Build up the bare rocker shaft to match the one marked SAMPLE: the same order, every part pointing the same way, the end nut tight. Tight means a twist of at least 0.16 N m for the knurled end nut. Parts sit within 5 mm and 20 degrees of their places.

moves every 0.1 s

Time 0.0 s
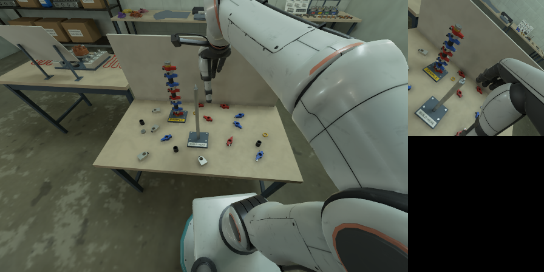C551 R501582381500600499491501600136t521485675i530648677m506649678r482650673l460647646e539531250

R501500500
Ri499500500m500498500
Ri497500500m500473498r500485502l500497502
Ri494500500m501437479r501441491l502469509
Ri493500499m502423446r502417458l509424494
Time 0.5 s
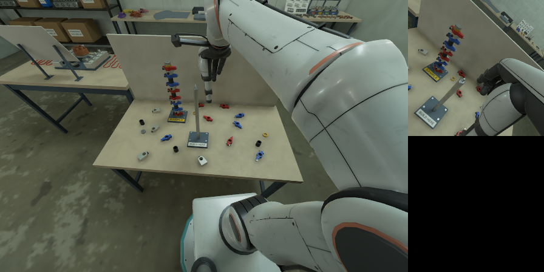C551 R501582381500600499491501600118t521484675i525648677m506599666r483606670l462625654e539531250

R500499499m503446439r503431425l510414454
Rm502478458r502469435l506447436
Rm501496484l501487452
R501500500m500499491r501500492l499502479
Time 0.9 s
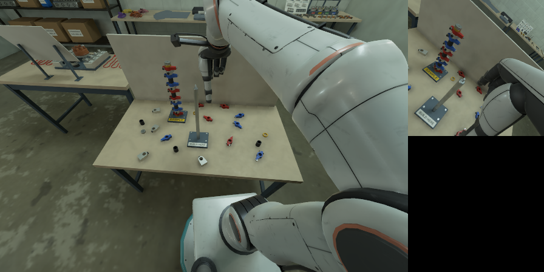C551 R501582381500600499491501600097t521484675i522643678m509562612r485557597l469554593e539531250

Ri500501500r501500497l501501493
R501501502t500506501i500496500l501500496
R501504505t500511501i500490500
R502509513499499502500t500513501i500488500m500500499
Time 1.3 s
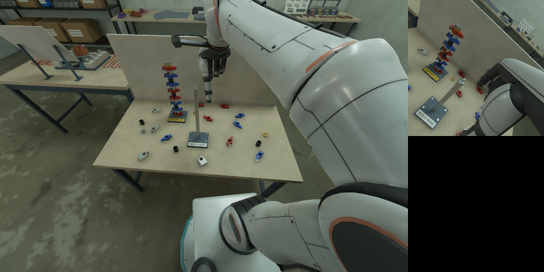C551 R501583383499600499491501600084t522493676i522635678m508562606r486557594l469555585e539531251

R503516521499498503500t500513500i500489500
R503523527499497503500t500512500i500488500
R502527531499497504500t499512500i499488500
R502530533499497505500t500513500i500489500
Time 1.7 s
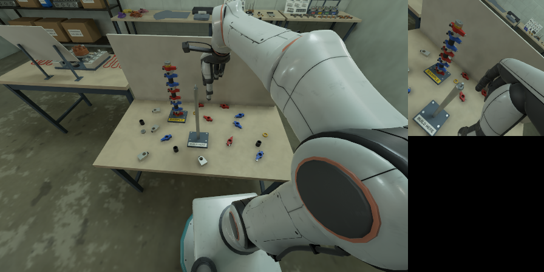C551 R502594395494600495486504599061t521509677i521620678m509562605r486557594l469555585e536530261

R501532533500497506500t500512500i500489494
R501532532500498506500t500510499i500488488
R501531531500498506500t500509494i501488481
R500532531500498506500t500510486i500495489
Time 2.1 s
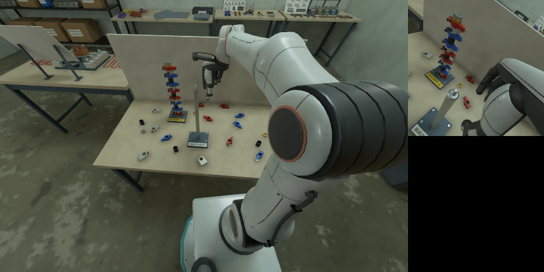C551 R502608408486599493482505598038t522523673i522603662m509562605r486557594l469555585e533530277

R500532531501499506500t501508484i501497491
R500533530501500507500t500503491i501498496
R500532529501500507500t501504492i500499499
R499533530500501507500t500504498i500497501m500500499r500501499l501500498
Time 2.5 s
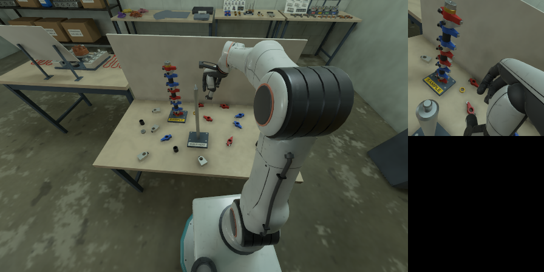C551 R501622422477597491480504598029t523531658i523601658m509562605r486557594l469555585e533534293

R499533529500501507500t500501497i500499500m501500500r500501500l501500499
R498534529500501507500t500500502
R498533528501502507500t501505500i501496497m500500497r500500497l500501498
R497534527501502507500t500501500i500499499m499500500r499500500l500500501
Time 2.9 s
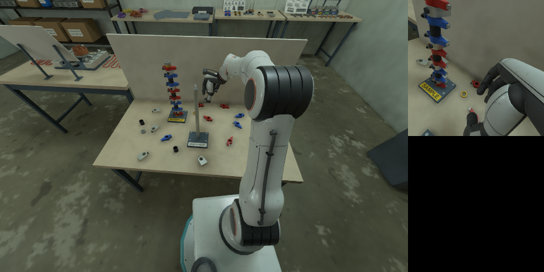C552 R499637434468594490481504598024t523534658i524598656m509562604r486557592l470556583e534541309

R496535526502502506500t501500496i500501500l500500501
R494535525502502505500m500500502r500500502
R493535525503502504500
R493535524503502504500i500501500
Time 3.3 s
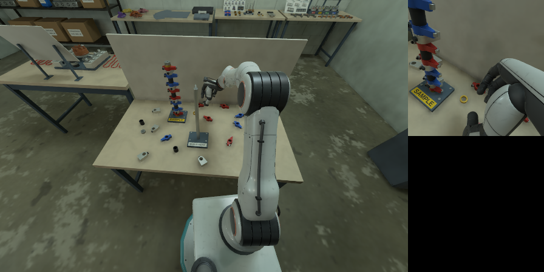C552 R497653446462592492483502598027t524533655i524600656m509562605r486557594l470555585e534551323

R492537523503503504500
R492537522502503504500
R491537522502503505500
R491538521502504505500
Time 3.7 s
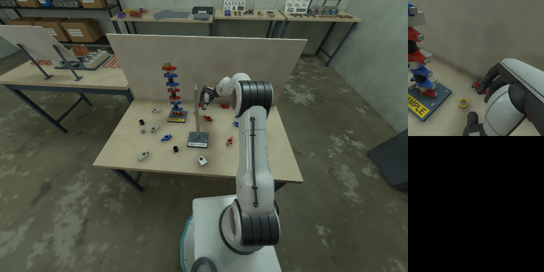C552 R493669456456590494486500599027t524532655i523600656m509562605r486557594l470555585e533563335

R492538519502504505500
R493538516502504505500
R495537512502504504500
R496530507
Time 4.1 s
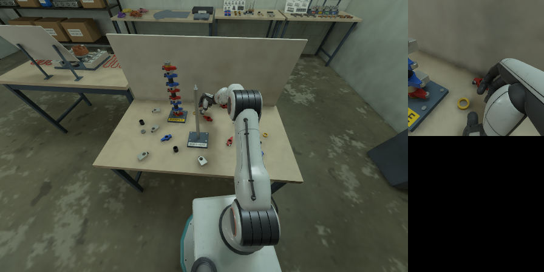C552 R490686462451587496490499600027t524532655i523600656m509562605r486557594l470555585e533576343

R498519503
R499508501501501501500
hold
hold
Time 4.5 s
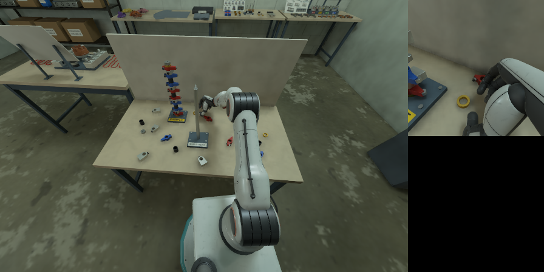C552 R490690463450586497491498600027t524532655i523600656m509562605r486557594l470555585e533580345

hold
hold
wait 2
R500498498
hold
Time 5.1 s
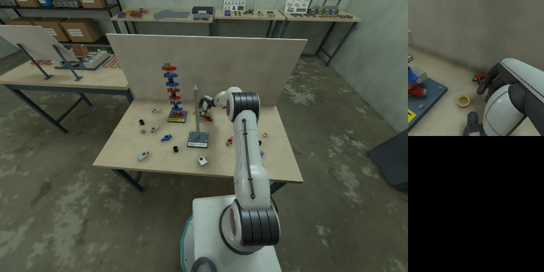C552 R490690462450586498491498600027t524532655i523600656m509562605r486557594l470555585e532580345

R500498499
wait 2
R497500501
R491502503
R482507506501500500500
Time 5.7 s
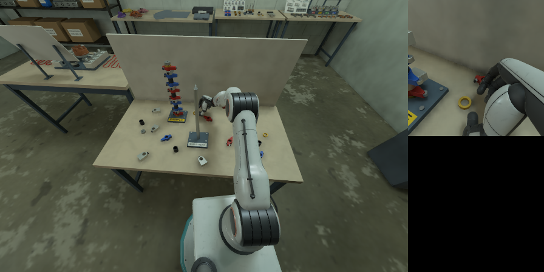C552 R488690463450586497491498600027t524532655i523600656m509562605r486557594l470555585e532581346

R477512507
R481515506
R488516504
R496512501
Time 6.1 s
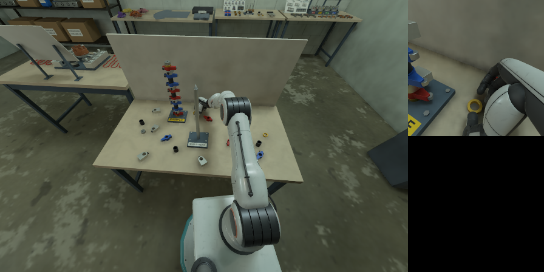C552 R480697466450587498491498600027t524532655i523600656m509562605r486557594l470555585e528588348

R499506500
R500501500
hold
hold
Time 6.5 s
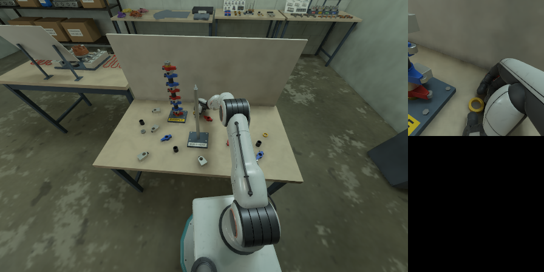C552 R480699466450587498491497600027t524532655i523600656m509562605r486557594l470555585e527589349

Rt500505500i500497500
Rt501507500i501495500
hold
Rt500504500i500495500
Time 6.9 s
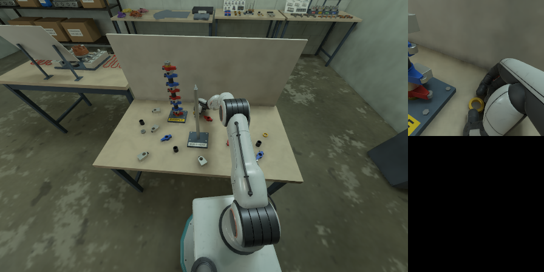C552 R480699466450587498491497600019t524539655i524596656m509562605r486557594l470555585e527589349

Rt500502500i500495500
Ri500495500
Rt500502500i500495500
Rt500502500i501495500
Rt500500499i500498499
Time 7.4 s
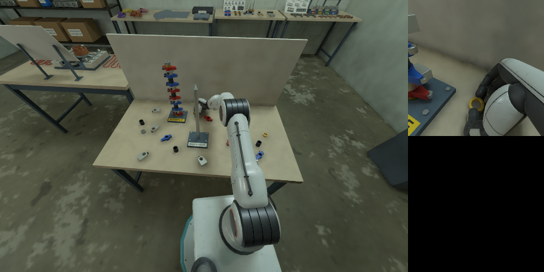C552 R480698466450587498491497600015t524540655i524591657m509562605r486557594l470555585e527589349

Rt500504498i501495497m500500497r500500497l500500497
Rt501509496i502491495m500499495r500500496l501500496
Rt501510497i502490496r500500496l501501496
Rt501511496i502489496m500500495r500500496l501501496
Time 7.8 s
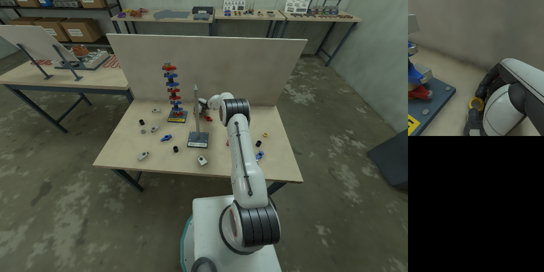C552 R480699466450587498491497600014t524540654i525591656m509561601r486557590l470556581e527589349

Rm500500495r500500496l501501496
Rr500501496
Rm500500496r500501496l500501497
Rm500500496r499501496l500501497
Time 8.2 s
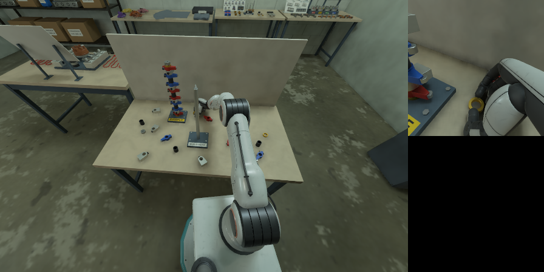C552 R480699466450587498491497600014t524540655i525590657m509561595r486558585l470557577e527589349

hold
R500496499m500501497r499501497l500501497
R501490499
R501479497500498500500m500502498r500502498l500501498
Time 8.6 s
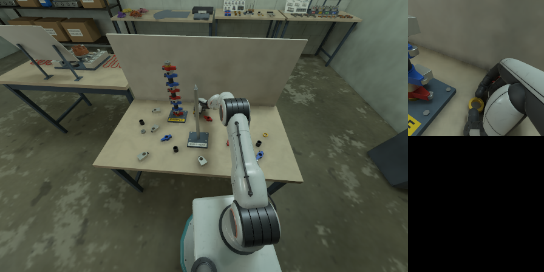C552 R480697466450587498491497600015t524540655i525590657m509562591r486559581l469559573e528588348

R502468493500495500500
R502455487500490500500m500502498r500502499
R503447481500486500500
R505444477500483500500
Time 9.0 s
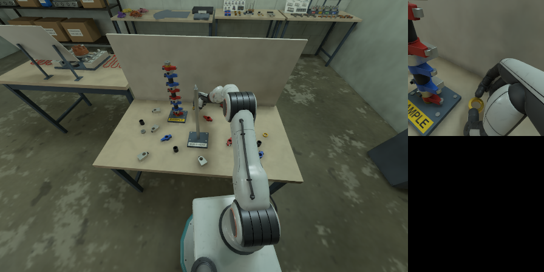C552 R480680461450587493479496598016t524540655i525590657m509564589r486561580l469559572e530577344

R506446474499481500500
R505447472498481500500t501512496i501490495
R505448471498481500500
R506446470498481500500
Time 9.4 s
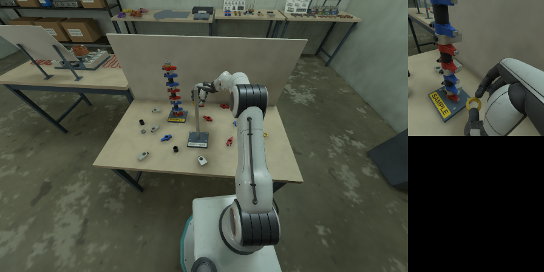C552 R482657449455587480454496589015t524541655i525589657m509564589r486561580l469559572e533567338

R506447470498482500500
R505447470498483500500
R505448469498484500500
R506448469498484500500
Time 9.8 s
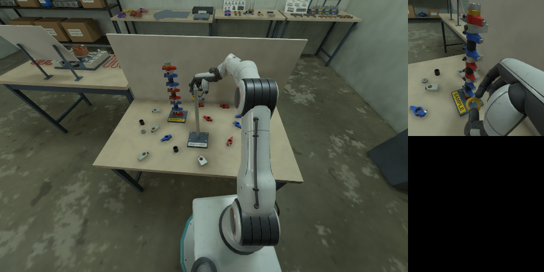C552 R484635436461587470434496575015t524541655i525589657m509564589r486561580l469559572e535559332

R506449469498484500500
R505448468498485500500
R505448468498486500500
R506447468498486500500
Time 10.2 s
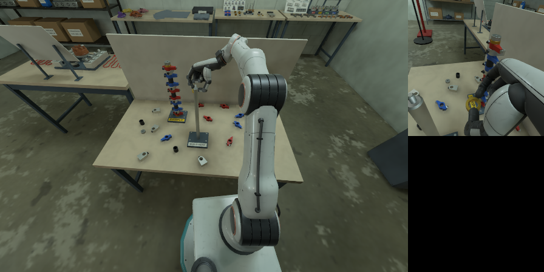C552 R487613422468587463420496560015t524541655i525589657m509564589r486561580l469559572e536554326

R506449468498487500500
R505451468498488500500
R505454470498489500500
R504466478498492500500
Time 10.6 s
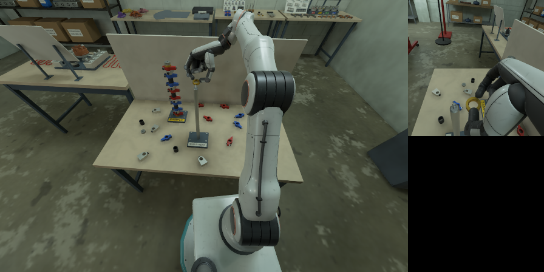C552 R489594410474587459412497547015t524541655i525589657m509564589r486561580l469559572e536550321

R502479487498495500500
R501491493
R501497497
hold
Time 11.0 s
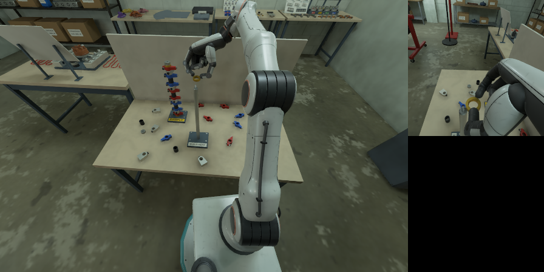C552 R490587406477587456409497542015t524541655i525589657m509564589r486561580l469559572e536549321

hold
Rt502508497i501493497r499501499
Rt502505498i500495498
hold
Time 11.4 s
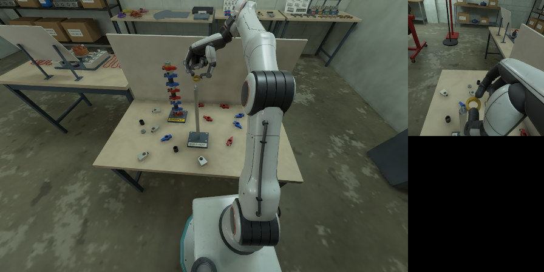C552 R490587406477587456409497542015t524541655i525589657m509564589r485561579l469559572e536550322

R501499498
hold
hold
hold
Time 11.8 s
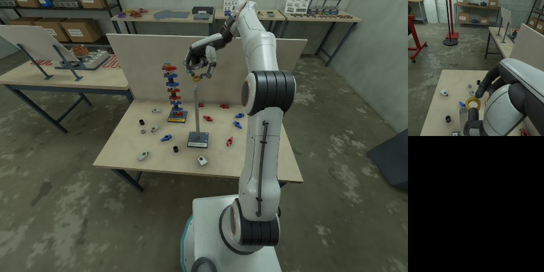C552 R490587405477587456409497542015t525541655i525589657m509564589r485561579l469559572e536550321

R499502492
R497505486
R497507485t501506498i501495498
R498509488t501507497i501494498
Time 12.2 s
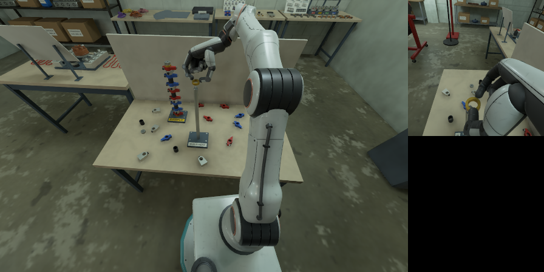C552 R489589401477587456409497542015t525541655i525589657m509564589r485561579l469559572e535546317

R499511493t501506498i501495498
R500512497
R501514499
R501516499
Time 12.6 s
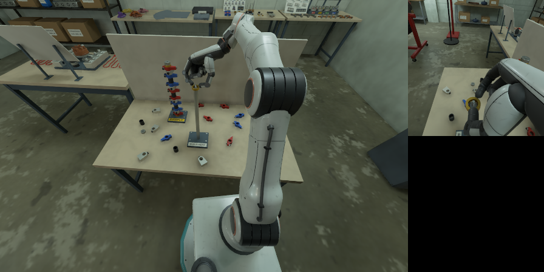C552 R489596400477586455409497542015t525541655i525589657m509564589r485561579l469559572e535545315

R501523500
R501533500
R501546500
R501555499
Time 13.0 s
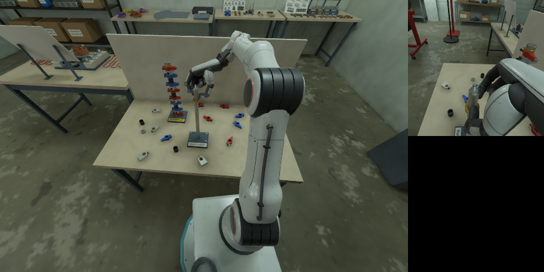C552 R489612400477586455409498542008t526546653i526585655m509564589r485561579l469559572e535545316

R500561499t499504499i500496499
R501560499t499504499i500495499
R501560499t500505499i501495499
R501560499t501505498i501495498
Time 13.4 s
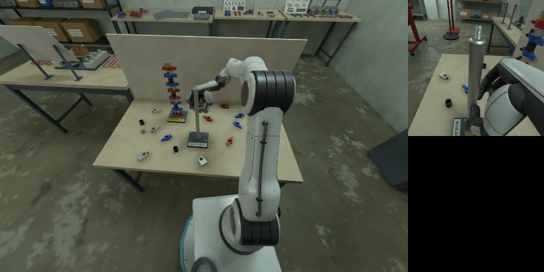C552 R489636400477586455409497542004t525548653i526582654m509564589r485561579l469559572e535549321

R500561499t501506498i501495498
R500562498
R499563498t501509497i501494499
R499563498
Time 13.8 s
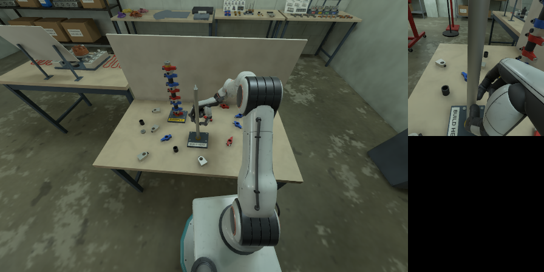C552 R489665400477586455409498542004t525548653i526582655m509564589r485561579l469559572e535558330

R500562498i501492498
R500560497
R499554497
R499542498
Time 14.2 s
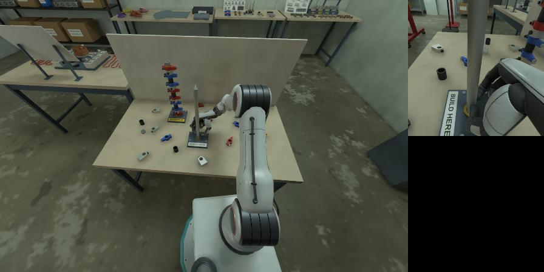C552 R489688400477586454409497542004t525548653i526582656m509564589r485561579l469559572e536569339

R499528498
R499515498t500507498i501493497
R499507498t500502499i500498499
Rt500499500i500501500
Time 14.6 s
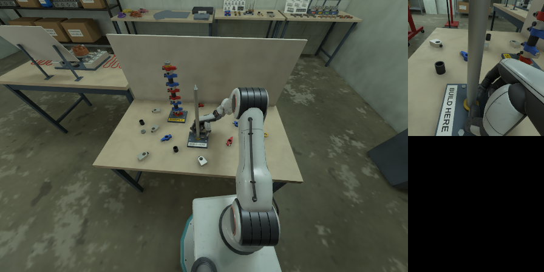C551 R489693400476586455409497542004t526548653i526582655m509564589r485561579l469559572e536573342

R499503498i500502500
Rt500498501i500503501
Rt499497501i499504501
Rt499493502i498509501m500499503r500499502l500499502
R500502498t498486503i497517502m500499508
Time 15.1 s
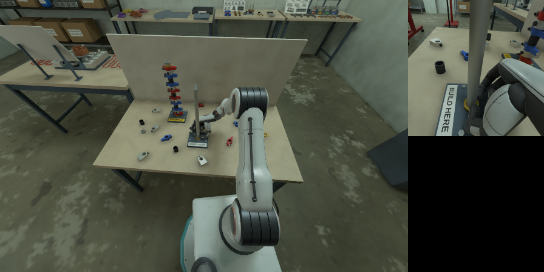C552 R489694400477587456409497542009t526546652i525588655m509564591r485560580l468559573e536572341

Rt497483503i497521501m500499508r500497508l501497507
Rt497483504i499510500m500500509r500498505l501499505
Ri500501500m500499508r501496506l502497505
Rt500501500m500499507r501497505l501499506
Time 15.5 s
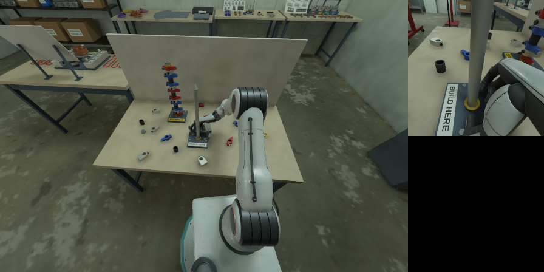C552 R489694400477587455409498542033t523528655i523601656m509562602r486556588l470555580e536573341

R500494500t500504499
R500489500r500500503l501500503
R502480502t500502500m500500501l500500501
R503473504r500501502l500500501
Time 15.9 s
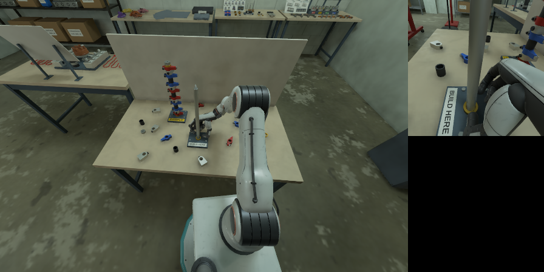C552 R489688401477587456409497542027t523532655i523600656m509562605r486556592l470555584e536570340

R504474506
R504480507r499501502
R503490505
hold
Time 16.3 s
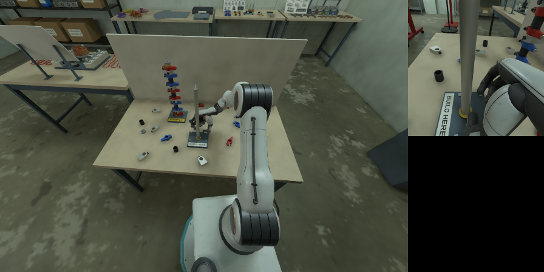C552 R491682403477587456409497542027t523533655i523600656m509562605r486556594l469555585e536568338

hold
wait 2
Rt501497505i499505507
Rt500485516i497520518
Rt500469521i497537520
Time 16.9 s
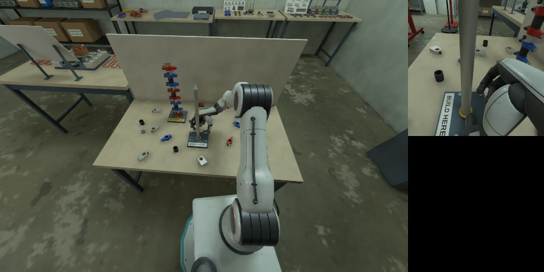C552 R491682403477587456409497542036t524528662i522609666m509562605r486557594l469555585e536568338

Rt502462514i500535511
Rt500470504i501524500
Rt498484499i501510498
hold
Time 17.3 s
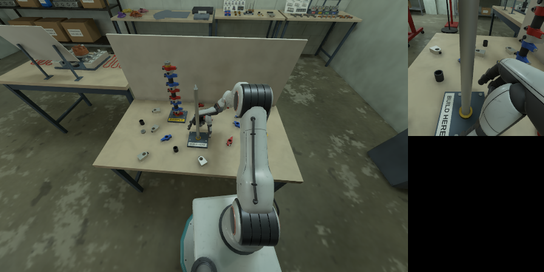C552 R491682403477587456409497542095t523488676i521647676m509562605r486557594l469555585e536568338

Rt498497499
hold
Rt499504501i500495502
R501499501500502500500t500512502i500487502
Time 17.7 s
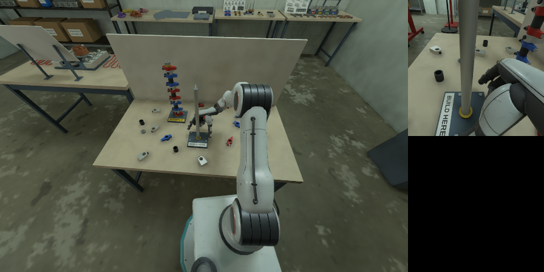C552 R491682403477587456409497542095t521487676i521646677m509562605r486557594l469555585e536568338

R503498503500504500500t500517501i500483501
R505497507501507500500i500488500
R506497511501510499500t500510500i500491500
R508497514501513499500t500511500i500489500
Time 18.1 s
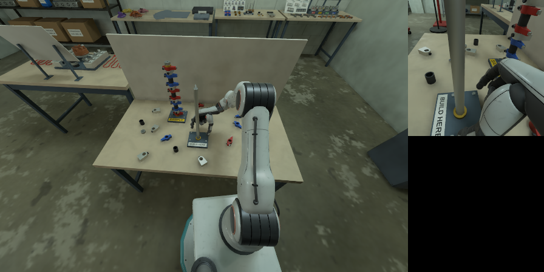C552 R492681408472587459415498553068t522505677i521627678m509562605r486557594l469555585e538566337

R509497516501514499500t500514500i500488500
R510497516501515500500t500511500i500489500
R510496517501516500500t500510500i500488500
R511496518501517499500t500510500i500488500
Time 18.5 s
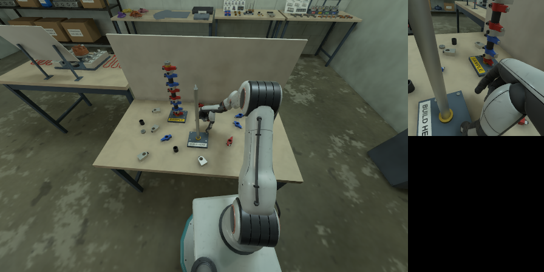C552 R496680416464587466430498571046t521520677i521611678m509562605r486557594l469555585e540564335

R510497517501517499500t500509500i500489500
R510497517501517500500t500508500i500495500
R510496517501516500500t500500499i500497500
R510496517501517499500t500499500i500499500
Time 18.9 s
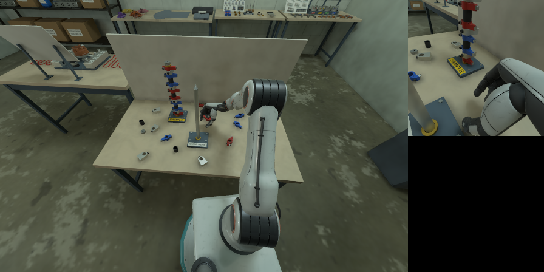C552 R500679424457587476450499586035t522527676i521604678m509562605r486557594l469555585e541561333

R510497516501517499500t500499500
R510497517501517500500t500507500i500493499m500500498r500501498l501500499
R510498517501517500500t500503500i500499500m499500500r500501500l501500500
R510498516501516500500t500504500i500496500m499500500r500501500l501500499
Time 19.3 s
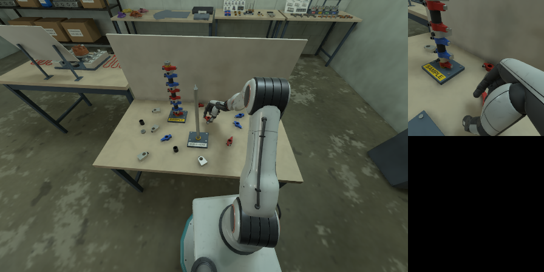C552 R504678432452587488473499596030t522530676i522601678m508562604r486557593l470555584e541559331

R509498516500516500500t500499500i500503500m500500501r500500501l500500501
R509499516500517500500
R509500516501517499500t500499500
R510503515501516499500
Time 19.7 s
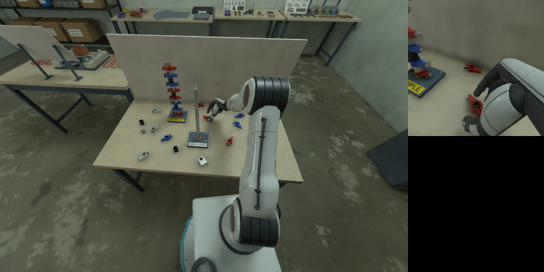C552 R508679441450587499498499600032t521529676i522603678m509562605r486557594l470555585e540558330

R509506514500515500500l501500500
R507511511500513500500
R504514507500509500500
R501513502
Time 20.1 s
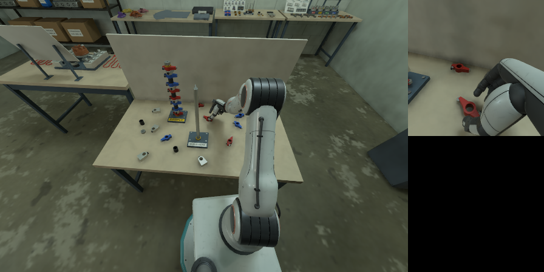C552 R511684445450586506513501599032t521529676i522603678m509562605r486557594l470555585e539559331

R500509500
R500504500
hold
hold
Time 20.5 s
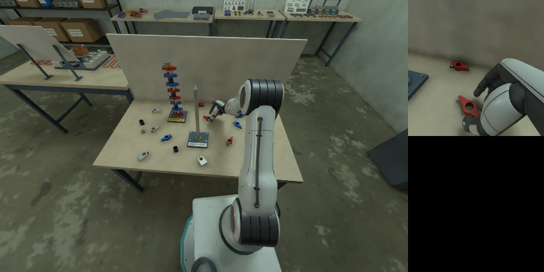C552 R511686445450587507513500599032t521529676i522603678m509562605r486557594l470555585e539561333

R498502501500501500500
R496507504
R495513505501501500500
R496515504501501500500
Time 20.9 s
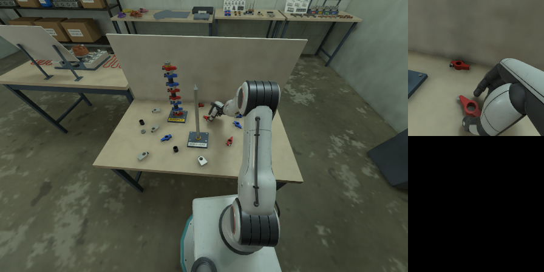C552 R510690447450587507515500599032t521529676i522603678m509562605r486557594l470555585e538563335

R497512502
R499507500
hold
hold
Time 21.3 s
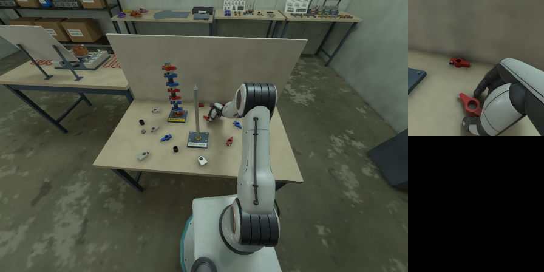C552 R509693448450587508515500599032t521529676i522603678m509562605r486557594l470555585e538566337

hold
Rt500503500i500499500
Rt500508500i500493500
Rt500512500i500489500
Rt500511500i500489500
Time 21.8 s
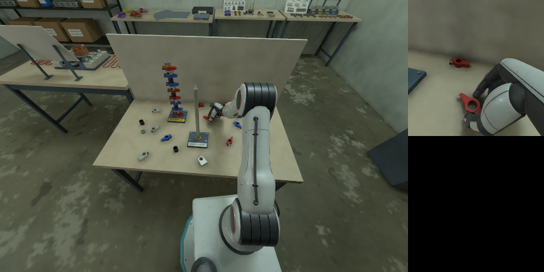C552 R509693448451587508515500599018t522539677i522595678m509562605r486557594l470555585e538566337

Rt500499500i499500500
Rt500501499i500498499m500500499r500500498l500500498
Rt501506498i501494498m500500495r500500496l500500496
Rt501512498i501488498r500500496l501500496
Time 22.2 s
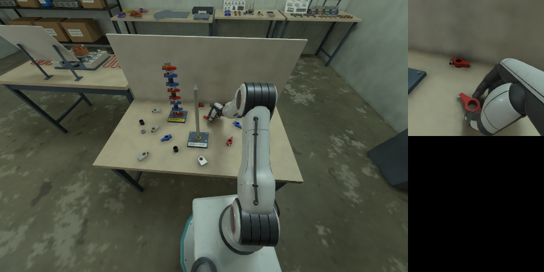C552 R509693448451587508515500599016t522540676i522593677m509562603r486557592l470555583e538566337

Ri501490498m500500495r500500496l501501496
Rm500500496r500500496l501501496
Rm500500496r500501496
Rm500500496r500501496l501501497
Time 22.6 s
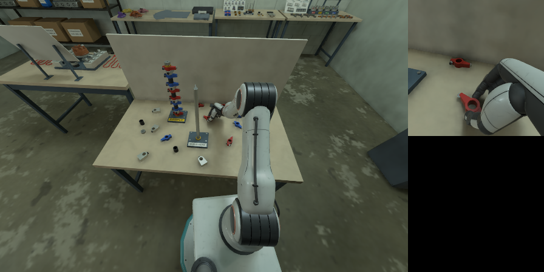C552 R509693448450587508515500599015t522541676i522592678m509562597r486557586l470557578e538566337

Rm500500496r500501496l500501497
Rm500500496r500501496l500501497
Rm500500496r500501496l500501497
hold
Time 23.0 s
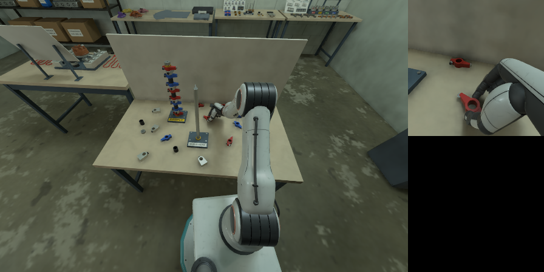C552 R509693448450587508515500599015t522541676i522592678m509562591r486558581l469558574e538566337

R500495500t500509498i501492498m500501497r499502498l500501498
R500490499t500508498m500502498l500501499
R499477498i501493498r499502499
R497465497499501499500r500502499
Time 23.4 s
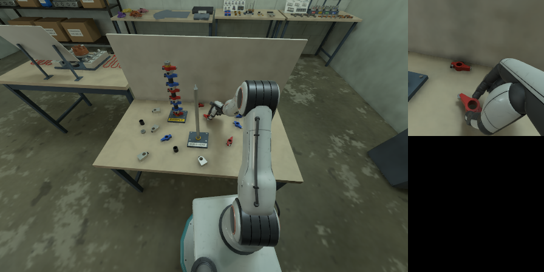C552 R509686447450586508516500599016t521541676i522593678m509564589r486560580l469559572e537563334

R494454496t501507498
R491448494498501499500
R490447492498502500500
R490449491499503500500
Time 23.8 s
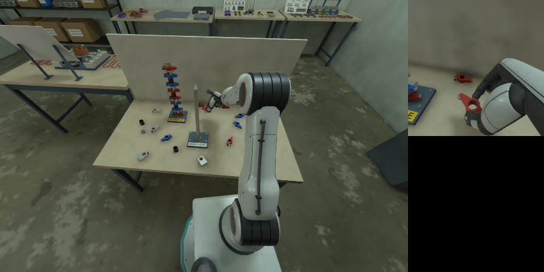C552 R505665445451587508519501598016t521541676i522592677m509564589r486561579l469559572e535552324

R489450490499503499500
R490452490499503499500
R489452489499503500500
R490453488499504500500
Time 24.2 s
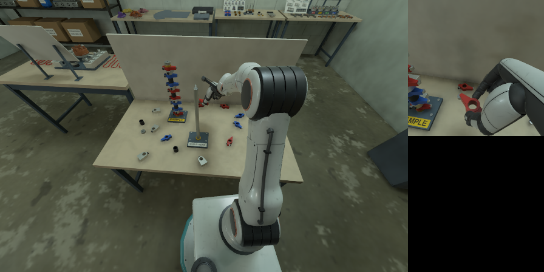C552 R500645441452587510525502597016t521541676i522592677m509564589r486561579l469559572e533542311

R490453487499505499500
R489454486499505499500
R489455486499506500500
R489454485498507500500
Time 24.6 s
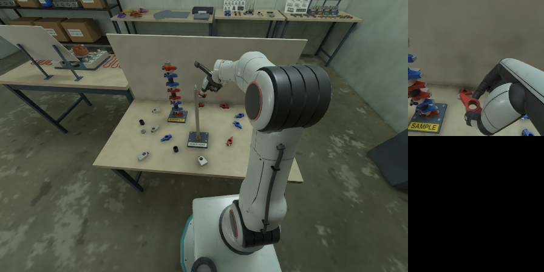C552 R495626436454588514534503594016t521541676i522592677m509564589r486561579l469559572e531536298

R490454484498509499500
R490455483498511499500
R489455480498514499500
R488454478498517498500
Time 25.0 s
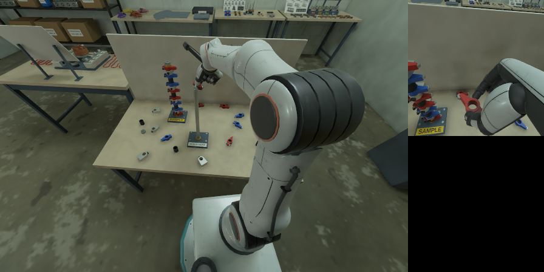C552 R491607428458588520551504586016t521541676i522592677m509564589r486561579l469559572e530532286

R488453474498521498500
R489455472499524498500
R490458470500527498500
R490462468501529499500
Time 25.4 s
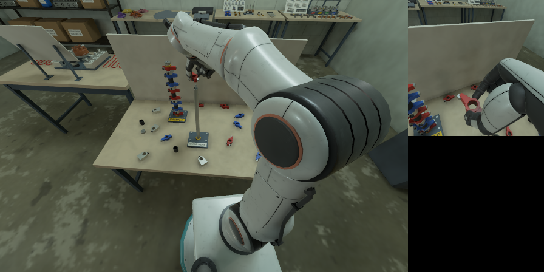C551 R487588417471589535580503560016t521541676i522592677m509564589r486561579l469559572e529531278

R492468467501529500500
R495475466501529500500
R497483465501529500500
R499490464501530500500
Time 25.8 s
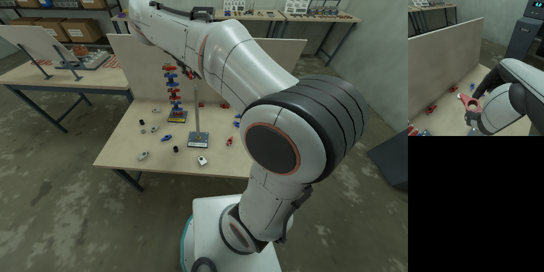C551 R486579402489587548598501521016t521541676i522592677m509564589r486561579l469559572e526531278

R502499465500532499500
R504507467500532499500
R504512476500526499500
R504511484499518499500
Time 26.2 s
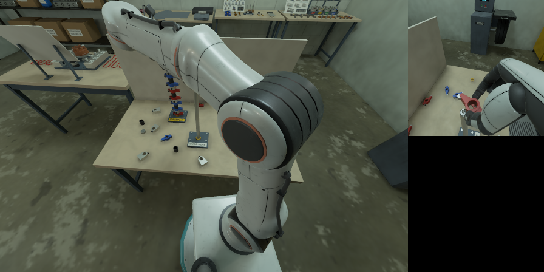C551 R488580391508586550598501483016t521541676i522592677m509564589r486561579l469559572e519533283

R503507492499510499500
hold
R502500499499501500500
hold
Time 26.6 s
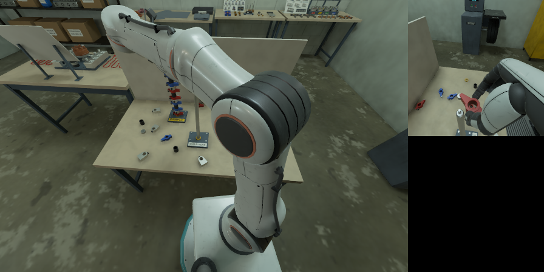C551 R489582389513586549597500474016t521541676i522592677m509564589r486561579l469559572e517534285

R501499500499500500500
R501499499
R502500503
R502502511t502507499i500494499
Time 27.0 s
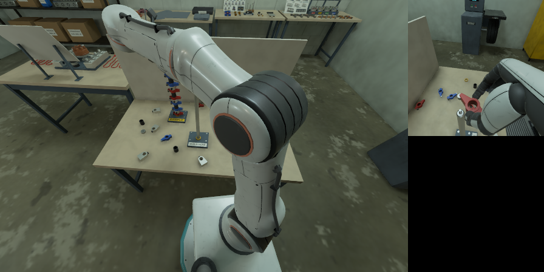C551 R489582390513587548597500474016t521541676i522592677m509564589r486561579l469559572e516534286

R501504518
R501506519
R501509514t501508498i501492498
R501510506
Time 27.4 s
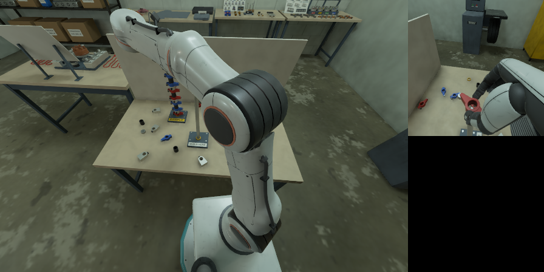C551 R489587397514587548596499474016t522542676i521593678m509564589r486561579l469559572e513536291

R502511501
R502512498
R501516498
R500522498500501500500
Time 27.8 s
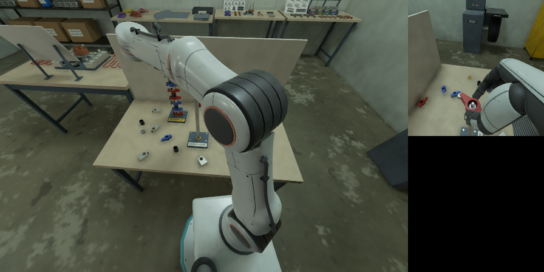C551 R489593397514587548596499474016t522541676i521593678m509564589r486561579l469559572e513536291

R500533499500505500500
R500547500500509501500
R499556501500513501500
R499559500499516500500
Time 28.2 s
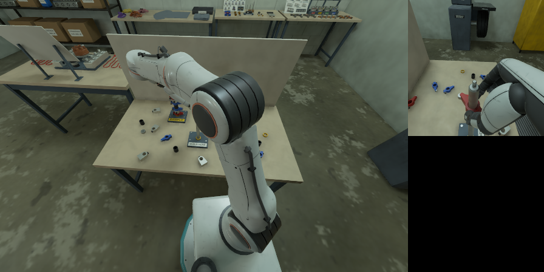C551 R488615398521587545591500458016t522542676i521593678m509564589r486561579l469559572e508540298

R499559500499518500500
R499559500500519501500
R499558501500519501500t500507498i502491498
R499558501500519501500
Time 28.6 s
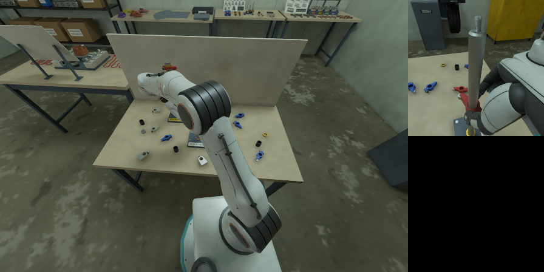C552 R488641397534586537575499434016t522541676i522593678m509564589r486561579l469559572e499552313

R499558501500519501500
R499559501500519502500
R499558502500517502500
R499558501500515502500
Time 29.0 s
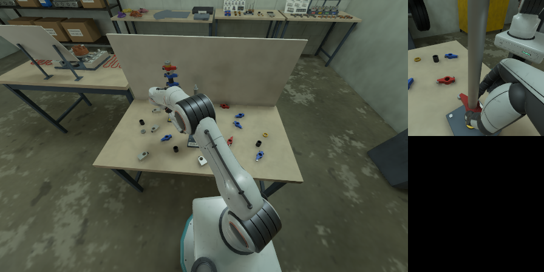C552 R488668397544586526553498415016t522541676i522592678m509564589r486561579l469559572e493571327

R500552501500512502500
R500543501500508502500
R500529500500504502500
R500516500501501502500
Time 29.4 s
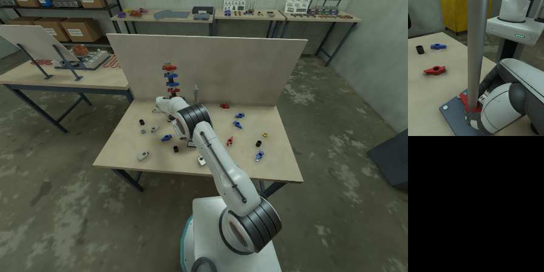C552 R488685397547586520542498409016t522541676i522592678m509564589r486561579l469559572e490585335

R500506500t500504499i500496499
Rt500501500i500501500
R501498500t500499500
Rt500498500i500502500
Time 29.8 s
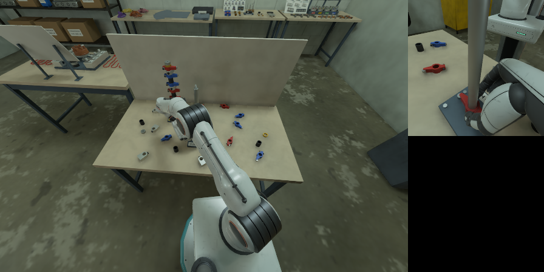C552 R488686397546586521543499410018t521539676i522594678m509564589r486561579l469559572e490585335

Rt500498500i500502500
Rt500497500i500503500
Rt500492500i500507500m500498506r500497504l501498503
Ri500507500m500499508r500496505l501496505
Rm500499508r500498509l501497507
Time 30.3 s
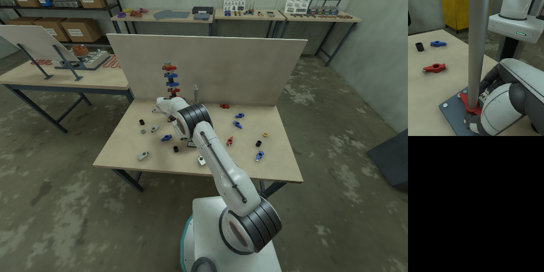C552 R488686397546586521543500410028t521532676i522601678m509562594r486558583l469557575e491585335

R500498499m499500509r500499506l500499504
R499493499500501500500t500496500i499503500m499499508l501500503
R498487498500502500500r500500503l501500502
R496478497500499501500m500500503r500500503l501500502
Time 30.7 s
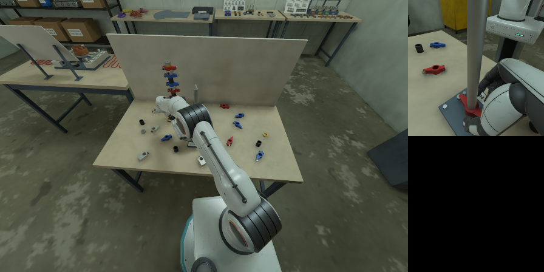C552 R487683397546586520542499409034t521528676i521605678m508561604r486557589l470556580e491584334

R495471494498493502500i500501500r500500503l500500503
R497468492495482504500r500500503
R501472490493472507500l500500503
R505476489491467508500
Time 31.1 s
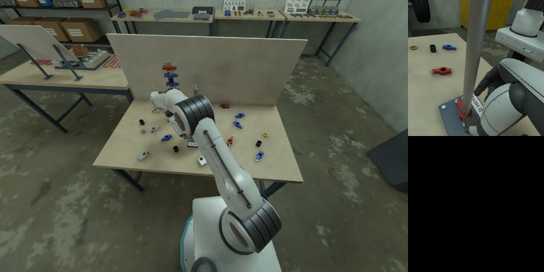C552 R485672395534591525563498422035t521527676i521606678m509562605r486557593l470555584e493569326

R508480488490466509500
R509484489490467509500
R510486489490467510500
R511488490490467510500
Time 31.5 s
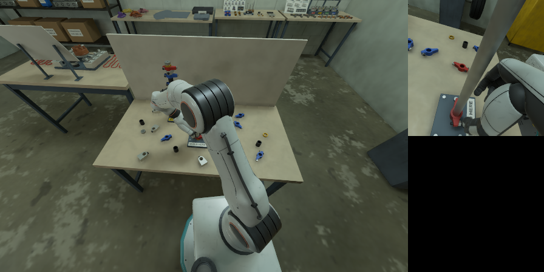C551 R487666391510597523591501458035t521527676i521606678m509562605r486558594l470555585e502550311

R512489490490467510500
R511490491490467510500
R511491491491467510500
R511492491492466510500
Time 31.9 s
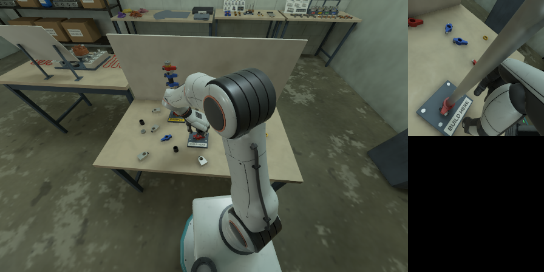C551 R490662386483598504598516513035t521527676i521606678m509562605r486558594l470556585e515538298

R511493491493466510500
R510494491494467510500
R509495491496469509500
R508495491497472508500
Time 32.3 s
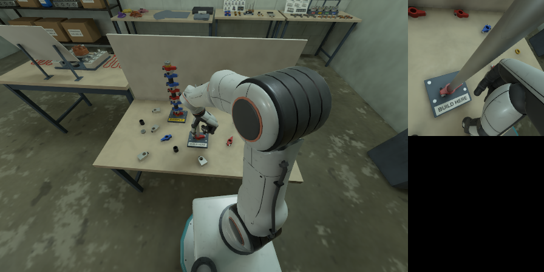C551 R493659381471594483576533556035t521527676i521606678m509562605r486558594l470556585e525533288

R508496491498474507500
R507498490498475506500
R507499490498476506500
R506499490499477506500
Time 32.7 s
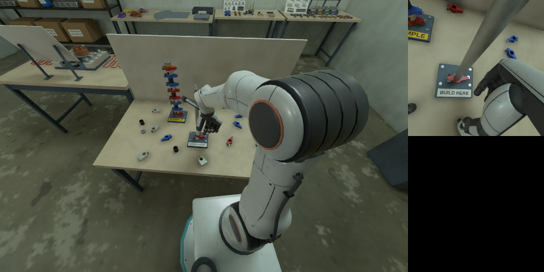C551 R496658376472591468546541579035t521527676i521606678m509562605r486558594l470556585e529532284

R506500489499478506500
R505501489499479505500
R505502490499479505500
R504502490499479505500
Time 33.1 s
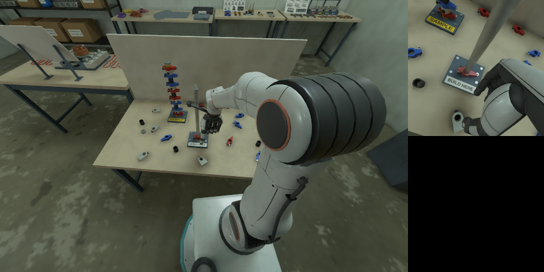C551 R498659371477588459514545588035t521527676i521606678m509562605r486558594l470556585e531531283

R504502490499479505500
R503503489499478506500
R502504490499478506500
R502504490499477506500
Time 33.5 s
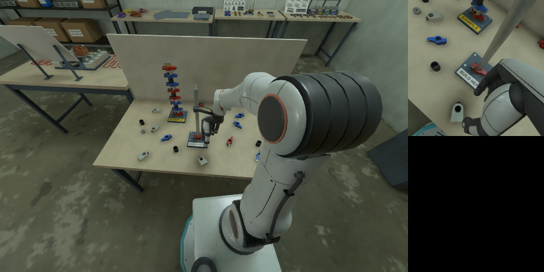C551 R499660367486586452481546587035t521527676i521606678m509562605r486558594l470556585e532532285

R501505490499476507500
R500506490499475508500
R500507490499473508500
R500507490499473509500
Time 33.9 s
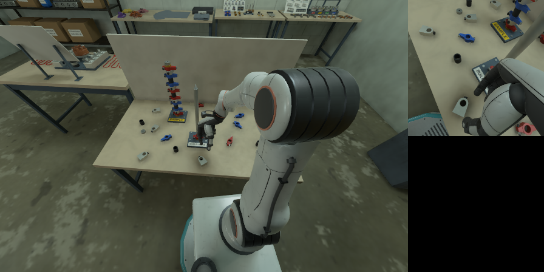C551 R500663362496585448444542572035t521527676i521606678m509562605r486558594l470556585e532534292

R500508490499472510500
R499509490499471511500
R499511490499469512500
R499512491498469513500
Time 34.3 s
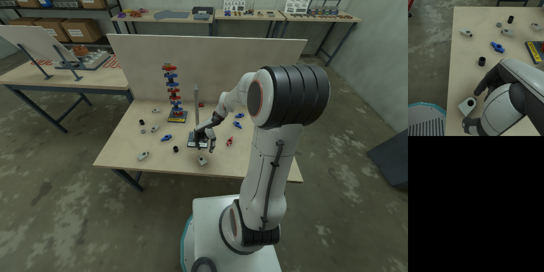C551 R500666359505585448416532544035t521527676i521606678m509562605r486558594l470556585e532538303

R499513492498468513500
R498515493497467513500
R497519494496467513500
R497525496496468512500
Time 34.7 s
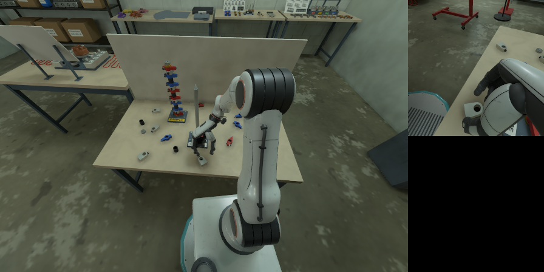C551 R499674356514587452401511491035t521527676i521606678m509562605r486558594l470556585e530547318

R497530497496470511500
R498527498497481507500
R500519499498492502500
R501509499
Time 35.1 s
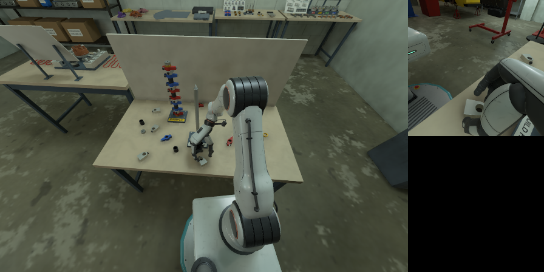C552 R499684355519586453408500462035t521527676i521606678m509562605r486558594l470556585e526558330

hold
hold
hold
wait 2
R501499500
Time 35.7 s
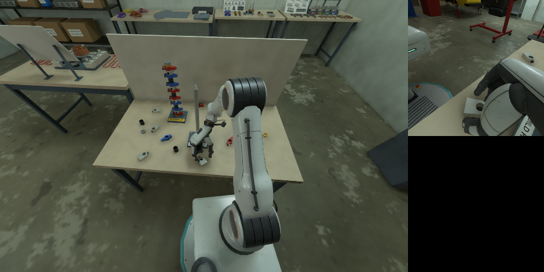C552 R499685355519586453408500462035t521527676i521606678m509562605r486558594l470556585e526558330

hold
hold
hold
R497503499
R494506499501500501500
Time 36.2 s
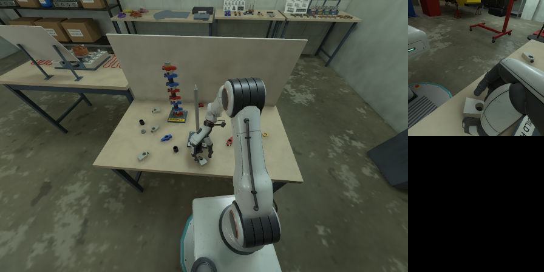C552 R498686355519586453408500462035t521527676i521606678m509562605r486558594l470556585e526559331

R493511498
R495514498
R498512499
R500506499
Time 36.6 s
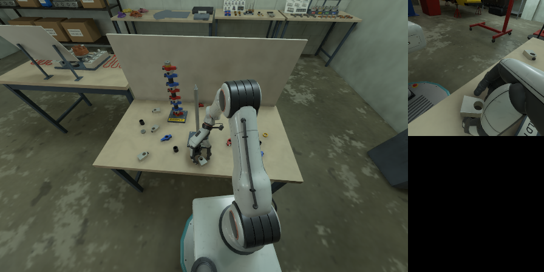C552 R496692355519587454408500462035t521527676i521606678m509562605r486558594l470556585e524562333

R500502499501501500500
hold
hold
Rt500502500i500498500
Rt500508500i500492500
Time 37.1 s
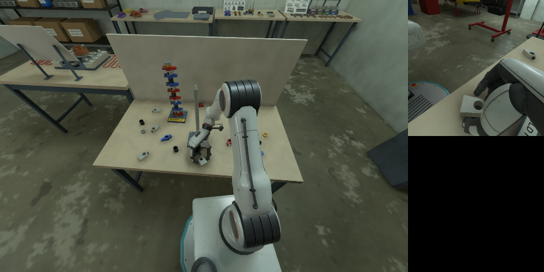C552 R496692355519587454407500462034t521528676i522605678m509562605r486558594l470556585e524562333

Rt500511500i500489500
Rt500510500i500489500
Rt500500501i500498500
Rt500501499i500497499m500500499r500500499l501500499
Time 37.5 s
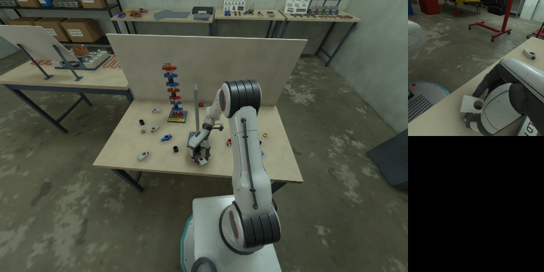C552 R496692355519587454407500462022t521536677i522597678m509562605r486558594l470556585e524562333

Rt501507498i501492498m500500496r500500496l501500496
Rt501512497i501488497m500500495
Rm500500495r500500496l501501496
Rt501512498i501489498m500500495r500500496l501501496
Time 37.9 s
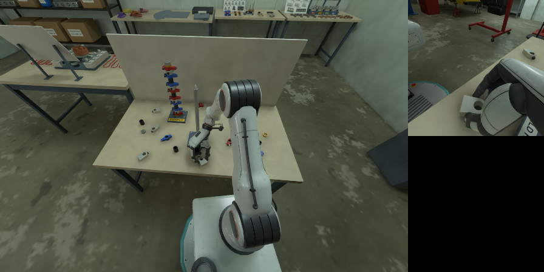C552 R496692355519587454407500462019t521537676i522594677m509562599r486557589l470556580e524562333

Rm500500496r500500496
Ri502488498m500500496r499501496l500501497
Rt501512497m500500496r499501496l500501497
hold
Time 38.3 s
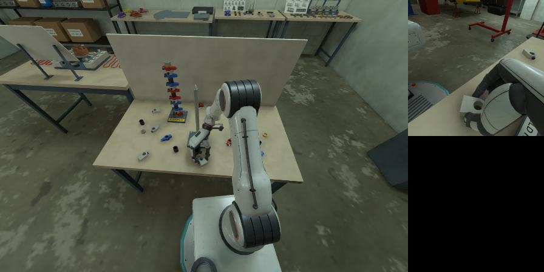C552 R496692355518587454407500462019t522538676i522594678m509562594r486558584l470558576e524562333

R501496499t501511498i501489497m500500496r500501496l500501497
R501490499m500501496l500501497
R503477500500504500500
R507464502500510500500i501490498m500502498r500502498l500501499
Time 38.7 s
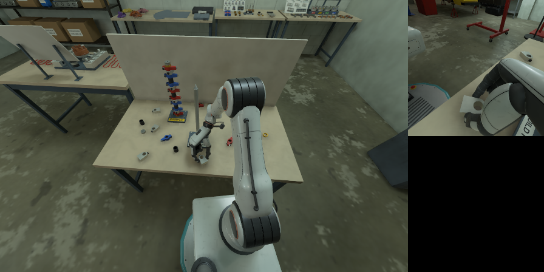C552 R496685355517587454406500466020t521537676i522594678m509563590r486559581l469559573e525559330

R512452505501520500500t501511498
R516446507501528500500
R516445511500532501500
R515448515499534500500
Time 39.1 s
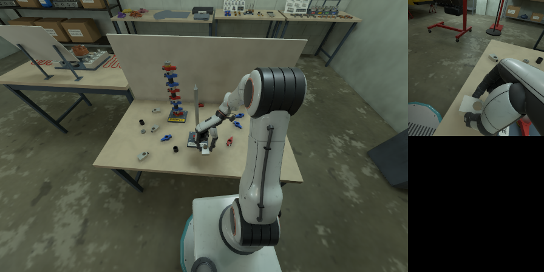C551 R501663360496588452400500509020t521538676i522594678m509564589r486560580l469559572e535544315

R512449520499534499500
R510448523499533499500
R508448525499532499500
R507449526499532499500
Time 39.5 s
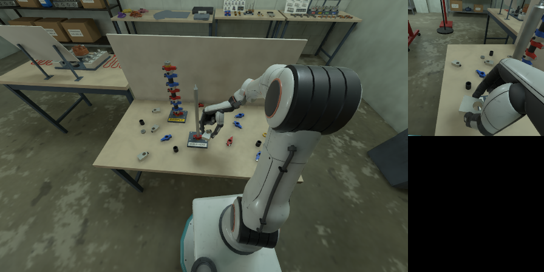C551 R504641371474587458417502556020t521538676i522594678m509564589r486560580l469559572e539535296

R507449526500531499500
R507450526500530499500
R505450526500530499500
R504451525501528498500t500509498r499501499
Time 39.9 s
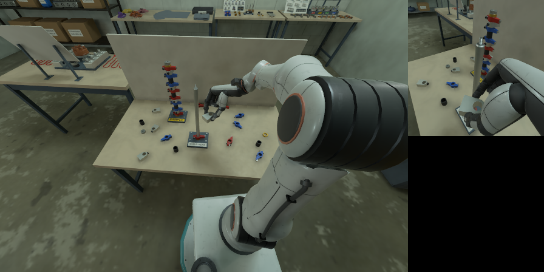C551 R506622382460587470446504584020t521538676i522594678m509564589r486560580l469559572e537531280

R503454523501526498500
R502457521501525498500
R500460520502524499500
R499461519502523499500
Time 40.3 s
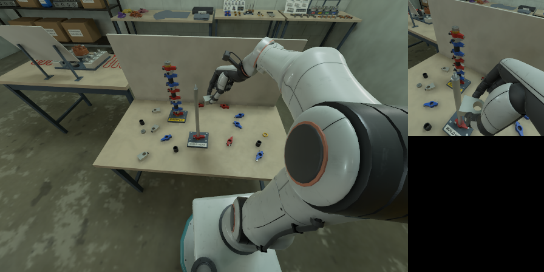C551 R507601394453587489486505599020t521538676i522594678m509564589r485561579l469560572e535530267

R497464517502521499500
R494466516503519499500
R490468514503518500500
R487472513503516501500
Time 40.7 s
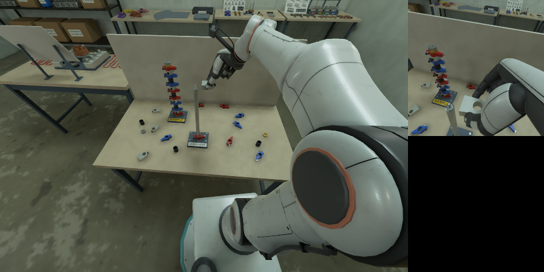C551 R504587401452587505516503599020t521538676i522594678m509564589r485561579l469560572e535530261

R488478510503512501500
R490486506503508501500
R494492503
hold
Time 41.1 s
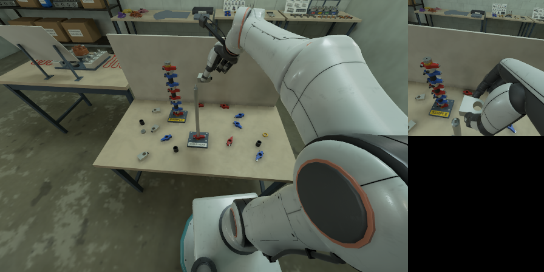C551 R500582404452587513526500597020t521538676i522594678m509564589r485561579l469560572e535530259

R501499500
hold
R499499499
R493500496
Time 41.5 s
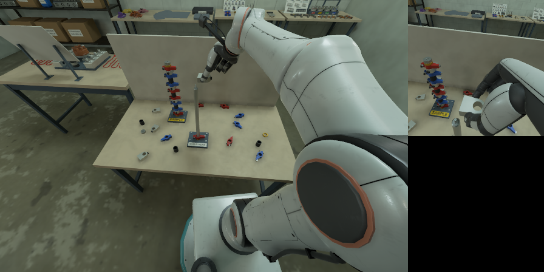C551 R500582404452587513525500597020t521538676i522594678m509564589r485561579l469560572e535530259

R484501493
R475502489
R471503488
R478506490
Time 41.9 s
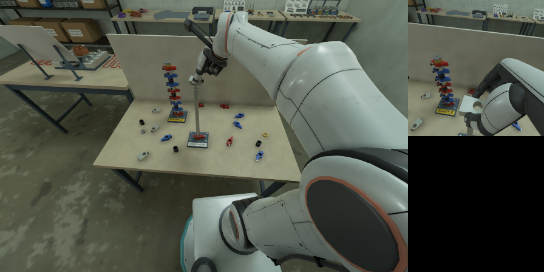C551 R489584400452587513525500597020t521538676i522594678m509564589r485561579l469560572e536530257

R488510494
R496512498
R500513499
R502516500500500501500
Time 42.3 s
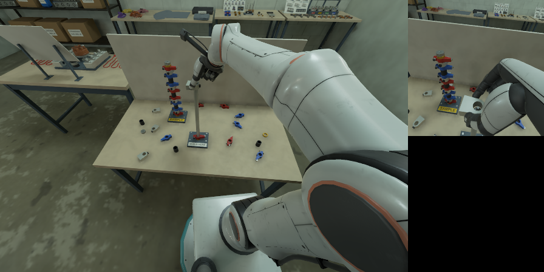C551 R487589399452587513525500597020t521538676i522594678m509564589r485561579l469560572e537530257

R502520499500501501500
R501526499500505500500
R500530499500509500500
R501530499500511500500
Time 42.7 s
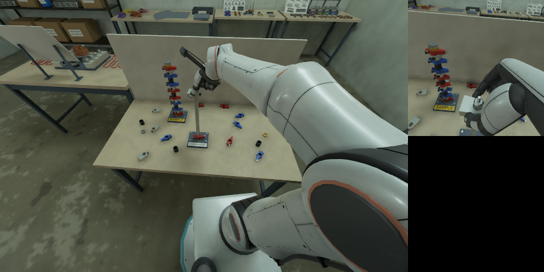C551 R487600399452587516532500595020t521538676i522594678m509564589r485561579l469560572e537530257

R501526499500512500500
R500523499500511500500
R500522499500511500500
R500522499500512500500
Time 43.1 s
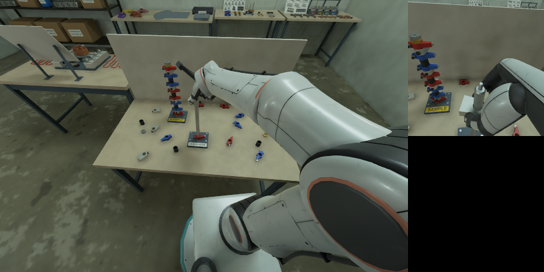C551 R487613399456587524550501587020t521538676i522594678m509564589r485561579l469560572e537530259

R500522499500512500500
R500524500500514500500
R500527500500516500500
R499531499500519500500
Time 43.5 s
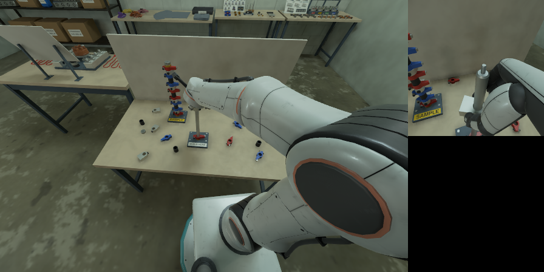C551 R488624400463587533567500574020t521538676i522594678m509564589r485561579l469560572e535530264

R499538499500523500500
R499546500500528500500
R499552500500532500500t502509498i501490497
R499554500500532500500
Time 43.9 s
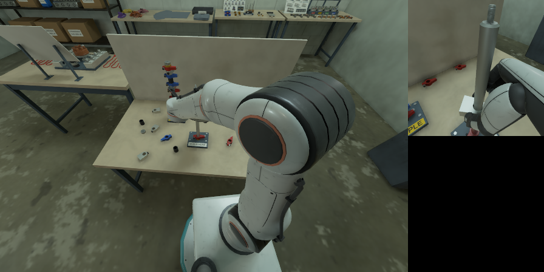C551 R488644400480586546592500539020t520538676i521594678m509564589r485561579l469560572e524532281

R499554500499531500500
R499555500499530501500
R499557500499529501500
R500553500499524500500
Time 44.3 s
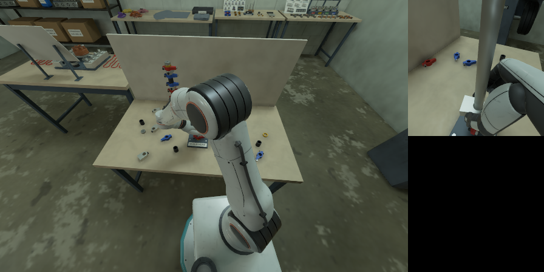C551 R489668400502586550600500497020t520539676i521595678m509564589r485561579l469560572e505543303

R499546500499517500500
R500531500500510501500
R500518500t503507499i502490498
R500507500499500501500t501503499i500496499
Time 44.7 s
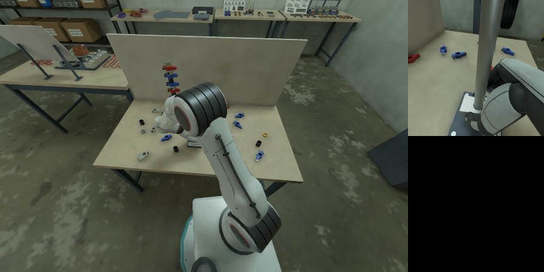C551 R490680400508586550599500484020t520539676i522595678m509564589r485561579l469560572e497553313

R500501500t500499500i499500500
Rt500499500i500501500
Rt500498500i500501500
R501499499t500497500i500502500
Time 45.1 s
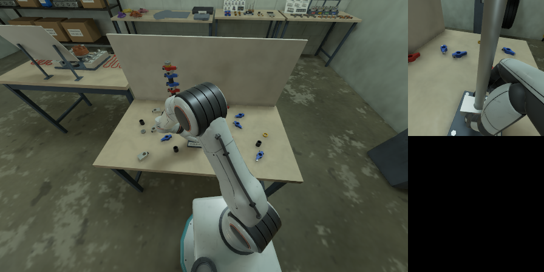C551 R489680401508587549599500484023t520537676i521598678m509564589r485561579l469560572e497554313

Rt500496500i500503500
Rt501492500i501508500m500498507r500498506l501497504
Rt501493501m500497510r500498505l500498504
Ri500504500m500498511r500497510l501497508
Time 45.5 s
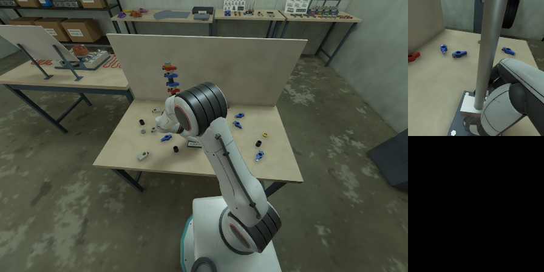C551 R489680400508587549599500484033t520529676i522605678m509561597r486559584l469557576e497553313

R502499499t501497500m500500509l501499504
Rt501499500r500500505
Rm500500504r500500503l501500502
Rr500500503
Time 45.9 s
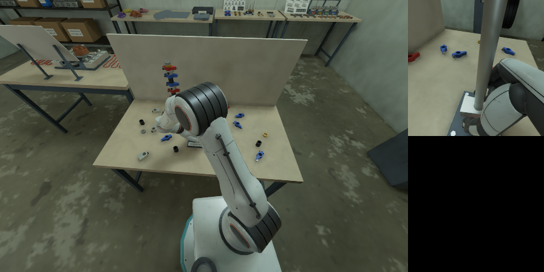C551 R490680400508587549599500484035t521527677i521605678m509561605r486557591l470556581e497553313

Rr500500503l500500502
R501497499r500500502l500500503
R501492498
R501485496
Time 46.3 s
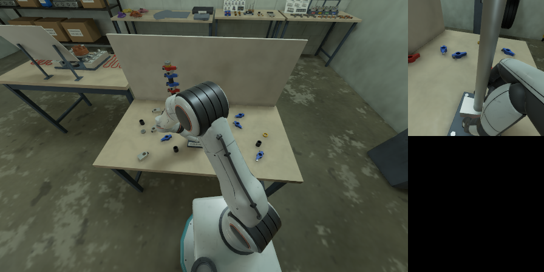C552 R490679400508587549599500484035t521527677i521605678m509561605r486557594l469556584e498553312

R499477491500501500500
R493475485500505499500t500501500
R479481478499512499500t500505500i500496500m500501499r500500499l501500499
R463489477498516499500t500502500i500498500m500501500r500499500l501500500
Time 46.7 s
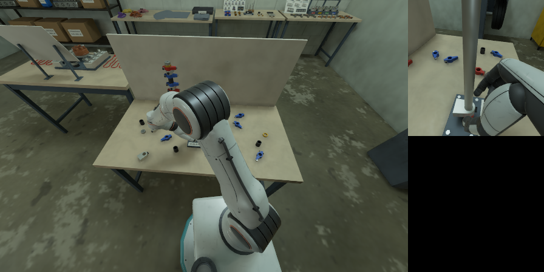C551 R483669393514587547596499473031t522530677i521604678m509562605r486557594l470556584e497550308

R449498488498513499500t500504499i500496499r500500499
R443505501499509499500t500499500i500499500r500500501
R442509509500505499500
R443511512i500501501
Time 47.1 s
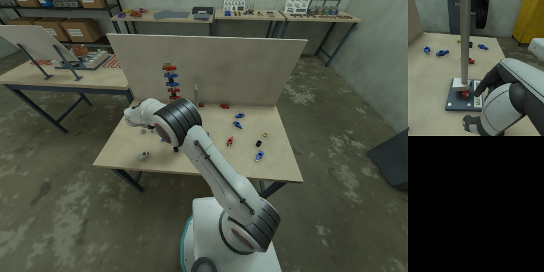C551 R459671393522587544592496461031t522530677i521603678m509562605r486557594l470556584e483565313

R444513513501499501500
R447516513502497502500
R452523513503495502500
R461527511503495503500
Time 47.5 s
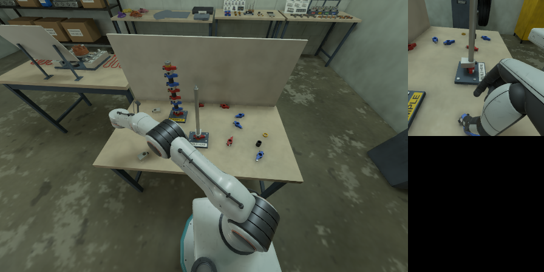C551 R437679399520587545593498464032t522530677i521604678m509562605r486557594l470556584e470587317

R477525507
R492517503
R499508501
hold
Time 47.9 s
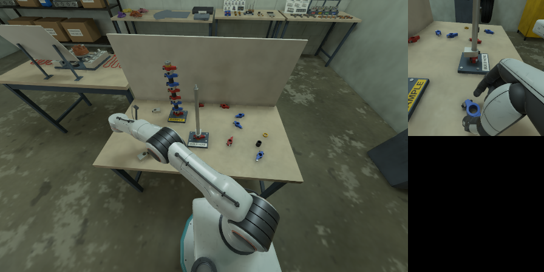C552 R433686400518586547594499466032t522530677i521604678m509562605r486557594l470556584e467597318

hold
hold
R502504498500499500500
R503508497500498500500
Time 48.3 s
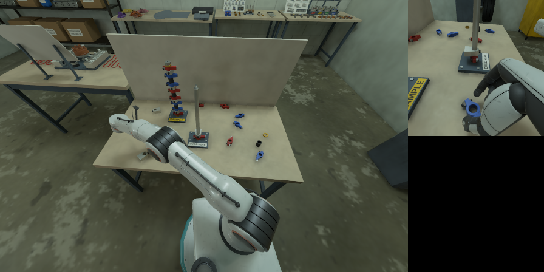C551 R433687400517587547594500467032t522530677i521604678m509562605r486557594l470556584e467597318

R503513498
R503514498500499500500
R502512499
R501506499
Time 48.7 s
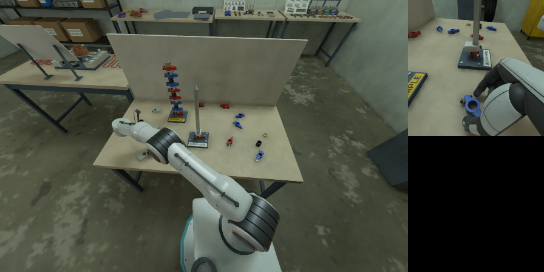C551 R434693399517586547595499468032t522530677i521604678m509562605r486557594l470556584e467598318

hold
hold
Rt500503500i500496500
Rt500509500i500490500
Rt500512500i500486500
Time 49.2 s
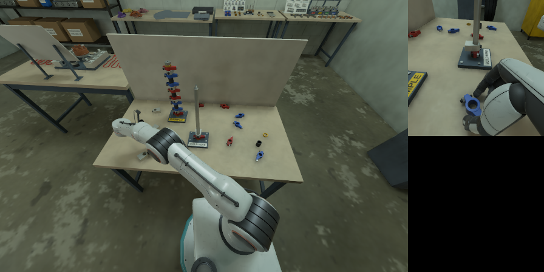C551 R434693399516587547595500468026t522533677i522600679m509562605r486557594l470556584e466598318

Rt500511500i500493499
Rt500503500
Rt500501499i500494499r500500499
Rt500504498i501489498m500499497r500501496l500500498
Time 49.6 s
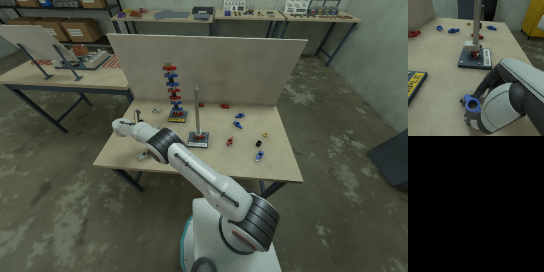C551 R434693399516587547595500468017t522539677i521594678m509562605r486557594l470556584e466598318

Rt501509497i502485497m500499495r500500496l501500496
Rt501511497i502488497r500500496
Rt501513497m500500495r500500496l501501496
Rm500500495r500500496l501501496
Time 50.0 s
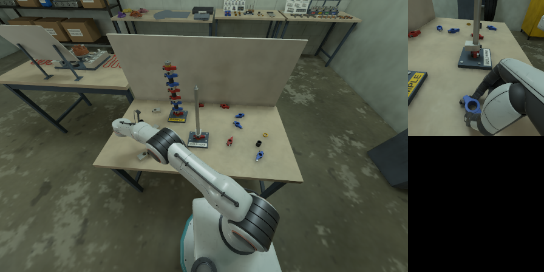C551 R434693399516587547595500468016t521539676i522590678m509562600r486557589l470556580e466598318

Rt501512498r500501496
Rm500500496r500501496l500501497
Rm500500496r500501496l500501497
hold
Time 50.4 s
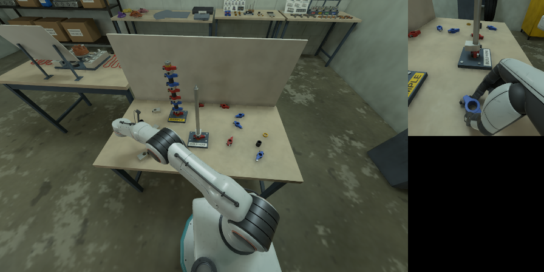C551 R434693399516587547595500468016t521539677i522590678m510562594r486558584l470558576e466598318

R501497499t502511498m500501496r499501497l500501497
R501493499t502510498i501490498r499501497
R502484501500499501500i501491498m500501497r499502498
R504472503500497501500m500501498l500501499
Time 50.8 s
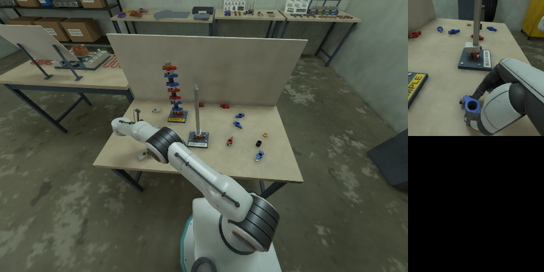C552 R434690400516587548595500469017t521539677i522590679m510563590r486559580l469559573e467596318

R507460507500493500500r500502499
R510449513499489499500
R514444518499485500500
R516443521499482500500
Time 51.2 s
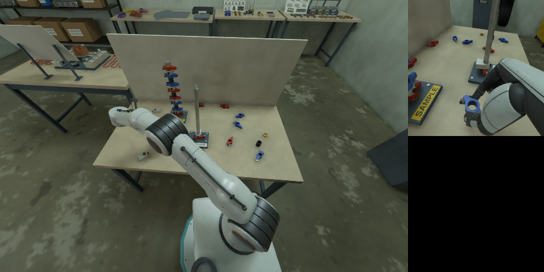C552 R437670406507587549599500485017t521539677i522591679m510564589r486561580l469560572e474577315

R517443521499480500500t502509498
R519444521498478500500
R520444520498477500500
R522443519498475500500
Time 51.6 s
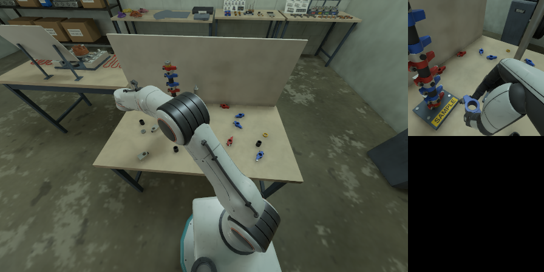C552 R444647415490589545598501518017t522539677i522591679m510564589r486561580l469560572e489556309

R523444518498474500500
R525444516498473500500
R527445514499473500500
R529447510499473500500
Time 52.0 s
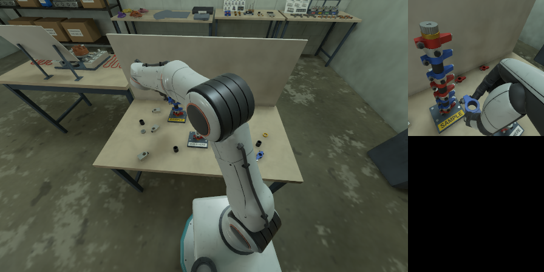C551 R453623422474590534583503556017t522539677i522590679m510564589r486561580l469560572e508541299

R532449505500475501500
R535452501501478502500
R537456497502480502500
R536461494502482502500
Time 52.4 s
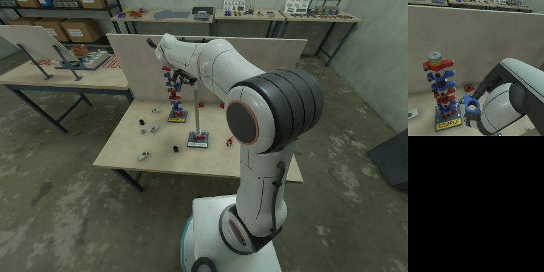C551 R466604423462590523558504581017t522539677i522591679m510564589r486561580l469560572e523533287

R536464491502485502500
R536468489502487501500
R535471486502487501500
R533475484502488501500
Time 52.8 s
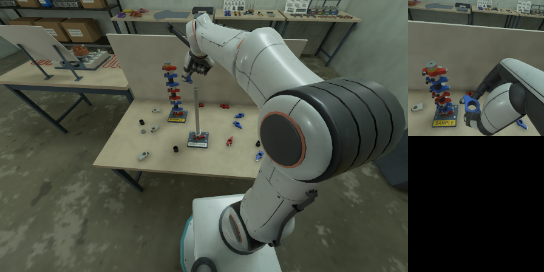C551 R480590418456588516539503592017t522539677i522591679m510564589r486561580l469560572e531530276

R532478482502488501500
R530484479501488501500
R528489476501488501500
R526495473500487500500
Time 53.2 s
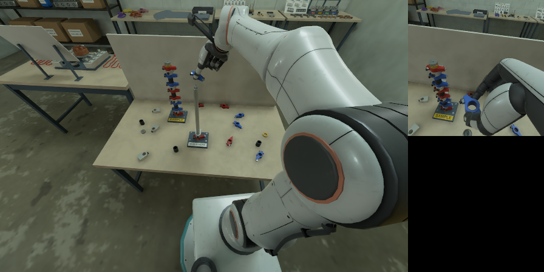C551 R493583409451587511522500598017t522539677i522591679m510564589r486561580l469560572e535530266

R520499475500488500500
R514501481500491501500
R508502488500495501500
R503501495499498500500
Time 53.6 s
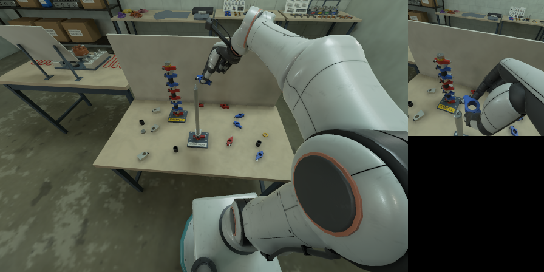C551 R499582401449586506509499600017t522539677i522591679m510564589r486561580l469560572e535530260

hold
Rt500509498i501491498
hold
R501499499
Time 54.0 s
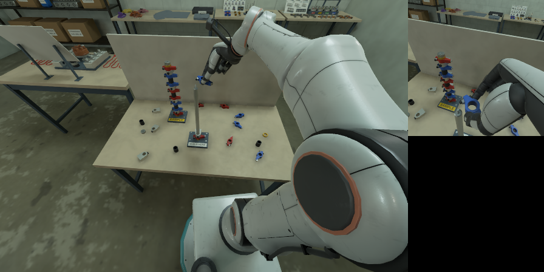C551 R499583400450586504509500600017t522539677i522591679m510564589r486561580l469560572e535530260

R500499499
R493500498
R485502497
R480504496
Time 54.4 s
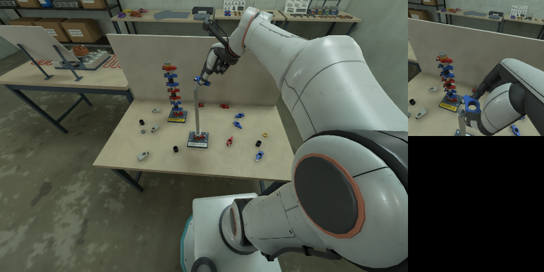C551 R496583400450586504509500600017t521539677i522591679m510564589r486561580l469560572e535530260

R481506496
R488508498
R496511499
R500512499
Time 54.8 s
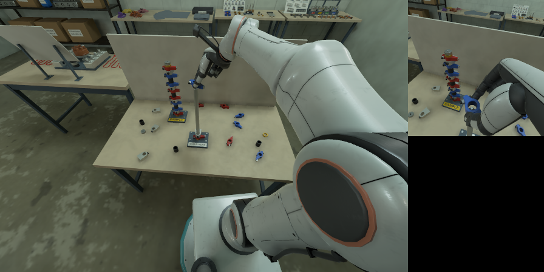C551 R490587399450587504509500600017t521539677i522591679m510564589r486561580l469560572e535530260

R501513499
R501517499
R501524500501498500500
R501536500500495500500
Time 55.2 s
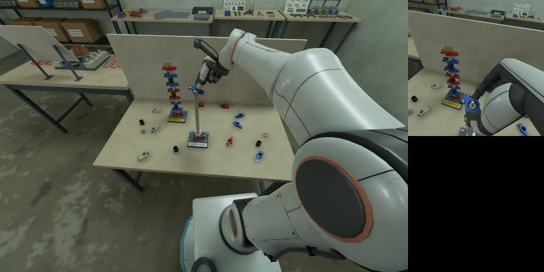C551 R490596399450586504507500600017t521539677i522591679m510564589r486561580l469560572e535530261

R501545501500492500500
R501549502500490500500
R501549501500489500500
R501549501500488500500
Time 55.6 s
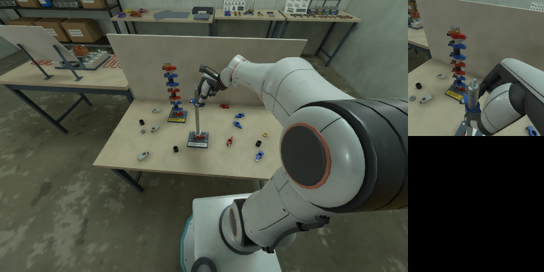C551 R490616399450587496493500600017t521539677i522591679m510564589r486561580l469560572e534530271

R500549502501487500500
R500550502501486500500
R500551501500486500500
R500554502500486501500
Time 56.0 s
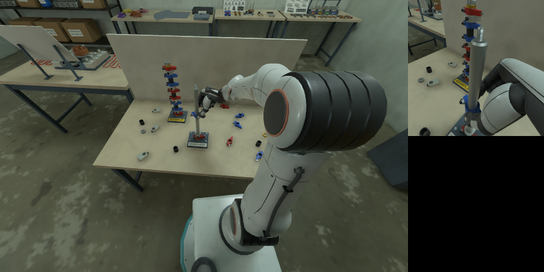C551 R490635399452587487474500597017t521539677i522591679m510564589r486561580l469560572e535533288

R500556502500485501500
R500558502500486501500
R500555501501488500500
R500547501501491500500
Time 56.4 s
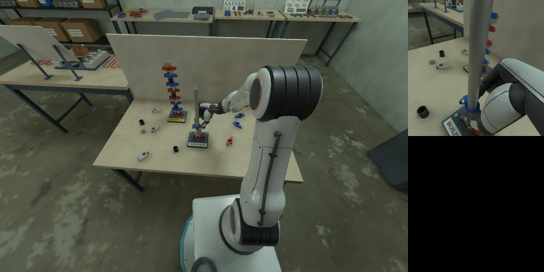C552 R490663399456587476452501588017t521539677i522591679m510564589r486561580l469560572e536542310

R501536501501495500500
R501522500501498500500
R501511499t501507499i501494498
Rt500502500i500498500
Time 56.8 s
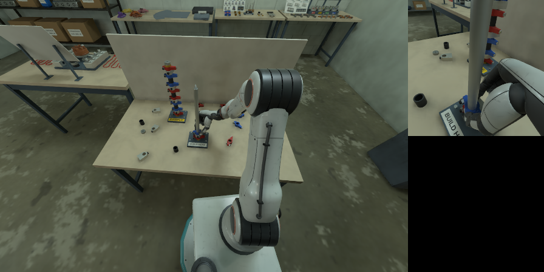C552 R490675400458587474447500585017t522539677i522590679m510564589r486561580l469560572e537547318

R501500500500500500500t500499500i500501500
Ri500501500
Rt500498500i500502500
Rt500498500i500503500
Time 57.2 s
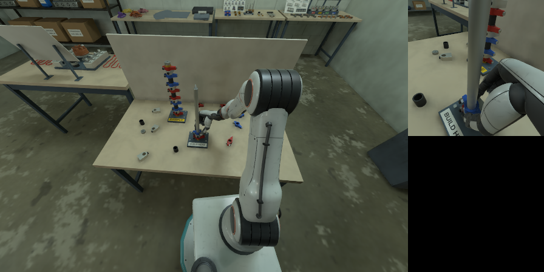C552 R490675400458587474447500585020t522536677i522592679m510564589r486561580l469560572e537547319

Rt499495500i499507500m500499502r500499502l500499502
Rt499490500i499511500m500500503r500496505l500500504
Rt500494500m499500510r500498508l500498505
R499499499t500498500i500504500m499501510l501497508
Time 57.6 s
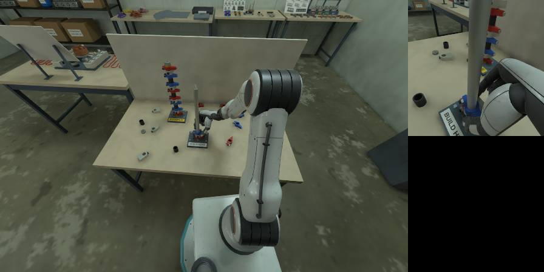C552 R490675400458587474447500585034t521528677i521604679m509563596r486558586l468558577e537547319

Ri500500499m499500509r500500503
Rm500500503r500500503l500500504
Rm500500503r500500503l501500502
Rm500500503r500500503l501500502
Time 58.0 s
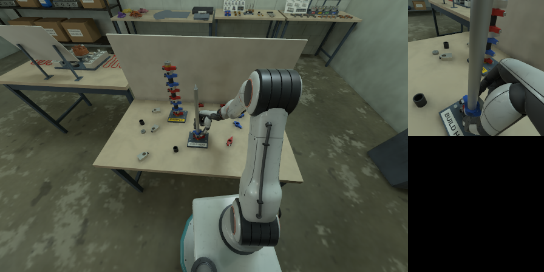C552 R490675400458587474447500585033t521529677i521603678m509563602r486558590l469556583e536547319

Rr500500503
R501496499m500499502r500500503l501499501
R501491500501499500500m500499502r500499502
R503483501500500500500
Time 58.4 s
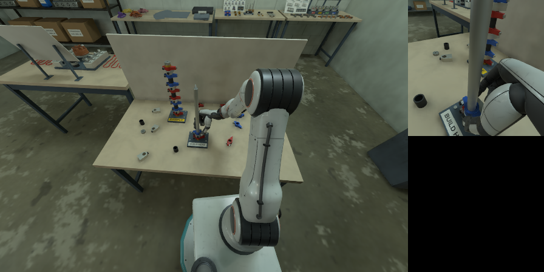C552 R490673400458587474447500585032t521529677i521603678m509562605r486557593l470555584e537547318

R507475503499502500500
R512471502498507498500
R516472499495514494500
R516476494494519492500
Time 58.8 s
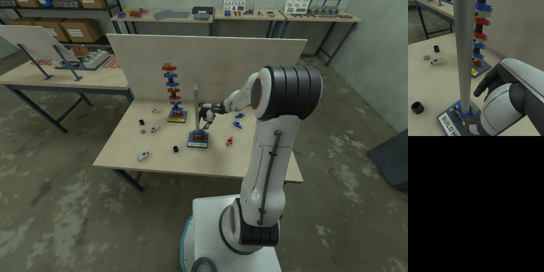C552 R495662401458587475457505590032t521529677i521603678m509562605r486557593l470555584e537541309

R514481490494521492500
R511486485494520493500
R507489482495519494500
R503491479496518495500
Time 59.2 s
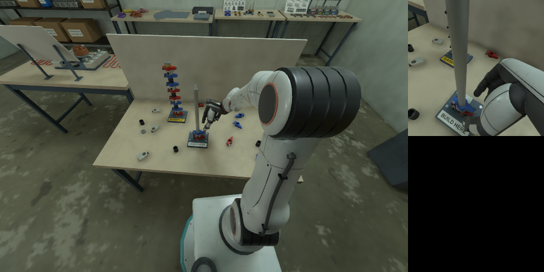C551 R500656395459589481491517598032t521529677i521603678m509562605r486557593l470555584e535534293

R500493477497517496500
R497495477498515497500
R493496476498513498500
R490497475498511499500
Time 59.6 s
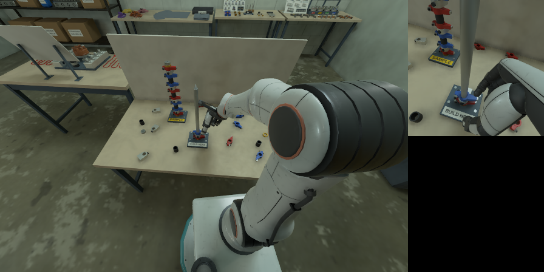C551 R498653385458590488514520597032t521529677i521603678m509562605r486557593l470555584e534530278

R487498476499510500500
R484498477499509501500
R481499478498507501500
R478499480498505501500
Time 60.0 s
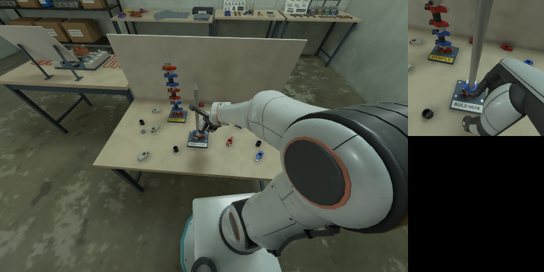C551 R490653376456590492527521594032t521529677i521603678m509562605r486557593l470555584e534530267

R473499482499503501500
R469500484499502500500
R465500487
R462500490498501499500
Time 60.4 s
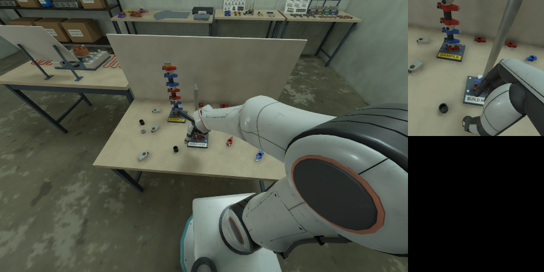C551 R477653370457590493530521593032t521529677i521603678m509562605r486557593l470555584e535530265

R460501490498502499500
R458503490498503498500
R456503490498505498500
R455504489499507497500
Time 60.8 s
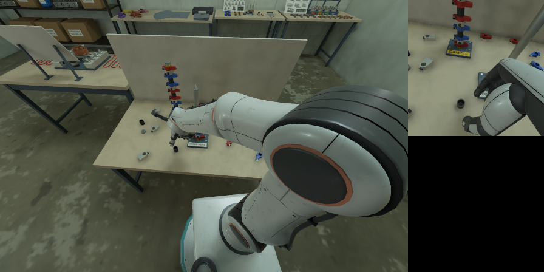C551 R461654366460591493535522591032t521529677i521603678m509562605r486557593l470555584e531530271

R453506488501510497500
R451508486502513497500
R450510483504516497500
R448512480506519498500
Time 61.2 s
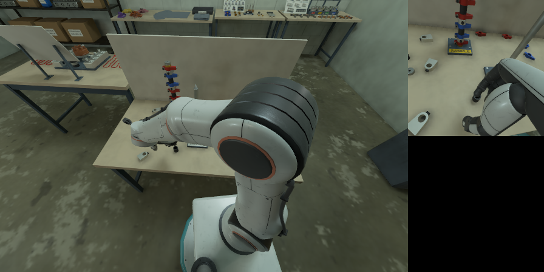C551 R437658360467594507557514581032t521529677i521603678m509562605r486557593l470555584e516533279

R446514478509522499500
R448516476511522501500
R449517474512521502500
R456516476511519503500
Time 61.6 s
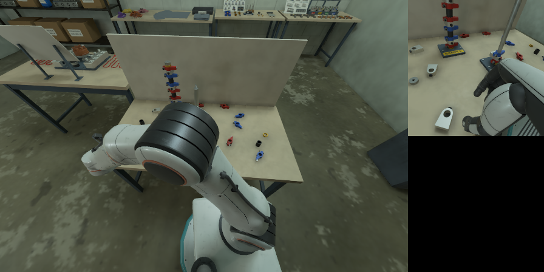C551 R415664351473590533581502559032t521529677i521603678m509562605r486557593l470555584e490543281

R467513481510515503500
R481508488506508503500
R492503495502503502500
hold
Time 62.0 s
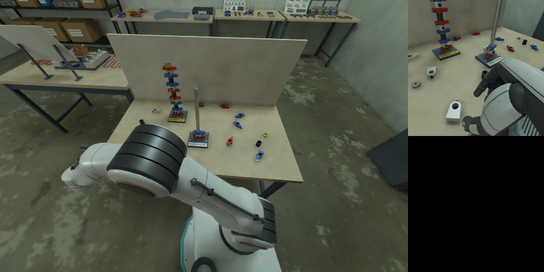C551 R407667347476586544587499549032t521529677i521603678m509562605r486557593l470555584e477552280

hold
hold
hold
R501500500
R502500501
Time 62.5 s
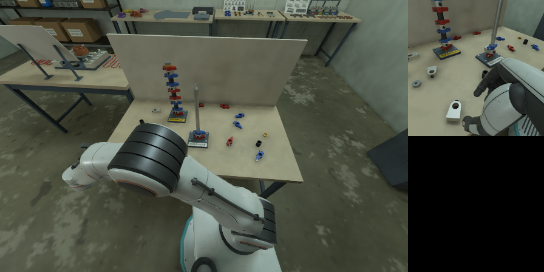C551 R407667347475587544587500550032t521529677i521603678m509562605r486557593l470555584e478552280

hold
hold
hold
B501497497
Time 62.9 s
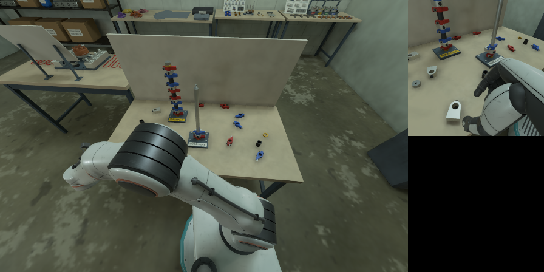C551 R408667347475587543587500550032t521529677i521603678m509562605r486557593l470555584e478552280

B503486486
B506470472
B509457461
B510452456
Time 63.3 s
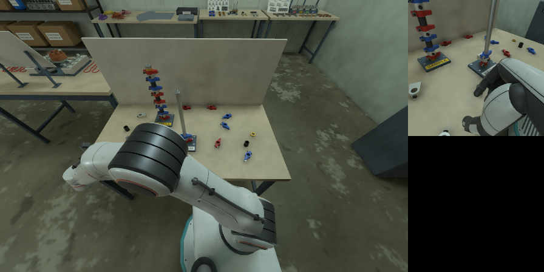C551 R408667348476587544587499549032t521529677i521603678m509562605r486557593l470555584e478552280

B509455458
B506466467
B503482482
hold
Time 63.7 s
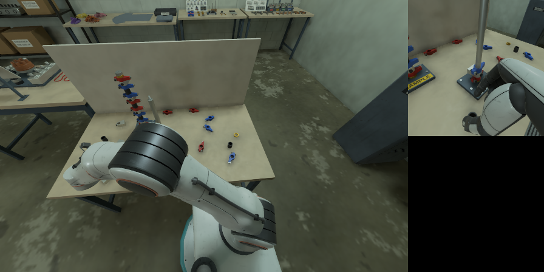C551 R407668347475587543587500550032t521529677i521603678m509562605r486557593l470555584e477552279

hold
hold
hold
hold
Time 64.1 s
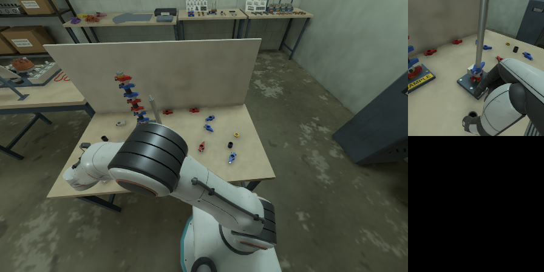C551 R408668347475587543587500550032t521529677i521603678m509562605r486557593l470555584e478552280

hold
R501500500t500501500
R501504500t500503500i500498500
R501511500t500507499i501495499m500500498r500501498l500500498
R502524500t500502500i500499500m500500501r500501500l500500501
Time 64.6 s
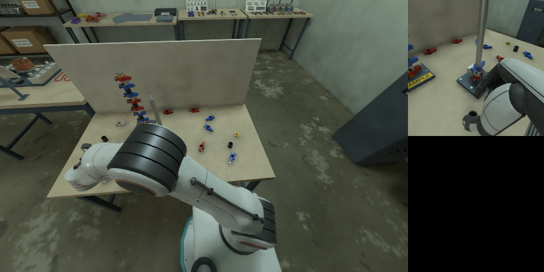C551 R408670347476587543587500550028t522532677i521602678m509562605r486557593l470555584e477553280

R502533500t500504499i500496499m500500499r500500499l500500499
R502530500t500498500i500500501m500500502r500500502l500500501
R501518500
R501507500
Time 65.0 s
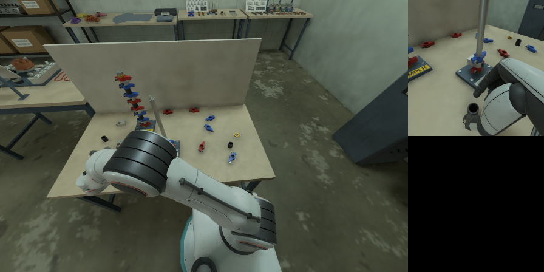C551 R408681348476587544587499549026t522534676i522601678m509561605r486557593l470555584e472558281

hold
hold
R503502500
R505507501
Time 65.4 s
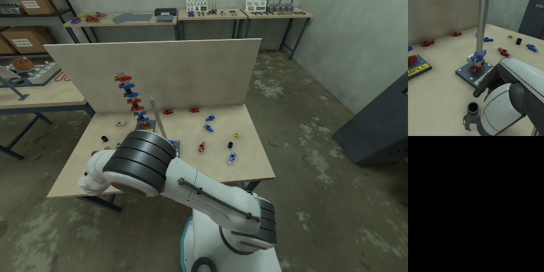C551 R409683348475587543587500550027t522533676i522601678m509561606r486557594l470555584e471559282

R506513502
R505517502
R503514501500499500500
R501507500
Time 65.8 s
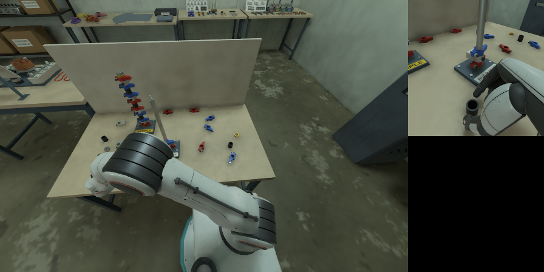C551 R410690348475587543587500550027t522533676i522601678m509561606r486557594l470555584e469561283

hold
R501500499
Rt500502500i500496499
Rt500508500i500490499
Rt500511500i500488500
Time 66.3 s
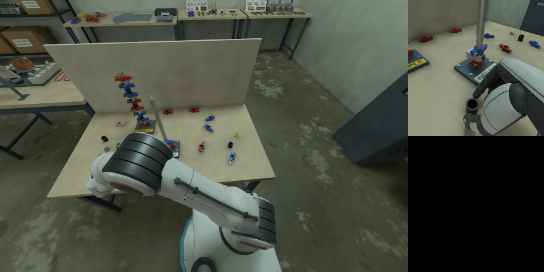C551 R410690348475587543586500550019t522537676i522595678m509561606r486557594l470555584e469562283

Rt500511500i500490500
Rt500501500i500499500m500501500r500500499
Rt500503499i500496498m500501497r500500497l501500498
Rt501508497i501492497m500499495r500500496l501501496
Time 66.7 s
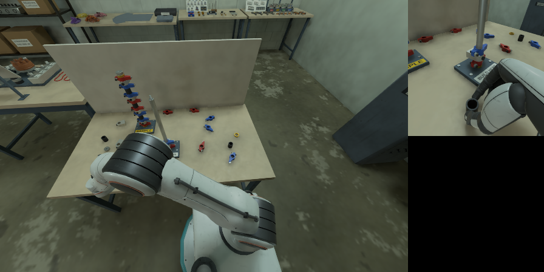C551 R410690348475587543586500550013t522542676i522590677m509562604r486557592l470555583e469562283

Rt501510497i501491497m500499495r500500496
Ri501491498m500500495r500500496l501501496
Rm500500495r500500496l501501497
Rm500500496r500500496l501501497
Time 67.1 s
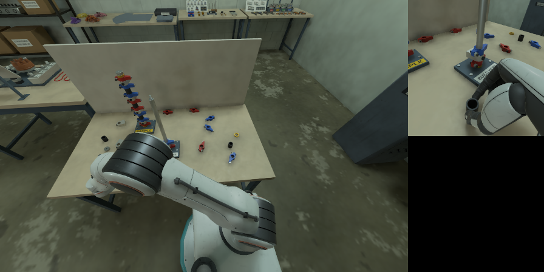C551 R410690348475587543586500550011t522543676i522589678m509562597r486557587l470557578e469562283

Rm500500496r499501496l500501497
Rm500500496r499501496l500501497
R501498500m500500496r500501496l500501497
R501495500t500508499i501492498m500500496r500501496l500501497
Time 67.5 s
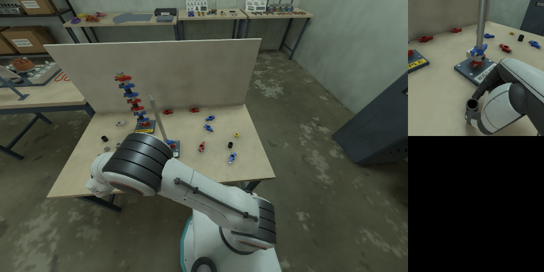C551 R410690348475587543586500550011t522543676i522589678m509562593r486558582l470558574e469562283

R501490500t500507499m500501497
R502479501500501501500i501493498r499502498l500501498
R504467502500503501500m500502498
R507454505500506500500r499502499
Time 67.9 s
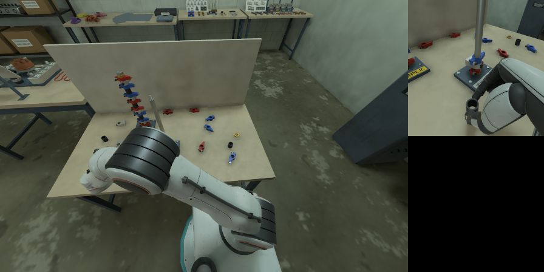C551 R411679349476587544588500548013t521543676i522589677m510564589r486560580l469560572e473557282

R510447507500508499500
R512443509500510499500
R514442510500511500500i501494498
R515443510500511500500t501507498
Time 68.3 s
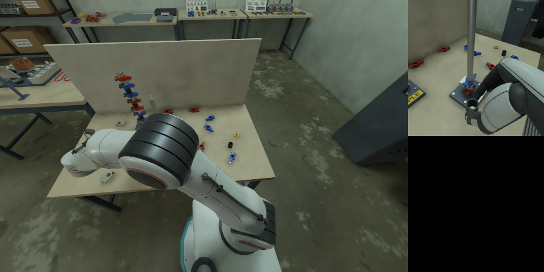C551 R417655353482587546594501535013t521543676i522590677m510564589r485560579l469560572e483549282

R516442510500510499500
R516443510501509499500
R517443511501509500500
R518443511501509500500
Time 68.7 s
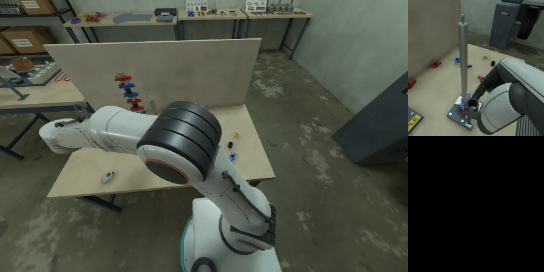C551 R424630357488587548597501523013t521543676i522590677m510564589r485560579l469560572e491543281

R519444511501508499500
R519444510500507499500
R520443511500506499500
R520445511501505500500
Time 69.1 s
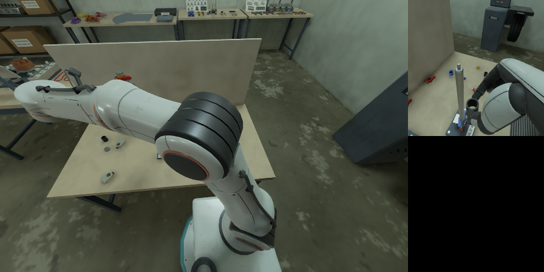C551 R432606362493588548599501514013t521543676i522590677m510564589r485560579l469560572e498539281

R521445512501505500500
R522447512501504499500
R521452513501503499500
R516465510502503500500
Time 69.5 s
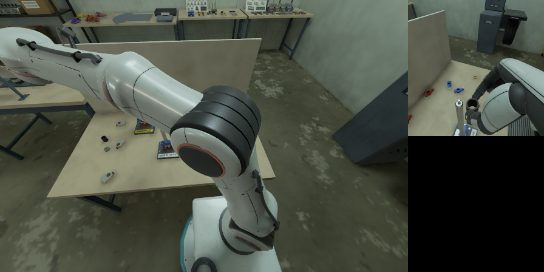C551 R440584367494587548600501510013t521543676i522590677m510564589r485560579l469560572e503537282

R510479507
R505491503
hold
hold
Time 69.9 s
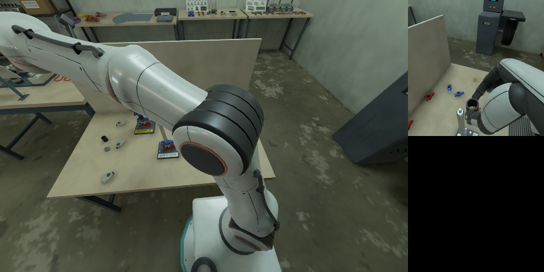C551 R442581369495587549600501508013t521543676i522590677m510564589r485560579l469560572e504537282

hold
R500500508
R499501516
R498504519
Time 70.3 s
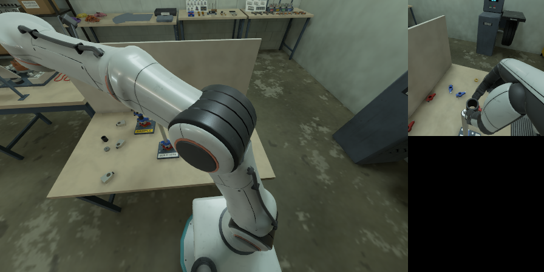C551 R441581373496587550600501508013t521543676i522590677m510564589r485560579l469560572e502538284

R498506517
R499509510
R501510504
R502511500
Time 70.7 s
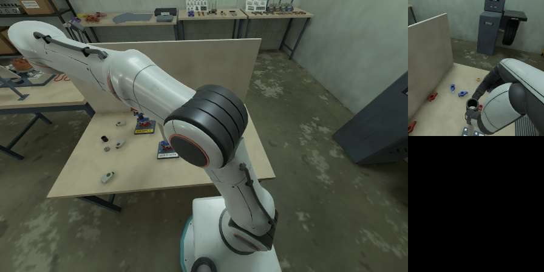C551 R441586377496587550600500508013t521543676i522590677m510564589r485560579l469560572e500539286

R501512499
R501517498
R501524498
R501536499
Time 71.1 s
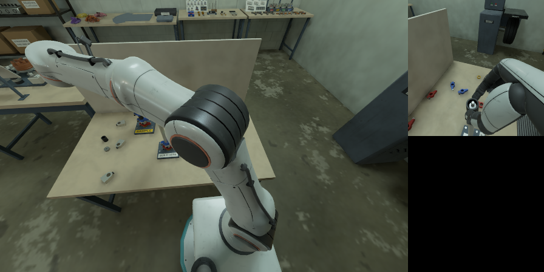C551 R441596377496587550600501508013t521543676i522590677m510564589r485560579l469560572e501539286

R501548500
R501555500
R501556500
R501556500
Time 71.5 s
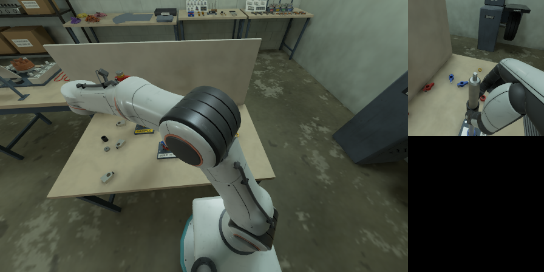C551 R441620377496586550600500508012t521543676i522590677m510564589r485560579l469560572e498541287

R501556500
R501556500
R501557500
R501557500
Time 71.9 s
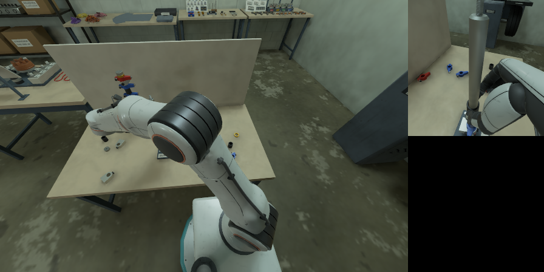C551 R441646377496586550600500507012t520543676i522590677m510564589r485560579l469560572e492545291

R501554500
R501546500
R501535500
R501522500t503506499
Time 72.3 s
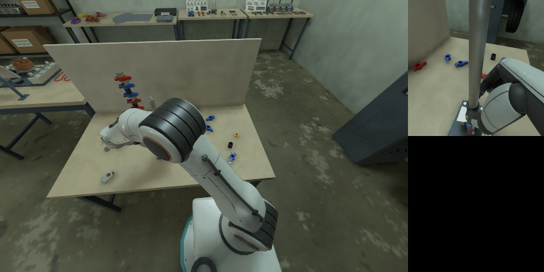C551 R441665377496586550600500508012t520543676i522590677m510564589r485560579l469560572e485551295

R501511500t502505499i500495499
Rt501502500i500498500
Rt499500500i500501500
Rt500499500
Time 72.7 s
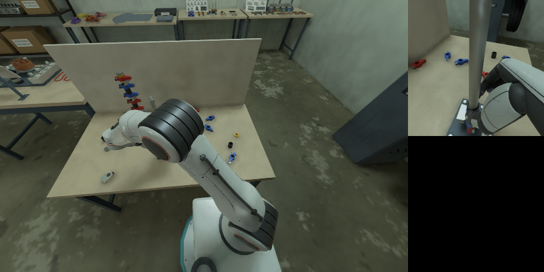C551 R441666377496586550600500508014t520542676i522592678m510564589r485560579l469560572e484552296

Rt500498500i500502500
Rt500497500i500502500
Rt500493500i500506500m500499502r500499502l500499502
Rt501492500i500507500m500500503r501496504
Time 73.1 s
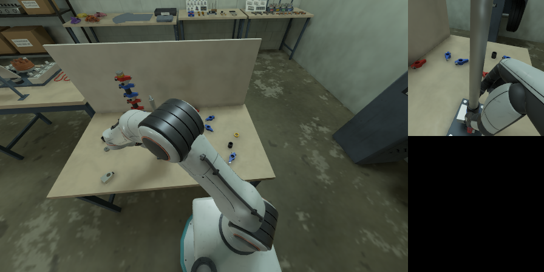C551 R441666377496587550600500508021t520537676i522596678m510563590r485560581l469559573e484552296

Rm500497511r500498508l501497507
Rt501496500i500503500m499497511r500499506l501498504
Rm499499510r500500504l501498507
R501499499m499502505r500500503l501499506
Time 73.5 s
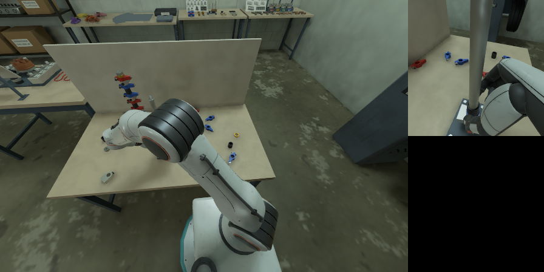C551 R441666377496587550600500508027t521532676i522601678m509561602r486557588l469556580e484552296

Rm500501503r500500503
Rm500500503r500500503
Rm500500502r500500503l500500501
R501496499t500498500i499502500r500500503
R501491499
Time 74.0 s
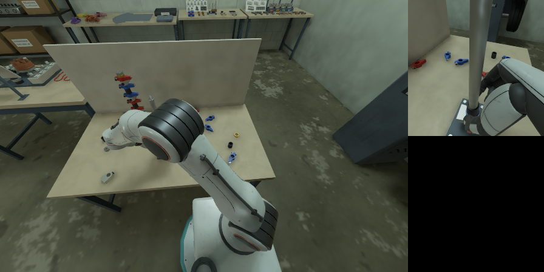C551 R441666377496587550600500508029t521532676i522602678m509562605r486557593l469556584e484552295

R501483496
R503476491500499500500
R513476485500497500500
R528483480501495500500
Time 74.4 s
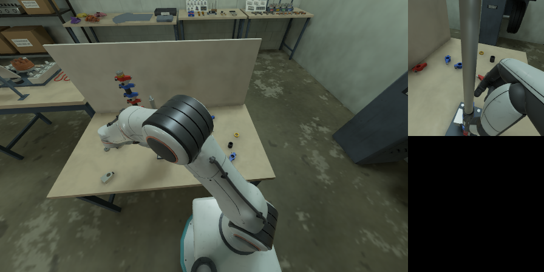C551 R443657373494587550599501510031t521530676i521603678m509562605r486557593l469556584e490546291

R542492486501496501500
R554499500502498503500
R557504515502502504500
R556506524501505505500
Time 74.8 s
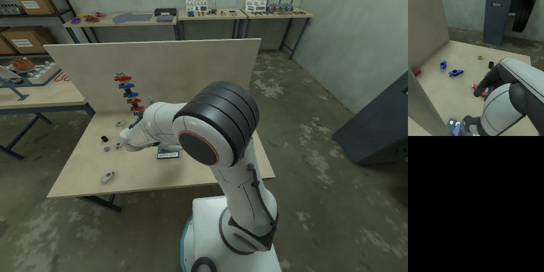C551 R463656373488585552599505514031t521530676i521603678m509562605r486557593l469556584e505537286

R552507532499506504500
R547507538498507502500
R542508544498508500500
R538509547497509500500
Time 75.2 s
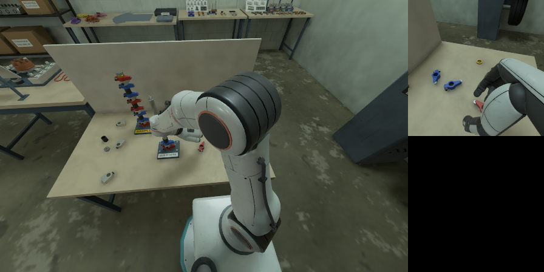C551 R484660389489585551599510505031t521530676i521603678m509562605r486557593l469556584e511537292

R536510551497509499500
R532510553497510498500
R528511554498511497500
R523512554499512496500
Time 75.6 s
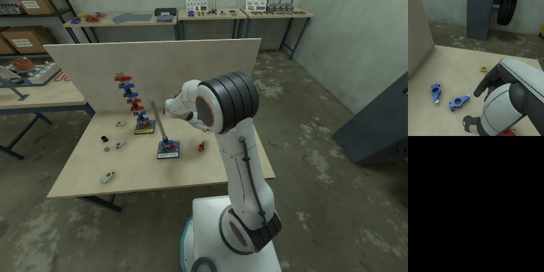C551 R498665410497588547599508490031t521530676i521603678m509562605r486557593l469556584e509545309

R519514553500513496500
R516515551500514496500
R514515549501513496500
R512516546503511496500
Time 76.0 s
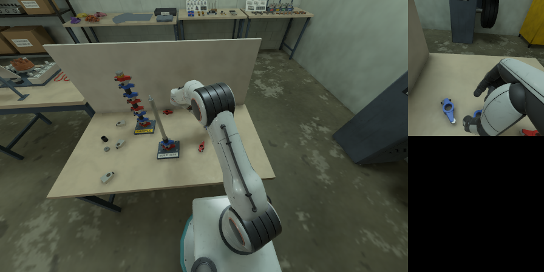C552 R506672432512589544596502470031t521530676i521603678m509562605r486557593l469556584e505564329

R511520542504510497500
R511526538504509498500
R508527528503506499500
R504523514503503499500
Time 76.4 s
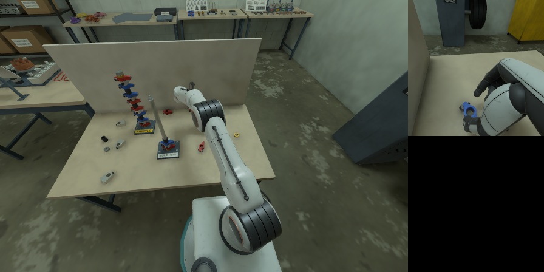C552 R511682448521588544591499458031t521530676i521603678m509562605r486557593l469556584e503588342

R501513504
R500505500
hold
hold
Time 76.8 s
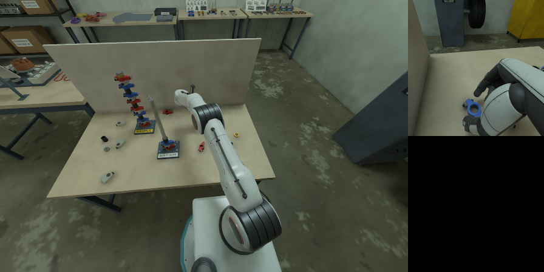C552 R511686449522586545590500457031t521530676i521603678m509562605r486557593l469556584e502591343

hold
R502503497500498501500
R503507496500497501500
R504512496500497500500
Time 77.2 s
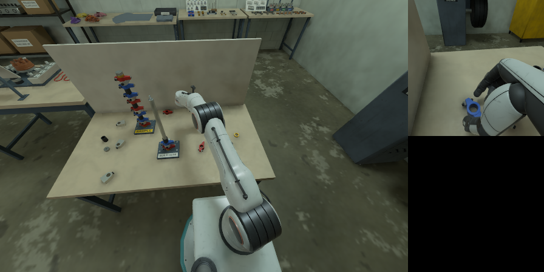C552 R511688449520587546591500459031t521530676i521603678m509562605r486557593l469556584e503589343

R503514496500497500500
R502512497
R501506499
hold
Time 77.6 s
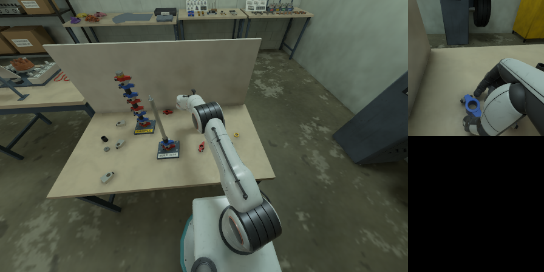C552 R512693448519586546592500462031t521530676i521603678m509562605r486557593l469556584e503590343

R501500499
R501499499
Rt500505500i500496500
Rt500510500i500490500
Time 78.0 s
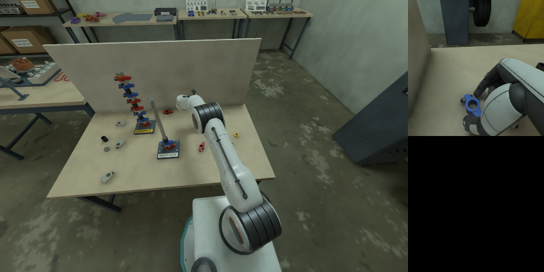C552 R512693448519587546592500462028t521533676i521601678m509562605r486557593l469556584e503590343

Rt500511500i500489500
Rt500509500i500489500
Rt500499500i500499500l501500500
Rt501502499i501496498m500500497r500500498l501500498
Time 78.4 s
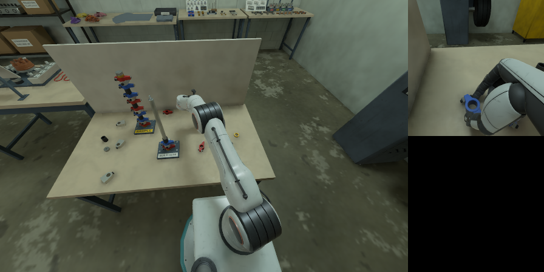C552 R512693448519587546592500462018t521539676i521594678m509562605r486557593l470556584e503590343

Rt501507498i501492497m500499495r500500496l501501496
Rt501509498i501492498m500500495r500500496
Rt501510498i501492498m500500495r500500496l501501496
Rm500500496r500500496l501501497
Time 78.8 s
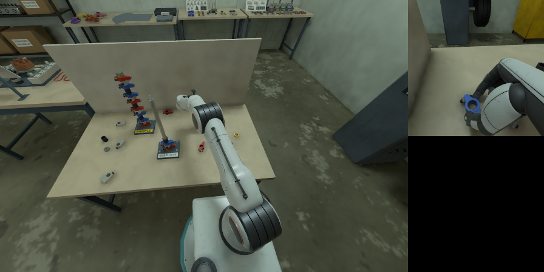C552 R512693448519587546592500462016t521540676i522592677m509562599r486557588l470557579e503590343

Ri501491498m500500496r500501496l501501497
Rm500500496r500501496l500501497
Rm500500496r500501496l500501497
R501496499i501492498m500500496r499501496l500501497
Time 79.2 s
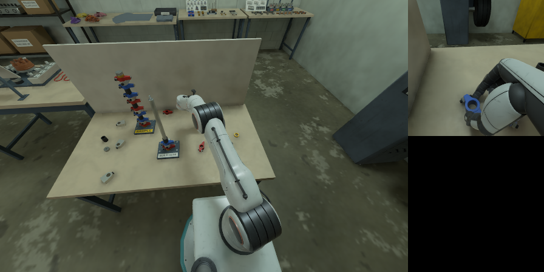C552 R512693448519587546592500462016t521540676i522592677m509562593r486558583l470558575e503590343

R501493499t501508498m500501496r499501496l500501497
R499484499500499500500i500493499r499501497
R496472498499496500500t501507499m500502498r500502498
R491459496499490501500
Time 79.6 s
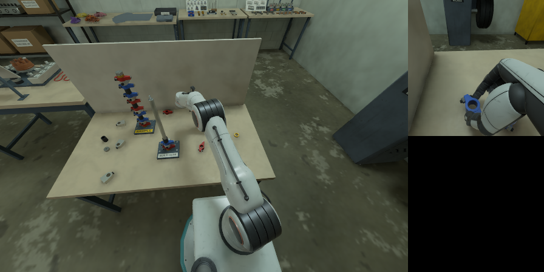C552 R510684448517587547594500466016t521540676i521593678m509564590r486560580l469559573e503585341

R484449494498484501500
R480444492497478501500t501508498i501491498m500500499
R477445491497474501500r499501499
R477447489498472501500
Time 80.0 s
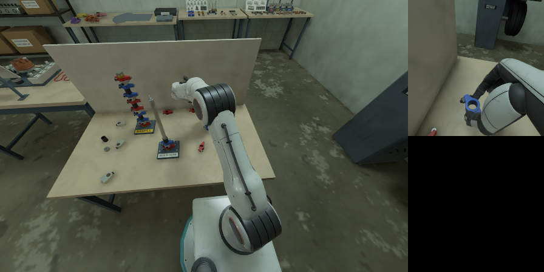C552 R500662445499589546600501500016t521540676i521593678m509564589r486561579l469559573e506563328

R476448487497471501500
R476448485497470502500
R476449483498469502500
R477451481498469502500
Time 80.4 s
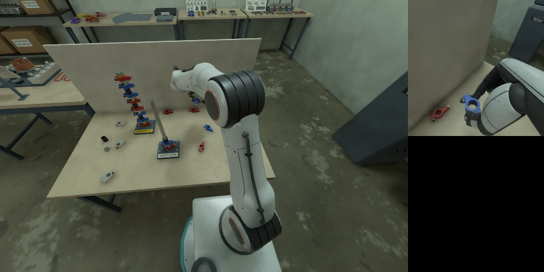C552 R487640438477590537589504545016t521540676i521593678m509564589r485561579l469559573e514545310

R477453479499470502500
R477455478500470502500
R477456476501472502500
R479460475501474502500
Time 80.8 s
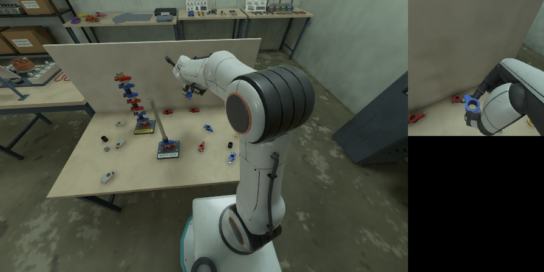C551 R476622428463589525562504578016t521540676i521593678m509564589r485561579l469559573e522535294

R479463474501476502500
R480465474501478502500
R480467473501479501500
R481469472500480501500
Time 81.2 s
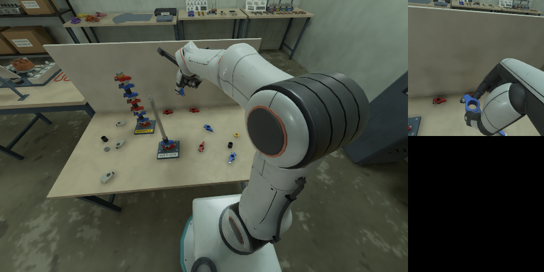C551 R466607416456589513534503594016t521540676i521593678m509564589r485561579l469559573e528531282

R481470472499480501500
R482472472499480501500
R482473472499479502500
R482474471499478502500
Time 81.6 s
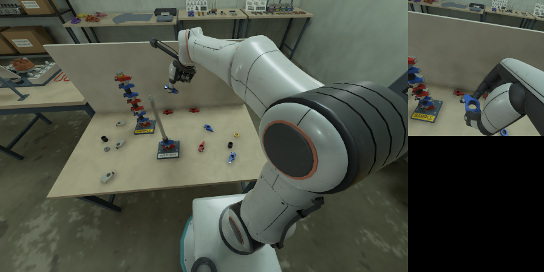C551 R459597405454589501508503600016t521540676i521593678m509564589r485561579l469559573e531530275

R482475470499478502500
R482475469500476503500
R483476469500475503500
R485480473500478504500
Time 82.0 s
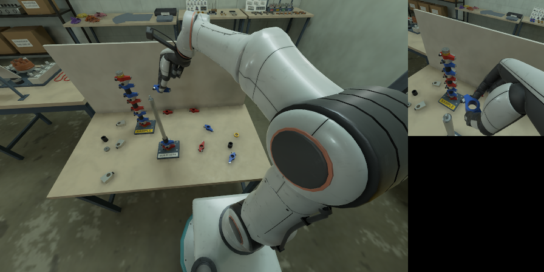C551 R451587391455588487474501597016t521540676i521593678m509564589r485561579l469559573e532530272

R489485480499484504500
R495491488499490503500
R498495495
R500498499
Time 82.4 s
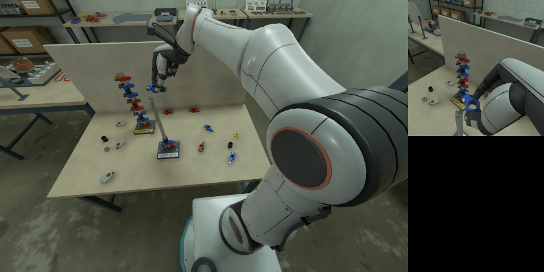C551 R448583385455587480459499591016t521540676i521593678m509564589r485561579l469559573e532530272

hold
hold
R495500494
R489502488
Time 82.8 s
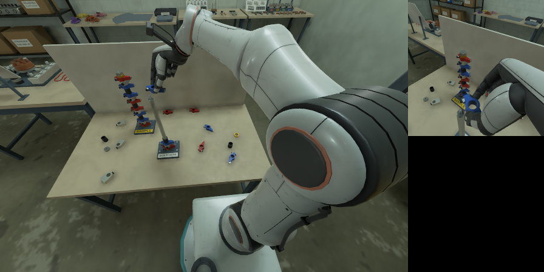C551 R446583383454587479458500591016t521540676i521593678m509564589r485561579l469559573e532530272

R486504485
R487506486
R492509491
R498511497
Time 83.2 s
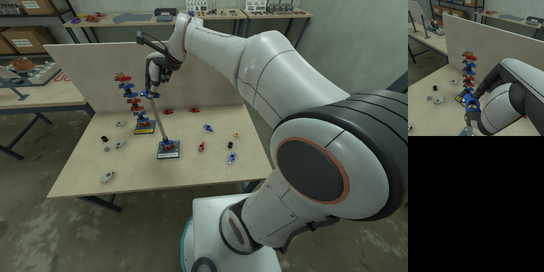C551 R441587379455587479459500591016t521540676i521593678m509564589r485561579l469559573e533530270

R501512500
R502514500
R501521499500499500500
R501529499500498501500
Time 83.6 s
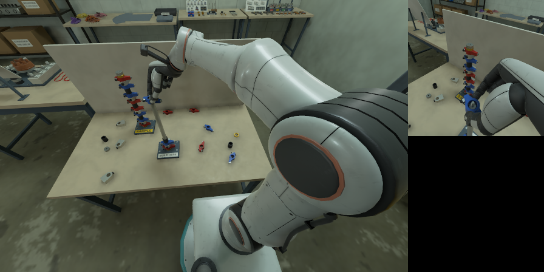C551 R441593379455587479458500591016t521540676i521593678m509564589r485561579l469559573e532530271

R501542500499495501500
R500552500500493501500
R500559500500492500500
R500559500500491500500
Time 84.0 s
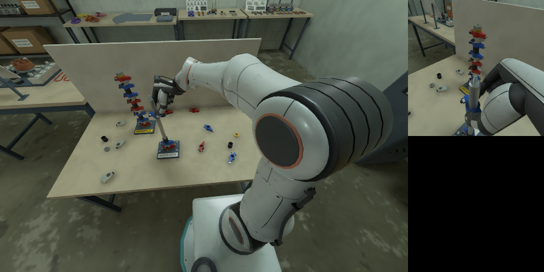C551 R441618379457586473448500585016t521540676i521593678m509564589r485561579l469559573e529531278

R500558501500490501500
R499559500500490501500
R499559500500491500500
R500557500500492500500
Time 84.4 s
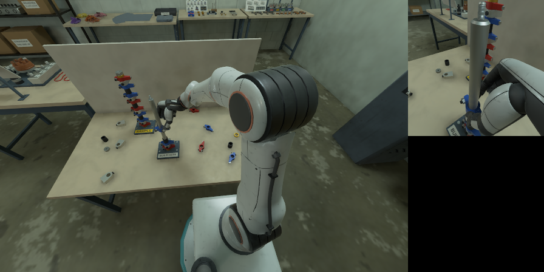C551 R441644379462586467435501576017t520540676i521592678m509564589r485561579l469559573e523535294

R500549499501494501500
R500538499501496501500
R500523499
R500512499t501507499i501494499
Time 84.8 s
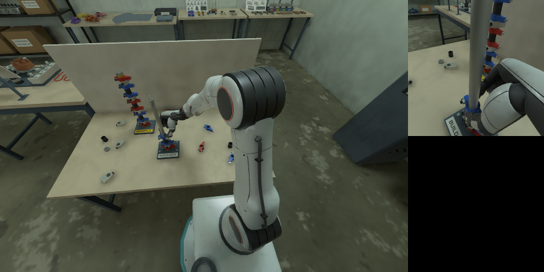C552 R441659378463586465431500572017t520540676i521592678m509564588r485561579l469559573e520540305

Rt500502500i500498500
Rt500499500i500501500l500500501
Ri500501500l500500501
Rt500498500i500502500l501500500
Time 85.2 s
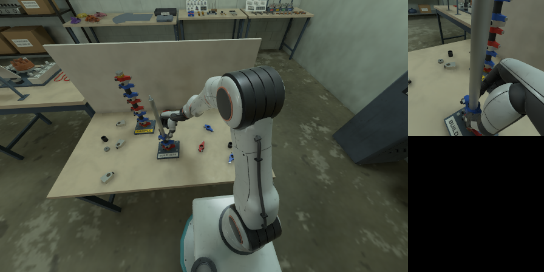C551 R441660378463586465431500573020t520538676i521594678m509564588r485561579l468559573e520541306

Rt500498500i500503500l501500500
Rt501494500i500507500m500499503r500499502l501499501
Rt501493500i500508500m500499508l500499502
Rm500497510r500497508l501496505
Rm500498510r500498506l501498508
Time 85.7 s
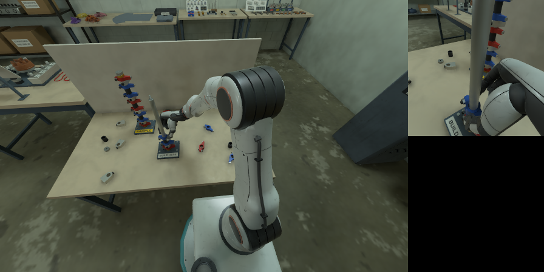C551 R441660378463586465431500573030t521531676i521602678m509562596r485559583l469557575e520541306

R501498499t500498500i500501500m500500508l501500505
R501493500500499500500t500497501i500503500m500500503r501498505l501500504
R501486501m499501503
R506479503500501500500t501498500m499501502r500499504l500500502
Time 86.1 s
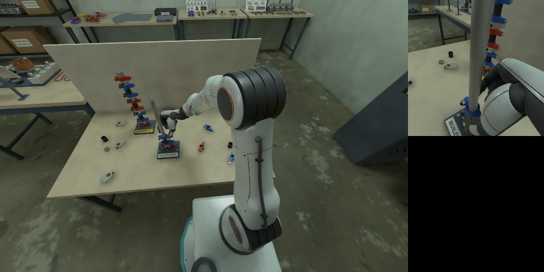C552 R441657379463586465431500572034t521528677i521605678m509561603r486556590l470556582e520540305

R515475503499504500500r500500502l500500502
R529479495498511500500m500500501r500501502
R539488483497517500500r500501502
R532499464495516500500l501500501
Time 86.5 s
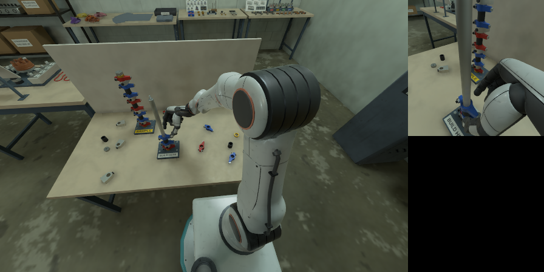C552 R451649377458585469443502582035t522527676i521606678m509561605r486557593l469556584e526534293

R517507450495511499500
R495513444496503498500
R476514447497496498500
R460516454498491497500
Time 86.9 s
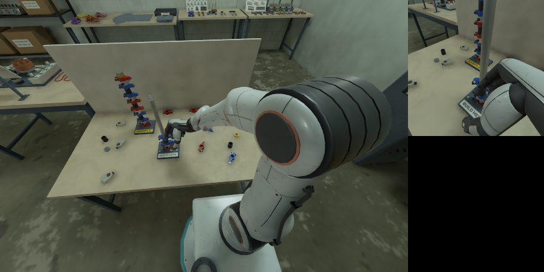C551 R450653355456584468450507586035t522527676i521606678m509561605r486557594l470556585e529531279

R451514462499489497500
R446513471500489498500
R443512476501489499500
R440512480501490500500
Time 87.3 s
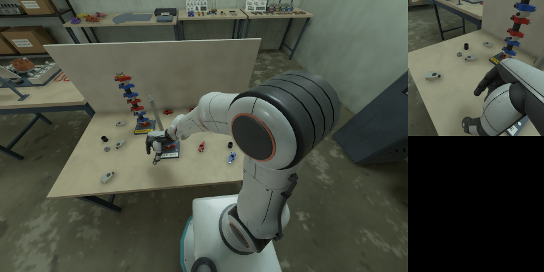C551 R428660341466586462437509577035t522527676i521606678m509561605r486557594l470556585e521533284

R440512483502491501500
R440512485502491502500
R439512487502492502500
R439513489502494503500
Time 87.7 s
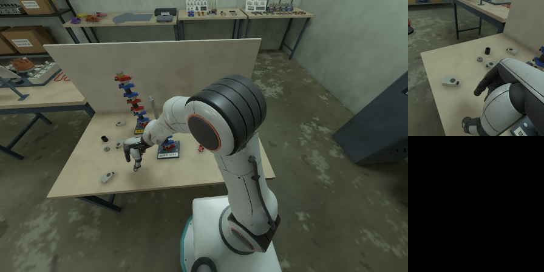C551 R402666335472587459426508567035t522527676i521606678m509561605r486557594l470556585e505539292

R439515489502495503500
R440516490502495504500
R441518490502496504500
R444523491502497505500
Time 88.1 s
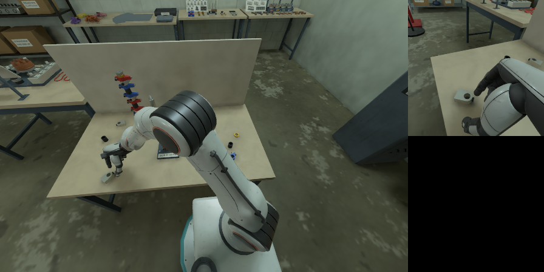C551 R376674330474587458421505561035t522527676i521606678m509561605r486557594l470556585e488550297

R452527492502498505500
R470524496
R488517499
R497507501501501502500
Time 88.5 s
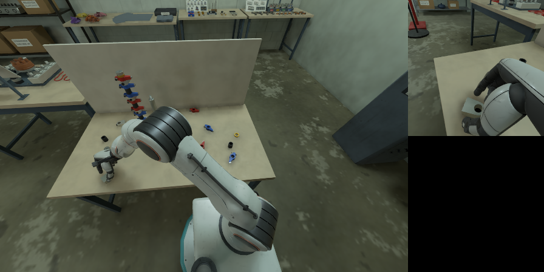C551 R363684328473587459419502558035t522527676i521606678m509561605r486557594l470556585e477561300

hold
hold
hold
hold
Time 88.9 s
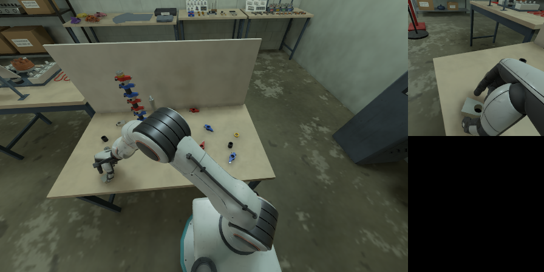C551 R362685328471587459419501559035t522527676i521606678m509561605r486557594l470556585e477561300

hold
hold
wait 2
R498503502
R496507503500501501500
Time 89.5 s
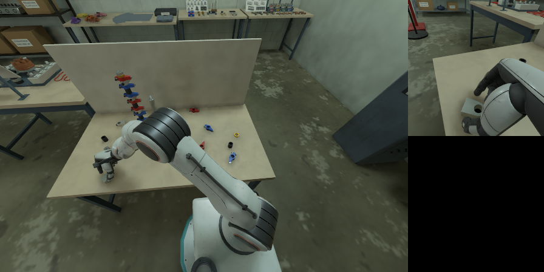C551 R362686329471587460419501559035t522527676i521606678m509561605r486557594l470556585e476562301

R497513503
R498515502
R499512501
R500506500
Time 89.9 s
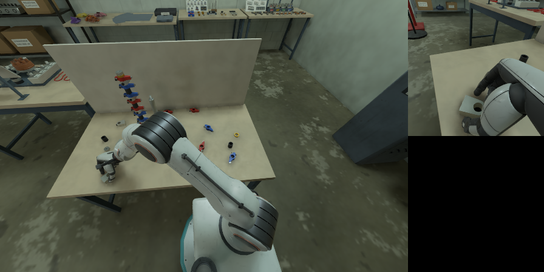C551 R361692330470587459420500559035t522527676i521606678m509561605r486557594l470556585e473566302

R500501499
R501500499
hold
R501499500t500503500i500496500
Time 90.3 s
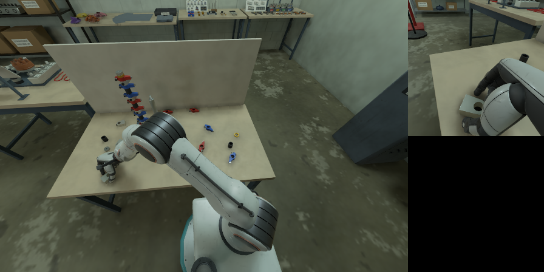C551 R360693330470587460420500560035t522527676i521606678m509561605r486557594l470556585e473567302

Rt500508500i500491500
Rt500512500i500487500
Rt500511500i500488500
Rt500504500i500493500
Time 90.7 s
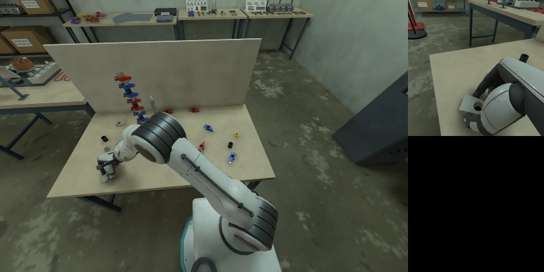C551 R360693330470587460420500560020t522537677i521595679m509561605r486557594l470556585e473567302

Rt500500499i500496499
Rt500506498i501492497m500500498r500500497l500500498
Rt501512497i502487496m500500495r500500496l500500496
Rt501514497r500500496l501500496
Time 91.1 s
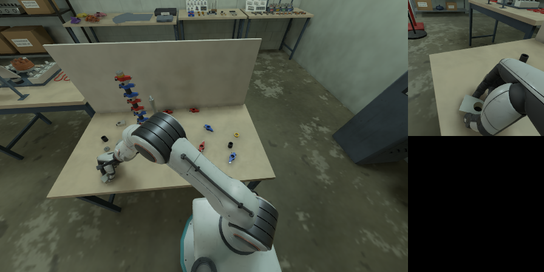C551 R360693330470587460420500560019t522536676i522593678m509562601r486557591l470556582e473567302

Ri501488497m500500495r500500496l501501496
Rm500500496r500500496l501501496
Rm500500496r500501496
Rm500500496r500501496l500501497
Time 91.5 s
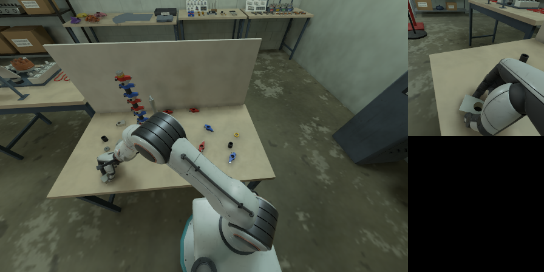C551 R360693330470587460420500560019t522537676i521593678m509562596r486557586l470557577e473567302

Rt501512497m500500496r499501496l500501497
R501495499t501512498m500500496r499501496l500501497
R501489500t501511498i502489498m500501496r499501497l500501497
R503478501r500502498
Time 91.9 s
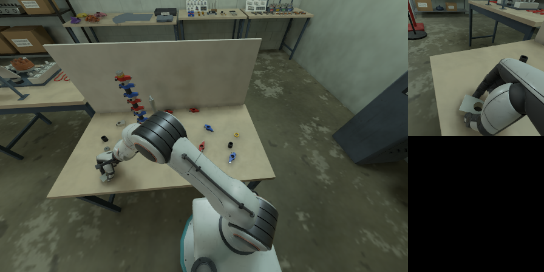C551 R361690330470586460420500560019t522537676i522593678m509562591r486558581l469559573e474566302

R508467503500502500500m500502498r500502498l500501498
R514455507500503500500i501489497
R520448510500504499500m500501499r499502499
R525447512500505498500
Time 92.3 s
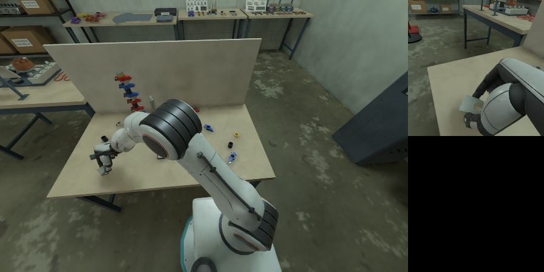C551 R367671333468587462423500564020t522537676i521593678m509564589r486560580l469560572e483554298

R528447512500506498500
R530448513500507498500
R531448513500508499500
R531451513500508499500
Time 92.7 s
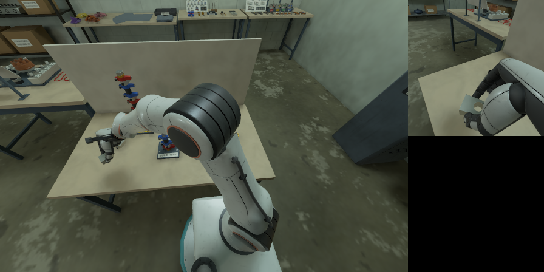C551 R379649340464587466432500573020t522537676i521593678m509564589r485561580l469560572e499541291

R532452513499508499500
R533451513499509499500
R534452512500510499500
R535451512500510499500
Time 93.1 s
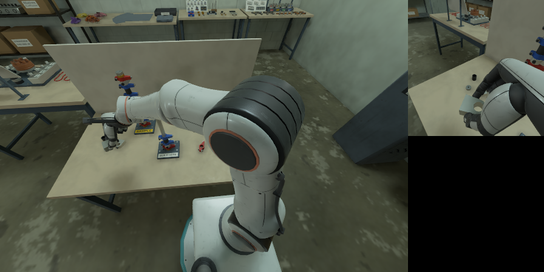C551 R392628345459587471444501583020t522537676i521593678m509564589r485561580l469560572e514533282

R536452512500511499500
R536453512500512499500
R535455511500513498500
R537454512500515498500
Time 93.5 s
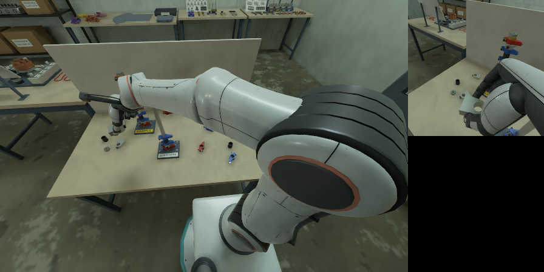C551 R407608351454587480461501592020t522537676i521593678m509564589r485561580l469560572e529530271

R538455512501517499500
R540457514501519499500
R541460515500520498500
R542463519500523499500
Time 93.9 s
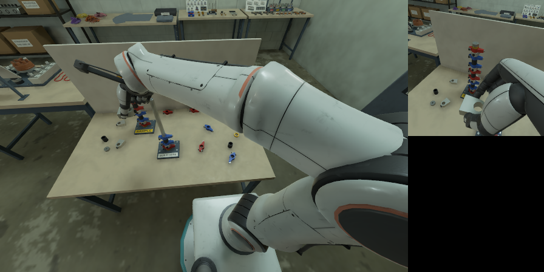C551 R424590358450587494490501599020t522537676i521593678m509564589r485561580l469560572e540530261

R543466521500526499500
R544472523500528500500
R544479525501529500500
R541491528501530499500
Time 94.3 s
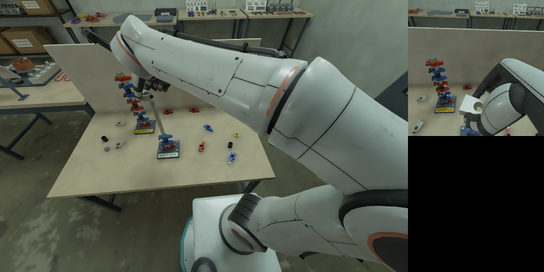C551 R443580370451586516531501595020t522537676i521593678m509564589r485561580l469560572e545531257

R537501530500530499500
R525507523500522499500
R514506515501514498500
R507504507501507498500
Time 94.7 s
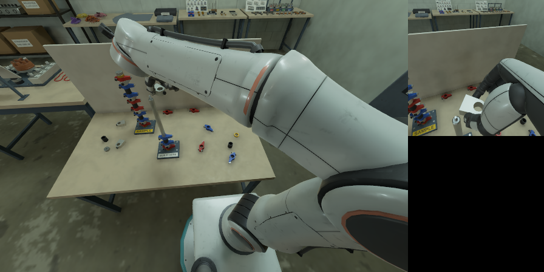C551 R453582379458586529557500582020t522537676i521593678m509564589r485561580l469560572e541530260

hold
hold
hold
hold
hold
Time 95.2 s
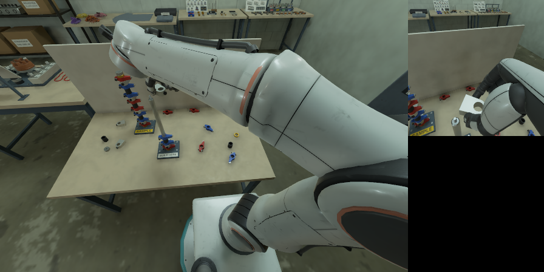C551 R453583379459586529557500582020t522537676i521593678m509564589r485561580l469560572e541530260

R493500500
R483501500
R472502501
R469502501
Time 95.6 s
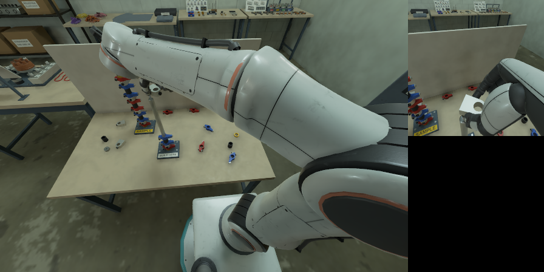C551 R446583379459586529558499582020t522537676i521593678m509564589r485561580l469560572e536530264

R476505501
R488508500500500501500
R497511500
R501512499
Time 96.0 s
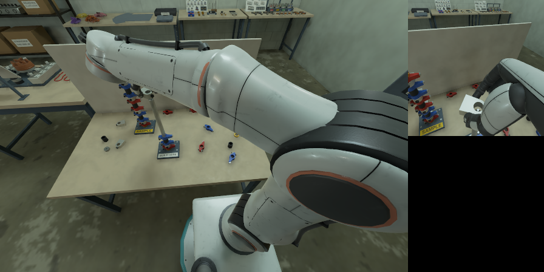C551 R438587380459586529558500582020t522537676i521593678m509564589r485561580l469560572e532530268

R502515500
R501519500500501500500
R501530500500507500500
R501542499500513500500
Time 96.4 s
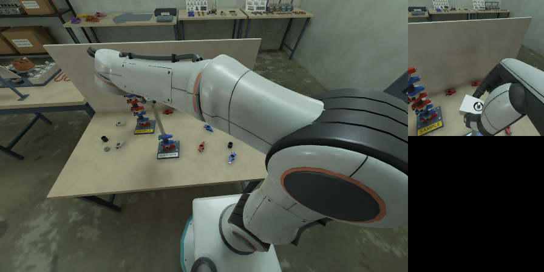C551 R438595380460586530559500581020t521537676i521593678m509564589r485561580l469560572e530530270

R500553499499520500500
R500557499499526500500
R499560499500530500500
R499560499500531500500
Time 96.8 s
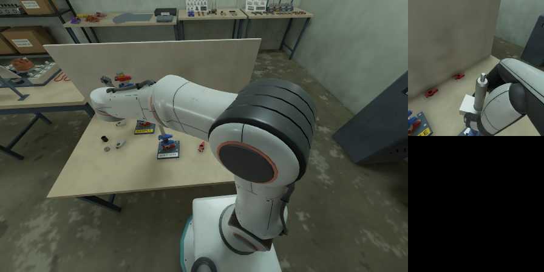C551 R439621380474586543586500552020t521537676i521594678m509564589r485561580l469560572e513533280

R500560499499530500500
R500559500499528500500
R500551500500521500500
R500540499500513500500
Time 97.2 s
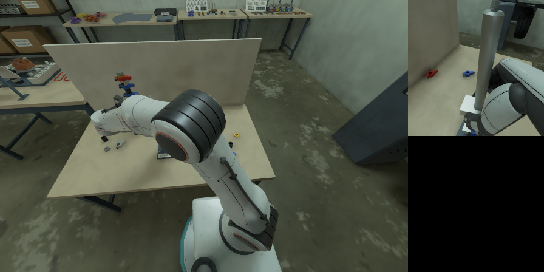C551 R441646380494586550599499514020t521538676i521594678m509564589r485561580l469560572e492546292

R500525499499506501500
R500513500t502507498i501492498
Rt500502500i500497500
R501499499t500499500i501500500
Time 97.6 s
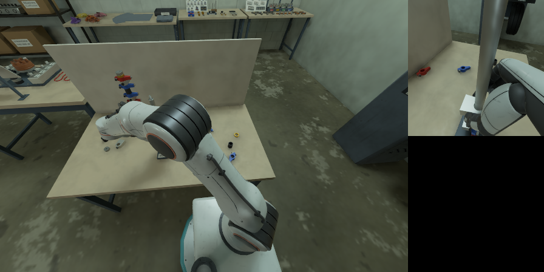C551 R440654380496587550600500508020t521538676i521595678m509564589r485561580l469560572e487549295

Rt500498500i500501500
Rt500498500i500501500
Rt501498500i500502500
Rt500495500i500506499m500499502r500499502l500499502
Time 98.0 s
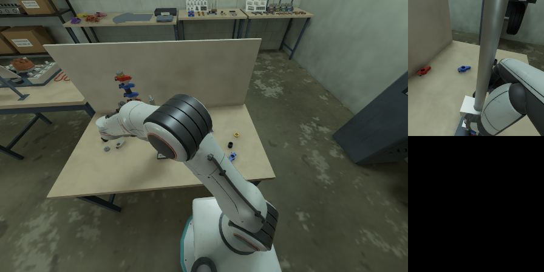C551 R440654380496587550600500508024t520535676i521597679m509564589r485561580l469560572e488549294

Rt501492500i500509499m500499508r500500505
Ri500507500m500497511r500498505l501497507
Rm500498510r501496506l501499504
Rm500500508r500497506l501498507
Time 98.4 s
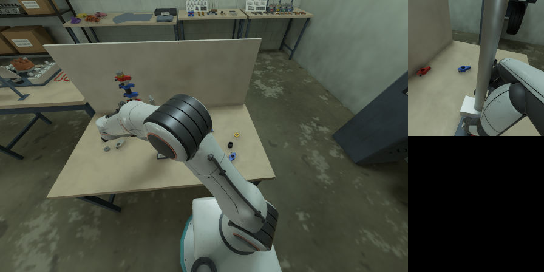C551 R440654380496587550600500508034t521528676i521605678m509561600r486558586l469557578e488549294

Rr500498505l501499506
hold
Rm500500501r500500503
R501499499l501500501
R501496499r500501502
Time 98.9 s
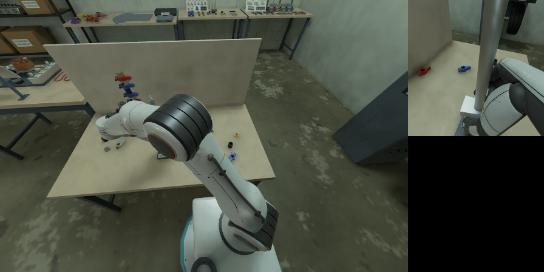C551 R440654380496587550600500508035t521527676i521606678m509562605r486556592l470556584e488549294

R501491499501501500500r500501502
R501484496
R502477491499499500500
R508473485496493499500i500499500
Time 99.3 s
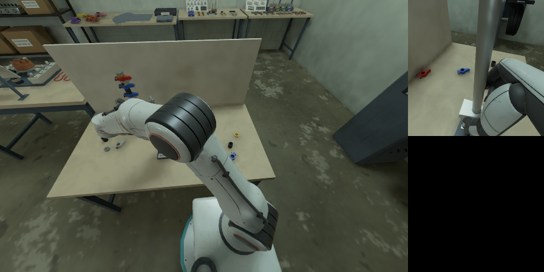C551 R441648378496587550600500509035t521527676i521606678m509562605r486557594l470556584e490547292

R517473479491486498500t500504500i500495499m500500499r500500498l500500499
R529477485488480499500t500502501i500498500m500500501r500499500l500500501
R542482502487477501500t500502500i500497500r500499500l500500501
R544489523488479504500t500506499i500494499m500500498r500500498l500500498
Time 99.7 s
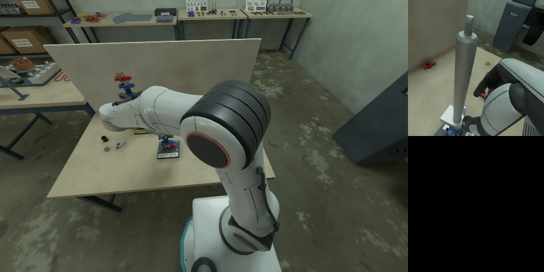C551 R451638373484593532593503536031t521529677i521603678m509561605r486556594l470556585e510535283

R535494541491483506500t500501500i500501500m499500500r500501500l501500500
R522500553496485507500t500499500i500502500
R510506558500487507500
R502511559502489507500
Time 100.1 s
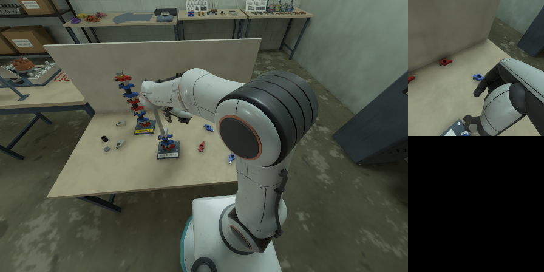C551 R460639393468593518581517557030t521531676i522603678m508561605r486557593l470556585e518534286

R497515558503489506500
R492517556505490505500
R488519555506491505500
R485522553506491504500
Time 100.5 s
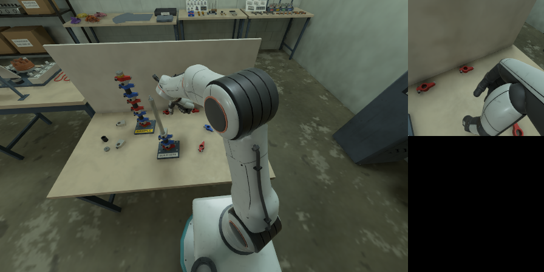C551 R456646417459590515569520570031t521530676i522603678m508561605r486557594l470556585e513540301

R482523551507492502500
R478525549507493501500
R475526545507494500500
R473527543507495500500
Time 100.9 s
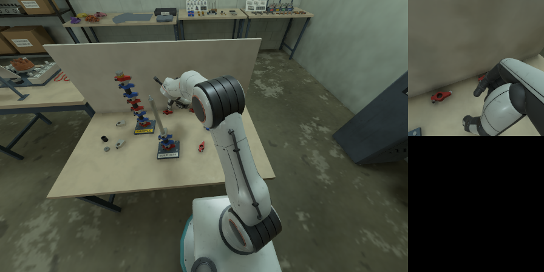C552 R449656436456588515560516578031t521530676i522603678m508561605r486557594l470556585e506553317

R470528542507496500500
R469530540507497499500
R468532536508498499500
R467535531508499499500
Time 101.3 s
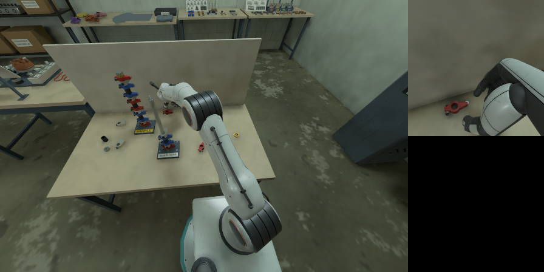C552 R434670456457588520554508584031t521530676i522603678m508561605r486557594l470556585e497572331

R469538526508500499500
R476535519507500499500
R488526509
R496513502
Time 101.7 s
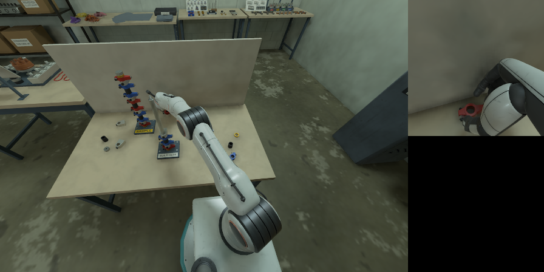C552 R425684464458587525553501585031t521530676i522603678m508561605r486557594l470556585e490591336

R499505499
hold
hold
hold
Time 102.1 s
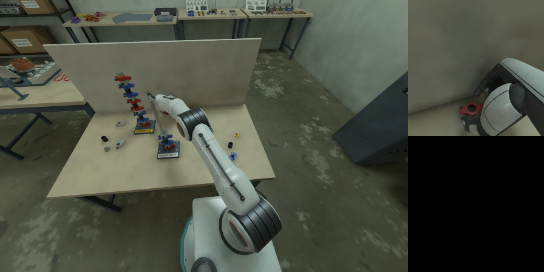C552 R424686465458587527553500585031t521530676i522603678m508561605r486557594l470556585e489592337

R501503502
R502508504500501501500
R503514504
R502516503501501500500
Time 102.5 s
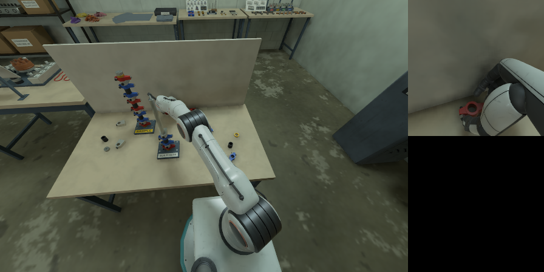C552 R425690466458587527554500584031t521530676i522603678m508561605r486557594l470556585e489595338

R501512502501501500500
R500507499
hold
R501500499
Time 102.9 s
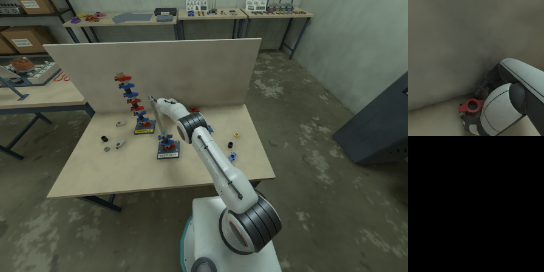C552 R425694467458586527555500584031t521530676i522603678m508561605r486557594l470556585e489599338

hold
Rt500502500i500499500
R501498499t500508500i500493500
Rt500511500i500489500
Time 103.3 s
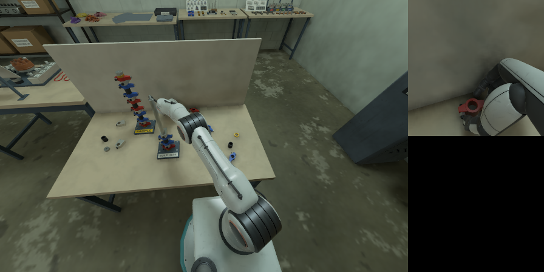C552 R425694467458586528555500584027t522533676i522601678m508561605r486557594l470556585e489599339

Rt500510500i500489500
Rt500499500i499500500
Rt500500499i500500499m500501499r500500499l500500499
Rt500504498i500495498m501500496r500500496l500500496
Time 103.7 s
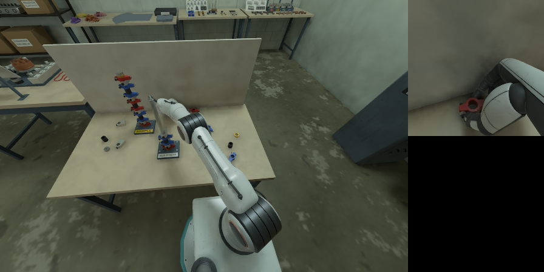C552 R425694467458586528555500584018t521539676i522595678m508561605r486557594l470556585e489599339

Rt501512498i501489498m501500495l501500496
Rm500500495r500500496l501501496
Rm500500495r500500496l501501496
Ri501491498m500500496r500500496
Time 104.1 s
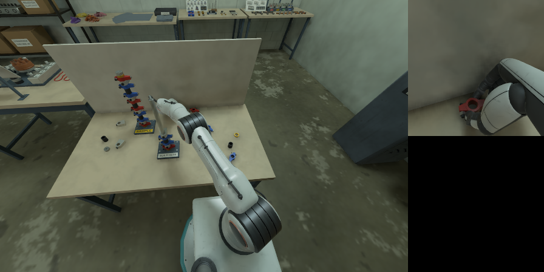C552 R425694467458586528555500584015t522541676i522592678m509562599r486557588l470557579e489599339

Rm500500496r500501496l500501497
Rm500500496r500501496l500501497
Rm500500496r499501496l500501497
Rm500500496r499501496l500501497
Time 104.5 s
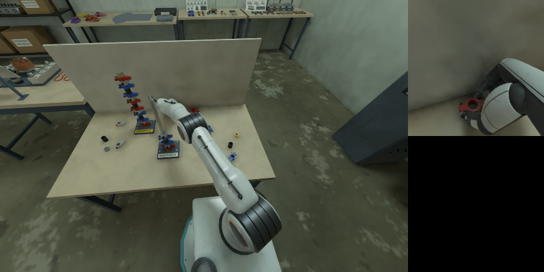C552 R425694467458586528555500584015t522541676i522592678m509562593r486558583l470558575e489599339

R501498499
R501495499t500508498i501492498m500501497r500502498l500501498
R501489499t500507498m500502498
R505477496499499501500i501493498r500502499
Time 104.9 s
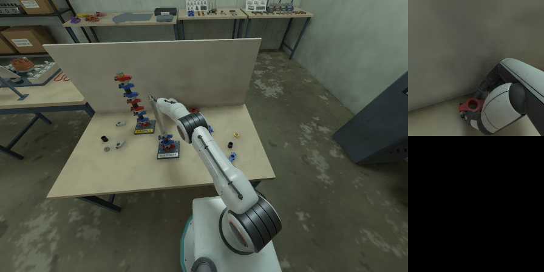C552 R425692466458586528555500584016t521541676i522592678m509563589r486560580l469559572e489598338

R511466492498499502500r499502499
R518454487498497501500
R521448481498495500500
R522444477499495500500t501507499
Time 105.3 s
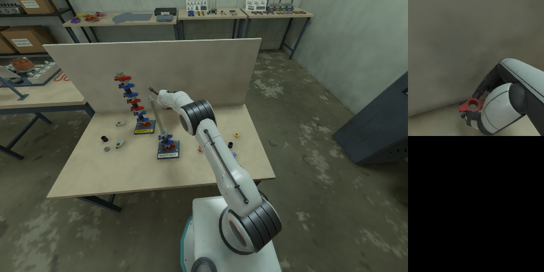C552 R430678463456586525552502585016t521541676i522592677m509564589r485561579l469559572e495578333

R521445474499496499500
R519445471
R517446468499499499500i501494499
R516447466499500499500
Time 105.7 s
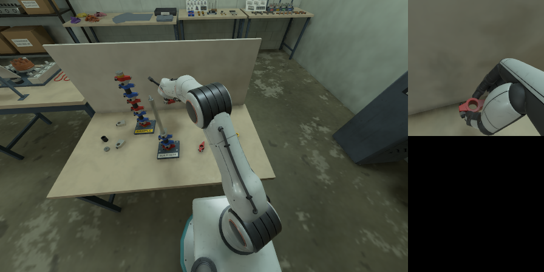C552 R439652450455586523549501587016t521541676i522592677m509564589r485561579l469559572e503557321

R515449464499501499500
R514450462499502499500t501508498i501491498
R513450460499503499500
R513452459499503499500
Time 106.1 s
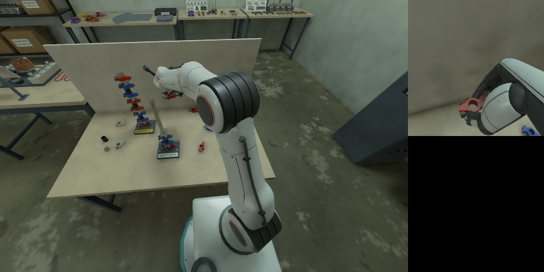C552 R445630434457587526552500586016t521541676i522593678m509564589r485561579l469559572e511542304

R512454458499503499500
R512455456499503499500
R511455455499503500500
R511456454499503500500
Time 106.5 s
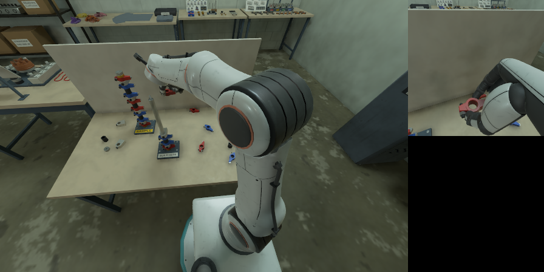C551 R449610416459586529556500583016t521541676i522592678m509564589r485561579l469559572e520533286

R511457453
R510459452499501499500
R508462450499501500500
R504465449
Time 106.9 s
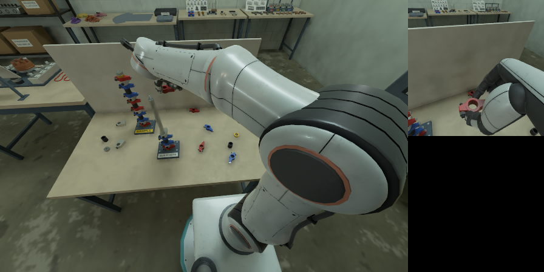C551 R453593396459586530559499581016t521541676i522592678m509564589r485561579l469559572e532530269

R501469450
R500479462498498500500
R499488478
R499495491
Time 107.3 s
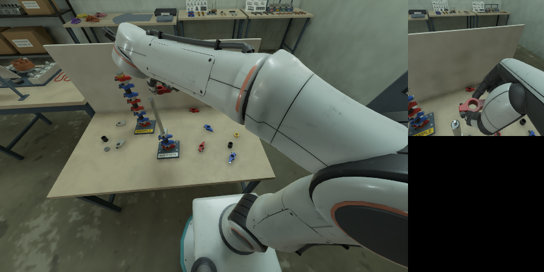C551 R453583380459586530558500581016t521541676i522592678m509564589r485561579l469559572e540530261

R500498497
hold
hold
R493500498
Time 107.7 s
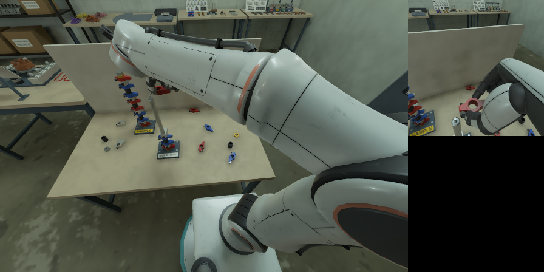C551 R453583379459587529558500582016t521541676i522592678m509564589r485561579l469559572e540530261

R483501497
R476503496
R475505495
R483508496
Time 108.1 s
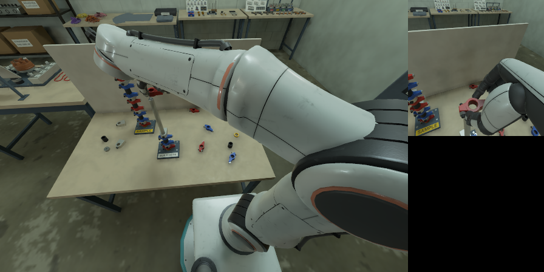C551 R443585378459587529558500582016t521541676i522592678m509564589r485561579l469559572e535530265

R494511498
R500513500
R502514500
R501519499
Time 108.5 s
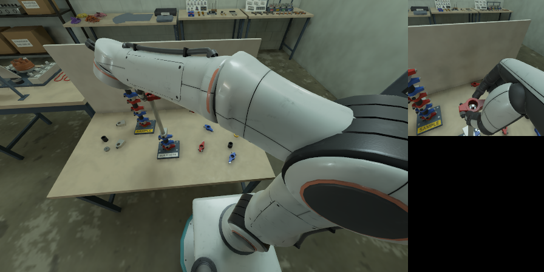C551 R441591378459587529558500582016t521541676i522592678m509564589r485561579l469559572e534530266

R502527499500499500500
R501541500500497500500
R501553501500496500500
R501561501500494500500
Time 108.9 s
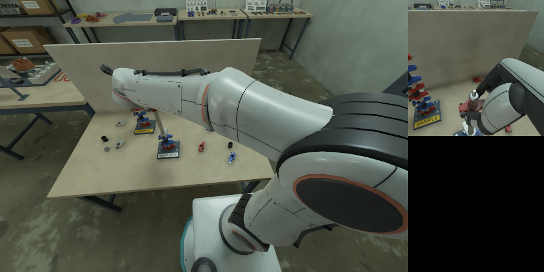C551 R441608378458587527555500584016t521541676i522592678m509564589r485561579l469559572e532530268

R502563500500494500500
R502562500501494501500
R501561500501494501500
R501553500500496500500
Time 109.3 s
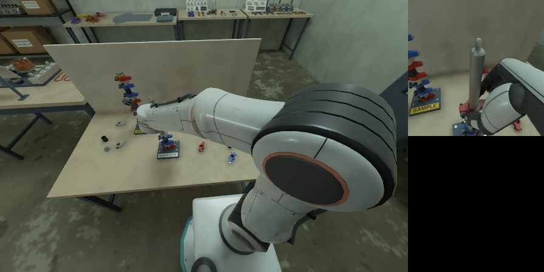C551 R441635378456587523546500589016t521541676i522592678m509564589r485561579l469559572e526530273

R501542500500497500500
R501525499
R501513499t502506499i501494499
R501504500t500502500i500498500
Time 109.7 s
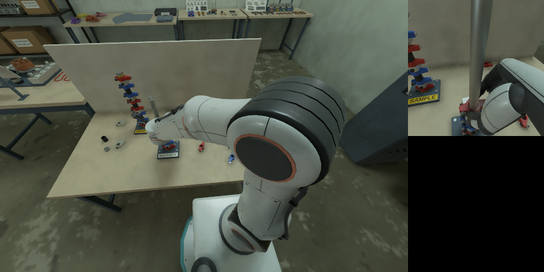C551 R441648378455587522544500590016t521541676i522593678m509564589r485561579l469559572e521531278

R501500500t500499500i500501500
Rt500499500
Rt500498500i500502500
Rt500498500i500502500
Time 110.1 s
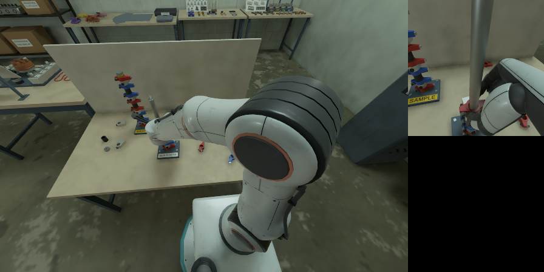C551 R441649378455587522544500590019t520539676i522595678m509564589r485561579l469559572e521531278

Rt500494500i500505500m500499502r500499502l500499502
Rt501492500i500507500m500499508
Rt501493500i500506500m500497511r500497508l501497507
Rm499498510r500498505l501499504
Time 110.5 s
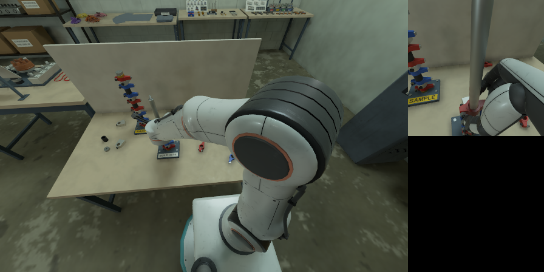C551 R441649378455587522544500590029t521531676i522602678m509561599r486558585l469557577e521531278

R501498499m499500508r501496506l501498507
R502493499500501500500i500501500r501498505l501499506
R503487498r500498504
R507479497500499500500m500500502r500500503
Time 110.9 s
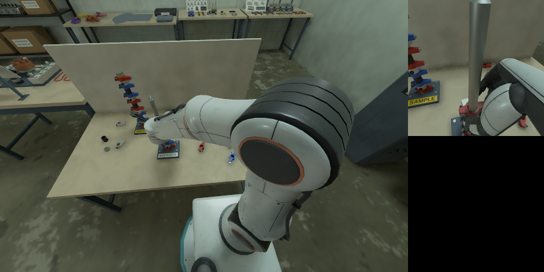C551 R442645377455587522545500590031t521530676i522604678m509562604r486556591l470555584e523531276

R513473496499498499500t500502500i499497500r499501503l500500501
R522476497497496498500t501504500i500496500m501500500r500502502
R529483499495493498500t500501500i500498500m500501500r500501502
R533491502495492498500
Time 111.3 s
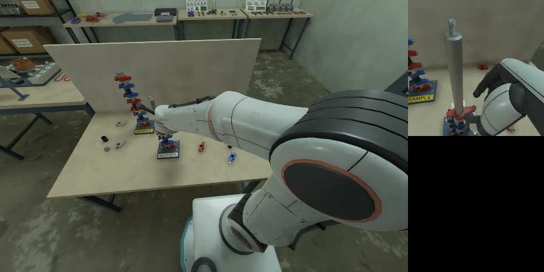C551 R450637376456588516539503592027t522533676i522601678m509562605r486557593l469555584e532530269

R535495505496492499500t500499500
R535500506497493499500m500500501
R535503506498494499500
R535504506498495499500
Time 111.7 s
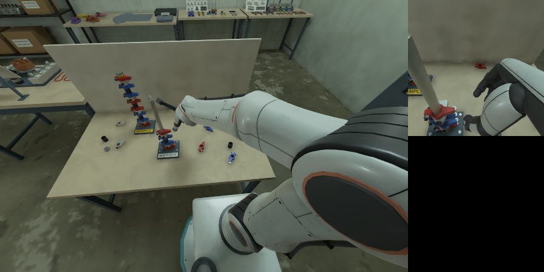C551 R466637378455589506528508596028t521532676i522602678m509562606r486557594l469555584e536530263

R535506506499496499500
R534506506500497499500
R534508505499498498500
R534508505499499498500
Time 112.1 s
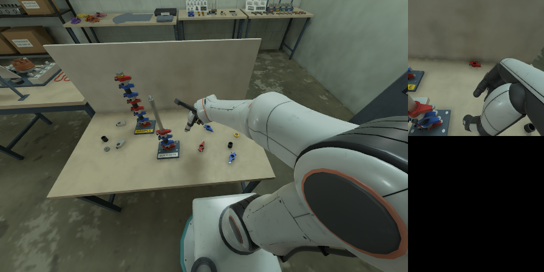C551 R481640380456590503524509597028t521532676i522602678m509562606r486557594l469555584e536530261

R534509505499499498500
R534510504499498498500
R534512504498498498500
R534512504498498498500
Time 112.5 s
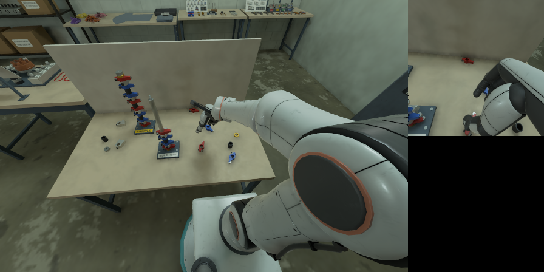C551 R495645382457590499521511597028t521532676i522602678m509562606r486557594l469555584e535530263

R533512503498498499500
R535513502498497499500
R534514501499496500500
R534516501499496500500
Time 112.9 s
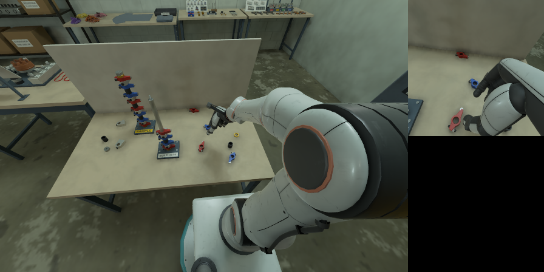C551 R509650383457590495516513598029t521532676i522602678m509562606r486557594l469555584e535530268

R534517501500496500500
R535518500501495501500
R536519499502495502500
R536521499503495503500
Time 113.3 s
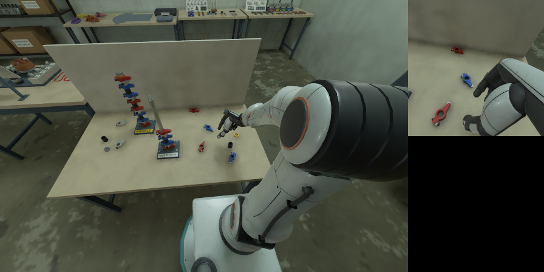C551 R524658383454589493509512599028t521532676i522602678m509562606r486557594l469555584e537530277

R536523498503495503500
R536526497505496502500
R535529496506497502500
R531535495506497502500
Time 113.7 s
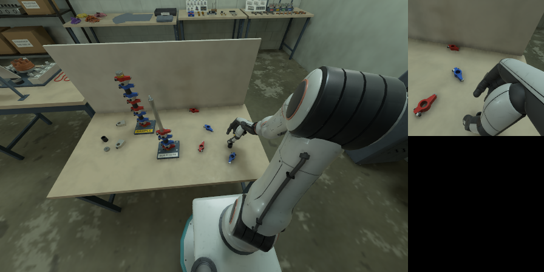C551 R539670382451587497502505600028t521532676i522602678m509562606r486557594l469555584e545534290

R527538495506498501500
R516532497504499500500
R506521498
R500510499
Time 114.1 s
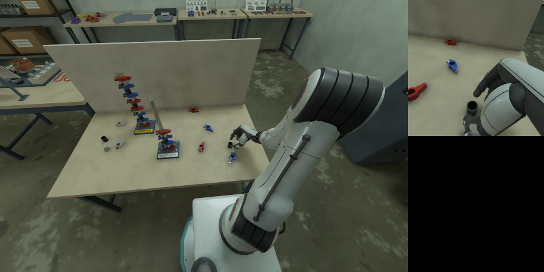C551 R545683381450586500500500600029t521532676i522602678m509562606r486557594l469555584e555540302

hold
hold
hold
hold
R499500499
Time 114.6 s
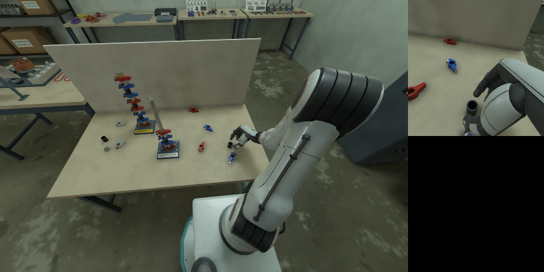C551 R545683381450587500501500600029t521532676i522602678m509562606r486557594l469555584e555540302

R498500499
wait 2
R500499500
hold
R500501501
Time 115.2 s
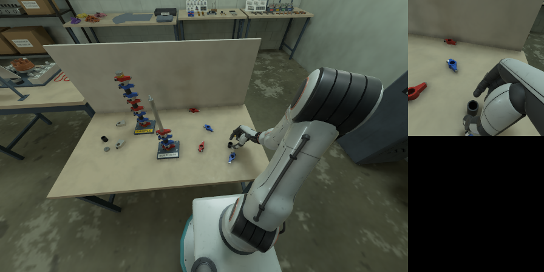C551 R544683381450587500501500600029t521532676i522602678m509562606r486557594l469555584e555540302

R500504504
R499510506501500501500
R499515506
R500515504
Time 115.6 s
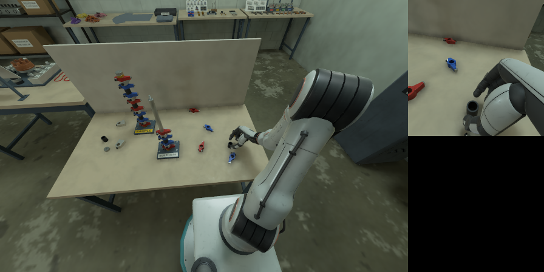C551 R544687384450586500500500600028t521532676i522602678m509562606r486557594l469555584e557543307

R500510502
R500505500
hold
hold
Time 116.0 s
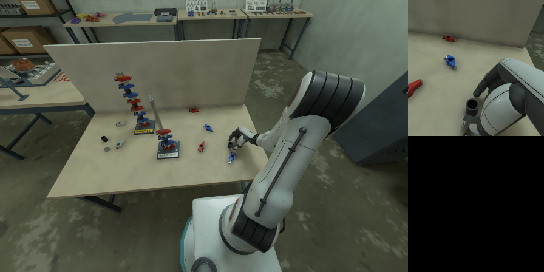C551 R544690384450586501501500600029t521532676i522602678m509562606r486557594l469555584e559545309

hold
Rt500505500i500494500
Rt500510500i500488500
Rt500511500i500487500
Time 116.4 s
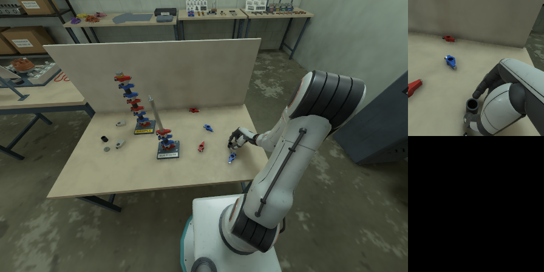C551 R544690384450586501501499600018t522539676i522594678m509562606r486557594l469555584e559545309

Rt500510500i500494499
Rt500498500i500495500
Rt500501499i500495499m500500499r500500499
Rt500505498i501490497m500500495r500500496l501501497
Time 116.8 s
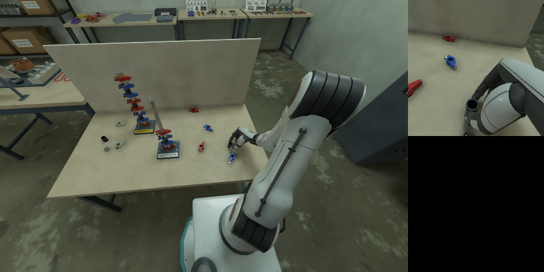C551 R544690384450586501501499600014t521540676i522588678m509562605r486557593l469555584e559545309

Rt501511497i502490496l501501496
Ri501491497m500500495r500500496
Rt501512497m500500496r500500496l501501496
Rt501511498m500500496r500500496
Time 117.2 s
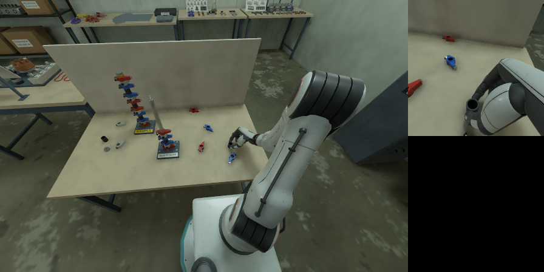C551 R544690384450586501501499600012t522542676i522588677m509563599r486557588l470557579e559545309

Rm500500496r500501496l501501497
Ri502490498m500500496r500501496l500501497
R500497500t501509498m500500496r499501496l500501497
R500493500i501491498m500500496r499501496l500501497
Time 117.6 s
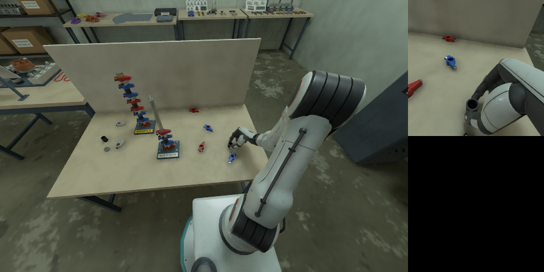C551 R544690384450586501501500600012t522542676i522588678m509563594r486558583l470558575e558545309

R497483500t501508498m500500496l500501497
R492471500500499500500m500501496r500502498l500501498
R483459501499497500500
R473452502499496500500
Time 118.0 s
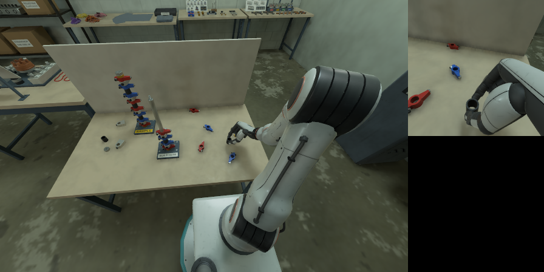C551 R539676385450586499498500600013t522542676i522588678m509564589r486559580l469560573e552539301

R465449503499495500500i501492498r499502499
R460448504499495500500
R458449503499496500500
R457451502499497500500t500508498r500501499
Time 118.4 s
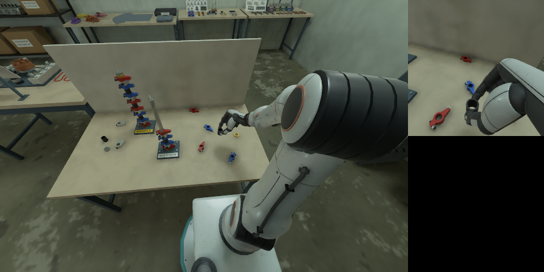C551 R522654386451587495493501600013t522542676i522588678m509564589r485561580l469560573e540532284

R457452501499497501500
R457452501
R457452500
R457453499500500500500
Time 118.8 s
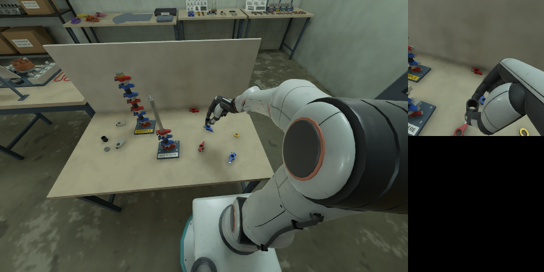C551 R503634386451587494491502600013t521542676i522588678m509564589r486561579l469560572e535530269

R457455497
R458455496500501501500
R459456495
R459456495500502501500
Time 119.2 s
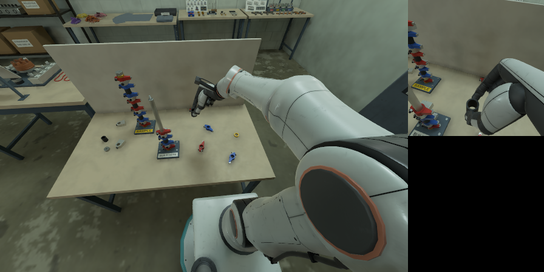C551 R487618385452588494493502600013t521542676i522588678m509564589r486561579l469560572e535530258

R459457494500503501500
R460459493500503501500
R460459492500503502500
R460459491500504502500
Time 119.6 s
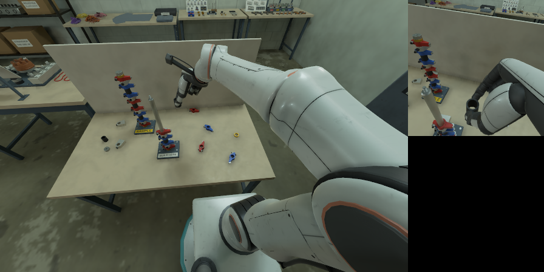C551 R467597382452587497498502600013t521542676i522588678m509564589r486561579l469560572e539530254

R461460489501505501500
R462461488501506501500
R469466489501506502500
R479477492501505502500
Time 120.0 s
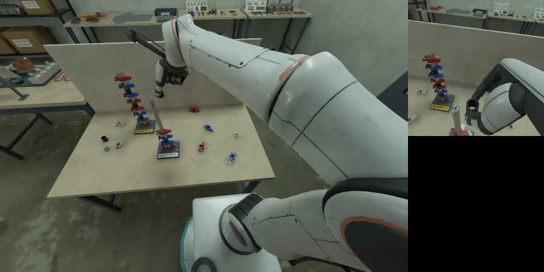C551 R453584378451587503507501600013t521542676i522588678m509564589r486561579l469560572e541530255

R490488495
R497495498
hold
hold
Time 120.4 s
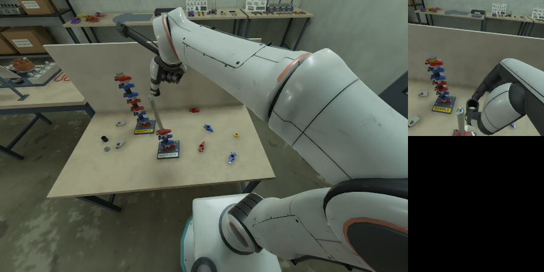C551 R450581377451587504509500600013t521542676i522588678m509564589r486561579l469560572e542530255

R501499500500500501500
hold
R497500500
R489501501
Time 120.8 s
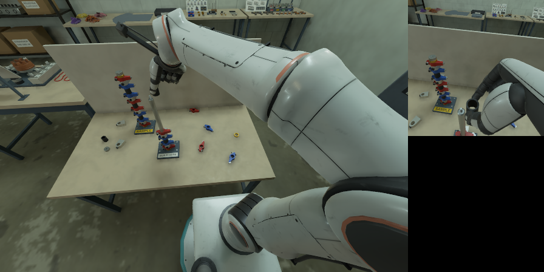C551 R449581378450586504509500600013t521542676i522588678m509564589r486561579l469560572e541530256

R483503502
R481505503
R485508502
R493510501
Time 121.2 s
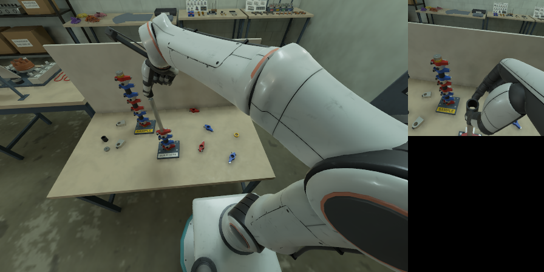C551 R441584379450587504509501600013t521542676i522588678m509564589r486561579l469560572e539530260

R499511499
R501511499
R501514499
R502519499
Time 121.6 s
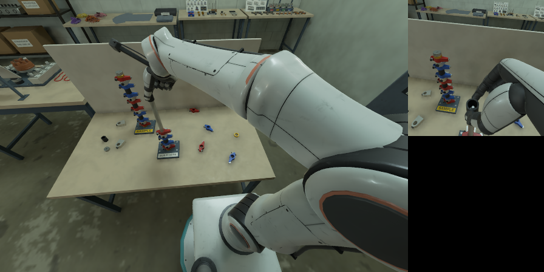C551 R441590379450587504509500600013t521542676i522588678m509564589r486561579l469560572e539530261

R502529499500502500500
R501540500500504501500
R500548499500505501500t502508498
R500549499500505500500
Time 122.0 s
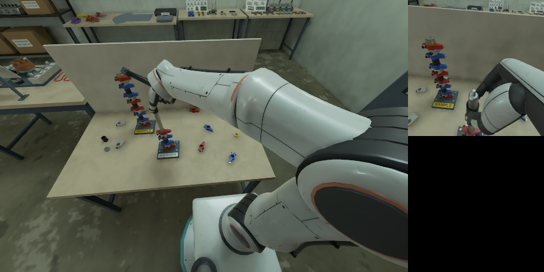C551 R441608378450586507514501599013t521542676i522588678m509564589r486561579l469560572e537530263

R500546499501506500500
R500544499500506500500
R500540499500505500500
R500538499500505500500
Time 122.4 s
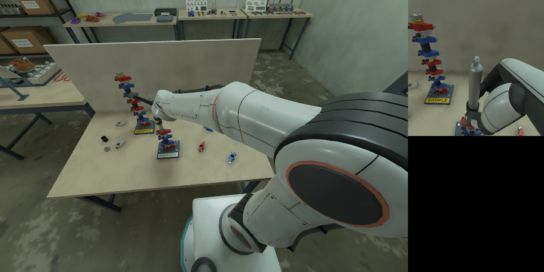C551 R441625378451586510521501598013t521542676i522588678m509564589r486561579l469560572e533530268

R500536499500504500500
R500533500501503500500
R500525500501502500500
R499514500
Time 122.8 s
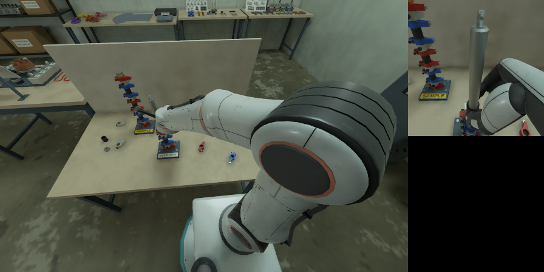C551 R441640378451586513525500597013t521542676i522588678m509564589r486561579l469560572e528530273

R500506500t501504499i500496499
Rt501500500i500499500
Rt500499500i500501500
Rt500498500i500502500
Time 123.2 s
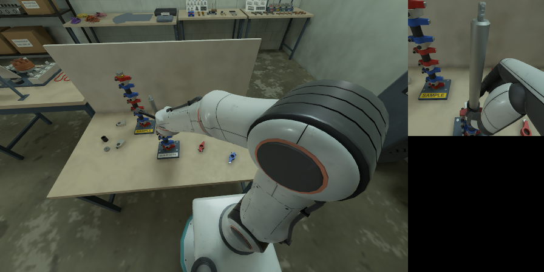C551 R441642378451586513526500597015t521540676i522590678m509564589r486561579l469560572e527530274

Rt500498500i500502500
Rt500497500i499503500
Rt501492500i500510499m500499506r500498505l501497503
Rl500498504
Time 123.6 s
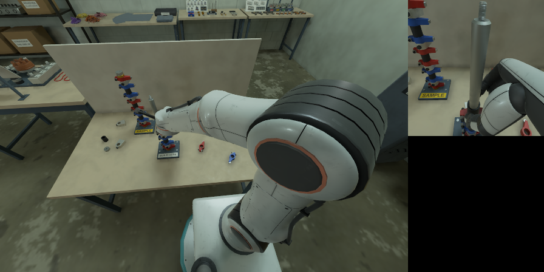C551 R441642378451586513526500597024t521534676i521597678m509563593r486560582l469558574e527530274

Ri500507500m499499511r500497509l501497508
R502498500m499499510r500499506l500499505
R503498500m500500503r500500505
Rm500500503r500500503l501500502
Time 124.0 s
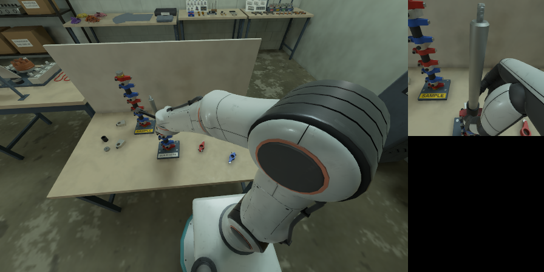C551 R442641378451586513526500597029t521531676i521602678m509562601r486558590l469556580e527530274

Rm500500503r500500503l501500502
Rm500500503r500500503l501500502
R501499500t500498501i500501500m500500502r500499502l500500503
R501494499r500499502
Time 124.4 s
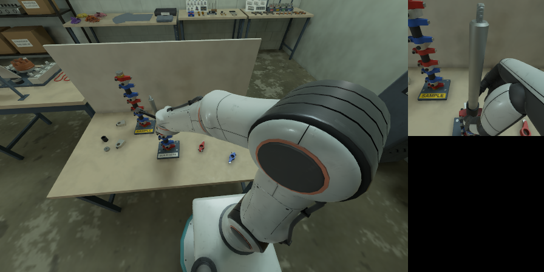C551 R442641378451586513526500597030t521530677i521602678m509561604r486557593l469556584e527530274

R502487499t500499500i500501500
R507480498
R514477500500501500500
R525484508499502498500
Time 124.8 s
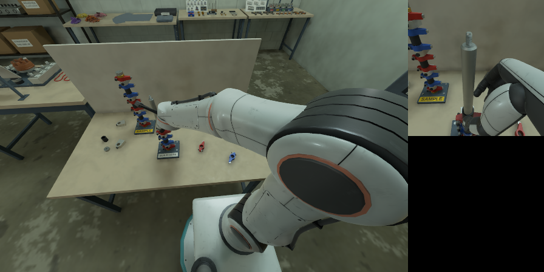C551 R445633379452587514527500596031t521530676i522603678m509561605r486557594l469556585e531530270

R534496520499504496500
R534508535498506497500
R527516546498509499500
R521521552498510500500
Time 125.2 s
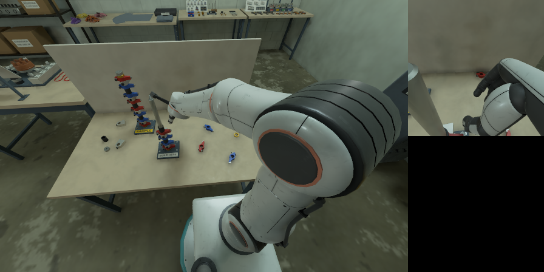C551 R459638395456589515536502593031t521530676i522603678m509561605r486557594l469556585e529530275

R517522553499510500500
R515522554499510500500
R514523554500511500500
R514523554501510500500
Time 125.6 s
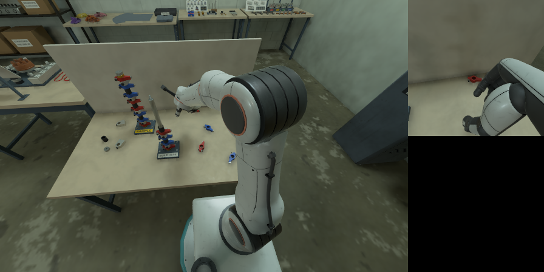C551 R465648418458589518549505587031t521530676i522603678m509561605r486557594l469556585e520536294

R513524553502510500500
R513524552502510500500
R513525552502509500500
R512526552503509500500
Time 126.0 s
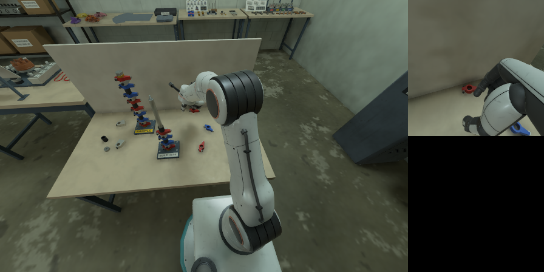C552 R470658438460589522558505581031t521530676i522603678m509561605r486557594l469556585e515546313

R512528551504509500500
R512530550504509500500
R512532547504508500500
R511536542505507500500
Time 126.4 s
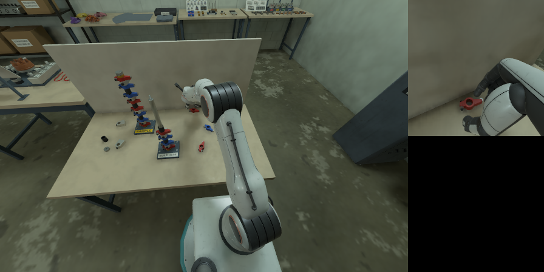C552 R476674462464588530568503574031t521530676i522603678m509561605r486557594l469556585e511562330

R510539536505507501500
R505531521
R501519508503502500500
R499507501
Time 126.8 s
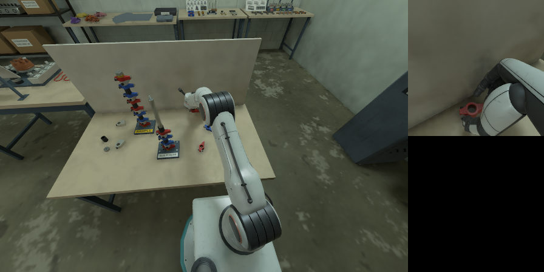C552 R478686470465587535571501570031t521530676i522603678m509561605r486557594l469556585e510576339

hold
hold
hold
hold
hold
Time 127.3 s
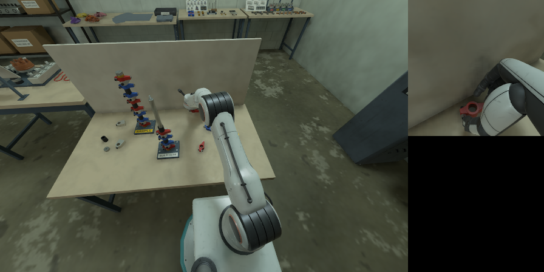C552 R478686470465587535571500570031t521530676i522603678m509561605r486557594l469556585e509576339

R500499499
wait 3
R502502501
R504506503500499500500
R505512503
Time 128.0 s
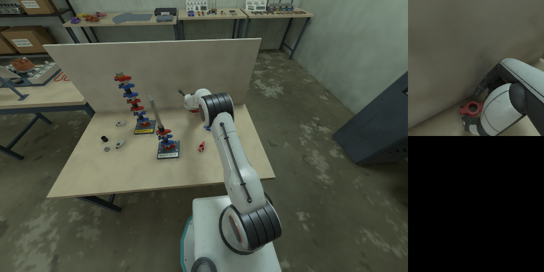C552 R478688471465587535571500570031t521530676i522603678m509561605r486557594l469556585e509578340

R504514502
R502512501
R501505501501500500500
R501502499
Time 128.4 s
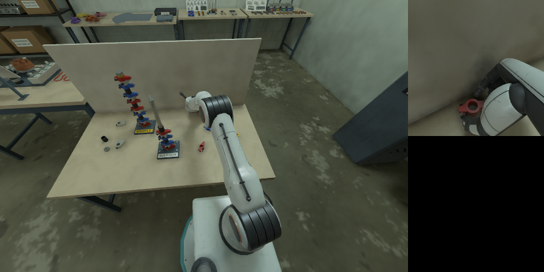C552 R479693472465587535571500571031t521530676i522603678m509561605r486557594l469556585e509581342

hold
hold
Rt500502500i500497500
Rt500508500i500491500
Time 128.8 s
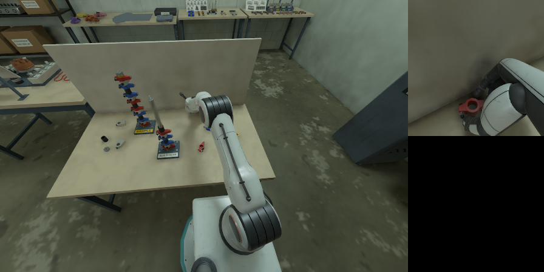C552 R479694472465587535571500571029t521531676i522602678m509561605r486557594l469556585e509581342

Rt500512500i500487500
Rt500511500i500488500
Rt500508500i500494499
Rt500500499r500500499
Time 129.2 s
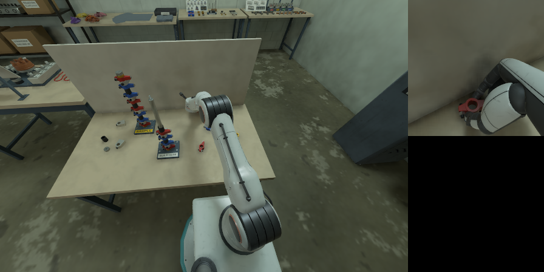C552 R479693472465587535571500571016t521540677i522592679m509561605r486557594l469556585e509581342

Rt501504498i501493497m500500497r500500497l501500497
Rt501508497i502489497m500500495r500500496l501501496
Rt501510498r500500496
Ri501491498m500500495r500500496l501501496
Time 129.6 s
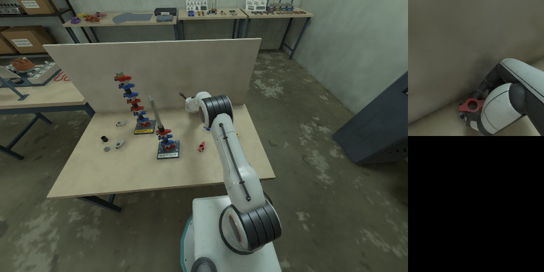C552 R479694472465587535571500571016t521539676i522590678m509562600r486557590l470557581e509581342

Rt501510498m500500496r500500496
Rm500500496r500501496l501501497
Rm500500496r500501496l500501497
R501497499m500500496r500501496l500501497
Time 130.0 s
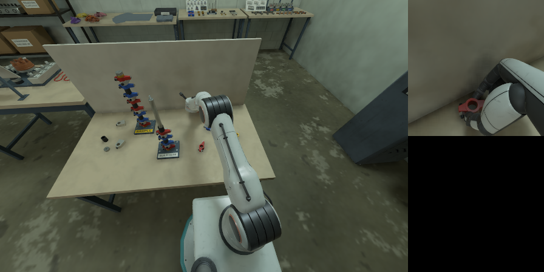C552 R479694472465587535571500571016t522539676i522590678m509562595r486558584l470558576e509581342

R501494500t501509498i501491498m500500496r499501496l500501497
R501489499t501508498i501492498m500501496r499501497l500501497
R499478495r499501497
R497466489499501500500m500502498r500502498l500500498
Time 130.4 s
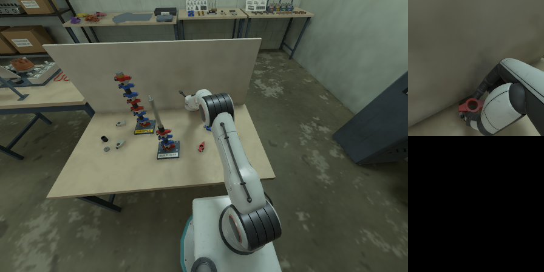C552 R479687471465586536571500571016t522539676i522591678m509563590r486559580l469559573e509578340

R494454480m500501498
R491449471499501500500
R489447465499502500500r499502499
R488449463t501507499
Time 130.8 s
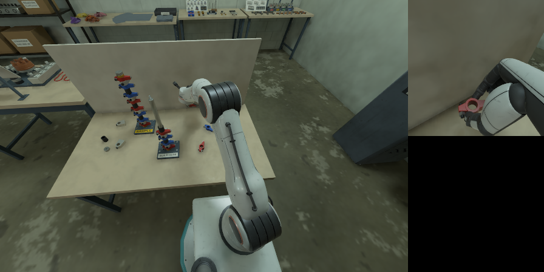C552 R474666459466587537573500569017t522539676i522591678m510564589r486561579l469559572e510561329

R488452462
R488452461498500500500i501493498
R489452460
R489453459
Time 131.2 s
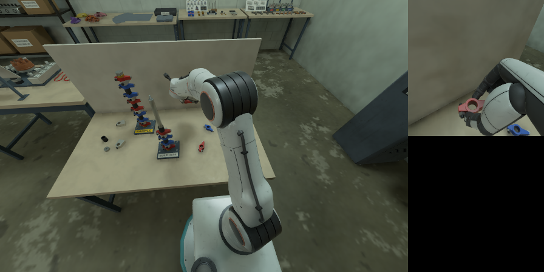C552 R469645442466587536573500568017t522539676i522590678m510564589r485561579l469559572e512547312

R490454458
R490454458499499500500
R490454457499498500500
R490455457499497499500
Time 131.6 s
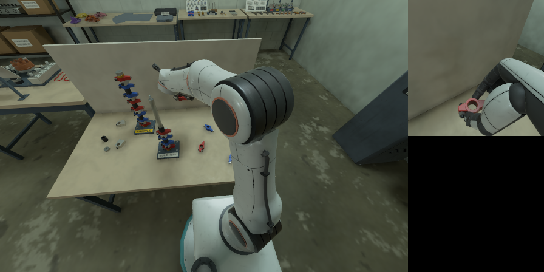C551 R464625424466587536572500569017t522539676i522591678m510564589r485561579l469559572e517537295

R491455457499496500500
R491456456498496500500
R492456456499496500500
R491456455499495500500
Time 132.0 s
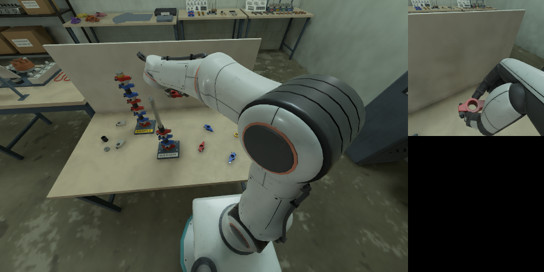C551 R460606406464587535569499573017t522539676i522591678m510564589r485561579l469559572e525531279

R491457455499494500500
R491458455499493500500
R490459455499492501500
R490462457499492501500
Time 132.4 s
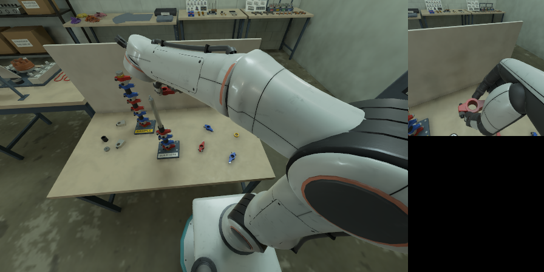C551 R455588387460586532561499579017t522539676i522590678m510564589r485561579l469559572e535530265

R493473469499494500500
R496485482498496500500
R498493492
R500497497
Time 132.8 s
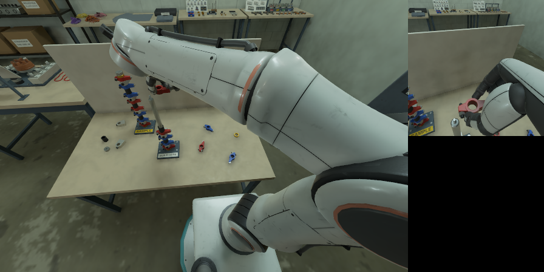C551 R453583379459587529558500582017t522539676i522590678m510564589r485561579l469559572e540530261

hold
R501499500
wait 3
R502499500
hold
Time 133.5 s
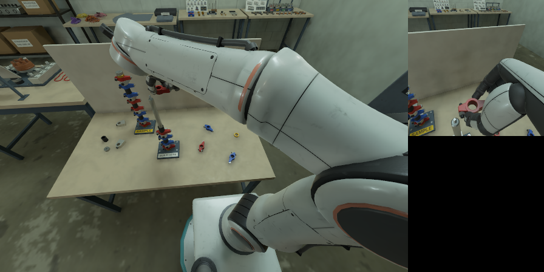C551 R453583380459587528557500582017t522539676i522590678m510564589r485561579l469559572e540530261

hold
hold
R492501498
R483502497
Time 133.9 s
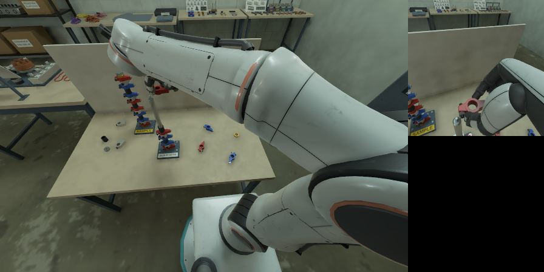C551 R450583379459587528557501582017t522539676i522591678m510564589r485561579l469559572e539530261

R476505496
R474507495
R482509497
R494511499
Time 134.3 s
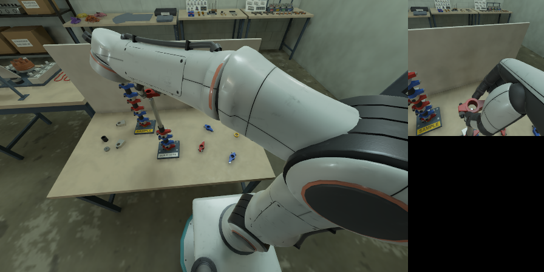C551 R442587378460587528558500582017t522539676i522591678m510564589r485561579l469559572e535530266

R500513499
R501514499
R501518500
R501526500500498500500
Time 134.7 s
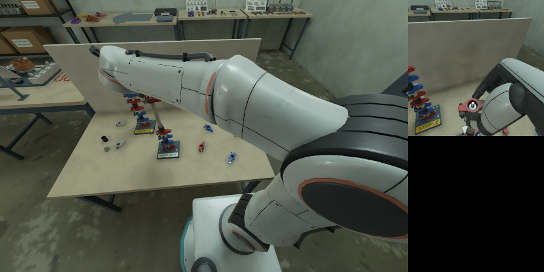C551 R441595378459587528557500582017t522539676i522591678m510564589r485561579l469559572e534530267

R501539501501495501500
R502552501501493501500
R502559501500491500500
R501560502500490500500
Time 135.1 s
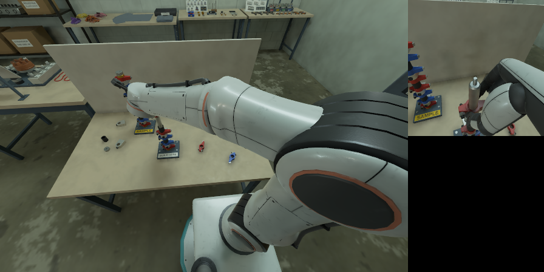C551 R441615378456587524549500587017t521539676i522591678m510564589r485561579l469559572e533530268

R501552501500492501500
R501541500500495501500
R501526500
R501514500t501506499i501495499
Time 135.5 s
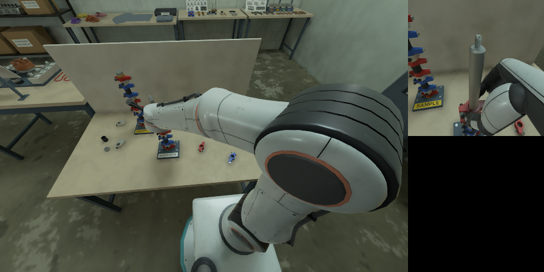C551 R441634378454586520541501591017t521539676i522591678m510564589r485561579l469559572e528530272

Rt500502500i500498500
Rt500499500i500501500
Ri500501500
Rt500498500i500502500
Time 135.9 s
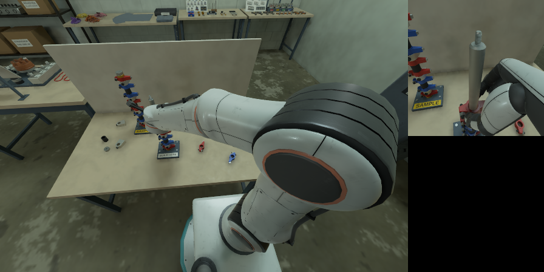C551 R441635378454586520541501591019t521538677i522592678m510564589r485561579l469559572e528530272

Rt500498500i500502500
R501499500t501494500i500506500m500499502r500499502l500499502
Rt501493500i500509500m500499508
Rm500497511r500497508l501497507
Rm499498510r500498505l501498505
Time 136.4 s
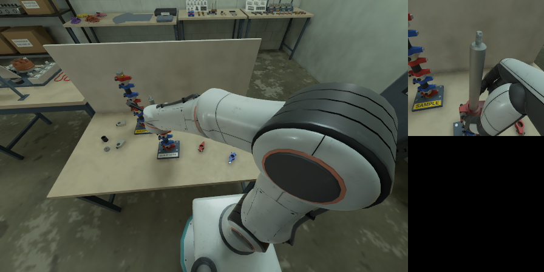C551 R441634378454586520541501591030t521530677i522601678m510562596r486559583l468557575e528530272

R501498500i500502500m499500508r500498509l501498508
R502493500500499500500m500501505r500499507
R503487499r500499506l501500505
R507480496500501500500m500501502
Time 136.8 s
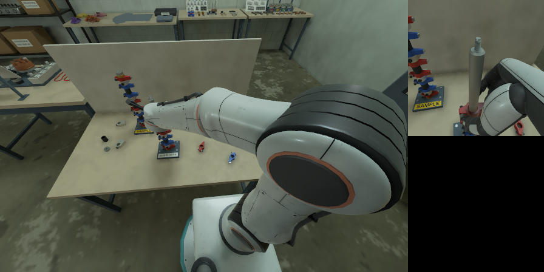C551 R442632378454586520540500592031t521530676i522603678m509561604r486557592l469555583e529530271

R513477491500504500500
R521486481499513499500
R526502471497522499500
R524522466497528500500
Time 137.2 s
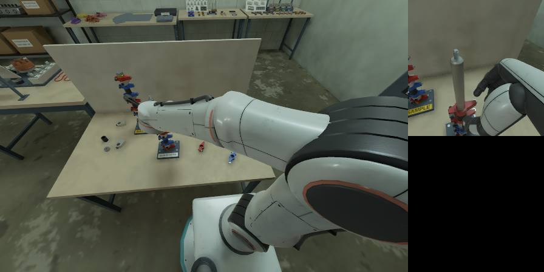C551 R450626371459587527556501583032t521530676i522604678m509562605r486557593l470556584e535530265

R519537466498529500500
R512537473499522499500
R507527482500514499500
R504514491500507499500
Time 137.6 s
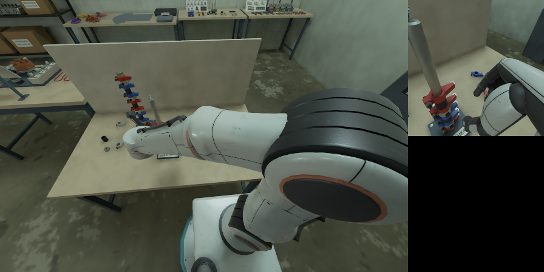C551 R456640360470587539581501559032t521530676i522604678m509562605r486557593l470556584e528530270

R502505497
hold
hold
hold
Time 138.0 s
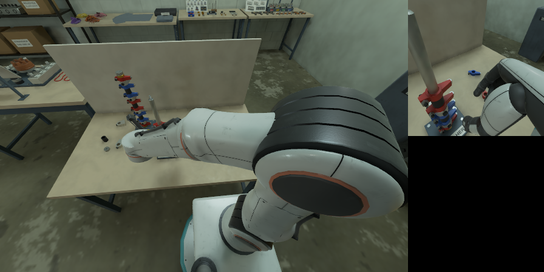C551 R457641359471587540582501558032t521530676i522604678m509562605r486557593l470556584e527530270

hold
R501498500
R501493500e500494500
R501486500e500486500
R501480500e500480500
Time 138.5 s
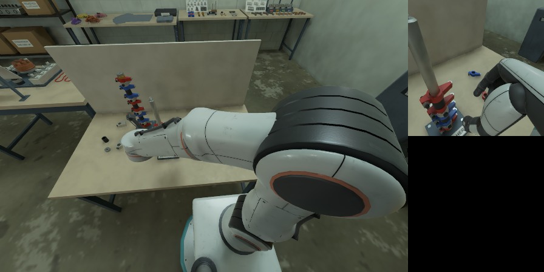C551 R457641359471587539582501558032t521530676i522604678m509562605r486557593l470556584e527530270

R502476500e502479499
R502474500e503479498
R501476500e501479499
R501480500e499479500
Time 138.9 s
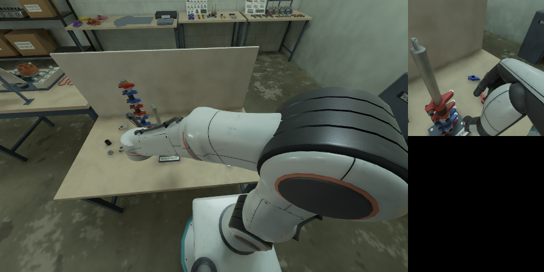C551 R457639359471587539582501558032t521530676i522604678m509562605r486557593l470556584e528530270

R501479500e500479500
R501478499e500479500
R501479499e500479500
R501479500e500479500
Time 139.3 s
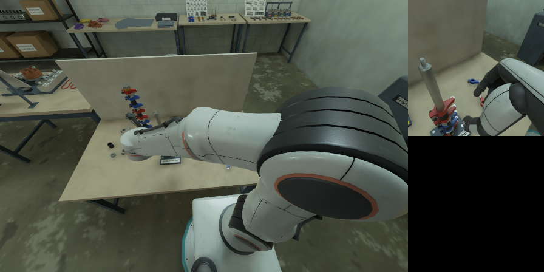C551 R457640359471587539582501558032t521530676i522604678m509562605r486557593l470556584e528530270

R501479500e500480500
R501479500e500480500
R501480500e499480500
R501483500e498480501
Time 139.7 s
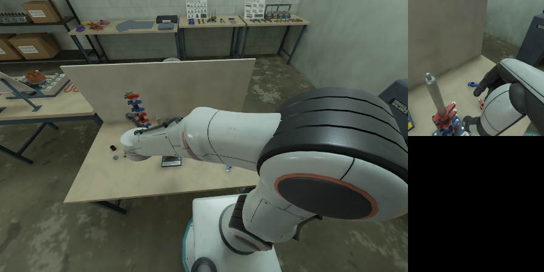C551 R457639359471587539582501558032t521530676i522604678m509562605r486557593l470556584e528530270

R501488500e496482502
R502494500e498490501
hold
hold
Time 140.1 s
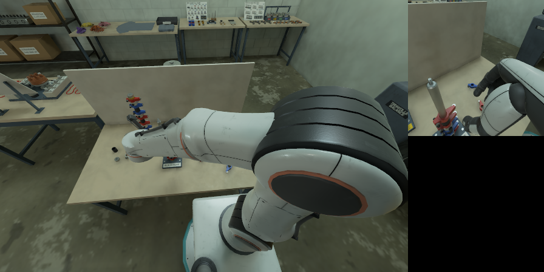C551 R457642359471587539582501558032t521530676i522604678m509562605r486557593l470556584e527530270

hold
hold
hold
B500505500
B500513500
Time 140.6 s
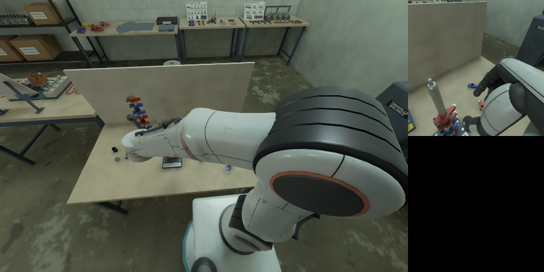C551 R457641359471587539582501558032t521530676i522604678m509562605r486557593l470556584e526530270

B500523500
B500533500
B500541500
B500549500
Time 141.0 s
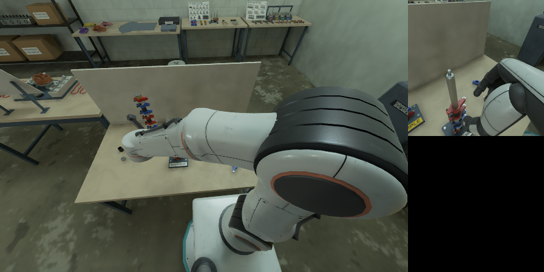C551 R457641359471587539582501558032t521530676i522604678m509562605r486557593l470556584e527530270

B500555500
B500562499
B500566499
B500568500
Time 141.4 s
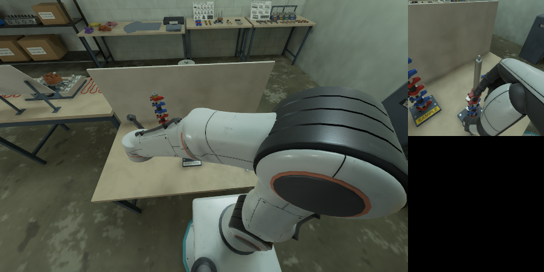C551 R457641359471587539582501558032t521530676i522604678m509562605r486557593l470556584e527530270

B500568500
B500568500
B500565500
B500561500
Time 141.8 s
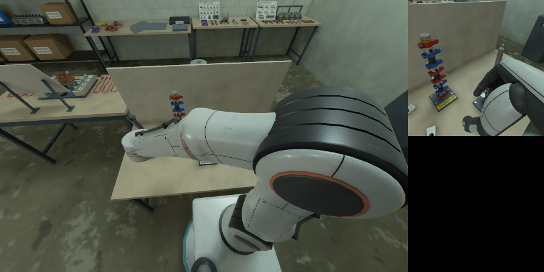C551 R457641359471587539582501558032t521530676i522604678m509562605r486557593l470556584e527530270

B500556500
B500549500
B501542500
B501534500
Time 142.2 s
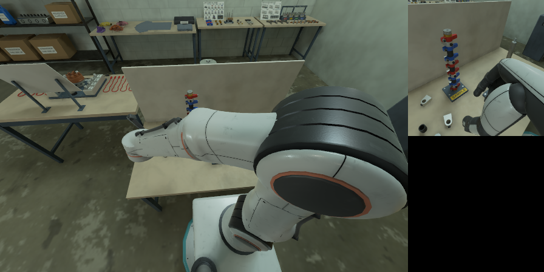C551 R457641359471587539582501558032t521530676i522604678m509562605r486557593l470556584e528530270

B500525500
B499514500
hold
R502499500500500501500
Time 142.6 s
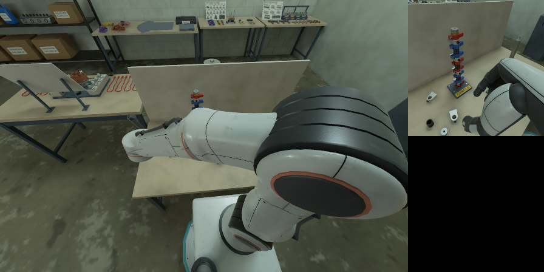C551 R457641359471587539582501558032t521530676i522604678m509562605r486557593l470556584e528530270

hold
hold
R499503504500501500500t500499500i500501500
R498508511500502500500t500493500i500507500
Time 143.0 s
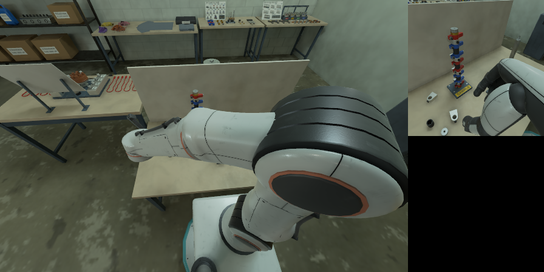C551 R457642360471587540582501557032t521530676i522604678m509562605r486557593l470556584e526530271

R494516523499504499500t500487500i499512500
R491525534499506499500t500487500i499512500
R489531542499507499500t500492500
R489533544500507500500
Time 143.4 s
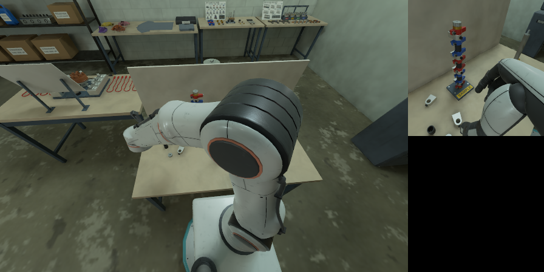C551 R453652374476588540587501550052t521516677i521617678m509562605r486557593l470556584e511534282

R489533543501506500500
R490533543501505500500
R490533544501505500500
R490534544501504500500
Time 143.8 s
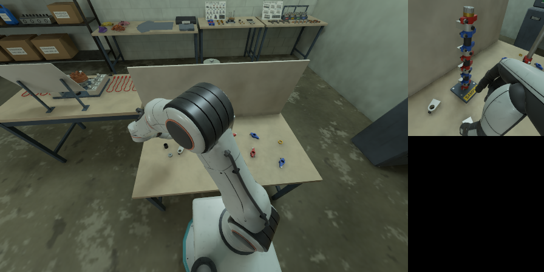C551 R448667393480589542591500542053t521515677i521618678m509562605r486557593l470556584e495546298

R490535543501503501500
R491535543501502501500
R492535542502502501500
R492536543
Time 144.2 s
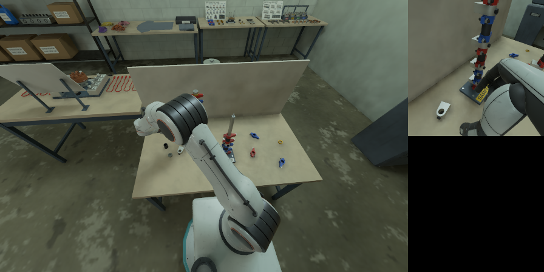C551 R444684412482589543592500538053t521515677i521618678m509562605r486557593l470556584e485562313

R492536542
R492537542502499501500
R493538540503498501500
R494539537503497501500
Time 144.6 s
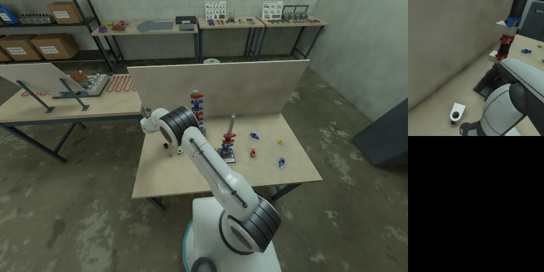C552 R441701430482588544592500539053t521515677i521618678m509562605r486557593l470556584e480583325

R495543532
R496543525503498501500
R498532514
R500519505
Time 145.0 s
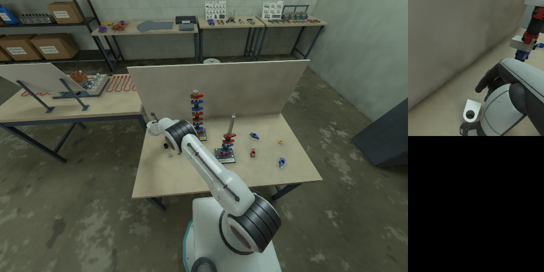C552 R439719441481587545591499541053t521515677i521618678m509562605r486557593l470556584e478604332

R500507500501499501500
hold
hold
hold
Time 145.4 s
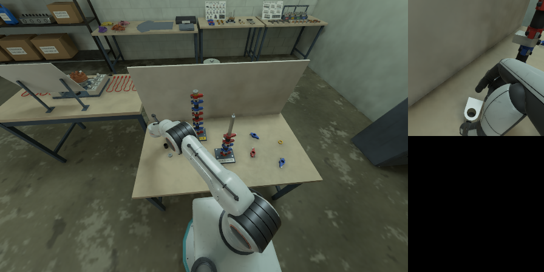C552 R439721442479587545591500542053t521515677i521618678m509562605r486557593l470556584e478605332

hold
R500498499
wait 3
R501503499
R502508499
R502514499
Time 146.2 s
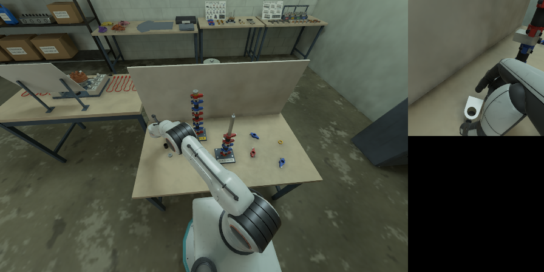C552 R439723442480587545591500542053t521515677i521618678m509562605r486557593l470556584e478607332

R502516499501500501500
R501514499
R501507499
R501502499
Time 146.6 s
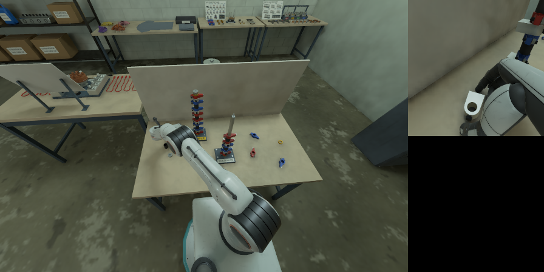C552 R439729442479586546591500542053t521515677i521618678m509562605r486557593l470556584e478611333

hold
hold
Rt500506500i500497500
Rt500512500i500492500
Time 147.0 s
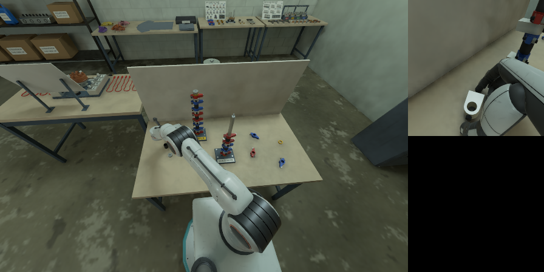C552 R439729442479586546591500542049t521518677i521616678m509562605r486557593l470556584e478612333

Rt500513500i500488500
Rt500499500i500494500
Rt501501500i501498500m500500499
Rt500507499i501494499m500500496r500501496l501500497
Rt501516498i502486498m500500495r500500496l501501496
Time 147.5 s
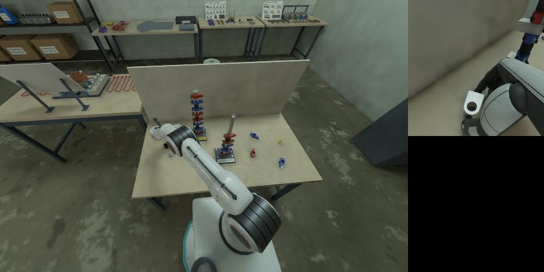C552 R439729442479586546591500542040t522524677i521609678m509562605r486557593l470556584e478612333

Ri501487498m500500495r500500496
Rt501514498i501486498m500500496r500500496l501501496
Rm500500496r500501496
Ri501486498m500500496r500501496l500501497
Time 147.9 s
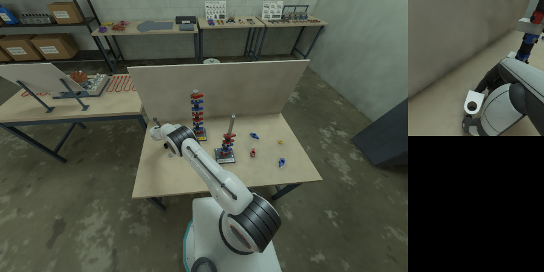C552 R439729442479586546591500542037t521527676i521608678m509562598r486557587l470557578e478612333

Rm500500496r500501496l500501497
Rm500500496r500501496l500501497
R501498499m500500496r500501496l500501497
R501494499t501513498i501487498m500501496l500501497
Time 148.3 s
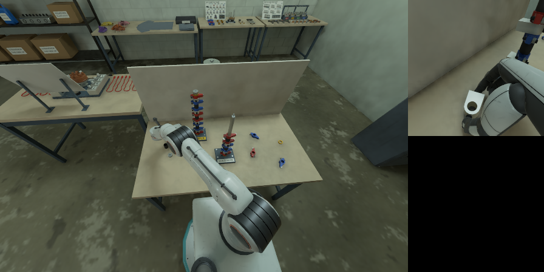C552 R439729442479586546591500542037t521526676i521607678m509562592r486559582l469559574e478612333

R501489499i501488498r499502498
R504477496500501500500t501512498m500501498r499502498
R508465490499502500500i502488499
R514453483499502500500r500501499
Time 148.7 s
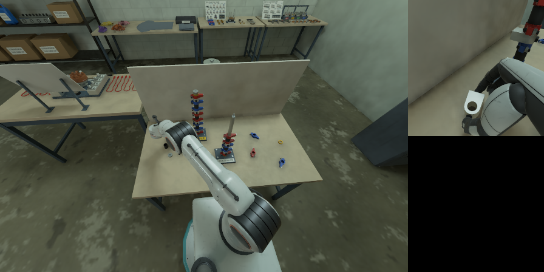C552 R440720440479586546591500541038t521527676i521608678m509564589r485560580l469559572e478602331

R520448476498502499500
R524448473497502499500
R527449472
R530451471497500500500
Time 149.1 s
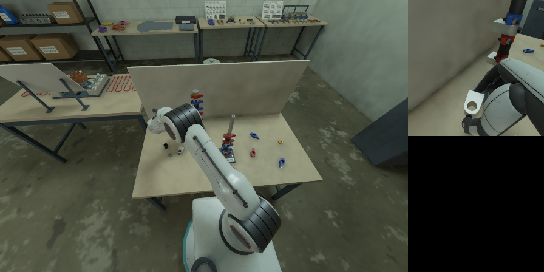C552 R450698429480587545592501539038t521527676i522608678m509564589r486561579l469559572e484576324

R532451471496499501500
R534452474495497501500
R537451477495494500500
R539452481495491501500
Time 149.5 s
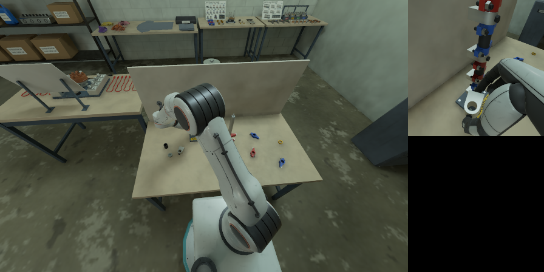C552 R463678418476589539590505544038t521527676i522608678m509564589r486561579l469559572e499553313

R541452485494488501500
R543453490495484501500
R543453494497481501500
R542456496499481501500
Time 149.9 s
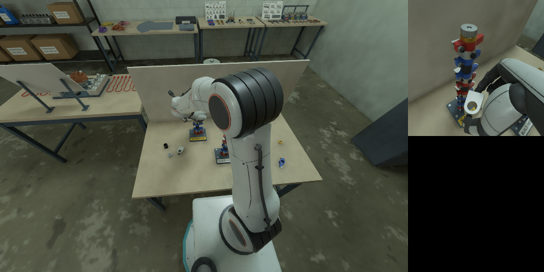C551 R480658413467590527577510563038t521527676i522608678m509564589r486561579l469559572e518537297

R539459497500482501500
R537465496502484501500
R535468496503487500500
R534471495504491499500
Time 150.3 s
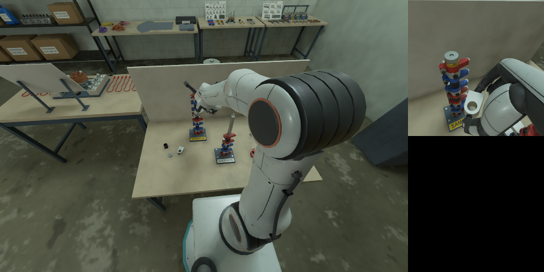C551 R495643411460589519560510580038t521527676i522608678m509564589r486561579l469559572e530531283

R533472494504493499500
R531476493503494499500
R531477493502495499500
R530479492501496499500
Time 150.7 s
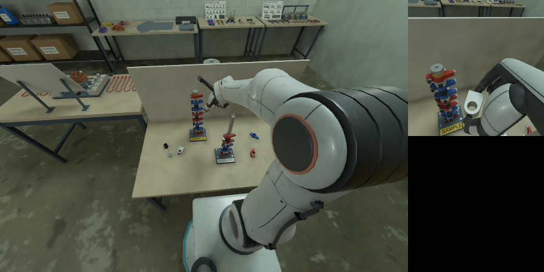C551 R507633409458589520553505585038t521527676i522608678m509564589r486561579l469559572e534530273

R530479491501497499500
R530481491500496499500
R530482491500495500500
R530484491499494500500
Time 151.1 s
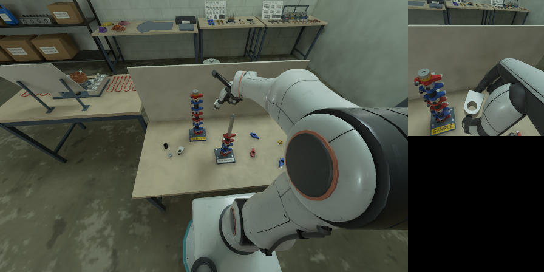C551 R521623405457589519547504588038t521527676i522608678m509564589r486561579l469559572e535530265

R530485489499493500500
R529487489499492500500
R529489488500491500500t502511499
R529492487501489500500
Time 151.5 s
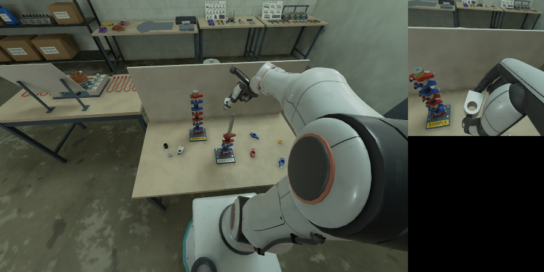C551 R532618401455588514538505592038t521527676i522608678m509564589r486561579l469559572e534530263

R529494485501487500500
R527499483501486501500
R525503482502486502500
R519505485503488502500
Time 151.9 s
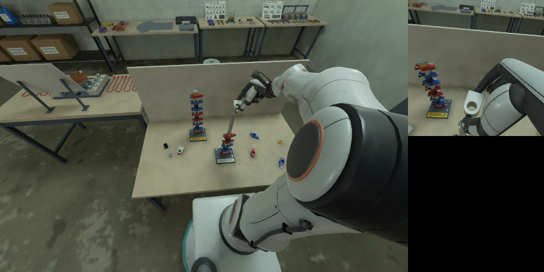C551 R545617393452587507517502598038t522526677i522607678m509564589r486561579l469559572e534530265

R513505488502491501500
R506504493
hold
hold
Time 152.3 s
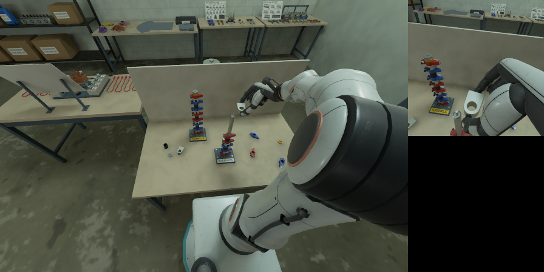C551 R548618390450587505509500600038t522526677i522607678m509564589r486561579l469559572e536530267

hold
hold
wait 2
R500500499
hold
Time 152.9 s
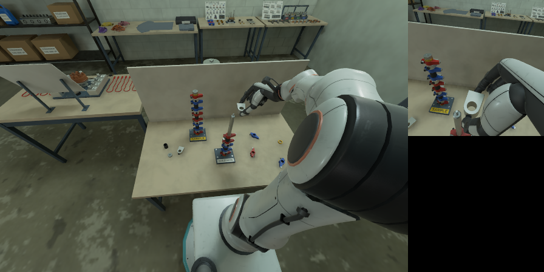C551 R548618390450587505509500600038t522526677i522607678m509564589r486561579l469559572e536530268

R500500499
hold
hold
R492499498t500512498
R484500496
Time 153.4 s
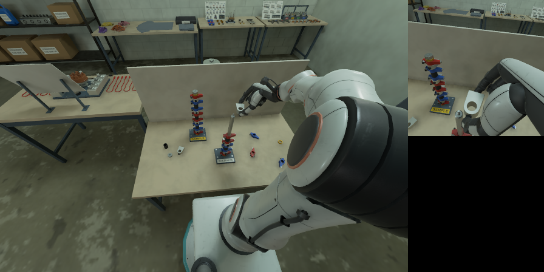C551 R546619390450587505509500600038t522526677i522607678m509564589r486561579l469559572e535530267

R479501495
R479503495
R486507496
R495510498
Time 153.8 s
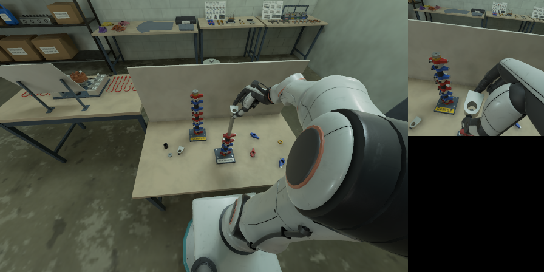C551 R539621388451587505510500600038t522526677i522608678m509564589r486561579l469559572e534530263

R500512499
R501514500
R501518500501499500500
R500524500501498500500
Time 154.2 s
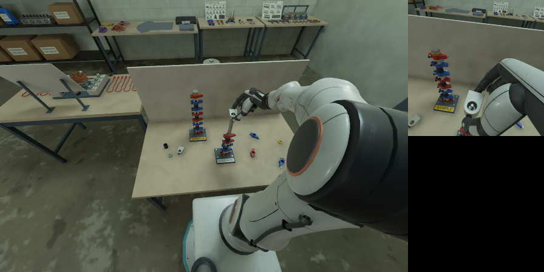C551 R539628388450587504508500600038t522527676i522608678m509564589r486561579l469559572e535530266

R500537500500496501500
R500548501500492500500
R500555502500490500500
R500556501500490500500
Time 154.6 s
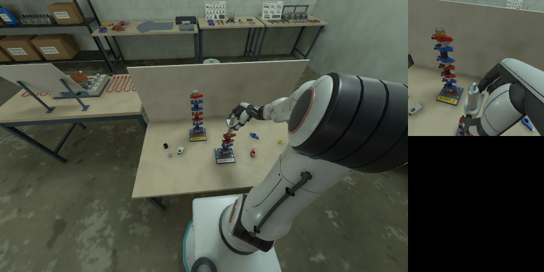C551 R538650389450587498496500600038t522527676i522608678m509564589r486561579l469559572e542531281

R500548500500492500500
R500536500501495500500
R500522499
R500512499t501508499i501491499
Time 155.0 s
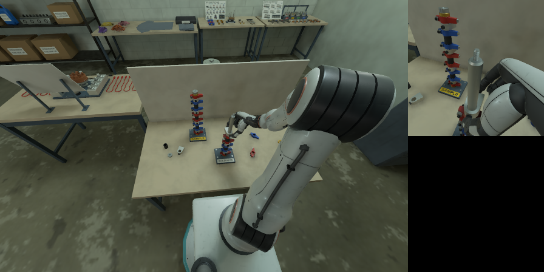C552 R538664388450586494489500599038t522527676i522608678m509564589r486561579l469559572e548536294

Rt500503500i500497500
R500500499t500499500i500501500
Ri500501500
Rt500498500i500502500
Rt500498500i500502500
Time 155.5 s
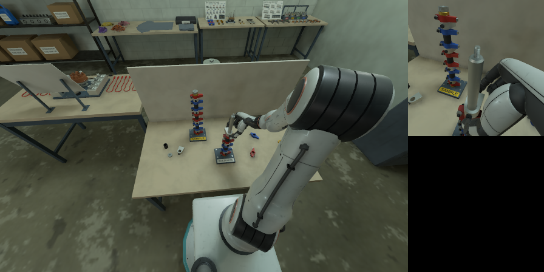C551 R538664389450587495489500599041t522524677i522610678m509564589r486561579l469559572e549536295

Rt500494500i500506500m500499503r500499502l500499502
Rt500491500i500508500m500499508r500496504
Ri500506500m500497510r500498508l501497507
Rm500499510r500499506l501499504
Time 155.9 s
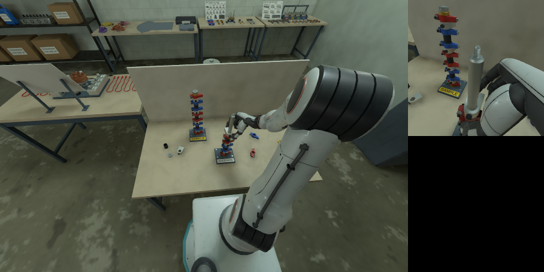C551 R538664389450587495489500599052t522516677i522618678m509561598r486558586l469557577e548536295

R500498499m500500508r500500504l501498507
R501493500r500500503l501499506
R502487500500501500500r500500503
R507479499500499500500m500500501r500500503
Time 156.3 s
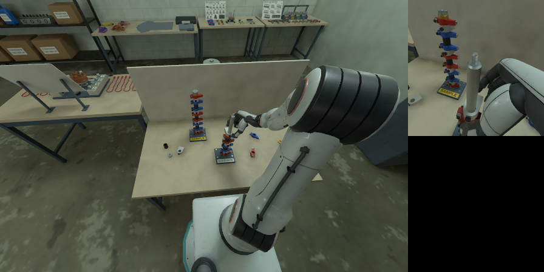C551 R539661389450587495490500599053t522515677i522618678m509562605r486558590l470556584e548535293

R512474497500495499500t500503500i500498500m500500501r500499504
R521481493501484495500t500509500i500492500
R529491488501473492500t500512500i500489500r500500502
R532504484500467492500t500511500i500488500
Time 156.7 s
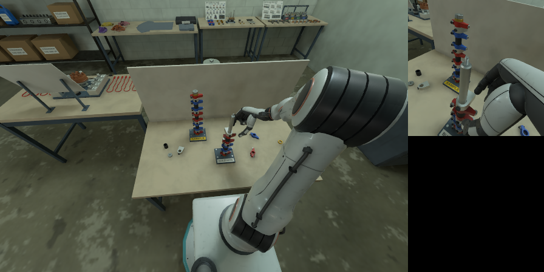C551 R549654385461591485462499593039t522525677i522609679m509562605r486557594l470556584e550535293

R530512483500465491500t500502500i500497499
R527518483500464491500t500506499i501493499m500500497r500501497l500500498
R524520483500463491500t500501500i500498500m500500501r499500500l500500501
R523523484499463491500i500498500m500500501r500500501l500500501
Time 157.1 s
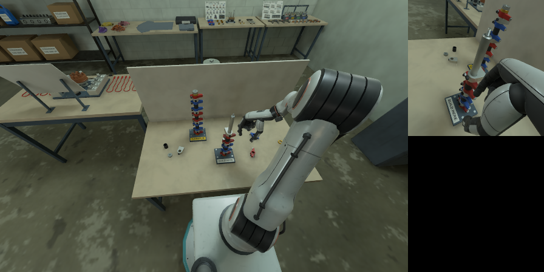C551 R562662376486595472421506561032t522529676i522603678m509562605r486557593l469556584e557541303

R523523484499463491500t500505499i500494499m500500499r500500499l501500499
R523523485498463491500t499501500i499499500m500501500r500500501l501500500
R522523486498464491500t500504500i500496500m500500499r500500499l501500499
R521523488497464491500t499498501i499503501m500500502r500500501l500500501
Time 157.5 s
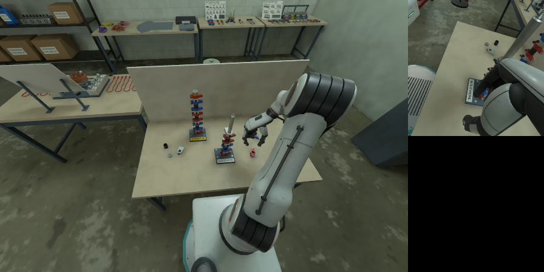C551 R574673370514595471402518511028t522532676i522600678m509562604r486557593l470556584e559548313

R522522489497464492500r500500501
R522521490496465492500t500498500
R523521490495465492500
R523520491495465492500
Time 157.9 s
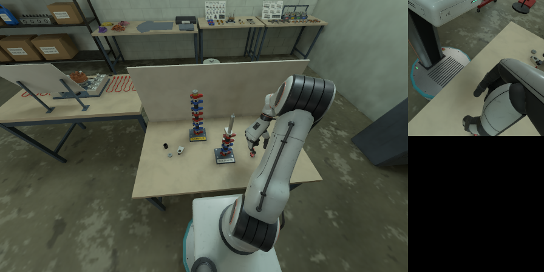C552 R585682366537591480412527460031t521530676i521603678m509562606r486557594l470556584e558553320

R523519492495466492500
R524518493494467492500
R525518494493467492500
R526518495492467492500
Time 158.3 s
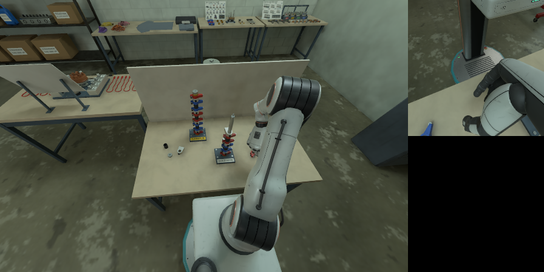C552 R597690365553585496446530421031t521530676i521603678m509562606r486557594l470556584e555556325

R527518496492467492500
R528518497492467492500
R529518497492467493500
R531518498492467493500
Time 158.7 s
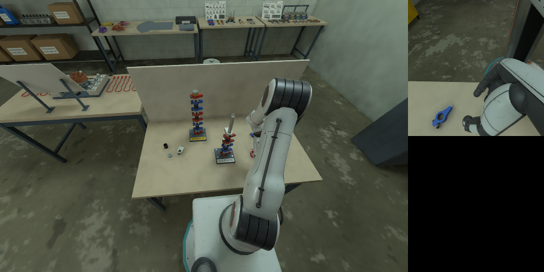C552 R610698364559580514493522403031t521530676i521603678m509562606r486557594l470556584e553559328

R533517500492466494500
R535518501491464496500
R536518502491464497500
R537519504491465498500
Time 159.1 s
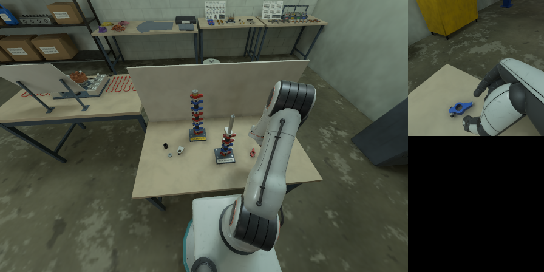C551 R626706367549580533545509411031t521530676i521603678m509562606r486557594l470556584e558561329

R536520505491465499500
R534525505491467500500
R529528505491471501500
R517526503494481500500
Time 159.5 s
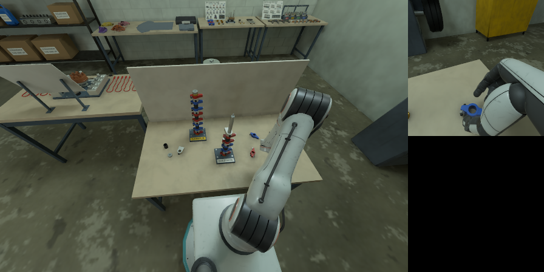C551 R638716370531586541578501437031t521530676i521603678m509562606r486557594l470556584e570566328

R505519500498492500500
R499510499
R499503499500500499500
hold
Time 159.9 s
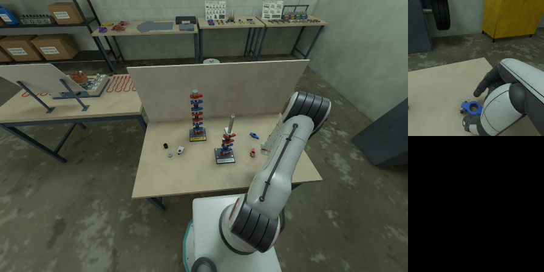C551 R639721370528587541582500443031t521530676i521603678m509562606r486557594l470556584e573570329

hold
R501503497
R503507496
R503512496500499500500
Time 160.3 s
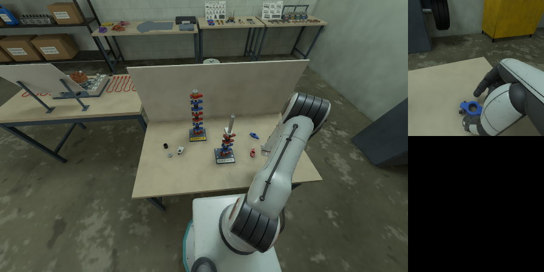C551 R640723369528587541582500443031t521530676i521603678m509562606r486557594l470556584e574572330

R502514497
R501511497
R500506498
hold
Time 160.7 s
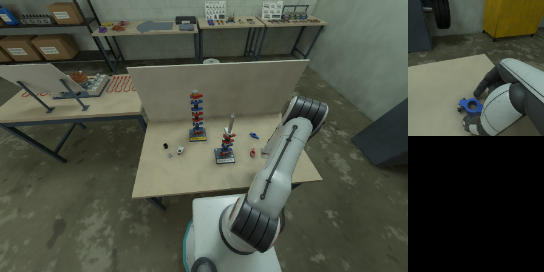C551 R641728369528587541583500444031t521530676i521603678m509562606r486557594l470556584e576576331

hold
Rt500503500i500496499
Rt500508500i500490499
Rt500512500i500487500
Rt500511500i501489500
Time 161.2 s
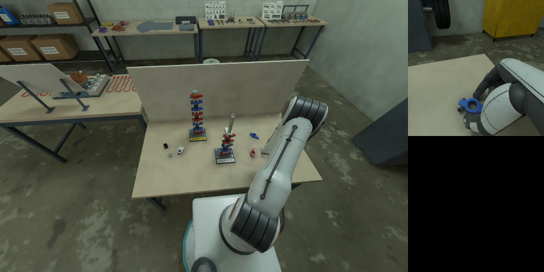C551 R641728369528587541583500444019t521537676i521594678m509562606r486557594l470556584e576576331

Rt500501500i500499500
Rt500503499i500498499m500500497r500500498l501500498
Rt501507497i501493497m500499495r500500496l501501496
Rt501508497i501492497r500500496
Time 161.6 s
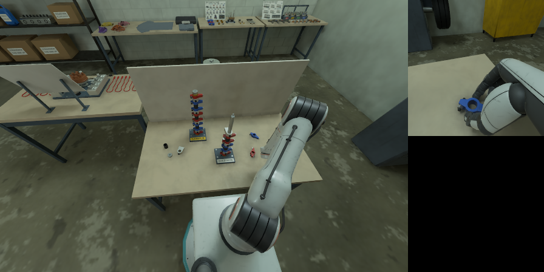C551 R641728369528587541583500444016t522540676i522592678m509562603r486557592l470556582e576576331

Rt500510498i501490498m500500495r500500496l501501496
Rt501510498m500500495r500500496l501501497
Rr500500496l501501497
Rm500500496r500501496l500501497
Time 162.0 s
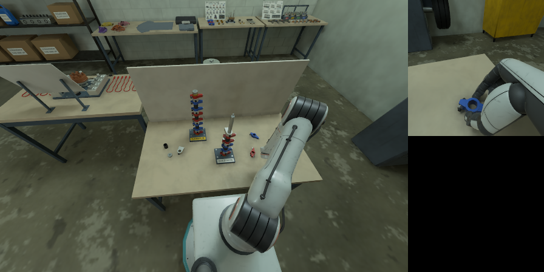C551 R641728369528587541583500444015t521540676i522591678m509561597r486557587l470557578e576576331

Rm500500496r500501496l500500497
Rm500500496r500501496l500501497
Rm500500496r499501496l500501497
hold
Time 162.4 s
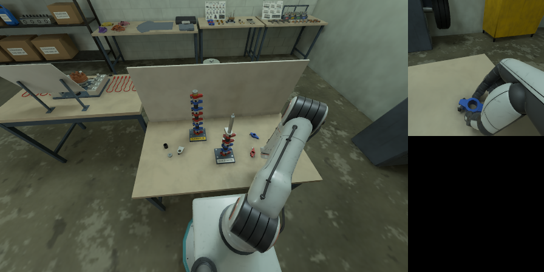C551 R641728369528587541583500444015t521540676i522591678m510561592r486558582l470559574e576576331

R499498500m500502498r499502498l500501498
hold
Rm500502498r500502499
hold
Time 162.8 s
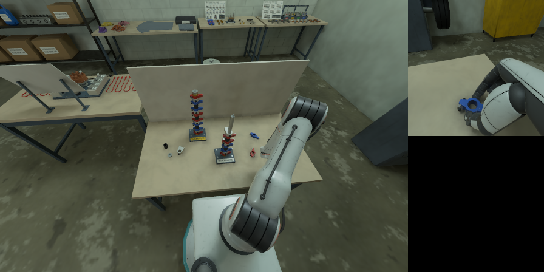C551 R640728369528587541583500444016t521540676i521591678m510564589r486560580l469560572e576576331

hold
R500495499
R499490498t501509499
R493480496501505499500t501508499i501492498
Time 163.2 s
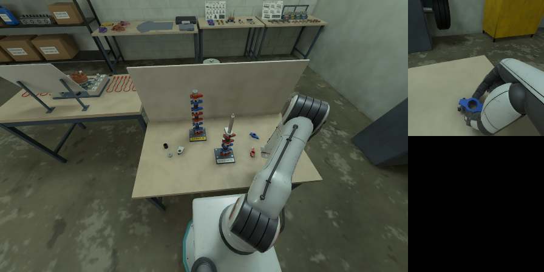C551 R640725368529587541582500443016t521540676i521591678m510564589r486560580l469560572e575574330

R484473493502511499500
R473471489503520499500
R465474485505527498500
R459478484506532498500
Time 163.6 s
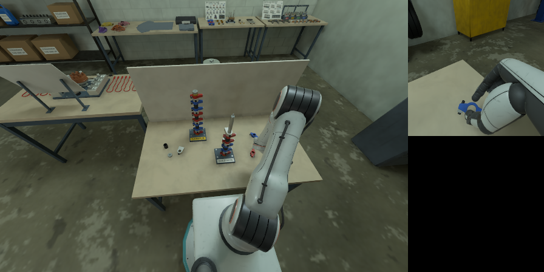C551 R629713363544583535559502419008t522546675i522586677m510564588r486560580l469560572e565566330

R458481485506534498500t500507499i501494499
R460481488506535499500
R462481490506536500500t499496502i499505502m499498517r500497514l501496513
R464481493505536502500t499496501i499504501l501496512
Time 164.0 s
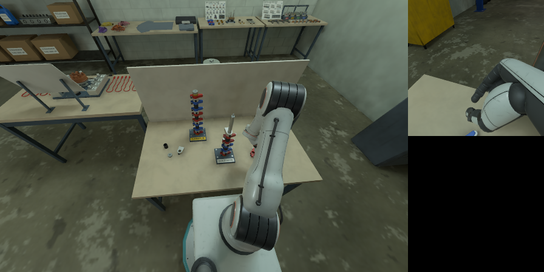C551 R615705357559579517517509402003t522549675i523584677m510562592r486559583l469558575e554563332

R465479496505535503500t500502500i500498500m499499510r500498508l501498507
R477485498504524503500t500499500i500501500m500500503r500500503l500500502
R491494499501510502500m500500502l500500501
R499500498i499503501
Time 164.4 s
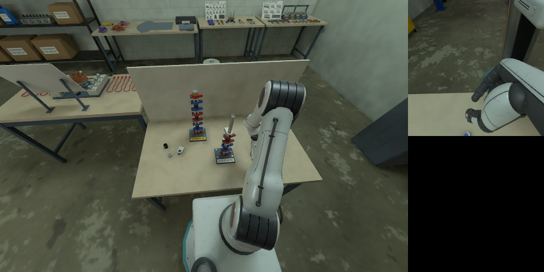C551 R605699356560580500482514403007t521546676i522588678m509561605r486557593l469556584e552562331

hold
hold
R500499501504507499500t500497501i500502500
R500500504508515499500t500491501i500508500
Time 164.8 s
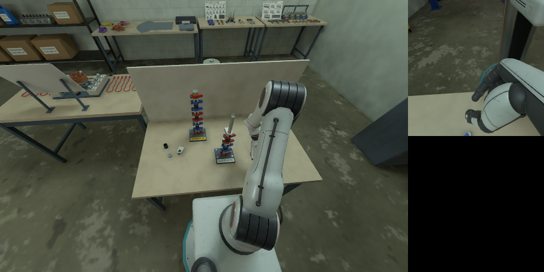C551 R605699356561579499475518405010t521544677i522589678m509562606r486557594l469556584e553562331

R501500507512523498500t500486500i499514500
R502501509514528497500t500488500i499512500
R503500511515531497500
R503500511515532497500t500497500
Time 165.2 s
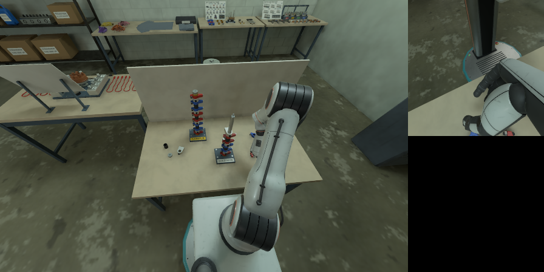C552 R606700360563577488441537429030t521530677i521602678m509562606r486557594l469556584e558563331

R503499511514532497500
R503499511513531496500
R504499512512530495500
R505500512511530495500
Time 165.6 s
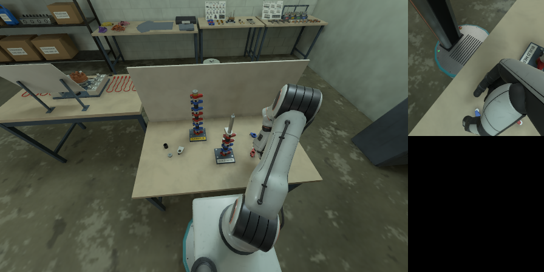C552 R607700365559575472420552471031t521530677i521603678m509562606r486557594l469556584e563564329

R505500512510530494500
R505499511509530494500
R505498512508530493500
R506498511508529493500
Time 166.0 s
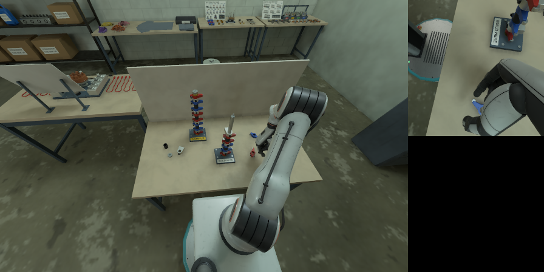C552 R609700369550574455422562514031t521530677i521603678m509562606r486557594l469556584e567566329

R506499512507529492500
R507499511506528492500
R507499510505527492500
R507499509504527491500
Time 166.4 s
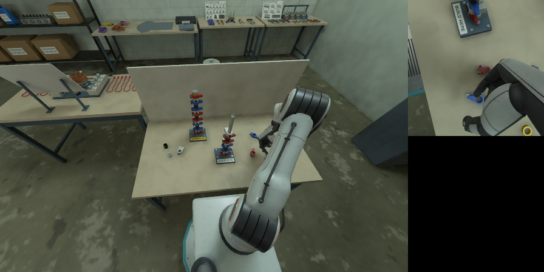C552 R611700373537572441444568547031t521530677i521603678m509562606r486557594l469556584e570567328

R507499510504527491500
R507499509504526491500
R507499508503525490500
R506499507502524490500
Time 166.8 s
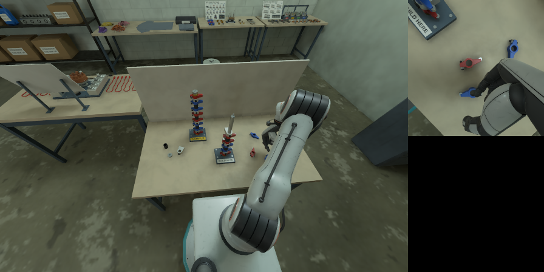C552 R613700377520570431478572566031t521530677i521603678m509562606r486557594l469556584e571568329

R506499506501523490500
R506499506501523490500
R505500505501522490500
R505500505500522489500
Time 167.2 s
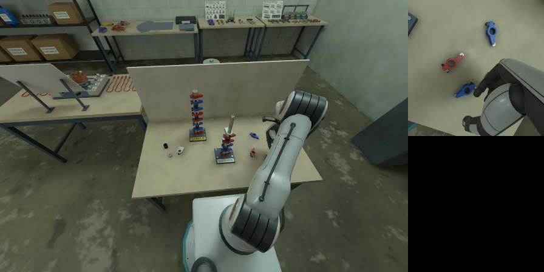C552 R615700379507568427508572569031t521530677i521603678m509562606r486557594l469556584e571570330

R505500504499521489500
R505500503499521488500
R504500503499521487500
R503500502499521487500
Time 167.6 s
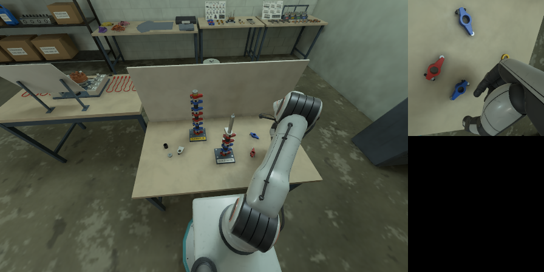C552 R617700381494567426542569559031t521530677i521603678m509562606r486557594l469556584e571573332

R504501501498522486500
R504502500497522485500
R502502500497522483500
R501502499497523482500
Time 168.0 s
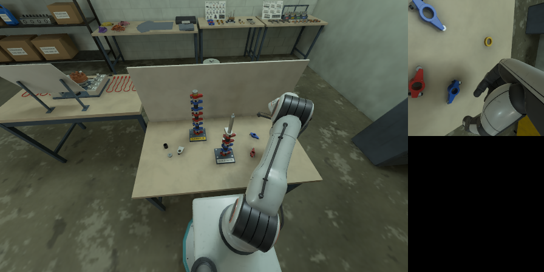C552 R618701382482568429577555533031t521530677i521603678m509562606r486557594l469556584e570578336

R501503498497524481500
R501505496496525479500
R499506494495526478500
R498508493495526477500
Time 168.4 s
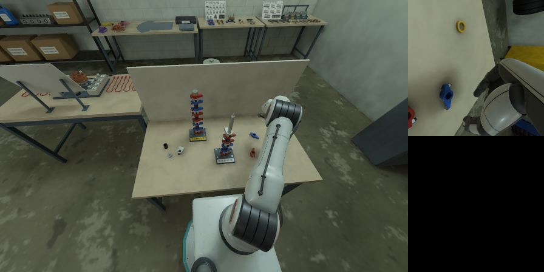C552 R618704381476571434596527495031t521530677i521603678m509562606r486557594l469556584e568586341

R497514492495526476500
R496519491495524478500
R497521493496515486500
R498518496498506494500
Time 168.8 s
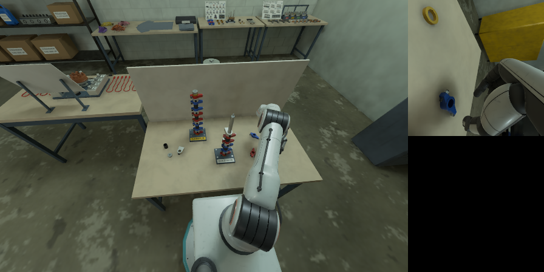C552 R618711379478575438594501467031t521530677i521603678m509562606r486557594l469556584e567601346

R498510497
hold
hold
R499503500500501500500
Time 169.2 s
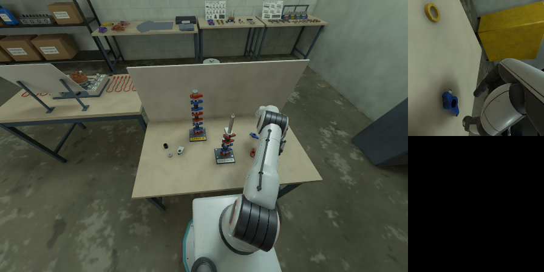C552 R617714378478574437594500466031t521530677i521603678m509562606r486557594l469556584e567604346

R499510501500503500500
R500520500500507501500
R501526499500509501500
R500526499500506501500
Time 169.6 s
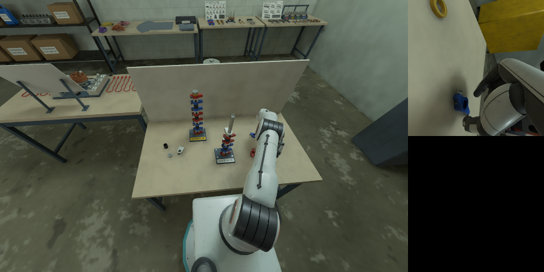C552 R617723379471574439590500457031t521530677i521603678m509562606r486557594l469556584e569615347

R500521499500502500500
R500513499
R499507499
hold
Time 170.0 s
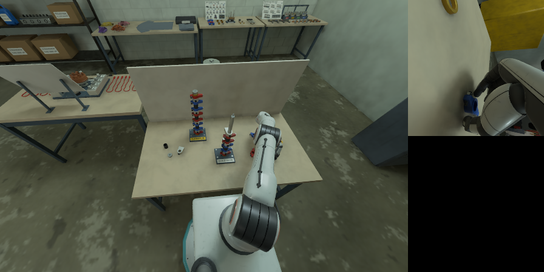C552 R617728379471574439590500456031t521530677i521603678m509562606r486557594l469556584e569624347

hold
hold
Rt500504500i500496500
Rt500510500i500491500
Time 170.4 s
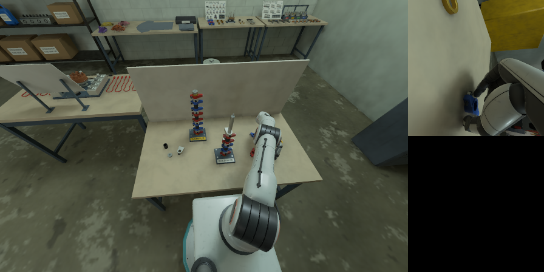C552 R617728379471574439590500456028t521532677i521601678m509561606r486557594l469556584e569624347

Rt500513500i500487500
Rt500504499i500496499m500500499
Rt500500499i500497500m500501500
Rt500503499i500495499
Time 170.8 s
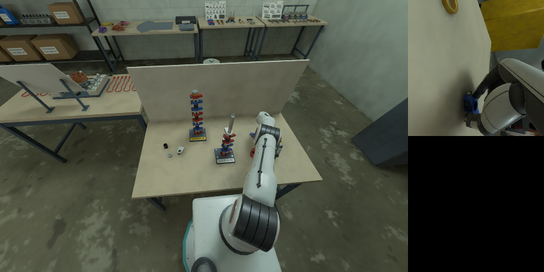C552 R617728379471574440590500456018t521539676i522594678m509562605r486557594l469556584e569624347

Rt501508499i501490498m500500497r500500497l501500498
Rt501512498i501487497m500499495r500500496l501501496
Ri502488497r500500496
Rm500500495r500500496l501501496
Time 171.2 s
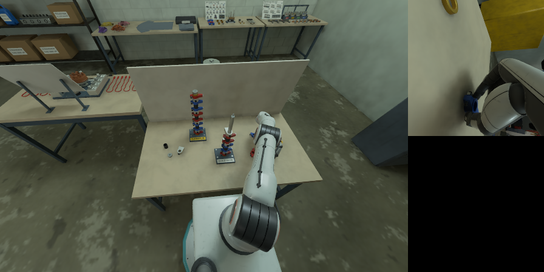C552 R617728379471574440590500456015t521540676i522591678m509561601r486557589l470557580e569624347

Rm500500495r500500496l501501497
Rr500501496l501501497
Rm500500496r500501496l500501497
Rt501512497m500500496r500501496l500501497
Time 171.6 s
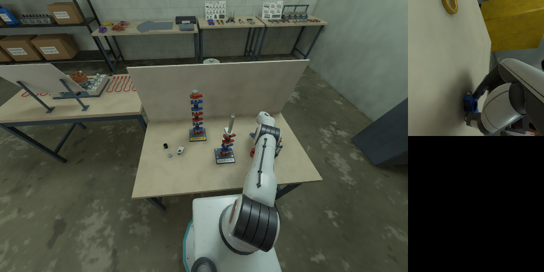C552 R617728379471574440590500456015t521540676i522591678m509562596r486558585l470558577e569624347

R500495499
R500490499m500501496r499501496l500501497
R500480499
R500474499
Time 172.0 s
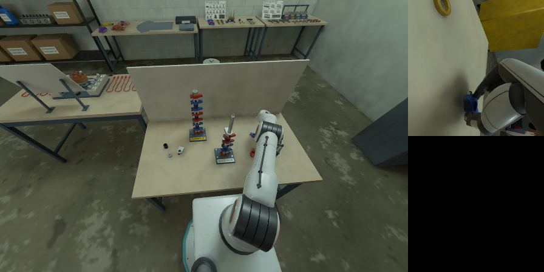C552 R617723379471574440590500456015t521540676i522591678m510563590r486559580l469559573e570619347

R502470501501499500500m500501498r500502499l500500499
R504471503502497501500
R511476508504492502500
R519483513506487502500
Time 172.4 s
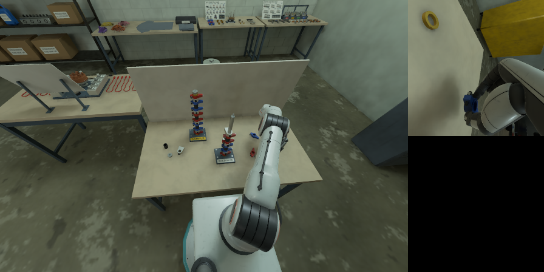C552 R621713382474577441593504464016t521540676i522591678m510564589r486560580l469559572e570607346

R523487516508485503500
R523488517510484504500
R523489516511483505500
R524490516511483505500
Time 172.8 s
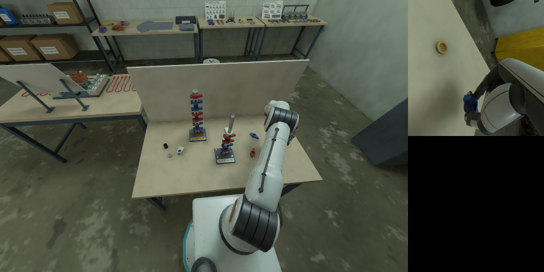C552 R631709388482582445598513486016t521540676i522591678m510564589r486560580l469559572e572596343

R523491515512482506500
R522492515513481508500
R522493513513481509500
R521494511514482510500
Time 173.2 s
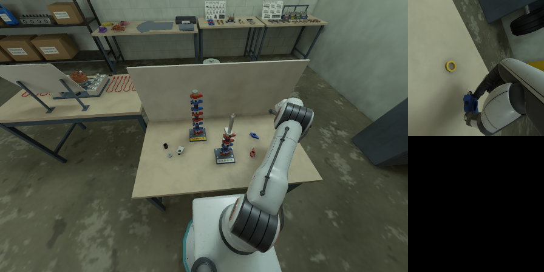C552 R642707396485588456594527520016t521540676i522591678m510564589r486560580l469559572e576587337

R519495509515483510500
R518495507515483509500
R516495504516484508500
R516496503516484508500
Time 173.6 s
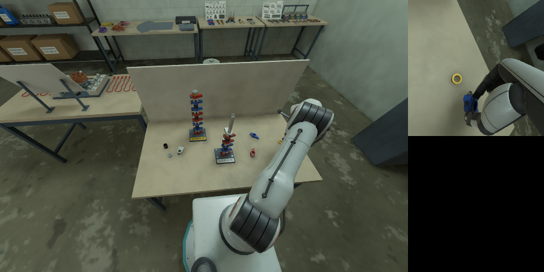C552 R649706400481594470581532549016t521540676i522591678m510564589r486560580l469559572e582580329

R515497500516486508500
R513499498516489508500
R511499496515491508500
R508500494514493507500
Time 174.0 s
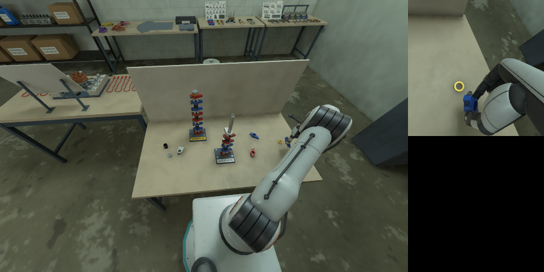C552 R654706401475596485567528568016t521540676i522591678m510564589r486560580l469559572e589579322

R506502492513494508500
R505503489513495509500
R503505487514495510500
R501506485515495510500
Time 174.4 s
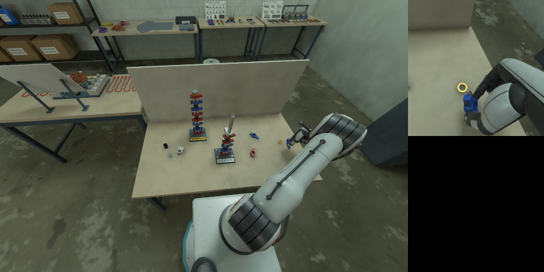C551 R655708397463593500557522579016t521540676i522591678m510564589r486560580l469559572e596581316

R499508482516496511500
R496510479518496512500
R494512475520497512500
R493515475521498512500
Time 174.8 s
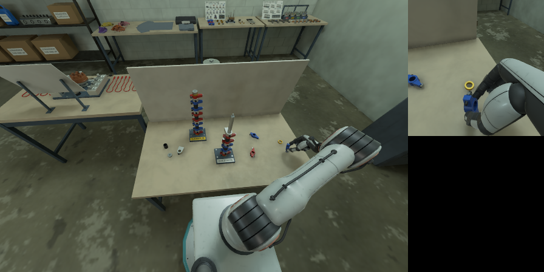C551 R653712389449584521550509586016t521540676i522591678m510564589r486560580l469559572e605586308

R494519480517499509500
R497523486511500505500
R508517488
R519509486
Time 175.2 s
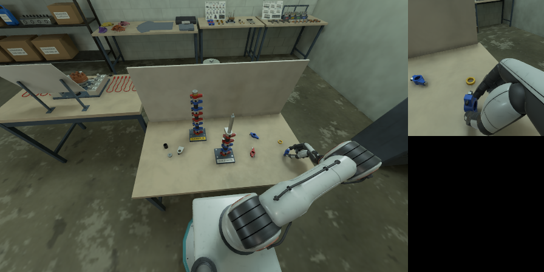C551 R654720384444577531549500587016t522540676i522591678m510564589r486560580l469559572e612597303

R525508484
R523513485
R518517488
R513517492
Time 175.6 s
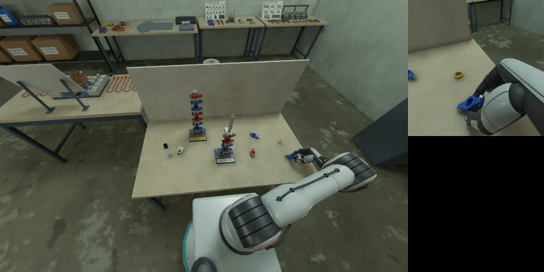C551 R663726378444577531549501587015t521541676i522591678m510564589r486560580l469559572e616608299

R508513495
R504507497t501508498i501492498
Rt500503499i500497499
Rt500499500i500501500
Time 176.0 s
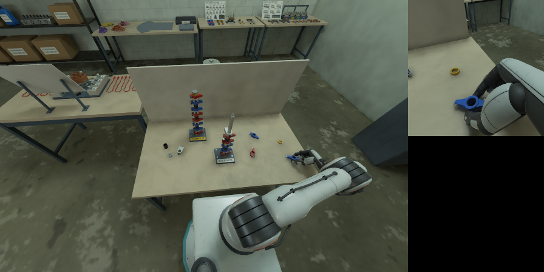C551 R665729377444577531549500587016t522540676i522592678m510564589r486560580l469559572e617613298

R500499500i500501500
R500499500500500500500t499498500i500501500
Rt499497500i500502500
Rt499494500i500506500m500499503r500499502l500499502
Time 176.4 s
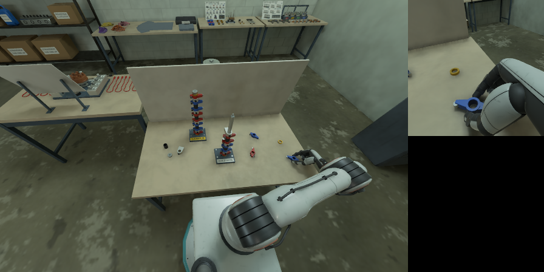C551 R665729377444577531549501587020t522538676i522595678m510564589r486560580l469559572e617614298

Rt499489500i500509500m500499508r500496504
Rt500488500m500497510r500498508l501497507
Rt500490500m499499510r500499506l501499505
R499498499m499500508r500500504l502497505
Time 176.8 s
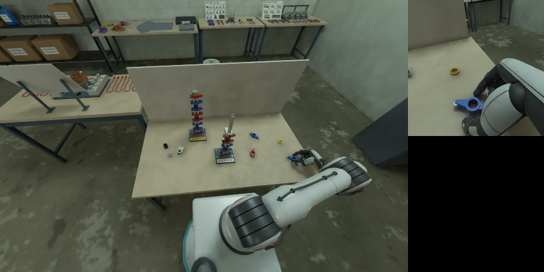C551 R665729377444577531549501587035t521525676i522603678m509561601r486558587l469557579e617613298

R501492498r500500503l501498504
R504484497t500502501m500501503r500500503l501498504
R503476496498500495500t500505501r500500503
R500473496496500490500t500506500r500500503l500501502
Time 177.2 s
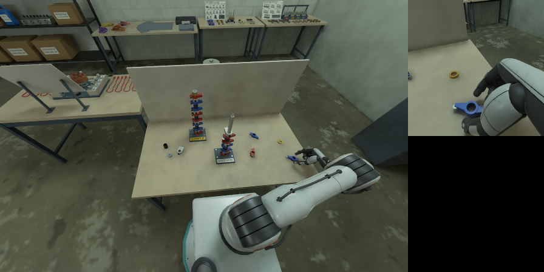C551 R667722376448580530550500587034t521527677i522604678m509562605r486557591l470554583e616607297

R494484499495500489500m500500501r500500503
R489500501495501492500l500501501
R491506501496501496500
R497502500498500498500
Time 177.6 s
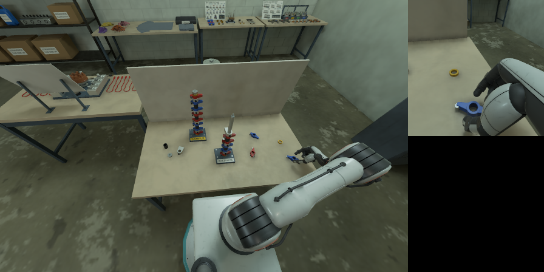C551 R665721376457586526551500586031t521530676i522604678m509562605r486557594l470555584e613595299

hold
hold
R500502501
R501506503
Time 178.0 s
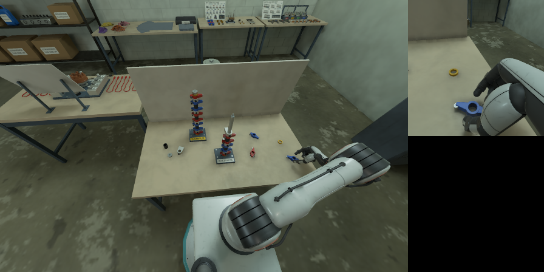C551 R665722376457587525551500586031t521530676i522604678m509562605r486557594l470555584e613595299

R501511504
R501513504
R500511501
R500506500
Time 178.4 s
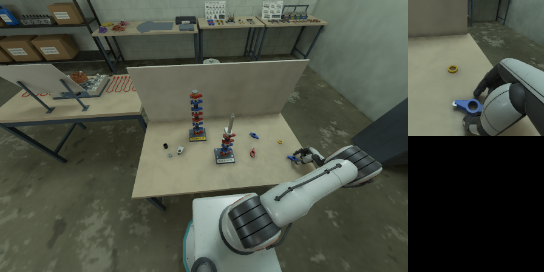C551 R665727377456586525550500586031t521530676i522604678m509562605r486557594l470555584e614600300

hold
hold
hold
Rt500502500i499496499
Rt500508500i499491499
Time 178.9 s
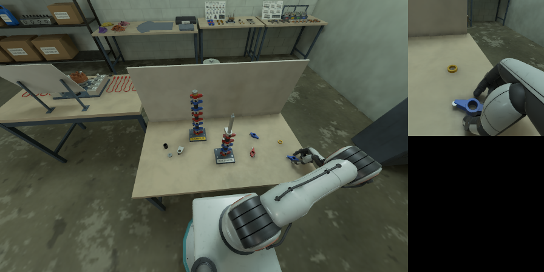C551 R666728377457586525551500586030t521530676i522603678m509562605r486557594l470555584e614601300

Rt500511500i500488500
Rt500511500i500489500
Rt500501500i500499500
Rt500502499i500498499m500500498r500500498l500500499
Rt501507498i502493498m500499495r500500496l501501496
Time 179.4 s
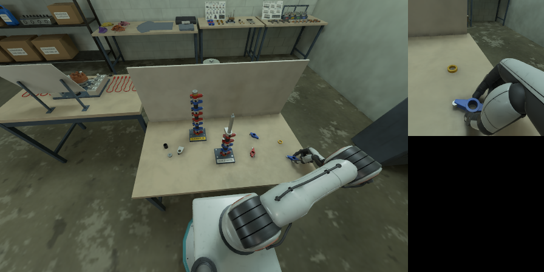C551 R666728377457587525551500586017t521539676i521593678m509562605r486557593l470555584e614601300

Rt501509498i501491498m500500495r500500496
Rt501510498i501490498m500500495r500500496l501501496
Rm500500495r500500496l501501497
Rt501511498r500500496l501501497
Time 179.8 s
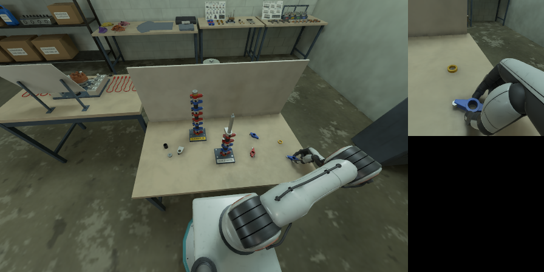C551 R666728377457587525551500586015t521540676i522592678m509562598r486557588l470557579e614601300

Rm500500496r499501496l500501497
Rm500500496r499501496l500501497
hold
R499495500t501509498m500501496r500501496l500501497
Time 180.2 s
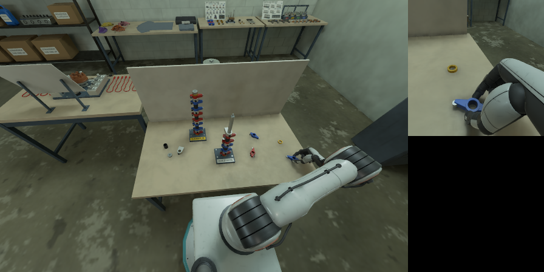C551 R666728377457587525551500586015t522541676i522592678m509562593r486558583l470558575e614601300

R499490500i501491498
R497478502t501508498i501492498m500501497r500502497l500501498
R495467504499502501500m500501498
R490454510497505501500r499502499
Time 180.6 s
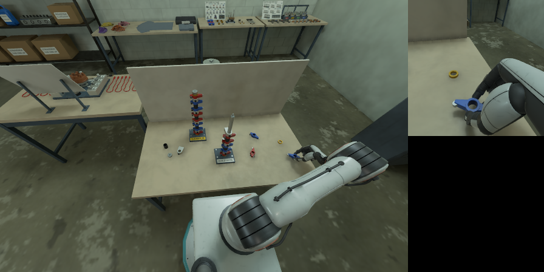C551 R665719378457586526552500585015t522541676i522592678m509563589r486560580l469559573e612593300

R485447515495508502500
R480443519494510502500
R478444518493511502500
R476447517493512501500
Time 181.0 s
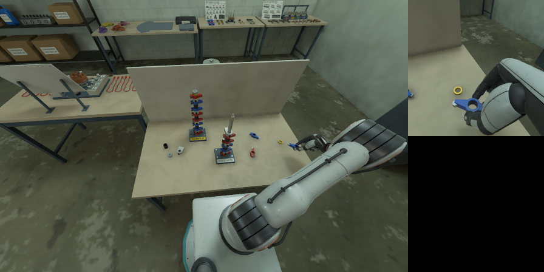C551 R658697385459587525564508576016t522541676i522592678m509564589r485561580l469559572e599571302

R475449517494513500500
R473452515495513500500
R473455512496513499500
R473459510497512499500
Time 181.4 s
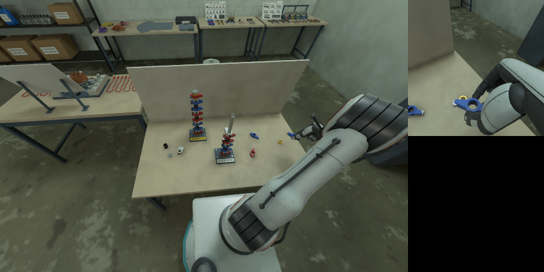C551 R647676392465589527579513560016t522541676i522592678m509564589r485561580l469559572e581552301

R472462509498511499500
R472464507499510498500
R471465506500508498500
R471468504501507498500
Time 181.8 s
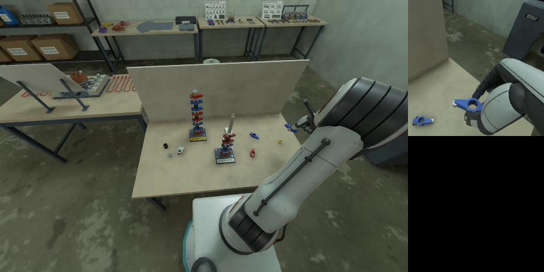C551 R636661395472591532588511547016t522541676i522592678m509564589r485561580l469559572e566541296

R471470503502506499500
R471471503502505499500
R471472502502505500500
R470473501502504500500
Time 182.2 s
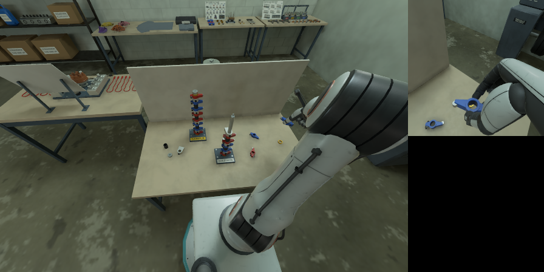C551 R624649397477590537592507538016t522541676i522592678m509564589r485561580l469559572e554535289

R469474500501504501500
R468474500500504501500
R467475500499505501500
R466477499499507502500
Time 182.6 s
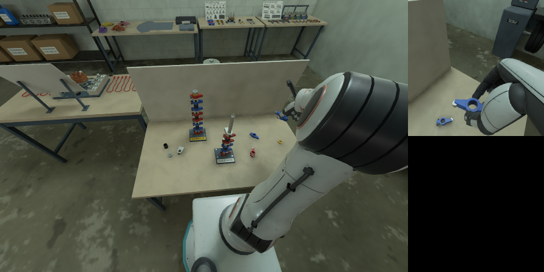C551 R611638397480589540595507532016t522541676i522592678m509564589r485561580l469559572e544531280

R465477498498509502500
R462478496497512501500
R459478495497516500500
R458480493498519500500
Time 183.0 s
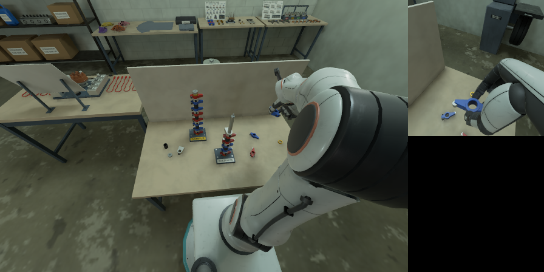C551 R598629396486590541598508516016t522541676i522592678m509564589r485561580l469559572e537530271

R456482492499521499500
R456484490499523498500
R456486489500524498500
R455489488501525498500
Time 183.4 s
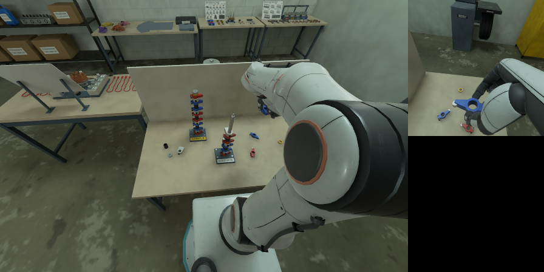C551 R578621391506590543597504477016t522541676i522592678m509564589r485561580l469559572e535530268

R454491487501525498500
R452492486501526499500
R451493485500526499500
R450495485500527499500
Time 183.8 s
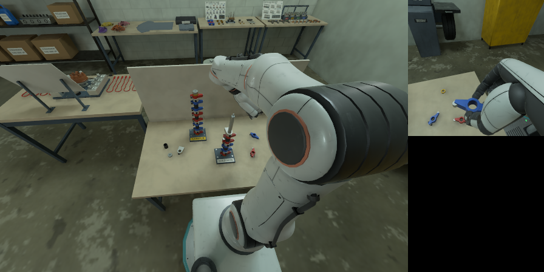C551 R559616384526588539582501442016t522541676i522592678m509564589r485561580l469559572e532530278

R448498485500527499500
R445502487500527499500
R448505489500526499500
R462506493500519500500
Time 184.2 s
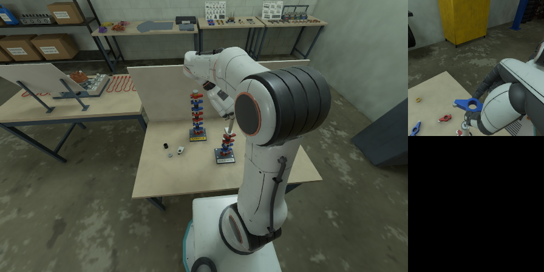C551 R537616378543586526552500415016t522541676i522592678m509564589r485561580l469559572e524535293

R477505496500512501500
R490503498500506501500
hold
hold
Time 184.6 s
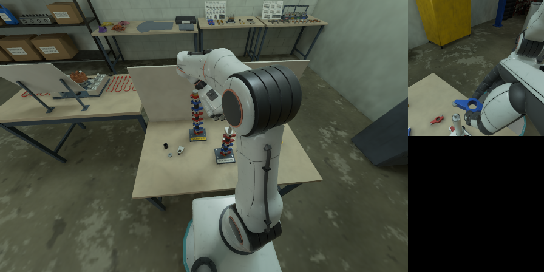C551 R531618377546586521542500409016t522541676i522592678m509564589r485561580l469559572e521537299

hold
hold
hold
R502499499
hold
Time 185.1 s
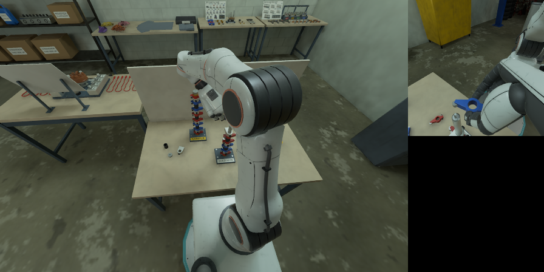C551 R531618377545586522542500409016t522541676i522592678m509564589r485561580l469559572e521537299

hold
hold
R506500506
R511502514
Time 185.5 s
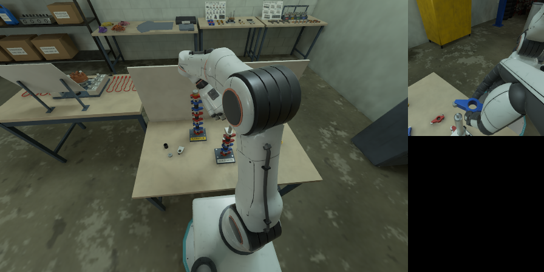C551 R533618379545586521542500409016t522541676i522592678m509564589r485561580l469559572e522537299

R514504520
R514505520
R510508513
R504511504t500507498
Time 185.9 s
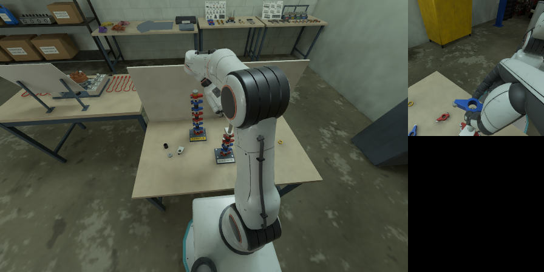C552 R537622386545587521542500409016t522541676i522592678m509564589r485561580l469559572e521540306

R501513499
R500514498
R500521499500502500500
R500530500500506500500
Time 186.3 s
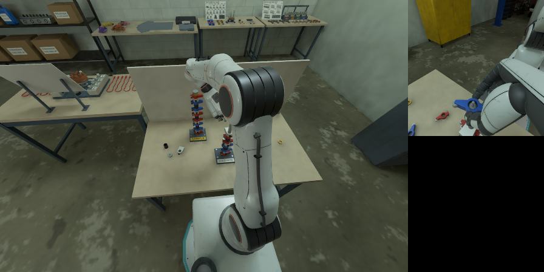C551 R537630386546586520540500408016t521540676i522592678m509564589r485561580l469559572e521542308

R500544501500514501500
R500554502500521501500
R500553502500520501500
R500542501501515501500
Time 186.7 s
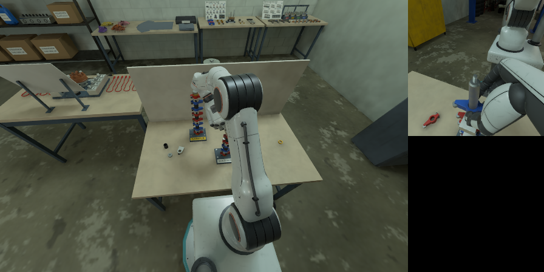C552 R537652386551586506513499401016t521540676i522592678m509564589r485561580l469559572e519553323

R500526499
R501513499501502502500t501506499i501494499
Rt500502500i500498500
Rt500499500i500501500
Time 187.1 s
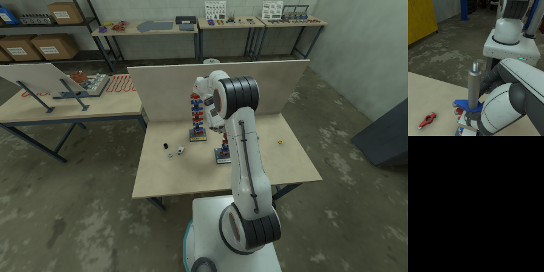C552 R537658386550586504509500400017t521540676i522592678m509564589r485561580l469559572e520556327

Rt500499500i500501500
Rt500498500i500502500
Rt500498500i500502500
Rt500494500i500506500m500499503r500499502l500499502
Rt500492500i500508500m500499508r500498506l500500504
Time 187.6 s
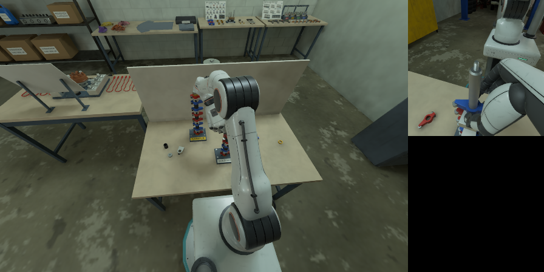C552 R537658386550587505509500400022t521536676i522596678m509563589r485560580l469559573e520556327

Rm500497510r500498505l501497507
Rm500499510r500498509l501499504
R501498499m499500508l501498506
R500493499i500501500r500499506l501498504
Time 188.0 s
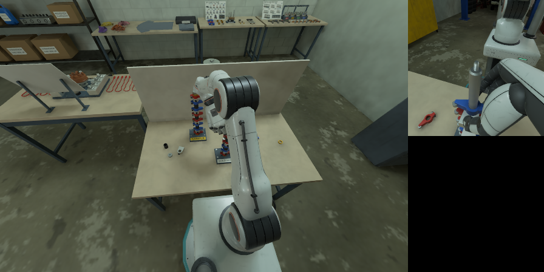C552 R537658386550587505509500400030t521530676i522602678m509561601r486557589l469557579e520556327

R499487499m500501503l501498504
R494480499500499500500r500500502l501500502
R486477499500498500500t501502501i500497500l501500502
R471486500500494500500t501503500i500496499l500500501
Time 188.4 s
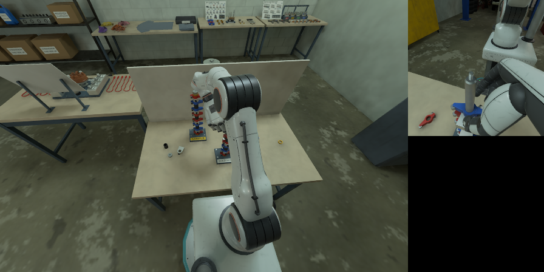C552 R533650386549587506511500401031t521530676i522603678m509562605r486557593l470555584e519554324

R459500503499489500500t501502500i500498500l500500501
R449513506498485499500
R446521508499483499500
R446526508500482500500
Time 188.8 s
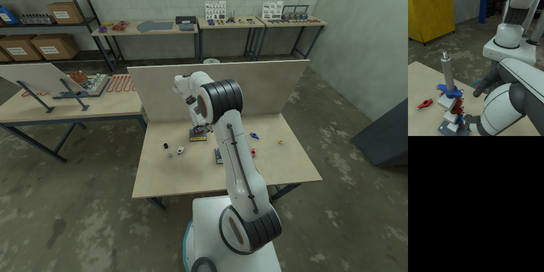C552 R513654389548587513530498405028t522532677i522601678m509562605r486557594l469555585e507559325

R447527507500481501500
R447529507500480502500
R449529507501479502500
R449530507501478502500
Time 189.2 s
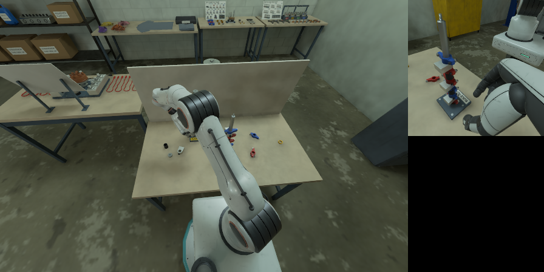C552 R489667393542587526556497417028t522532677i522601678m509562605r486557594l469555585e493568325

R449529507501478502500
R449529507501479502500
R449530507501478502500
R450531507501477502500
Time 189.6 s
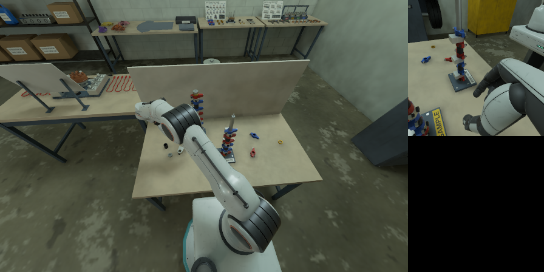C552 R467680397532587538579498439028t522532677i522601678m509562605r486557594l469555585e481579323

R450531506501477502500
R449532506501477502500
R450531506501477502500
R452533506502476502500
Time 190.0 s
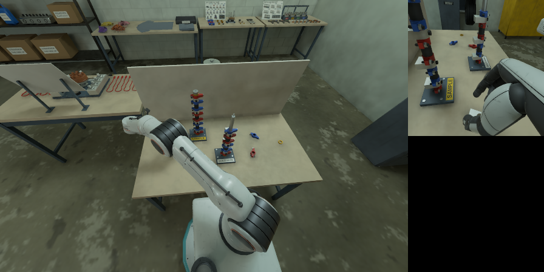C551 R444694401517587546595498467028t522532677i522601678m509562605r486557594l469555585e470591320

R454535506502477502500
R458539505501479501500
R465540505501483501500
R479533503501489502500
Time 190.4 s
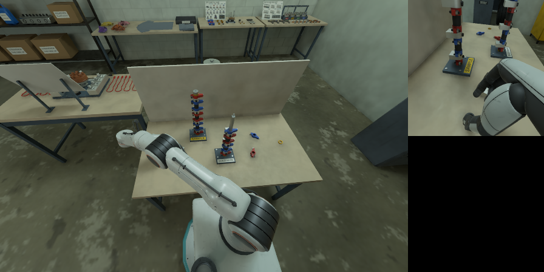C551 R425711403504587549600498496028t522532677i522601678m509562605r486557594l469555585e464607317

R493521501501495502500
R499509500
hold
hold
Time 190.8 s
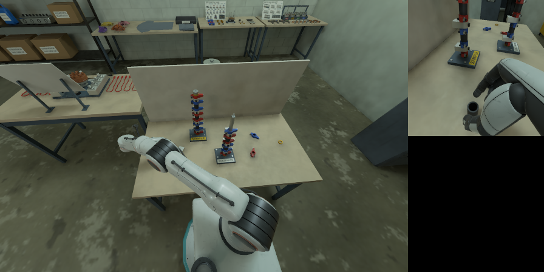C551 R423717404500586550600500500028t522532677i522601678m509562605r486557594l469555585e463611316

hold
R504503500
R507508500
R507514500
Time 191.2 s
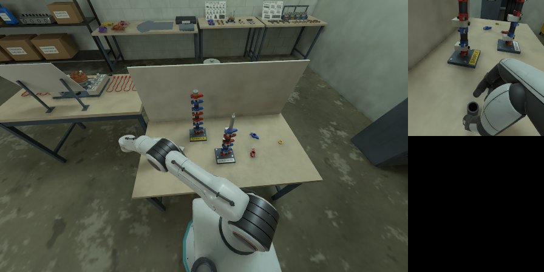C551 R424719404500587550600500500028t522532677i522601678m509562605r486557594l469555585e463611317

R505516500
R503513500
R502507499
R501502499
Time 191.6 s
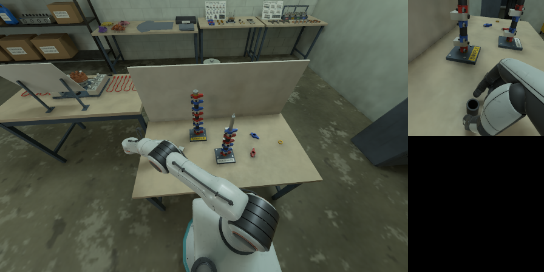C552 R425725404500586550600500500028t522532677i522601678m509562605r486557594l469555585e463615317

hold
hold
Rt500502500i500497500
Rt500507500i500491500
Rt500511500i500487500
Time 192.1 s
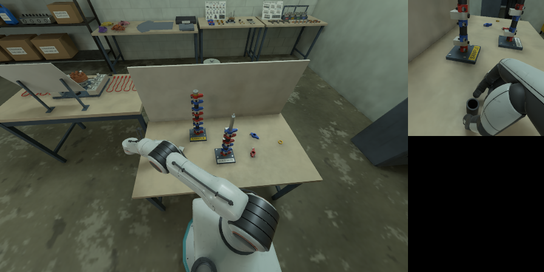C551 R425725404500586550600500500024t522535677i522598678m509562605r486557594l469555585e463616317

Rt500511500i500488500
Rt500505500i500494500
Rt500500499i500497499
Rt500504498i501493497m500500498r500500498l501500498
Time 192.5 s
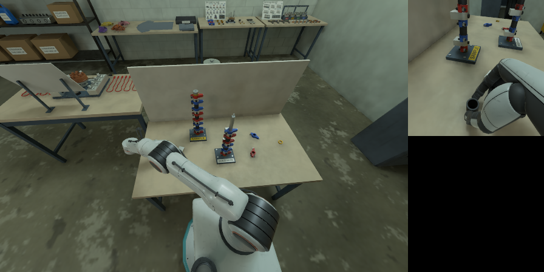C551 R425725404500586550600500500014t522541677i522590679m509562605r486557594l469555585e463616317

Rt500509497i501489496m500499495r500500496l501501496
Rt501511497r500500496
Rm500500495r500500496l501501496
Rm500500495r500500496l501501497
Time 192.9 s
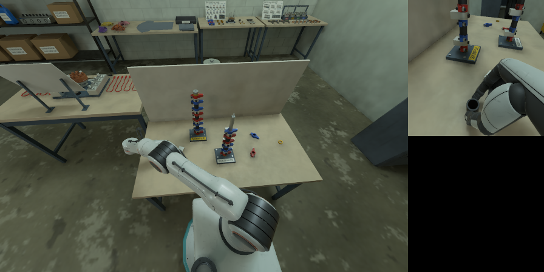C551 R425725404500587550600500500012t521541676i522588678m509562600r486557589l470556580e463616317

Rr500501496l501501497
Rm500500496r500501496l500501497
Rm500500496r500501496l500501497
hold
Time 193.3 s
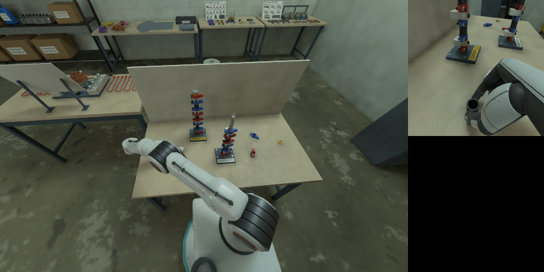C551 R425725404500587550600500500012t521542676i522588678m510562594r486558584l470558576e463616317

R501498499m500500496r500501496l500501497
R501497499
Rm500501497r500502498l500501498
hold
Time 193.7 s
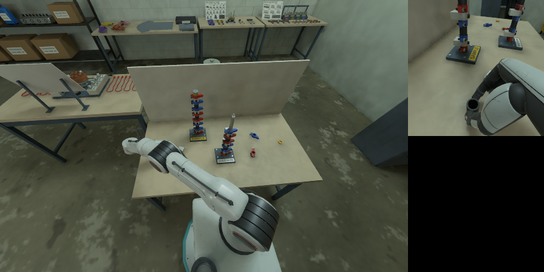C551 R425725404500586550600500500012t521542676i522588678m510562590r486559581l469559573e463615317

Rm499502499r499502499
hold
R501496500t501509499
R501493499t501508499i501491498r500501499
R503484500
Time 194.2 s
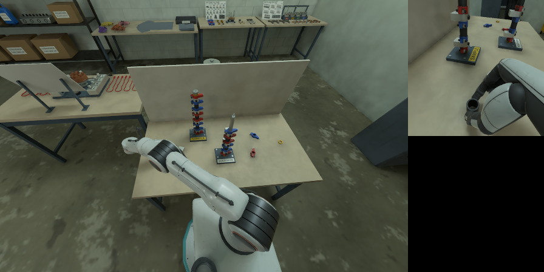C552 R425723404500587550600500500013t521541676i522588678m509564589r486561580l469559573e463614317

R507471501499499500500i501492498
R514459504499497500500
R522453507499494500500
R528450509499492499500
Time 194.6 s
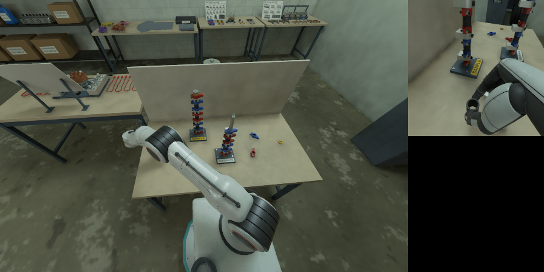C552 R432706407496587549600500507013t521542676i522589678m509564589r486561579l469559573e467595317

R532449509498491499500
R534451508498489500500
R536452508497487500500
R538452507497486500500
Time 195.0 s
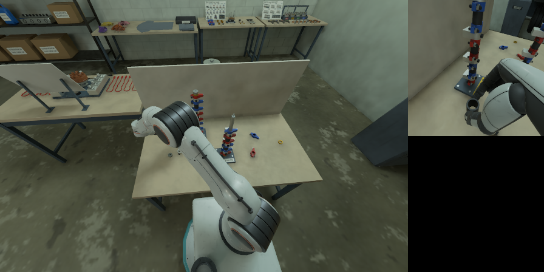C551 R446686411486589544597502526013t521542676i522589678m509564589r486561579l469559573e481568315

R539451507496485500500
R541451506496483500500
R543451504496481501500
R544453502496481501500
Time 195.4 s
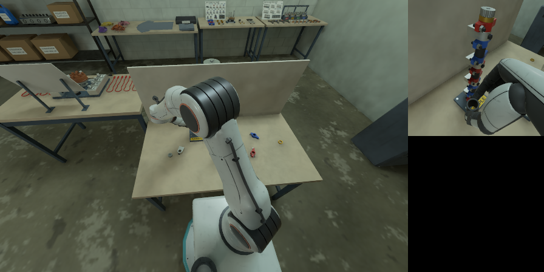C552 R462665412474591533585506552013t521542676i522589678m509564589r486561579l469559573e502547306

R546453500497480502500
R545456499498480502500
R544459497499482502500
R542462496501483501500
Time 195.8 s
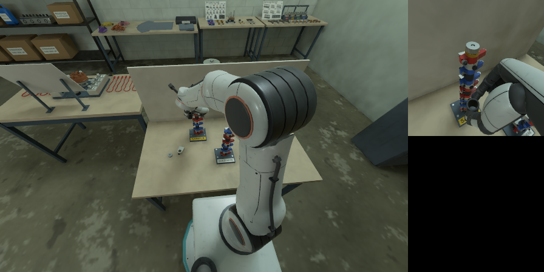C551 R480647411463590521567510574013t521542676i522589678m509564589r486561579l469559573e522535292

R541466495502486501500
R539469495503489501500
R537472494503491500500
R535475492503493500500
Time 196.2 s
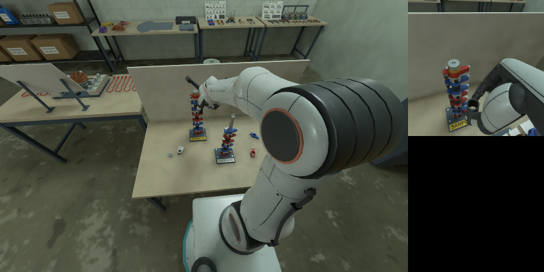C551 R496634409458589518553508584013t521542676i522589678m509564589r486561579l469559573e531531278

R534478491502495499500
R534479491502496499500
R533480491501496499500
R533482490500496499500
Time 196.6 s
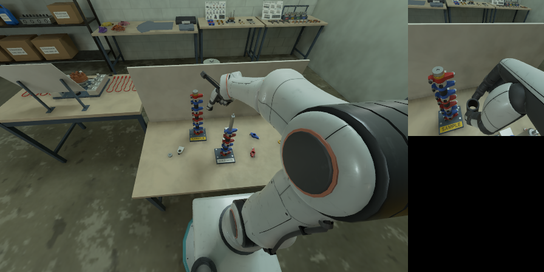C551 R510625406457589518548505588013t521542676i522589678m509564589r486561579l469559573e534530268

R533483490500496500500
R533484489500495500500
R533486489499494499500
R532487488499493499500
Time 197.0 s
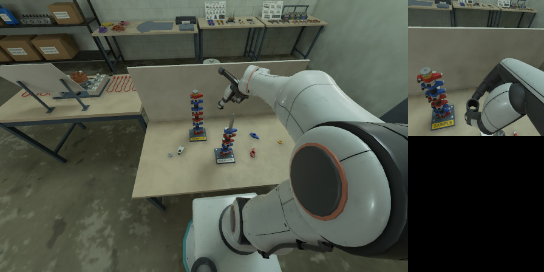C551 R523620401456589515542505591013t521542676i522589678m509564589r486561579l469559573e534530262

R531488487500492500500
R531490486500491500500
R531493485500489500500
R531495483501488501500
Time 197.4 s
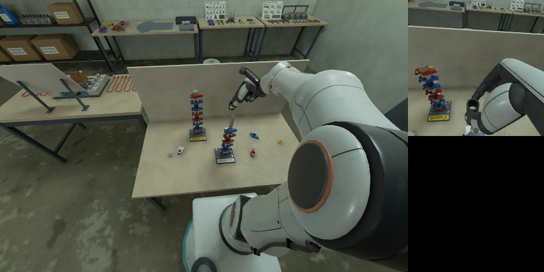C551 R538615394454588509527504596013t521542676i522589678m509564589r486561579l469559573e533530260

R530499481502487501500
R527502481502487501500
R520504484502490502500
R512504489501493502500
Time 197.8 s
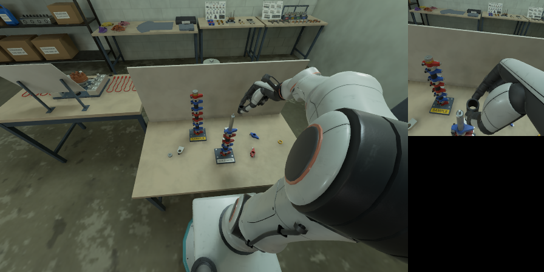C551 R547615387450586506511500599013t521542676i522589678m509564589r486561579l469559573e533530263

R505503494
hold
hold
hold
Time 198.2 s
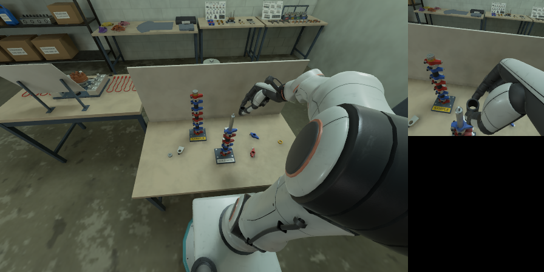C551 R548616386450586504509500600013t521542676i522589678m509564589r486561579l469559573e534530264

Rt502508498i501493498
R500501499
R499501499
hold
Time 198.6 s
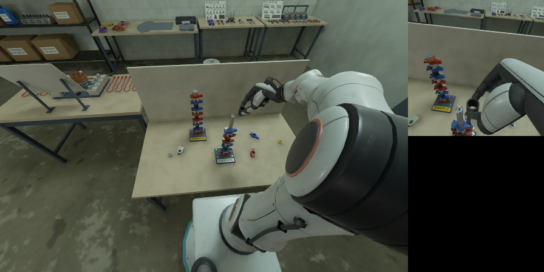C551 R548616386450586504509501600013t522542676i522589678m509564589r486561579l469559573e534530264

hold
hold
R492499501
R484500502
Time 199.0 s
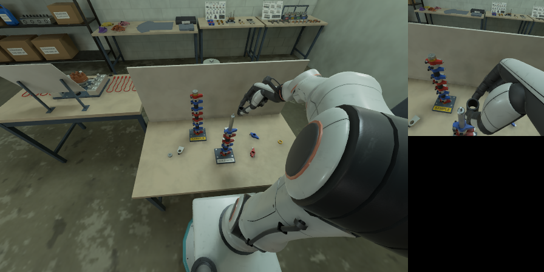C551 R545616386450586504509501600013t522542676i522589678m509564589r486561579l469559573e534530264

R479502502
R479503502
R486507501
R495510500
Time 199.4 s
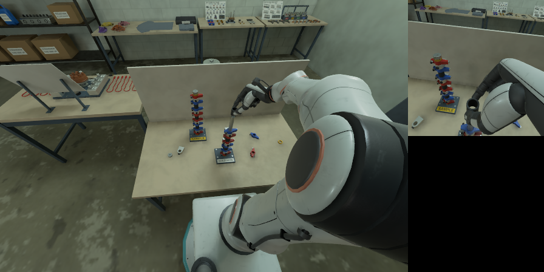C551 R539619387450587504509501600013t522542676i522589678m509564589r486561579l469559573e533530262

R500512500
R501514499
R501518499
R500524499501500500500
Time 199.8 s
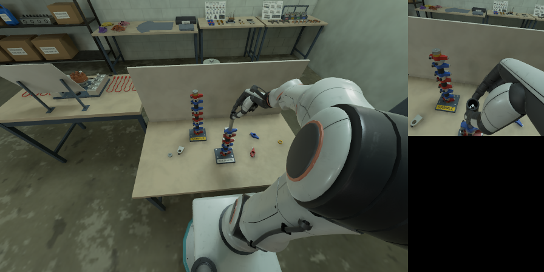C551 R539626387450586504509501600013t522542676i522589678m509564589r486561579l469559573e534530265

R500537500
R500547500
R500545500500500500500
R500536500
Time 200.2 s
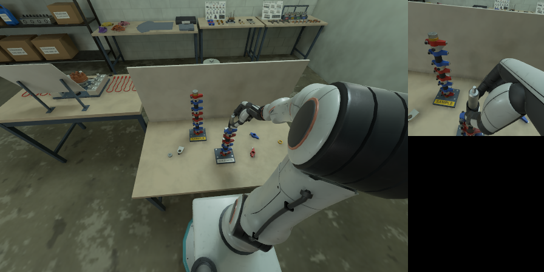C551 R539645387450586504508501600013t522542676i522589678m509564589r486561579l469559573e538530274

R500523500
R500512499t501506499i501495499
Rt500502500i500498500
R500500500t500499500i500501500
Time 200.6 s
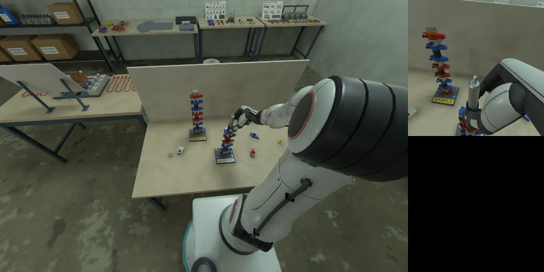C551 R539650387450586504509500600015t522541677i522589678m509564589r486561579l469559573e540531278

Rt500499500i500501500
Rt500498500i500502500
Rt500498500i500503500
Rt500495500i500507500m500499502r500499502l500499502
Rt499492500i499509500m500501505l500500504
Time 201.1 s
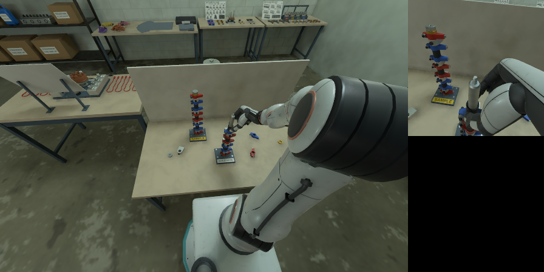C551 R539650387450586504509500600022t522536677i522595678m509564590r486560581l469559574e540531278

Rt499495500i499508500m500500507r500497508l501497507
Rm500496508r500498505l502496506
R500498499m500498509r500496506l501498506
R501494499t500498500i500502500m500499507r500498505l501499504
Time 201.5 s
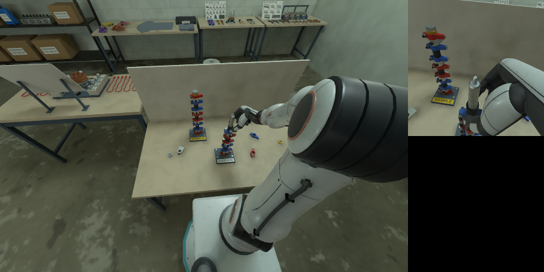C551 R539649387450586504509500600028t521532677i521602678m509561601r486556588l470556581e540531278

R502488499m500502505
R506480499t500498500m500500503r500500503l501500502
R512478500500500499500m500500502r500501502
R524489504500503499500r500501502l500500501
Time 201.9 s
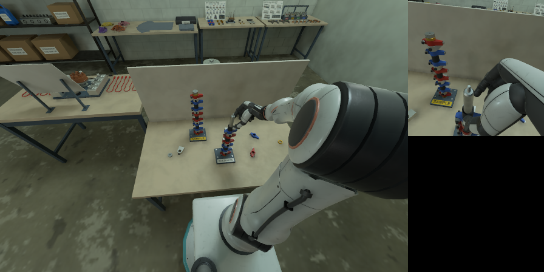C551 R543642388451587505510500600031t521530677i521603678m509562605r486556592l470556584e539530274

R535504510500507499500r500501502
R541520516501510500500
R541531521501511500500
R538537522501511500500
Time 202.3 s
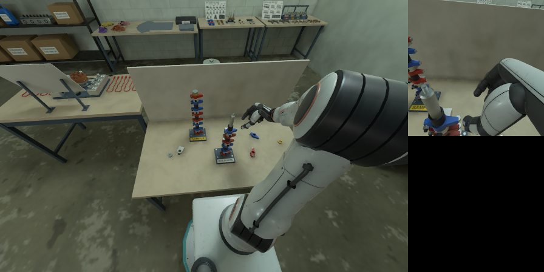C551 R560651396451587512523499597031t521530677i521603678m509562605r486557594l470555585e545532283

R535539524502512500500
R533540524502513500500
R532542524501514499500
R531541523500514499500
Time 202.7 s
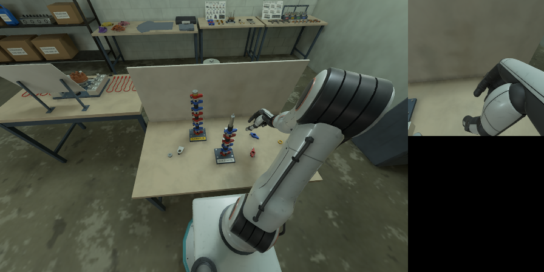C551 R574669407453586521540499592031t521530677i521603678m509562605r486557594l470555585e556539299

R531542524500514499500
R530541524501514498500
R530542523501514498500
R529542523500514498500
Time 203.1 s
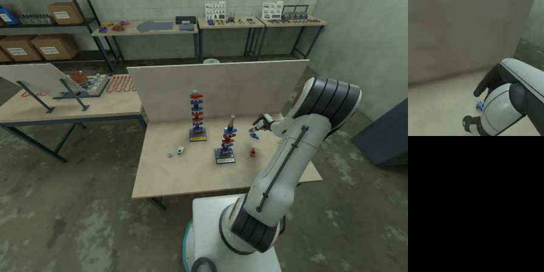C551 R588688418458586529557500582031t521530677i521603678m509562605r486557594l470555585e565551314

R529542523500514498500
R528542522500514498500
R527544521500513499500
R523546518501512499500
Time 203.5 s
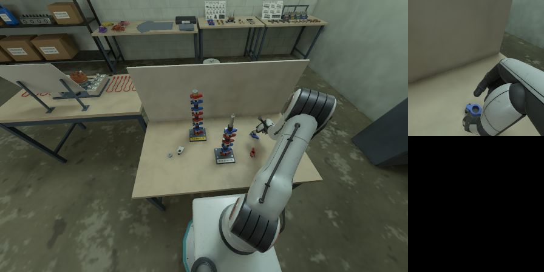C552 R598705426463586534569501572031t521530677i521603678m509562605r486557594l470555585e572566326

R519546514501510498500
R511535508
R504520503501503498500
R500508500
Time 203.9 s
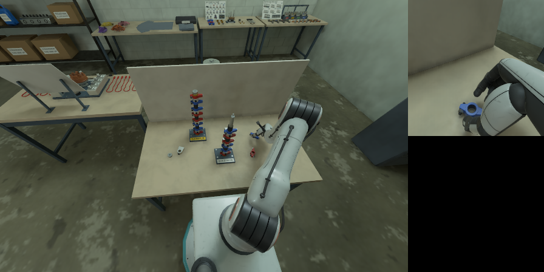C552 R604721430467586538575500566031t521530677i521603678m509562605r486557594l470555585e576579333

hold
hold
hold
hold
hold
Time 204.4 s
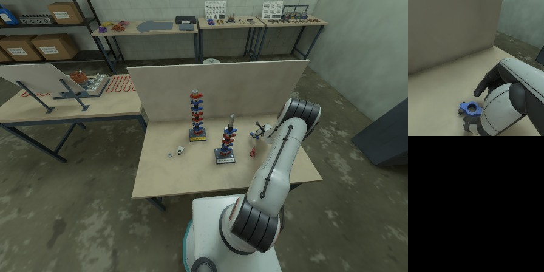C552 R604721431468587538576499565031t521530677i521603678m509562605r486557594l470555585e575580334

hold
R499498499
hold
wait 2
R502503501
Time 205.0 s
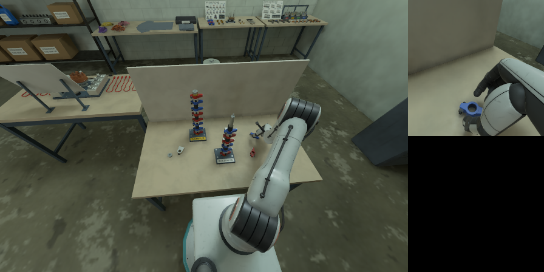C552 R604721431468587538576499565031t521530677i521603678m509562605r486557594l470555585e575579334

R503507503500499500500
R502513503
R502515502500499500500
R501512500
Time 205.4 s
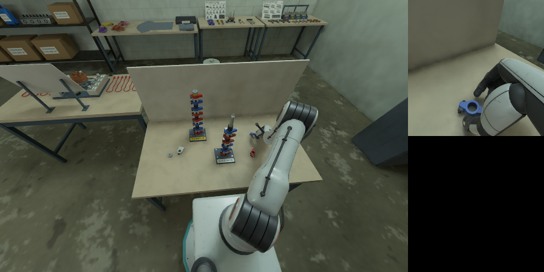C552 R605726432467587537575500567031t521530677i521603678m509562605r486557594l470555585e577585336

R500506500500500500500
hold
R499500499
hold
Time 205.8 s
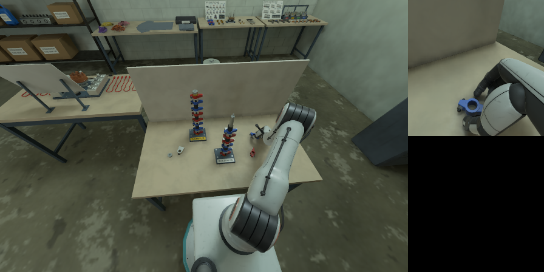C552 R605728432467587537575500567031t521530677i521603678m509562605r486557594l470555585e577586336

Rt500503500i500497500
Rt500509500i500491500
Rt500512500i500488500
Rt500511500i500488500
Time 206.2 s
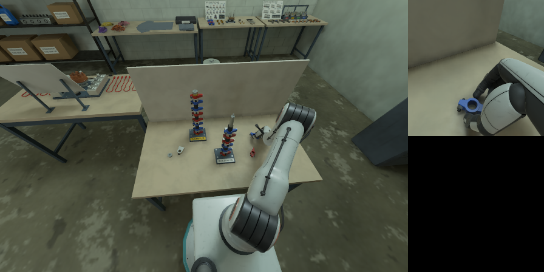C552 R605728432467587537575500567020t521538677i522596678m509562605r486557594l470555585e577586336

Rt500502499i500497499r500500499
Rt501504498i501495498m500500497r500501497l501501497
Rt501508497i501492497m500500495r500500496l501501496
Rr500500496
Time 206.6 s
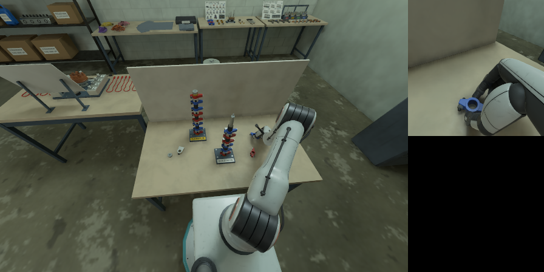C552 R605728432467587537575500567015t521540676i522592678m509562602r486557591l470556582e577586336

Rt501510498i501491498m500500495r500500496l501501496
Rm500500496r500500496
Rm500500496r499500496l500501497
Rm500500496r499501496l500500497
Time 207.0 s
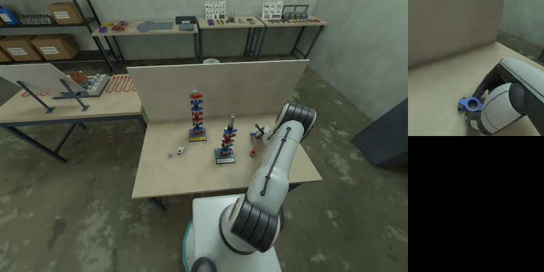C552 R605728432467587537575500567015t521541676i522592678m509562597r486557586l470557578e577586336

Rm500500496r500501496l500501497
R500498499t501509498m500500496r500501496l500501497
R500494499t501508499m500501496r500501497l500501497
R499489499i501492498r499502498
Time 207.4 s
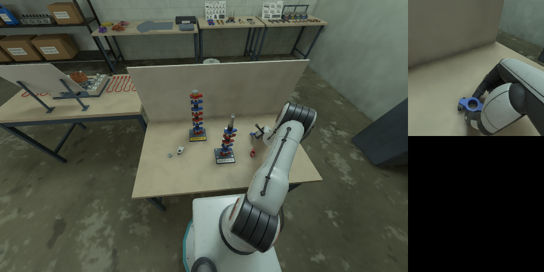C552 R605728432467587537575500567015t521541676i522592678m510562592r486558582l469558574e577586336

R497478498500498500500t501507498m500502498r499502498l500501498
R493467495500496500500
R486454491500493500500i501493498r500502499
R478449486500489500500
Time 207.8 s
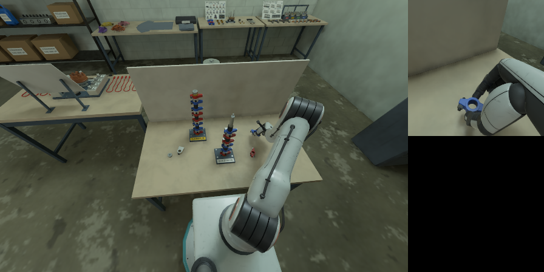C552 R602715430465587535571500570016t521540676i522592678m510564589r486560580l469560572e574575331

R474447483500486500500
R472450481500485501500
R470450481500485501500
R470452481500485502500
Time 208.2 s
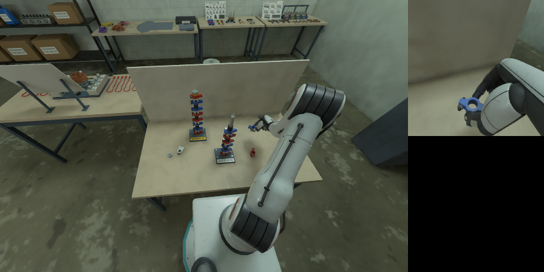C552 R590693423460587529556498583016t521541676i522592677m510564589r486561579l469560572e568557320

R470451480500484502500
R471451480500484502500
R471449480500484502500
R471450480499484502500
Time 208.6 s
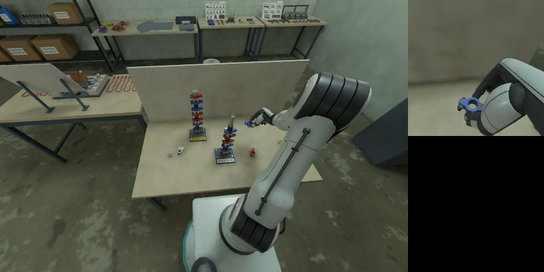C551 R578671415455587520536497593016t521541676i522592677m510564589r486561579l469560572e561545307

R471450480499485502500
R471449480499485501500
R471448480499485501500
R471447480498486502500
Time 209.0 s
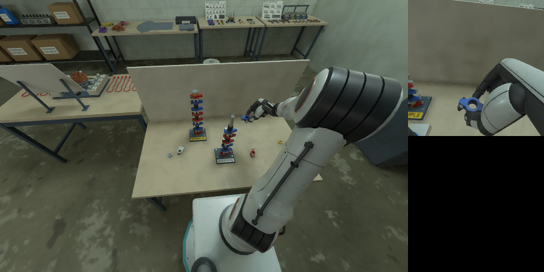C551 R565649406452587510516497599016t521541676i522592677m510564589r486561579l469560572e552536294

R472449480498487502500
R472448481498487501500
R472449480498488501500
R474452481498489501500
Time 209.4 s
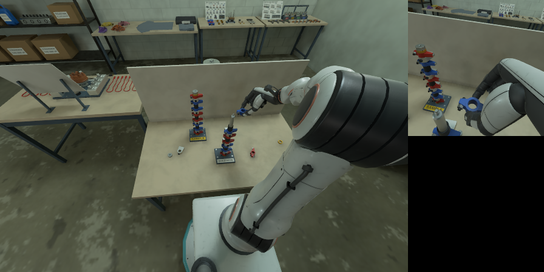C551 R553628397451587501499499600016t521541676i522592677m510564589r486561579l469560572e543531281

R481464486499492501500
R489479491499495501500
R495491496
R498496499
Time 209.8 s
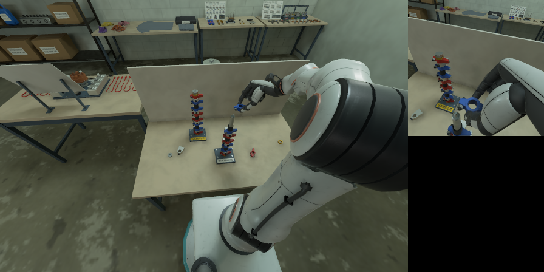C551 R547618393451587496492500600016t522541676i522592677m510564589r486561579l469560572e540530276

hold
hold
R493501494
R486503489
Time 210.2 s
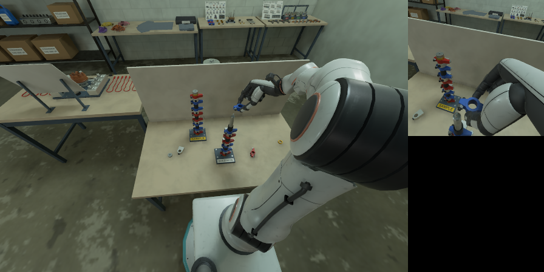C551 R546618392450587496491500600016t522541676i522592677m510564589r486561579l469560572e540530275

R481505486
R481508487
R488510491
R495512496
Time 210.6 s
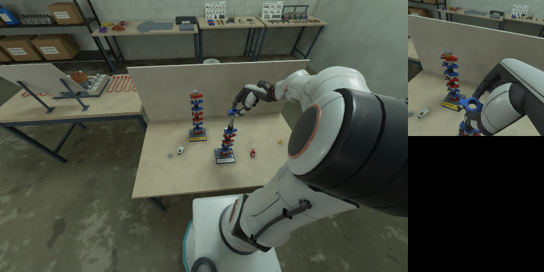C551 R539621388450587496491500600016t522541676i522592677m510564589r486561579l469560572e537530270

R499513499
R500514500
R500520499500501501500
R500527498
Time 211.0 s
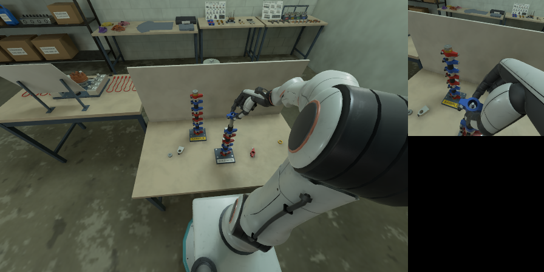C551 R539628387450586496492500600016t522540676i522592677m510564589r486561579l469560572e538530273

R500532499500503500500
R500533499500504500500
R500525499
R500514499t500505499i500495499
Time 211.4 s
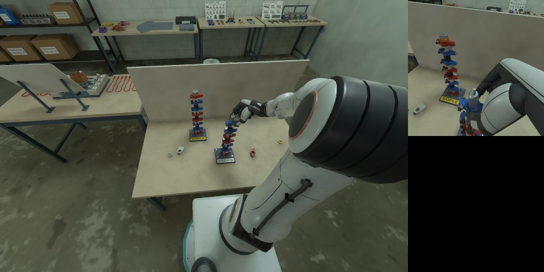C551 R538641387449586497495500600016t521540676i522592677m510564589r486561579l469560572e541531278

Rt500502500i500498500
Rt500499500i500501500
Rt500499500
Rt500498500i500502500
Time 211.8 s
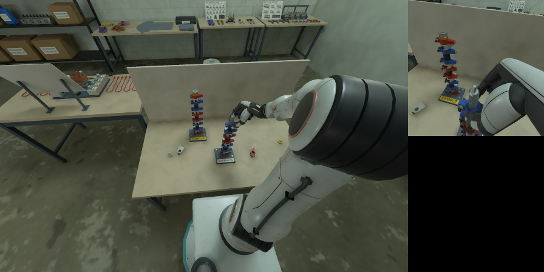C551 R538643387449586498495500600019t521539676i522593678m510564589r486561579l469560572e541531279

Rt500498500i500502500
Rt501494500i500506500m500499502r500499502l500499502
Rt501493500i500507500m500499508r500500505
Ri500506500m500497511r500498505l501497507
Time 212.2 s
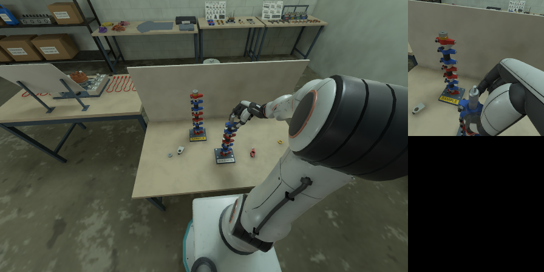C551 R538643387449586498495500600026t521533676i522599678m510563592r486560582l468559574e541531278

Ri500504500m499498510r500497509l501499504
R501500500t500498500m499500507l501498507
Rt500499501m499501505r500501505l501499506
Rr500500503
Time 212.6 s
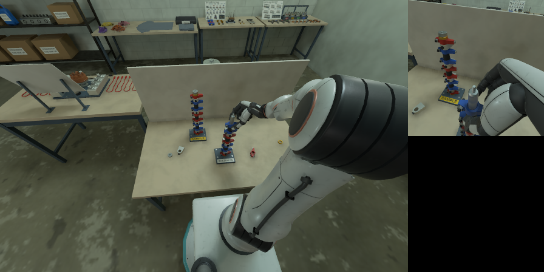C551 R539643387449586498495500600031t521530676i522603678m509562604r486558591l469556582e541531279

Rr500500503
Rm500500501r500499502l500500501
R500496499t500497500i500502501
R501491498500501500500
R504483499i500501500l501500501
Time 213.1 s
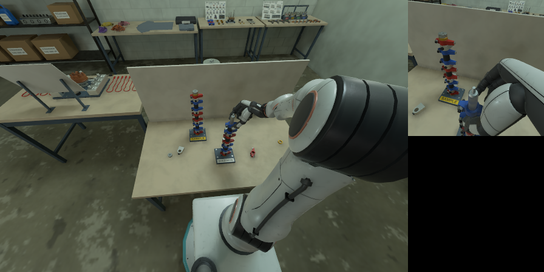C551 R539641387449586498496500600034t521528677i522606679m509562605r486558593l469556584e540531277

R508477501500499499500
R513477511501493497500
R517485526501486494500
R507498539501480493500
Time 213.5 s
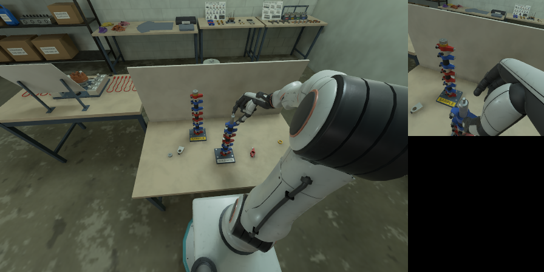C551 R544633393454589494486499599035t521527677i522605678m509562605r486558593l470556585e542531281

R485511545501478495500
R465521539501478497500
R453526525500480499500
R447529510499481500500
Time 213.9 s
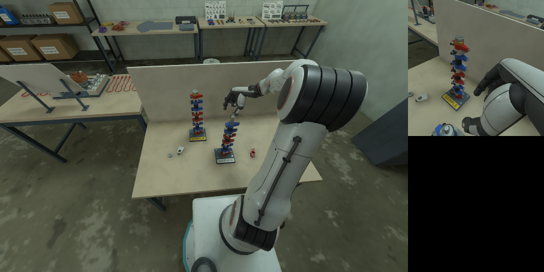C552 R536639406463591482458501591035t521527677i522605678m509562605r486558593l470556585e547539303

R446531498498483500500
R448532489498484499500
R449533484499484499500
R451534481499485498500
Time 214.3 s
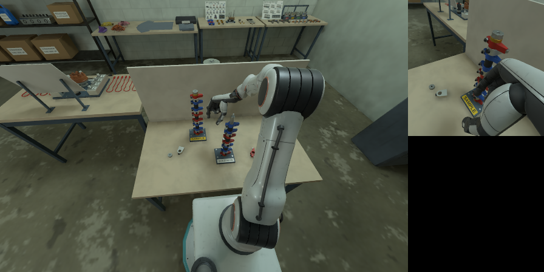C552 R511655404473591467432506573035t521527677i522605678m509562605r486558593l470556585e542545314

R453535479499485498500
R452537478500485498500
R453537480500485498500
R454538484500487499500
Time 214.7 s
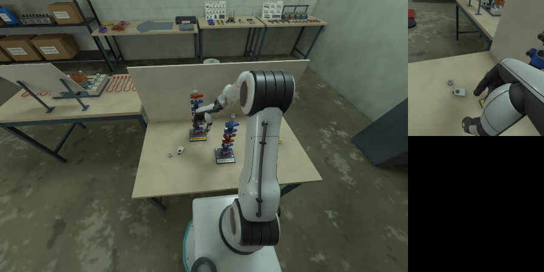C552 R491671395485591461417510556035t521527677i522605678m509562605r486558593l470556585e533550322

R456541489500489501500
R458544494500492503500
R460545499500496505500
R464547503499499506500
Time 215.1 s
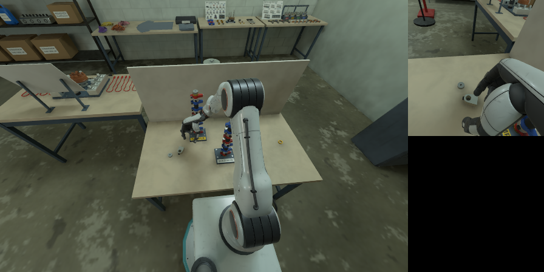C552 R473690392489590458410509544035t521527677i522605678m509562605r486558593l470556585e524562333

R466549506499501507500
R470550509499502507500
R475551509500502507500
R483544507500503506500
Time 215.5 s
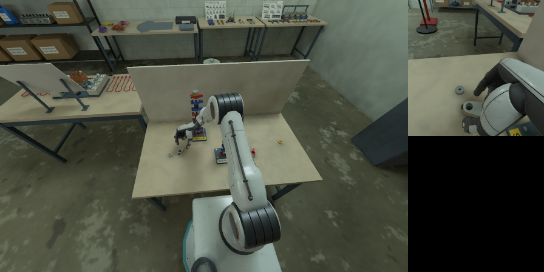C552 R460709395482587455410504543035t521527677i522605678m509562605r486558593l470556585e518582345

R492529504
R498514502
R501504501
hold
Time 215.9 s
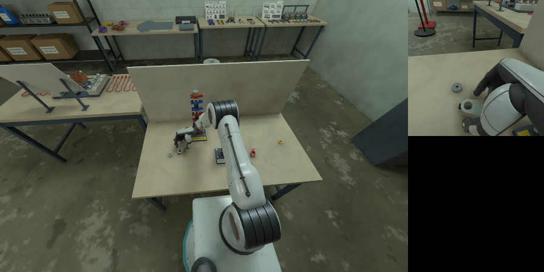C552 R456721396478586455411501545035t521527677i522605678m509562606r486558593l470556585e517590347

hold
hold
hold
hold
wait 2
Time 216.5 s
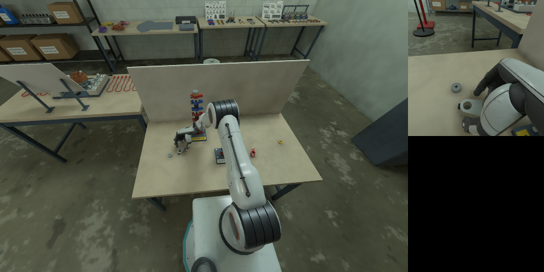C552 R456721397478587455411500545035t521527677i522605678m509562606r486558593l470556585e517589347

R499502500
R496506501
R495511501
R497514501
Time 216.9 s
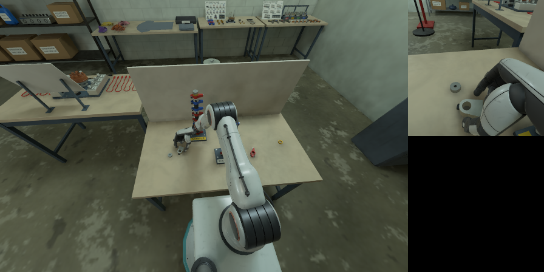C552 R455724397478587455411501545035t521527677i522605678m509562606r486558593l470556585e516592348

R499512500
R500507500
hold
hold
hold
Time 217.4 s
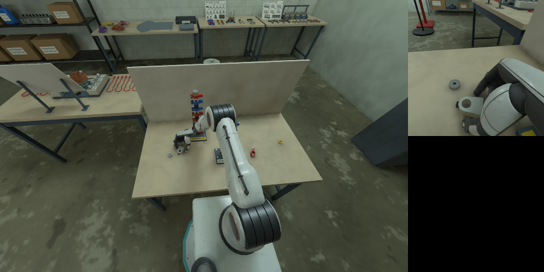C552 R454727398478587455411500545035t521527677i522605678m509562606r486558593l470556585e516596349

Rt500504500i499498500
Rt500510500i499492500
Rt500513500i500489500
Rt500511500i500488500
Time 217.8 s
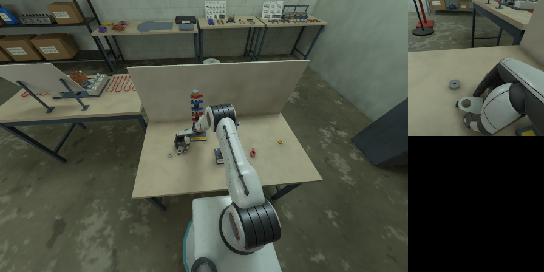C552 R454727398478587455411500545021t521537677i522598678m509562605r486558593l470556585e516596349

Rt500502499i500497499l500500499
Rt501506498i501494498m500500497r500500497l500500497
Rt501511497i502489497m500499495r500500496l501500496
Rt501513497m500500495r500500496l501501496
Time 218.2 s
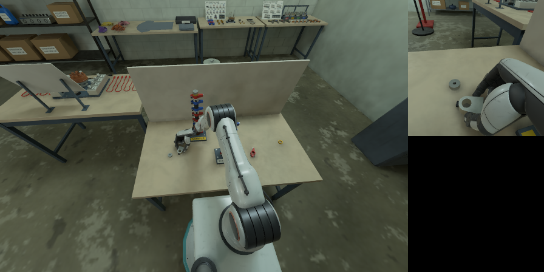C552 R454727398478587455411500545019t522538676i522596678m509561602r486557590l470556581e516596349

Rt501513497i501488497m500500495r500500496l501501496
Rm500500495r500500496l501501496
Rm500500496r500501496
R501499500500500501500m500500496r500501496l500501497
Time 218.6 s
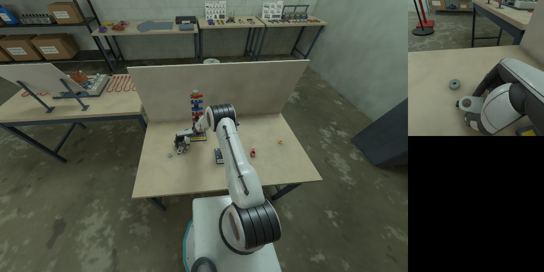C552 R454727398478587455411500545019t522539676i522596677m509562596r486558585l470557577e516596349

Rm500500496r499501496l500501497
Rm500500496r499501496l500501497
R501498499m500501496r499501497l500501497
R500494499
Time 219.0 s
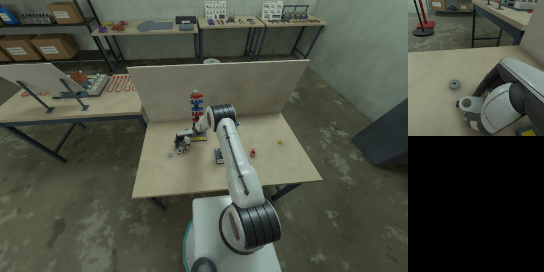C552 R454727398477586455411500545019t522539676i522596677m509562591r486559581l469559573e516596349

R501489499t501511498i501489498m500502498r500502498l500501499
R503477496501500499500i501490498
R508464492501498499500r500502499
R515451488501495499500
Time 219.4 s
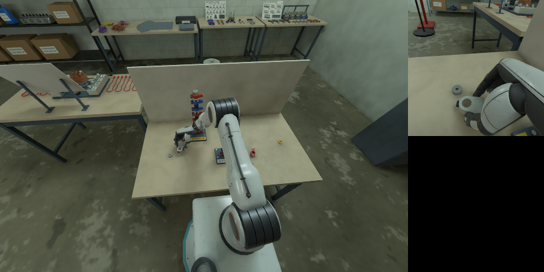C552 R456718396478587456411500545020t522539677i521596678m509564589r486560580l469559572e517587346

R523446486500493499500
R529444488500491499500
R533445489499489499500
R535446491498489500500
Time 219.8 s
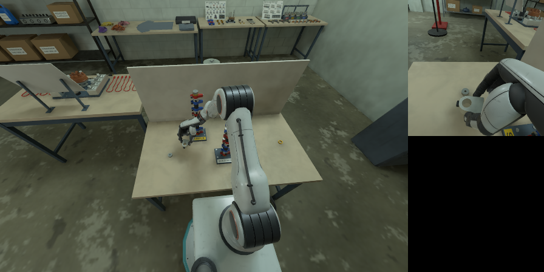C552 R469692391485588456405500532020t522539677i521596678m509564589r486561580l469559572e523569338

R537448493497490500500
R539449495497491500500
R541449497497492500500
R541450500497494500500
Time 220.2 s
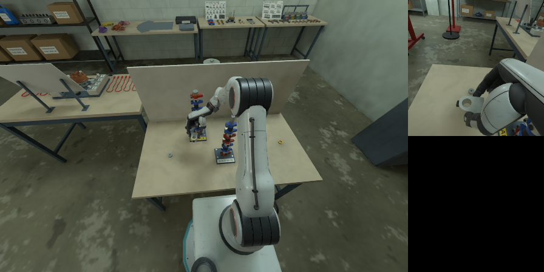C552 R486671389489588454402499522020t522539677i521596678m509564589r486561580l469559572e531559331

R541450503497495500500
R541449506
R540450509497498499500
R540451510497499499500t500510498
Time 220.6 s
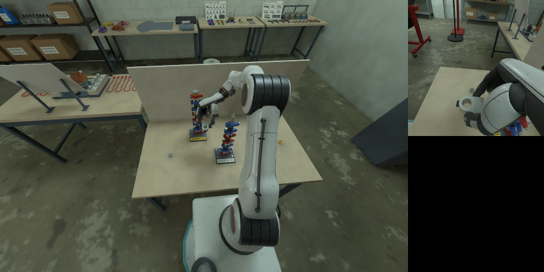C552 R503649392490587452402499519020t522539677i521596678m509564589r486561580l469559572e537554327

R540451510498500499500
R541451508498501499500
R542451506498503499500
R543453504499504499500
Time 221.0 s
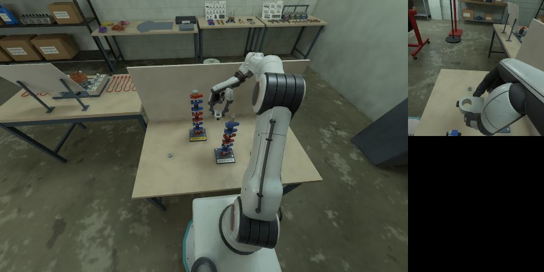C552 R521629396489587452403499522020t521539677i521596678m509564589r486561580l469559572e544553324

R542456501499504499500
R531469498498503500500
R520482498
R508493499498500499500
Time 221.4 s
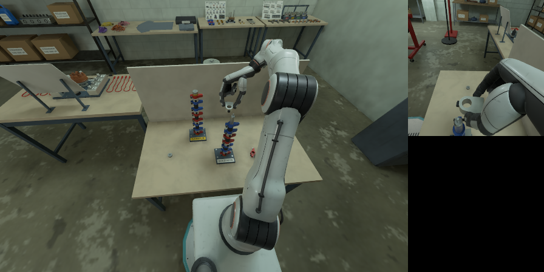C552 R532617396486587453404499527020t521539677i521596678m509564589r486561580l469559572e549552322

R502497499
hold
hold
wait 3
R499499498
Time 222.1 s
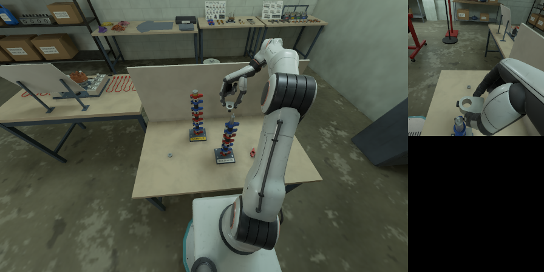C552 R533617396487586451403500526020t521539677i521596678m509564589r486561580l469559572e549552323

hold
hold
hold
R506501495
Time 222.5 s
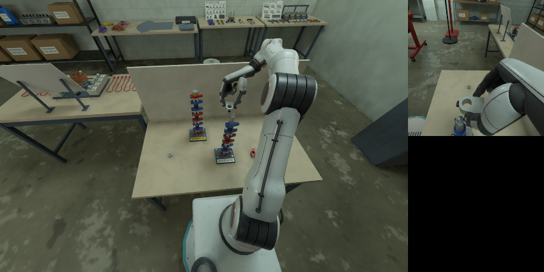C552 R532617396487586451403500526020t521539677i521596678m509564589r486561580l469559572e549552322

R512503490
R514505488
R512507490
R507509494500500500500
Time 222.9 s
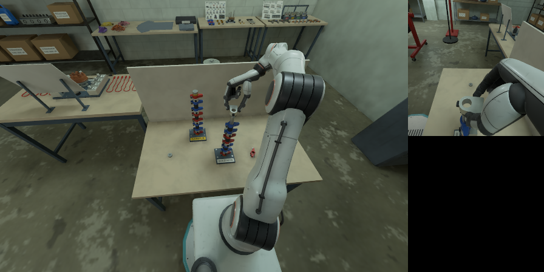C552 R538620392487587452404500526020t521539677i521596678m509564589r486561580l469559572e551550320

R503510497
R500511499
R500512499
R499515499500497500500
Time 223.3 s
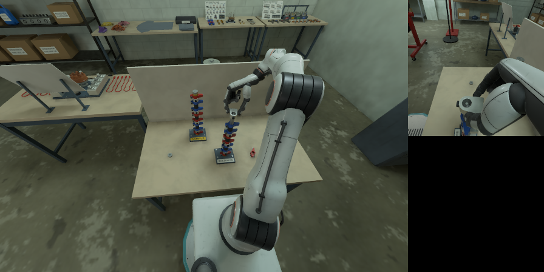C552 R538626391487586451403500526020t521539677i521596678m509564589r486561580l469559572e551551321

R498519499501493500500
R496522500501488500500
R496522500500484499500
R497516500500488499500
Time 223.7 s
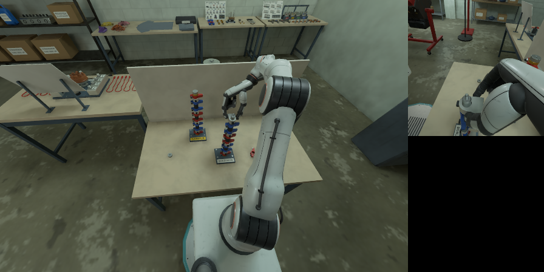C552 R537636392497587450400500507020t522538677i521596678m509564589r486561580l469559572e550556327

R499509499t500508498i501492498
Rt500503499i501498499
Rt500499500i500501500
Ri500501500
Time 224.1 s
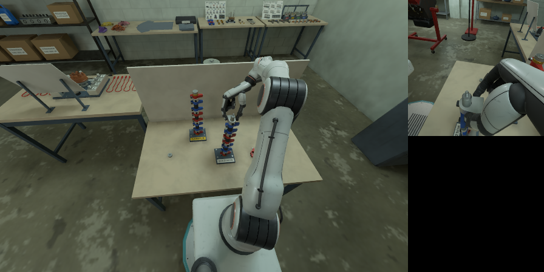C552 R537637392497587450400500506022t521537677i521598678m509564589r486561580l469559572e550557328

Rt500498500i500501500
Rt500497500i500502500
Rt500493500i500506500m500499502r500499502l500499502
Rt500491500i500508500m500499508r500498506l500500504
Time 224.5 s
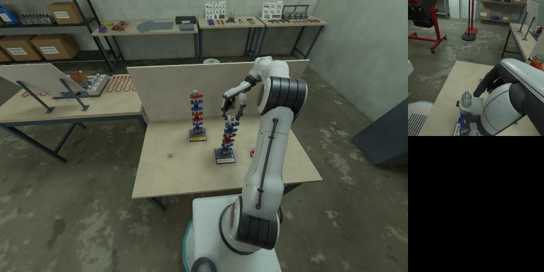C552 R537637392497587450400500506029t521532677i521602678m509563591r486560581l469559574e550557328

Ri500505500m500497510r500498505l501497507
Rm500498510r500498509l500499504
R500498499t500499500m500500508l501498506
R499494499r500499507l501498504
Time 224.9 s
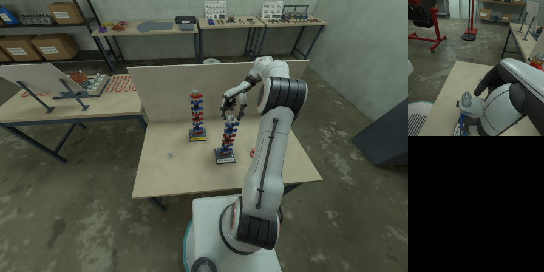C552 R537637392497587450400500506035t521527677i521605678m509561602r486558590l469557580e550557328

R499488501m500501503r500500503l501498504
R501480505r500500502l500500502
R505476509500501500500t500503500i500498500m500500501l500500502
R518484516501506501500i500499500
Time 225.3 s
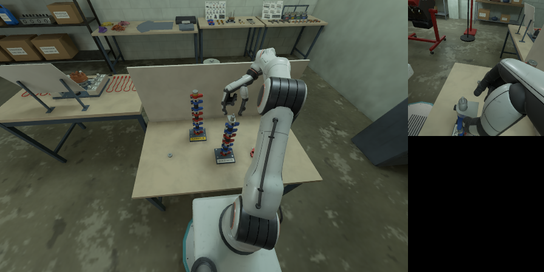C552 R538629394497587451400500507034t521528677i521605678m509562605r486557593l469556584e550558329

R531498522502510502500t500507499i500495500m500500498r500500498l501500498
R540518520501511502500t500501500i500501500m500500501r500500501l501500500
R541534513500509501500t500504500i500496500m500500499r500500499l501500499
R539546505499507500500t500498500i500500501m500500502r500500501l500500501
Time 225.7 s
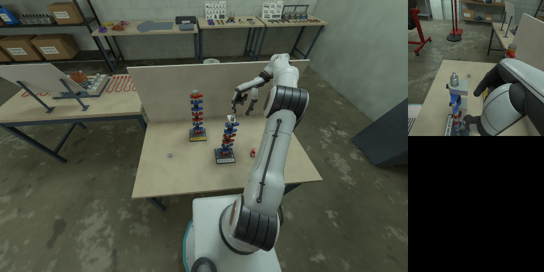C552 R554638403487587453402498522028t521533676i522603678m509562604r486557593l470555584e559568334

R536550499499505500500t500498500m500500501l500500501
R533552495499504500500i500501500
R531552493499503499500
R530552491499503499500
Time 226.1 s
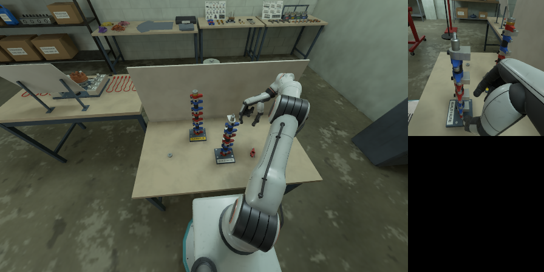C552 R568660401484585451404498528031t521530676i522603678m509561606r486557594l470555585e568579337

R529552490500503499500
R528552489501503499500
R527552489501503499500
R527553488501503499500
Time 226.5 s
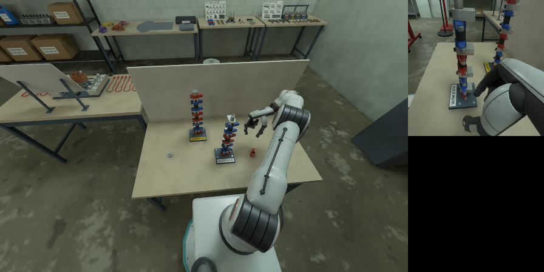C552 R580683397482585451405499533031t521530676i522603678m509562606r486557594l470555585e576590338

R527553487501503499500
R526554486501503499500
R524555487502503498500
R520553489502503498500
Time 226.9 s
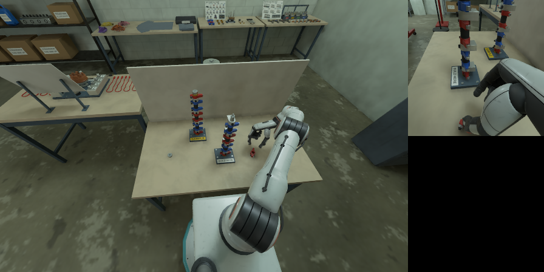C552 R590706392480585452407499537031t521530676i522603678m509562606r486557594l470555585e583605338

R516550490502503498500
R509539493
R504523497
R501509500
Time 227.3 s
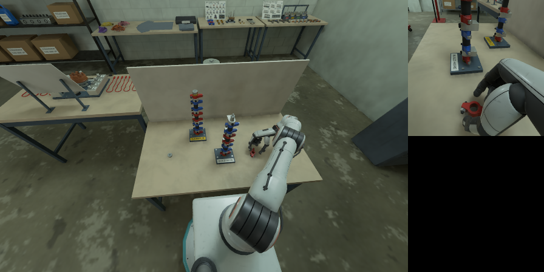C552 R594720389480586453408500539031t521530676i522603678m509562606r486557594l470555585e586617337

hold
hold
R499499499
R499500499
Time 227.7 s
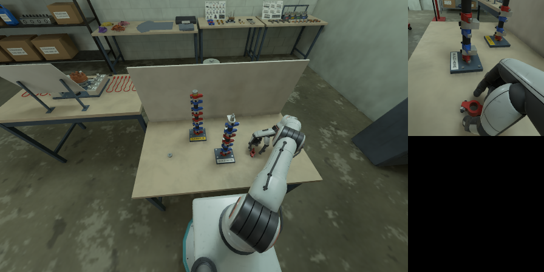C552 R594721390480586454408500539031t521530676i522603678m509562606r486557594l470555585e586617337

R497502501501499500500
R494506502501497500500
R493511502501496500500
R494514502500497499500
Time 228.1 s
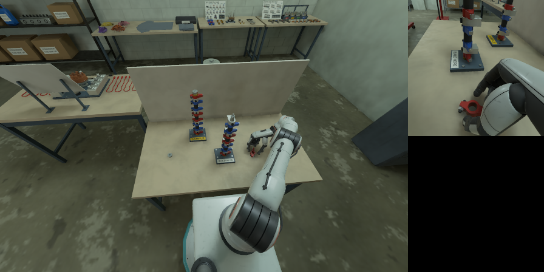C552 R592725391482587454406500535031t521530676i522603678m509562606r486557594l470555585e585621338

R497511501
R498506500
R499502499501500500500
hold
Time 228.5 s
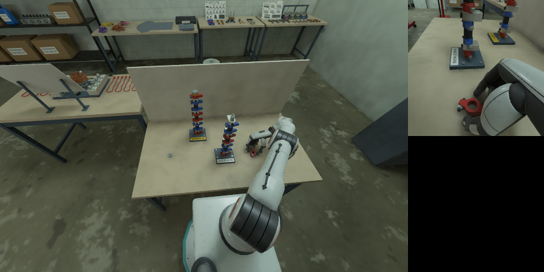C552 R592728391483587454406500534031t521530676i522603678m509562606r486557594l470555585e584625338

R500499499
Rt500502500i500497500
Rt500508500i500492500
Rt500512500i500488500
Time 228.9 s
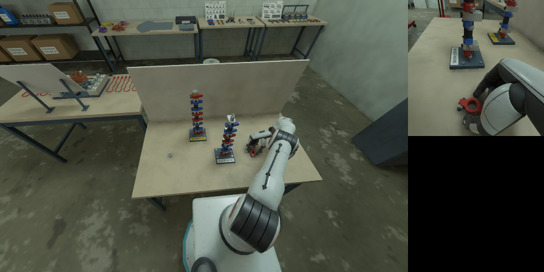C552 R592728391483587454406500535024t521535676i522598678m509561606r486557594l470555585e585624338

Rt500511500i500488500
Rt500500499i500498500
Rt500502499i500496498m500500498r500500498l500500498
Rt501507498i501493497m500499495r500500496l501500496
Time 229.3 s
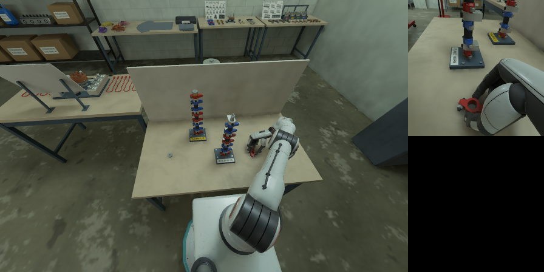C552 R592728391483587454406500535017t521539676i522592678m509562605r486557592l470555584e585624338

Rt501509498i501492497r500500496l501501496
Rt501510498i501492498m500500495r500500496l501501496
Rm500500495r500500496l501501496
Rr500500496
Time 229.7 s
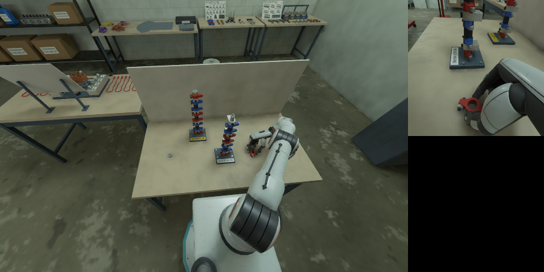C552 R592728391483587454406500535015t521540676i522592677m509561598r486557587l470557578e585624338

Rm500500496r499501496l500501497
Ri501491498m500500496r499501496l500501497
hold
Rm500500496r500501497l500501497
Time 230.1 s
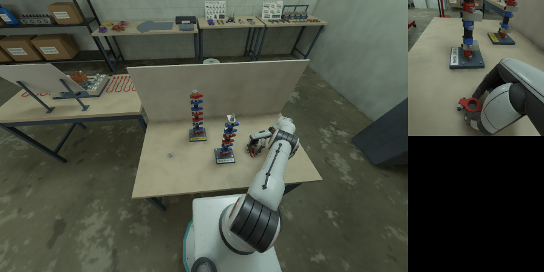C552 R592728391483587454406500535015t521540676i522592677m510561593r486558583l470558575e585624338

hold
R499498500t501509498m500501497r500502498l500501498
hold
Rm500502499r499502498l500501499
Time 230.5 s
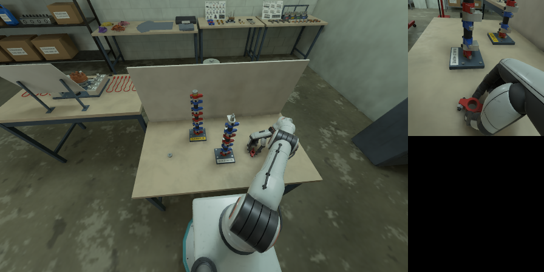C552 R592728391483587454406500534016t521540676i522592677m510563590r486560580l469559572e584624338

hold
hold
R499495499
R499489499t501508498i501492498m500501499r500501500
R498476500500501500500
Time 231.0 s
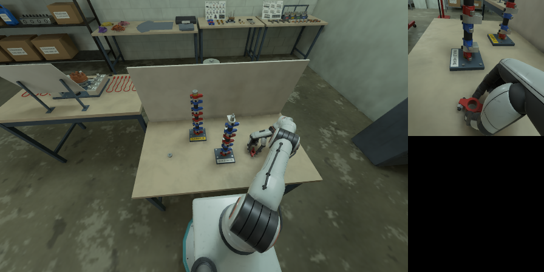C552 R591725391483587454406500535016t522540676i522592677m510564589r486561579l469560572e584622338

R496463501500503500500
R491450503500507500500t500507499i501493499
R487442504499511501500
R484439505499514501500
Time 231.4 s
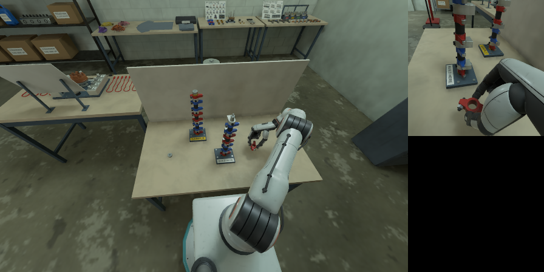C552 R587704393477587456411500546016t521540676i522592678m510564589r486561580l469560572e584601337

R483438505500515501500t501508498i501491498
R482438504500517500500
R481439503500518500500
R480440502500518501500
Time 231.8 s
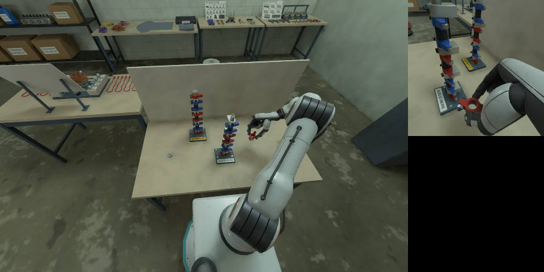C552 R579678396468587463425501567016t521540676i522592678m510564588r486561580l469560572e578574328

R480440502500519501500
R480440501500520500500
R479440500500520500500
R477442498500519501500
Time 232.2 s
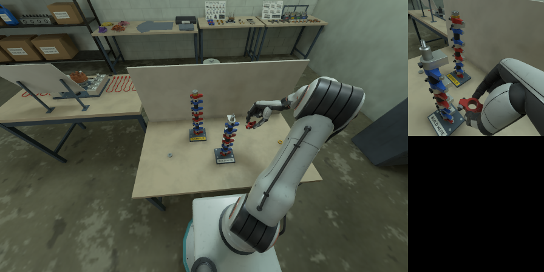C552 R570652397458587474449501586016t521540676i522592678m510564588r486561580l469560572e568552314

R476443496500519501500
R472445494500519500500
R469446492500519500500
R465451489501518501500
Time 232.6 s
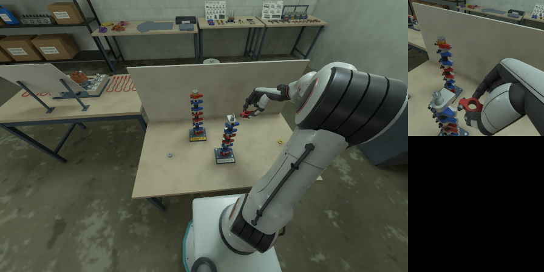C551 R557629396452587487476501597016t521540676i522592678m510564588r486561580l469560572e553536294

R465457487501516501500
R472470489501511501500
R483482493500506501500
R493493497500502501500
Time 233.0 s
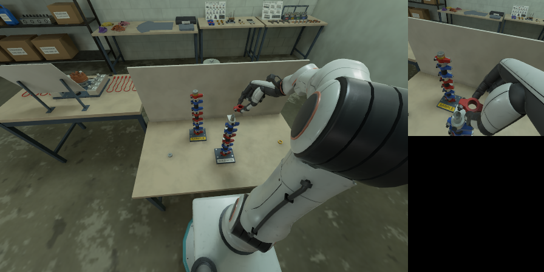C551 R547618392450587495491500600016t521540676i522592678m510564588r486561580l469560572e541531277

hold
hold
hold
R501499500500500500500
R499499499
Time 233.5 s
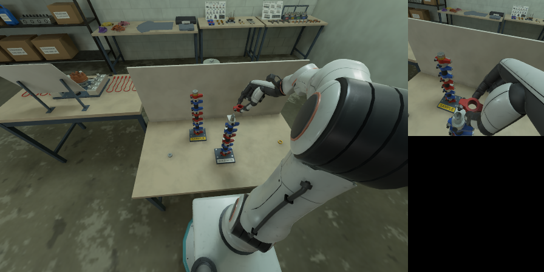C551 R547618392450586495490500600016t521540676i522592678m510564588r486561580l469560572e540530276

R493500495
R487502491
R483504488
R483506488
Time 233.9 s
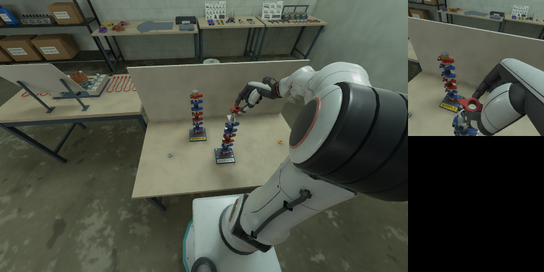C551 R542619389450586496491500600016t521540676i522592678m510564588r486561580l469560572e538530273

R488508492
R495510496
R499512499
R500512499500501500500
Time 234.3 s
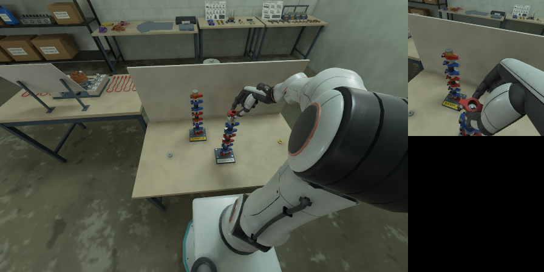C551 R539623387450586496491500600016t521540676i522592678m510564588r486561580l469560572e537530272

R500514499500502500500
R500516498500503500500
R500514499500503499500
R500509499t501506499i501494499
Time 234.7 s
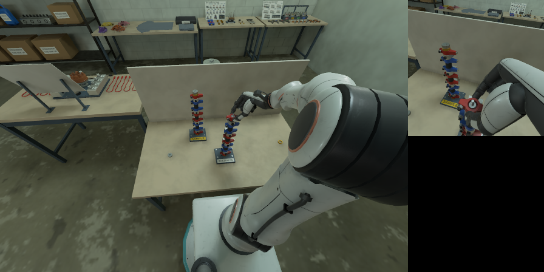C551 R539629387450586497494500600016t521540676i522592678m510564588r486561580l469560572e538530273

Rt500502500i500498500
Rt500499500i500501500
R500498500t500499500
Rt500498500i500502500
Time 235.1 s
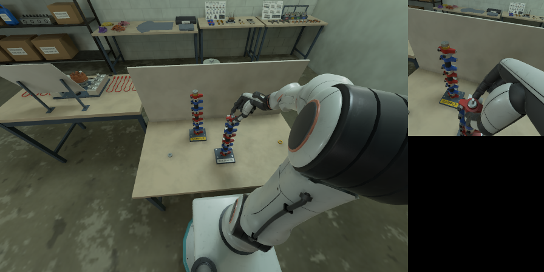C551 R539631387450587497495500600019t521538676i521593678m510564588r486561580l469560572e538530273

Rt500498500i500502500
Rt500494500i500507500m500499502r500499502l500499502
Rt500492500i500508500m500499508r500500505
Rt500494500i500507500r500498505l501497507
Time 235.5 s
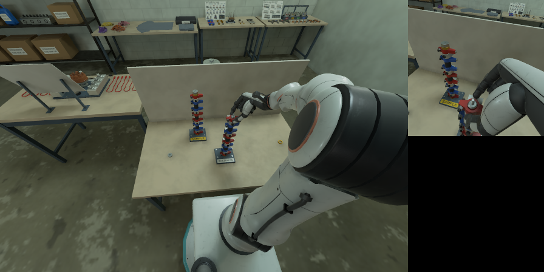C551 R539631387451587497495500600027t521533676i521599678m510563591r486560582l468559574e538530273

R501500499m499500509r500495506l502496506
Rm499500508r500497506l501498507
Rm499499507r500498505l501499505
R500500500m500500503l500501504
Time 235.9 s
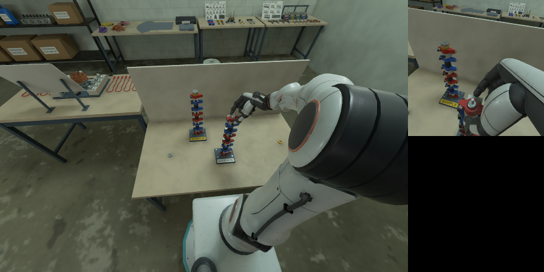C551 R539631387451587497495500600032t521530676i522603678m509563602r486556589l469555581e538530273

Rm500500502r500500503l501500503
Rm500500502
Rt500499500i499502500
Rt500489502i499513502r500500501
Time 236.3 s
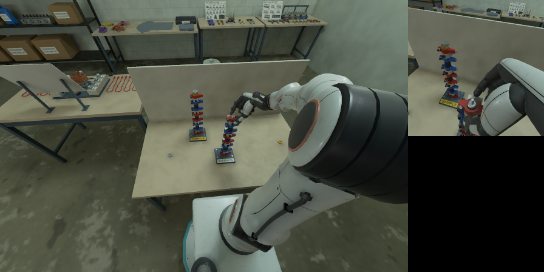C551 R539631387451587497495500600032t521530676i522604678m509562605r486556592l470555585e538530273

Rt500473503i499529502
Rt501467501i500533499
Rt501468497i501529496r500501501
Rt500480496i501517496
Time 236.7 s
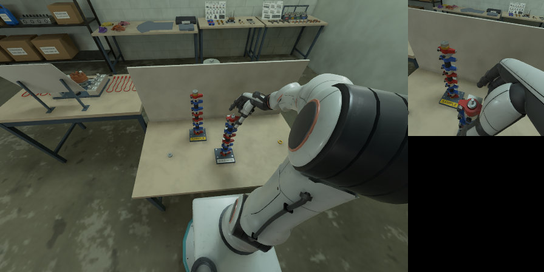C551 R539631387451587497495500600078t521499679i521636679m509562605r486556593l470555585e538530273

hold
hold
hold
R501494499t500506502i500495502
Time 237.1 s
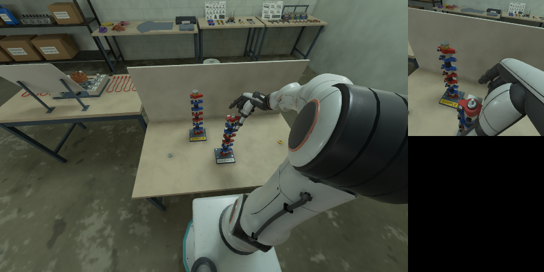C551 R539631387451587497495500600100t521485675i521649676m509562605r486557594l470555585e538530273

R502488499t500511501i500489502
R505481499t500511501i500489502
R510478500t500511500i500490500
R523488505500502500500t500510500i500489500
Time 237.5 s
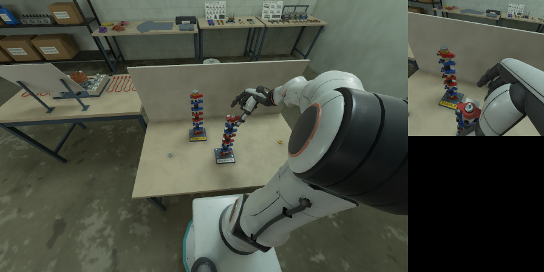C551 R541625387451587498495500600082t521496677i522637678m509562605r486557594l470555585e537530271

R535502509499504500500t500511500i500490500
R541518511499506500500t500511500i500489500
R544528512499507500500t500511500i500489500
R544534512500507500500t500510500i500489500
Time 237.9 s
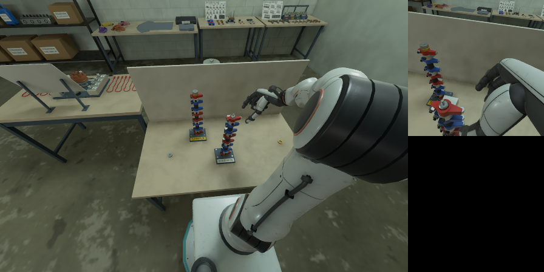C551 R558630392450587500503501600059t521511677i522621678m509562605r486557594l470555585e544531280

R544535512500507500500t500509499i499489494
R543536511500508499500t500509494i500489486
R543537511501508499500t500509487i502488479
R542538510501508499500t501509484i501495490
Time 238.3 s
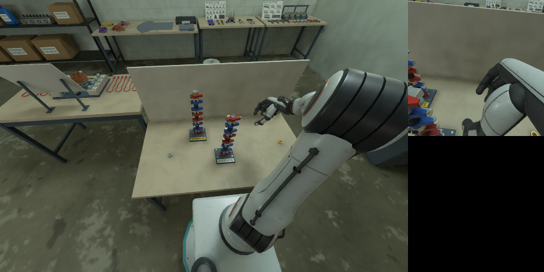C551 R577645398450586505513502599037t522525671i522604664m509562605r486557594l470555585e555536292

R542538509501509499500t500503492i501497493
R541537509501509499500t501505490
R542538509501509498500t501504494i501498497
R541537509501510498500t502503496
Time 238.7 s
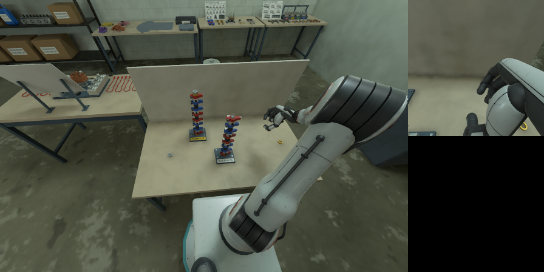C551 R595662402451586511524501597028t523532656i523601657m509562605r486557594l470555585e568545302

R541537508501510499500t502500499
R541537507501511499500t500500499
R542538507501511498500
R540538507501511498500
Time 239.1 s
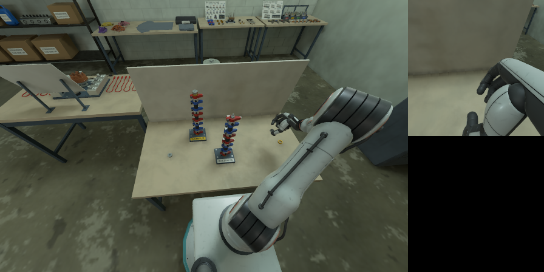C551 R613678406453586518538501593027t524532655i524600657m509562605r486557594l470555585e580556309

R540539507501511498500
R541539507501512498500
R541538507501512498500
R539538506501512498500
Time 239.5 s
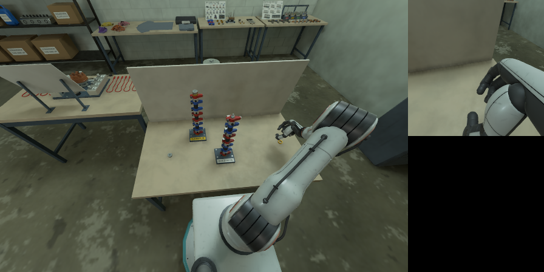C551 R631696410456586525552501586027t523533655i524600657m509562605r486557594l470555585e590570314

R538539506502512498500
R538541505502512497500
R537542504501512497500
R531543504501511498500
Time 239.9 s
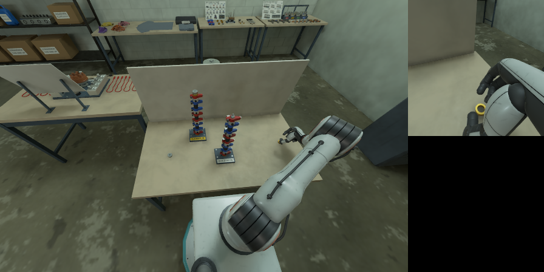C551 R648714413462586533565500576027t523533655i524600657m509562605r486557594l470555585e599586317

R524543503502509498500
R513533502
R505520501501503498500
R501507501
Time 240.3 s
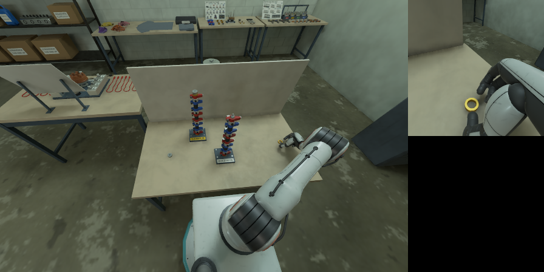C552 R655728414465586537570498571027t523533655i524600657m509562605r486557594l470555585e602600319

hold
R500499499
hold
R499499500
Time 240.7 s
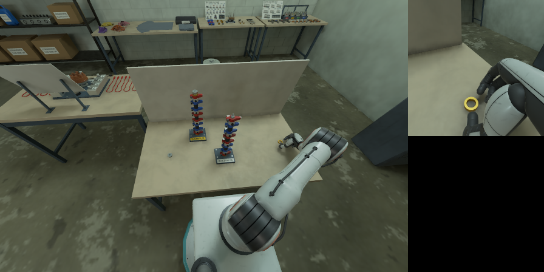C551 R655729414466586537571498571027t523533655i524600657m509562605r486557594l470555585e602600319

R498501503
R497503507500500499500
R497508508
R497510508500501499500
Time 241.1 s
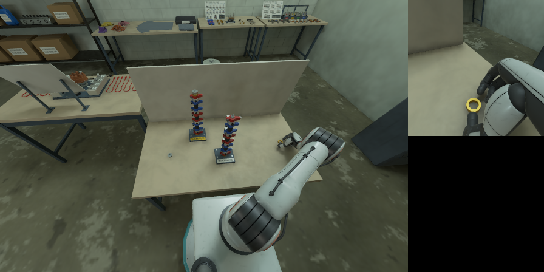C551 R655731417466587537571497571027t523533655i524600657m509562605r486557594l470555585e602603321

R498509505
R500504502
R500502499
R499500498500500500500
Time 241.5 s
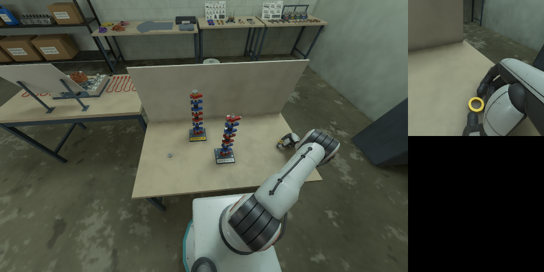C551 R654734418467587537571497570027t524533655i524600657m509562605r486557594l470555585e601606322

R499500499
Rt500504500i500497500
Rt500507500i500495500
Rt500506500i500495500
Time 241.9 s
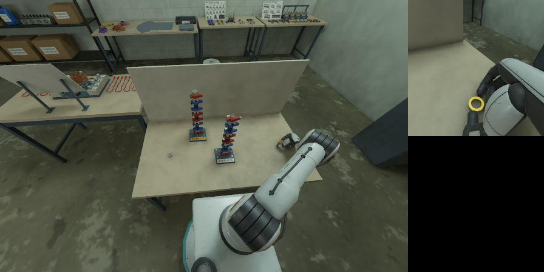C551 R654734418467587537571497570022t524536654i524598657m509562605r486557594l470555585e601606322

Rt500504500i501495500
Ri501495500
Ri501495500
Rt500499500i500499499
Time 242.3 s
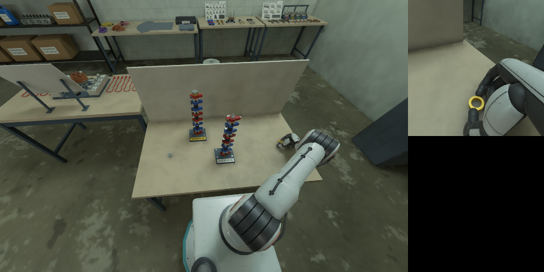C551 R654734418467587537571497570016t525539654i525593657m509562605r486557594l470555585e601606322

Rt499501499i500497498m500500499r500500499l500500499
Rt500505498i501493497m500500495r500500496l500500496
Rt500509497i501490496l501500496
Rt500507498i501493497m500500495r500500496l501501496
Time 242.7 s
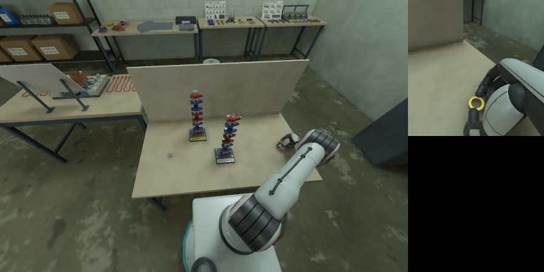C551 R654734418467587537571497570015t524540654i525590656m509562601r486557590l470555582e601606322

Rt500506499i500495499m500500496r500500496l501501496
Rt500504499i500496499m500500496r500500496
Rm500500496r500501496l501501497
Rt501505498i501495498m500500496r500501496l500501497
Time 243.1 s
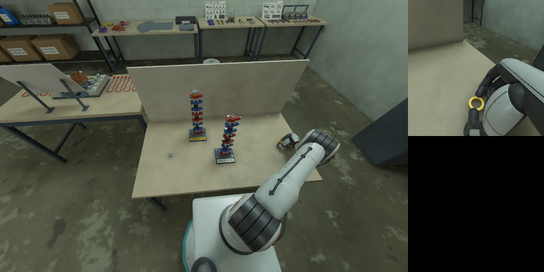C551 R654734418467587537571497570015t524540654i525590656m509562596r486557586l470557577e601606322

R500498499t500504499i500496499m500500496r500501496l500501497
R500495499m500500496r499501496l500501497
R499490499m500501496
R494478499500498500500t501506499i501495499r499502498l500501498
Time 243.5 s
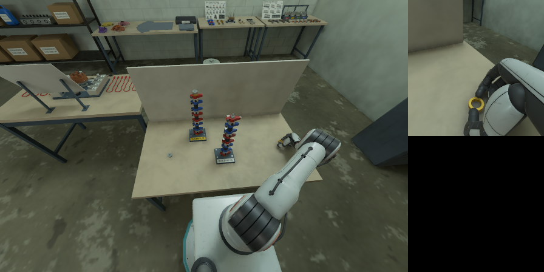C552 R654732418467587537571497570015t524540654i525590657m509562591r486558581l470558574e601604322

R488467499500496500500
R478456498500492500500t501506498i501494498m500501499r500502499l500501499
R467452496499489500500t500507498i501493497r500502499
R460451496499486501500t500508497i501492496
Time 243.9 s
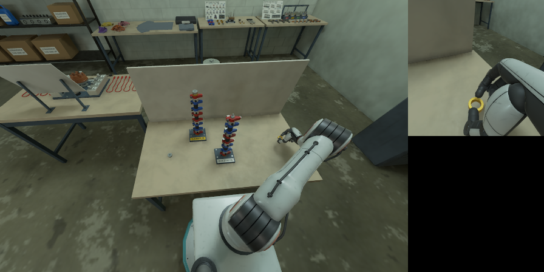C552 R646716417464587534564497577015t525541655i525590657m509564589r486560580l469559572e597588320

R456453495500485501500t501509497i502491496
R455455494500485501500t501510496i502490495
R454455494499485502500t501511496i502489495
R454455494499485502500
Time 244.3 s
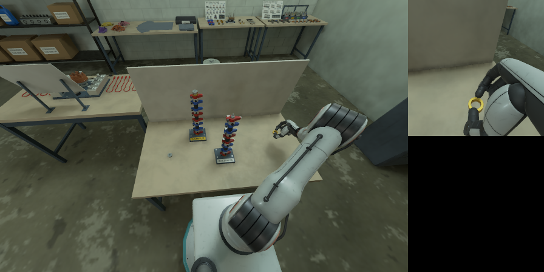C551 R627696415459587526547496588015t525541655i525590657m509564589r486561580l469559572e589570316

R454456493499485502500
R454456492499485502500
R454456492500485501500
R453456492500486501500
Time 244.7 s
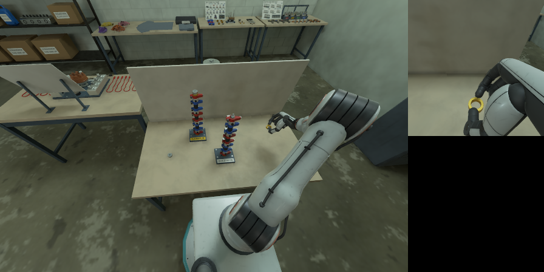C552 R607678411455587517529496596015t525541655i525590657m509564589r486561580l469559572e578556311

R453456492499487502500
R454457491499487502500
R453456490499487502500
R454457490499487502500
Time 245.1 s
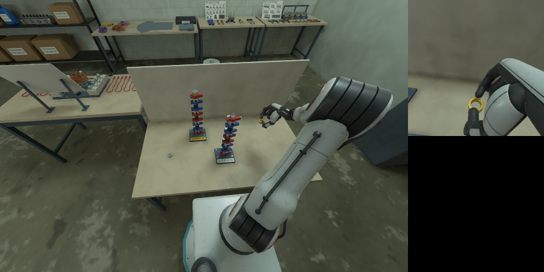C551 R588660407452587508511497599015t525541655i525590657m509564589r486561580l469559572e566545304

R454457490500488501500
R454458489500488501500
R453459488499488502500
R452460487499488502500
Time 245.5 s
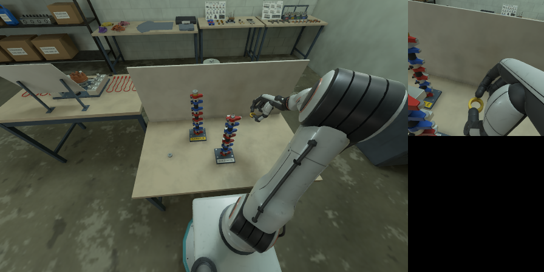C551 R568642403451587500495497600015t525541655i525590657m509564589r486561580l469559572e555537295

R452460485500488501500
R451464482500489501500
R453470481499489501500
R466480485498492501500
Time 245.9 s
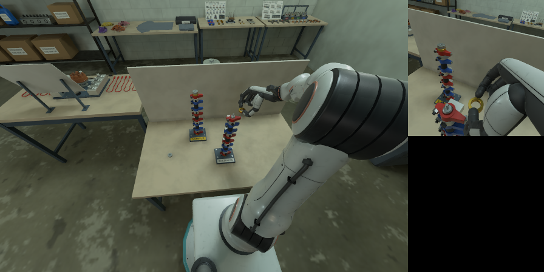C551 R548627395452588493479496598015t525541655i525590657m509564589r486561580l469559572e545532285

R480488491499495502500
R491494496499497502500
R497498498
Rt501510496i501491496
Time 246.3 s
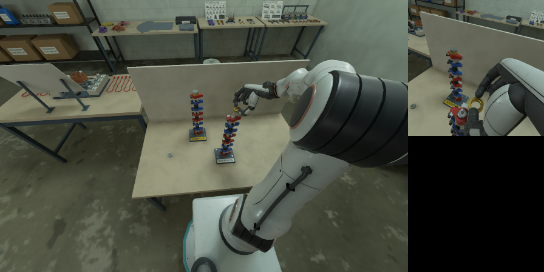C551 R542624393452587490474497597015t525541655i525590657m509564589r486561580l469559572e543532283

Rt501506497i501494498
R500499499i501495498
R495499495
R490500489t500505498
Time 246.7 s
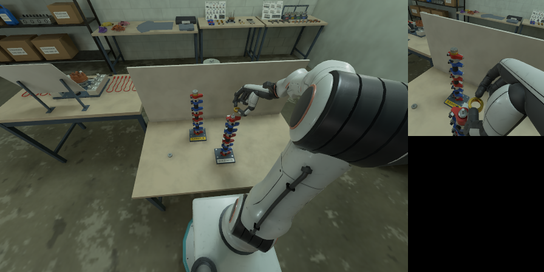C551 R541624392451587489474498597015t525541655i525590657m509564589r486561580l469559572e543532282

R488501486
R488502487
R492506492
R497510497
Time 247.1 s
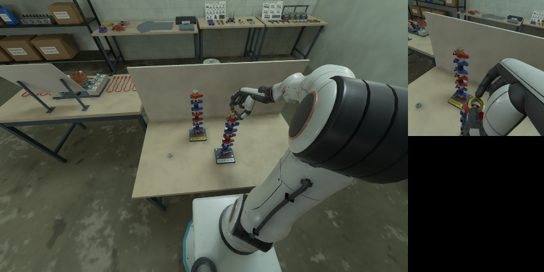C551 R537626387452587490474497597015t525541655i525590657m509564589r486561580l469559572e540531278

R499511499
R500511499
R500508499
R501506500t500504499i501496499
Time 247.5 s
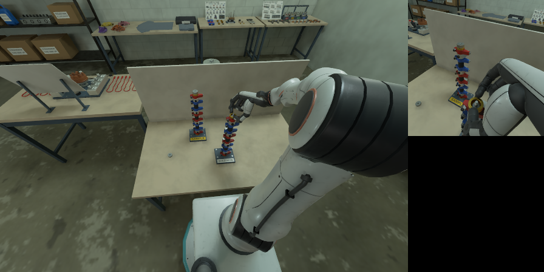C551 R536630387451587489474498597015t525541654i525590657m509564589r486561580l469559572e541531280

R500503500t500501500i500499500
Rt500500499i500501500
Rt500499499i500502500
Rt500498500i500503500
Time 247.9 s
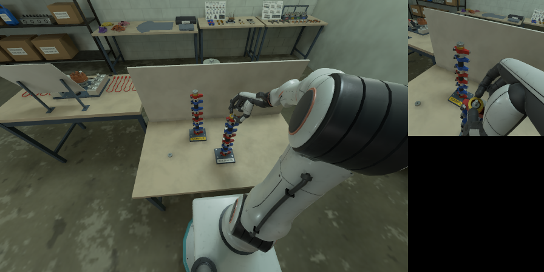C551 R537631387452587489474497597016t525540654i525590657m509564589r486561580l469559572e541531280

Rt499497500i499504500
Rt499495500i499507500m500499503r500499502l500499502
Rt499494501i499508500m500499508r500500505
Rt499496500m500499508r500498505l501497507
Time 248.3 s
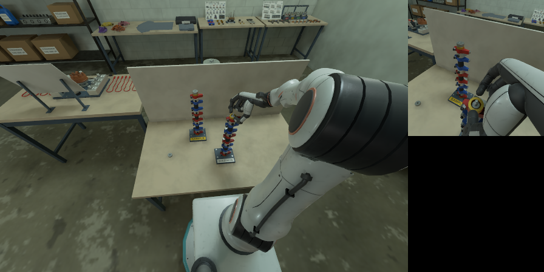C551 R537631387452587489474498597025t524535654i524598657m509563592r486560582l468559574e541531280

Rm500500509r500495506l501499504
R500498499m500500508r500497506l501498507
R502494499i500500499m500499507r500498505l501499506
R504488500
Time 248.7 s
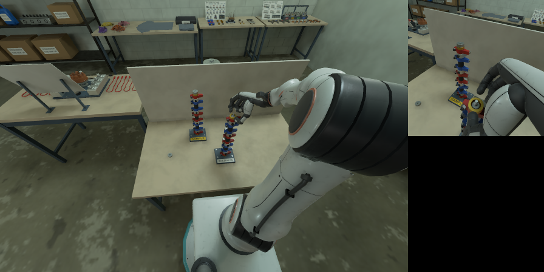C551 R537630387452587489474498597027t523533654i524601657m509562603r486556590l469556582e541531280

R503479500500499500500r500500503
R497475501501496498500t500502500m500500501r500501503l500500501
R479487500501489495500i500498500
R460505500501482493500
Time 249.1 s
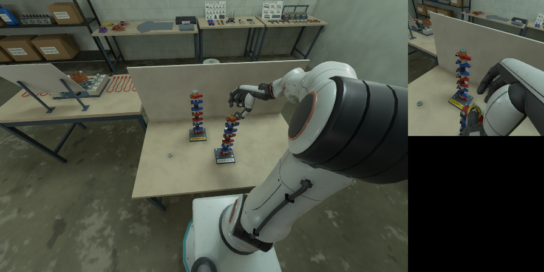C551 R534623388455589487467497594026t524534654i524600656m509562605r486557593l469556584e540531278

R448521501502479493500
R447530501502479494500
R450536500503480495500
R452540500504481496500
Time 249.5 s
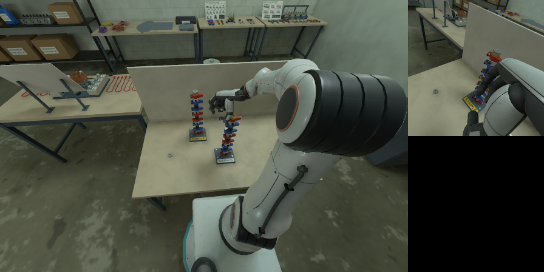C551 R513635388471593477439500579024t524534654i524599656m509562605r486557593l469556584e539532287

R453543500504482497500
R454544501504483497500
R455544501505483498500
R456545499505484498500
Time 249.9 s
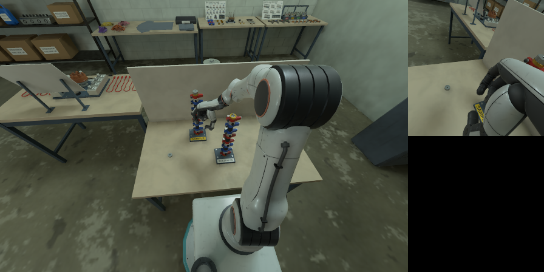C551 R493654388483595475419501559024t524534654i524599656m509562605r486557593l469556584e535537301

R457545499506485499500
R456546499506485499500
R458545499506486499500
R457546498506487499500
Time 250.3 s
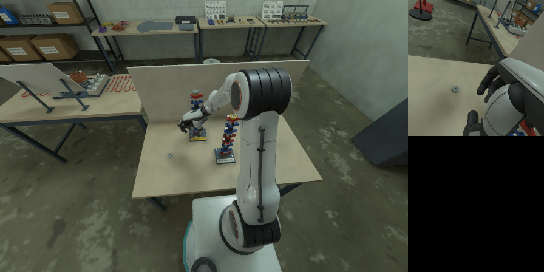C552 R475674388492597479408501539024t524535654i524599656m509562605r486557593l469556584e526545315

R458545497507487500500
R459545497507488500500
R459546497508488500500
R459547497508488500500
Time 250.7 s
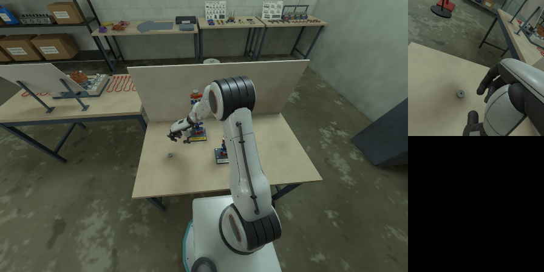C552 R457695388498599486402501520024t524535654i524599656m509562605r486557593l469556584e515557326

R461548497508489501500
R463548498508490501500
R467550497508491501500
R473548497507493501500
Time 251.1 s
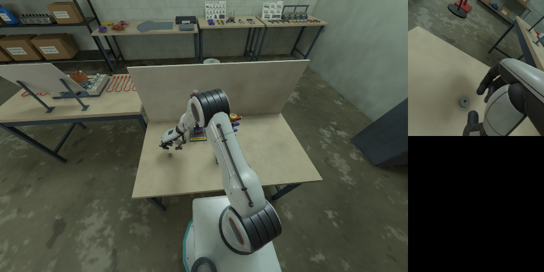C552 R441716387501600496400501503024t524535654i524599656m509562605r486557593l469556584e503572334

R485538498505496501500
R495523500
R501510500
hold
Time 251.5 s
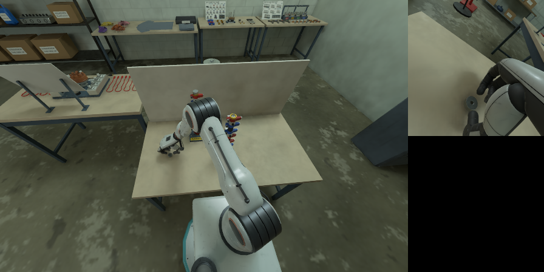C552 R436728387501600499400500500024t524535654i524599656m509562605r486557593l469556584e499581337

hold
hold
hold
hold
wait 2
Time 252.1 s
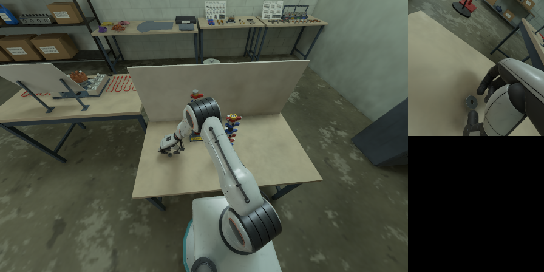C552 R437728387500600500400500500024t524535654i524599656m509562605r486557593l469556584e499581337

hold
R499501499
R497505498
R496509498
R497511499501500500500
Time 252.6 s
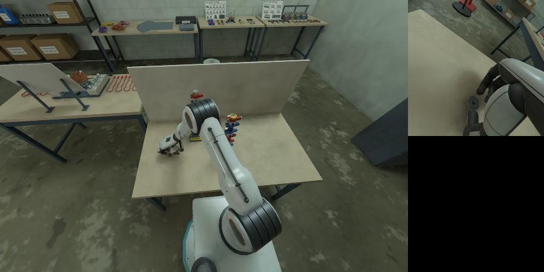C552 R435730387500600500400500500024t524535654i524599656m509562605r486557593l469556584e498583338

R499509499
R500505499
hold
R501499499
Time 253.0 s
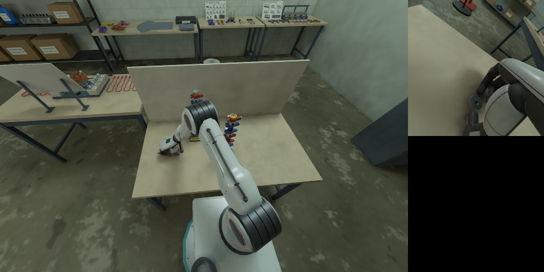C552 R435733387500600500400500500024t524535654i524599656m509562605r486557593l469556584e497585338

R501499499t500503500i500498500
Rt500505500i500496500
Rt501505500i501496500
Ri501495500
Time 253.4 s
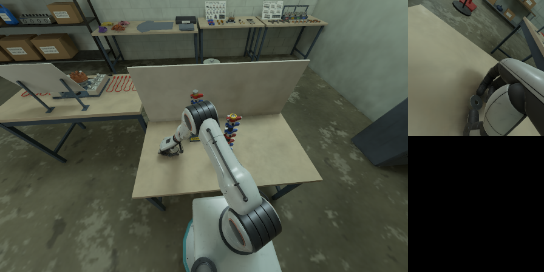C552 R435734387500600500400500500018t524539654i524595656m509562605r486557593l469556584e497585338

Ri500495500
Rt500502500i500496500
Rt500502500i500495500
Rt500498500i500499500
Rt500502499i501497499m500500499r500500499l501500499
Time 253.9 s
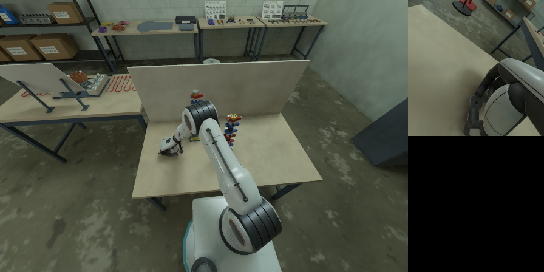C552 R435733387500600500400500500015t524540655i524591657m509562605r486557593l469556584e497585338

Rt500506498i501493497m500500495r500500496l501501496
Rt501510497i502491496
Rm500500495r500500496l501501496
Rt501510497i502490496m500500496r500500496l501501497
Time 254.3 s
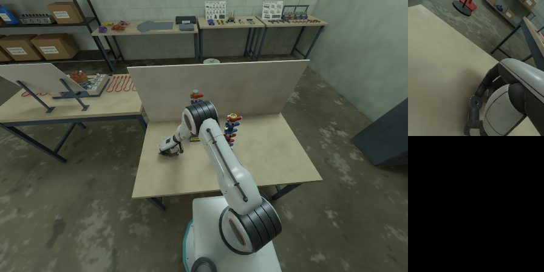C552 R435734387500600500400500500012t524542654i525589656m509562600r486557589l470557580e497585338

Ri501490496m500500496r500500496l501501497
Rm500500496r500501496l500501497
Rm500500496r500501496l500501497
R501495499m500500496r500501496l500501497
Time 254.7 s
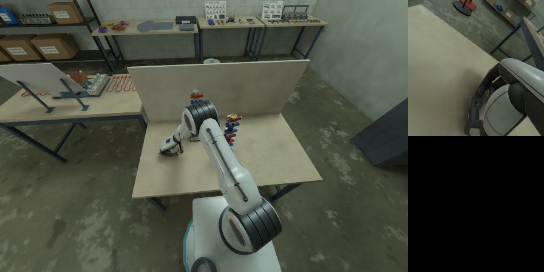C552 R435734387500600500400500500012t525542654i525589656m509562595r486558584l470558576e497585338

R502490499m500500496r499501496l500501497
R505478501500499500500
R511466502500498500500m500501497r499502498l500501498
R522456504500495500500
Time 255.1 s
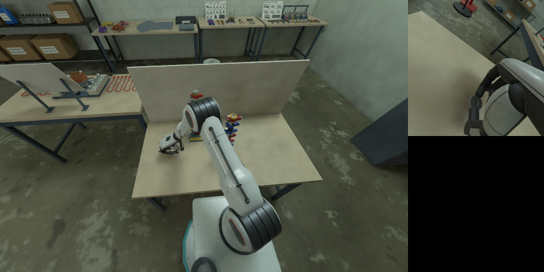C552 R437725387500600501400500499012t525542654i525589656m509562590r486559580l469559573e499578336

R532451505499492500500
R538450506499492500500m500501500r500502499
R541451506499492500500
R543452506498491499500
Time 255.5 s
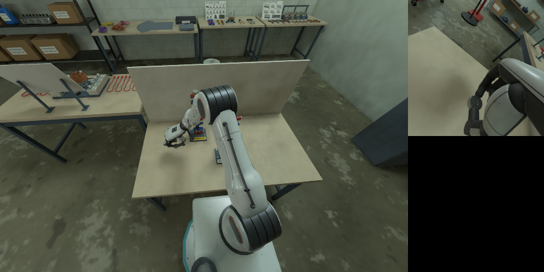C552 R451704390498600502401498487013t525542654i525589656m509563589r486561579l469560572e510565332

R543453506498492498500
R543453506498493498500
R543453505498494499500
R543453505498494499500
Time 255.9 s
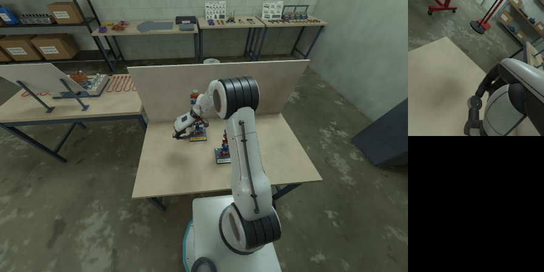C552 R469684393498600502403499477013t525542654i525589656m509564589r486561579l469560572e521555326

R544454505498495498500
R543454504498496498500
R543454504498497498500
R543454503498497498500
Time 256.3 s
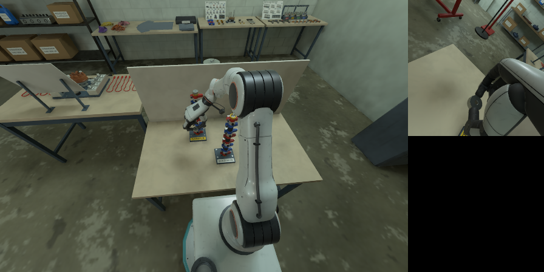C552 R488664395498600501404499471013t525542654i525589656m509564589r486561579l469560572e529548319

R544454503
R544454502
R544454501
R545455499499501499500
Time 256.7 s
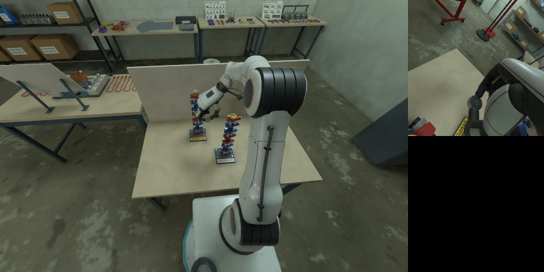C552 R506645396499600501405499469013t525542654i525589656m509564589r486561579l469560572e536544313

R547457497499502499500
R548461495499503498500
R545465494498503498500
R534474494498502499500
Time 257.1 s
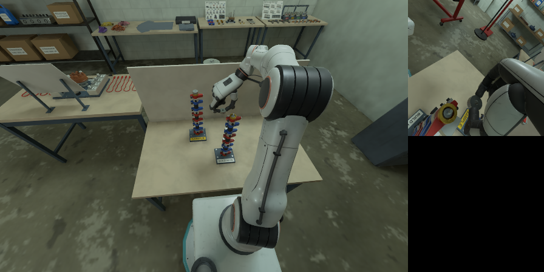C551 R526627394499600501404499473013t525542654i525589656m509564589r486561579l469560572e541541308

R521485496498502499500
R509494498
hold
hold
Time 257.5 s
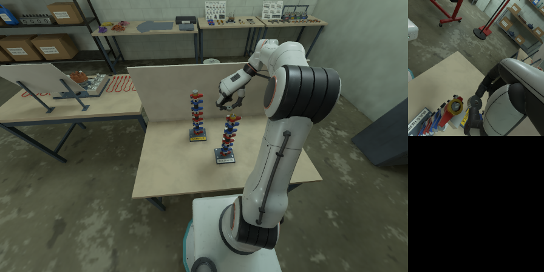C552 R531624394499600500403499475013t525542654i525589656m509564589r486561579l469560572e543540307

hold
hold
hold
R500499498
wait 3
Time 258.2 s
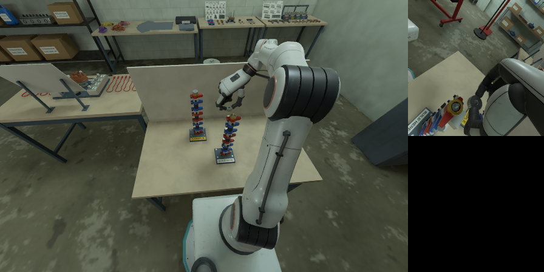C552 R531624393500600500403500474013t525542654i525589656m509564589r486561579l469560572e543540307

R506499492
R512499486
R514499485
R512500488
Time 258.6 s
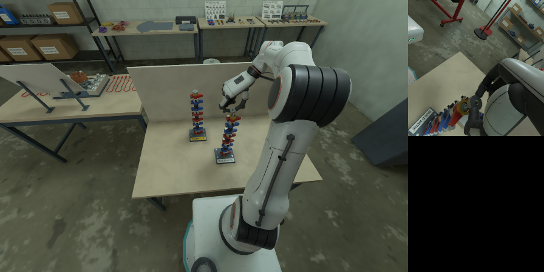C551 R536624389500600500403500475013t525542654i525589656m509564589r486561579l469560572e543539304

R507501492
R504501495
R502502497
R501503498
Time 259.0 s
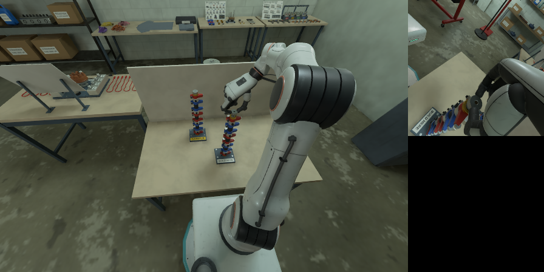C551 R537625387500600500403500474013t525542654i525589656m509564589r486561579l469560572e544538302

R500504499
R499504499
R500504499
R500503499500502500500
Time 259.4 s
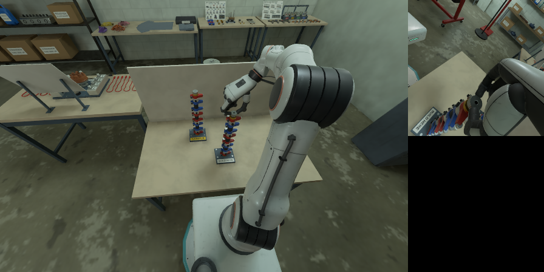C552 R537627387500600499403500474013t525542654i525589656m509564589r486561579l469560572e544539303

R501501499501514500500
R501499498501528500500
R502499498501540500500
R502499499502546500500
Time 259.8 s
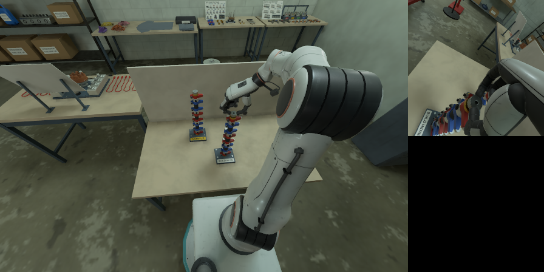C552 R537628387500600498402501520013t524542654i525589656m509564589r486561579l469560572e543535294

R502499498502548500500
R502499498502547500500
R502499498503542500500
R502499498503538499500
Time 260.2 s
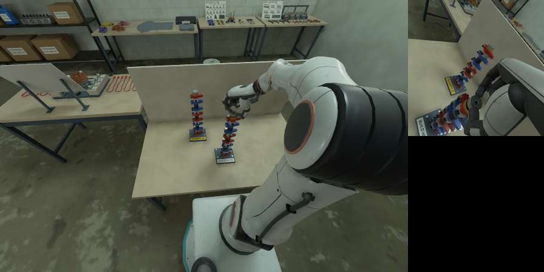C551 R538628388500600499436501577013t524542654i525589656m509564589r486561579l469560572e537530274

R501498498502534499500
R501498498502530500500
R501499498502526500500
R501499498502524499500
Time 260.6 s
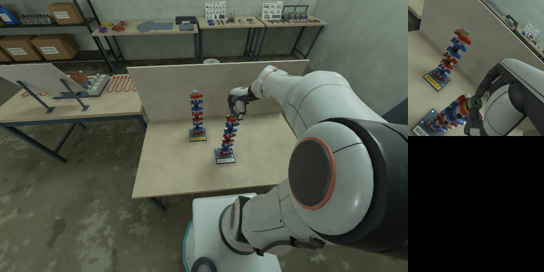C551 R538628387499600499475501597013t525542654i525590656m509564589r486561579l469560572e534530262

R501498498501522499500
R501498498501520499500
R501498498501519499500
R500498498501518499500
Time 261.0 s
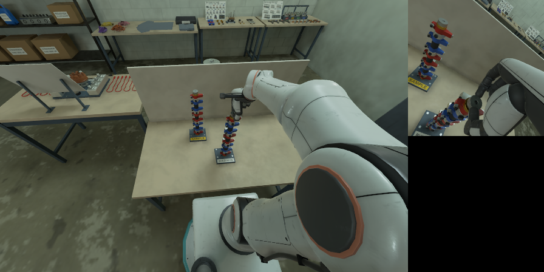C551 R539628387500600500505500600013t525543654i525590657m509564589r486561579l469560572e534530256

R500498498501518500500
R500498498501519500500
R500499498500521500500
R500499498500523499500
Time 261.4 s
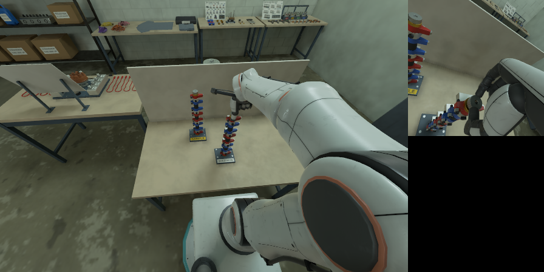C551 R539628386499600500531500595013t525543654i525590657m509564589r486561579l469560572e535530255

R500499498500526499500
R500498498500531500500
R500498498500536500500
R500499498500543499500
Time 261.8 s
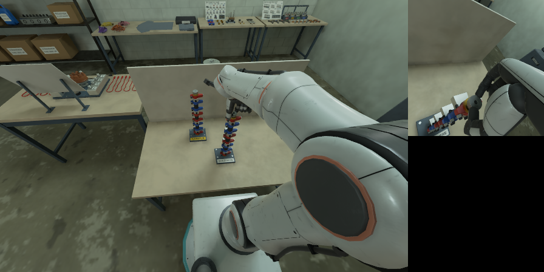C551 R539628386499600501576500566013t525543654i525590657m509564589r486561579l469560572e535530261

R500499498500548499500
R500499499499550500500
R500499499499552501500
R499499499499555500500
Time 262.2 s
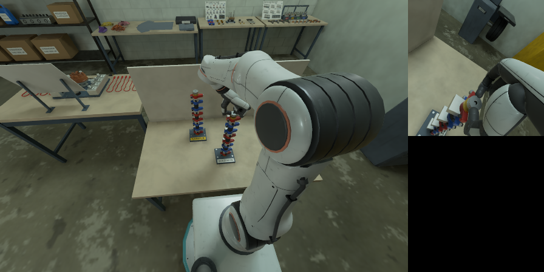C551 R538628386500600502600500494013t525542655i525589657m509564589r486561579l469560572e531531282

R499499499499557500500
R499499499498558501500
R500500499499558502500
R500500499499558502500
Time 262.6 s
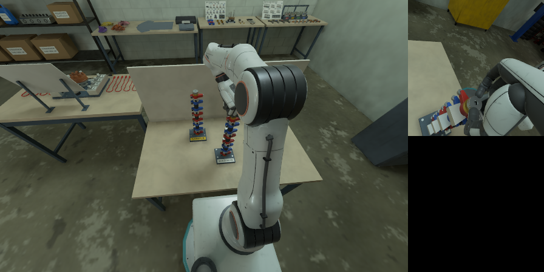C552 R537628385501600501569501427013t525542655i525589656m509564589r486561579l469560572e528539305

R500500500499558501500
R500500500500556501500t500511495
R500500500500554502500
R501500500500546502500
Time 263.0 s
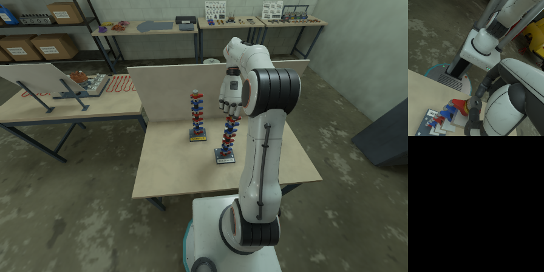C552 R537628386502600500482500402013t524541654i525588656m509564589r486561579l469560572e534546317

R501499500501536502500
R501499499501521502500
hold
R500499499501501501500
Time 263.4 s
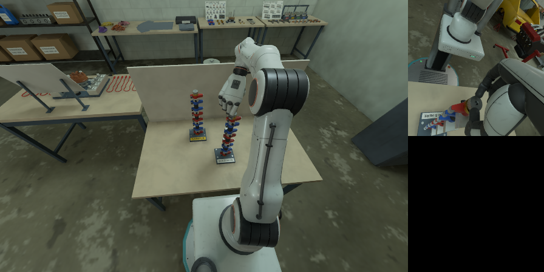C552 R537628386500600500458500409013t523541654i525589656m509564589r486561579l469560572e539546317

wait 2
Rt502509497i501493497
R501498498t501503499i501497499
Rt500499500i500501500
R501499498500498500500
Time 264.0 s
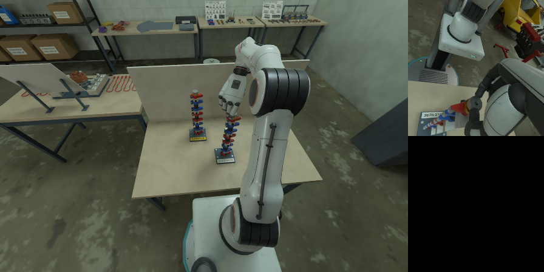C552 R537628386500600500458500409015t523540654i525589657m509564589r486561579l469560572e539546316

R501499498500486500500t500498500i500502500
R500500498500473500500t500498500i500502500
R499500498500460499500t499495500i499506500m500500502r500499501l500499501
R500500498500450499500t500495502i499506500m500499508r500498506l501497504
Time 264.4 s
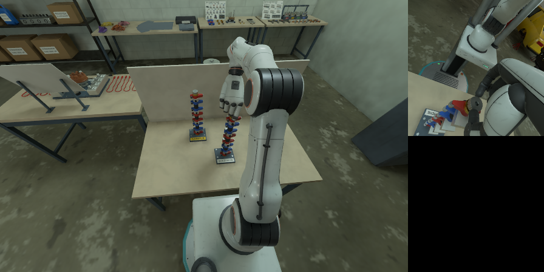C552 R537628386499600501494501400020t523537654i525593656m509564590r486561579l469560572e535546316

R500499498500445499500t500497500m500497510r500498505l502495506
R501499498500444498500t501501500m500498510r500498509l500499506
R502498498500442497500i500501500m500500507r500500506l500499504
R502498498500442498500m500501505r500500505
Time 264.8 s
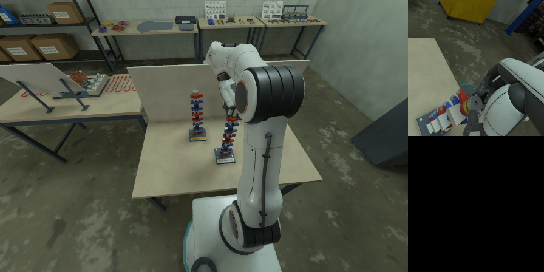C552 R538628385499600501571501429022t523535655i524597657m509561602r486558589l469556579e528539305

R502498499500441498500r500500503l501500502
R502498500501441498500m500500502r500500503l501500502
R501498500501445499500r500499502l501500502
R501498499501447499500r500499502l500500503
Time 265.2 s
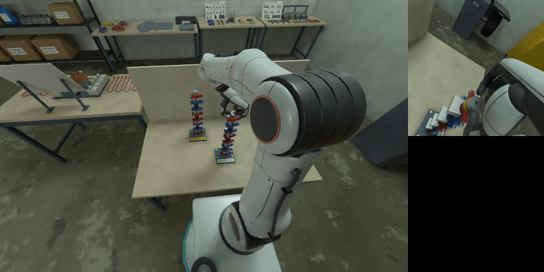C551 R538628386500600499600501508022t523536655i524598657m509562605r486558593l470556582e530531283

R501498499502448499500
R501498499502450500500
R501499500502454500500
R501499500502460500500l501499501
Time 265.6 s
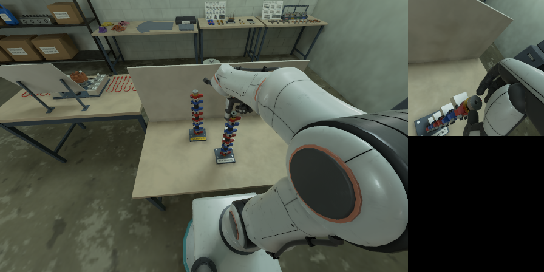C551 R538628386500600499568501574022t523536655i524598657m509562605r486557594l469556584e535530262

R501498500502466500500
R501498500502472501500
R501498500501476501500
R501499500501479500500
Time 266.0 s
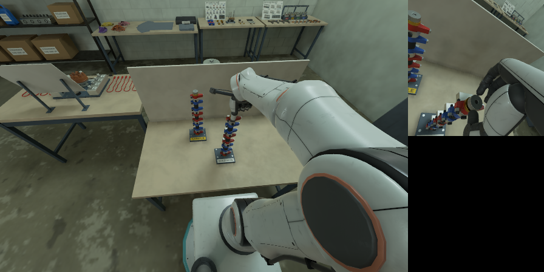C551 R538628386500600499533501595022t523536655i524598657m509562605r486557594l470555585e535530256

R501499501501481500500
R501499501501481501500
R501499501501482501500
R501499500501482501500
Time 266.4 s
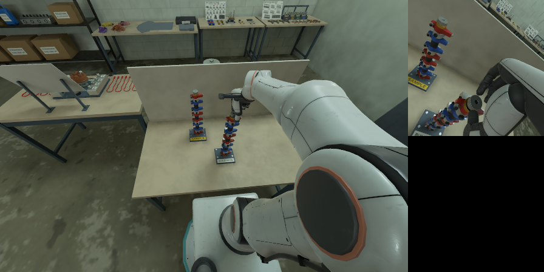C551 R539628387501600500500500600022t523536655i524598657m509562605r486557594l470555585e534530256

R501499500500481501500
R501499501500479501500
R500500501500477501500
R500500501500475501500
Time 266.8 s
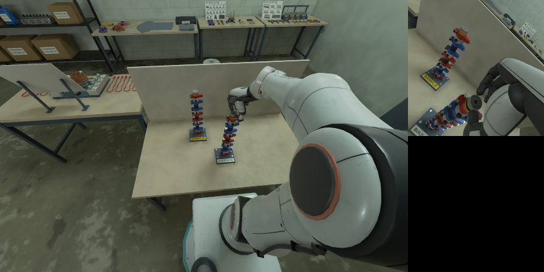C551 R539628387501600500468500595022t523536655i524598657m509562605r486557594l470555585e534530261

R500500501500473501500
R500499501500470501500
R499499500499466501500
R499500500499461501500
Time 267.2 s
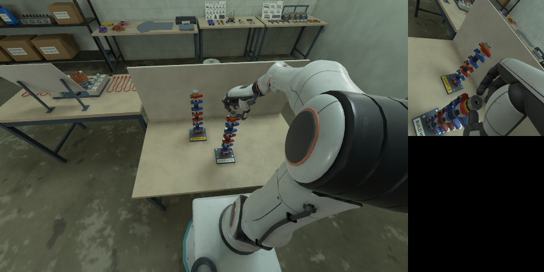C551 R538628387501600501430500571022t523536655i524598657m509562605r486557594l470555585e537530273

R499501501499456500500
R499500501498453500500
R499500500498451500500
R499500500498455501500
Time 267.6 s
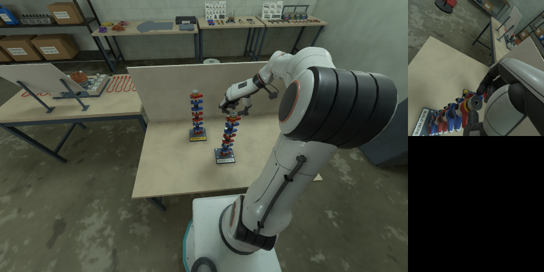C551 R537628387501600503400501509022t523536655i524598657m509562605r486557594l470555585e542534292

R499500499497462500500t500502500i500498500
R500500499497478500500t501505500i501495500
hold
Ri500495500
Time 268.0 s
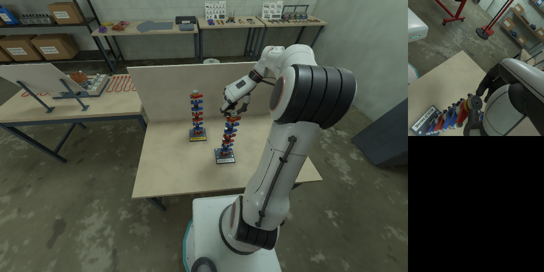C552 R537628387500600502404500473016t524540655i525593657m509562605r486557594l470555585e544538302

Rt500502500i500495500
Rt500497500i500495500
Rt500500499i500498499m500500499r500500499l500500499
R500500499500502500500t500505498i501495497m500500496r500500496l501501497
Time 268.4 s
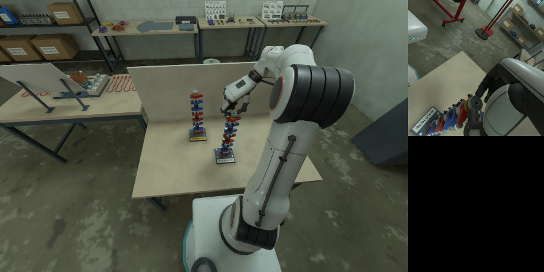C551 R537628387500600500404500474016t524539655i524590657m509561605r486557594l470555585e544538303

R501500499500512500500t501508497i502492496m500499495l501501496
R501499500500526500500t501505498i501494497m500500495r500500496l501501496
R502499499501538500500t501507498i501492497m500500495r500500496l501501496
R502499499502546501500t501508498i501491497m500500496r500500496
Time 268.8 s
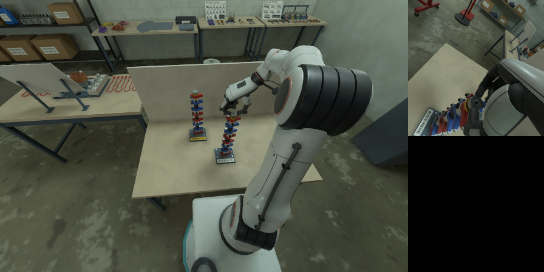C552 R537628387500600499400500500013t525541654i525590656m509561599r486557589l470556580e543535295

R503498499502548501500t500509498i501490497m500500496r500501496l500501497
R503498498502547500500t500509497i502490496m500500496r500501496l500500497
R502499498502543500500t500509497m500500496r499501496l500501497
R502499498503539500500m500500496r499501496l500501497
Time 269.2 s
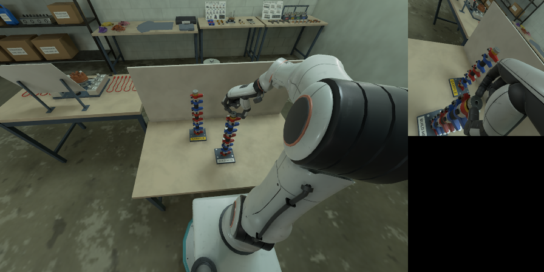C551 R538628388499600498429501570013t524542654i525590656m509561593r486558583l470557576e538530275

R502499498502534500500
R502499498502530499500m500502498r500502498l500501498
R502499498502527499500
R502499498501525499500
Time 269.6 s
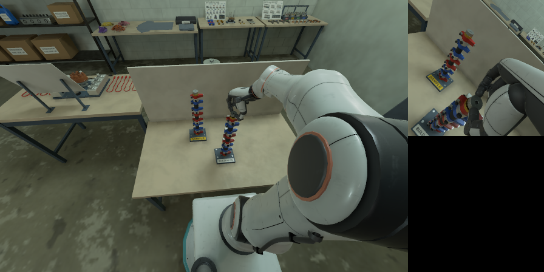C551 R538628387499600500469500595013t525542654i525590656m509563590r486560581l469559573e534530262

R501498499501522499500m500501499r499502499
R501498499501520499500
R501498498501519500500
R501499498501518500500
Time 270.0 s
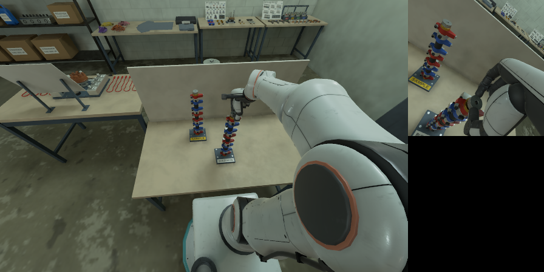C551 R539628387499600500501500600014t525542654i525590656m509564589r485561580l469559573e534530256

R501499499501518500500
R501498499500519500500
R501499498500520500500
R501499498500522500500
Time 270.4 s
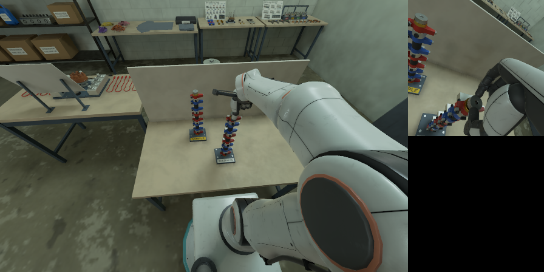C551 R539628387499600500529500596014t525542654i525590656m509564589r485561580l469559573e535530255

R501499498500525500500
R501499498500529500500
R501499498500533499500
R500499498499540500500
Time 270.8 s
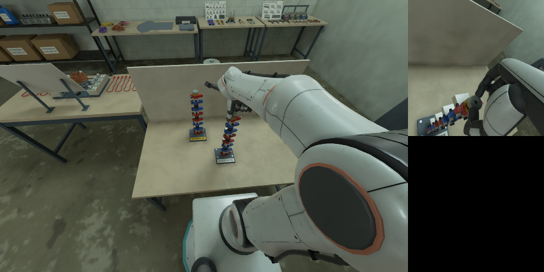C551 R539628386499600501562500579013t525542654i525590656m509564589r485561580l469559573e535530260

R500499498499546500500
R500499498499550500500
R500499498499551500500
R500500499499553501500t500511497i501489496l500500499
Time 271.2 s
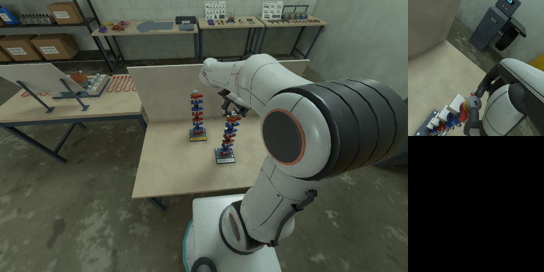C551 R538628386500600502599500510014t525541654i525589656m509564589r485561580l469559573e531531280

R499501499499556501500
R499501499498557502500
R499502499498557502500
R500502500499557502500
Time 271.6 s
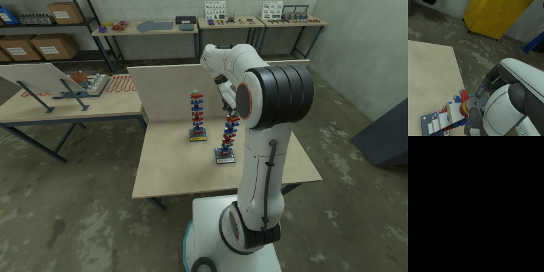C552 R538627385501600502572500431013t524542655i525588657m509564589r485561580l468559572e528539304

R500502500499557502500
R500502500500556503500
R501503500500554503500
R501502500500547503500
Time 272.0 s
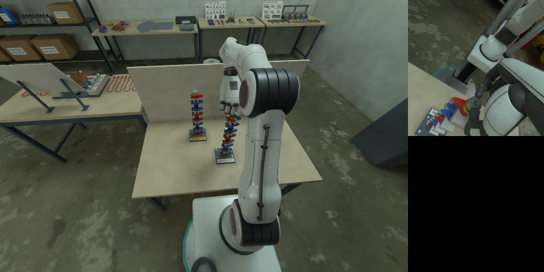C552 R537628386502600501495501400013t524541655i525588657m509564589r485561580l468559572e534546317

R501502500500538503500t501511496
R501502499501525502500t501505498i501495498
R502501499501510502500t500500501i500499500
Rt500499500i500501500
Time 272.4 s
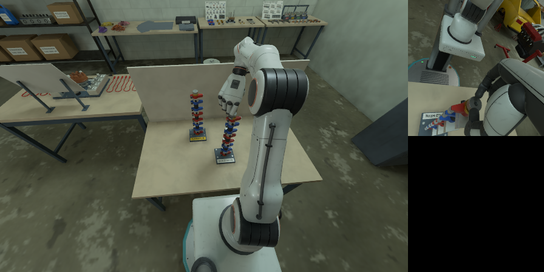C552 R537628386502600499458500409014t523541655i525588657m509564589r485561580l468559572e538546317

Rt501498500i500502500
R501501499t501498500i500503500
Rt500497500i499504500
R501500499501500501500t500493502i499508500m500498506r500500504l500499502
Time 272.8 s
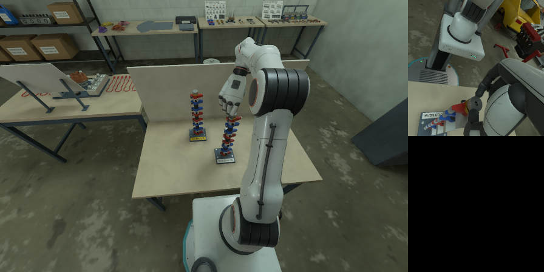C552 R537628386501600500458500409018t524538655i525591657m509564589r485561580l468559572e539546317

Rt499495500i499506499m500497510r500497508l501497508
R500499499t500499499m500498511r500498505l501498505
Rt500502499m500500509r500497508l502498508
R500499499500491500500m500501506r500498506l501499506
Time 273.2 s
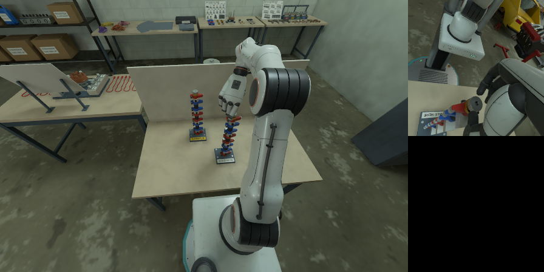C552 R537628386500600500458500409024t523534655i524598656m509561601r485559587l469556579e539546316

R501499498500478500500r501498505
R500499498501464500500m500500502r500500503
R500499498501453499500l501500501
R500499498500447498500
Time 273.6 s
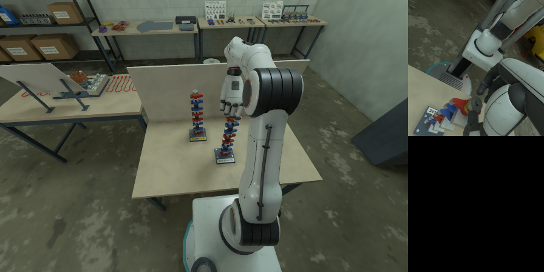C552 R537628386499600502506502400023t523535655i524598656m509562605r486557593l469555584e533545315

R501499498499444498500
R502499498500442498500
R502499498500441498500
R502498499500442498500
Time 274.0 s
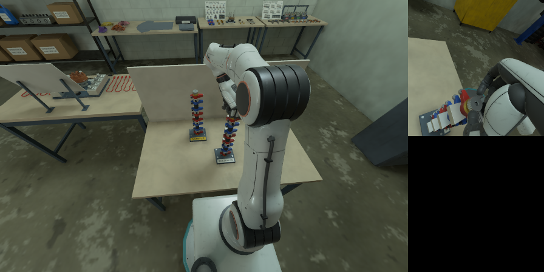C551 R538628385498600501580502440023t523535655i524598656m509561605r486557594l470555584e528538302

R502498500501442498500
R502498499502443498500
R501498498502446499500
R501499499501448499500
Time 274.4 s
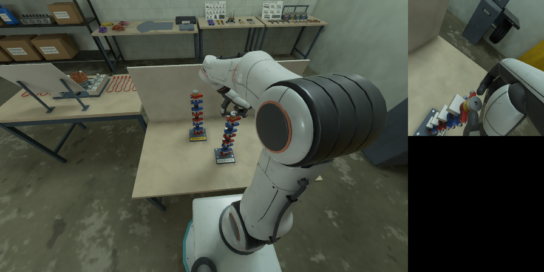C551 R539628386499600500598501520023t523535655i524598656m509561605r486557594l470555584e532531279

R501499500502450499500
R501498500502452499500
R501498500502458500500
R501498500502465500500
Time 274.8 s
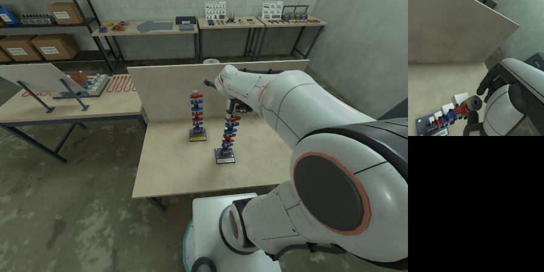C551 R539628387500600499561501579023t523535655i524598656m509561605r486557594l470555584e535530261

R501499500502470500500
R501499500502475500500
R502499500502478501500
R502498500501479501500
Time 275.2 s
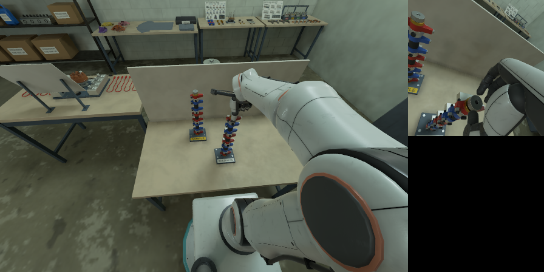C551 R539628387500600500525500597023t523535655i524598656m509561605r486557594l470555584e535530255

R501498501501481500500
R501499501501482500500
R501499500501482501500
R501499500501481501500
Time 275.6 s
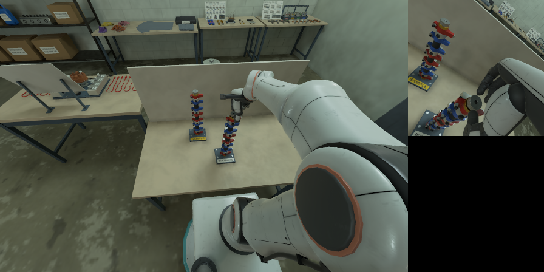C551 R539628387500600500496500600023t523535655i524598656m509561605r486557594l470555584e534530256

R501500501500480501500
R500500501500478501500
R500499501500476500500
R500499500500474500500
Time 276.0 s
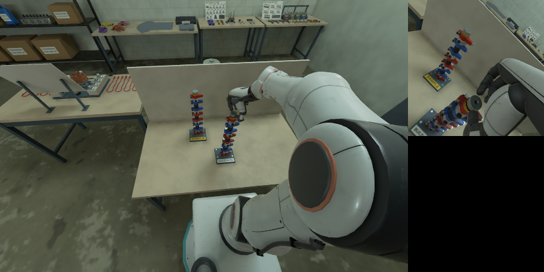C551 R538628387501600501463500593023t523535655i524598656m509561605r486557594l470555584e534530262

R500500501500471501500
R500500501500466501500
R500500501499462501500
R500500500499458500500
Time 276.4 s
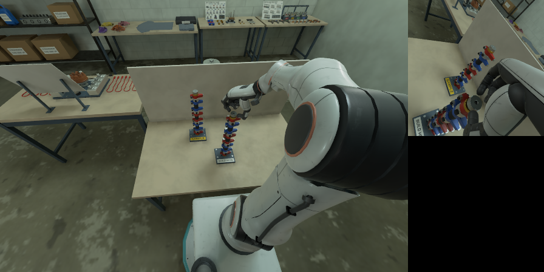C551 R538628388500600502423499564023t523535655i524598656m509561605r486557594l470555584e538530276

R499501500499454500500
R499501500498452500500
R499501500498454500500
R499501500498459500500
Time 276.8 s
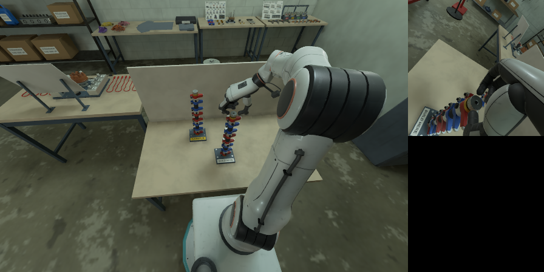C552 R537628387500600503400500499023t523535655i524598656m509561605r486557594l470555584e543535295

R499500499497471500500t501505500i501495501
R500500499497488500500
Ri501495500
Rt500502500i500494500
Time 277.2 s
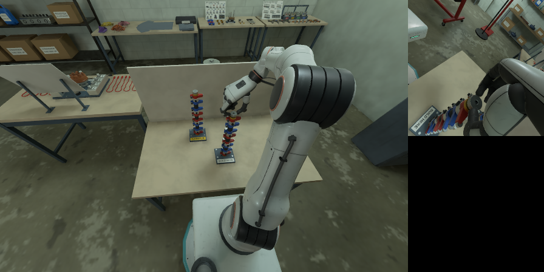C552 R537628387499600501404500473016t524540655i525593657m509561605r486557594l470555584e544538303

Rt499497500i500494500
Rt500499499i500498499
Rt501504498i501496497m500500497r500500497l500501498
R502500499500507500500t501508497i502492495m500499495r500500496l501500496
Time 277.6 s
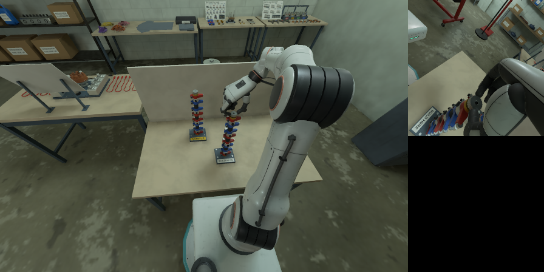C551 R537628387499600501404500474016t524538654i524591657m509561605r486557593l470555584e544539303

R502499499500521500500t500506498i501494497r500500496l501501496
R502498499501533500500i501493497m500500495r500500496l501501496
R502498499501543501500t501506498i501492497m500500495r500501496l501501496
R503498499501548501500t501507498i501491497r500501496
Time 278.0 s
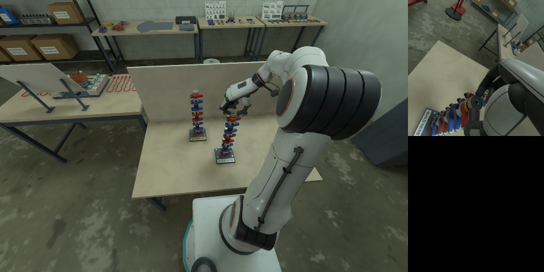C551 R537628388500600499402500519013t524541654i525590656m509561598r486557587l470557579e543534292

R503498499502548501500m500500496r500501496l500501497
R502498498503545500500t501509497i502489496m500500496r500501496l500501497
R502498498503541500500t501510497m500500496r500501496l500501497
R502498498502536500500m500501497r500501497l500501497
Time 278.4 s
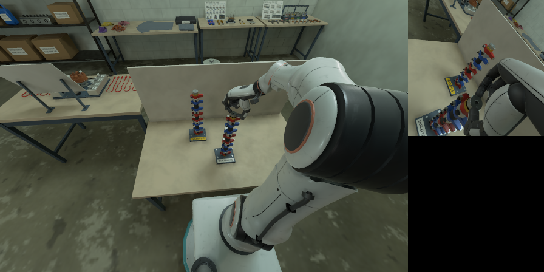C551 R538628388499600499435500576013t525541654i525590656m509561593r486558582l470558575e537530273

R502498498502532500500m500501497r499501497
R502498498502529499500
R501498498502525499500t500509497m500502498r499502499l500501499
R501498499501523500500
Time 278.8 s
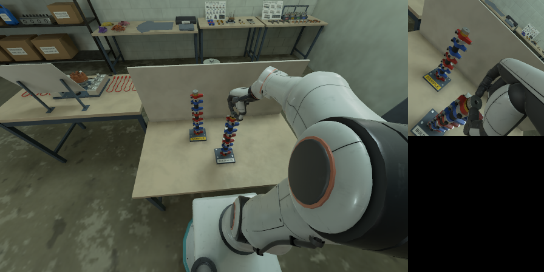C551 R539628387499600500474500597013t525542654i525590656m509562590r486559580l469559572e534530261

R501498499501521500500
R501498499501519499500
R501498499501518499500
R500498499501518500500
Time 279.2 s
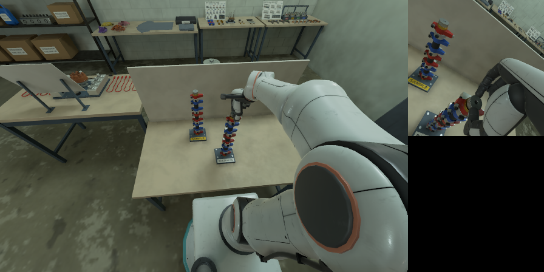C551 R539628387499600500501500600014t525541654i525590657m509564589r485561580l469560572e534530256

R500498499500519500500
R500498499500520500500
R501499499500522500500
R501499499500524500500
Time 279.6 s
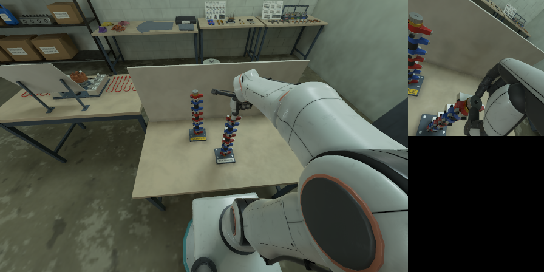C551 R539629387499600501534500594014t525541654i525590657m509564589r485561580l469560572e535530255

R500498499500527500500
R500498499500530500500
R500499499499537500500
R500499499499544500500
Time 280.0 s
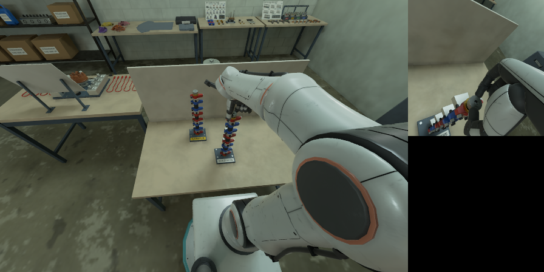C551 R539628386498600501567500574014t525541654i525590657m509564589r485561580l469560572e535530263

R500499499499549500500
R500499499498551500500
R499499499498553501500
R499500499498555501500
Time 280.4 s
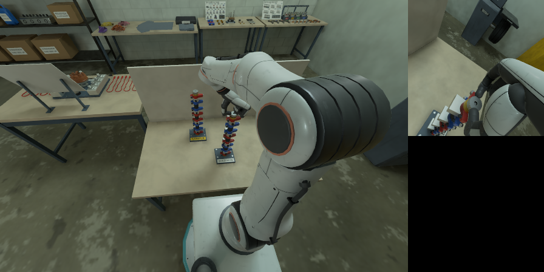C551 R538628386499600503600501498014t524541655i525588656m509564589r485561580l469560572e530532284

R499500499498557501500t501512496i502489496r500501499
R499501500497558502500
R499502500498558503500
R499502500499557503500
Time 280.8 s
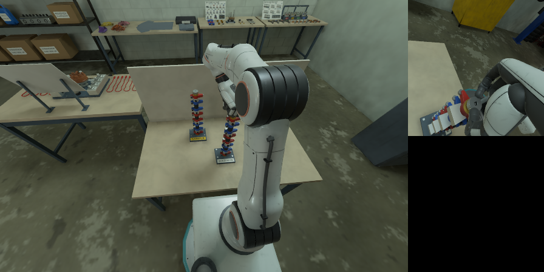C551 R538628386501600502563501423013t523541655i525589657m509564589r486561579l469560572e528540307

R500503500499557503500
R500503501499557503500
R500503501499553503500
R501503501500543503500
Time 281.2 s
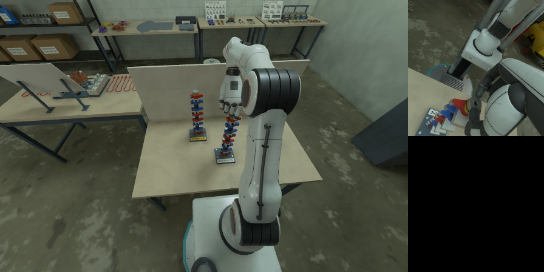C551 R537628386502600501493501400013t523541654i525589657m509564589r486561579l469560572e535546317

R501502500500530503500t501507498i501493497
R501502500501515503500t500501500i500498500
R501501500t500499500i500501500
R501501499501500502500t500498500i500501500
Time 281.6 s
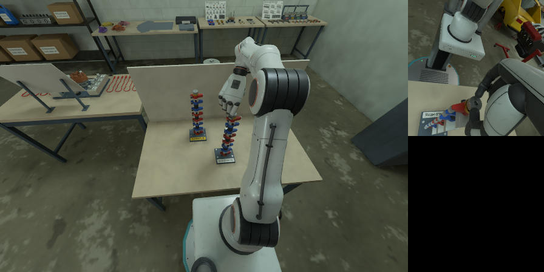C551 R537628387501600501458501409014t523541654i525590657m509564589r486561579l469560572e539546317

Rt500497500i500502499
Rt500497500i500502500
Rt500493500i499508499m500499505r500498503l501498503
Rt501496500m500499508r500498505l500499505
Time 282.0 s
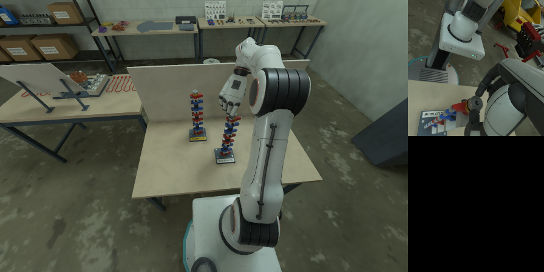C552 R537628387500600501458501409020t522537654i525594657m509563590r486561580l469559573e539546316

Rt501499500i499505499m500499508r500496506l500498504
R499499499i499500500m500500509r500498508l501498507
R499499499i500499500m500500508r500499505l501499505
Rm500500506r500500503l500500504
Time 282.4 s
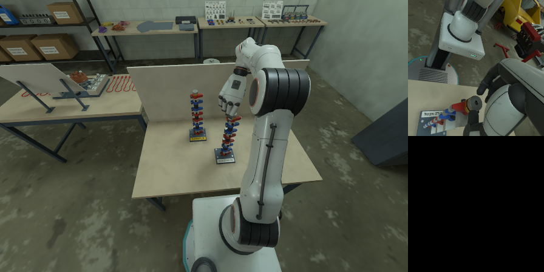C552 R537628387500600501458501409023t523536654i524598656m509562602r486557589l469557580e539546316

Rr500500503l500500502
Rm500499502l501500502
R500499499500499500500r500500503
R500499498500489500500r500500502l501499501
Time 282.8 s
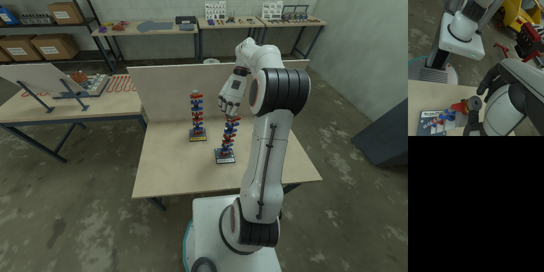C552 R537628387500600501458501409022t524536654i524598656m509562606r486557592l469557583e539546316

R500499498499475500500r500500502l500499501
R500500498499462499500
R501500498500452499500l501499501
R501499498500446498500
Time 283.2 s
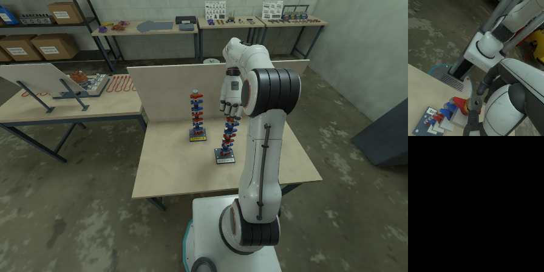C552 R537628386498600501509501400022t524536654i524598656m509561606r486557594l469556584e533545316

R501498498500443498500
R501499498499442498500
R502499498500442498500
R502498499501442498500
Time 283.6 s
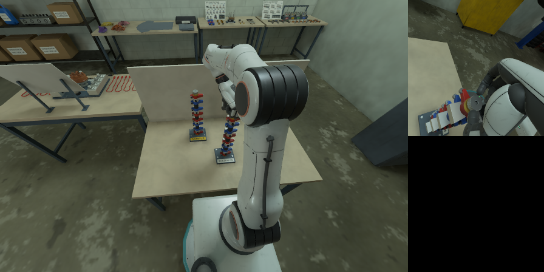C552 R538629386499600499582501443022t524536654i524598656m509561606r486557594l470555585e528538302

R502497499501441499500
R502498499501443499500
R502498500501446499500
R501498500502448499500
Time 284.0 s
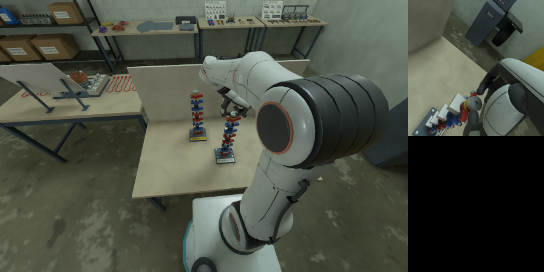C551 R538628386499600498597501524022t524536654i524598656m509561606r486557594l470555585e532531279

R501498500502450500500
R501499499502453500500
R501498500502459500500
R501498500502465501500
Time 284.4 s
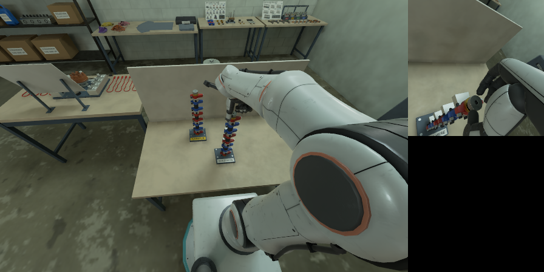C551 R538629386500600498564501577022t524536654i524598656m509561606r486557594l470555585e535530261

R501498500502471501500
R501499500502476501500
R501499500502478500500
R502499501501480500500
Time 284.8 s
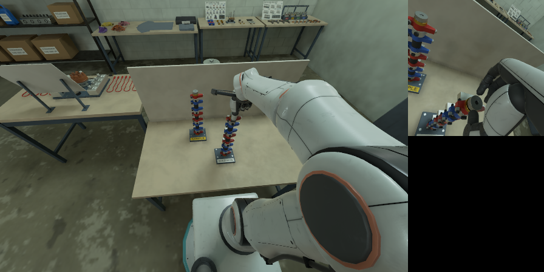C551 R538628387501600499522501598022t524536654i524598656m509561606r486557594l470555585e534530256

R501498501501482501500
R501499501501482501500
R501499500501482501500
R501499500500481501500
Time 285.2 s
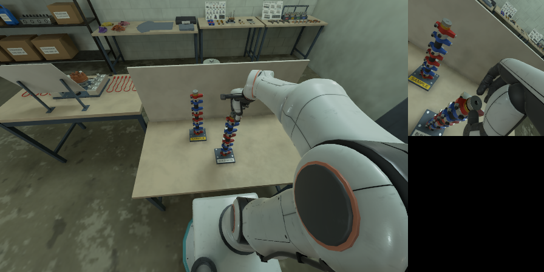C551 R538628387501600500494500600022t524536654i524598656m509561606r486557594l470555585e534530257

R501500500500479501500
R500500501500478501500
R500499501500476501500
R500500501500474501500
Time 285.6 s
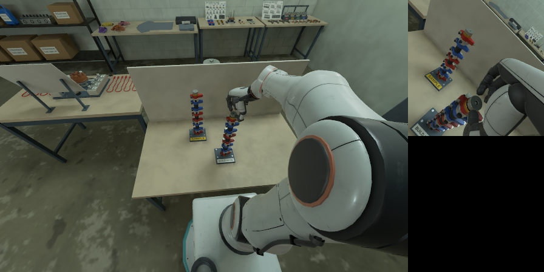C551 R538628387501600500461501592022t524536654i524598656m509561606r486557594l470555585e534530263

R500500501500470501500
R500500500500466501500
R500500500499462501500
R500500500499457500500
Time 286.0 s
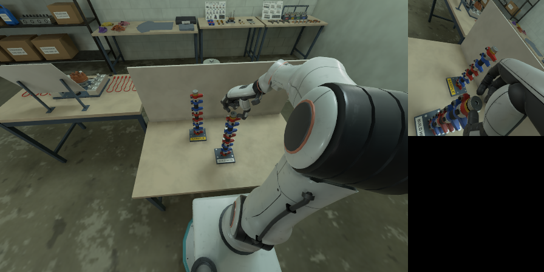C551 R538628387501600501426500567022t524536654i524598656m509561606r486557594l470555585e538530277

R499500501498454500500
R499500500498451501500
R499501500498455501500
R499501500498461500500
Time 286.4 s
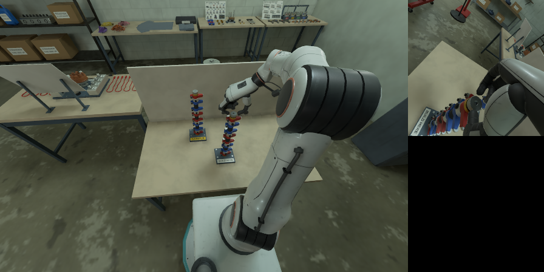C552 R537628387500600502400500496022t524536654i524598656m509561606r486557594l470555585e543536296

R500500499497474500500t501505500i501495500
R500500499
Ri500495500
R500500499499501500500t500497500i500495500
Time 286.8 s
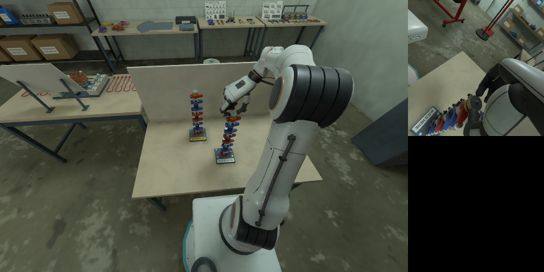C552 R537628387499600500404500473016t524540654i525593656m509561606r486557594l470555585e544539303

hold
Rt500498500i500500501
R501499499t500504499i500497498m500501498r500500498l500501499
Rt500509498i501494497m500499495r500500496l500500496
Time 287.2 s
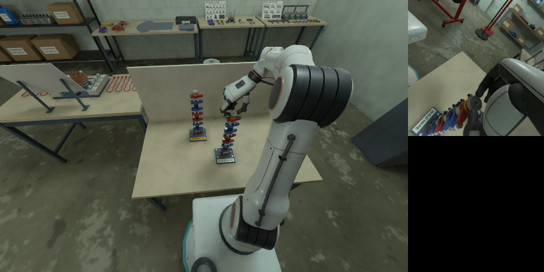C551 R537628387500600500404499474017t524538654i524591657m509562605r486557594l470555584e544539304

Rt501511497i502491496m500499495r500500496l501500496
R502499499m500500495r500500496l501501496
Rt501509497i502490496m500500495r500500496l501501496
Rm500500496r500500496
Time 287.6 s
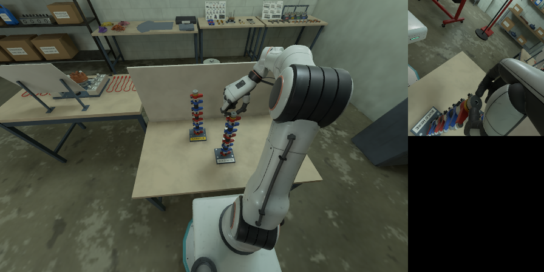C552 R537628387500600500404499474013t524541654i525590656m509561598r486557588l470556579e544539304

Ri501489496m500500496r500501496l500501497
Rm500500496r500501496l500501497
R501499499500504500500m500500496r500501496l500501497
R502499499500516500500m500501496r500501496l500501497
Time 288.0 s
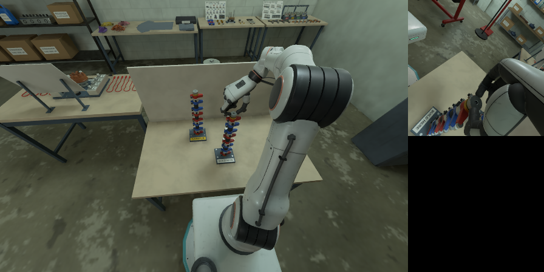C552 R537628387500600499403500476013t524542654i525590656m509561593r486558583l470558575e544539303

R502499499501530500500
R503499499501541500500m500502498r499502498l500501498
R503499499501547500500
R503499499502549500500
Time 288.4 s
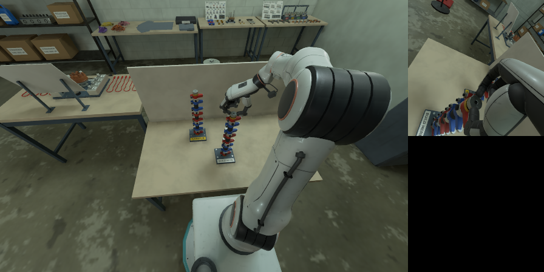C551 R538628388500600498405501531014t524541654i525590656m509563590r486559580l469559572e542533289

R503499498503546500500m500501499r500502499
R503499498503542500500
R503499498502538500500
R502498498502533500500
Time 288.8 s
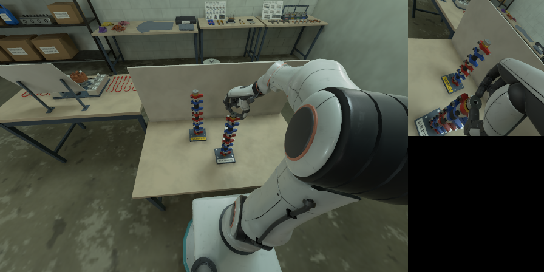C551 R538628388499600498443501582014t525542654i525590656m509564589r486561580l469559572e536530270

R502498498502530499500
R501499498502526499500
R501499498502523499500
R501499499501522500500
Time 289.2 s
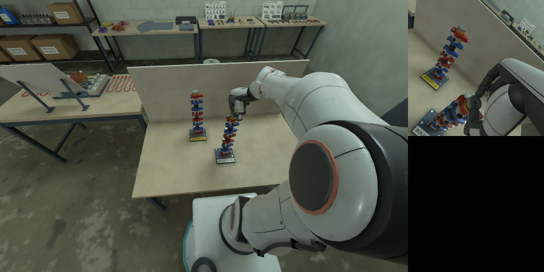C551 R539628387499600499480501598014t525542653i525590656m509564589r486561580l469559572e534530260

R501499499501520500500
R501499499501518499500
R501499499501518499500
R501499499500519500500
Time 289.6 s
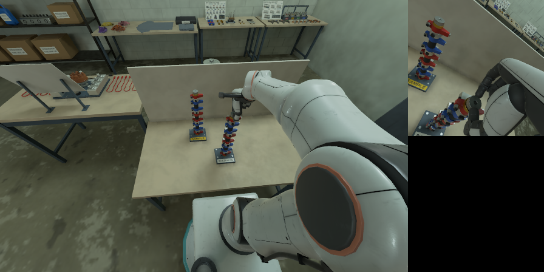C551 R539628387499600499510501600014t525541654i525589656m509564589r486561580l469559572e534530256

R500499499500519500500
R500499499500520500500
R500499499500522500500
R500499499500526499500
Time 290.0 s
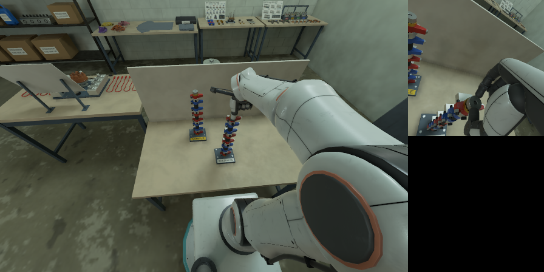C551 R539628387499600499540501592014t524541654i525589656m509564589r486561580l469559572e535530257

R500499499500530499500
R500499499500535499500
R500499499500542500500
R500499499499547500500t501511497i502489496
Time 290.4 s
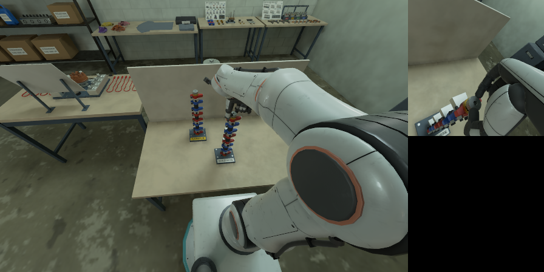C551 R539628386499600501581500559014t524541654i525588656m509564589r486561580l469559572e535530266

R499500499498551500500
R499501499498552500500
R499502500498554501500
R499502500498556501500
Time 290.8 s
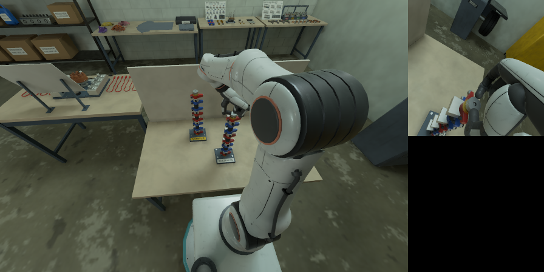C551 R539628386500600502599500484014t523540655i525587656m509564589r486561580l469559572e529533289

R499502500498558501500t503513495
R499502501498558502500
R499503501498558502500
R500503502499558502500
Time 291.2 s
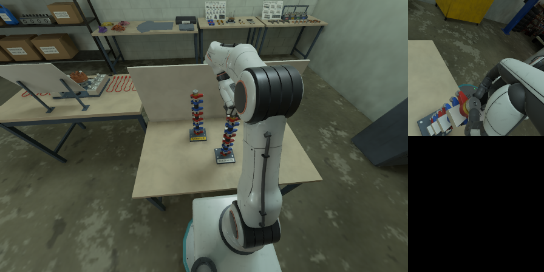C551 R538628386501600501560500420014t523541655i525588657m509564589r486561580l469559572e529542310

R501503502500556503500
R501503502500554503500
R502503502500545503500
R502502501500535503500t502509496i501492497
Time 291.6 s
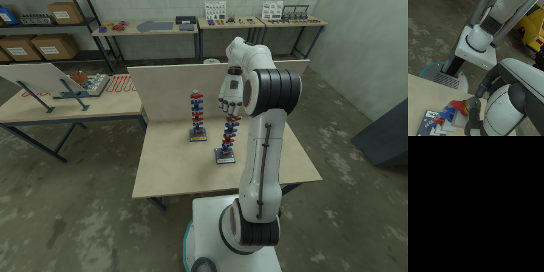C551 R537628386502600500482500402014t523541655i525588656m509564589r486561580l469559572e536547318

R503502500501521502500t501503499i501496499
R503501500501507502500t500499500i500500501
R502501499501501502500t500498500i500501500
Rt500497500i500502500
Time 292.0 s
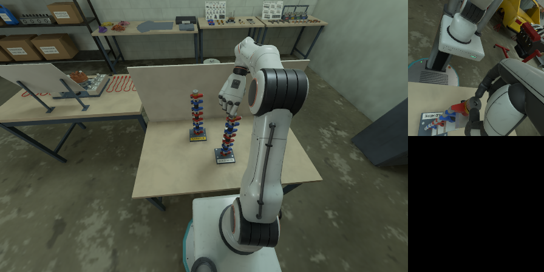C551 R537628386501600499457500410015t523540655i525590657m509564589r486561580l469559572e539546317

Rt500497500i500502499
R500500500t500495500i499506500m500499502r500499501l500499501
Ri499508500m500499508r500500505l501498505
Rt501498500m500497510r500498505l500498505
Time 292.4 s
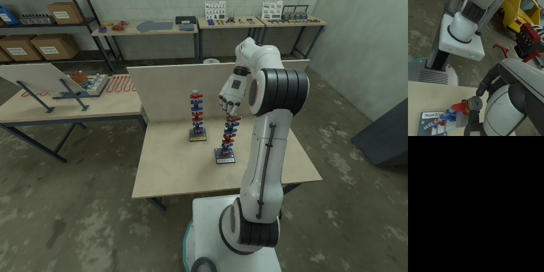C552 R537628387500600500458500409023t523535655i524596656m509563592r486560581l469558574e539546317

R500499498500499500500i500502500m500498510r500498509l501498508
R500499498500488500500m500500508r500498507
R500499498501475501500i500499500r500499507l500500504
R500500498501461500500m500501503r500500503l501500503
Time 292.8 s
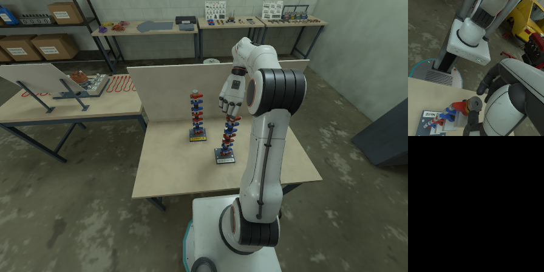C552 R537628386499600500469500405023t524535655i524598656m509562603r486558590l469556581e537546317

R500500498500451499500r500500503
R500499498500446499500r500499502l501500502
R501499498500444499500l500500501
R501499497500444498500m500500501
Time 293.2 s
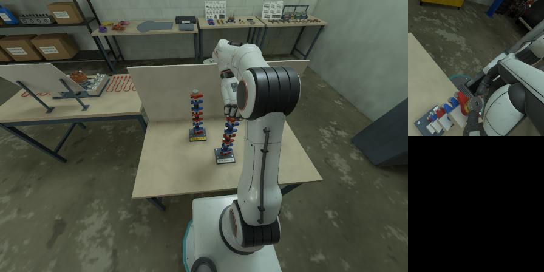C552 R538628386498600501541502409023t524535655i524598656m509562605r486557594l470556584e530542310

R501499498500445498500
R501498499501445498500
R502498499501445498500
R502498499501445499500
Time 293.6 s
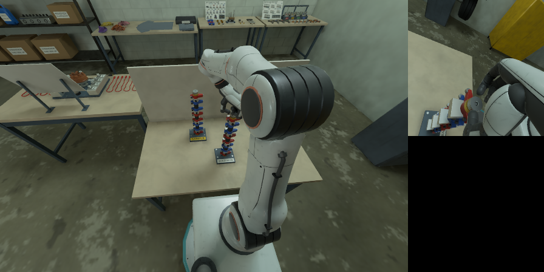C551 R538629386499600499598501480023t524535655i524598656m509562606r486557594l470556584e529534291

R501498500501447499500
R501499500502448500500
R501499499502449500500
R501498499502454500500
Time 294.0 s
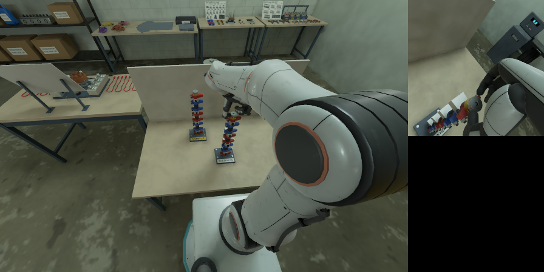C551 R539629386499600498583502555023t524535655i524598656m509562606r486557594l470556584e534530269

R500498499502460500500
R500499500502465500500
R501499500502470501500
R501499500502474501500
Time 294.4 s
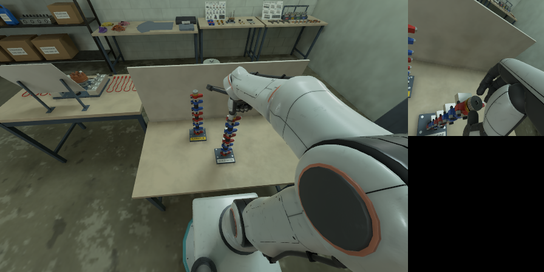C551 R538629387500600498547502588023t524535655i524598656m509562606r486557594l470556584e535530258

R501498500502478501500
R501499500502480500500
R501499500501481500500
R501499500501483501500
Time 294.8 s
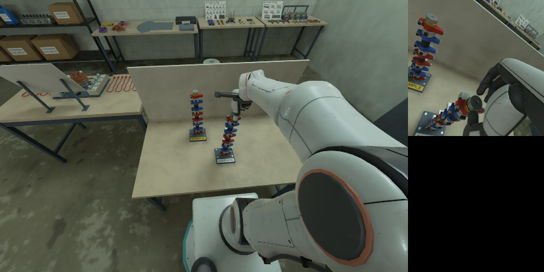C551 R538629387500600499512501599023t524535655i524598656m509562606r486557594l470556584e534530256

R501499501501483501500
R501499501501482501500
R501499501500481501500
R501500500500480501500
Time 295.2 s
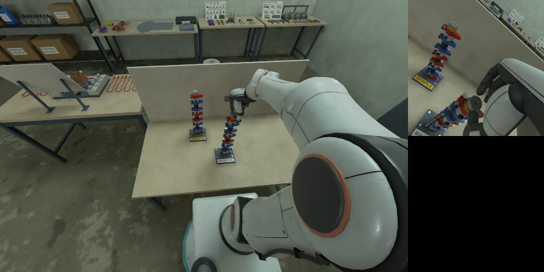C551 R538629387500600500488500599023t524535655i524598656m509562606r486557594l470556584e534530259

R500500500500478501500
R500500500500476501500
R500499501500473501500
R500500501500470501500
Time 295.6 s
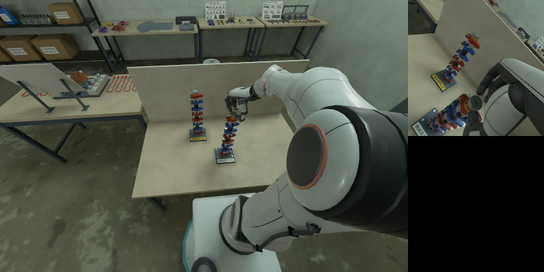C551 R538628387500600500450500587023t524535655i524598656m509562606r486557594l470556584e535530267

R499500501500466501500
R499500500500462501500
R499500500499458500500
R499501500499456500500
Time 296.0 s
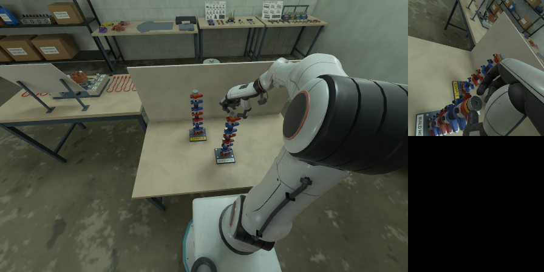C551 R537628388500600502411500546023t524535655i524598656m509562606r486557594l470556584e540531282

R499501500498459501500
R500500500498468501500t500504500i500497500
R500500499498483500500t501505500i501495500
Rt501505500
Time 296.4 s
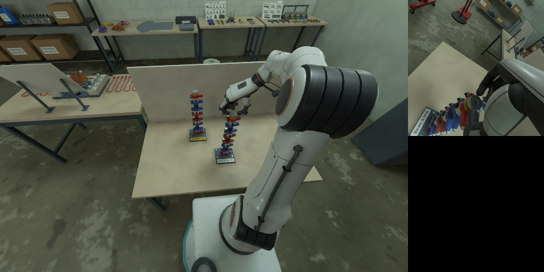C552 R537629387500600501400500501019t524538655i524595656m509562606r486557594l470556584e543535295

Ri500495500
Rt500497500i500495500
Ri500495500
Rt500499500i500499500
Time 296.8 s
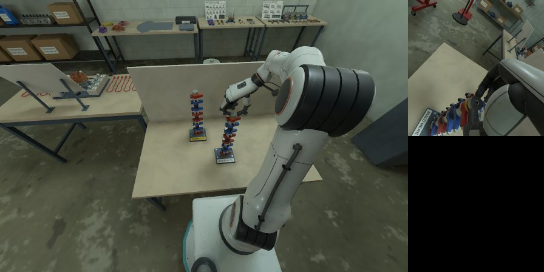C551 R537629387499600500400499501017t524538655i525590657m509562606r486557594l470556584e544536296

Rt500507498i501495497m500500498r500501497l501500499
Rt501513496i502490495m500499495r500500496l501500496
Rt501515495i502487494r500500496
R501499499500509501500m500500495r500500496l501501496
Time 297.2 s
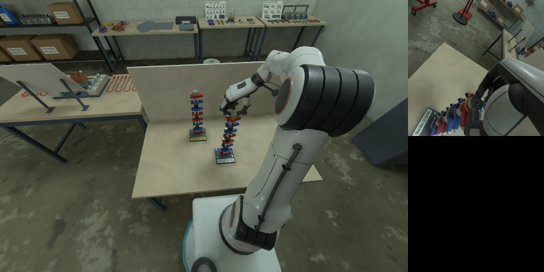C551 R537629387500600500400500502012t524541654i525589656m509561601r486557590l470556581e544536296

R501499499500523501500t501514495i502486494m500500495r500500496l501501496
R501499499501535500500r500500496
R501499499501541500500m500500496r499501496l500501497
R501499499501543500500t502514495m500500496r499501496l500501497
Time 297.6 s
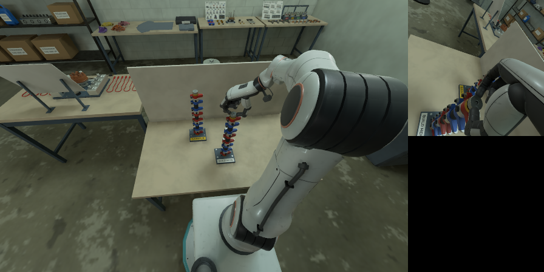C551 R537629388500600499412500547012t523542654i525588656m509562596r486557585l470557577e540532284

R502498499501542500500
R501498499502538500500m500500496r500501496l500501497
R501498498502533500500
R501498498502530500500m500501497r500502498l500501498
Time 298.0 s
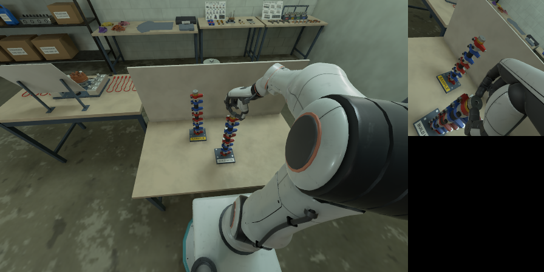C551 R538629387499600499451501587012t524542654i525589656m509562591r486558581l469559573e535530267

R501499499501527500500
R501498499501523500500m500502499r499502499
R501498499501521499500
R500498499501519499500
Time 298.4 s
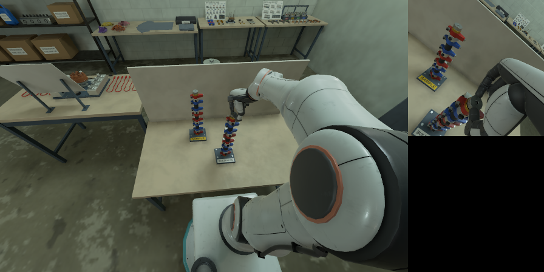C551 R538629387499600499487501599013t524542654i525589656m509564589r486560580l469559572e534530259

R500498499501518499500
R500498499501517500500
R500498499500517500500
R500498499500518500500
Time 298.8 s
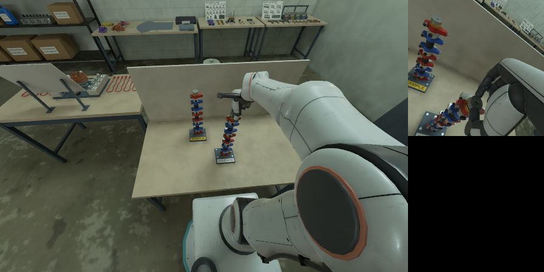C551 R538629387499600500510500600013t523542654i525589656m509564589r485560580l469559572e534530256

R500498499500519500500
R500498498500521500500
R500498498500524500500
R500499498500528500500
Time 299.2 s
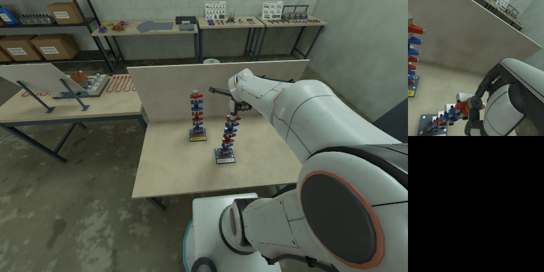C551 R538629387498600500544501590013t523542654i525589656m509564589r485560580l469559572e535530257

R500498498500533500500
R500498498499538500500
R500499498499544500500
R499499498499548500500
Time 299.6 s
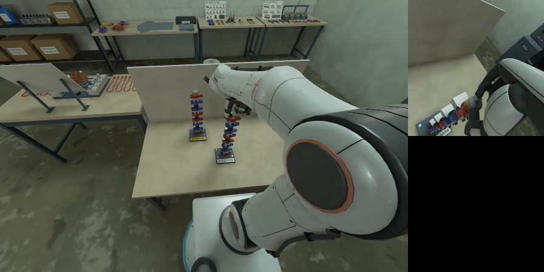C551 R538629386498600501586501552013t524542655i525588656m509564589r485560580l469559572e534530268

R499499498498551500500
R499499499498553500500
R499499499498554501500
R498499498498555501500t504514494r500501499
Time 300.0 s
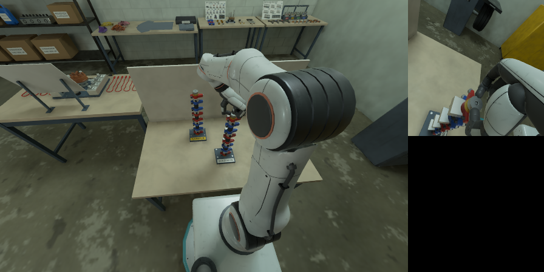C552 R538629386500600502597501476013t522542655i525588656m509564589r485560580l469559572e529534291

R498500498498556502500
R498501498498556502500
R498501499498556502500
R498502501498555503500
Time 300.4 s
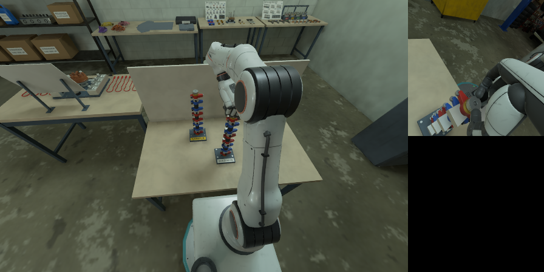C551 R537628386501600501548501412013t519542654i525587655m509564589r486561579l469559572e529542311

R500503502499556503500t509515494i502488495
R501504501499554503500
R500504501499546503500
R502504501500534503500t507514495
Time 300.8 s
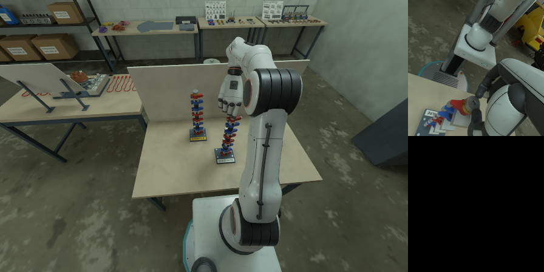C552 R536628386501600500474500403012t518542653i525587655m509564589r486561579l469559572e536547318

R505503499500520502500
R505503499500508502500
hold
hold
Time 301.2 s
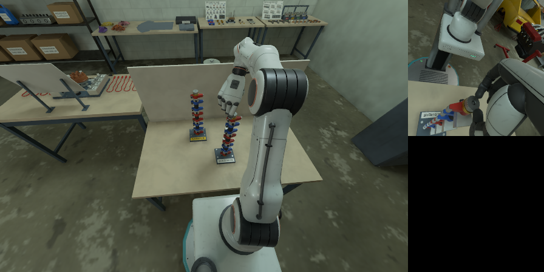C551 R536628387501600500458500409011t515543653i525587655m509564589r486561579l469559572e539546317

Rt505506498i501494498
Rt500500499i500499500
R505502498t500499500i500501500
Rt501498500i500502500
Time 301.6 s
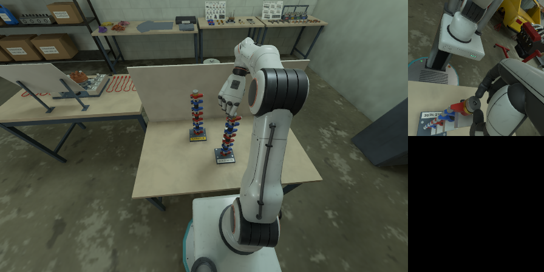C552 R537628386501600500458500409013t514542653i525588655m509564589r486561579l469559572e539546317

R502500499t501497500i500502500
R500498499t500497501i500502500
R499494499t502492501i498510500m500499506r500500504l501498504
R499489500t505492501i498512501m500499508r500498505l500498504
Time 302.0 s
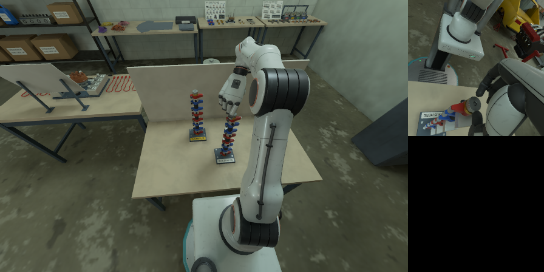C552 R536627386500600500458500409022t516536654i524596655m509563593r486560582l469558574e539546317

R500480499t506494501m500500508r500497510l501498508
R505475496t505498501i500503501m499500508l501498506
R521479486501499500500m499499507r500500505l500500504
R538488476t502500500m500499506r500500503l500500502
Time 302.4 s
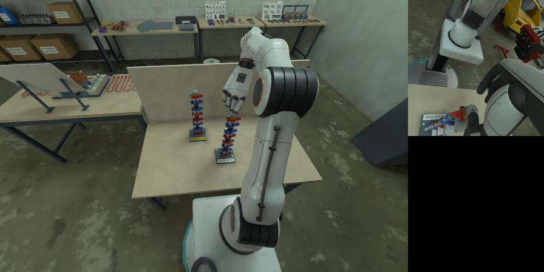C552 R543618383499600502459501409028t522532655i524601656m509562603r486558590l469556581e540544313

R546497471r500500503l501500503
R545503471l501500502
R535505476498501500500r500499502l501500502
R524504483
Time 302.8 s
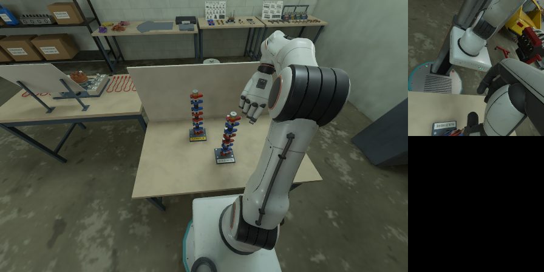C551 R559619373498600501458501409028t523532655i524601656m509562605r486557594l470556584e544539305

R512502491l500499501
R504501496
hold
hold
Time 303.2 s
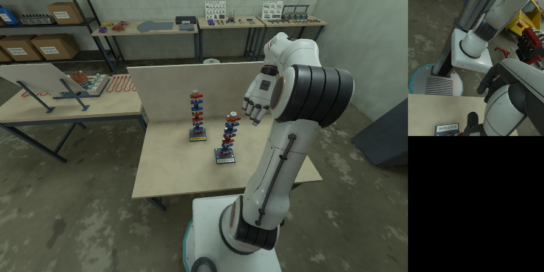C551 R561619371499600501458500409028t523532655i524601656m509562605r486557594l469555585e545539304

hold
hold
R499500499
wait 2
R500500498
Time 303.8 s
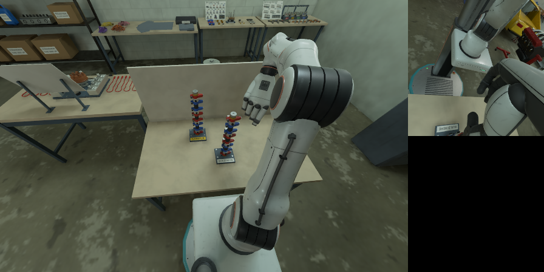C551 R561619371499600500458500409028t523532655i524601656m509562605r486557594l469555585e545539304

hold
hold
hold
hold
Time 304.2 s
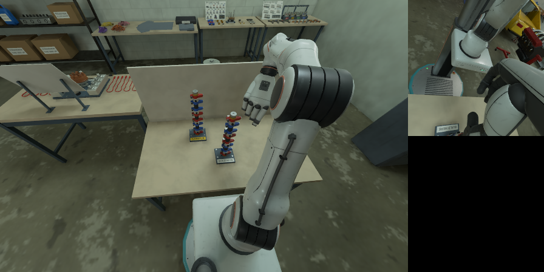C551 R561620371499600500458500409028t523532655i524601656m509562605r486557594l469555585e545539304

hold
hold
hold
hold
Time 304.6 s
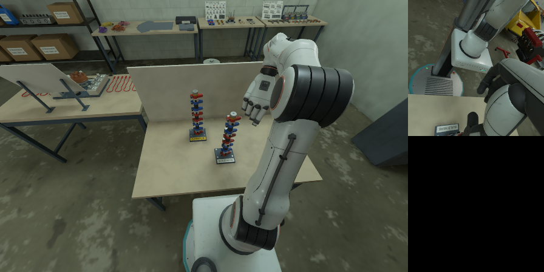C551 R561620371499600500458500409028t523532655i524601656m509562605r486557594l469555585e545539304

hold
hold
hold
hold
R500499499
done
